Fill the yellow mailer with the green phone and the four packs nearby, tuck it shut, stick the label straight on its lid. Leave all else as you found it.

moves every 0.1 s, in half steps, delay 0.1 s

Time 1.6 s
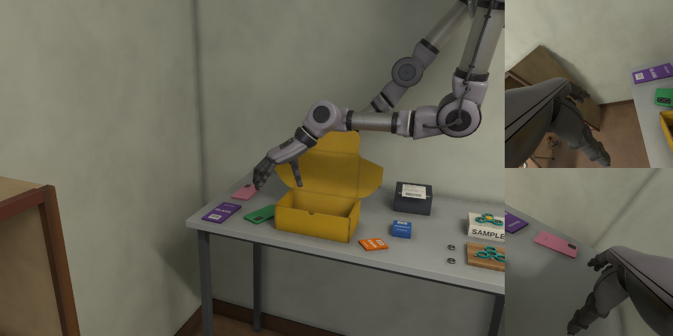C519 R544638635492600499421494561096t515488623i526605624m505606625r484606622l460602603e626543598 L519608522495600504600505506096t515512623i526395624m505394625r484394622l460398603e624556498

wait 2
Rr501490501l500498501
Rr504458494l505476507
Rr505437467l511447495
Rr503450447l512440467
Rr501479458l507463454
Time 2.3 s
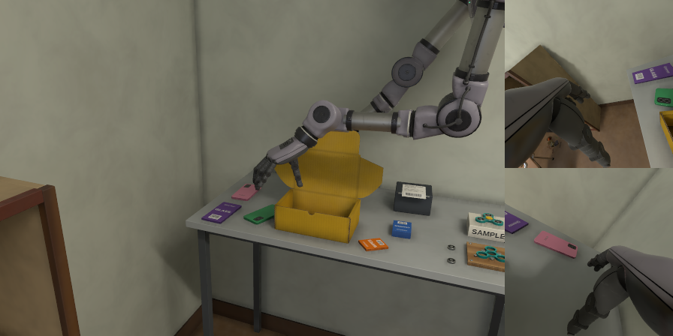C519 R544638635492600499421494561096t515488623i526605624m505606625r489549602l469559605e626543598 L519608522495600504600505505096t515512623i526395624m505394625r484394622l460398603e624556498

Rr500497480l501491466
Rr500499493l499502485
Rr500500495l500501494
R493476515503504505500t500501500 L502496489497510502500
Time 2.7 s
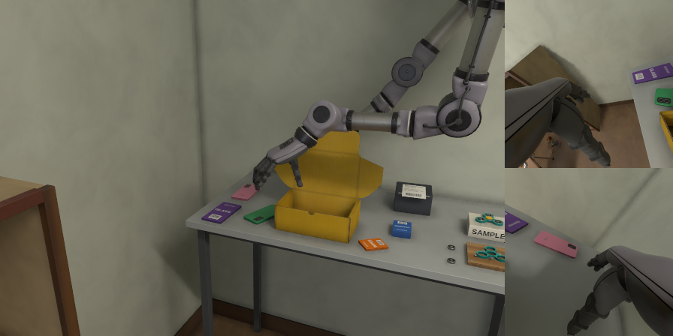C519 R544638635492600499421494561096t515488623i526605624m505606625r489539569l473538562e626543598 L519608522495600504600505505096t515512623i526395624m505394625r484394622l460398603e624556498

R485440535506508513500t500505502i500497501m500497501r500501498l500500498 L504492470490524507500
R482416544507510517500t500502501i500498501m500498500l500500499 L506488457484534509500
R483404549508512519500t500503501i500496501m500496500 L508486455484538509500
R484390550509512523500t500507502i500499501m500499500 L508482455484542512500
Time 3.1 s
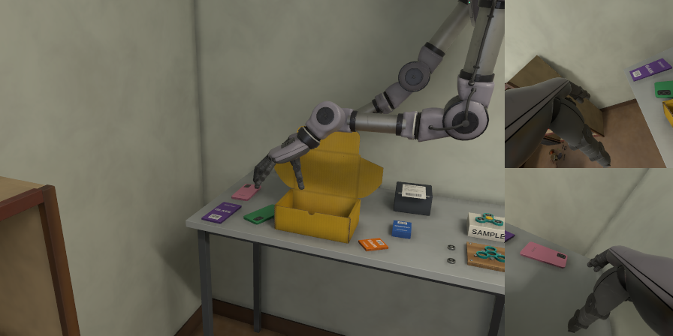C519 R540624643482598504426484565096t515491624i526603625m505604626r489540566l473538559e634548594 L520606515490600497599509486096t515512623i526395624m505394625r484394622l460398603e627557490

R493384542506510523500t500501500i500502499 L509480457483544514500
R501380533504506524500t500501500i500500499m500498500 L511476463482542515500
R509380523503502522500t500502500i500499500 L508474470482540515500
R516378513503500522500t500499500i500500501m500501500 L510472473483542514500
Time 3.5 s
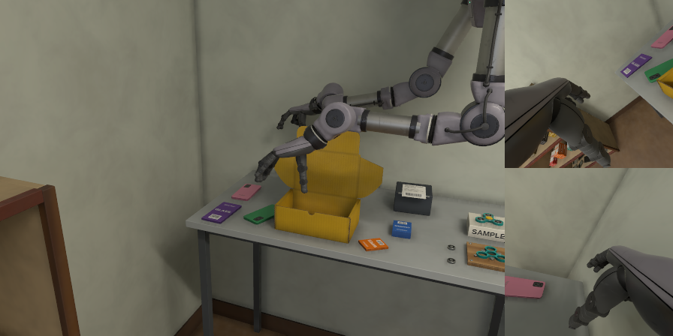C519 R538598651465593509434469569092t515494625i525601625m505602626r489540566l473538559e642552591 L522601506477597489587515454096t515512623i526395624m505394625r484394622l460398603e631557477

R522378499503496522500i500499500m500499500 L511470478484542516500
R527380490503492522500i500499500 L513470484484540519500
R533382484503488522500 L514470488484540519500
R535382477503486522500 L514466492485540520500
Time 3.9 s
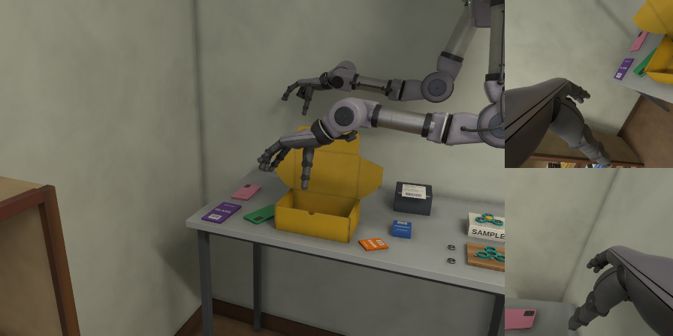C519 R543572651450586509438457565092t515493625i525600625m505601626r489540566l473538559e651554587 L524594502461591486566517427096t515512623i526395624m505394625r484394622l460398603e634554465

R540384470505484521500 L517464496485540520500
R542390466507482520500 L519464499485540520500
R544392459509480520500 L520462503486540522500
R548396457511480519500 L522462507487538524500
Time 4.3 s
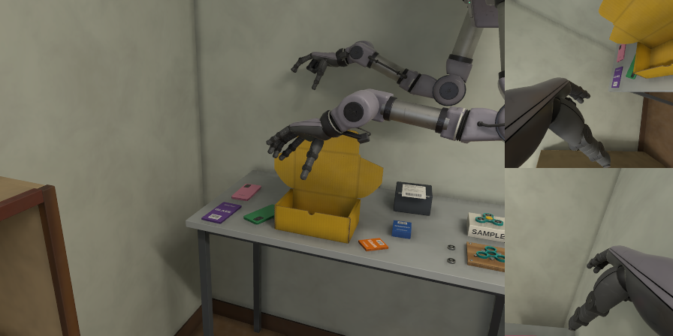C519 R552546644436577506438444555092t515493625i525600625m505601626r489540566l473538559e658556584 L527586501444582491538516409096t515512623i526395624m505394625r484394622l460398603e637550453

R549396455511480519500 L525462512487538524500
R543410460510482518500 L526462516487540524500
R521450478505490511500 L524460517489540522500
R505484494 L522464514491534521500
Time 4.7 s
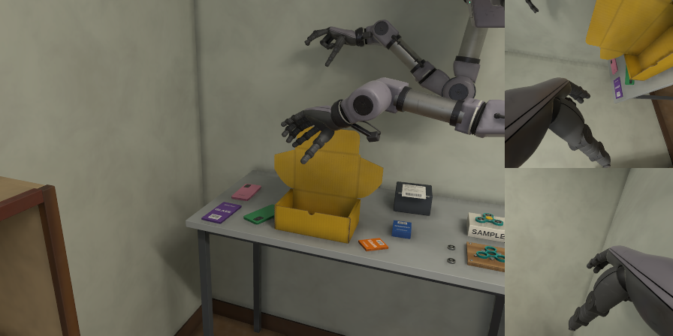C519 R561525635426567503440432541092t515493625i525600625m505601626r489540566l473538559e663556582 L532577505428570502507510401096t515512623i526395624m505394625r484394622l460398603e638545443

L512482506496518512500
L504496502500506503500
L500500500
hold
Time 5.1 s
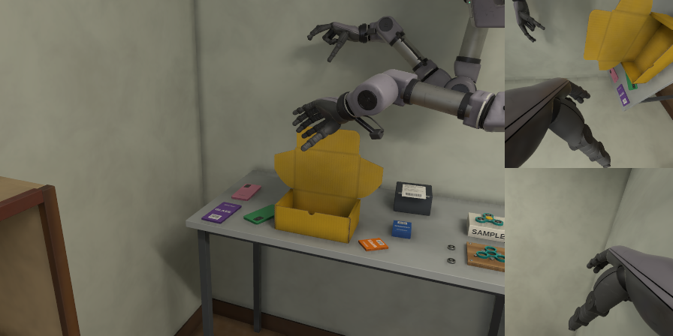C519 R561525635426567502440432541092t515493625i525600625m505601626r489540566l473538559e663556582 L534573506424564509494507400096t515512623i526395624m505394625r484394622l460398603e638543439

R500502500
R500508500e502508503 L500508500e498510501
R500520500e501522504 L500520500e498522501
R500532500e500534503 L500532500e500534500
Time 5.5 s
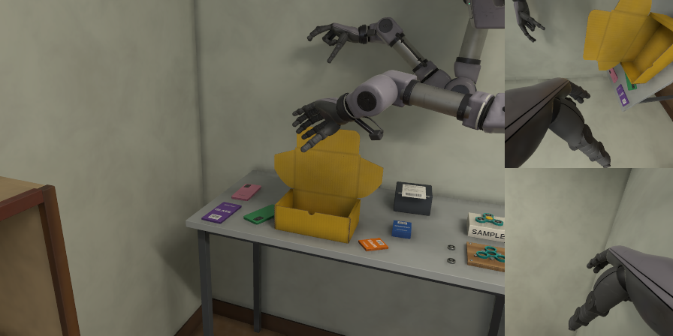C519 R561527635426567502440432541092t515493625i525600625m505601626r489540566l473538559e663559583 L534575507424564509494507400096t515512623i526395624m505394625r484394622l460398603e638545439

R500542500e501540502 L500544500e501542502
R500552500500500500500e507542500 L500552500e502546506
R500552500e507542500 L500550500e502544503
R500544500e503540500 L500542500e500542500
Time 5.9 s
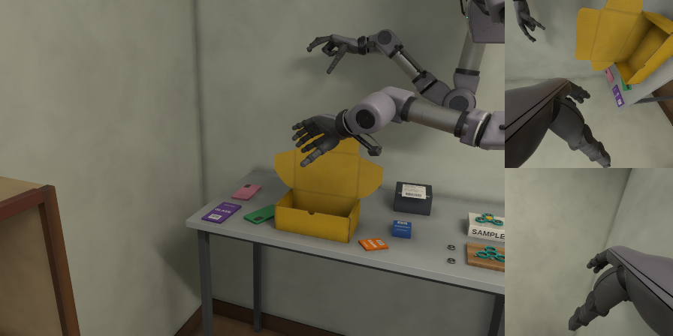C519 R561538635426567502440432541092t515493625i525600625m505601626r489540566l473538559e664568582 L534586507424564509494507400096t515512623i526395624m505394625r484394622l460398603e638555440

R500538500e498540501 L500540500e500540500
R500538500e498540501 L500540500e500540500
R500540500e500540500 L500542500e500540500
R500542500e501540502 L500540500e500540500
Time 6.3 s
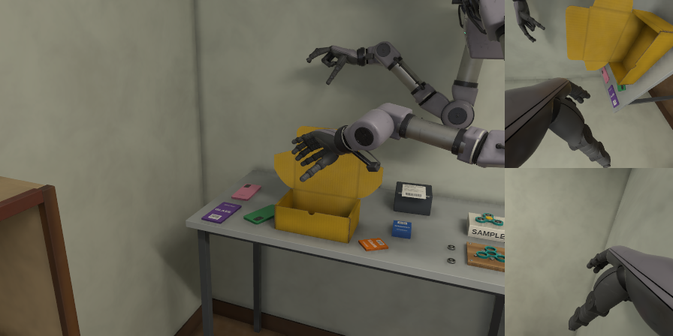C519 R561547635426567502440432541092t515493625i525600625m505601626r489540566l473538559e664577583 L534595507424564509494507400096t515512623i526395624m505394625r484394622l460398603e639563440

R500542500e501540502 L500540500e500540500
R500540500e498540501 L500540500e500540500
R500538500e498542501 L500540500e499540498
R500538500e498540501 L500540500e500540500
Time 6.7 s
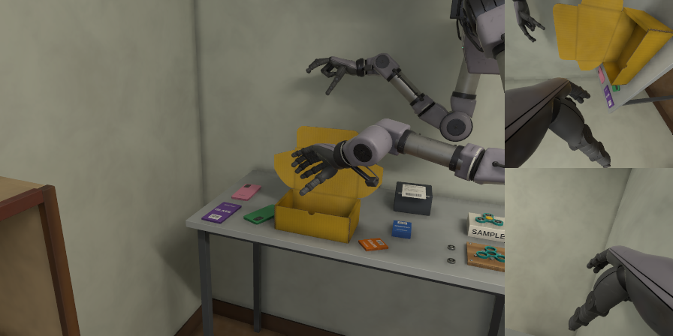C519 R561556635426567502440432541092t515493625i525600625m505601626r489540566l473538559e664586583 L534604507424564509494507400096t515512623i526395624m505394625r484394622l460398603e638572440

R500538500e498540501 L500538500e499540498
R500540500e498540501 L500538500e499540498
R500534500e496540501 L500534500e498538497
R500526500e492538503 L500526500e497536495
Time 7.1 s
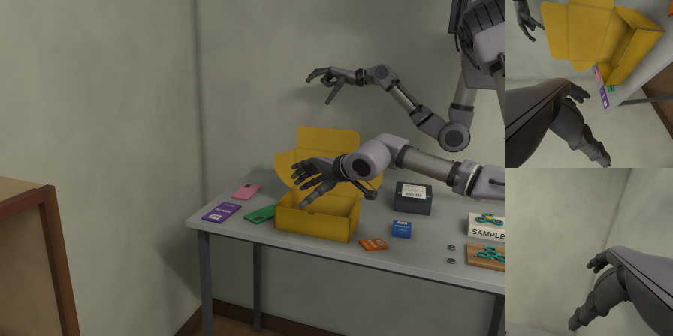C519 R561564635426567502440432541092t515493625i525600625m505601626r489540566l473538559e664594583 L534612507424564509494507400096t515512623i526395624m505394625r484394622l460398603e638581440

R500514500e494522502 L500514500e497522495
hold
hold
hold
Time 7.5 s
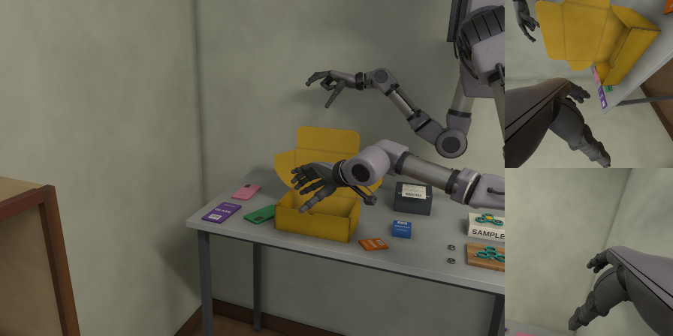C519 R561566635426567502440432541092t515493625i525600625m505601626r489540566l473538559e663597583 L534614507424564509494507400096t515512623i526395624m505394625r484394622l460398603e638584439

hold
hold
B501502500
B503508501
B506517503
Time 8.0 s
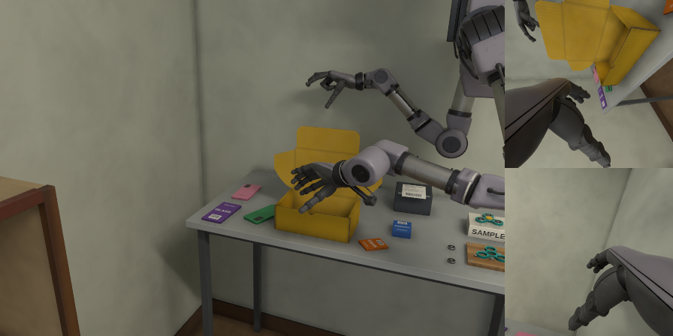C519 R560566634426567502440432541092t515493625i525600625m505601626r489540566l473538559e662597582 L533614506424564509494507400096t515512623i526395624m505394625r484394622l460398603e637584438

B510526504
B513534505
B515541506
B518548507
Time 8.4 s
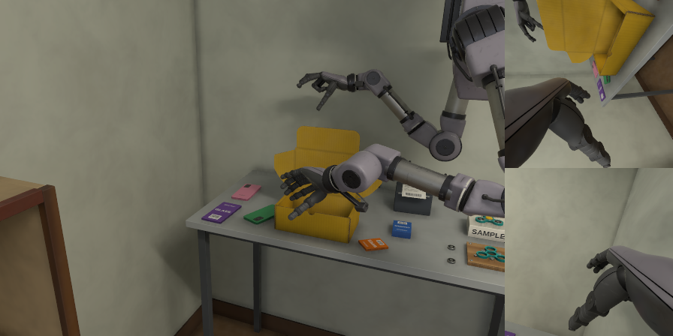C519 R548566622426567501439432540092t515493625i525600625m505601626r489540566l473538559e651597571 L523614493424564508496507400096t515512623i526395624m505394625r484394622l460398603e628584427

B520553507
B521557508
B522561509
B523563509
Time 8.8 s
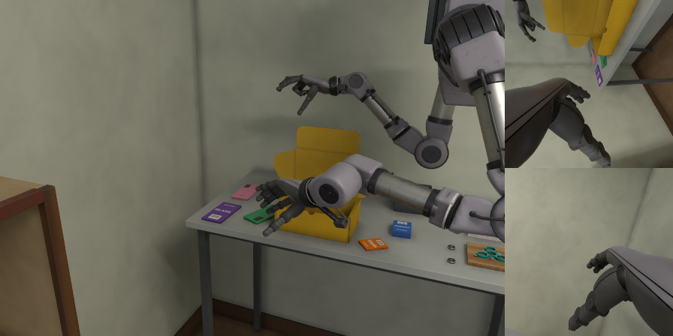C519 R528566600426567499438432539092t515493625i525600625m505601626r489540566l473538559e632597552 L506614471424564506498507400096t515512623i526395624m505394625r484394622l460398603e613584407

B524565509
B524564509
B524565509
R499500498 B523562509
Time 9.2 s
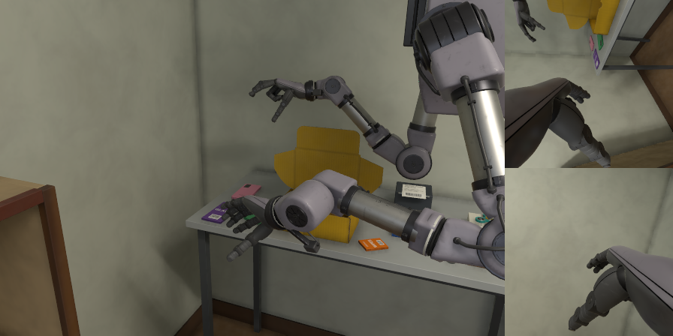C519 R505566574426567497437432537092t515493625i525600625m505601626r489540566l473538559e610597529 L486614444424564504501507400096t515512623i526395624m505394625r484394622l460398603e595584384

B521558509
B519553508
B518549507
B516542506
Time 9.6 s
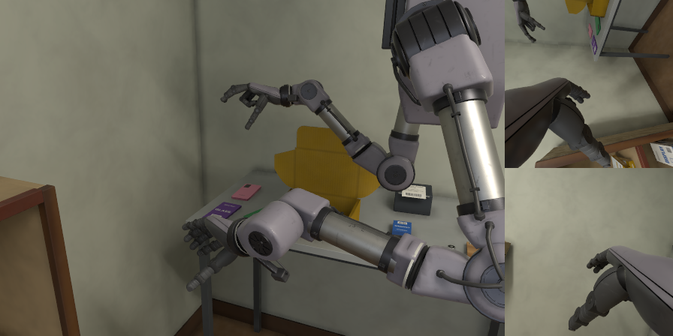C519 R486566551426567495436432536092t515493625i525600625m505601626r489540566l473538559e592597509 L471614421423564502503507400096t515512623i526395624m505394625r484394622l460398603e581584364

B513534505
B510527504
B507519503
B504511501
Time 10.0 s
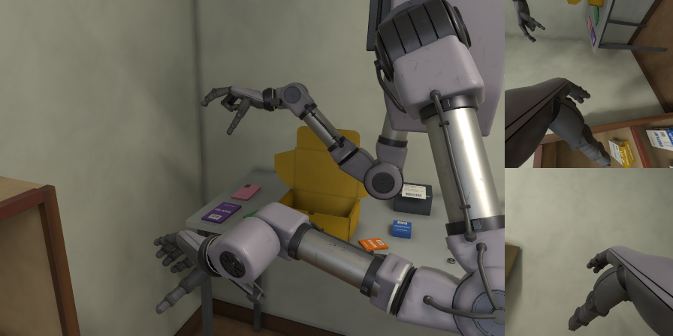C519 R476566540426567494436432535092t515493625i525600625m505601626r489540566l473538559e583597499 L463614409423564501504507400096t515512623i526395624m505394625r484394622l460398603e574584354

hold
hold
hold
hold
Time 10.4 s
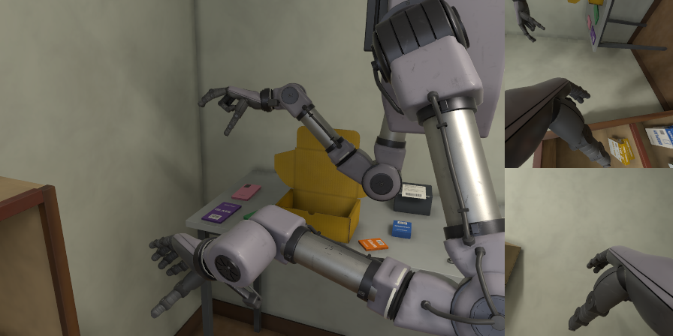C519 R476566539426567494436432535092t515493625i525600625m505601626r489540566l473538559e583597498 L463614409424564501504507400096t515512623i526395624m505394625r484394622l460398603e573584353

hold
R497540527501502487500
R495582552500504473500
R494598565500504468500
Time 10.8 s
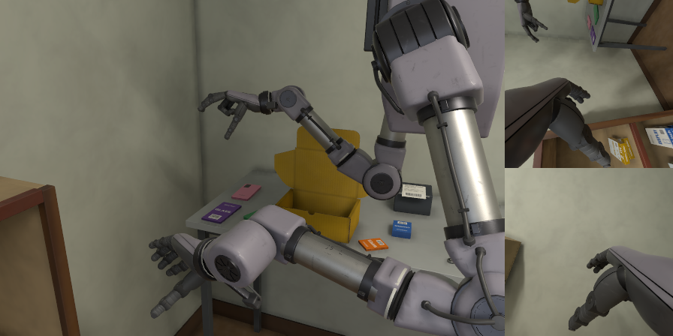C519 R476575545433574495430438535092t515493625i525600625m505601626r489540566l473538559e585598506 L463614409423564501504507400096t515512623i526395624m505394625r484394622l460398603e573584353

R494596561500504468500
R494596561503506469500
R494598561503506469500
R494596561500506468500
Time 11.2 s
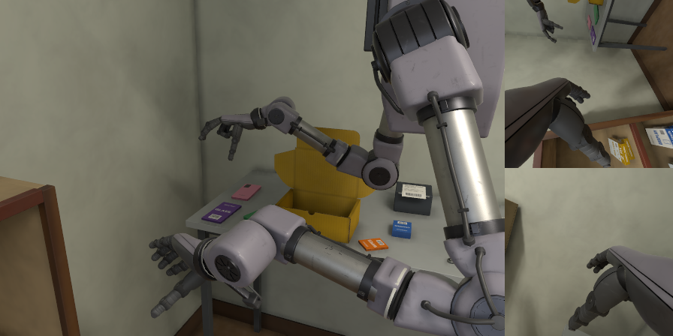C519 R475597558452587497419456538092t515493625i525600625m505601626r489540566l473538559e587596520 L463614409423564501504507400096t515512623i526395624m505394625r484394622l460398603e573584353

R492598562500506468500
R492594562503504469500
R494598561503504469500
R494598561501506467500
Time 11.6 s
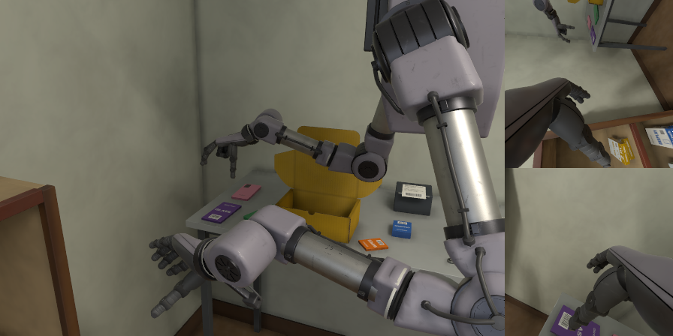C519 R474619572474596499412476541092t515493625i525600625m505601626r489540566l473538559e580594528 L463614409423564501504507400096t515512623i526395624m505394625r484394622l460398603e573584353

R493598559501506467500
R491596560501504470500
R492590555502504472500
R494556533
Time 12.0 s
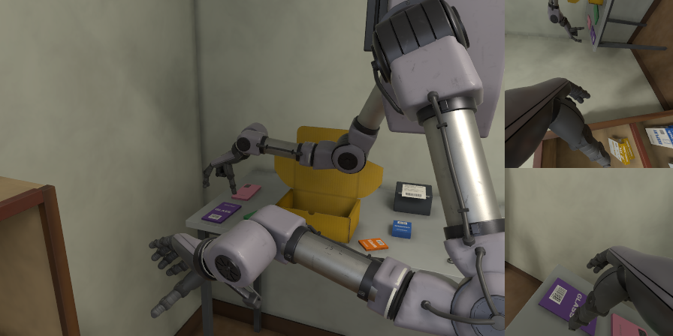C519 R474640585497600499410497544092t515493625i525600625m505601626r489540566l473538559e566589533 L463614409423564501505507400096t515512623i526395624m505394625r484394622l460398603e573584353

R497520510503502493500
hold
hold
R500532503
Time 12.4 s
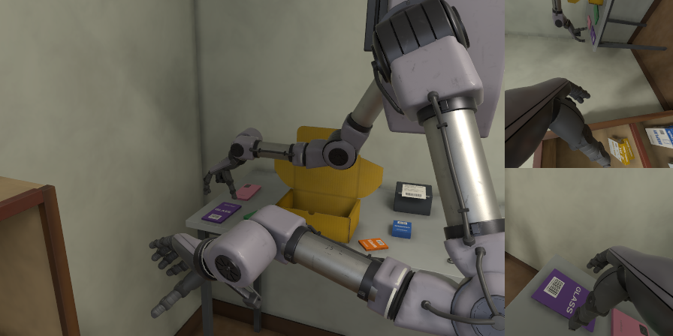C519 R473642586500600500410500544092t515493625i525600625m505601626r489540566l473538559e564588533 L463614409423564501505507400096t515512623i526395624m505394625r484394622l460398603e573584353

R501566509
R502570506
R501554504
R501540502
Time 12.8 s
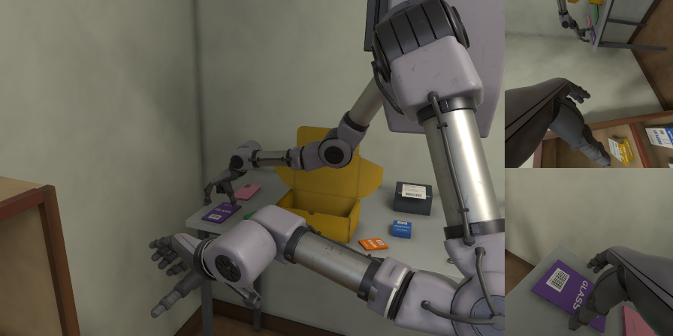C519 R474656588500600500410500544092t515493625i525600625m505601626r489540566l473538559e560586533 L462614409423564501505507400096t515512623i526395624m505394625r484394622l460398603e573584353

R500526500
R500514500
Rm500501500
Rt500501500
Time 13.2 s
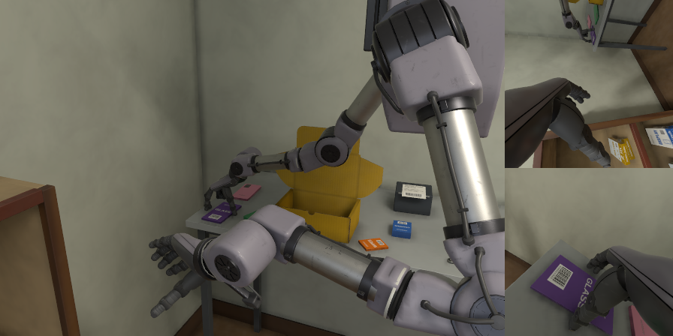C519 R473658588499600501410498544092t515492624i525600625m505599625r489540566l473538559e558586533 L462614409423564501504507400096t515512623i526395624m505394625r484394622l460398603e573584353

Rm500503500
Ri500498500m500498501
R503504498t500505500i500495500m500494501
R503502498t500508500i499492500m500491501
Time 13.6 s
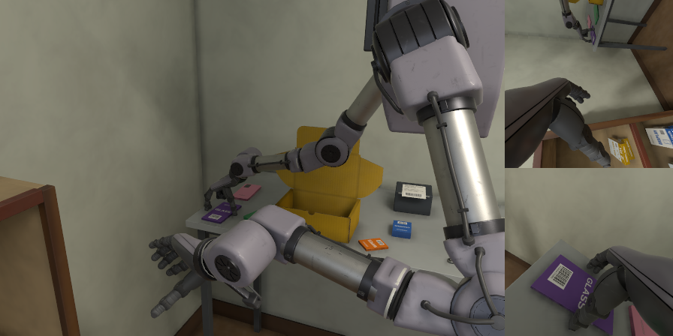C519 R473658588499600501410498544089t515493624i525597626m505598625r489540566l473538559e559586533 L462614409423564501505507400096t515512623i526395624m505394625r484394622l460398603e573584353

Rt500511500i499491500m500488500
Rt500511500i499490500m500488500
Rt500511500i499490500m500490500
Rt500502500i500501500m500499500
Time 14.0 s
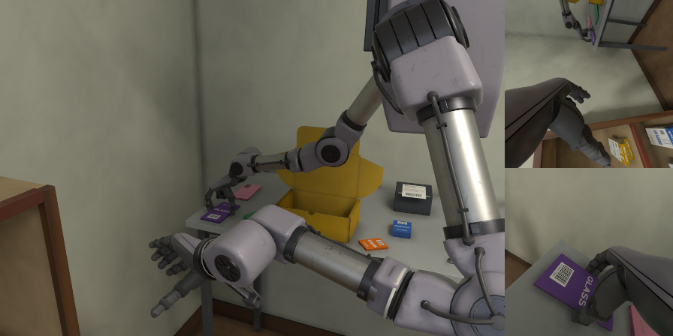C519 R473658588499600501410499544071t515502624i524588626m505588625r489540566l473538559e559586533 L462614409423564501504507400096t515512623i526395624m505394625r484394622l460398603e573584353

Rt501508501i500499500m500498500r500500499
Rt501514500i500496500m500495499r500500497l500500497
R503500498t501517500i500493500m500493499
R502480499t501516500r500500497
R504454499500502500500t501516500i499491500m500491499r500500497l500500498
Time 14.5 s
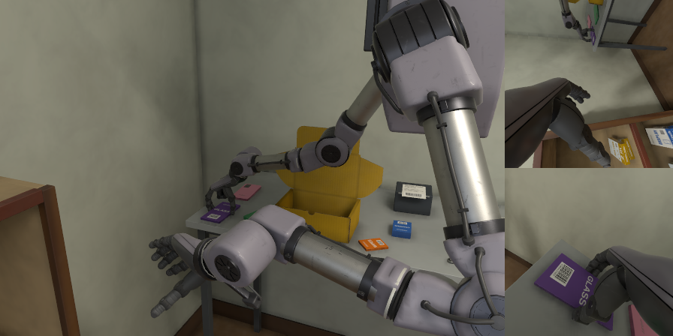C519 R474657588500600500410500544070t515504624i524589625m505589625r489540563l473538556e559586533 L463614409423564501505507400096t515512623i526395624m505394625r484394622l460398603e573584353

R523428494497508495500l500500498
R546414485491516491500r500500497l500500498
R568414474489524488500
R581422465490530485500i499492500r500501497l500501498
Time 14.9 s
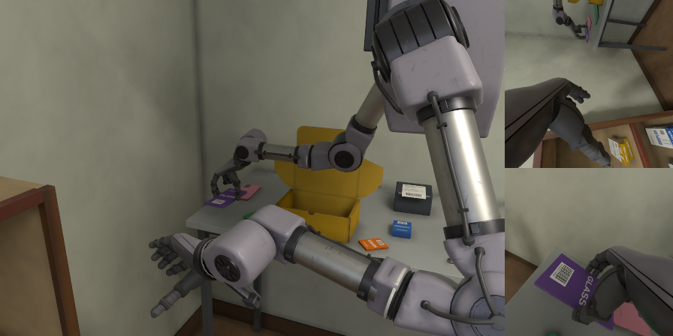C519 R483639584504600496416506554069t515504624i524588625m505588625r489540559l473538554e571591532 L462614409424564501504507400096t515512623i526395624m505394625r484394622l460398603e573584353

R584434453490538485500
R585448443492546486500
R583462441494550487500r500501499l500501498
R578472447496550491500
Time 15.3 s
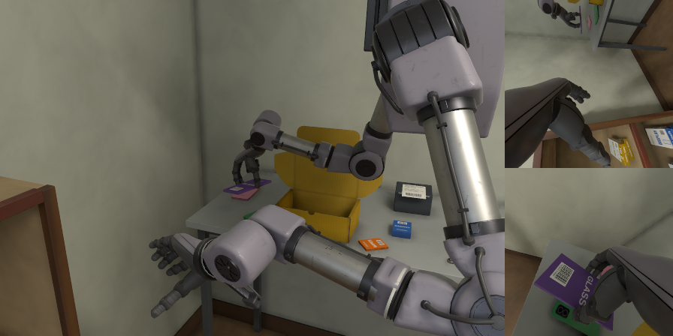C519 R502627573510599488439516578069t515504624i524588625m505588625r488542557l473539552e583595525 L462614409424564501504507400096t515512623i526395624m505394625r484394622l460398603e573584353

R578478457499552491500
R579484466498554494500
R578490475500552497500
R579492484503552500500
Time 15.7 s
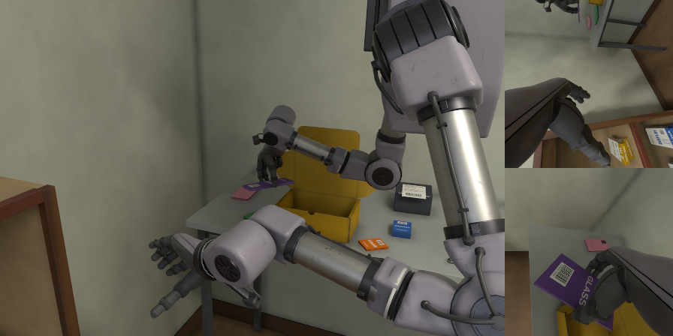C519 R519623565507598484474517595069t515504624i524588625m505588625r488542556l472540551e592597516 L462614409424564501504507400096t515512623i526395624m505394625r484394622l460398603e573584353

R578496486504552499500
R580500488506550501500
R584512490510550500500
R590524493513550498500
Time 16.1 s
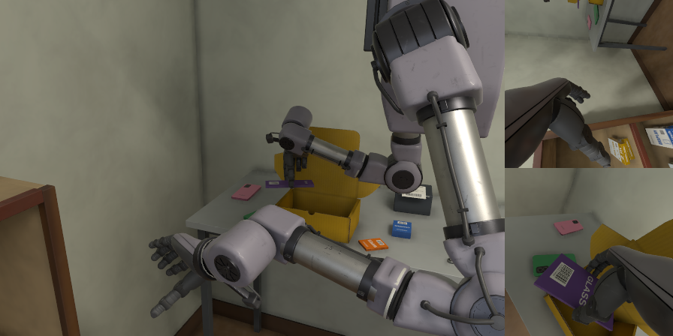C519 R536624563500599488512512599069t515504624i524588625m505588625r488542556l472540551e604597511 L462614409424564501504507400096t515512623i526395624m505394625r484394622l460398603e573584353

R591536494518548497500
R588542497519542496500
R557530497513526498500
R519510499
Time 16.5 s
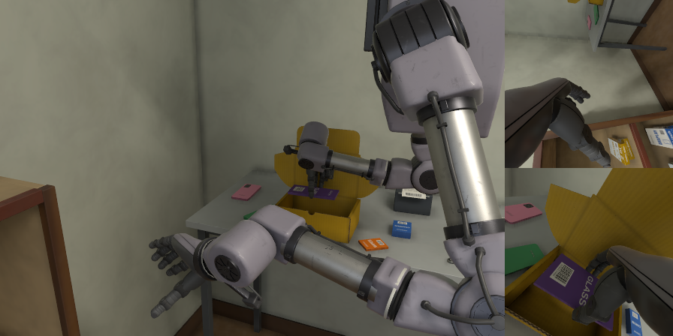C519 R553631563499600500540500592069t515504624i524588625m505588625r488542556l472540551e616595504 L463614409424564501504507400096t515512623i526395624m505394625r484394622l460398603e573584353

R498502501502502499500
R498500501500500497500
hold
R500504500
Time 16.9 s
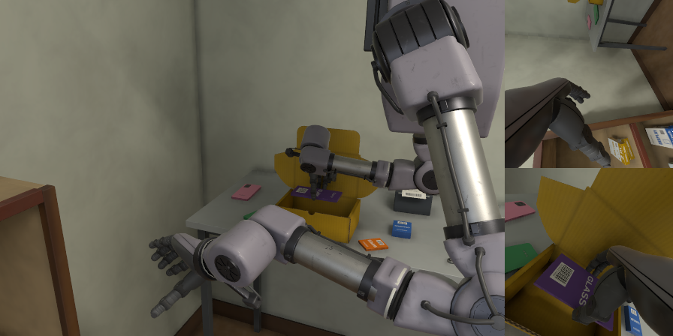C519 R553631563500600501541499591069t515504624i524588625m505588625r488542556l472540551e616595504 L463614409423564501505507400096t515512623i526395624m505394625r484394622l460398603e573584353

R500530500
R502556499
R503568498
R502570496
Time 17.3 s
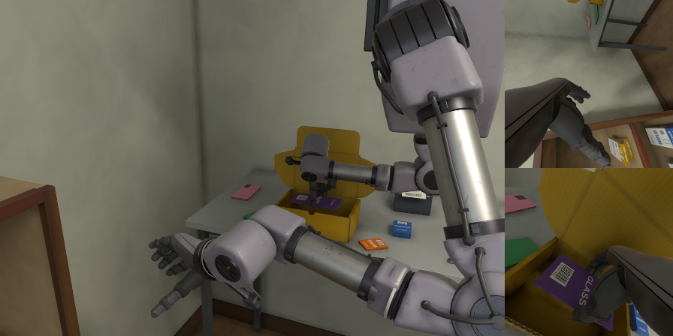C519 R553641563501600501541499591069t515504624i524588625m505588625r488542556l472540551e616595503 L463614409423564501505507400096t515512623i526395624m505394625r484394622l460398603e573584353

R502568496
R502564496
R502554499
R500536500t500512500i500494500m500494500r500501499
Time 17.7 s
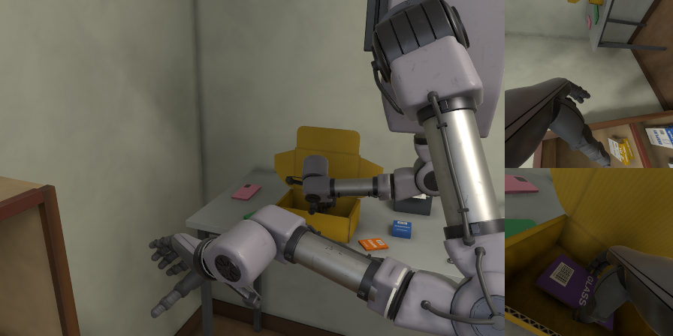C519 R554655562501600501541499591069t515504624i524588625m505588625r488542556l472540551e615595501 L463614409423564501505507400096t515512623i526395624m505394625r484394622l460398603e573584353

R500516500t500504500i500498500m500498500r500501500
R500504500t500499500i500501500m500501500r500499500
Rr500499501
Ri500501500m500501500
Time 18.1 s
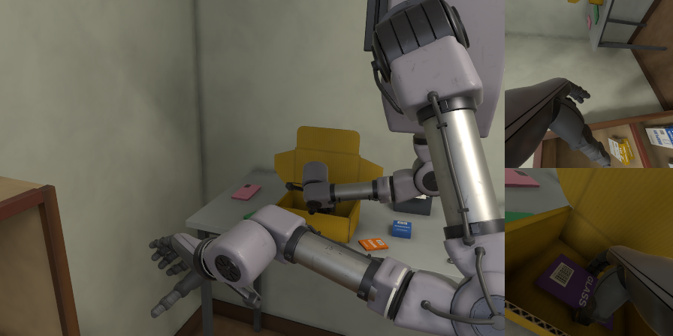C519 R554658562500600501541499591073t515501624i524590625m505590625r488542557l472540551e615595501 L462614409423564501505507400096t515512623i526395624m505394625r484394622l460398603e573584353

Rt501500500i500501500m500501500
Rt500498500i500503500m500504500
Rt500495500i501506500m500508500r500499502l500499502
Rt500494500m500508500r500499505l500499504
Rt500498500m500507500r500499505l500498506
Rt500501500r500499506l500499505
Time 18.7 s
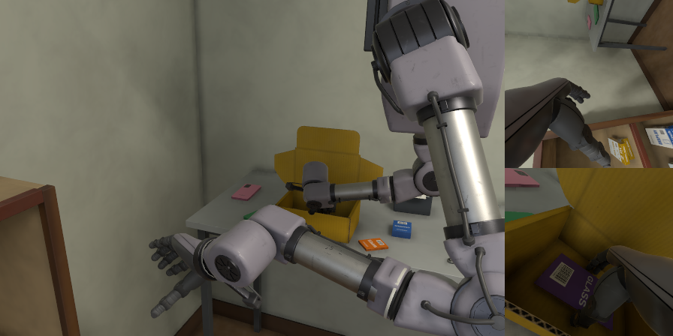C519 R554658562500600501540499591086t515496624i525596625m505598625r489541561l473538555e615595501 L462614409423564501504507400096t515512623i526395624m505394625r484394622l460398603e573584353

Rm500502501l500499504
Rm500500501r500500503
hold
Rm500499500r500500501l500500501
R500496500
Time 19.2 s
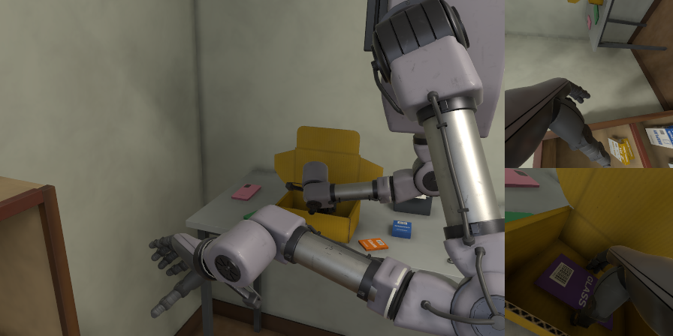C519 R554657562501600501541499591084t515498624i525596625m505598625r489540566l473537559e615595501 L462614409423564501504507400096t515512623i526395624m505394625r484394622l460398603e573584353

R500466500m500498500
R500430500m500498500
R498404501
R494392499498496501500
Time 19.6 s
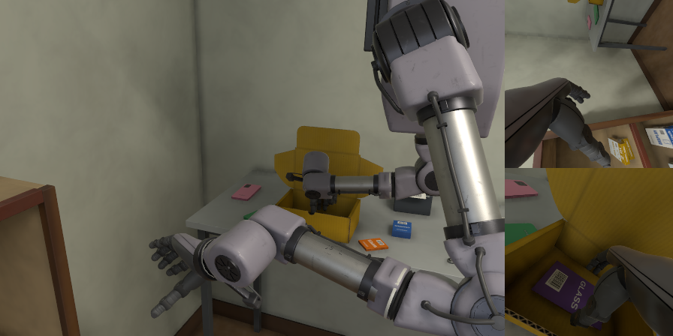C519 R554644562500600501541499591083t515498624i525596625m505596625r489540566l473537560e617595502 L463614409423564501504507400096t515512623i526395624m505394625r484394622l460398603e573584353

R478402493498484501500
R460414489498472504500t500499500i500501500m500501500
R442434484496462505500
R435446487495454503500
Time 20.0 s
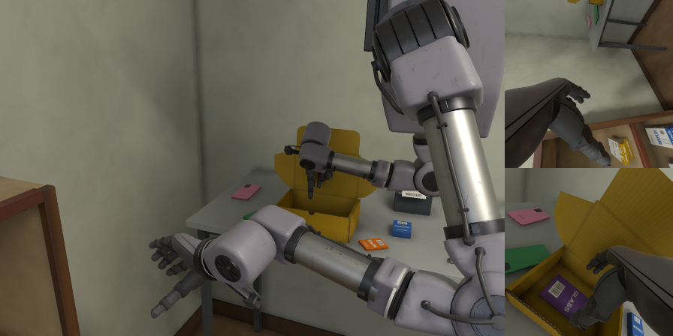C519 R546625560497600499522502597085t515497624i525597625m505597625r489540566l473537560e613596500 L463614409423564501505507400096t515512623i526395624m505394625r484394622l460398603e573584353

R433468498491450501500t500499500i500501500m500501500
R438494512486452498500
R440514530483454493500
R440530543484454492500
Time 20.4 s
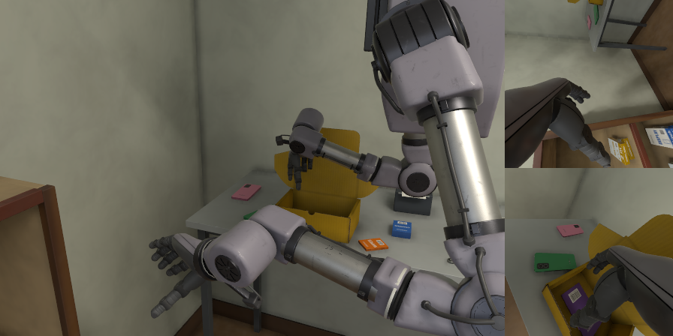C519 R532623562502599489486512598086t515496624i525598625m505598625r489540566l473537560e605597510 L463614409423564501504507400096t515512623i526395624m505394625r484394622l460398603e573584353

R433542554494456499500
R427554563506460505500
R431558566514460510500
R442556560515458511500
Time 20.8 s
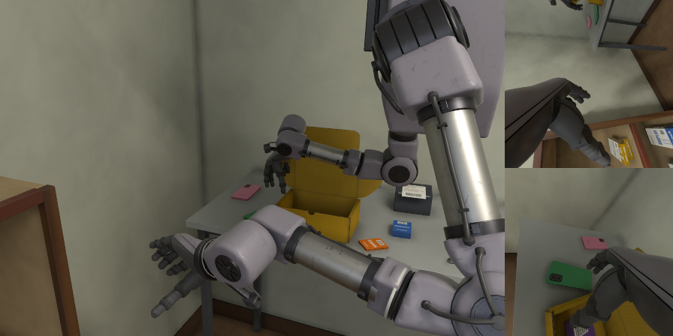C519 R516633575505600492455510589087t515496624i525598625m505598625r489540566l473537560e599596523 L462614409423564501505507400096t515512623i526395624m505394625r484394622l460398603e573584353

R466552549515456511500
R487542531512458511500
R500526514507472507500
hold
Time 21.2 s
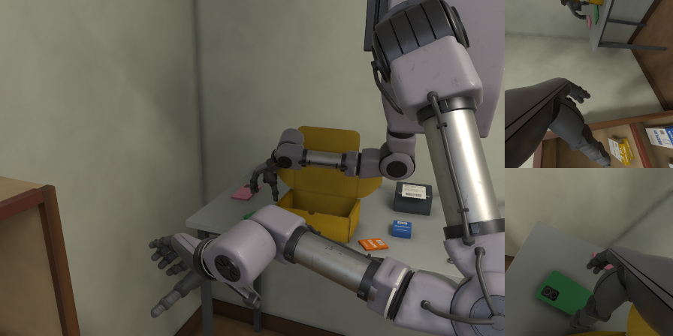C519 R512642583500600501431500572087t515496624i525598625m505598625r489540566l473537560e602594529 L463614409424564501504507400096t515512623i526395624m505394625r484394622l460398603e573584353

R500502500
hold
hold
hold
R500530500
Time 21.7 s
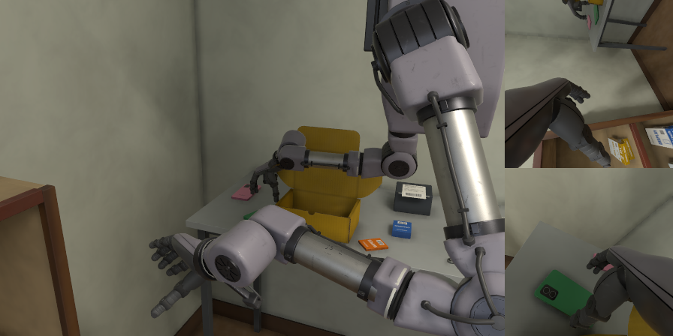C519 R512642583500600501431499572087t515496624i525598625m505598625r489540566l473537560e603594529 L462614409423564501504507400096t515512623i526395624m505394625r484394622l460398603e573584353

R500558500
R499564498
R500556500
R500542500
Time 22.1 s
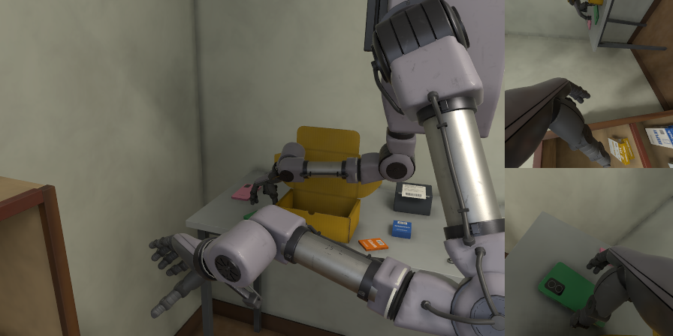C519 R511655583500600501431499572087t515496624i525598625m505598625r489540566l473537560e600595526 L462614409423564501505507400096t515512623i526395624m505394625r484394622l460398603e573584353

R500528500
R500514500
hold
hold
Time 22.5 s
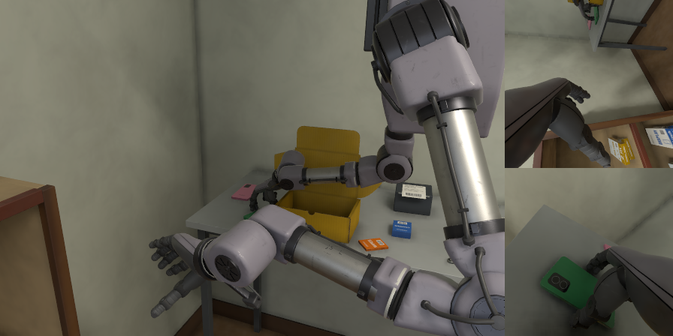C519 R511658583499600501431498572086t515496624i525597625m505597625r489540566l473537560e599595525 L462614409423564501505507400096t515512623i526395624m505394625r484394622l460398603e573584353

Rt500503500i500498500m500498500
Rt500507500i499494500m500494500
Rt500510500i499491500m500491500
Rt500512500i499490500m500489500
Rt501513500i499490500m500488500
Rt501504500i500499500m500499500
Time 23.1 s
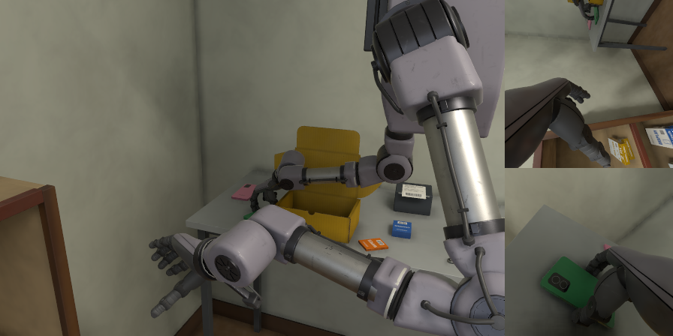C519 R511658583499600501431499572068t514504624i524587625m505588625r489540566l473537560e599595525 L462614409423564501504507400096t515512623i526395624m505394625r484394622l460398603e573584353

Rt501508501i500498500m500499500r500500499l500500499
Rt501514500i500495500m500497500r500500497l500500497
Rt501517500i500493500m500494500
Rr500500497l500500497
Rt501517499i499491500m500492499r500500497l500500498
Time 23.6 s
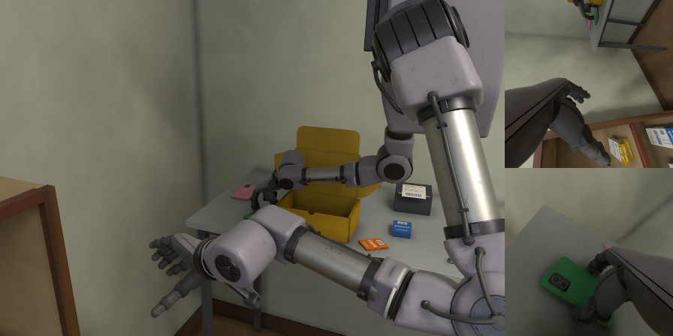C519 R511658583500600501431499572066t514506624i524586625m505587625r489540563l473537557e599595525 L462614409423564501504507400096t515512623i526395624m505394625r484394622l460398603e573584353

Rl500500498
Rr500500497l500500498
R502500499
R502484499r500501497l500501498
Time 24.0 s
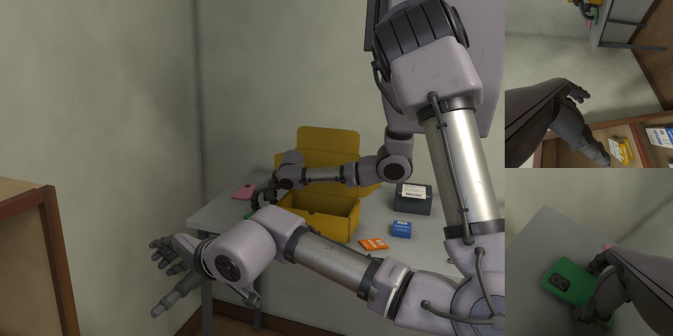C519 R511658583500600501431499572065t514506624i524586625m505586625r489540559l473537554e599595525 L462614409423564501505507400096t515512623i526395624m505394625r484394622l460398603e573584353

R500462500
R487442499496508498500
R478430496492518496500r500501499l500501499
R471424491490530497500
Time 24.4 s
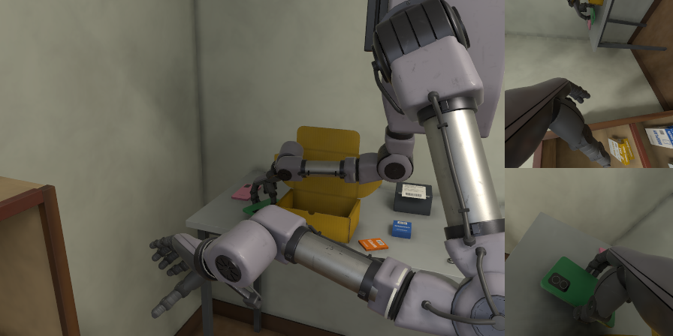C519 R509647582501600498436502576065t514506624i524586625m505586625r488541557l473538552e597595527 L463614409423564501504507400096t515512623i526395624m505394625r484394622l460398603e573584353

R474426487490540497500
R481434484496544498500r500501499l500501499
R488440484503546498500
R491450484509546496500
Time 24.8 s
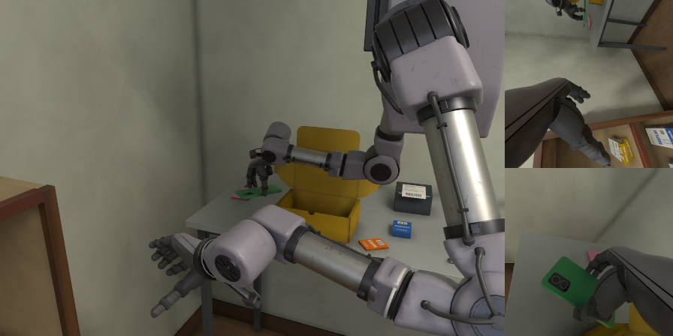C519 R506633579501600495463505593065t514506624i524586625m505586625r488543556l472540551e587596522 L463614409423564501505507400096t515512623i526395624m505394625r484394622l460398603e573584353

R490460485510546498500
R494464487507546500500
R498464490504544502500
R498476494503528500500
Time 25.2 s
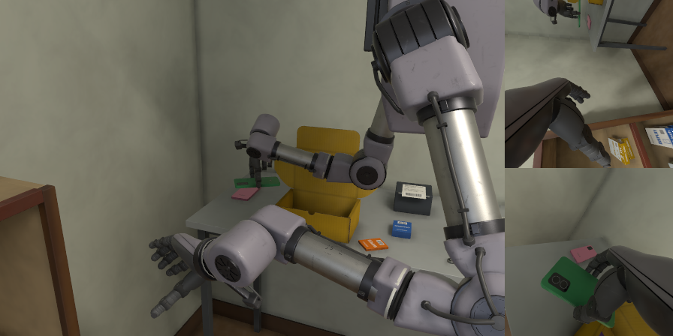C519 R504624576500600500496500600065t514506624i524586625m505586625r488543556l472540551e576596515 L463614409423564501505507400096t515512623i526395624m505394625r484394622l460398603e573584353

hold
hold
hold
R500498500 B500500499
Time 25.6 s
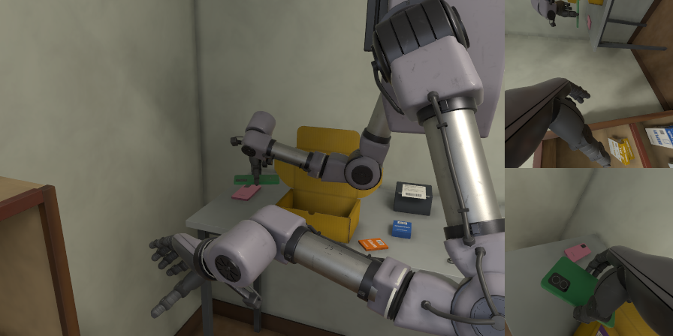C519 R504624576500600501500499600065t514506624i524586625m505586625r488543556l472540551e575596514 L463614409423564501505507400096t515512623i526395624m505394625r484394622l460398603e573584353

B497505491
B494514477
B490525462
B487534448
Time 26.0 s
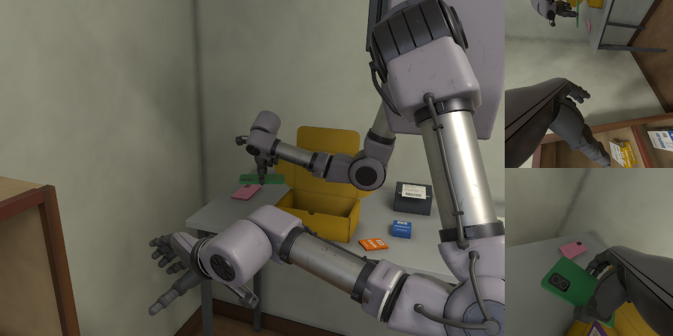C519 R513623575500600501507499600065t514506624i524586625m505586625r488543556l472540551e580596509 L461614411424564506498507400096t515512623i526395624m505394625r484394622l460398603e568584348

B484540437
B483543432
B484543433
B485542436
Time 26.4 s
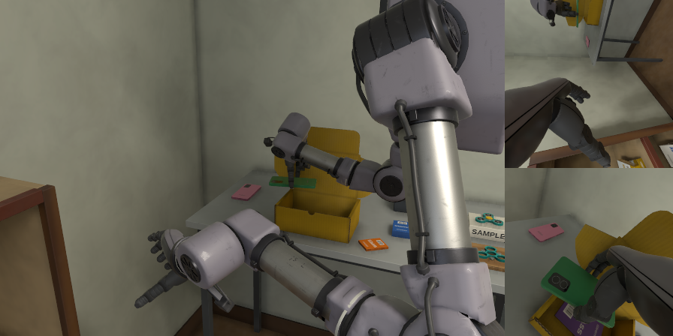C519 R540624567500600501526499596065t514506624i524586625m505586625r488543556l472540551e592596489 L456614416426564521478506403096t515512623i526395624m505394625r484394622l460398603e548584334

B486537443
B488530452
R501498502500500500500 B492520467
B496510483
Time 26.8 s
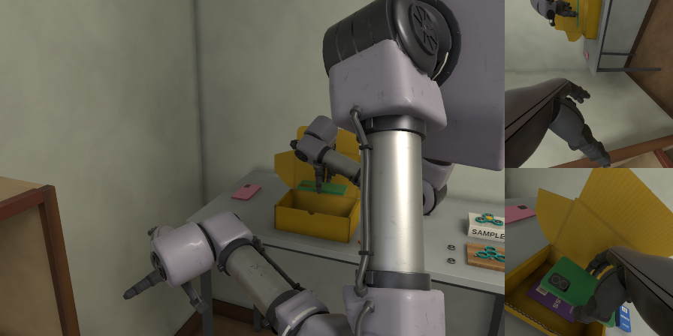C519 R559624557500600500540500592065t514506624i524586625m505586625r488543556l472540551e599596473 L453614421430564531464506407096t515512623i526395624m505394625r484394622l460398603e532584326

hold
hold
hold
hold
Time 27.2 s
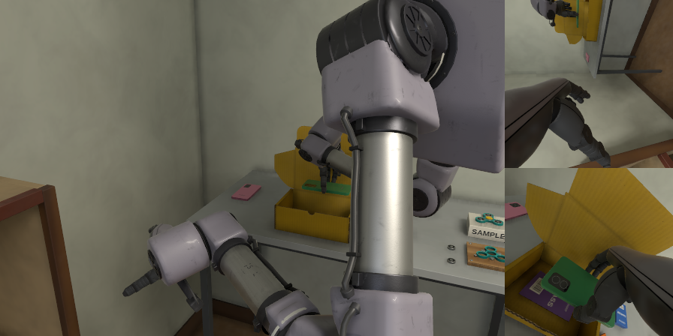C519 R559623557500600501541499591065t514506624i524586625m505586625r488543556l472540551e599596472 L453614422430564532464507407096t515512623i526395624m505394625r484394622l460398603e532584326

hold
hold
R479526519
R463550534
R470534524
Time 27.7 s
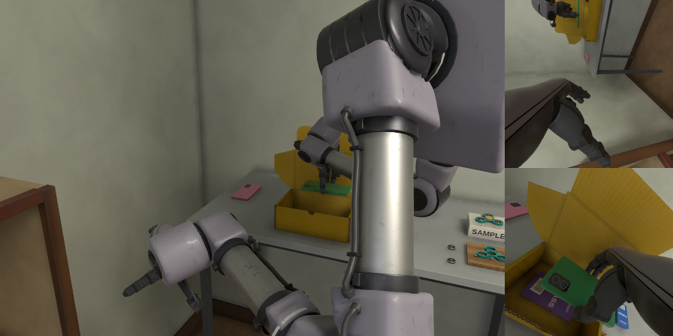C519 R556628560500600500541500591065t514506624i524586625m505586625r488543556l472540551e596595475 L453614421430564532464507407096t515512623i526395624m505394625r484394622l460398603e532584326

R490510507
hold
hold
hold
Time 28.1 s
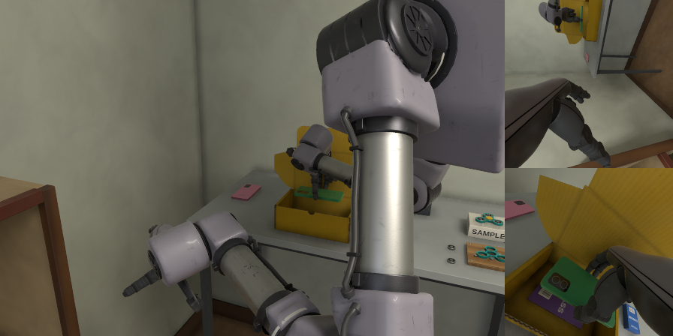C519 R554631562500600500541500591065t514506624i524586625m505586625r488543556l472540551e594594475 L453614421430564532464507407096t515512623i526395624m505394625r484394622l460398603e531584325

hold
R500498503
hold
hold
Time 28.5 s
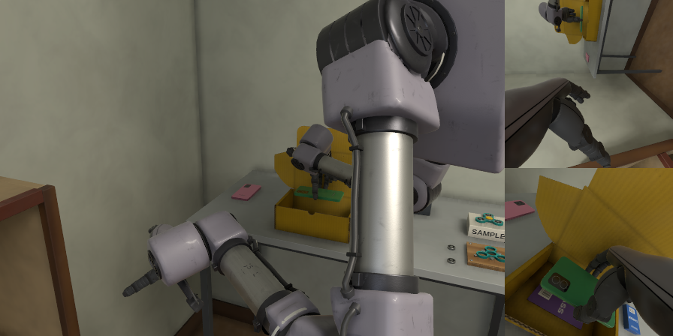C519 R554630562500600501541499591065t514506624i524586625m505586625r488543556l472540551e594594476 L453614422430564532464507407096t515512623i526395624m505394625r484394622l460398603e531584325

hold
R500528500
R500556500
R500568500
R500566500
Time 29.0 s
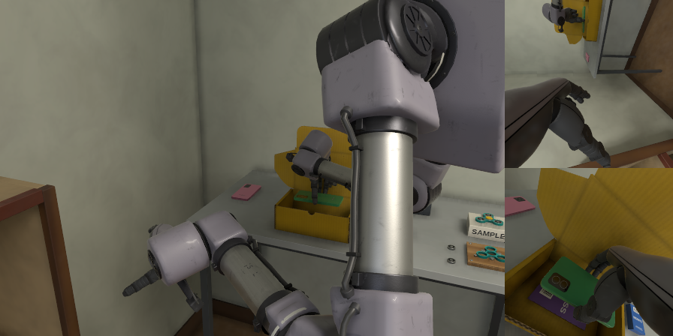C519 R554639562500600500541500591065t514506624i524586625m505586625r488543556l472540551e595594475 L453614421430564532464507407096t515512623i526395624m505394625r484394622l460398603e531584325

R500562500
R500560500
R500548500
R500532500t501512500i500494500m500495500
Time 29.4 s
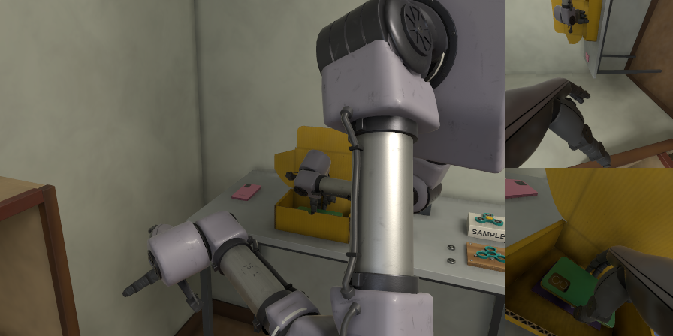C519 R554652562501600500541500591065t514506624i524586625m505586625r488543556l472540551e594594475 L453614421430564532464507407096t515512623i526395624m505394625r484394622l460398603e532584326

R500516500t500504500i500498500m500498500
Rt500499500i500501500m500501500
R500500500
Ri500501500m500501500
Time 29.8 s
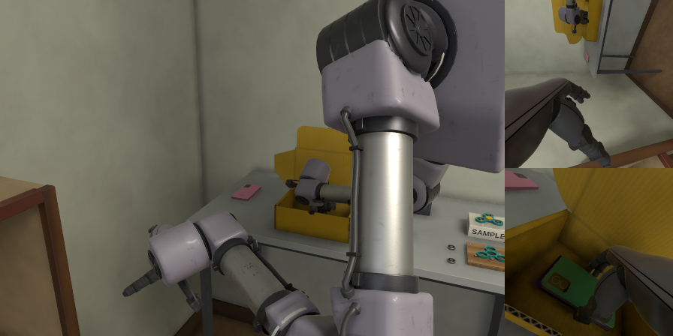C519 R554655562500600501541499591069t514504624i524588625m505588625r488543556l472540551e594594475 L453614422430564532464507407096t515512623i526395624m505394625r484394622l460398603e531584325

Rt500499500i500501500m500501500
Rt500497500i500503500m500503500
Rt501494500i501505500m500505500r500499503l500499502
Rt501496500r500498506l500499504
Rt501499500r500497507l500499504
Rr500499505l500499505
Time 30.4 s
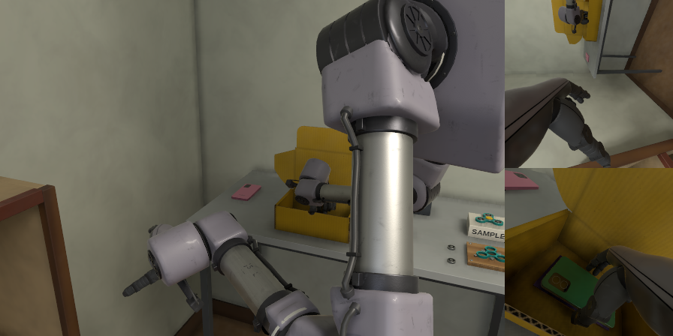C519 R554655562500600501541499591078t515499624i525593625m505593625r489540561l473539555e594594475 L453614422430564532464507407096t515512623i526395624m505394625r484394622l460398603e531584325

Rr500500504l500499504
Rl500499503
Rr500500502
Rl500500501
R500494500
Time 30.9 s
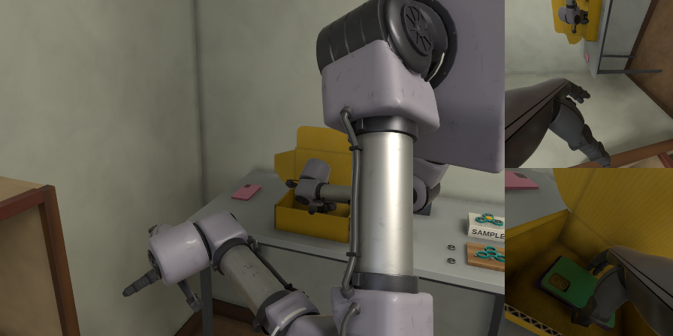C519 R554655562500600501541499591078t515500624i525593625m505593625r489540566l473538559e594594475 L453614422430564532464507407096t515512623i526395624m505394625r484394622l460398603e531584325

R500466500
R500436500
R500408500
R503398490500502500500t500499500i500501500m500501500
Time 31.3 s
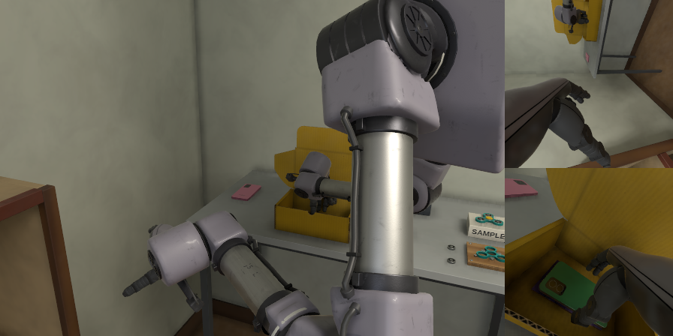C519 R554646562500600501541499591078t515500624i525593625m505593625r489540566l473538559e595595475 L453614422430564532464507407096t515512623i526395624m505394625r484394622l460398603e531584325

R511410460503506498500t500496500i500505500m500505500
R524430427507510495500t500499500i500501500m500501500
R549454414507508493500t500497500i500503500m500503500
R576476420507504493500t500496500i500504500m500504500
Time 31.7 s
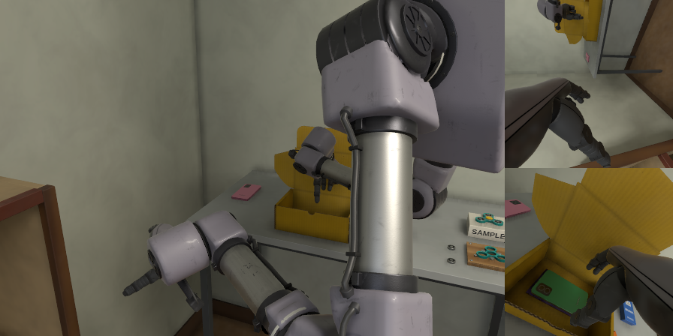C519 R558627552502600505545495589083t515498624i525595626m505596625r489540566l473538559e598597463 L453614421430564532464507407096t515512623i526395624m505394625r484394622l460398603e531584325

R596492435507500493500
R607504447506496491500m500503500
R612516458501496494500
R613528467494496499500
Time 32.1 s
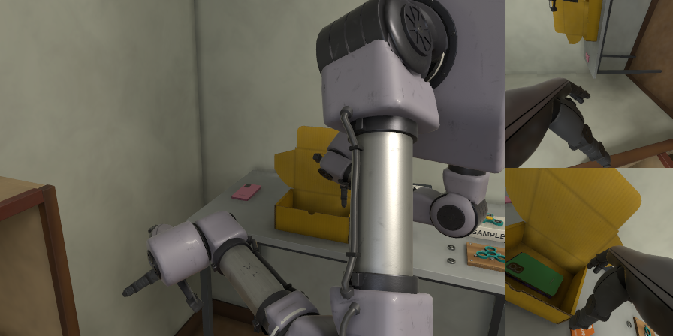C519 R579626539507599510544488589091t515493624i525600625m505600625r489540566l473538559e620597449 L453614421431564532464507407096t515512623i526395624m505394625r484394622l460398603e531584325

R610538476488496501500
R607546486488496504500
R602546509489496505500
R597544537490494507500
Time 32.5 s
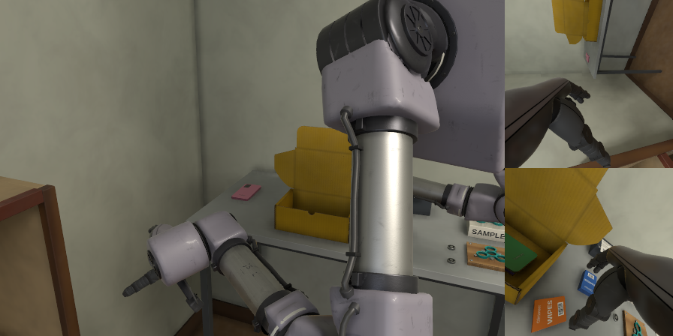C519 R603635534505600502541496591092t515493624i525600625m505600625r489540566l473538559e654587454 L453614421431564532463507407096t515512623i526395624m505394625r484394622l460398603e531584325

R578532570496492505500
R563524586501492504500
R533510560502494503500
R511502522
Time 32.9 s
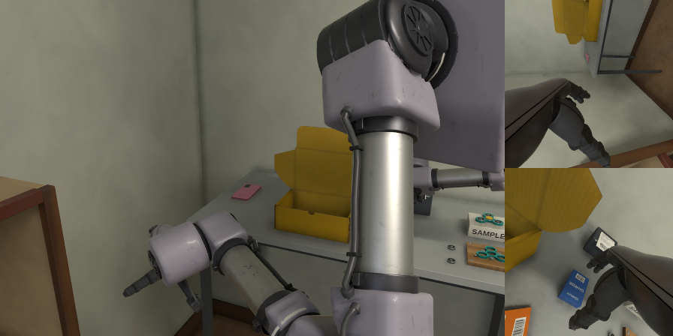C519 R619642549501600500536500593092t515493624i525600625m505600625r489540566l473538559e670572473 L453614422431564532464507407096t515512623i526395624m505394625r484394622l460398603e531584325

hold
hold
R501528502
R501556504500498500500
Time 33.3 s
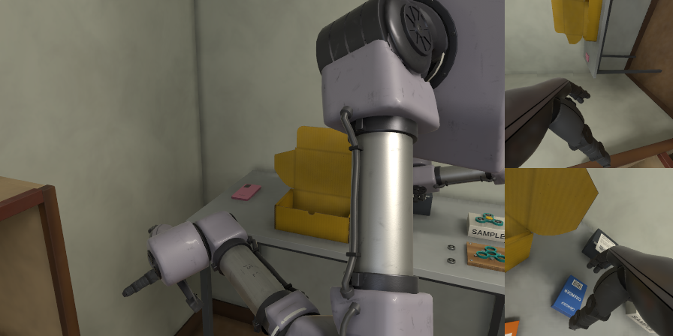C519 R619642550500600501535499594092t515493624i525600625m505600625r489540566l473538559e669574472 L453614422430564532464507407096t515512623i526395624m505394625r484394622l460398603e531584325

R498564501500496500500
R500554503
R501542502
R500530500
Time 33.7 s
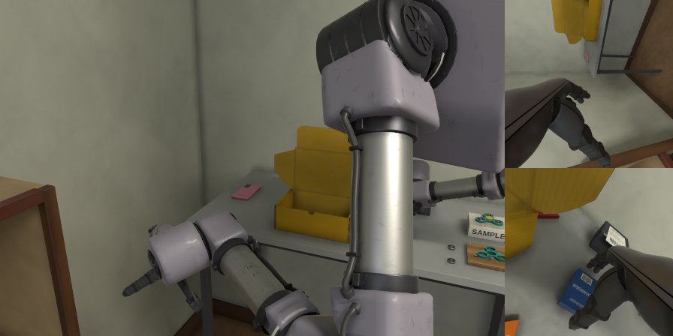C519 R619655550501600500534500594092t515493624i525600625m505600625r489540566l473538559e661581468 L453614422430564532464507407096t515512623i526395624m505394625r484394622l460398603e532584326

R500516500
hold
hold
Rt500503500i500498500m500498500
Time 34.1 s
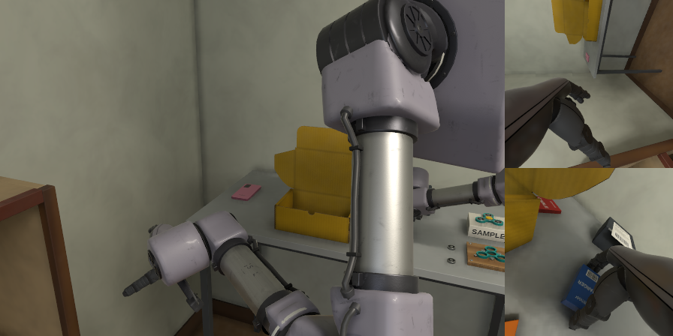C519 R619658550501600501534499594090t515494624i525599626m505600625r489540566l473538559e660582467 L453614422430564532464507407096t515512623i526395624m505394625r484394622l460398603e531584325

Rt500507500i500495500m500494500
Rt500510500i499492500m500491500
Rt500510500i499491500m500490500
Rt500511500i499490500m500489500
Rt500503500i500501500m500490500
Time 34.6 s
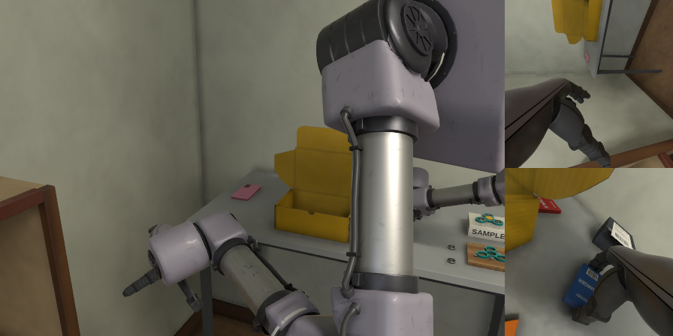C519 R619658550501600501534499594071t515504624i524590625m505590625r489540566l473538559e660582467 L453614422430564532464507407096t515512623i526395624m505394625r484394622l460398603e531584325

Rt500507500i500499500m500499500
Rt501514500i500497500m500498500r500500497l500500498
Rt501519500i500493501m500495500
Rt501517500r500500497l500500497
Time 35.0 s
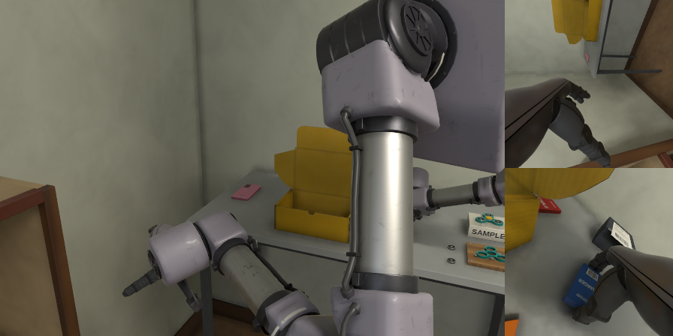C519 R619658550501600501534499594070t515506624i525591625m505591625r489540564l473538558e660582467 L453614422430564532464507407096t515512623i526395624m505394625r484394622l460398603e531584325

Ri499491500m500491499r500500497
Rl500500498
Rr500500497l500500498
R500496500
R500478500t501517499r500501497l500501498
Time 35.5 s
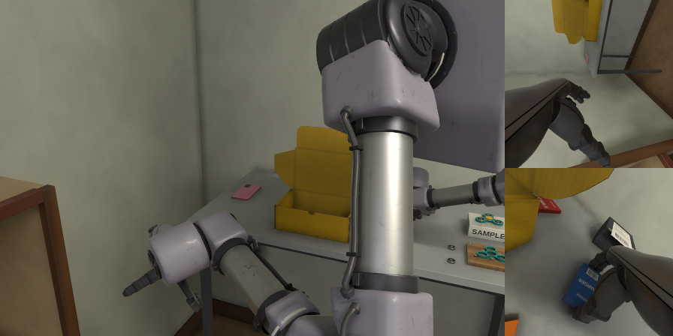C519 R619658550500600500534500594070t515505624i524590625m505591625r489540559l473538555e660581467 L453614422430564532464507407096t515512623i526395624m505394625r484394622l460398603e531584325

R495456496503498500500
R474442484511498502500r500501498l500501498
R447436466518498502500
R422440452518500502500r500501499l500501498
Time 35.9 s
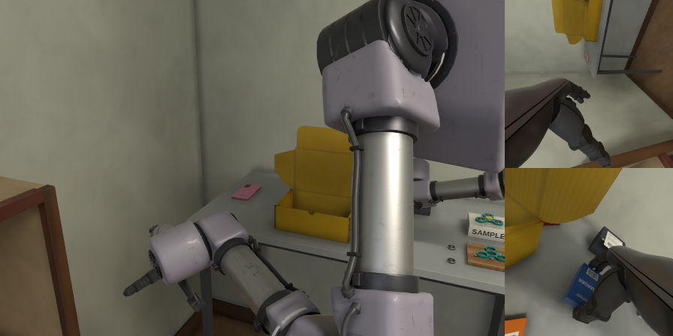C519 R614646547499600508533492594070t515506624i524591625m505591625r488542557l473539552e663580463 L453614422430564532464507407096t515512623i526395624m505394625r484394622l460398603e532584326

R410442449516502501500
R408436452502506499500
R409432461490510497500
R403438488486512498500
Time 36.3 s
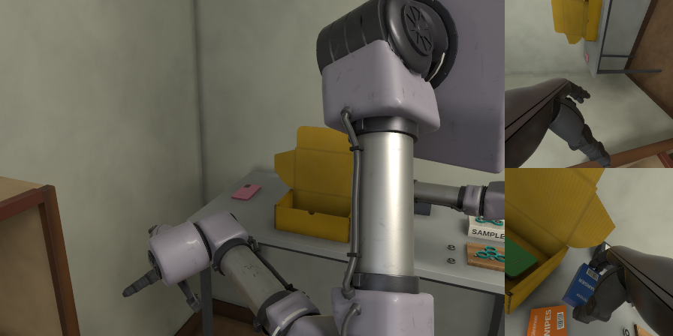C519 R594632537501599511537489592070t515506624i524591625m505591625r488542556l472540551e641592449 L453614421430564532464507407096t515512623i526395624m505394625r484394622l460398603e532584326

R397450514486512498500
R401474550490512500500
R409498576496510501500
R419510584497504500500
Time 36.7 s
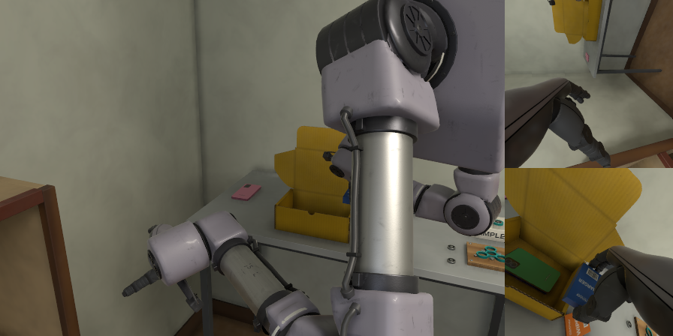C519 R573627545502600504545496589070t515506624i524591625m505591625r488542556l472540551e613598460 L453614422430564532464507407096t515512623i526395624m505394625r484394622l460398603e532584326

R419514579497500502500
R419516569497494502500
R425518560497490502500
R454512535498492504500
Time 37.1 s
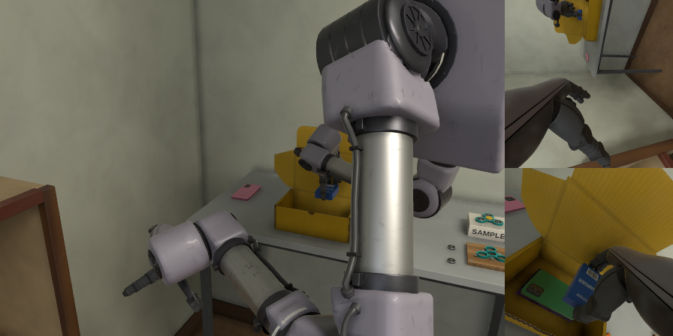C519 R556630561501600501542499591070t515506624i524591625m505591625r488542556l472540551e596595474 L453614422430564532464507407096t515512623i526395624m505394625r484394622l460398603e532584326

R482504513
R500500500
R502500499
R500506500
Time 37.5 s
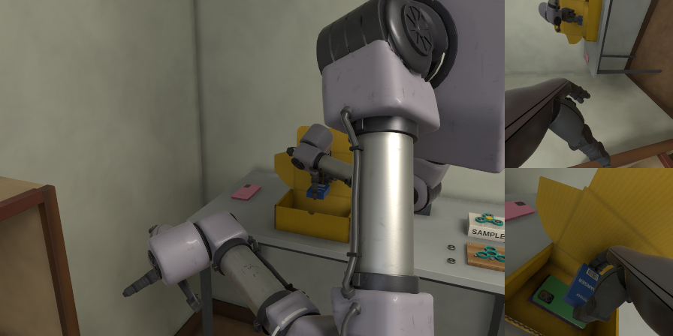C519 R554630562500600500540500592070t515506624i524591625m505591625r488542556l472540551e595594476 L453614421430564532464507407096t515512623i526395624m505394625r484394622l460398603e531584325

R500534500
R500566500
R500580500
R500578500
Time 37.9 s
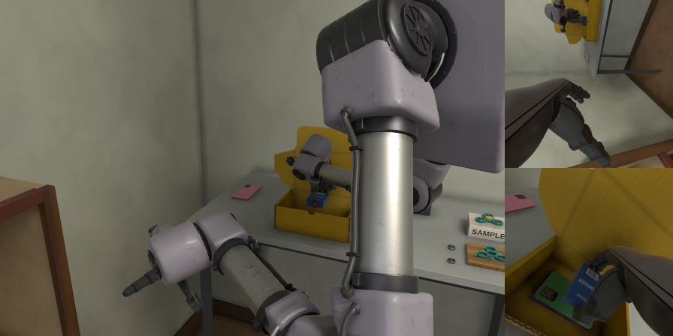C519 R554642562500600500540500592070t515506624i524591625m505591625r488542556l472540551e595594475 L453614421430564532464507407096t515512623i526395624m505394625r484394622l460398603e531584325

R500564500
R500546500t501512500i500494501m500494500
R500522500t500504500i500498500m500498500
Rt500499500i500501500m500501500
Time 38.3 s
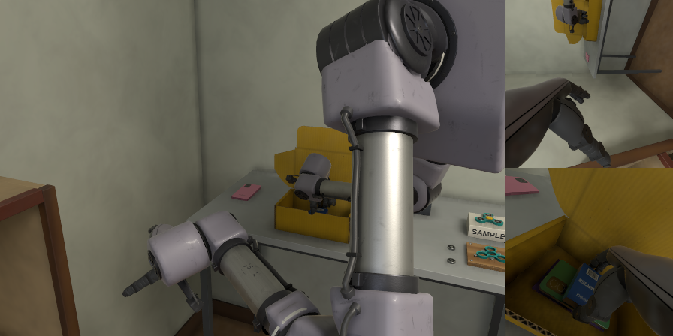C519 R554653562500600500540500592071t515505624i525591625m505591625r488542556l472540551e594594475 L453614422430564532464507407096t515512623i526395624m505394625r484394622l460398603e531584325

hold
Ri500501500m500501500
Rt500499500i500501500m500501500
Rt500497500i500503500m500503500
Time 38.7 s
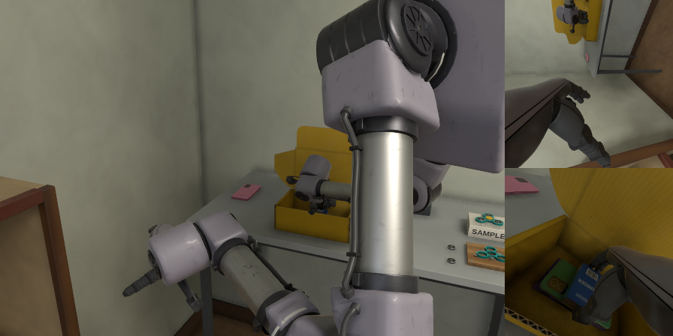C519 R554653562500600501540500592074t515503624i525593625m505593625r488542556l472540551e595594475 L453614422430564532464507407096t515512623i526395624m505394625r484394622l460398603e531584325

Rt500493500i500505500m500505500r500499503l500499502
Rt500495500i500503500m500503500r500499505l500499504
Rr500498506l500499504
Ri500499500r500499505l500499505
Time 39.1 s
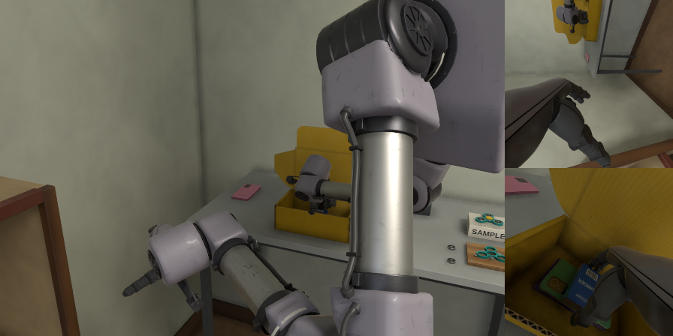C519 R554653562500600501540500592084t515497624i525596625m505596625r489541561l473539555e595594475 L453614422430564532464507407096t515512623i526395624m505394625r484394622l460398603e531584325

Rr500499504l500499504
Rr500500503l500499503
Rl500500502
hold
R500494500
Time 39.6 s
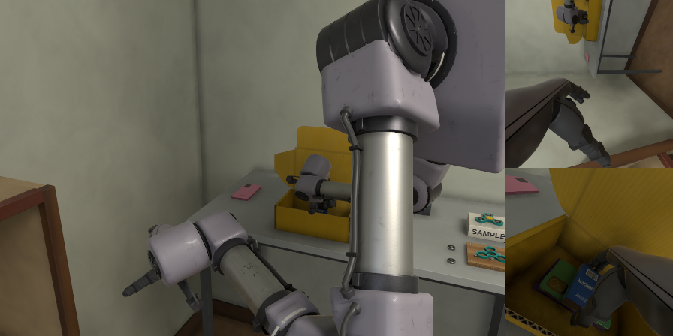C519 R554653562500600501540500592083t515497624i525596625m505596625r489540566l473538559e595594475 L453614422430564532464507407096t515512623i526395624m505394625r484394622l460398603e531584325

R500464500
R500430500t500501500
R505406497503494498500i500499500m500499500
R510398490507488495500t500502500i500498500m500498500
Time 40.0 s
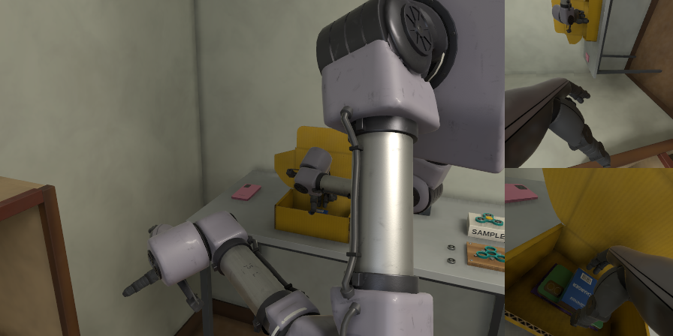C519 R554642562500600501540499592083t515498624i525596625m505596625r489540566l473538559e596595474 L453614422430564532464507407096t515512623i526395624m505394625r484394622l460398603e531584325

R519418482511478495500t500502500i500499500m500499500
R529444475514470495500t501507500i500497500m500497500r500500499l500500499
R545464466511460492500t500503500i500497500m500497500r500500501l500499500
R555474464506454491500t500503500i500498500m500498500r500500501
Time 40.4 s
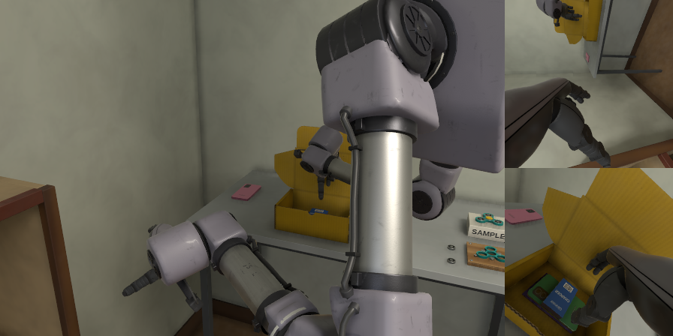C519 R559626558502599510522490597075t515503624i525593625m505594625r489540565l473538559e607597466 L453614422430564532464507407096t515512623i526395624m505394625r484394622l460398603e531584325

R567488463493452493500t500508500i500495500m500495500r500500499l500500499
R573504461480456492500t500500501i500499500m500498500r500499500l500501500
R581518448474460491500t500498500r500499500
R582530432474468494500r500500501l500500501
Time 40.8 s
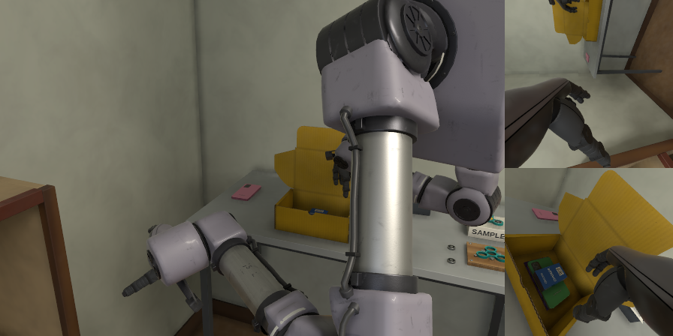C519 R574624549506600504487496599069t515506625i524590625m505590625r489540566l473538559e634594465 L453614422431565532464507407096t515512623i526395624m505394625r484394622l460398603e531584325

R581542416479478498500
R571550413488490501500
R541564440502504510500
R514572471514512517500
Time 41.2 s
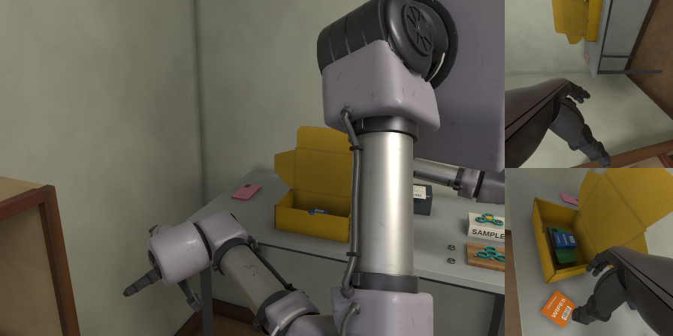C519 R590634532507600495474507596072t515503624i524590625m505590625r489540566l473538560e655586455 L453614422431564532464507407096t515512623i526395624m505394625r484394622l460398603e531584325

R502548489512510511500
hold
R501502502
hold
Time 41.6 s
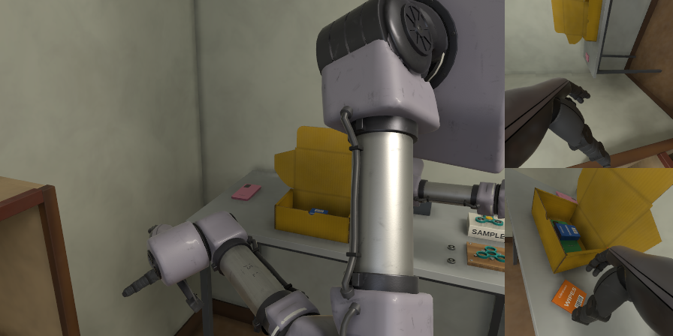C519 R591642530500600501479499598072t515503624i524591625m505590625r489540566l473538560e654586448 L453614422430564532464507407096t515512623i526395624m505394625r484394622l460398603e531584325

hold
hold
R500528500
R500556500
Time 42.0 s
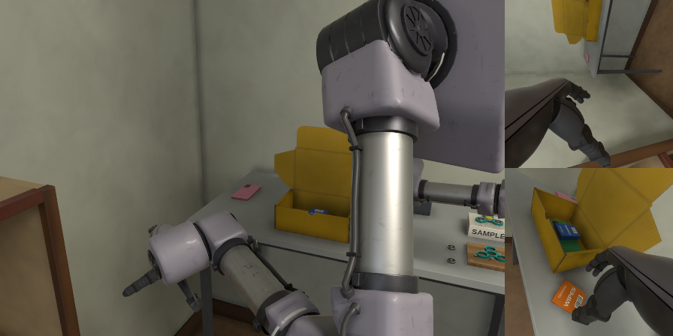C519 R591643530500600501479499598072t515503624i524591625m505590625r489540566l473538560e653586448 L453614422430564532464507407096t515512623i526395624m505394625r484394622l460398603e531584325

R499564498500502500500
R500556500
R502544499
R502528499
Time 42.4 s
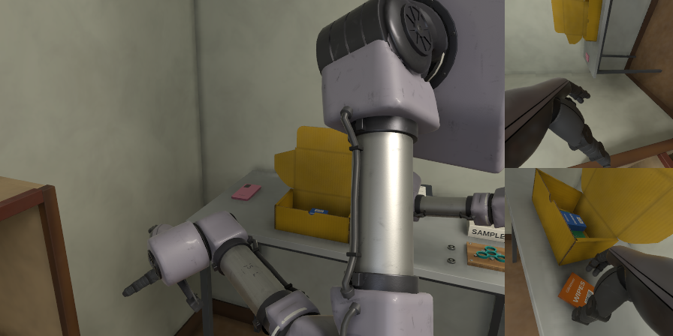C519 R591656530501600501480499598072t515503624i524591625m505590625r489540566l473538560e649589446 L453614422430564532464507407096t515512623i526395624m505394625r484394622l460398603e532584325

R500514500
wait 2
Rt500503500i500498500m500498500
Rt500506500i499494500m500495500
Rt500510500i499491500m500491500
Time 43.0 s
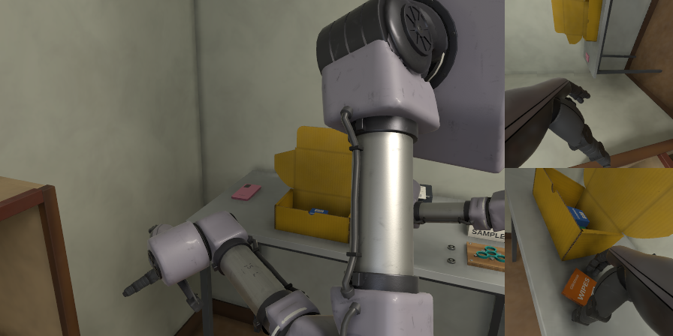C519 R591658530500600501480499598072t515503624i524589625m505590625r489540566l473538560e648589446 L453614422430564532464507407096t515512623i526395624m505394625r484394622l460398603e531584325

Rt500512500i499490500m500489500
Rt501513500i499490500m500489500
Rt501512500i499490500m500490500
Rt501499500i500495500m500501500
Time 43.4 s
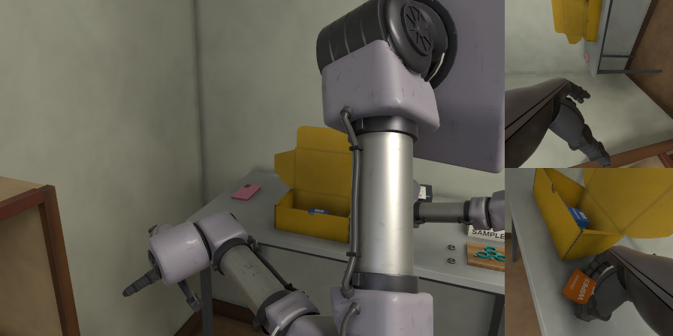C519 R591658530500600501480499598052t514511624i523578625m505578625r489540566l473538560e648589446 L453614422430564532464507407096t515512623i526395624m505394625r484394622l460398603e531584325

Rt501505500i500499500m500499500r500500499
Rt501511499i500497499m500497499r500500497l500500498
Rt501517498i500495499m500493498
Rr500500497l500500497
Rt501517498i499492499m500492498r500500497
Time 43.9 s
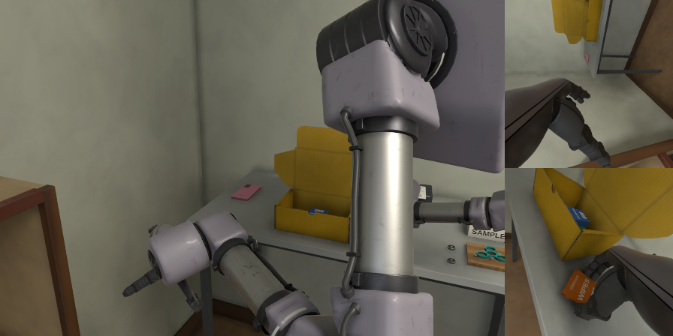C519 R591658530500600501480499598050t515512624i523577625m505577625r489540563l473538557e648589446 L453614422430564532464507407096t515512623i526395624m505394625r484394622l460398603e531584325

Rr500500497l500500498
Rr500500497l500500498
Rm500493499r500501497l500500498
R500500500
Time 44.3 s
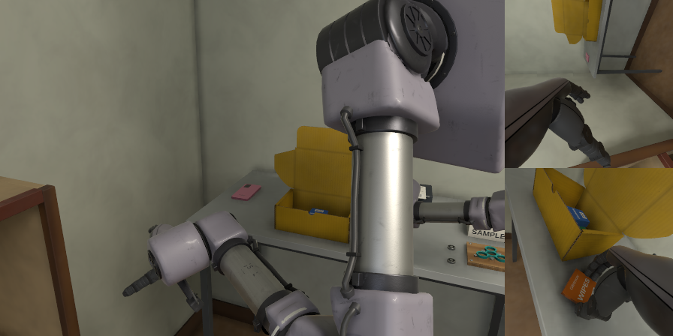C519 R591658530500600501480499598050t515512624i523577625m505577625r489540559l473538555e648589446 L453614422430564532464507407096t515512623i526395624m505394625r484394622l460398603e531584325

R500482500r500501497l500501498
R502458499
R509428496503504500500
R513408494506508501500m500492498r500501499l500501498
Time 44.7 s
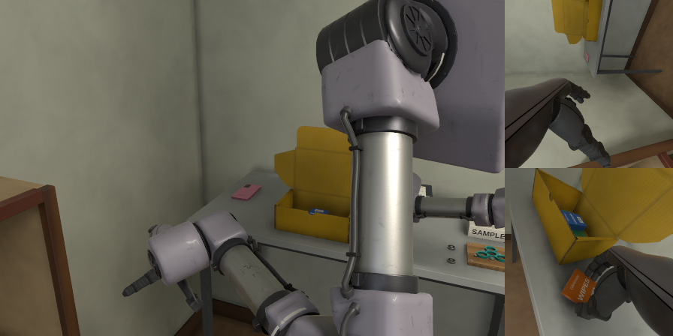C519 R591649529500600502481498598049t514512624i523577625m505577625r488541556l473539553e652587446 L453614422430564532464507407096t515512623i526395624m505394625r484394622l460398603e531584325

R501402509506518498500
R481408533505528497500
R452428561501534494500
R431448576497538492500
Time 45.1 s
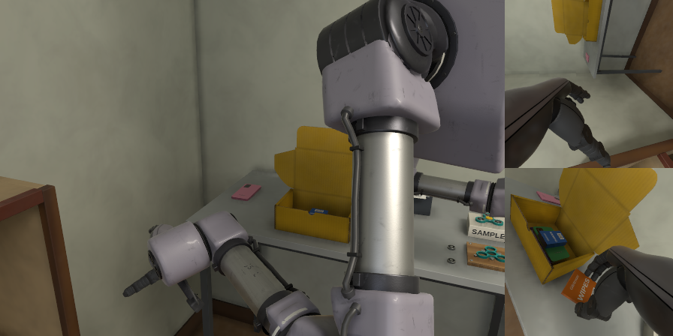C519 R588631536503600505499495600049t514512624i523577625m505577625r488542556l472539551e645591451 L453614421430564532464507407096t515512623i526395624m505394625r484394622l460398603e531584325

R411470575495540496500
R400488563496538501500
R397502555497532502500
R401512557499530506500
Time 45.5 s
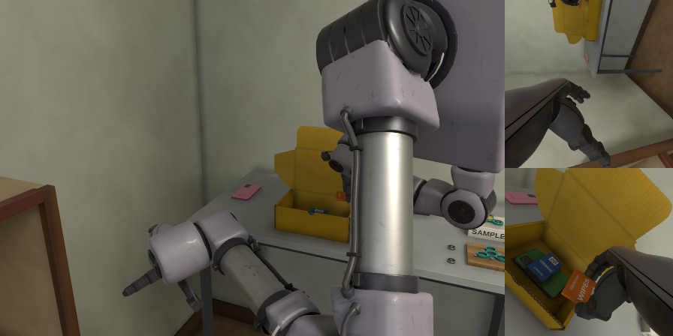C519 R568627550503600500527499596049t514512624i523577625m505577625r488542556l472539551e610598465 L453614421430564532464507407096t515512623i526395624m505394625r484394622l460398603e532584326

R420518564501524504500
R438522568502518503500
R466514546502510503500
R490504514
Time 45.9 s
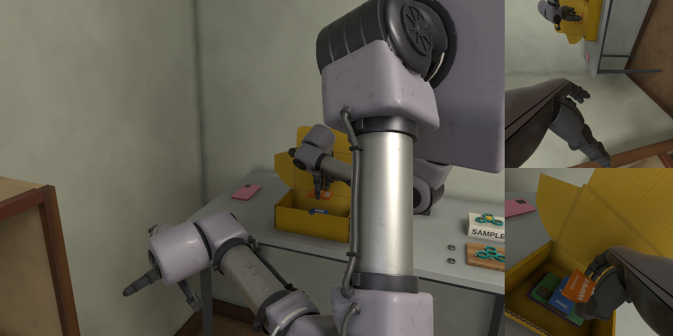C519 R554631562500600500540500591049t514512624i523577625m505577625r488542556l472539551e595594476 L453614422430564532464507407096t515512623i526395624m505394625r484394622l460398603e532584326

hold
hold
R500528503
R500554500
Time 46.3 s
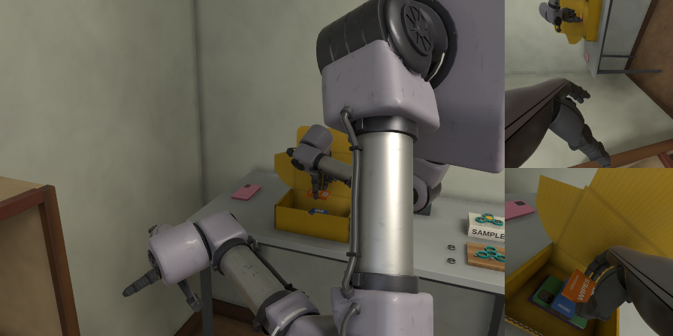C519 R554633563500600500540499592049t514512624i523577625m505577625r488542556l472539551e595594476 L453614422430564532464507407096t515512623i526395624m505394625r484394622l460398603e531584325

R502562499
R500560500
R500546500
R500532500t501512499i500494499m500494499r500501500l500501500
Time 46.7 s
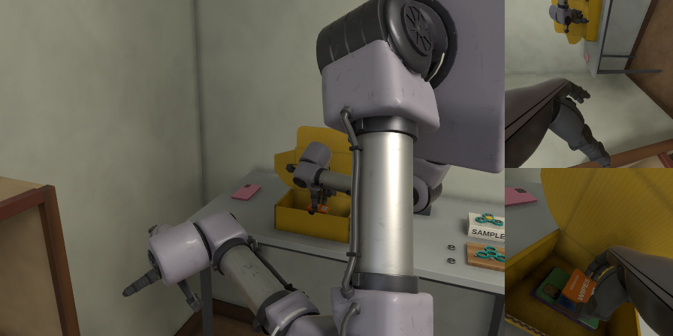C519 R554646562500600500540499592049t514512624i523577625m505577625r488542556l472539551e595594475 L453614422430564532464507407096t515512623i526395624m505394625r484394622l460398603e531584325

R500516500t500504500i500498500m500498500r500501500
R500504500t500499500i500501500m500501500r500499500l500499500
Rr500499500l500499500
Ri500501500m500501500
Rt500499500i500501500m500501500
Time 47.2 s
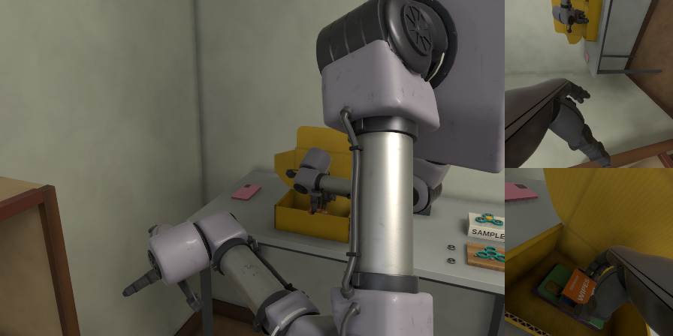C519 R554648562500600501540499592054t514509624i523579625m505578625r488542556l472539551e595594475 L453614422430564532464507407096t515512623i526395624m505394625r484394622l460398603e531584325

Rt500497500i500503500m500503500
Rt500495500i501507500m500509500r500499503l500499502
Rt501496500m500510500r500499505l500499505
Rt501499500m500509500r500500506l500499506
Rt501502500r500499506l500499505
Rm500500501r500499505l500500503
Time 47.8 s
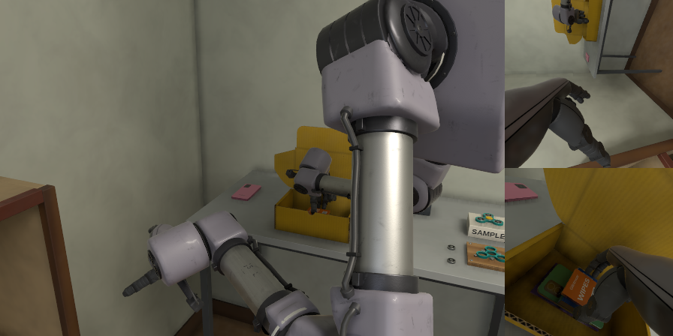C519 R554648562500600501540499592066t515506624i524585625m505589625r488541561l473538556e595594475 L453614422430564532464507407096t515512623i526395624m505394625r484394622l460398603e531584325

Rm500497500l500500502
hold
Rr500500501
R500494500m500499500
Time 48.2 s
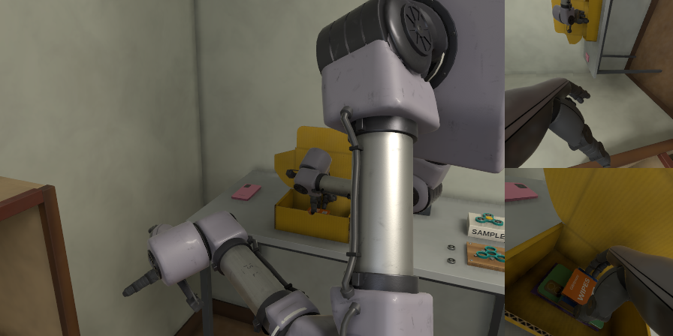C519 R554648562500600501540499592063t515508624i524586625m505587625r489540565l473538559e595594475 L453614422430564532464507407096t515512623i526395624m505394625r484394622l460398603e531584325

R500464500
R502434499502498499500t500503500i500498500m500498500
R510424490502490496500t500504500i500496500m500496500
R523438477504478492500t500506500i500497500m500498500r500500499
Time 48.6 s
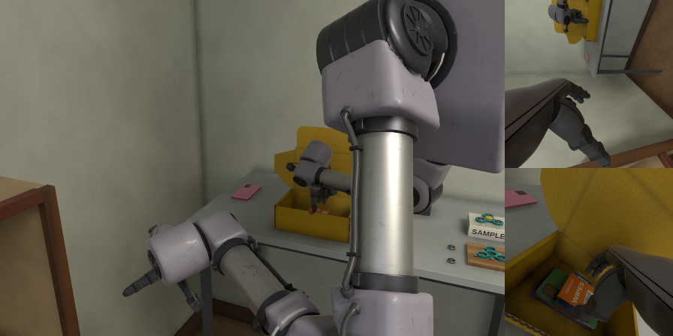C519 R554638562501600502539498592061t515509624i524585625m505585625r489540566l473538559e596595474 L453614422430564532464507407096t515512623i526395624m505394625r484394622l460398603e531584325

R533462464508466490500t500501500i500499500r500499500
R538490461511460488500t500503500i500497500m500497500r500500501
R537500466510454486500t500504500i500495500m500493500r500500501
R532500475508452484500t500506500i499494500m500490500
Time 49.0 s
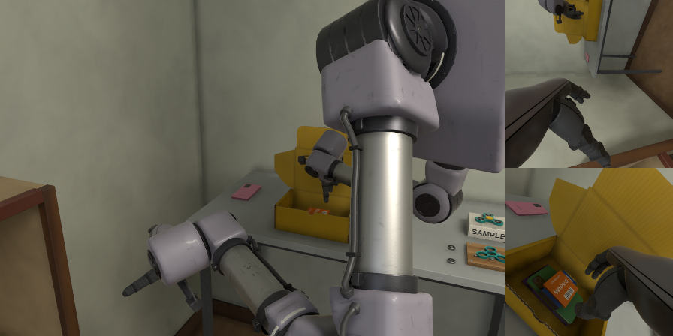C519 R562631555508599509513490599053t515513624i524581625m505582625r489540566l473538559e609598463 L453614421431564532464507407096t515512623i526395624m505394625r484394622l460398603e531584325

R528498485507452483500i500495500m500495500
R525498487507452483500t500504500i500495500m500495500
R521498492506452484500t500503500i500495500
R521498495505452482500t500503500
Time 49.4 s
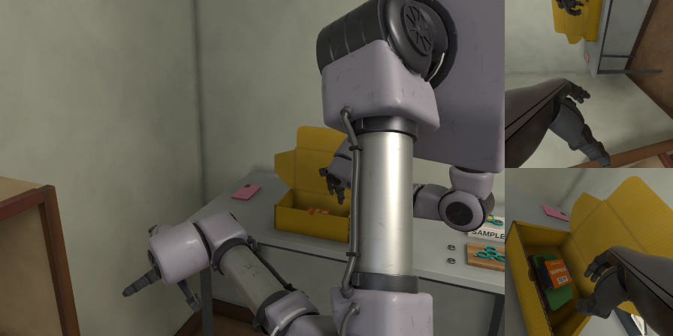C519 R568630552516597519475485596040t515519624i523574625m505573625r489540567l473538559e622597459 L453614422431564532464507407096t515512623i526395624m505394625r484394622l460398603e531584325

R521498495506452481500t500501500i500499500r500500499
R520502493506454481500t500506499i500497499m500497499r500500498l500500499
R520504491508454480500t500502500i500499500m500499500r500500499l500500501
R519504489509454479500t500503500i500498500m500498500l500500501
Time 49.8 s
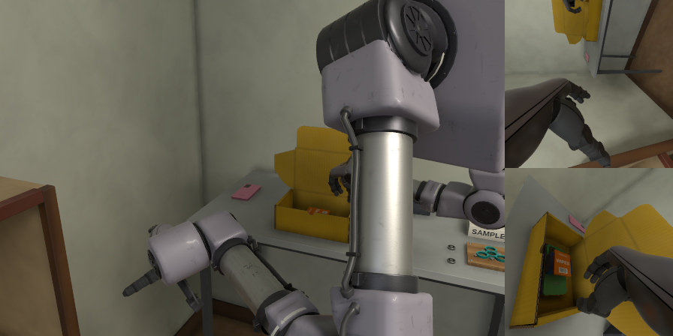C519 R572630551521593530441487580032t515523624i523570625m505571625r489540565l473538559e634595459 L453614421431564532464507407096t515512623i526395624m505394625r484394622l460398603e531584325

R520508486509456479500t500499501i500501501m500501501r500500501
R517510486511456478500
R518510485513456476500
R518510487509460479500m500501500
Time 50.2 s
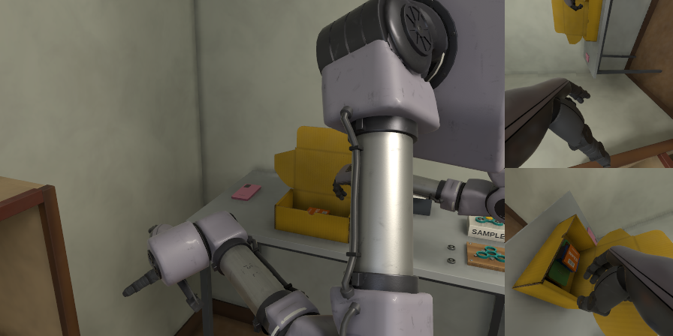C519 R577632549524586546416495554033t515523625i523571626m505571626r489540566l473538560e643592457 L453614422430564532464507407096t515512623i526395624m505394625r484394622l460398603e531584325

R511506492505476487500
hold
hold
R500500500500500500500
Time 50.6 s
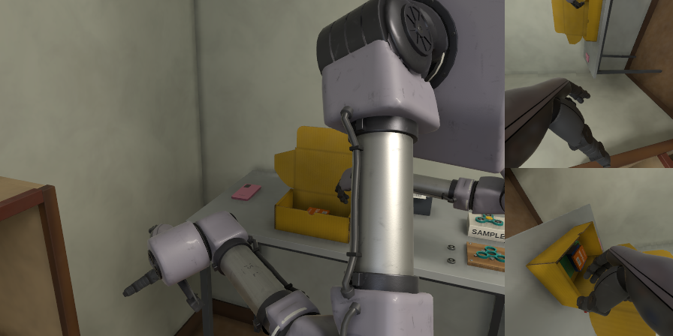C519 R579632547523582553409500540034t515522625i523571626m505572626r489540566l473538560e647590457 L453614422430564532464507407096t515512623i526395624m505394625r484394622l460398603e531584325

hold
R500506500m500499500
R500528500
R500550500t500501500i500499500m500498500
R499556498
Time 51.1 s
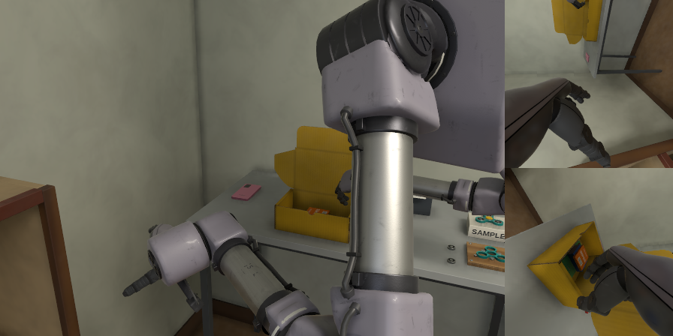C519 R579637548523582553408500540033t515522625i523571626m505571626r489540566l473538560e645591456 L453614422430564532464507407096t515512623i526395624m505394625r484394622l460398603e532584326

R499550498
R500530500
hold
hold
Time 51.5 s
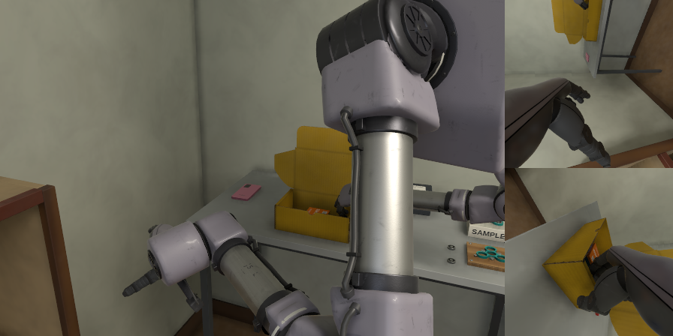C519 R579645547523582553409500540032t515523625i523570626m505570626r489540566l473538560e643592454 L453614421430564532464507407096t515512623i526395624m505394625r484394622l460398603e532584326

Rt500502500i500497500m500498500
Rt500506500i499494500m500494500
Ri499493500
Rt500505500i499493500m500494500
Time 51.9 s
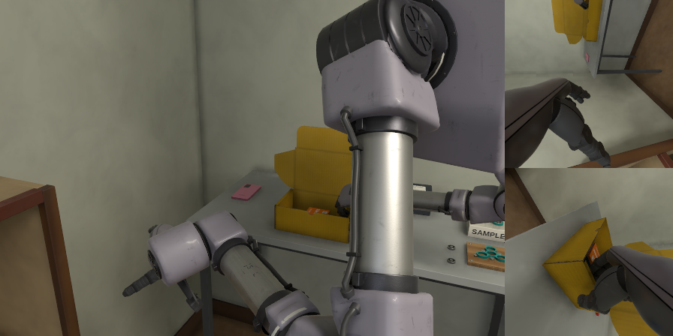C519 R579645547523582553409500540022t515528625i522565626m505565626r489540566l473538560e643592455 L453614422430564532464507407096t515512623i526395624m505394625r484394622l460398603e531584325

Rt500505500i499493500m500494500
Rt500505500i499493500m500494500
Rt499505500i499493500m500494500
Rt499505500i499493500m500494500
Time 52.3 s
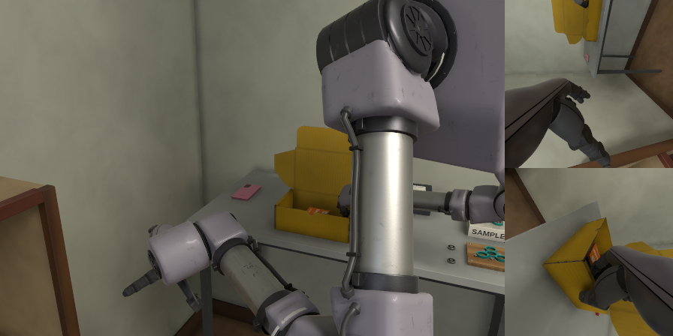C519 R579645547523582553408500540009t515533625i521557626m505558626r489540566l473538560e643592455 L453614422430564532464507407096t515512623i526395624m505394625r484394622l460398603e531584325

Rt500505500i500497499m500494500
R502500499t501507498i499493497m500497498
Rt502520493i499488495m500492495r500500498l500500498
Rt504531485i499482492m500486491r500500497
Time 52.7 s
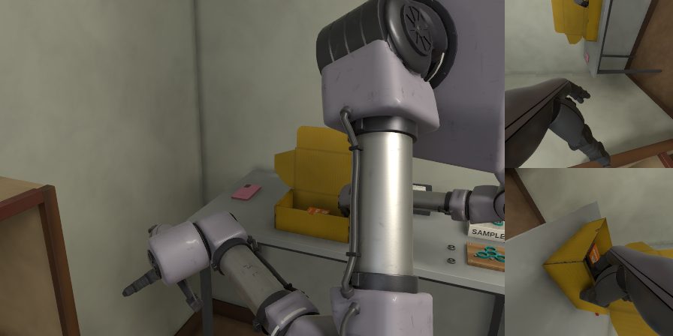C519 R579645547523582553409500540005t515535625i521555626m505556626r489540566l473538559e643592454 L453614422430564532464507407096t515512623i526395624m505394625r484394622l460398603e531584325

Rt504533483i498480491m500484491r500500497l500500497
Rt505533484i498479491m500483491r500500497
Rr500500497l500500498
Rm500484491r500500497l500500498
Rr500500497l500500498
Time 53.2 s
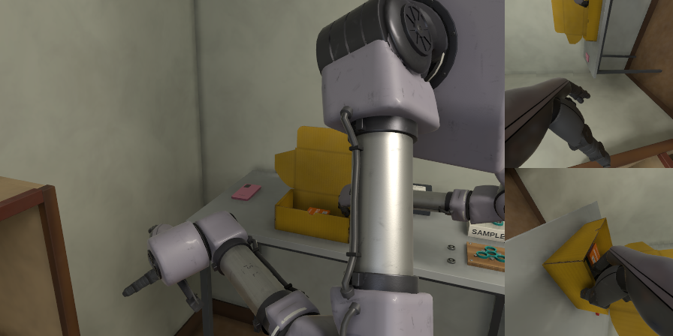C519 R579645547523582553408500540003t515536624i521554626m505555625r489540561l473538556e643592454 L453614422430564532464507407096t515512623i526395624m505394625r484394622l460398603e531584325

R498500504
R485500518500494500500r500501497l500501498
R474498533500490500500
R468498542500488500500
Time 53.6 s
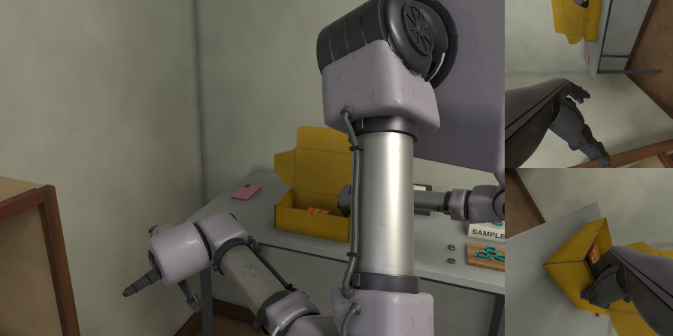C519 R577645550522582553407500538003t514536624i521554626m505554625r488541557l473538554e641593458 L453614421430564532464507407096t515512623i526395624m505394625r484394622l460398603e531584325

R467498543500486500500r500501499l500501498
R468498542500486500500
R470498541500486500500
R470500541500486500500m500485492r500501499l500501499
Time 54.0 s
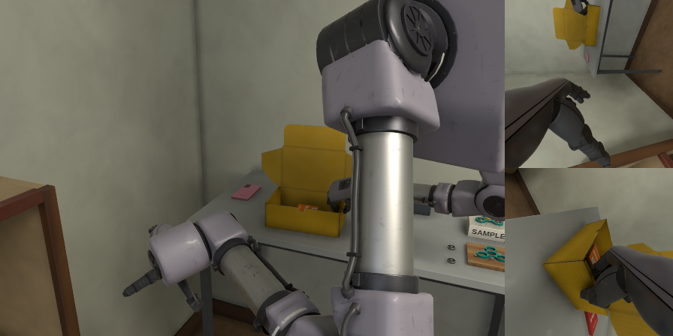C519 R570645559516582555404500528003t515536624i521554626m505554625r488542556l472539552e636594467 L453614421430564532464507407096t515512623i526395624m505394625r484394622l460398603e532584325

R471498542500484500500
R471498542500484500500
R474500543501482502500
R474500543500482500500
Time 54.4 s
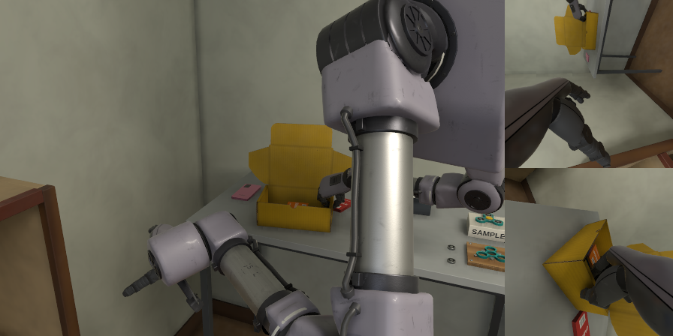C519 R563645568510582557401500516003t515536624i521554626m505554625r488543555l472540551e631593477 L453614421430564532464507407096t515512623i526395624m505394625r484394622l460398603e532584325

R475500544500482500500
R475500547500478500500
R479500547500476500500
R483500546498472501500
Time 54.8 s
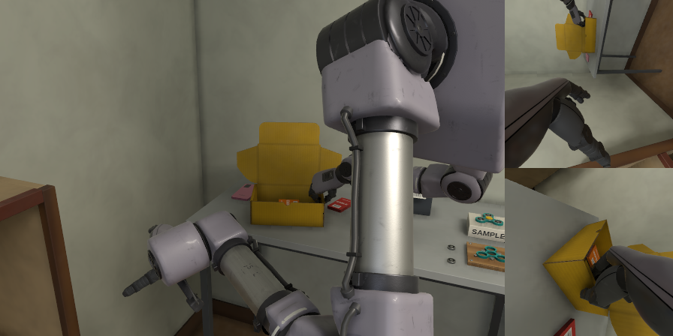C519 R557645578501582558400500501003t515536624i521554626m505554625r488543555l472540551e626590488 L453614422430564532464507407096t515512623i526395624m505394625r484394622l460398603e532584325

R488500542498472501500
R494498529500482500500
hold
hold
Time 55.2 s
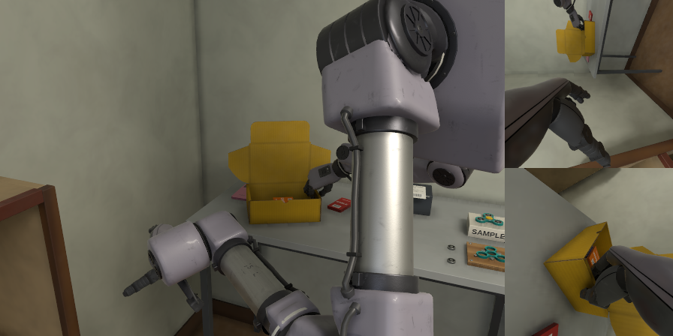C519 R555645586491582557401500485003t515536624i521554626m505554625r488543555l472540551e623587497 L453614422430564532464507407096t515512623i526395624m505394625r484394622l460398603e531584325

hold
Rt503526489i499484494m500489494
R500500500t501509497i500495498m500496498
Rt500499500i500500499m500501500
Ri500501500
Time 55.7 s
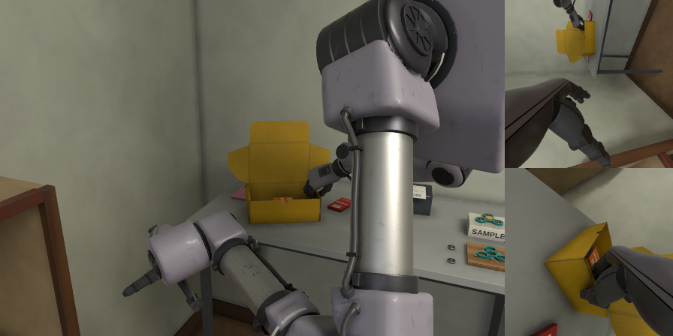C519 R555645585491582557401500485005t515535625i521555626m505555626r488543555l472540551e623587496 L453614422430564532464507407096t515512623i526395624m505394625r484394622l460398603e531584325

Rm500501500
Rt500500499i500501500
Rt500498499i500502499m500503499
Rt500494500i501508499m500506500r500499503l500499502
Rt500491500i501510499m500509500r500499505l500499504
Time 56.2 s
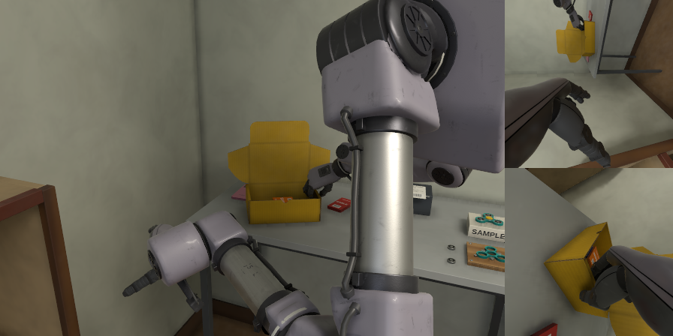C519 R555645585491582557401500485010t515532624i521558626m505557625r488543555l472540551e623587496 L453614422430564532464507407096t515512623i526395624m505394625r484394622l460398603e531584325

Rt500492500i501510499m500510500r500499506l500499504
Rt500496500i501506500r500499506l500499505
Rt500500501i500502500r500499505l500499504
R500494500t500500501i500501500m500502500r500499504l500499504
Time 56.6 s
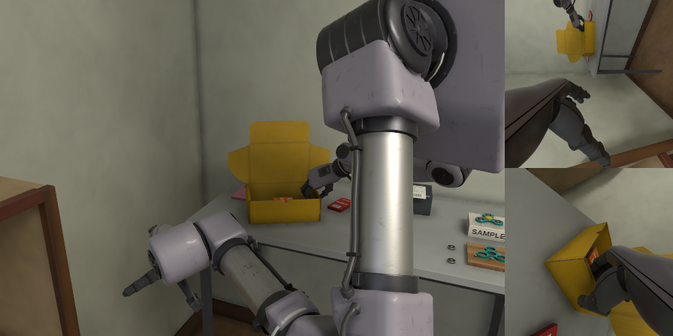C519 R555645585491582557401500485029t515524624i522569625m505568625r489541563l473539557e623587496 L453614422430564532464507407096t515512623i526395624m505394625r484394622l460398603e531584325

R503462500498502501500t500497500i500504500m500504500
R509430499496506501500t500500499i500501500m500501500
R522434497490516502500t500497499i500503500m500503500
R535454495483528504500t500499500i500501500m500501500
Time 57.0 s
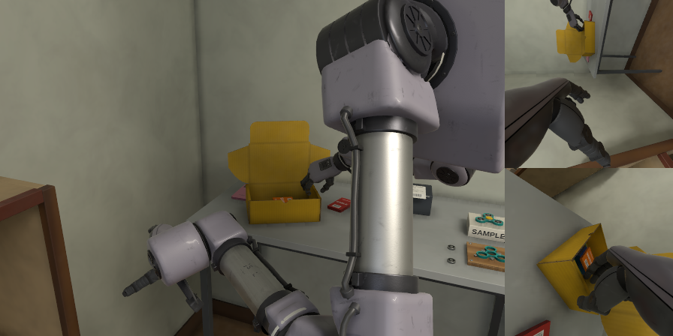C519 R556635585493583555401499489032t515523624i523571625m505571625r489540566l473538559e630585497 L453614422430564532464507407096t515512623i526395624m505394625r484394622l460398603e531584325

R544472493477536506500t500495500i500505500m500504500
R553478492473540507500t500498500i500502500m500502500
R563488495473542510500t500495500i500504500m500504500
R568504496475542510500t500493500i501506500m500507500
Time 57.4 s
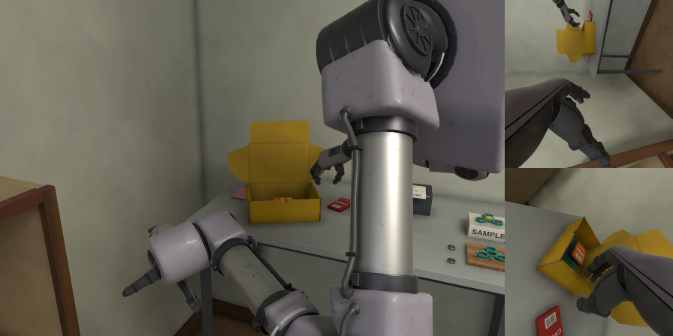C519 R567629583502592540402495517039t515520624i523574625m505574625r489540566l473538560e642580498 L453614422431564532464507407096t515512623i526395624m505394625r484394622l460398603e531584325

R575520496475542510500t500490500i501509500m500510500
R583532496475542513500t500489500i501511500m500511500
R591534497475542513500t500490500i501510500m500509500
R595528496475542513500m500506500
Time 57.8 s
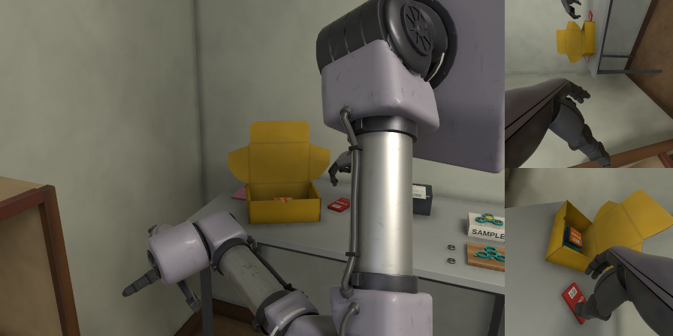C519 R584634581504598520413493549062t515508624i524586625m505586625r489540566l473538560e655572498 L453614422431564532464507407096t515512623i526395624m505394625r484394622l460398603e531584325

R597518498475542510500
R594512498474540508500
R559506500483524504500
R520502501494508502500
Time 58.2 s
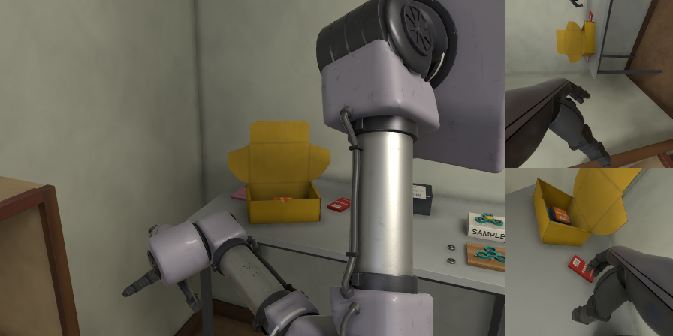C519 R604638580500600502431499573071t515504624i524590625m505590625r489540566l473538560e666560501 L453614422431564532463507407096t515512623i526395624m505394625r484394622l460398603e531584325

hold
hold
B501499501
B508494508
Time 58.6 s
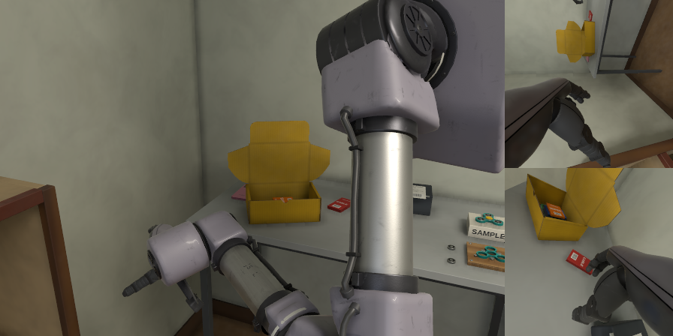C519 R605638580499600501432499573071t515504624i524590625m505590625r489540566l473538560e666560501 L453614421430564532464507407096t515512623i526395624m505394625r484394622l460398603e532584326

B518485519
B527479528
B528478528
B520485520
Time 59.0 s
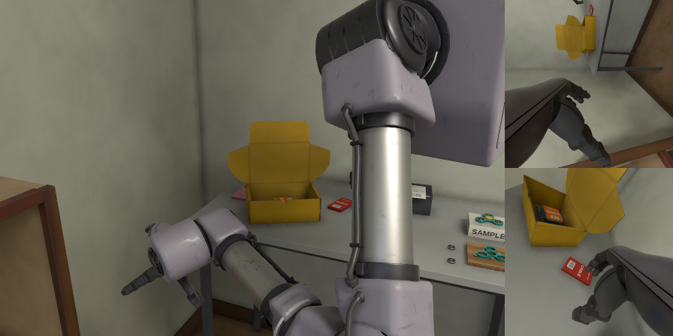C519 R592638592499600501428499569071t515504624i524590625m505590625r489540566l473538560e657560519 L451614424429564528469507405096t515512623i526395624m505394625r484394622l460398603e535584334

hold
hold
hold
hold
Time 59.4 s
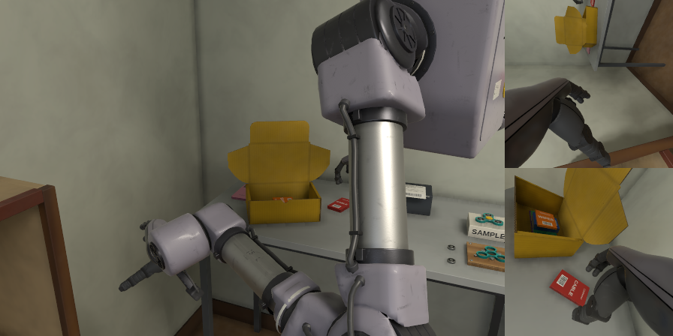C519 R587639596500600500426499567071t515504624i524590625m505590625r489540566l473538560e655560522 L450614425428564526472507404096t515512623i526395624m505394625r484394622l460398603e536584336

hold
hold
R485522510
R471546521
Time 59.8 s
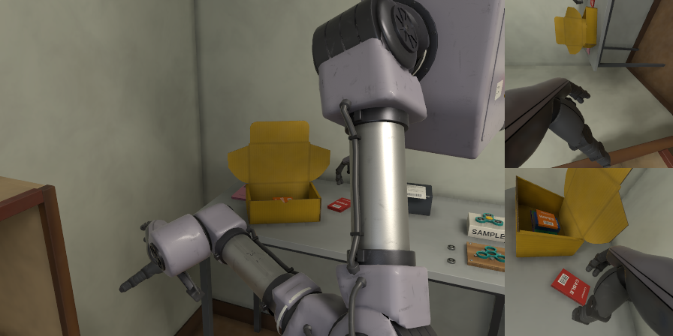C519 R587639596500600501426499567071t515504624i524590625m505590625r489540566l473538560e653563521 L450614425428564526472507404096t515512623i526395624m505394625r484394622l460398603e536584336

R464556518
R473554514
R487550509
R495546503
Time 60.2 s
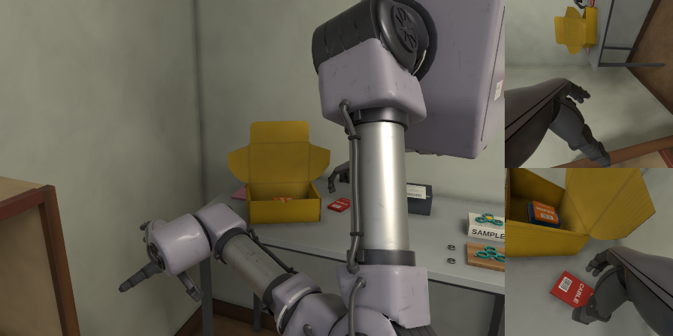C519 R581651600499600500426499567071t515504624i524590625m505590625r489540566l473538560e638576519 L450614425428564526472507404096t515512623i526395624m505394625r484394622l460398603e536584336

R500538500
R500528500
R500516500
hold
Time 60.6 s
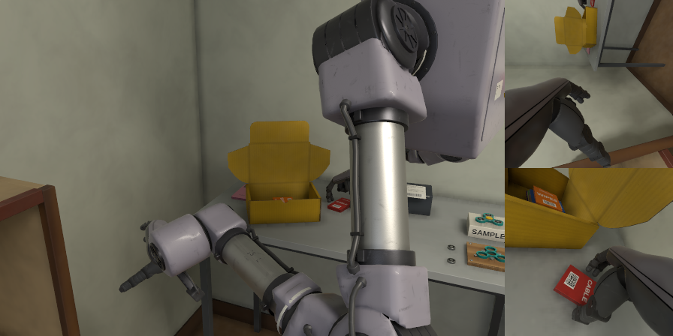C519 R580658600499600500426499567071t515504624i524590625m505590625r489540566l473538560e634579518 L449614425428564526472507404096t515512623i526395624m505394625r484394622l460398603e536584336

hold
Rt500503500i500498500m500498500
Rt500506500i499494500m500495500
Rt500510500i499491500m500491500
Rt500512500i499490500m500489500
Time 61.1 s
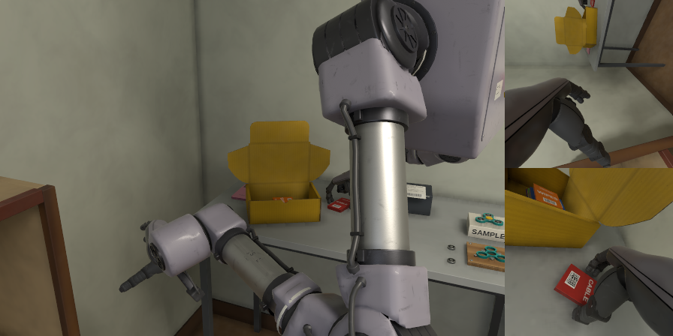C519 R580658601499600501426499567065t515506624i524586625m505587625r489540566l473538560e634579518 L450614425428564526472507404096t515512623i526395624m505394625r484394622l460398603e536584336

Rt500512500i499489500m500489500
Rt500511500i500495500m500495500
Rt501502500i500500499m500500499
Rt501508499i500498499m500498499r500500499l500500499
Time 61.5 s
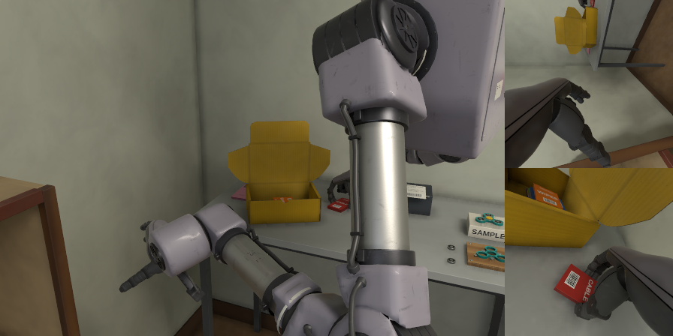C519 R580658601500600500426499567051t514512625i523578625m505578626r489540566l473538560e634579518 L450614425428564526472507404096t515512623i526395624m505394625r484394622l460398603e536584336

Rt501513499i500495500m500494499r500500497l500500497
Rt501515499i500493500
Rt501516499i499492500m500492499r500500497l500500498
Rt501516498i499492499r500500497l500500498
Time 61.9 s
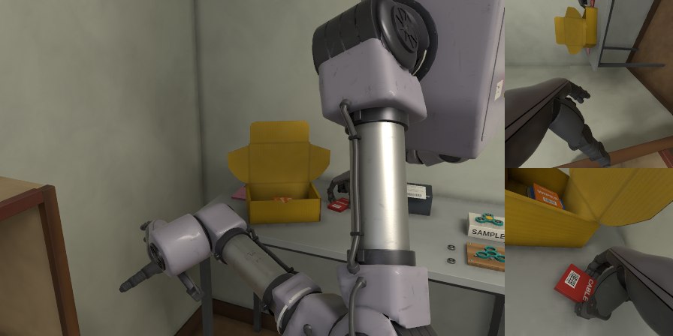C519 R581658601500600500426499567050t515513624i523578625m505578625r489540563l473538557e634579518 L450614425428564526472507404096t515512623i526395624m505394625r484394622l460398603e536584336

Rm500492498l500500498
Rr500500497l500500498
hold
R500500500r500501497l500501498
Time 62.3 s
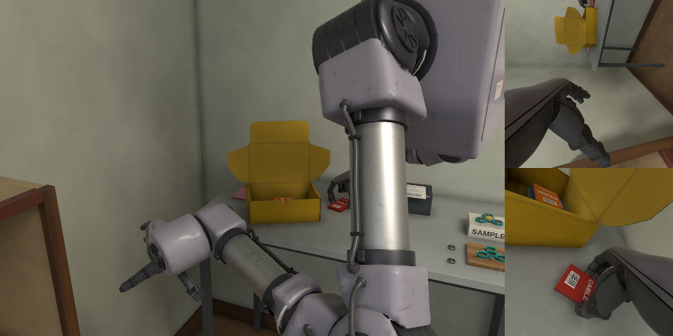C519 R580658601500600500426499567050t515512624i523577625m505577625r489540559l473538554e634579518 L450614425428564526472507404096t515512623i526395624m505394625r484394622l460398603e536584336

R500482500
R499458498
R498432487r500501499l500501498
R496416471500504500500
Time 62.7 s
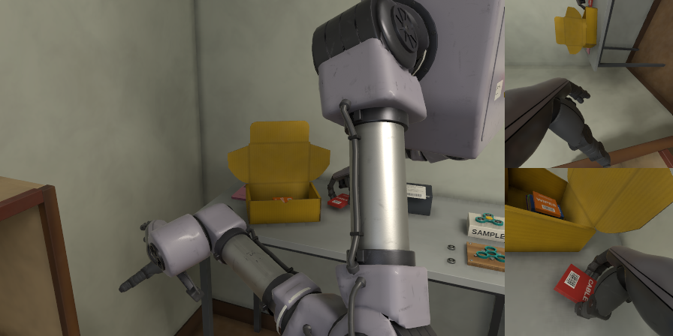C519 R580649599499600501426499567049t515513624i523577625m505577625r488541557l473539552e641575519 L449614425428564526472507404096t515512623i526395624m505394625r484394622l460398603e535584336

R489410454497508500500
R477410443497512500500r500501499l500501499
R450418450497520502500
R424432465497530502500
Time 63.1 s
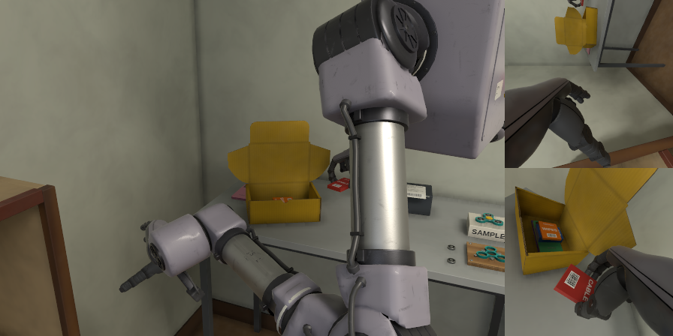C519 R575631589500600500433500574049t515513624i523577625m505577625r488543556l472540551e653566519 L450614425428564526472507404096t515512623i526395624m505394625r484394622l460398603e535584336

R402450483497538500500
R395472493498542497500
R394494492499544491500
R399512488501544484500
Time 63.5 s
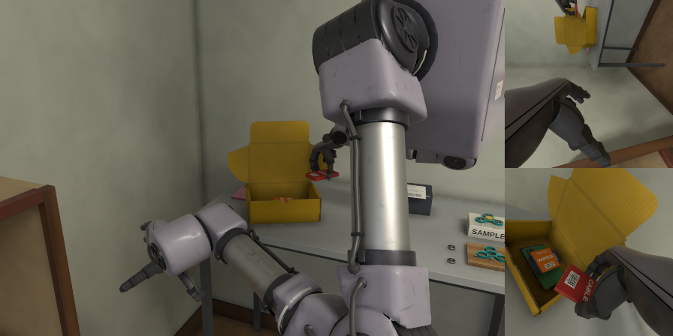C519 R554624586502600498459502591049t515513624i523577625m505577625r488543556l472540551e624587510 L449614425428564526472507404096t515512623i526395624m505394625r484394622l460398603e536584336

R398522491502542486500
R396526498504538495500
R399526505505530507500
R408524508505522511500
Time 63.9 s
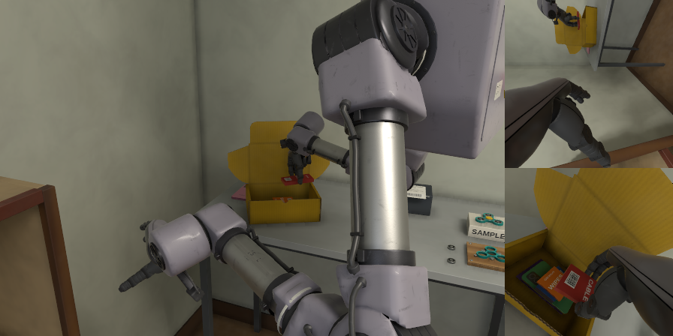C519 R533629585504600499486501599049t515513624i523577625m505577625r488543556l472540551e590592502 L449614425428564526472507404096t515512623i526395624m505394625r484394622l460398603e536584336

R443516506504514509500
R478506503
hold
hold
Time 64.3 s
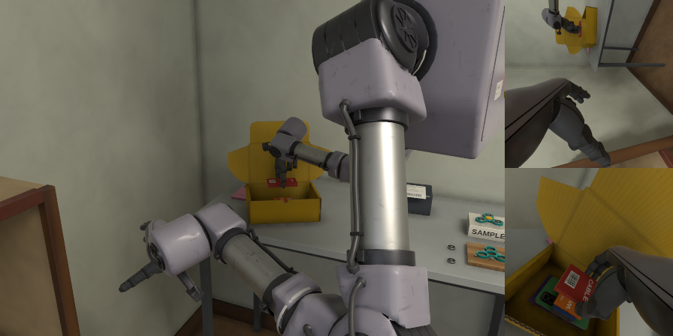C519 R526631586500600501492499600049t515513624i523577625m505577625r488543556l472540551e583591501 L450614425428564526472507404096t515512623i526395624m505394625r484394622l460398603e536584336

hold
R499500498
R500500497
hold
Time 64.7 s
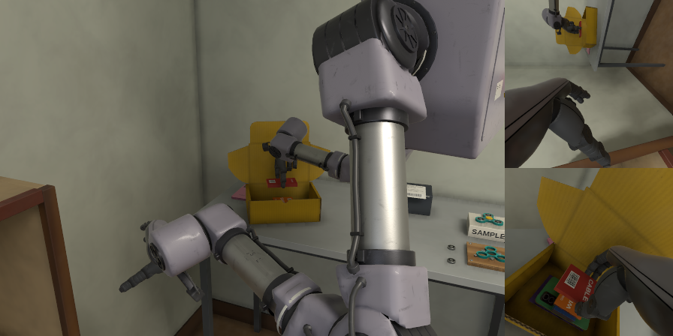C519 R526631586500600501492499600049t515513624i523577625m505577625r488543556l472540551e583591501 L449614425428564526472507404096t515512623i526395624m505394625r484394622l460398603e536584336

hold
hold
R500526500
R500550497
R502556496
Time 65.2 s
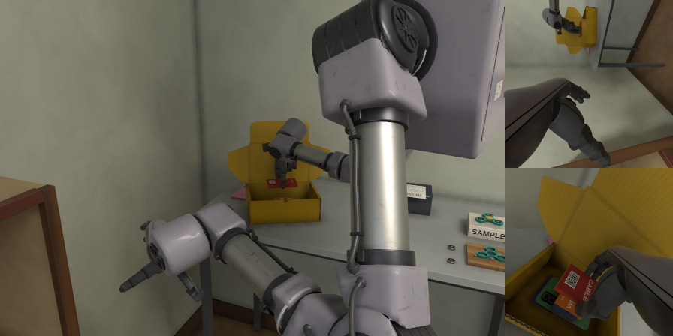C519 R526635586500600501492499600049t515513624i523577625m505577625r488543556l472540551e583591500 L449614425428564526472507404096t515512623i526395624m505394625r484394622l460398603e536584336

R502550499
R500538500
R500526500t501512499i500495499m500495499
R500514500t500504500i500498500m500498500
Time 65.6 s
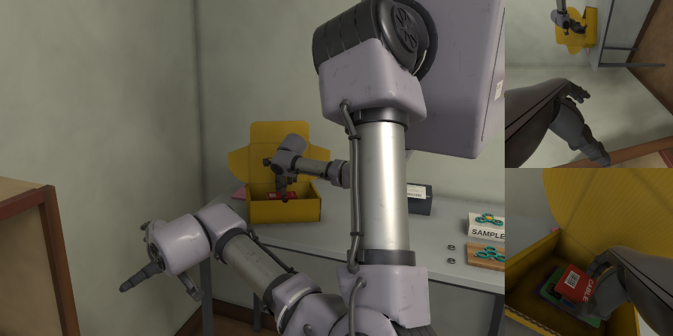C519 R526644586500600501492499600049t515513624i523577625m505577625r488543556l472540551e582591500 L450614425428564526472507404096t515512623i526395624m505394625r484394622l460398603e536584336

Rt500499500i500501500m500501500
hold
Ri500501500m500501500
Rt500499500i500501500m500501500
Rt500497500i500503500m500503500
Rt500494500i501507500m500507500r500499503l500499502
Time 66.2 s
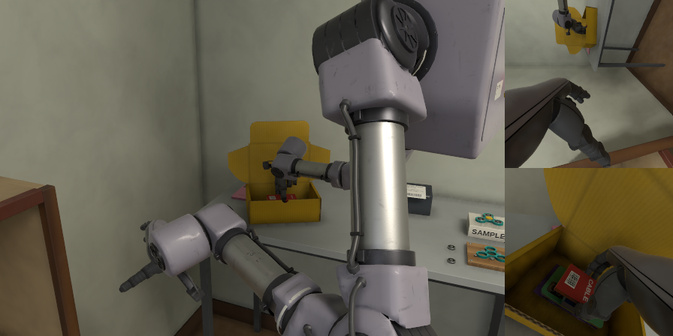C519 R526645586500600501492499600055t514510624i523580625m505580625r488543556l472540551e582591500 L450614425428564526472507404096t515512623i526395624m505394625r484394622l460398603e536584336

Rt501496500m500506500r500499505l501498505
Rt501500500r500499505l501498506
Ri500501500r500499506l500498505
Rr500499505l500499504
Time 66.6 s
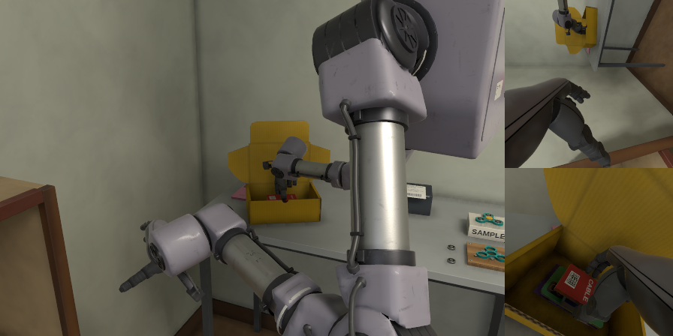C519 R526646586500600501492499600064t515507624i524586625m505586625r489541562l473538557e582591500 L449614425428564526472507404096t515512623i526395624m505394625r484394622l460398603e536584336

Rr500499504
hold
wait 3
R501500502
hold
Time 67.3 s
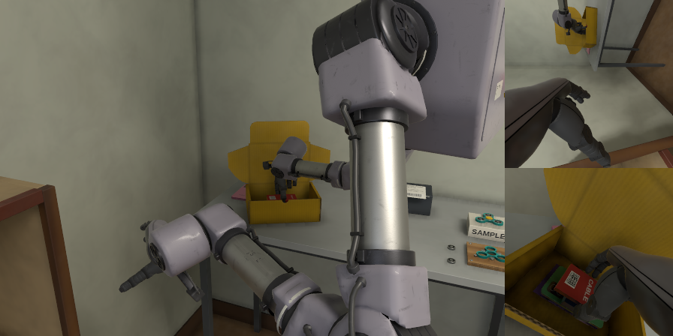C519 R526646586500600501492499600063t515508624i524586625m505586625r489540566l473537559e582591500 L449614425428564526472507404096t515512623i526395624m505394625r484394622l460398603e536584336

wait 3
Lr501508501l500501501
Lr503538496l504520506
Lr505562470l511551497
Lr504552450l512561470
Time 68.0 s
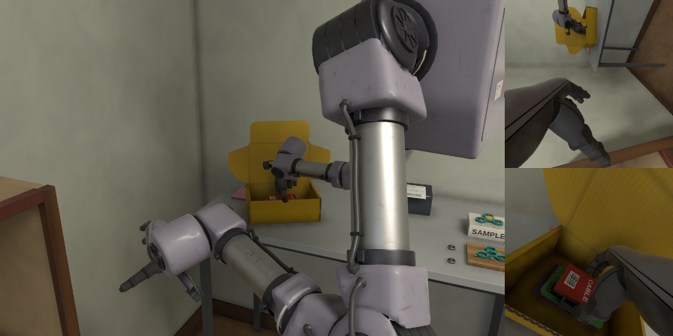C519 R526645586500600501492499600063t515508624i524586625m505586625r489540566l473537559e583591500 L449614425428564526472507404096t515512623i526395624m505394625r486421621l463411608e536584336

Lr501526455l507539452
Lr500504474l502513464
Lr500500491
Lr500499496l500500495
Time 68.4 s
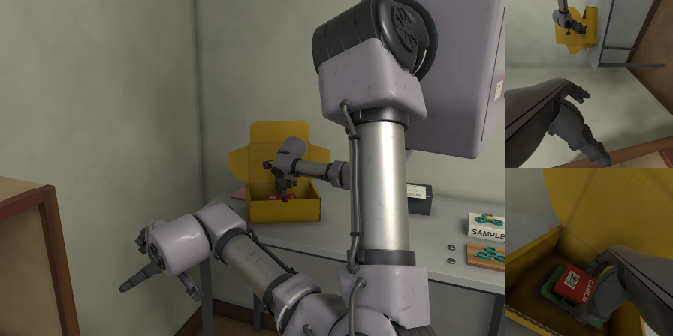C519 R526646586500600501492499600063t515508624i524586625m505586625r489540566l473537559e583591500 L450614425428564526472507404096t515512623i526395624m505394625r489460569l473463563e536584336

R498480501 L512500516t500497501i500503501m500503500l500499497
R498446501 L535500546t500493501i499507501m500507500r500500499
R501430502499492498500 L552500571t500491501i499509501m500510500
R503444498494478495500t500505500i500498500m500497500 L556500576t500490500i499510500m500511500
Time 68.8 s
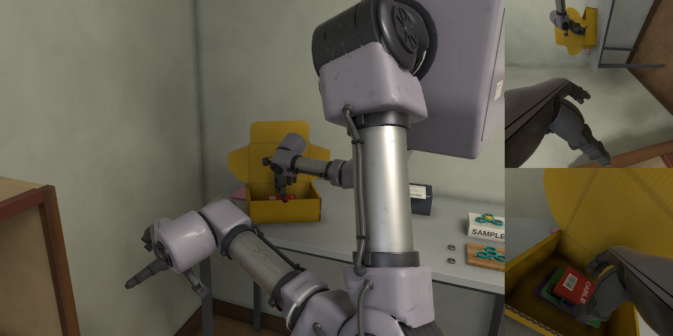C519 R526638586500600501491499600063t515508624i524586625m505586625r489540566l473537559e583591500 L454614432428564526472507404092t515507624i525400626m505399625r489460566l473462560e548592353

R500468490488468494500t500501500i500499500m500499500 L541500554t500490500i499509500m500511500
R496486488487462492500t500504500i500496500m500496500 L520498525t500489500i499510500m500511500
R498500487487458492500t500504500i500495500m500495500 Lt500489500i499510500m500510500
R498506484484456492500m500495500 Lt500489500i499510500m500510500
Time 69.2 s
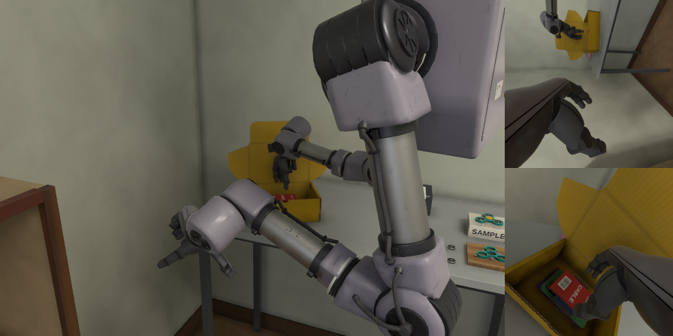C519 R526632584506600494467508594057t515511625i524583625m505583625r489540566l473537559e586590504 L462614441428564526472507404066t515494624i524413626m505413625r489460566l473462560e557594369

R500504486484452492500t500504500i500495500m500495500 L500502500t500489500i499510500m500511500
R499500488485450493500t500504500i500495500m500495500 Lt500490500i499510500m500511500
R498500487487450495500t500504500i500495500m500495500 Lt500491500i499505500m500505500
R500500486488450494500t500504500i500495500m500495500 Lt500498500i499506500m500505500
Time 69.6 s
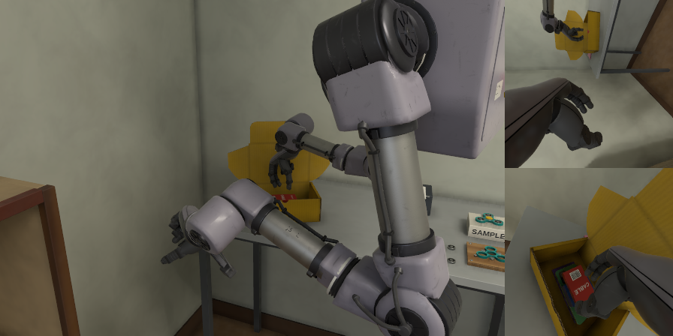C519 R526633580516598487437520575045t515516625i523577625m505576625r489540566l473537559e588589509 L462614441428564526472507404040t515481624i523426626m505426625r489460566l473462560e557594369

R501498484489450495500t500504500i500495500m500495500 Lt500497500
R500494486492448499500t500504500i500496500 Lt500499500m500502500
R501492487493448500500t500504500i500497500 Lt500493499i500504499m500503499r500500498l500500498
R502490486494450502500m500498500 Lt500499500i500500499m500501500r500500499l500500499
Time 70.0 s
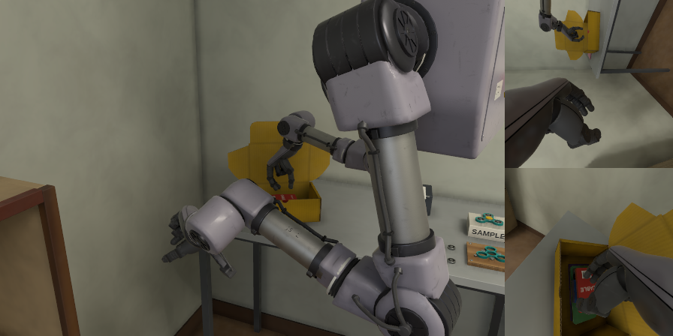C519 R527632577523597488414526543035t515521625i523571625m505571625r489540566l473537559e588587513 L462614441428564526472507404033t515478624i523430626m505430625r489460566l473462560e557594369

R502486486495448503500t500507499i500496499m500496499r500500499l500500499 Li500499500r500500501
R500486486497448507500t500501500i500499500m500499500r500500501l500500501 L500500500t500502500r500500501l500500501
R498484487499448508500m500501500r500500501l500500501
R498484484500448510500
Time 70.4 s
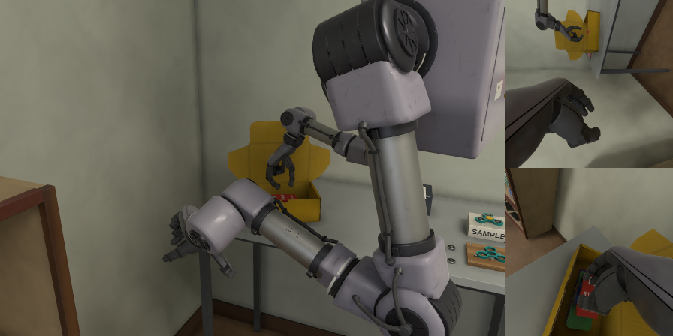C519 R527629574523597496403524506028t515525624i522569625m505568625r489540566l473537559e590585516 L461614441428564526472507404031t515477624i523430626m505431625r489460566l473462559e557594369

R497484485499452513500i500501500
R496486483500452514500
R495484482502452516500
R491484480504452519500
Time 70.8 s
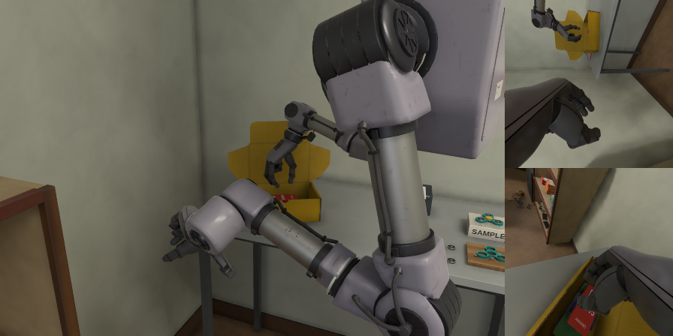C519 R525626571514599504406514469031t515523625i523570625m505570625r489540566l473537560e593584519 L461614441428564526472507404031t515477624i523430626m505430625r489460566l473462560e557594369

R489484481505454521500
R488484479503454522500
R488482479503454525500
R486482480504456527500
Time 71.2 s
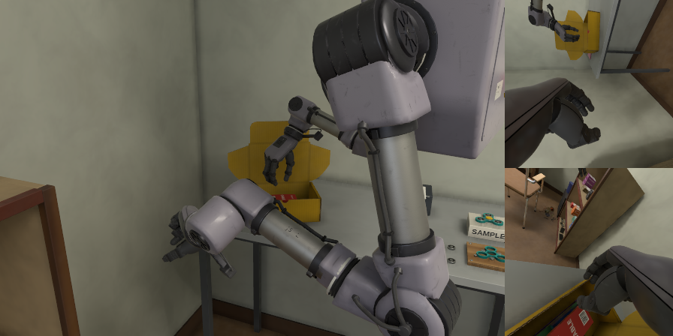C519 R522622566495599509422502438031t515523625i523570625m505570625r489540566l473537560e595583521 L461614441428564526472507404031t515477624i523430626m505430625r489460566l473462560e557594369

R488482479505456528500
R488480479505458528500
R489478478505458528500
R491476477506458530500
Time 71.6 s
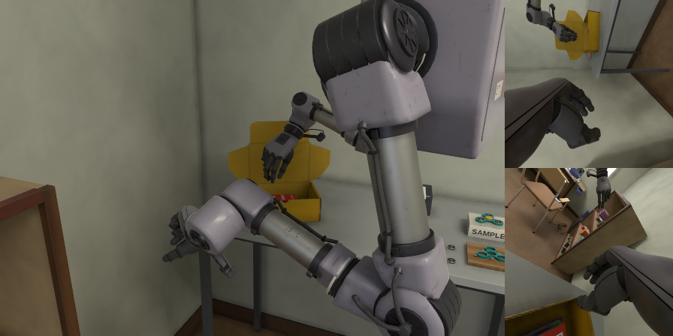C519 R519617561471595508447491415031t515523625i523570625m505570625r489540566l473537560e598582523 L461614441428564526472507404031t515477624i523430626m505430625r489460566l473462560e557594369

R490476475506460533500
R492474474504460534500
R493470473505462535500
R493468473505464538500
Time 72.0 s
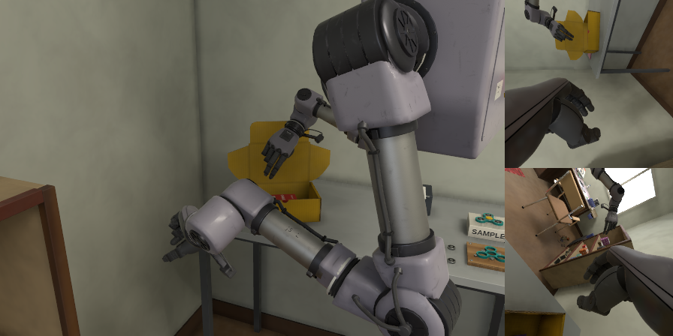C519 R516611556447585500478486403031t515523625i523570625m505570625r489540566l473537560e600581525 L461614441428564526472507404031t515477624i523430626m505430625r489460566l473462560e557594369

R495470472505464538500
R496470473504466537500
R495468472505466538500
R493468473505464538500
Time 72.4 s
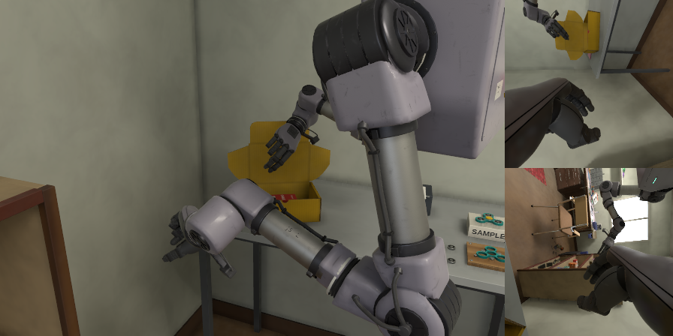C519 R514603549427567486509488401031t515523625i523570625m505570625r489540566l473537560e603580526 L461614441428564526472507404031t515477624i523430626m505430625r489460566l473462560e557594369

R492468471505464538500
R490468473505466538500
R492476479504472529500
R496488491500486514500
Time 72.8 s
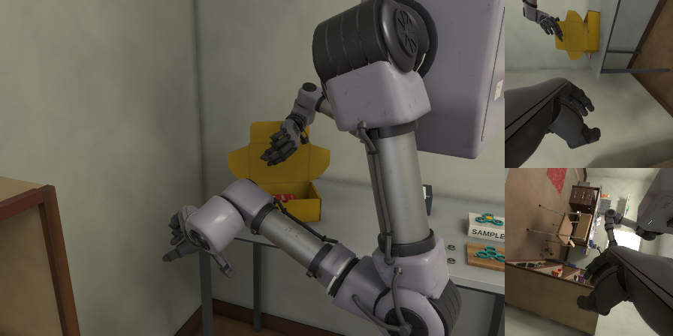C519 R512596542417545467536499407031t515523625i523570625m505570625r489540566l473537560e599579527 L461614441428564526472507404031t515477624i523430626m505430625r489460566l473462560e557594369

R499498498
hold
hold
B501500497
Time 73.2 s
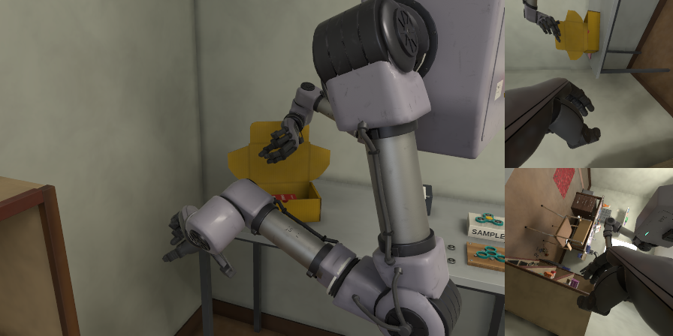C519 R512595541416542464539500408031t515523625i523570625m505570625r489540566l473537560e599579527 L461614441428564526472507404031t515477624i523430626m505430625r489460566l473462560e557594369

B505501490
B511503480
B517504470
B523505460
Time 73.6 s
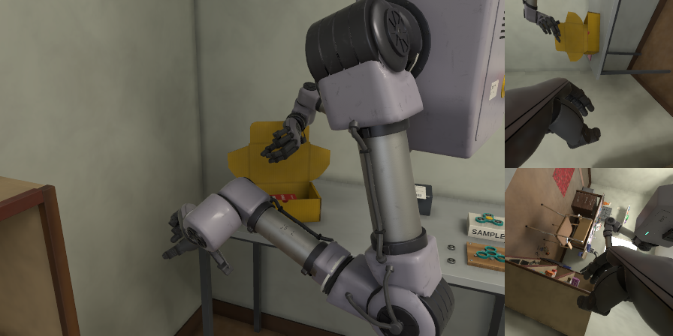C519 R514595545415542468535500406031t515523625i523570625m505570625r489540566l473537560e601579528 L459614447429564529468507406031t515477624i523430626m505430625r489460566l473462560e550594372

B529506450
B533507441
B536507435
B540508429
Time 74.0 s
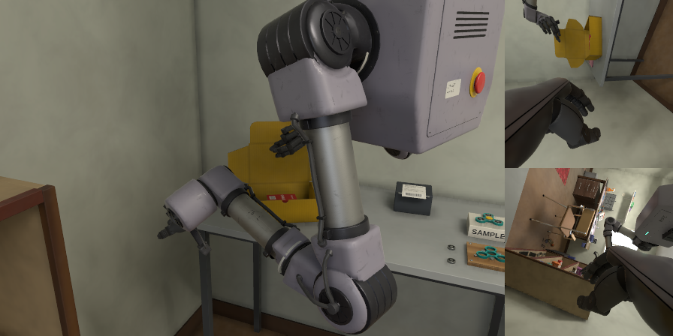C519 R522595560411542482520500402031t515523625i523570625m505570625r489540566l473537560e606579529 L453614472434564540453507412031t515477624i523430626m505431625r489460566l473462560e530594384

B542508425
B543508423
B545508420
B544508422
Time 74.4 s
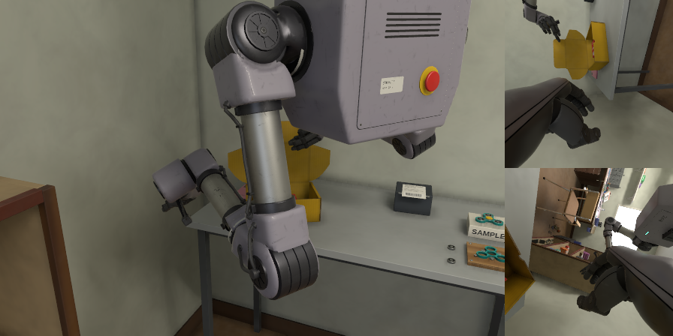C519 R539595578409542503496500400031t515523625i523570625m505570625r489540566l473537560e613579528 L451614508445564554434507425031t515477624i523430626m505431625r489460566l473462560e505594406

B543508424
B542508425
B539507431
B536507436
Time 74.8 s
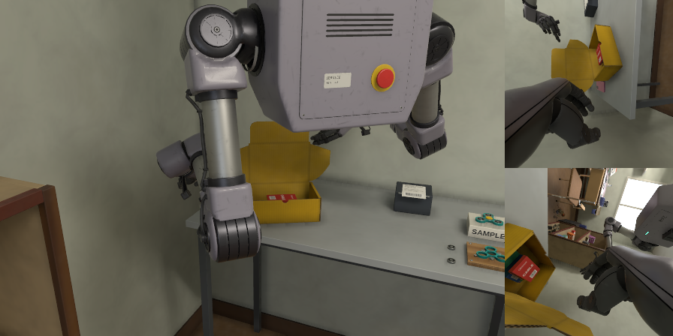C519 R559595592412542524474500403031t515523625i523570625m505570625r489540566l473537560e620579527 L458614545459564565419507442031t515477624i523430626m505431625r489460566l473462560e487594432

B532506443
B528506450
B522505460
B516503471
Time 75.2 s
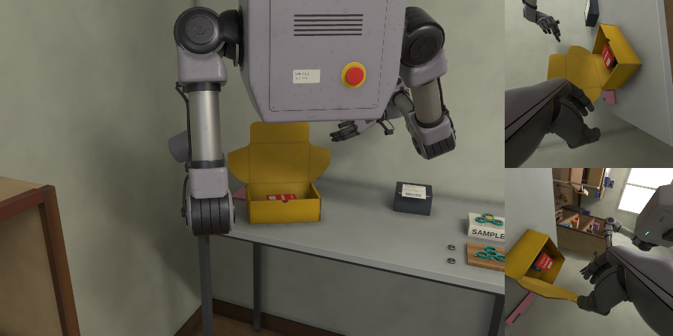C519 R576595600418542538458500409031t515523625i523570625m505570625r489540566l473537560e624579525 L468614569471564571410507456031t515477624i523430626m505431625r489460566l473462560e478594451

B510502481
B505501491
hold
hold
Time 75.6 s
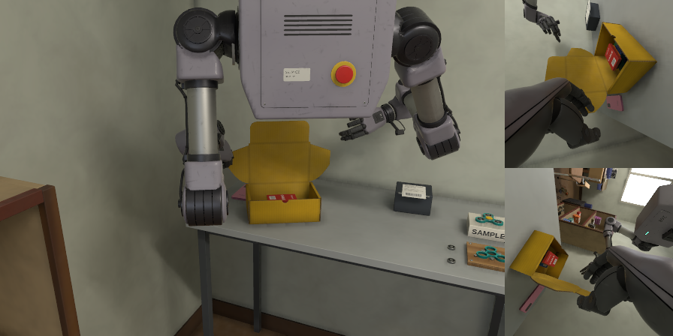C519 R581595601420542542454500411031t515523625i523570625m505570625r489540566l473537560e625579524 L472614576474564572408507461031t515477624i523430626m505431625r489460566l473462560e477594456

hold
hold
L496500512504520499500
L493500525510542500500
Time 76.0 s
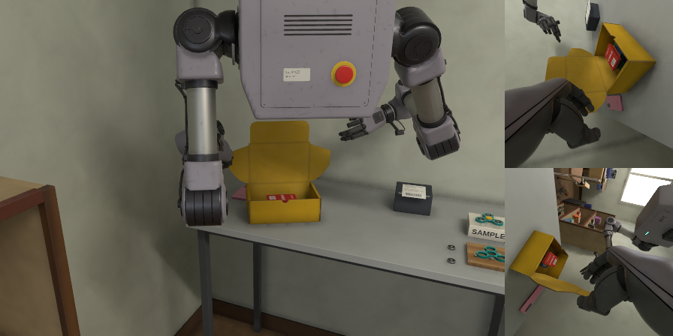C519 R581595601419542542454500411031t515523625i523570625m505570625r489540566l473537560e625579524 L472614576475564573408507462031t515477624i523430626m505431625r489460566l473462560e471594456

L487498531513550501500
L491498529510550498500
L492500530510552498500
L489498532510550500500
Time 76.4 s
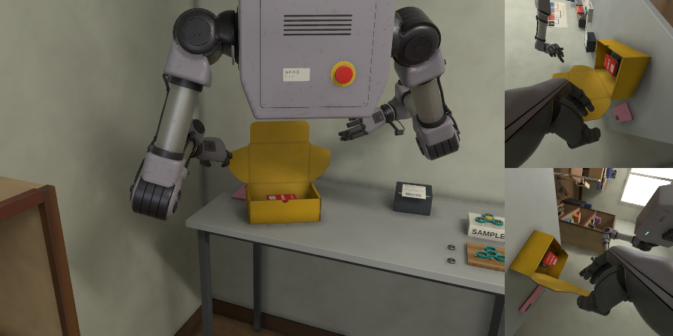C519 R581595601420542542454500411031t515523625i523570625m505570625r489540566l473537560e625579524 L471614583504558582400509499031t515477624i523430626m505431625r489460566l473462560e440589466

L491498533510550500500
L491498533510550498500
L490498534510552498500
L491496536512552499500
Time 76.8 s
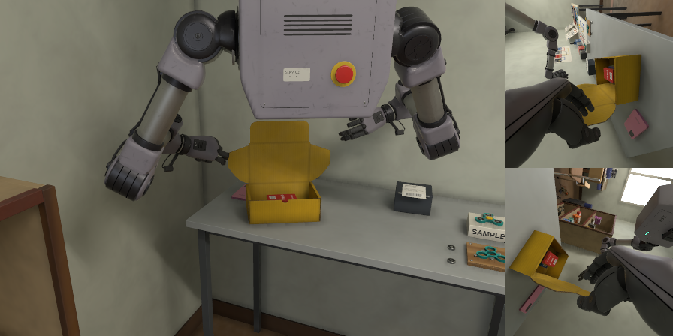C519 R581595601420542542454500411031t515523625i523570625m505570625r489540566l473537560e625579524 L470613589534551579407507536031t515477624i523430626m505431625r489460566l473462560e430586484

L494498536512550499500
L494498536510550500500
L494498536510550500500
L495498535510546500500
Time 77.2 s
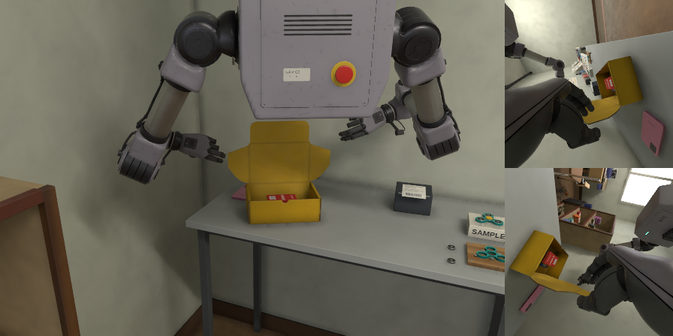C519 R581595601420542542454500411031t515523625i523570625m505570625r489540566l473537560e625579524 L469613596562544565427503568031t515477624i523430626m505431625r489460566l473462560e435584508

L498498521506530501500
L500500507
hold
hold
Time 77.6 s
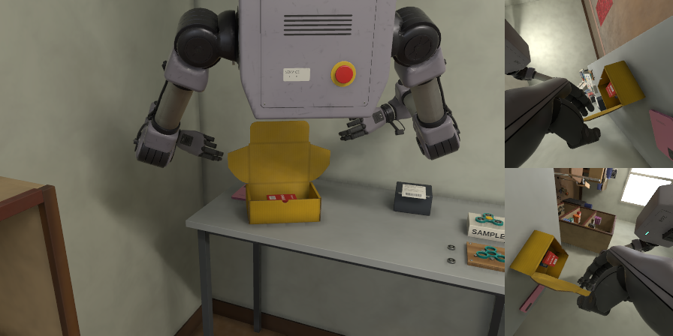C519 R581595601420542542454500411031t515523625i523570625m505570625r489540566l473537560e625579524 L469612600573542554440500580031t515477624i523430626m505431625r489460566l473462560e438581517

R492526510 L521510502t500499501
R485552520 L543518502i500502500m500501500
R482560523 L546516502t500497500i500503500m500502500
R482560523t500501500 L538508502t500491498i499506499m500505499r500500498l500500498
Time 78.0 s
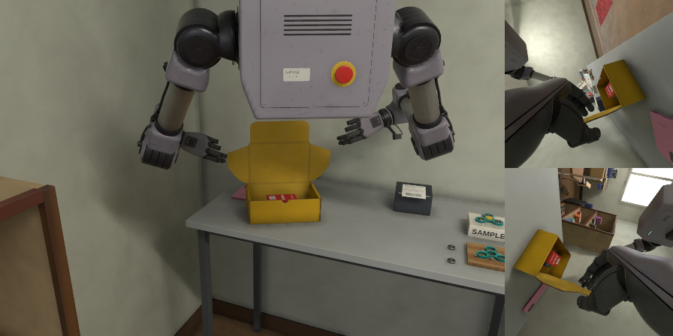C519 R579602604419542542454500411031t515523625i523570625m505570625r489540566l473537560e619580528 L475615600573542554440500580030t515476625i522431626m505431625r489460566l473462560e443584517

R479560522 L536506502t500497500i500502500m500501500r500501500l500500499
R477554519t500502500i500499500m500499500 L534506503t500501500i500499500r500500501l500500501
R472534512t500505499i500498499m500498499r500500499l500500499 L521502502r500500501l500500501
R465516503t499502500i500499500m500499500l500500499 Li500499500
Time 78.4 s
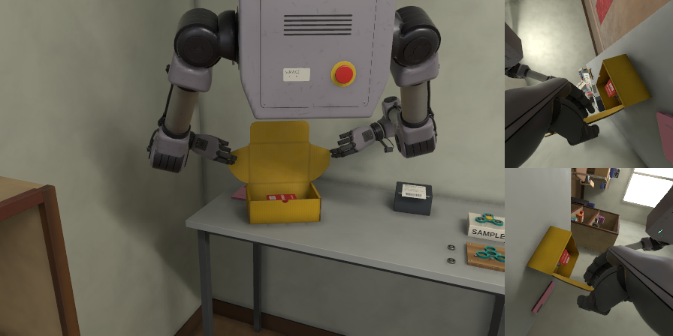C519 R574614608419542541454500411029t516525624i523570625m505569625r489540566l473537560e611580533 L482616601573542554440500580025t515473624i522433625m505433625r489460566l473462559e448586517

R462508498t500503499i500499500m500499500
R466506497t501511497i500495499m500495498r500500498l500500499
R480502499t500499500i500499500m500499500r500500501l500500501 L500500500
Rt500504500i500498500m500498500r500500499l500501500
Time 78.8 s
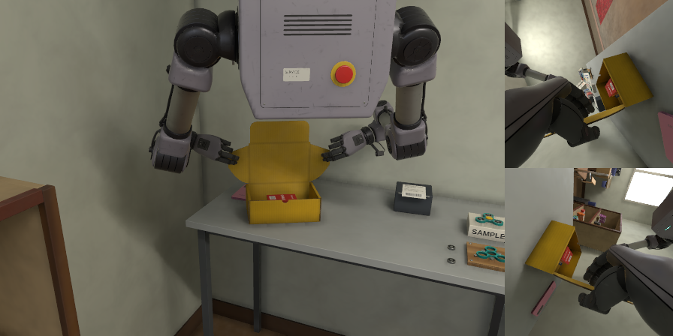C519 R566616608419542542454500411018t516533623i522566624m505566624r489540565l473537559e606582532 L482616601573543554440500580026t515474624i522433625m505433625r489460566l473462559e448586517

Rt499493502i500502501m500502502r500500501l500500501
Rt500498501i500500501m500500501 Lt500499500i500502500m500502500
Rt500501500i500497500m500497500 Lt500495500i500505500m500505500
Rt500505500i500495500m500494500
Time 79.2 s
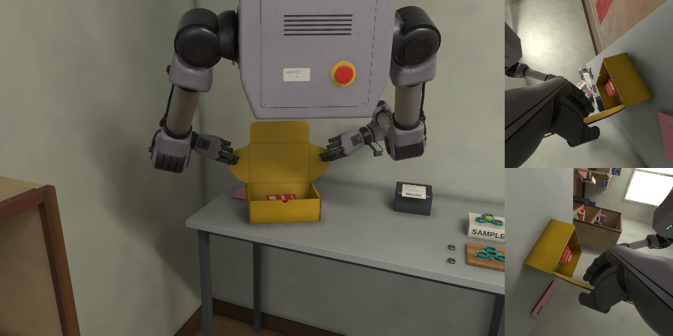C519 R566616608419542542454500411023t515528624i522567626m505567626r489540566l473537560e606582532 L482616601573542554440500580025t515473624i522434625m505434625r489460566l473462559e448586517

Ri499494500 Lt500496500i500505500m500505500
Rt500503500i500495500m500495500 Lt500496500i500505500m500505500
Rt500504500i499494500m500495500 Li499505500m500505500
Ri499494500m500494500 Lt500496500i499506500m500505500
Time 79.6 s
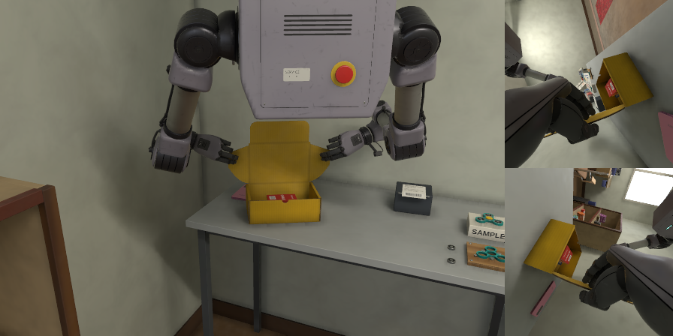C519 R566616608419542542454500411011t515533624i522560625m505560626r489540566l473537560e606582532 L482616601573542554440500580012t515468624i522440626m505440625r489460566l473462559e448586517

Rt500504500i499494500m500500499 Lt500496500i499506500m500505500
Rt500499500i499494500 Lt500496500i499506500m500505500
Rt500506498i500497499m500494498 Lt500495499i500503499m500503499
Rt502519493i499491496m500488496r500500498l500500498 Lt502482493i499508496m500509495r500500498l500500498
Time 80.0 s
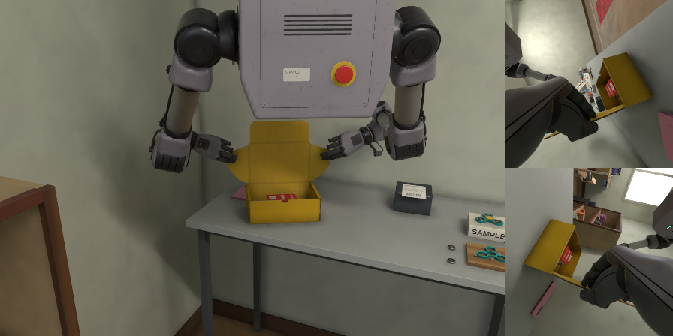C519 R566616608419542542454500411007t515534625i521554626m505559625r489540566l473537560e606582532 L482616601573542554440500580005t515466625i521447626m505444626r489460566l473462559e448585517

Rt504531485i499486492m500483492r500500497 Lt504470486i499513493m500514491r500500497
R500500500t504531484i499484492m500483491l500500497 Lt504469484i499515492m500516490r500500497l500500497
Ri499483492m500483491r500500497 Li499516492m500517490r500500497
Rt504528486r500500497l500500498 Lr500500497l500500498
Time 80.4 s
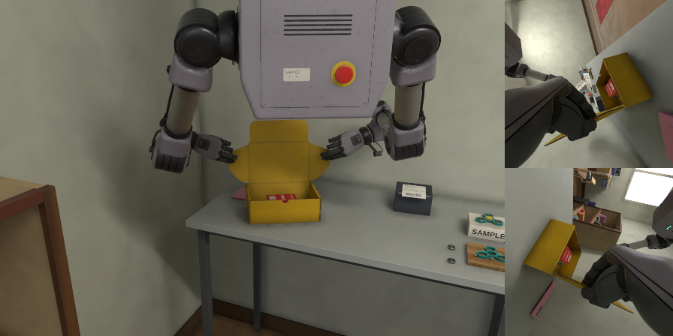C519 R566616608419542541454500411000t515540623i521553625m505556625r489540563l473537557e606582532 L483616601573542554441500580000t515461623i521448624m505446625r489460563l473462557e448585517

Rl500500498 Lt505471486r500500497l500500498
Rr500500497l500500498 Lr500500497l500500498
R502500499 L497500500500496500500
R501502492500512500500t505528486m500483490r500501497l500501498 L500500493500486500500r500499497l500499498
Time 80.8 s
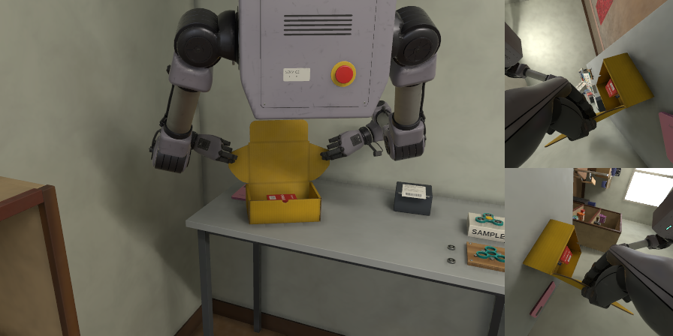C519 R566616608419542541454500411000t515540623i521553625m505555625r489540559l473537555e606582532 L483616601573542554441500580000t515461623i521448624m505446625r489460559l473462554e448586517

R498502484500524500500 L503500483500476500500
R498502477499528498500 L505502477500472500500
R498502477499530498500r500501499l500501498 L504502478500472500500r500499499l500499498
R498502480500530500500 L505500479500470500500
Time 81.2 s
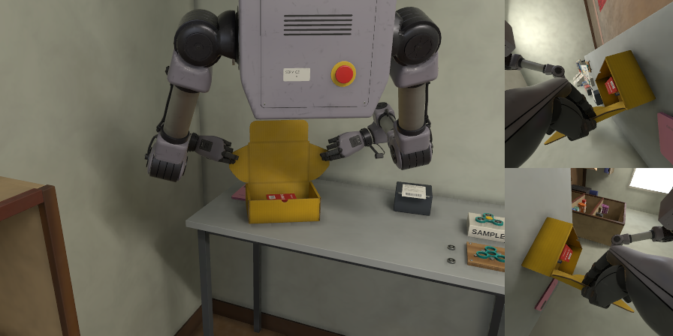C519 R565616605427543553441500419000t515540623i521553625m505555625r488541557l473538553e609588519 L484616598563542565429500570000t515461623i521449624m505446625r488459557l473461553e446590504

R497502478500530500500 L508502477500470500500
R494502475500530500500 L510502476500470500500r500499499l500499499
R492502471500530500500 L514502475500470500500
R487504468500530500500 L519502472500470500500
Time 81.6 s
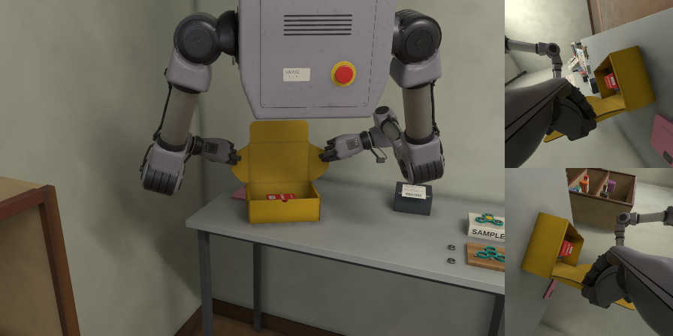C519 R564616601440542568425500433000t515540623i521552625m505555625r488542556l472539551e611593504 L486616594548543577416500553000t515461623i521449624m505446625r488458556l472460551e448593490

R483504468500530500500 L522502472500470500500
R478502469500526500500 L525502473500472500500
R475502471500524500500 L529502475500476497500
R474504474501520502500 L529502479500480497500
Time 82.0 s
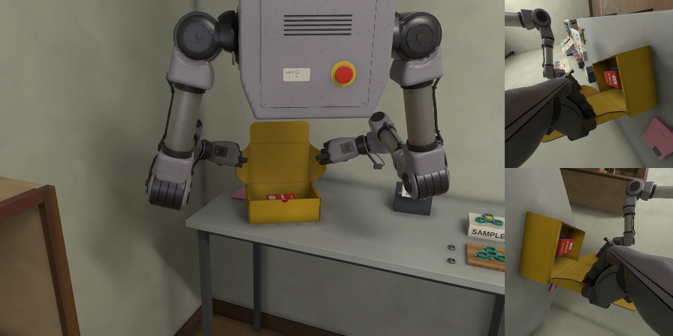C519 R560616595455543578414501450000t515540623i521552625m505553624r488542556l472539551e604596489 L490617589532543585406500535000t515461623i521449624m505447624r488457555l472460550e458596476

R473506475501516502500 L529504482500484500500
R471508476500512500500 L532506483500490500500
R471510476501508502500 L533510481503492500500
R474514477502506503500 L529514482504494499500
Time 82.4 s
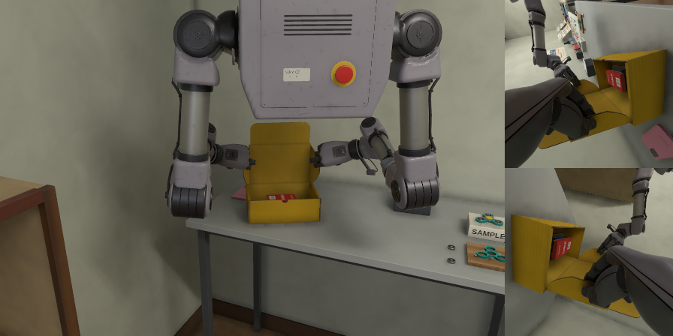C519 R555618590463542583409500459000t515541622i521553625m505553624r488542556l472539551e594598480 L496618585523542588403500525000t515460623i521448625m505448624r488457555l472460550e472597469

R481520477503504500500t504525488i499482491r500501499l500501500 L523518481503496498500
R489526474504500502500 L512524479503498498500t504474487i499518492
R496530473504498502500 L505528477504502499500
R502534474504496502500 L501530477504504499500i498520491m500514492
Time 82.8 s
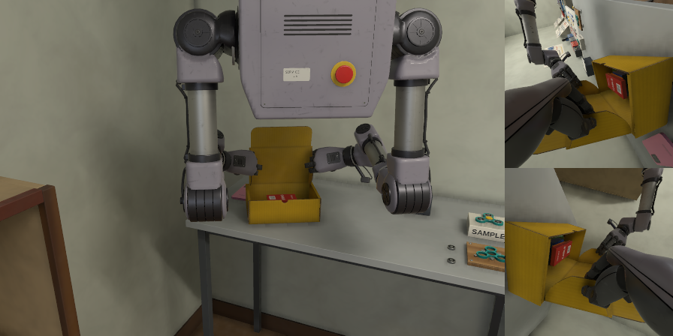C519 R552621585465538585408500462000t516542622i521554625m505552624r488543555l472540551e591597474 L500622581521538590403500522000t516459622i521446625m505448624r488457555l472460550e476596464

R501534477504494502500 L501532480506504498500
R502536482504494502500 L500532483506506498500
R501538484504492502500 L498534484503508498500
R502538486504492502500 L498534487503508498500
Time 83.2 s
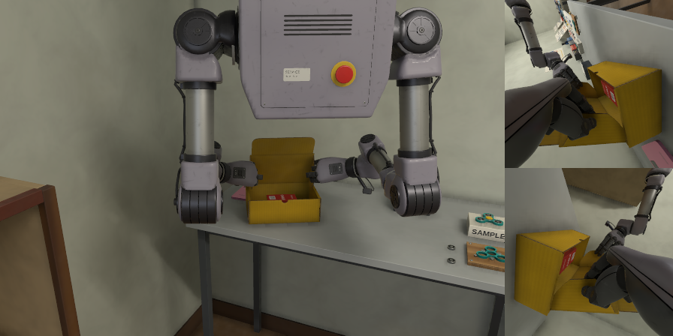C519 R553628581462533586409501459000t515541622i521554625m505552623r488543555l472540551e595596471 L500628576524534591403499526000t516459622i521447626m505448624r488457555l472460550e471596461

R502534489503492505500 L498530490506506498500
R503524493 L498520494503504498500
R500510497500498500500
hold
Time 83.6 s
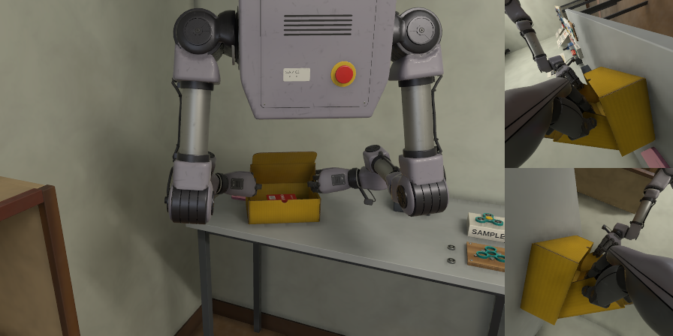C519 R553633579458530585410500455000t515541622i521553625m505551623r488543555l472540551e598596472 L500633575528530591404500529000t516459622i521447626m505449624r488457555l472460550e468595461

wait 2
Rt503520492i499486494m500490495
Rt501507498i500495498m500496498 Lt502474487i498520489m500513492
Rt500500499i500500499m500499500
Rt500500499i500500499m500500499
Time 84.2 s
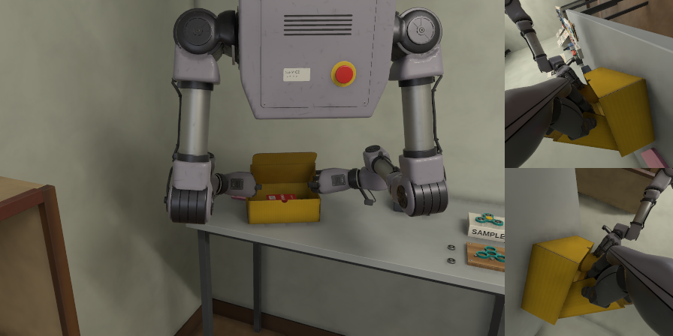C519 R553633579458530585410500456000t515539623i521554625m505553624r488543555l472540551e597596471 L500633575528530591404500529000t516459622i521447625m505448624r488457555l472460550e468595461

Rt500500499i500500499m500500499
Rt501501500i500501500m500501499
Rt501499500i500503500m500503500
Rt501495501i501508501m500508501r500499503l500499502
Rt501493501r500497506l500498505
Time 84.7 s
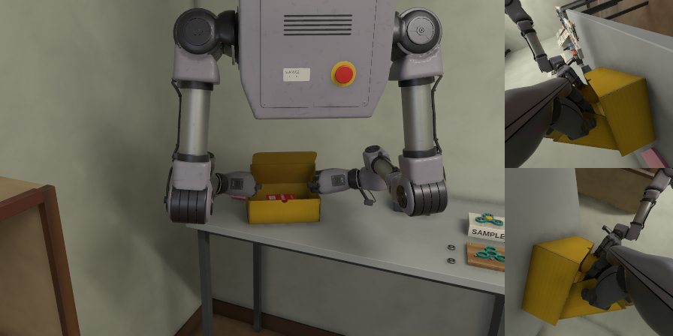C519 R553633579458531585411500455004t514537623i521557625m505555623r488543555l472540551e597596472 L500633575528530591404500529000t516459622i521447625m505448624r488457555l472460550e468595461

Rt501493501m500505501r500498507l501498506
R502498496t501494501m500503501r500499506l500499505 L502502499
R513492476t500496501i500503500m500505501r500500504l500500503
R525484456496500501500t500499500i500502500m500503501r500500503l500500502
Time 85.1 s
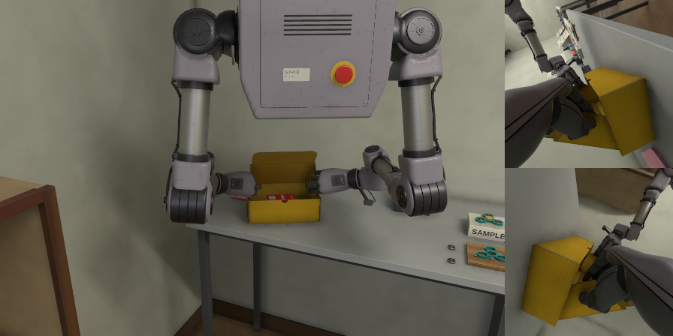C519 R553633578457531585411500455019t516528624i522563626m505562625r489540563l473538558e599596470 L500633575528530591404500529000t515459622i521447625m505448624r488457555l472460550e468595461

R531476454486504505500t499497500i500505500m500505501
R531470464477506509500t499500500i500501500m500501500
R524472478471508511500t500497500i500504500m500504500
R521476488468508510500t500499500i500501500m500501500
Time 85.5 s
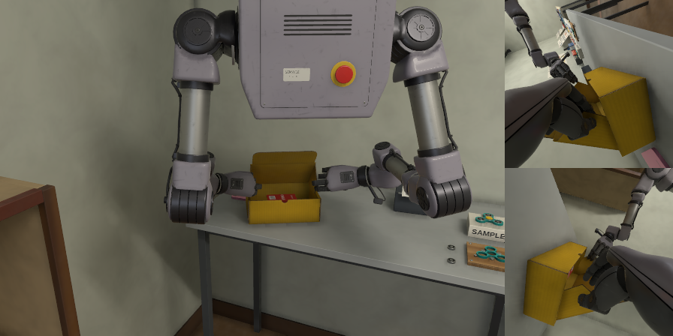C519 R560628569459540582409491459025t515526624i522567626m505567625r489540566l473538559e609591463 L500633575528530591404500529000t515459622i521447625m505448624r488457555l472460550e468595461

R521474495465510513500t500496500i500504500m500504500
R524472496460510513500t500499500i500501500m500501500 Lt502475488m500513493
R527470496457512516500t500496500i500504500m500504500
R525470497457512516500t500499500i500501500m500501500
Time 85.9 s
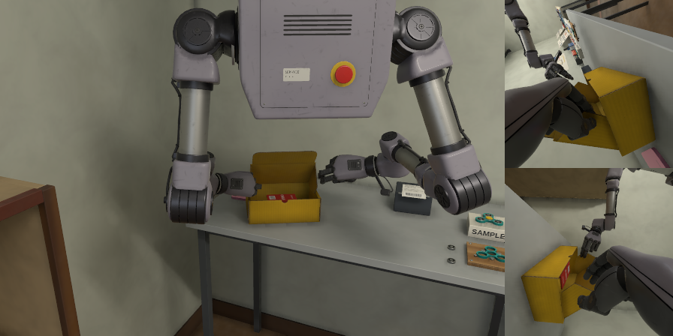C519 R564623568460558571408472471031t515524624i523570626m505570625r489541566l473538559e619588464 L500633575528530591404500529000t515459622i521447625m505448624r488457555l472460550e468595461

R524472496459510514500t500496500i500504500m500504500
R525470497457512516500t500499500i500501500m500501500
R525470497456512514500t500496500i500504500m500504500
R525472497458512513500t500499500i500501500m500501500
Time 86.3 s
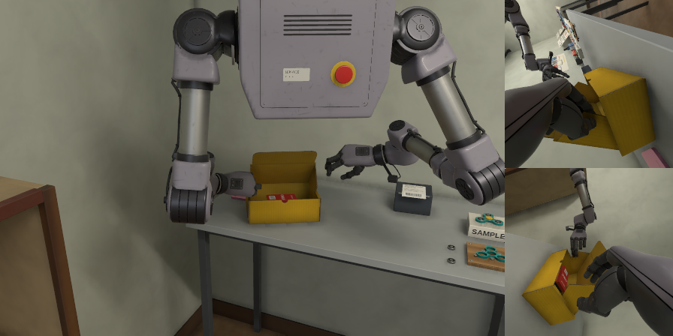C519 R570617566458574552411456491037t515521624i523573626m505573625r489541566l473538559e632583468 L500633575528530591404500529000t515459622i521447625m505448624r488457555l472460550e468595461

R525472497457512516500t500496500i500503500m500504500
R525476497462510515500t500494500i501506500m500506500
R516484498474506508500t500490500i501509500m500509500
Rt500491500i501509500m500508500
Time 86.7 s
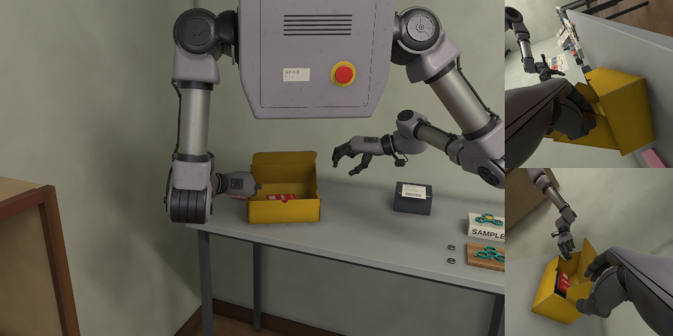C519 R575611565454583532416448513048t515516624i523579626m505579626r489541566l473538559e643576472 L500633575528530591404500529000t515459622i521447625m505448624r488457555l472460550e468595461

hold
hold
hold
hold
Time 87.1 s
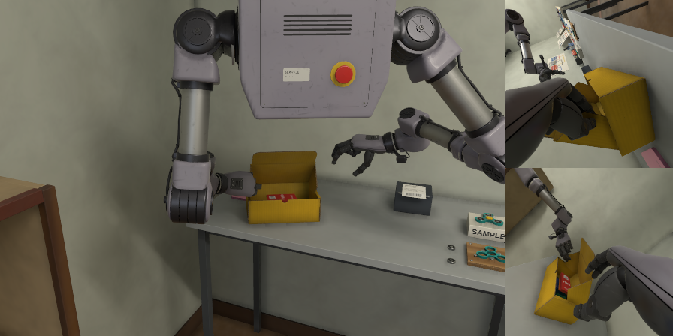C519 R575611565454583531416448514062t515508624i524586626m505585625r489541566l473538559e642576472 L500633575528530591404500529000t515459622i521447625m505448624r488457555l472460550e468595461

Li498521489m500512493
Rt505502501i500503499m500501500
Rt531519499i502518497m500511501r500499507l500500502
Rt551543486i504538488m500534498r500508534l501498514
Rt548564468i505546478m500554486r497550553l496522540
Rt517571455i503531481m500548481r492594530l487566536
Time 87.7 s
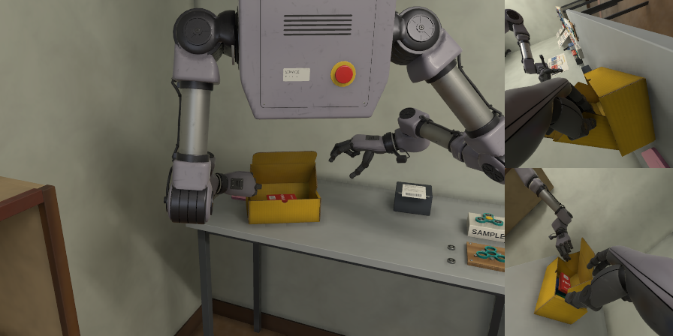C519 R575611565454583531416448514060t558536618i527615619m505609626r489542590l474536569e642576472 L500633575528530591404500529000t515459622i521447625m505448624r488457555l472460550e468595461

Rt487556463i502516488m500528483r491593495l484579511
Rt481531480i501509491m500511491l488556489
Rt488511494i501506493m500507493l495522487
Rt495503498m500505495r499505495l498507493
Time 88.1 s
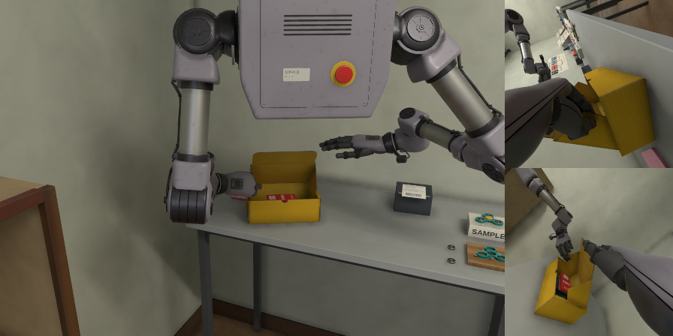C519 R575611565454583531416448514027t559602575i530641600m505649606r480642600l457615592e642576472 L500633575528530591404500529000t515459622i521447625m505448624r488457555l472460550e468595461

R480500499r500502498l499505495
R437500498500502500500t499501500l499504496
R407500497
R397500497
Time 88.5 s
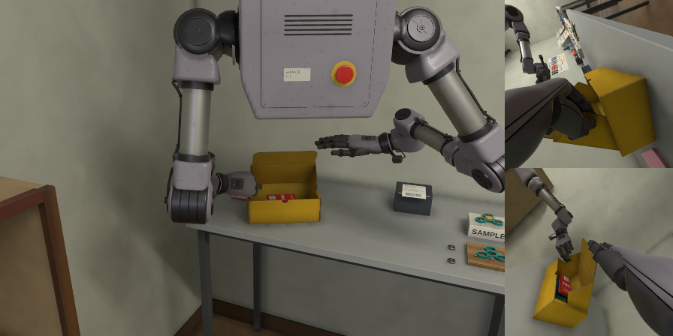C519 R566611564454583531416448514029t556604574i530643597m505653602r480645598l456622586e622588470 L500633575528530591404500529000t515459623i521447625m505448624r488457555l472460550e468595461

R403500498
R406502498500502500500
R426514499
R461532500
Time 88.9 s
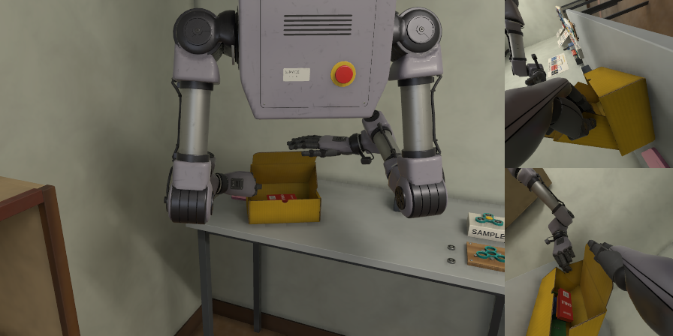C519 R545612564454583532416447515029t556604574i530643597m505653602r480645598l456622585e583596468 L500633575528530591404500529000t515459622i521447625m505448624r488457555l472460550e468595461

R493542497
R504542488 Lt503476488i498522488
R501538484506500501500
R501540487511500502500
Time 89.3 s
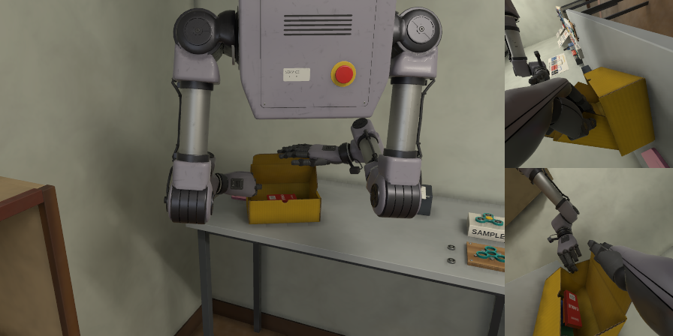C519 R542620562454582532416447515029t556604574i530643597m505654600r480645598l456622585e582595465 L500633574528531591404500529000t515459622i521447625m505448624r488457555l472460550e468595461

R503544493516500501500m500499502
R502546499519500499500m500499502r500500499
R501544504522500499500m500497504
R500540510522500499500m500496506r500500499
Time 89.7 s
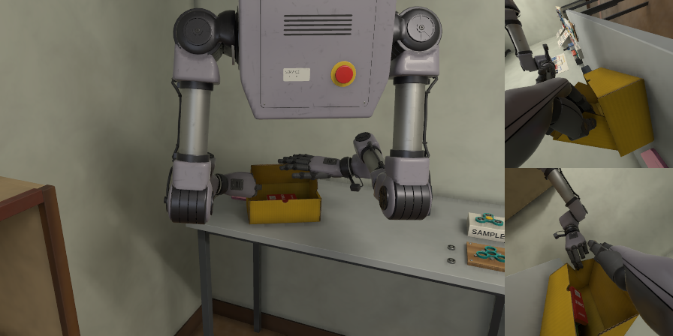C519 R542629562452577543417444507031t556604574i530643597m505657597r480645597l456622585e586595462 L500634574528531591404500529000t515459622i521447625m505448624r488457555l472460550e468595461

R500526510514502500500m500495506r500500501
R500500503500502497500r500500501
R500482497490500497500
R501474494486500498500m500495506
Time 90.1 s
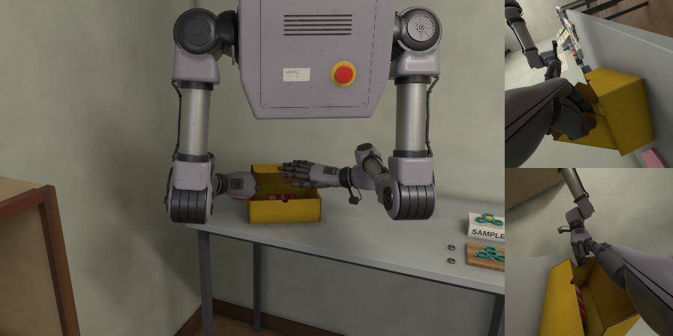C519 R542631563452574548417444504030t556604574i530643597m505655600r480645598l456622585e586595462 L500633574528531591404500529000t515459622i521447625m505448624r488457555l472460550e468595461

R501478494486500498500m500494506
Rm500495506
hold
hold
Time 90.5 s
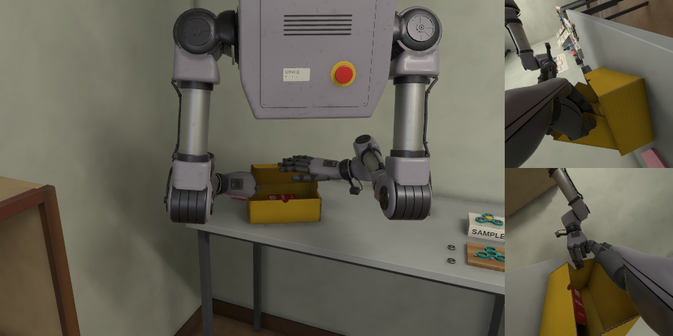C519 R542628562453577542417445507029t556604574i530643597m505653603r480645598l456622585e585595462 L500633574528531591404500529000t515459622i521447625m505448624r488457555l472460550e468595461

Rm500497503 Lt501487495i499512495m500506497
Lt500499500i500500501m500501500
Lt500501500i500499500m500499500
hold
Lt500500499i500499499m500499499
Rm500498502 Lt500500499
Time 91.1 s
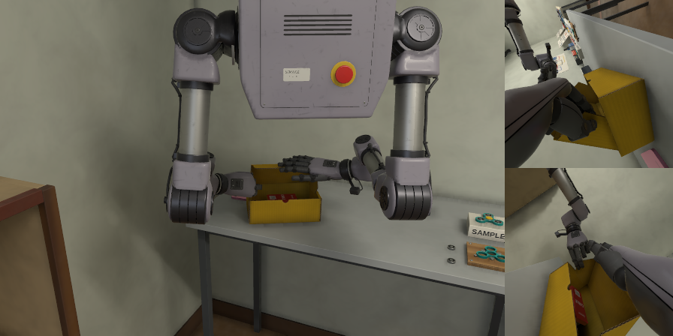C519 R542628561452577542417445507029t556604574i530643597m505653603r480645598l456622585e585595462 L500633574528531591404500529001t515462623i521446625m505446624r488457555l472460550e468595461

Lt500504500i500495500m500495500r500500501
Lt500508501i501492500m500493501r500502505l500501504
Lt500508501m500493501r500503506l500501505
Lt500504501m500496501r500502507l500501505
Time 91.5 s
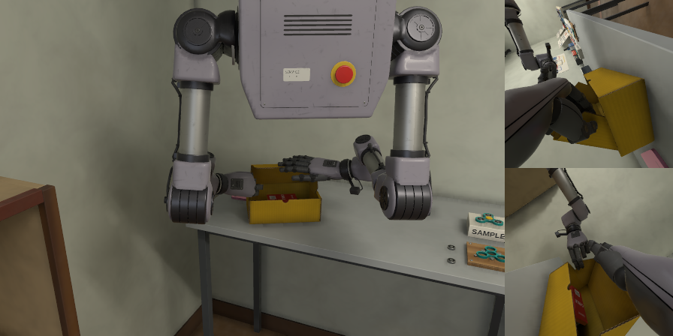C519 R542628562453577542417445507029t556604574i530643597m505653602r480645598l456622585e585595462 L500633574528531591404500529012t515467623i522439625m505441624r488459558l472461553e468595461

L494494485t500503501i500497500m500496501r500500505l500501504
L484486457498500501500t500503501i500496500m500495500r500500504l500501504
L475482447488498504500i500496500m500495500l500501503
L470482457475494506500t500506500i501494500m500494500
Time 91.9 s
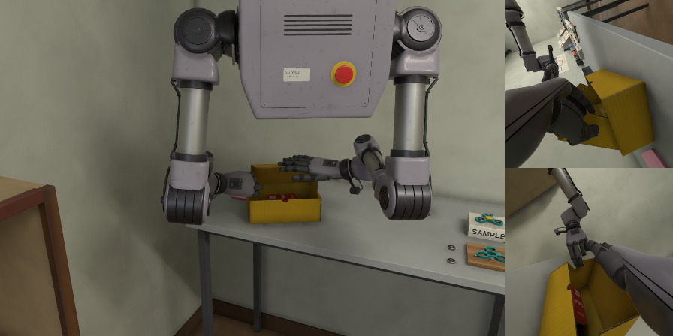C519 R542628562452577542417445507029t556604574i530643597m505653602r480645598l456622585e585595462 L498632569528533590404500529022t515472624i522435625m505435625r489460565l473462558e465593454

L471486479467492506500t500503500i500498500m500498500
L471490494463490507500t500505500i500496500m500496500
L470492499459490507500t500502500i500498500m500498500
Rm500498502 L468492503454488508500t500505500i500495500m500495500
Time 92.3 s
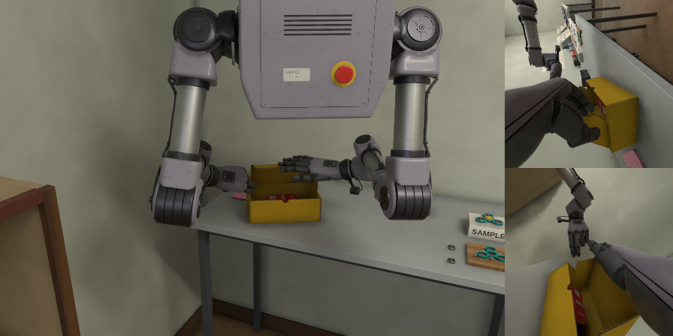C519 R542628561452577542417445508029t556604574i530643597m505653602r480645598l456622585e585595462 L491630564520556580403502523032t515477624i523430625m505430625r489460566l473462559e463593454

L465490510450488509500t500502500i500498500m500498500
L466490514448486510500t500505500i500495500m500495500
L468488527451486507500t500502500i500498500m500498500
L469484544449484504500t500505500i500495500m500495500
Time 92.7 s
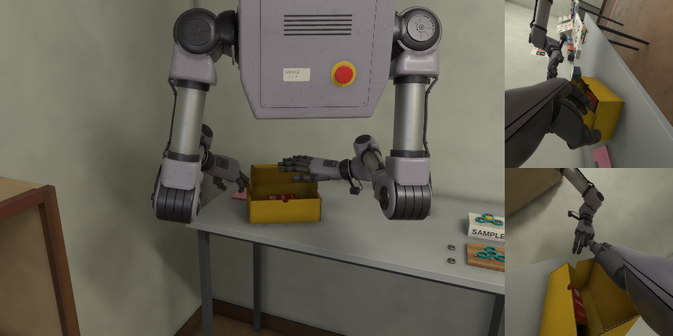C519 R542628562453577542417445508029t556604574i530643597m505653602r480645598l456622585e585595462 L483629565509582556401503512041t515481624i523425625m505425625r489460566l473462559e461596467

Rm500498503 L470478572452482502500t500507500i501493500m500493500
L475470603454478498500t500510500i501491500m500490500
L479466620458474496500m500493500
L479462630459474494500
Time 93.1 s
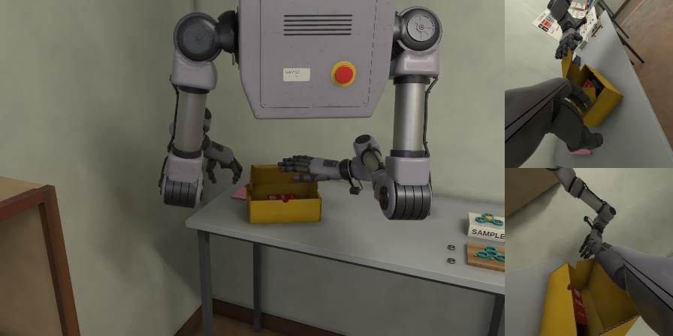C519 R542628561453577543417445508029t556604574i530643597m505653602r480645598l456622585e585595462 L477624582504597524400505496058t515489624i524417625m505416625r489460566l473462559e460595500

Rm500499502 L485468618459476494500
Rm500499501 L495474597458476493500i500499500
Rm500498502 L509482565458476488500
L523492535458476486500
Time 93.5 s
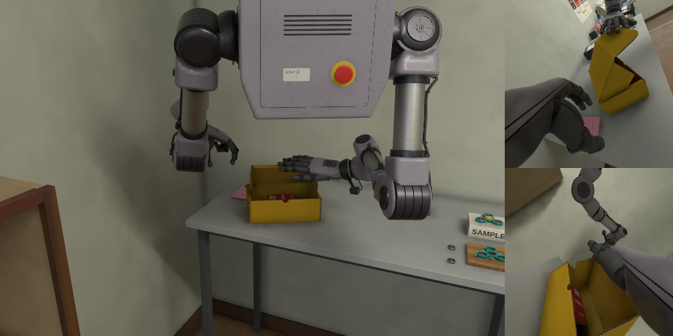C519 R542628562453577543417445507029t556604574i530643597m505653602r480645598l456622585e584595462 L474618604509599493403507475062t515492624i524415625m505415625r489460566l473462559e461583529

Rm500499501 L534502510457476484500
Rm500499501 L543508492457476481500
L545512481459478480500
L548516471458478478500
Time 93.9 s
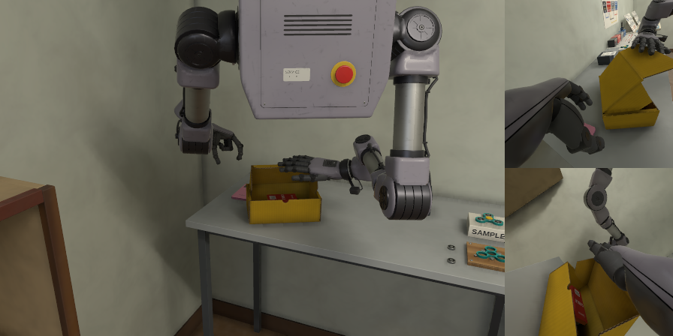C519 R542628562453577542417445508029t556604574i530643597m505653602r480645598l456622585e585595462 L483618604525590464410508456062t515492624i524415625m505415625r489460566l473462559e463579535

L550516467459478477500
L552518466459478477500
L540514474468484483500
L518506487484492492500
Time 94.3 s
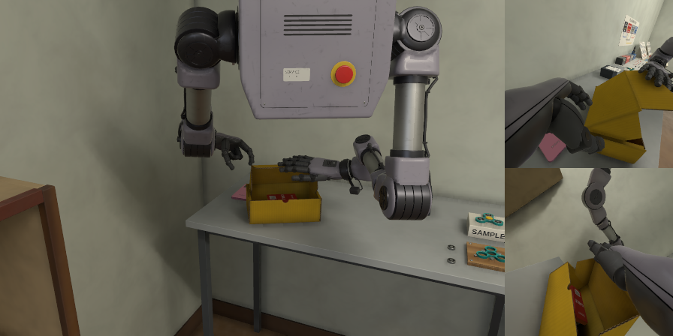C519 R542628562453577542417445508029t556604574i530643597m505653602r480645598l456622585e584595462 L494621597546570445420506440062t515492624i524415625m505415625r489460566l473462559e465582531

L502500499
hold
hold
Lt504497501i500496500m500499500
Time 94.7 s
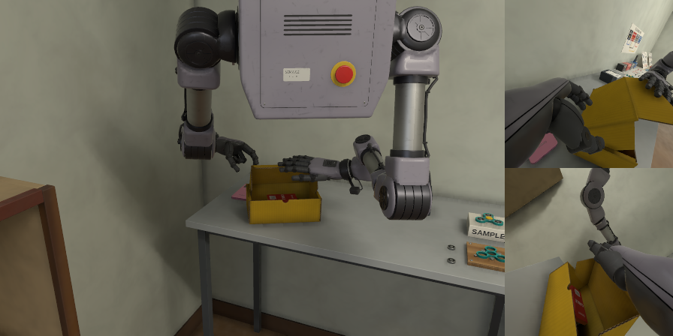C519 R542628562453577542417445508029t556604574i530643597m505653602r480645598l456622585e585595462 L495621596548567444421505439062t515492624i524415625m505415625r489460566l473462559e465582531

Lt529483499i502484498m500488501r500501507l500500502
Lt550458487i504461488m500472501r500492533l501502514
Lt549437469i505454478m500451490r497451553l496478540
Lt519428456i504468481m500452481r492407532l487434536
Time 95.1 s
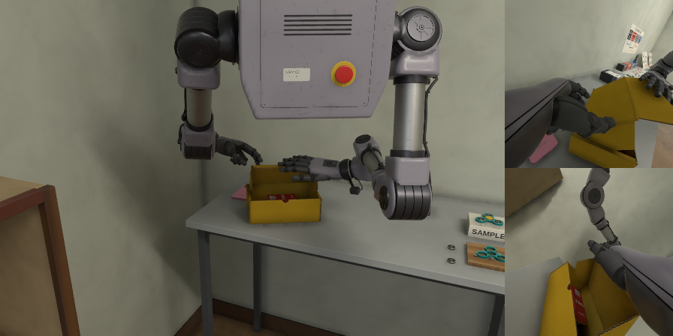C519 R542628562453577542417445508029t556604574i530643597m505653602r480645598l456622585e585595462 L495621596548567444421505439058t567454612i528377615m505384625r489450603l473462579e465582531

Lt488443463i502484487m500465478r492409499l484421511
Lt483469480i501492492l488444489
Li501493493m500493493l495478487
Lt494496498m500496497r499493492l498493493
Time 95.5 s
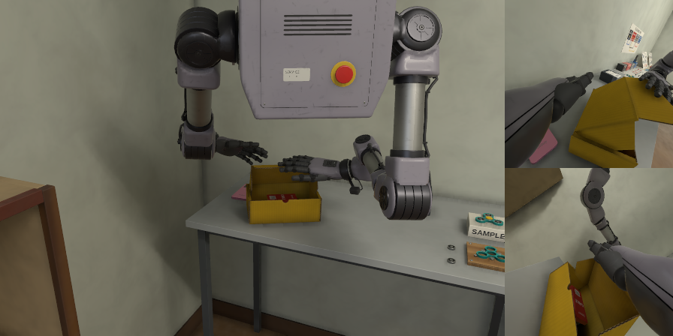C519 R542628562453577542417445508029t556604574i530643597m505653602r480645598l456622585e585595462 L495621596548567444421505439030t559399576i530359599m505349604r480360603l457384591e465582531

L518514495i500498498m500498498l499495495
L547538487
L571556479l499497498
L578560479500498500500r500499500
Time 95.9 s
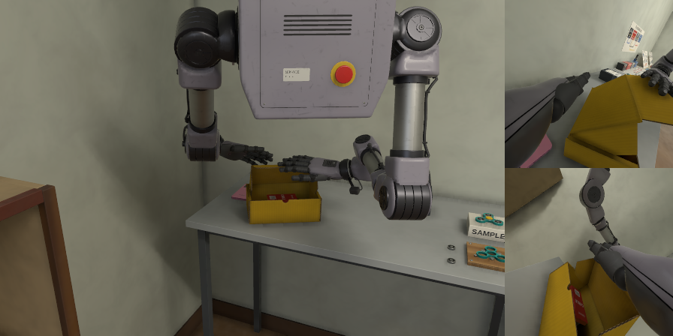C519 R542628562453577542417445508029t556604574i530643597m505653602r480645598l456622585e585595462 L504628594548567444421505439029t556396575i530357597m505347602r480356597l456378586e471583529

R501502502507500500500 L568556479
R505508507518500502500 L556552475l500499499
R504512509526500502500 L536542472
R504516509530500501500 L518532470
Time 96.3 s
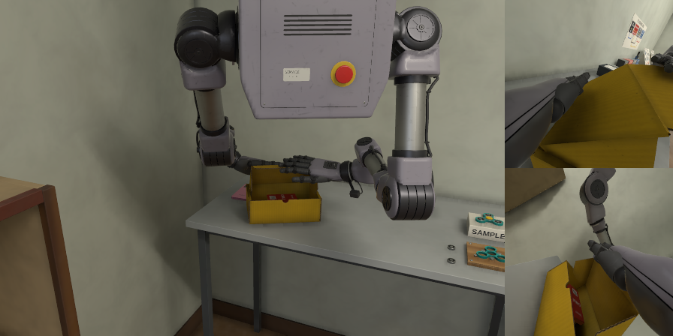C519 R543629563452571551417444501029t556604574i530643597m505653602r480645598l456622585e587594462 L516639588549567444422505438029t556396575i530357597m505347602r480355597l455377584e479586526

R502516513530500501500 L504518478
R501518519528500502500
R500522524528500502500
R498526526528500502500 Lm500501502
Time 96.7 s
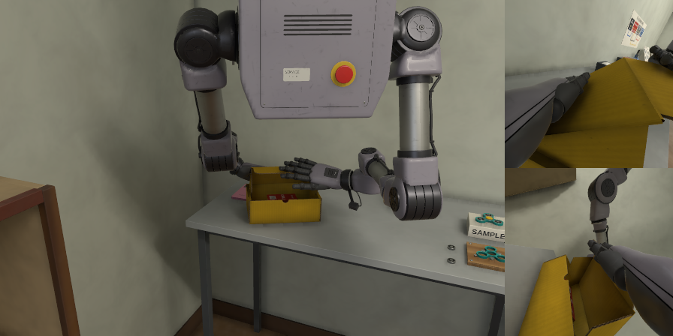C519 R543632567451558565418444489029t556604574i530643597m505654602r480645598l456622585e591595464 L517641586549567444422505438030t556396575i530357597m505345600r480355598l455377584e480587523

R498528526526500502500
R498530526520500501500m500498502 L500502500m500503503
R500528527514500500500 Lm500503504
R503528525510502498500m500497503 Lm500504504
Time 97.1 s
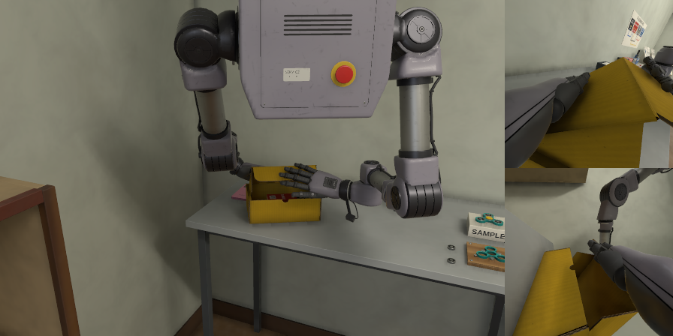C519 R542638572450545574419445479030t556604574i530643597m505655600r480645598l456622585e593596470 L517641586549567445422506438031t556396575i530357597m505344599r480355597l455377584e480587523

R509518520509508491500 Lr500499499
R521506512507516485500m500496505 Lm500502503r500501500
R526494509509518481500m500495505r500500499 Lm500504505r500501500
R522488511512516479500m500494507 Lm500505506
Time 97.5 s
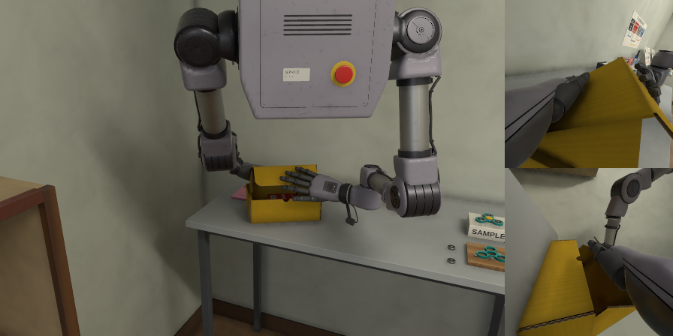C519 R546639575460543581413454482031t556604574i530643597m505658595r480645597l456622585e593596469 L517641586549567445422506438031t555396575i530356596m505344599r480355597l455377584e479587523

R518484515515514477500i500500501m500493508r500499501 Lm500504505r500500501
R513484515517512478500m500492511 Lm500505505
R509484516517510478500m500491511 L499502496i500501500m500505506
R510484518518510477500m500490512 Lm500506506r500501500
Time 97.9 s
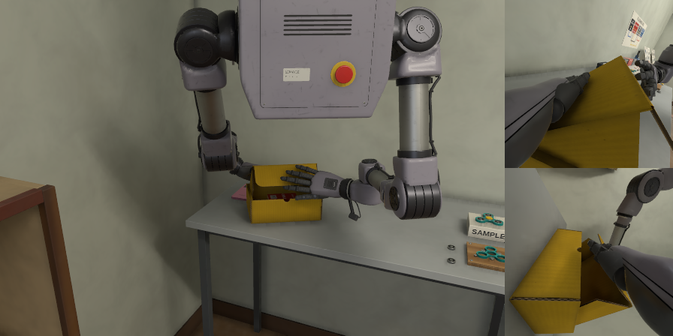C519 R549636578473537589406471483032t556604574i530643598m505659594r480645597l456622585e590595465 L517641586549567445422506437031t555396575i530356596m505345599r480354597l455377584e479587523

R509488516518508480500i500501499m500489513 L499506496506502501500m500507508
R508494514515502482500i500501499m500488514 L501514494518502502500i500501501m500508508r500500499
R506498513510498483500m500487515 L501518494525502504500i500500501r500500501
R506500513510498483500i500499500m500486516 L500520493522502504500m500507508r500500501
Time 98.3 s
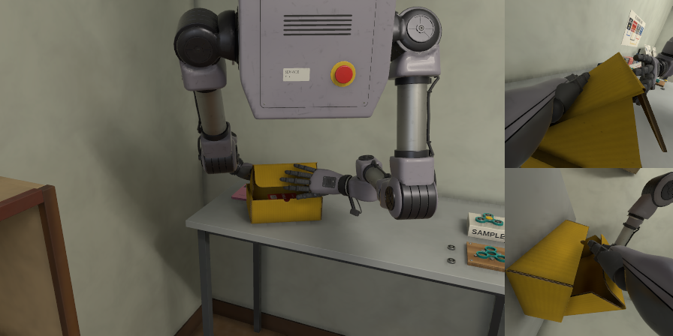C519 R551633581477529593403484481032t556604574i530643598m505659594r480645598l456622585e589595465 L517642587549574453422512439029t555396575i530356596m505347602r480354596l455377584e480589520

R504500512510500483500m500486517 L501520492517500503500i500501502m500507507
R503500508508500484500i500501498m500485517 L500520490514500502500i500501501r500499499
R503500505507500485500m500484518 L500520490514502502500m500505505r500498498
R502500503507500485500i500504496m500481519 L499522488514502502500m500505505
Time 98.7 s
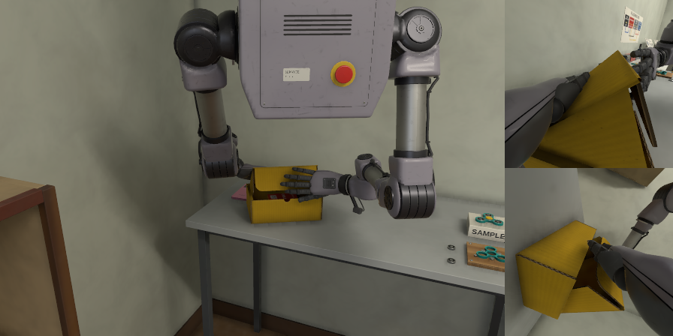C519 R551634582477524594403497477030t556604574i530642598m505656599r480645598l456622585e588595466 L517644588548579463422519441028t556396574i530357597m505349604r480354597l455377584e481590516

R502498503506502491500 L499520488511500502500r500499498
Ri500501500m500486512 L500514490m500505505r500500499
Ri500499501m500492507 Lr500501501
Rm500494505
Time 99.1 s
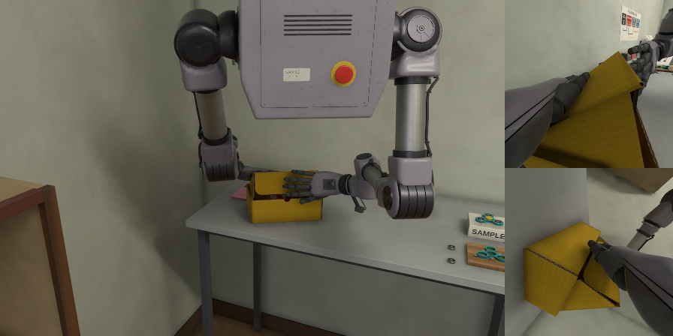C519 R551634582477522595403502476026t556604574i530644596m505645611r480644598l456622585e587595465 L517646588548581467422522441029t555396575i530356596m505348603r480354596l455377584e481591514

Ri500499501m500496503
R500500500m500497502 L500512493501502502500t500500499
R499502498m500498502 L500514493507502503500i500501501m500505506
R500502497m500498502 L500516493511502502500
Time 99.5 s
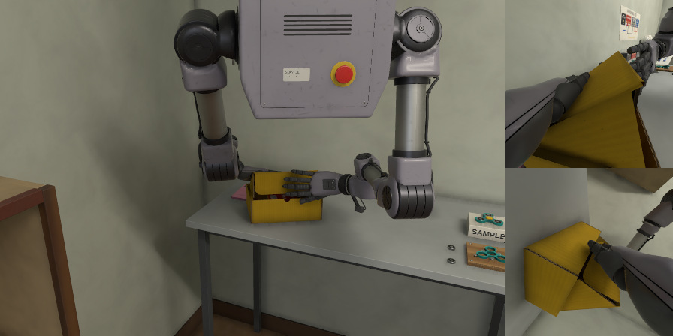C519 R551634582477522595403502476026t556604574i530643597m505647609r480644598l456622585e587595465 L517646588547582469422523442028t554395574i530356596m505348603r480355597l455377584e481591514

R499500496m500499501 L500518493514500502500t501501500m500504505
R498498494m500500499 L500518493514500502500t502501501
R499496491m500501499 L500518493512500504500t503501501
R499496491m500499501 L500518493512500504500m500503503
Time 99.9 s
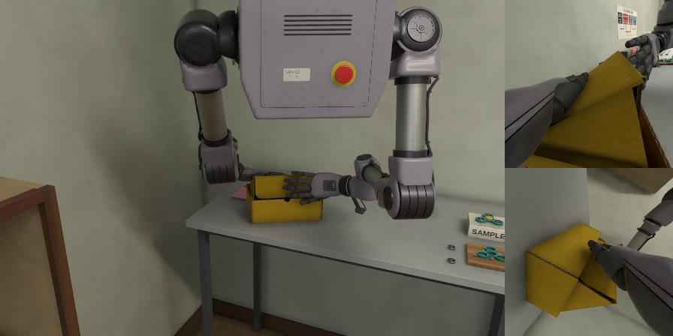C519 R552634580477523595403502476027t556604574i530643597m505649606r480644598l456622585e587595464 L517648589547586477422528445029t556396574i530357597m505348603r480355597l455377584e481592512

R500498493m500499501 L501518494514500502500
R500498493m500500501 L499520496516502501500m500503503
R502498489m500500501 L500520497517502503500
R499498478491502504500m500499500 L499518498518500505500
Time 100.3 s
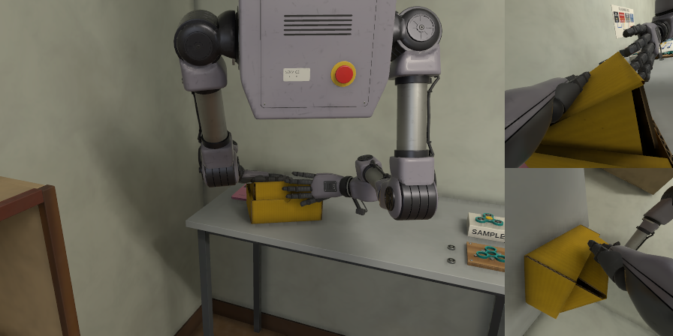C519 R552634578478522595403502477028t556604574i530643597m505652604r480644598l456622585e588594462 L517650589546588488421534448030t557396574i530357597m505347602r480355597l455377584e481593509

R499498464474500511500 L500520500521500502500i500501501
R502494457463498516500m500502497 L500520503522502504500
R507490458458498517500 L500518503522502504500
R518476470458500513500 L501518504522500504500
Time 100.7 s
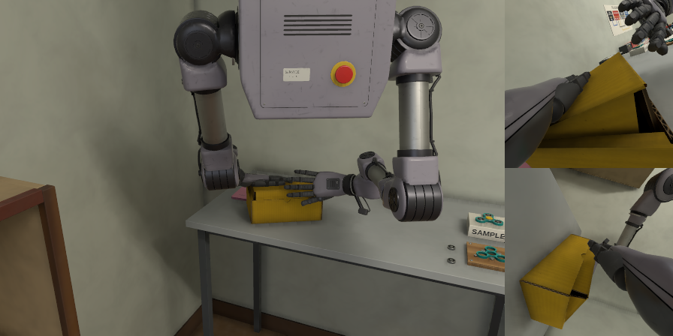C519 R552634569474542587404486477027t556604574i530643597m505649607r480644598l456622585e589593457 L517653591545589502421541455030t557396574i530357597m505347602r480355597l455377584e481594506

R532458483457504508500m500504495 L499518506522500504500i500501502
R544442493456508504500 L501516504521500502500t499500500
R548438503458510503500 L500514503517500503500
R553432506455510502500 L500512503514500502500t499500500
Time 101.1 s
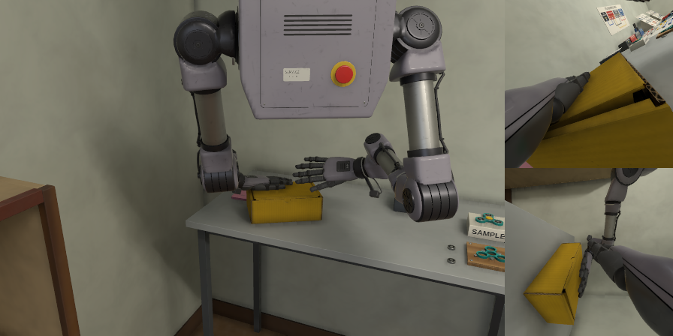C519 R561623567475567570403477488027t556604574i530643597m505650606r480644598l456622585e599592458 L516655593544589516420546461029t555396574i530357597m505347602r480355597l455377584e481595504

R553432506455510502500 L500510503511500502500i500502502m500503503
R555432508457510501500m500499500 L500510500507500503500t499500500
R553436506457510501500m500503496 L499508498
R542452504467508501500m500504495 L499494498t501500500i500500499
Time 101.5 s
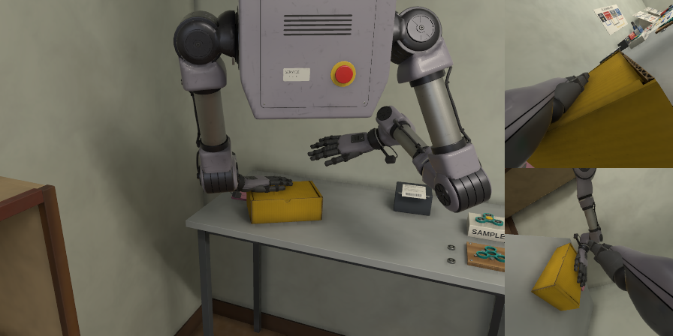C519 R573609568479586546403475503026t556604574i530643597m505648608r480644598l456622585e624588470 L516655594543588521420548464028t553396574i530357598m505347603r480355597l455377584e481595503

R518478502484504502500 L495468496501502502500t502501500
R502496499496502501500 L477452492501506504500i500499499m500501501
L450452489499514508500t501500500m500498498
L434458486499520508500m500497497
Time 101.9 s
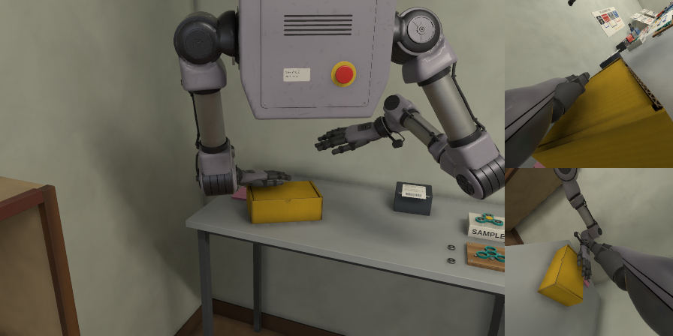C519 R576606567480590540403475507027t556604574i530643597m505650606r480644598l456622585e630585473 L511647592541589518417545468029t556396574i530357597m505349604r480355597l455377584e478596501

L428466485497522507500
L427468483496522508500
L426468481496524508500
L426468481497524510500
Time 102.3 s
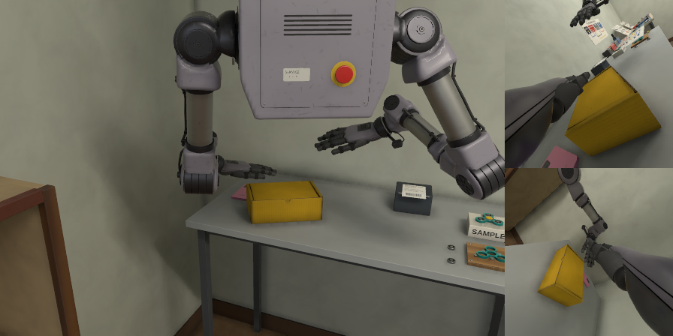C519 R576606568480589540404475507027t556604574i530643597m505650606r480644598l456622585e630585473 L495639588538592510410539482029t556396574i530357597m505347602r480355597l455377584e465595503

L426468481497522510500
L426468481496522508500
L424468483496524508500
L444476486496518508500
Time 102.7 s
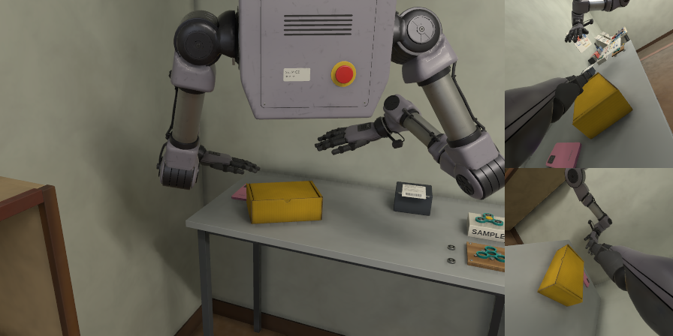C519 R576606568479589540404475507027t556604574i530643597m505650606r480644598l456622585e630585473 L478632583533595502406533498029t556396574i530357597m505347602r480355597l455377584e452591506

L474488494
hold
L502502499
hold
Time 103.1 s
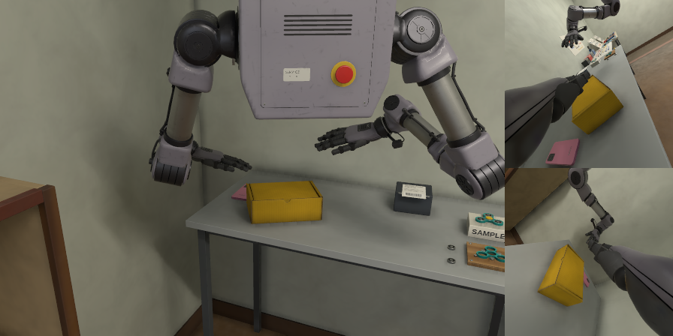C519 R576606568480589540404475507027t556604574i530643597m505650606r480644598l456622585e630585473 L475631582531595500405531501029t556396574i530357597m505347602r480355597l455377584e450590507

Rt503498501i500498502
Rt518481511i499490510m500497502r501491508l500499502
Rt521452530i498482517m500486510r505452523l504481514
Rt500425544i496469523m500471516r508410504l513438514
Rt456411539i497476516m500462513r507412464l516420482
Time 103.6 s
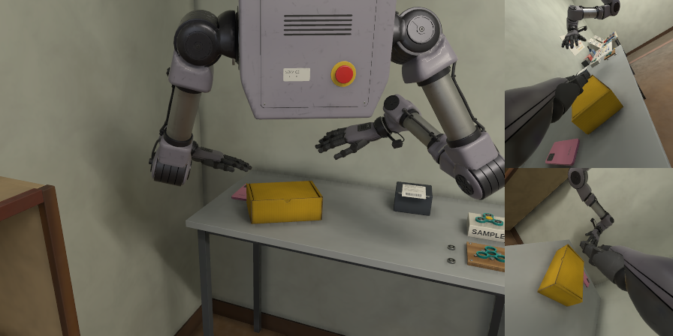C519 R576606568480589540404475507046t576574594i529630611m505640615r483612617l459609597e630585473 L475631582531595500405531500029t556396574i530357597m505347602r480355597l455377584e450590507

Rt442429520i498481510m500473507r504449447l511443461
Rt460460504l504478463
Rt485482497l500497484
Rt491494498m500499500r500499497l500499495
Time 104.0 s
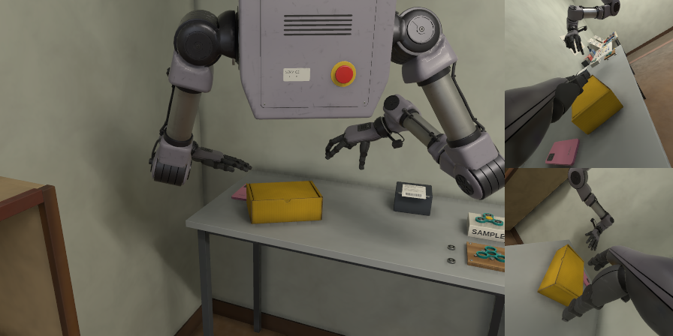C519 R576606568480589540404475507096t522492624i526606624m505607625r489541568l473538563e630585473 L475631582531595500405531500029t556396574i530357597m505347602r480355597l455377584e450590507

R497500507501506509500t493501500i500497501m500496500l500500498
R492502520504520524500t495507501i500496501m500497500r500500499l500500498
R495506528507530531500t499516504i499491503m500493501r500500497l500500498
R499506530509534533500t500503500i500497500m500498500r500500499l500500499
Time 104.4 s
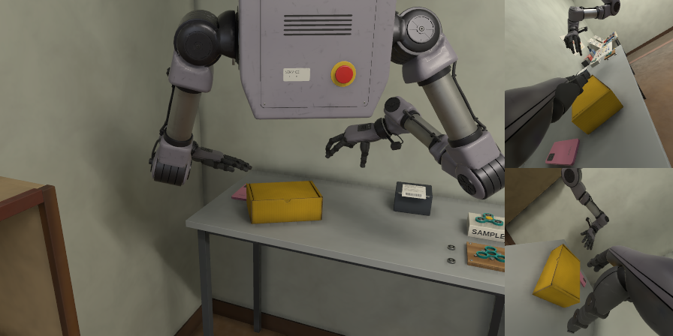C519 R575606571474586544408464516094t515494624i526602625m505604625r489540566l473537560e630584470 L475631582531595500405531500029t556396574i530357597m505347602r480355597l455377584e450590507

R508506529509534533500t500502499i500496499m500496499r500500501
R520506528509534530500t500498498i500499499m500497499l500500501
R528508526508538529500t500503499i500497500m500495500
R535510522507540527500t500501499i499495500m500494500
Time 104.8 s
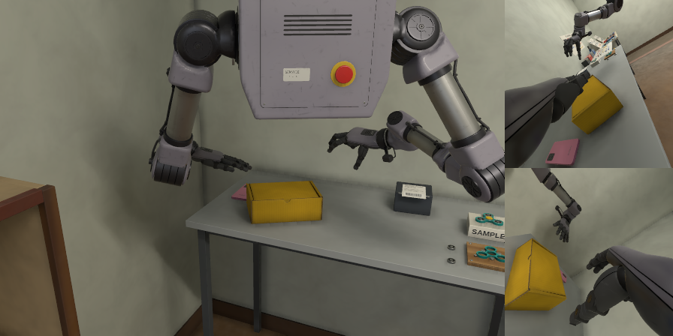C519 R577607577467576556426442535084t515498625i525597625m505599625r489540566l473537559e630583464 L475631582531595500405531500029t556396574i530357597m505347602r480355597l455377584e450590507

R542514517507540527500t500504500m500494500
R551516513507540524500t500504500i500496500m500495500
R559518510508542521500t499505500i500495500m500495500
R564520504507544520500t499504500m500495500
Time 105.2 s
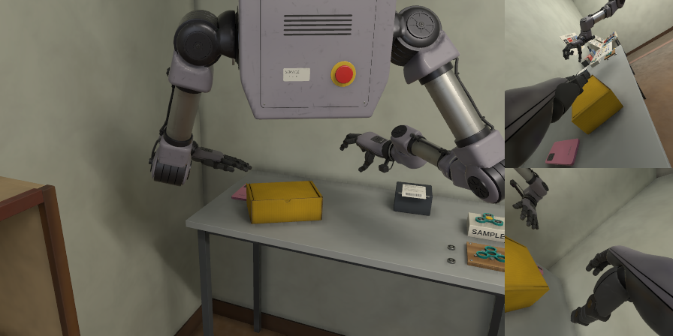C519 R587610582472567569452428550074t516502625i525591625m505592625r489540566l473537560e630580458 L475631582531595500405531500029t556396574i530357597m505347602r480355597l455377584e450590507

R569522498505544518500t500506500i499493500m500493500
R576526490506546515500t500504500
R581526482506546513500t500506500i499493500m500493500
R582528474505546511500t500508500
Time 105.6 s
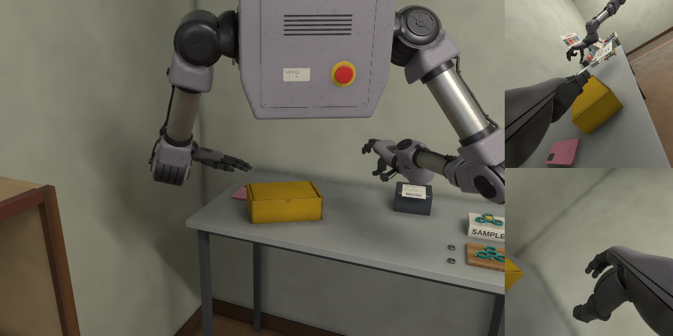C519 R603614581488561578480422559060t515508625i524584626m505584625r489540566l473537560e629579452 L475631582531595500405531500029t556396574i530357597m505347602r480355597l455377584e450590507

R587532463504548509500t500510500i499494500m500493500
R589530457505548507500t500510500i500495500
R588532448505548504500t500510500i499493500m500493500
R586530442504548502500t500503500
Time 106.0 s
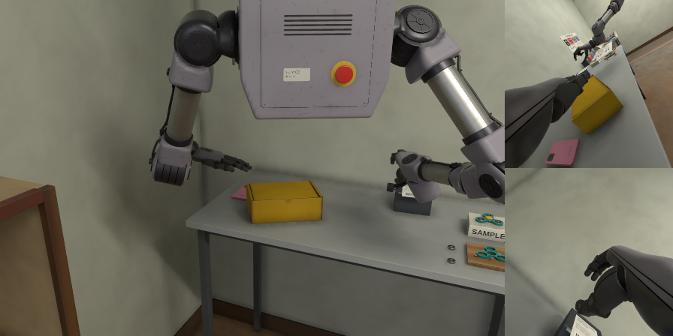C519 R624620573512558580507419558042t515519625i523576626m505577625r489540566l473537560e628576447 L475631582531595500405531500029t556396574i530357597m505347602r480355597l455377584e450590507

R568522450503538500500t500503500i499495500m500495500
R533512474t500500499i500498500m500498500
R507504495500506500500t501511498i500495499m500496499r500500498l500500499
R500500503t500501500i500498500m500499500r500500499l500501500
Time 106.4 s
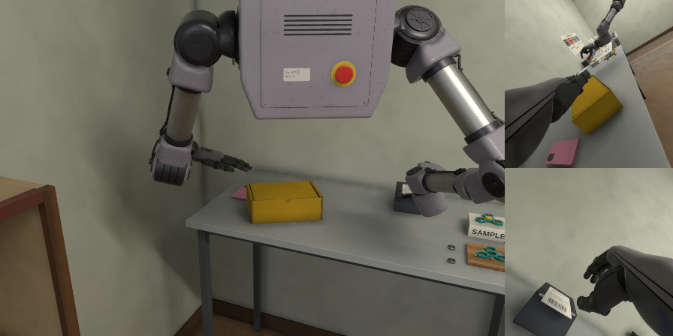C519 R636624565528557577519418554033t515523624i523571625m505571625r489540566l473537560e628575444 L475631582531595500405531500029t556396574i530357597m505347602r480355597l455377584e450590507

Rt500503500i500497500m500498500
Rt501513496i499492498m500492498r500500498l500500498
R496516505t500498500i500501500m500499500r500500501l500499500
R493548515
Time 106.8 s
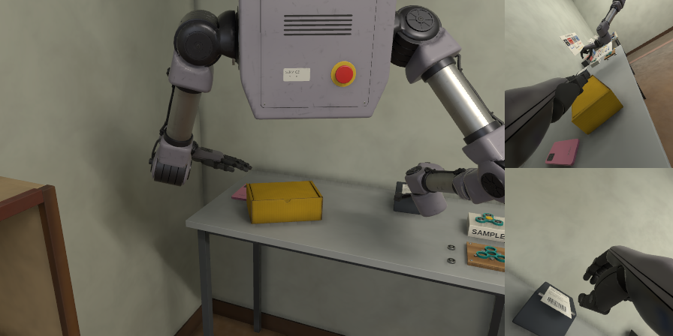C519 R636625565528557577520418554016t516534622i522564624m505565624r489540564l473538559e626576445 L475631582531595500405531500029t556396574i530357597m505347602r480355597l455377584e450590507

R491570521l500500501
R490570524i500501500
R495556528t500501500i500499500m500499500
R503532532t500500501m500500501
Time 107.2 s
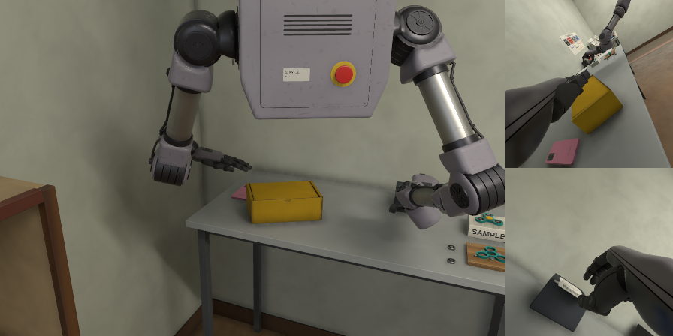C519 R634639570528557577520418554028t515525624i522569625m505569625r489540566l473537559e612587453 L475631582531595500405531500029t556396574i530357597m505347602r480355597l455377584e450590507

R510514535500502500500t500501500m500500501
R513506535t500507499i500497499m500497499r500500499l500500499
R510502527t500501500i500499500m500499500r500499500l500500501
Rt500498500i500501500r500500501l500500501
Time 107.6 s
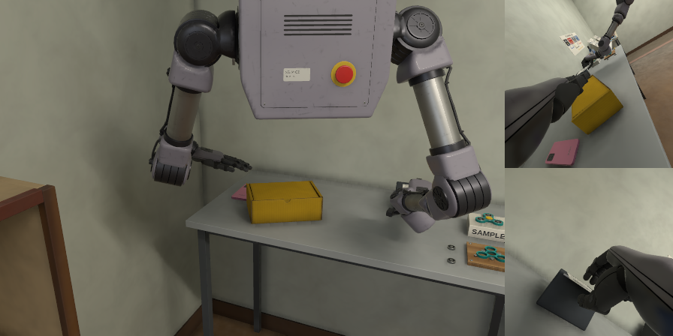C519 R636642577529557577520418553022t515529624i522567625m505567625r489540566l473538559e612590460 L475631582531595500405531500029t556396574i530357597m505347602r480355597l455377584e450590507

Rr500500501 L500500500
Ri500501500
Rt500503500i500497500m500496499l500500499
Rt500504500i500496500m500494499
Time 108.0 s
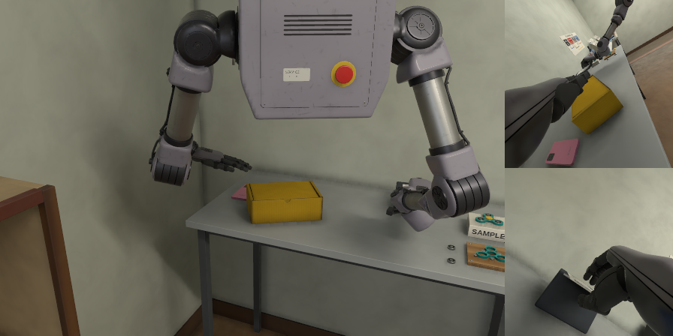C519 R636642578529557577520418554027t515526624i522568625m505567626r489540567l473538560e612590460 L475631582531595500405531500029t556396574i530357597m505347602r480355597l455377584e450590507

Rt500504500i500496500m500495500
Rt500503500i500496500m500496500
Rt500503500i500496500m500496500
Rt500503500i500496500m500495500
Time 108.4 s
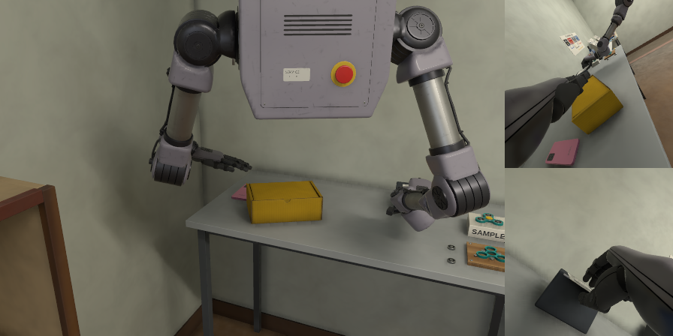C519 R636642578529557577520418554016t515530624i522563625m505561625r489540567l473538559e612590460 L475631582531595500405531500029t556396574i530357597m505347602r480355597l455377584e450590507

Rt500503500i500496500m500496500
Rt500503500i500496500m500495500
Rt500503500i500496500m500495500
Rt500504500i500496500m500495500
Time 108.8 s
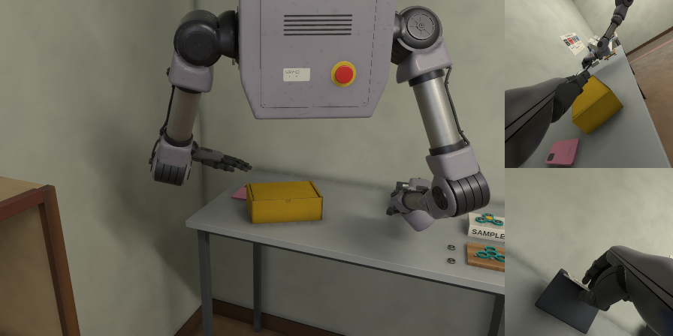C519 R636642578529557577520418554007t515534624i521558625m505555625r489540567l473538559e612590460 L475631582531595500405531500029t556396574i530357597m505347602r480355597l455377584e450590507

Ri500495500m500499500
Rt500499500i500495500m500500499
Rt500504499i500499500m500497499
Rt501512496i500496498m500493497r500500498l500500499
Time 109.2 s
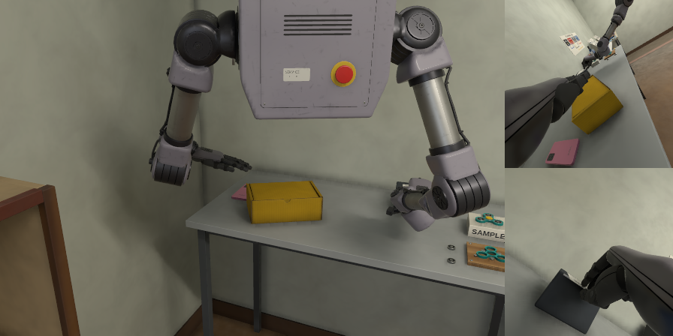C519 R636642578529557577520418554004t515534624i521553626m505554625r489540567l473538559e612590460 L475631582531595500405531500029t556396574i530357597m505347602r480355597l455377584e450590507

Rt502520493i499493496m500490495r500500497l500500497
Rt502521492i499491496m500489494r500500497
Rm500488494r500500497l500500498
Rt502516494r500500497l500500498
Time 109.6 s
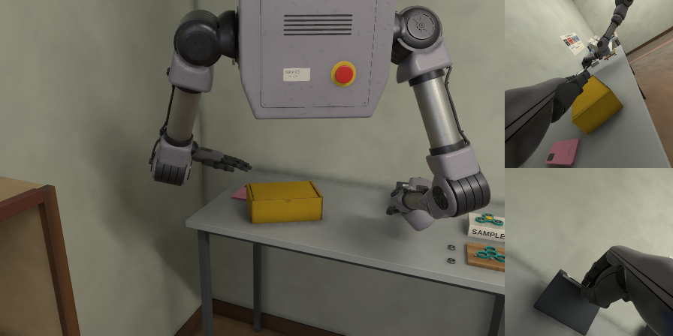C519 R636641578529557577520418553000t515540623i521553625m505554625r489540563l473538556e612589459 L475631582531595500405531500029t556396574i530357597m505347602r480355597l455377584e450590507

Ri499491496r500500497l500500498
Rr500500497l500500498
Rr500501497l500501498
R502500499
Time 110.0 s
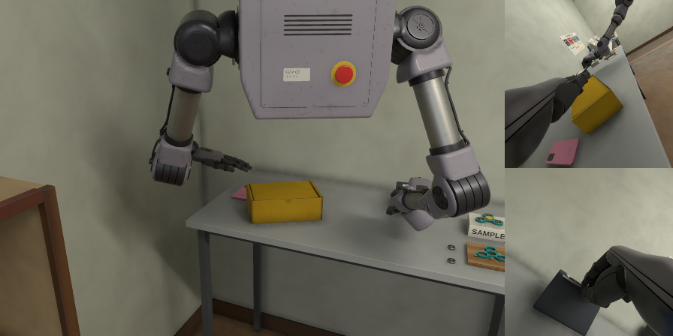C519 R636641578529557577520418553000t515540623i521553624m505554625r489540560l473538554e612590459 L475631582531595500405531500029t556396574i530357597m505347602r480355597l455377584e450590507

R502490499
R499480496m500488494r500501498l500501498
R498470490
R496458483
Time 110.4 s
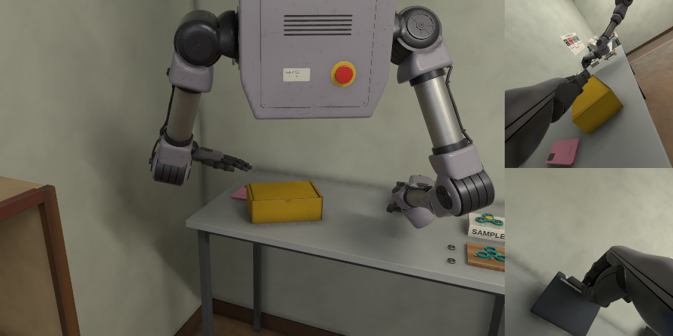C519 R636638578529557577520418553000t515541623i521552624m505551625r488541557l473539552e616587457 L475631582531595500405531500029t556396574i530357597m505347602r480355597l455377584e450590507

R497448482m500492496r500501499l500501499
R499442478
R499438474
R498436472
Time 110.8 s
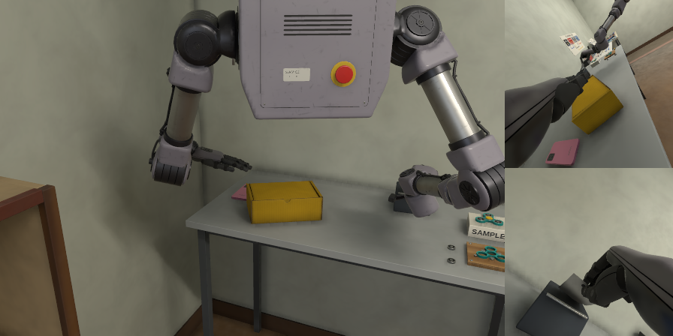C519 R635626573529557577520418554000t515541623i521552624m505550625r488543556l472540551e627578450 L475631582531595500405531500029t556396574i530357597m505347602r480355597l455377584e450590507

R498434472
R474450491499488496500
R432474526495470489500
R399490551495458486500
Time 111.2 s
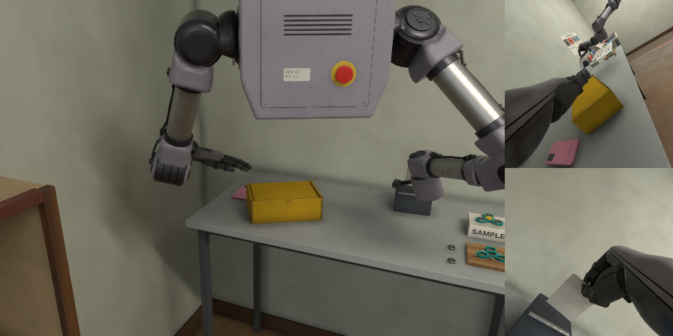C519 R631614570525558578514418556000t515541623i521552624m505550625r488543556l472540551e636571448 L475631582531595500405531500029t556396574i530357597m505347602r480355597l455377584e450590507

R392492559496452488500
R395492557499448491500
R399490554500448497500
R398490553498448501500
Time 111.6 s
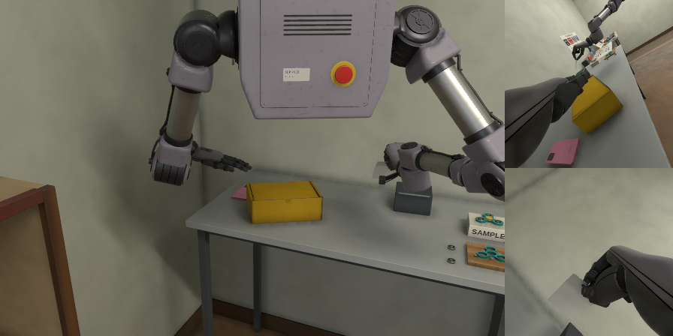C519 R607612582502558582487419558000t515541623i521552624m505550625r488543556l472540551e628580454 L475631582531595500405531500029t556396574i530357597m505347602r480355597l455377584e450590507

R402490549497448507500
R409486547497446510500
R416486544494448512500
R423484540490450514500
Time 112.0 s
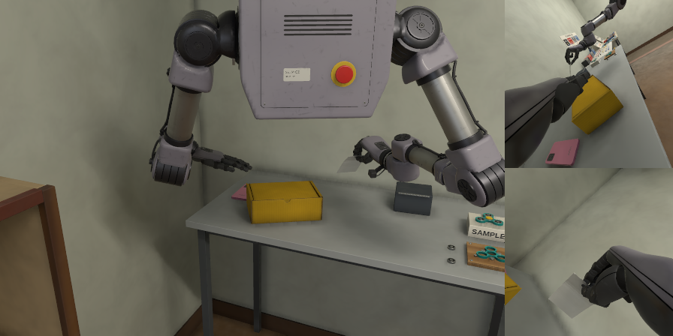C519 R585610592468558575470419550000t515541623i521552624m505550625r488543556l472540551e624587468 L475631582531595500405531500029t556396574i530357597m505347602r480355597l455377584e450590507

R431484534490450517500
R436482531489448515500
R441482527488450514500
R441484524486450512500
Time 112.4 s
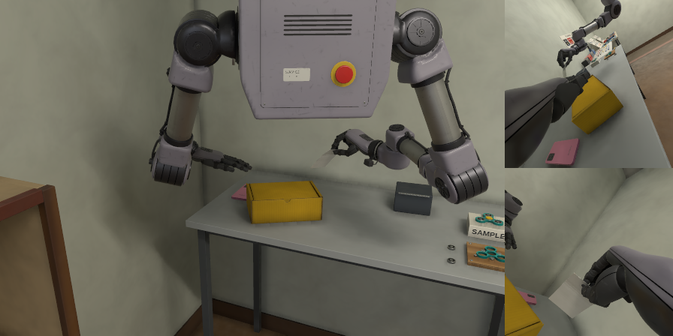C519 R569606598438558553461419543000t515541623i521552624m505550625r488543556l472540551e619591486 L475631582531595500405531500029t556396574i530357597m505347602r480355597l455377584e450590507

R441488517487448509500
R438494509489448505500
R431504500494448502500
R421514489500448497500
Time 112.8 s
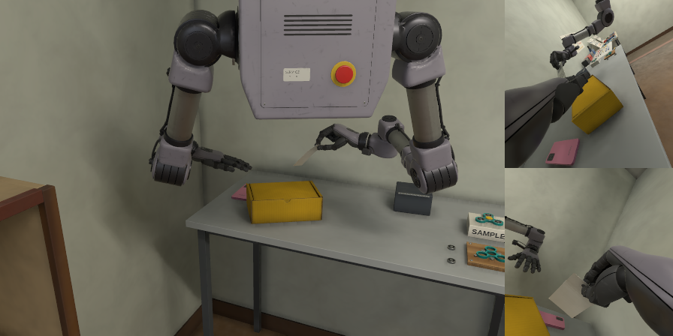C519 R555604599421557522451419533000t515541623i521552624m505550625r488543556l472540551e609593505 L475631582531595500405531500029t556396574i530357597m505347602r480355597l455377584e450590507

R412522479508448494500
R405530466516450491500
R401534457520452491500
R420528463517464493500
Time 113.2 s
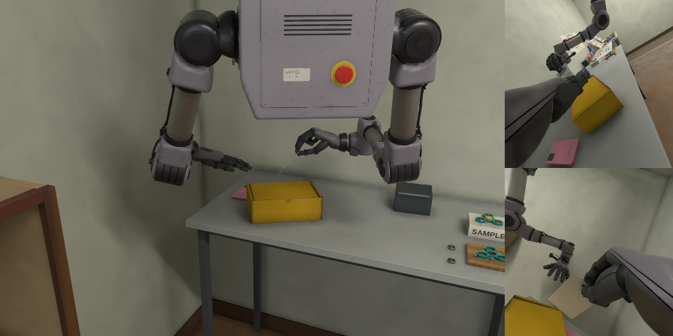C519 R536610592420560497440420505000t515541623i521552624m505550625r488543556l472540551e590592517 L475631582531595500405531500029t556396574i530357597m505347602r480355597l455377584e450590507

R463512482508482497500
hold
hold
R498502501
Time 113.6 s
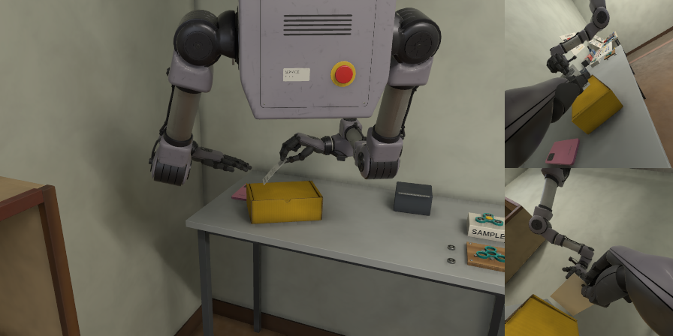C519 R529612588422562491439421493000t515541623i521552624m505550625r488543556l472540551e586592518 L475631582531595500405531500029t556396574i530357597m505347602r480355597l455377584e450590507

hold
hold
R504516502511490502500 L510508500
R507534503521482502500 L518518502
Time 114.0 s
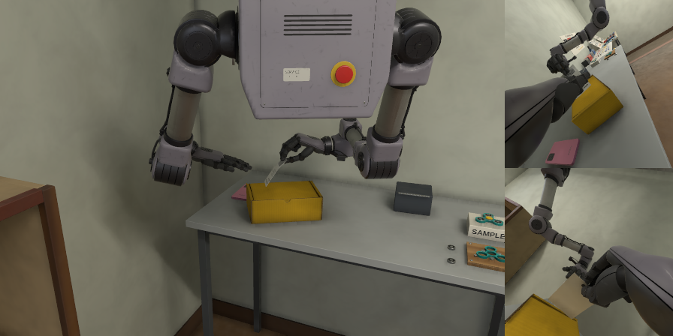C519 R528613588422562491439421492000t515541623i521552624m505550625r488543556l472540551e585591520 L475631582531595500405531500029t556396574i530357597m505347602r480355597l455377584e451591507

R505536504516488501500 L522522504500498500500
R503534500507496500500 L521520502
R509534499 L519520499500498500500
R518532502 L520520501
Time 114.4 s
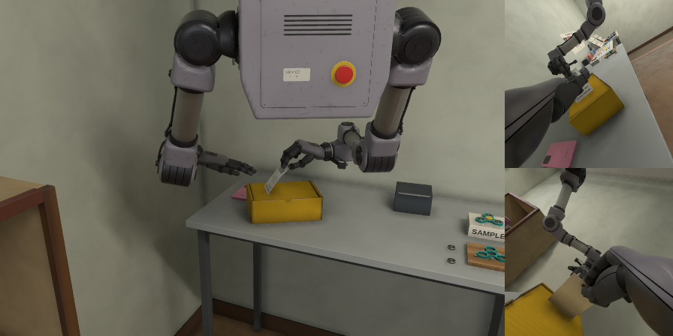C519 R529621589422561491441422479000t515541623i521552624m505550625r488543556l472540551e586589525 L480636582531595500405531499029t556396574i530357597m505347602r480355597l455377584e455592507

R522532504 L521520502500498500500
R524532503 L521520502500496500500
R520532503 L521520502
R518532502 L518518502
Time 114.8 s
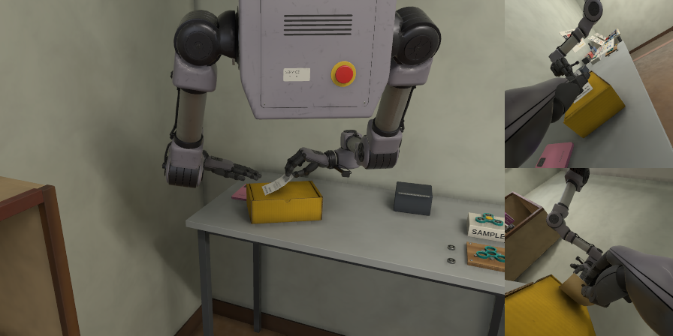C519 R534628589422561491441422479000t515541623i521552624m505550625r488543556l472540551e588587529 L484640583531595500405531497029t556396574i530357597m505347602r480355597l455377584e460593507

R516532501 L511510502
R511530502 L504504499
R506518501
hold
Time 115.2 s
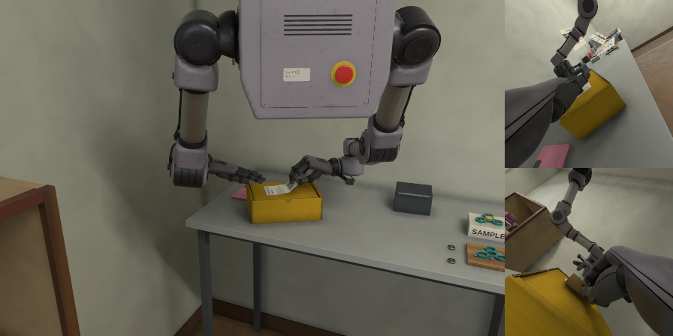C519 R537635590421561491441422479000t515541623i521552624m505550625r488543556l472540551e589584534 L486642583531595500405531497029t556396574i530357597m505347602r480355597l455377584e461593507

hold
hold
L511516502
L521530502
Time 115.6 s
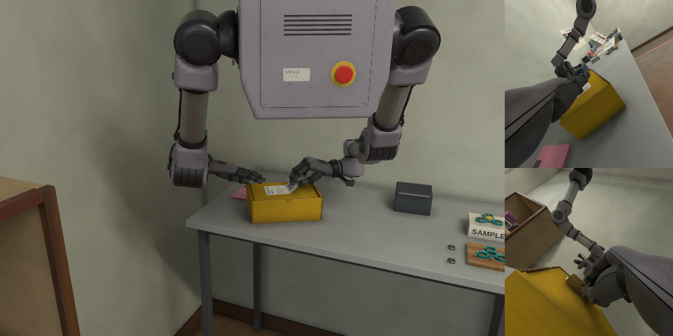C519 R537635590422562491441422479000t515541623i521552624m505550625r488543556l472540551e589584533 L486643583531595501405531497029t556396574i530357597m505347602r480355597l455377584e462593508

L521536502
L514534502
Rt501514494i499490496m500493496 L507532503
L506528501
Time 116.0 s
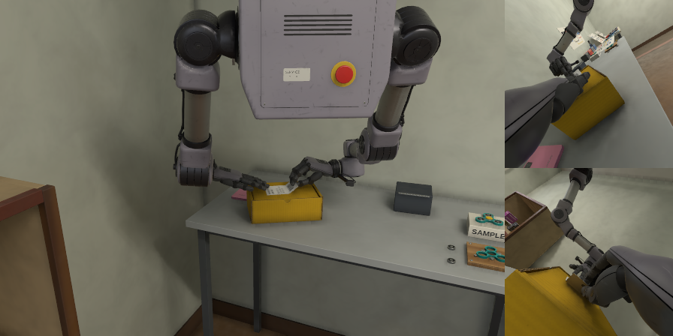C519 R537635590422562491441422479000t515541623i521552624m505550625r488543556l472540551e589584533 L490650584531595500405531497029t556396574i530357597m505347602r480355597l455377584e465593510

L518518502
Rt501511496i499493497m500494497 L534510503501498502500r500501501
R500498500t500503499i500498499m500498499 L544508503m500503503
R494494499t500499500i500501500m500501500 L540508501m500503504
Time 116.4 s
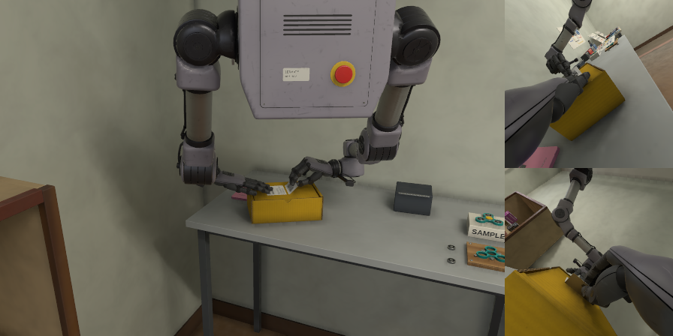C519 R537635590422562491441422479000t515541623i521552624m505551625r488543556l472540551e589584533 L495653585532595502405533497031t556396574i530356596m505344599r480353595l455377584e469593511

R493490497 L524506500m500504505r500503503
R493490497 L510506498r500503504
R493490497 L503506498i500502502r500504504
R495490496t500499500i500502500m500502500 Lm500505505
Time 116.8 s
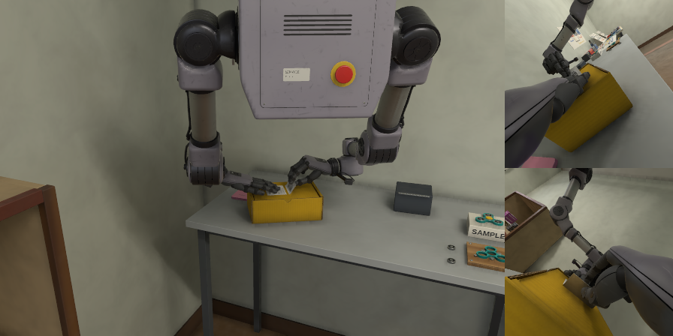C519 R535633589422562491441422479000t515538623i521553625m505552625r488543556l472540551e588586531 L499653585533594502406533497031t556396574i530355595m505344599r480354596l455377584e471593511

R495490496t500496500i501506500m500505500 Li500503503m500505506r500504504
R496490498t500500499i500503500m500504500r500499503l500499502 Lm500506506
R494490499t501497499i500505500m500506500r500499504l500499503 Lr500504505
R496490498t501494499i501507500m500509500r500498506l500498505 Lm500506506
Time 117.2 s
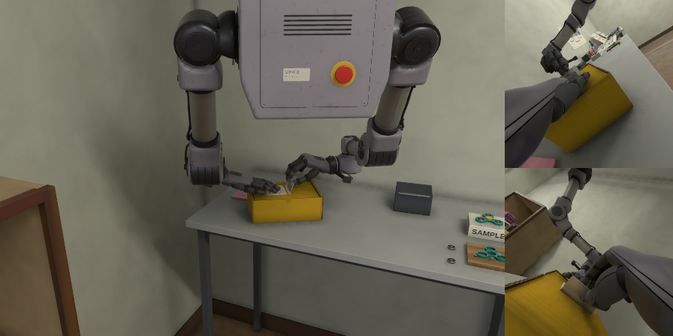C519 R534631589422562491441422479009t515532624i521557625m505556625r488542557l472539552e587587529 L499653585533594502406533497030t556396574i530356596m505345600r480355596l455377584e472593511

R496492498t501490500i501510501m500512501r500499505l500498505 Li500502503
R502498499t500488500i501511501m500512501r500499505l500499504 Lm500506507
R514500500t500485499i501511500m500511500l500500503
R527500500t500492500i500502500m500501500r500500502l500500502 Lm500506507
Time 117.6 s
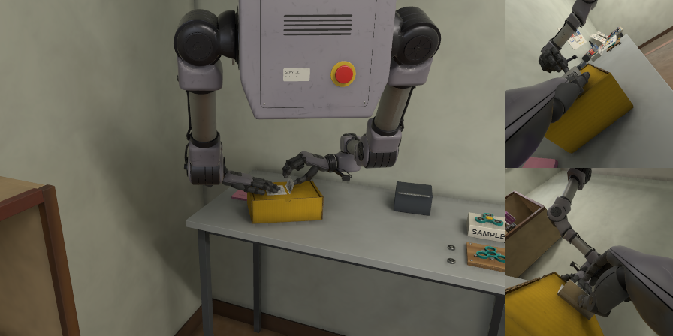C519 R534630589422562491441422479033t516522624i522569625m505570626r489540564l473538557e588587528 L500653585533594502406534498030t556396574i530357597m505346601r480355597l455377584e471593511

R539498504t499495500i500502500m500501500r500500501 Li500502502m500506507r500504505
R553490506t500495499i500505500m500505500r500500501l500500501 Li500502502m500507508
R567480509t500491499i501510500m500510500
R578472506t500497499i500504500m500504500 Li500503503
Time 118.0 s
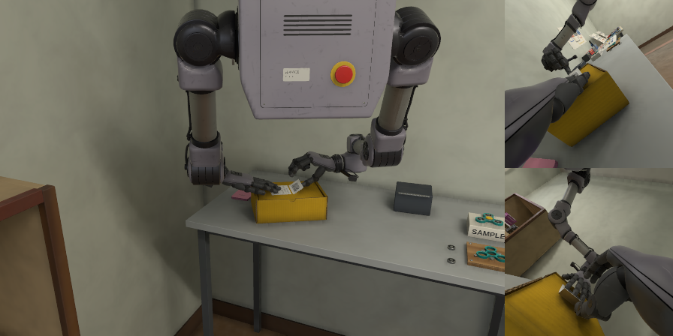C519 R542629589421561491441422479050t515510624i523575625m505575625r489540566l473538559e594587529 L500653585533594502406533497030t556396574i530356597m505345601r480354597l455377584e472593511

R584462497t500497500i500504500m500504500
R583458486i501505500m500506500
R574454473t500496501i501509500m500509500 Lm500508508
R570452468t500501501i500504500m500504500 Lr501505504
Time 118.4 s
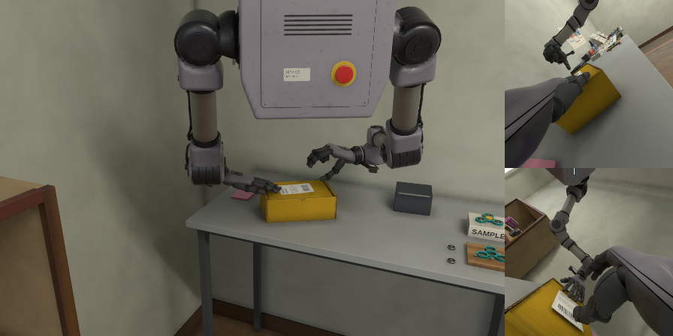C519 R560621588422562492440422479062t515505624i524582625m505583626r489540566l473538559e608587523 L500653585533594502406533498030t556396574i530357597m505346601r480355597l455377584e472593511

R572450464t500499501i500504500m500504500 Lm500508509
R568452464t500496500i501505500m500506500 Lr500504504
R540470477t500492500i501509500m500509500 Lm500508509r501505505
R511490492t500490500i501510500m500510500 Lm500507507
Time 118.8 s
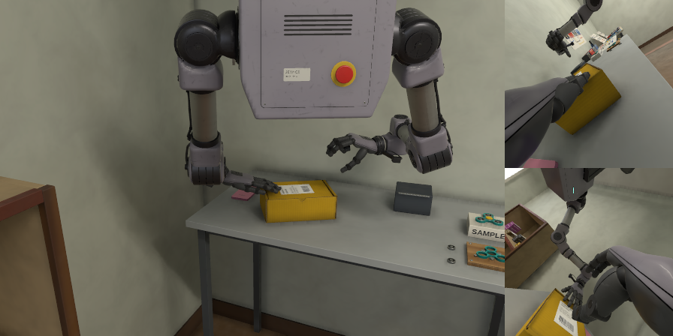C519 R574610581422563492440423479072t515502624i524589625m505590626r489540566l473538559e622585515 L500653585533594502406534497029t556396574i530357597m505346601r480356597l455377584e472593511

Rt500489499i501511500m500510500 L495508496497500507500i500501502r501504505
R500502500498498501500t500491499i501509500m500511500 Lm500507507r501505505
Ri501507499m500508500 Lm500508508r501504505
Li500503503r500504504
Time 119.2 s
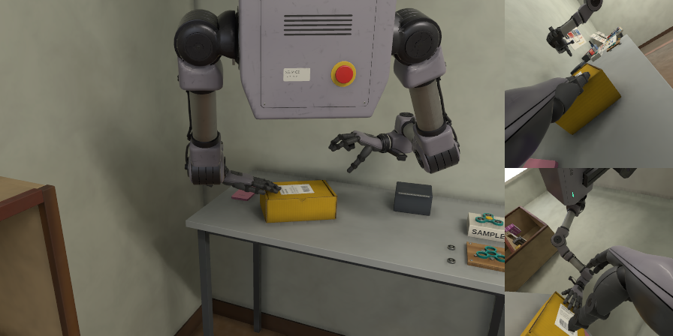C519 R575610581422562491441422479096t515489623i526604625m505603626r489540566l473538559e622585516 L500653585533594502406533498029t556396574i530357598m505346601r480356598l455377584e472593511

L495510496i499504503m500508508
R498500501 L494510499i500503502r500503504 B498499500
R496500508 L492510506i500501500m500508508 B496498500
R495500513 L490510510i500501501 B493498500
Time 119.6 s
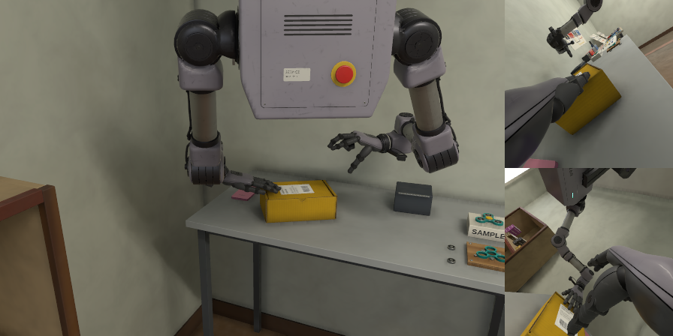C519 R575610581422562490441422479096t515488623i526606624m505606626r489540566l473538559e621585516 L500653585534594502406534498029t556396574i530358598m505347602r480355598l455377584e472592511

R494500519 L489508515i500502502r500502503 B491497500
R492502520 L488508518 B489496500
R490500524 L488508521 B487496500
R488500525 L487510524i500502503m500508509r501504504 B486496500
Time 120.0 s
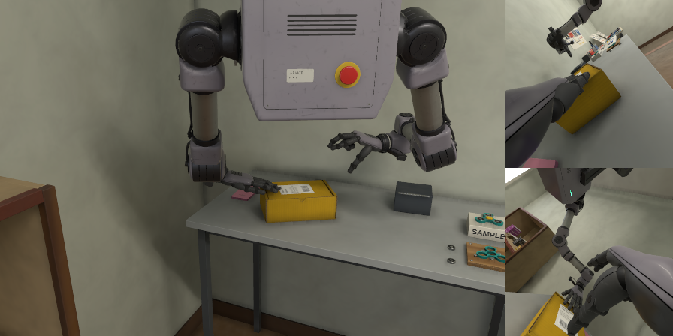C519 R575610581422561490441422479096t515488623i526606624m505606626r489540566l473538559e620584516 L500653585534594502406534498029t556396574i530358597m505347602r480355598l455377584e472590512

R490500524 L487510524r500503503 B486496500
R492500523 L488510521i500502502r500504503 B487495500
R491500521 L488510518i500500501m500508508r500502502 B489496500
R494500519 L489510515i500499500m500507507r500502501 B490497500
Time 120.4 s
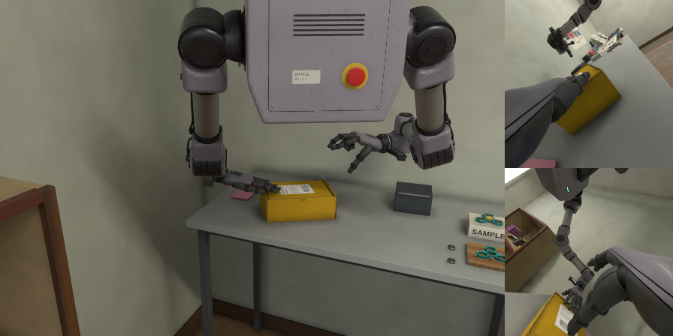C519 R575610581422561490441422479096t515488623i526606624m505606626r489540566l473538559e618582517 L500652585534594502406534498028t556396574i530358598m505347603r480356599l455377584e473586514

R495500513 L491510511r500502501 B492498500
R496500508 L493510505i500500499r500502500 B495498500
Li500502502r500501499
Li500499499m500507507r500500498
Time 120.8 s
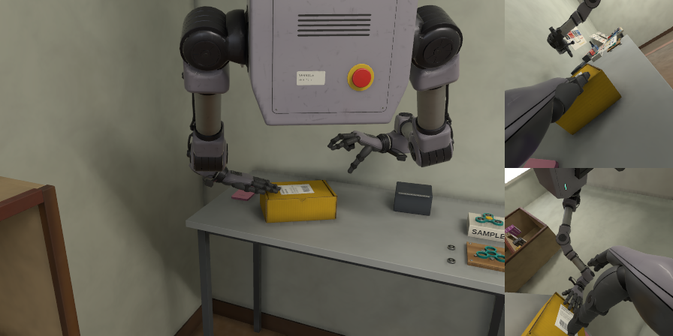C519 R575610581422561490441422479096t515488623i526606624m505606626r489540566l473538559e618581517 L500652585534594502406534497029t556396574i530358598m505347602r480356598l455377584e473584514

L497510495i500499498r500502500
Li500499498r500501499
Li500500498r500501500
hold
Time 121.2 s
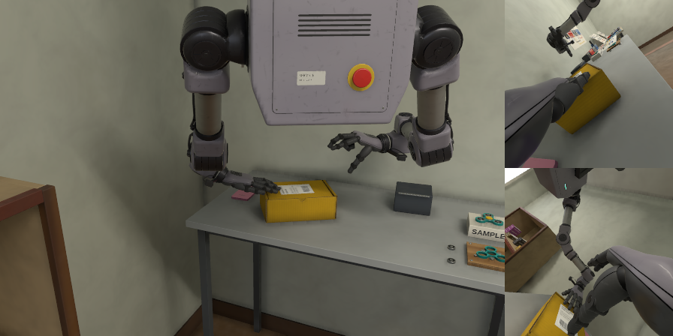C519 R575610581422562490441422479096t515488623i526606624m505606626r489540566l473538559e618581517 L500653585533594502406534497029t556396574i530357598m505346601r480356596l455377584e473584515

Li500500498r500501501
Li500500497m500508508r500501502
hold
Li500501499
L502500499500500500500m500509509r500501502
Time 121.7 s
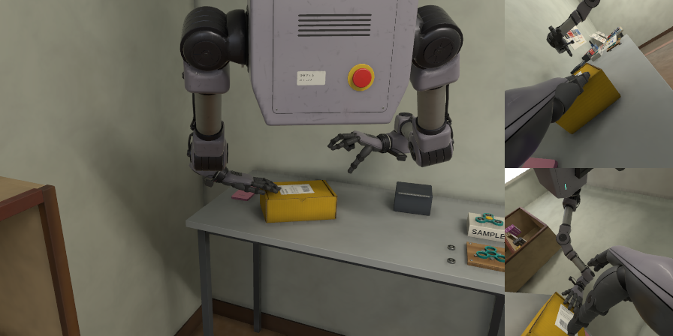C519 R575610581422562490441422479096t515488623i526606624m505606626r489540566l473538559e618581517 L500653585533594502406533497029t556396574i530357595m505346601r480356596l455377584e474584514

L514500500i500501503r500501503
L528502502r500502504
L538504502500500503500m500506506r500500501
L543504502498500501500i500499500r500499499
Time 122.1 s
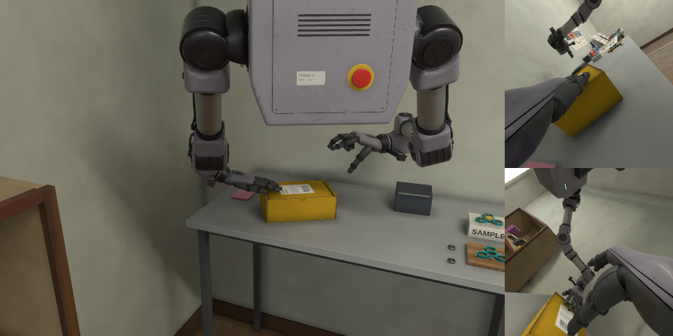C519 R574610581422562490441422479096t515488623i526606624m505606626r489540566l473538559e618581517 L504652586535594502406535497028t556396574i530358598m505349604r480357599l455377584e476584515

L541506503i500499499m500505505r500498498
L539504504500500503500m500504505
L539504504m500504504
L540504501500500503500i500501500
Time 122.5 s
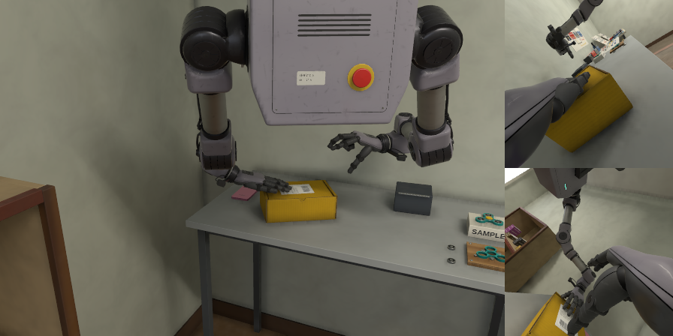C519 R575610581422562490441422479096t515488623i526606624m505606626r489540566l473538559e618581517 L512652587536593502407536498027t556396574i530359600m505349604r480355597l455377584e481584516

L538504502i500498497m500503503
L538504502498500501500i500497495m500503503
L541504503
L539502504i500497495m500502502
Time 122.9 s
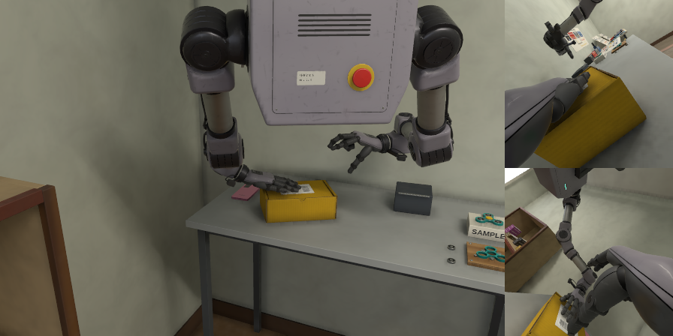C519 R575610581422562490441422479096t515488623i526606624m505606626r489540566l473538559e618582517 L521652587537593501407537498027t556396574i530359600m505349605r480355597l455377584e486582518

L539502504501502502500i500501500
L537500503
L524480503i500497496m500501502
L502460499
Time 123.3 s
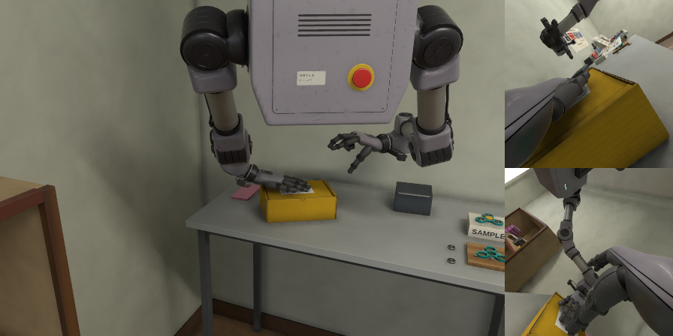C519 R575610581422562490441422479096t515488623i526606624m505606626r489540566l473538559e618582517 L529652588537593502407537499026t556396574i530361602m505350605r480355597l455377584e490582518

L470448496m500497497
L445446495i500501500m500497496
L424448493498500501500i500501500
L413452491498500501500i500497496
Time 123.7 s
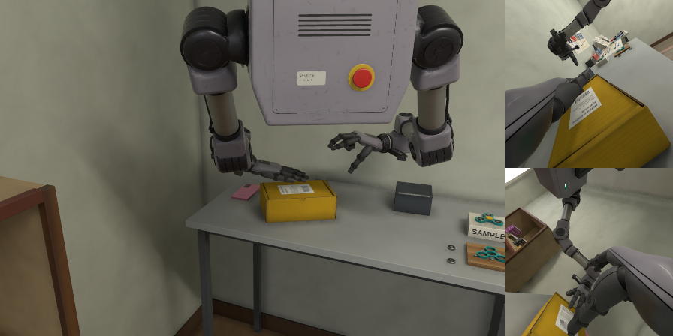C519 R575610581422562490441422479096t515488623i526606624m505606626r489540566l473538559e618581517 L521640587536593502407536498027t556396574i530361602m505347603r480355597l455377584e485586511

L403454490500500503500
L403454490
L404456489498500501500
L405456491498500501500
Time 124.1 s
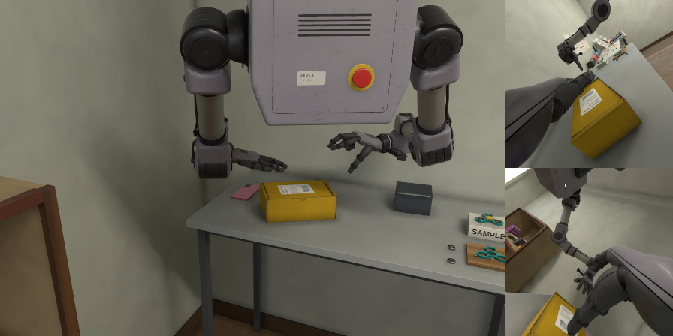C519 R575610581422562490441422479096t515488623i526606624m505606626r489540566l473538559e618581517 L500630585535594502406535498028t556396574i530360601m505347602r480355597l455377584e470588508

L405456491
L411456492498500501500i500501500
L442472494i500497496
L479490498
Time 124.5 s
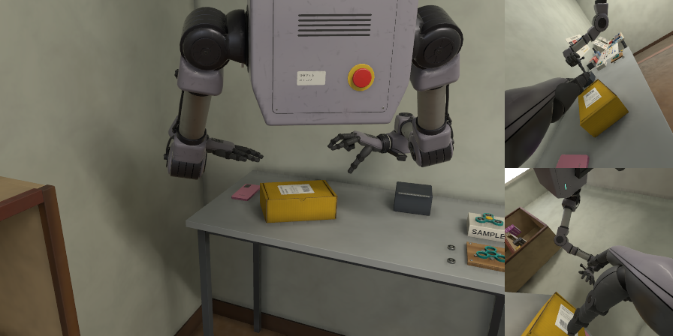C519 R575610581422562490441422479096t515488623i526606624m505606626r489540566l473538559e618581517 L481621583533594502406533498027t556396574i530361602m505347602r480355597l455377584e456585506

L500500500
hold
hold
Li500501500
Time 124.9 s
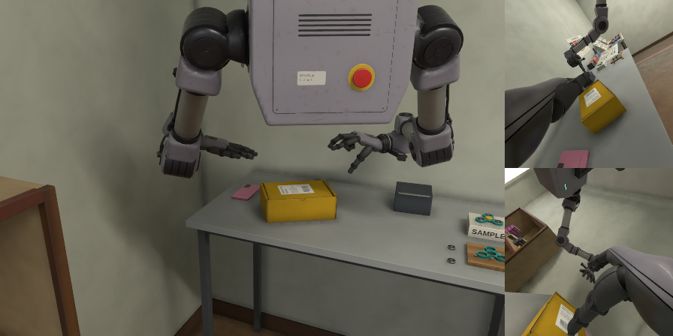C519 R575610581422562490441422479096t515488623i526606624m505606626r489540566l473538559e618581517 L480620583534594501406534498028t556396574i530359600m505347602r480355597l455377584e455585506

Li500497496
hold
hold
hold
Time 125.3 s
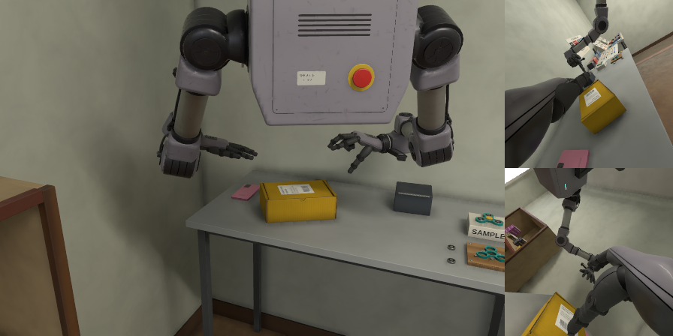C519 R575610581422562490441422479096t515488623i526606624m505606626r489540566l473538559e618581517 L480621583534594501406534498028t556396574i530359600m505347602r480355597l455377584e456585507

hold
Li500501500
Li500498497
hold
hold
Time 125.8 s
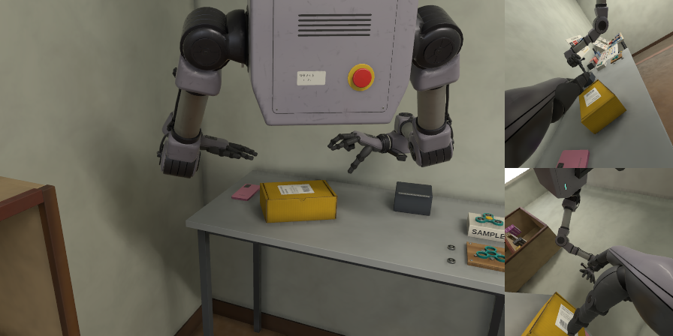C519 R575610581422562490441422479096t515488623i526606624m505606626r489540566l473538559e618581517 L480621583534594501406534498027t556396574i530360602m505347602r480355597l455377584e456585507

hold
hold
hold
hold
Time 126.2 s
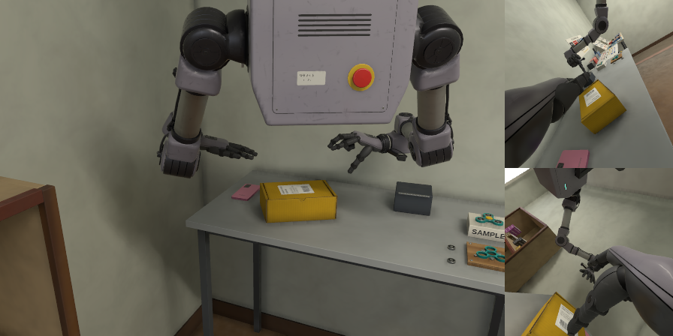C519 R575610581422562490441422479096t515488623i526606624m505606626r489540566l473538559e618581517 L480621583534594501406534498028t556396574i530360601m505347602r480355597l455377584e456585507

done
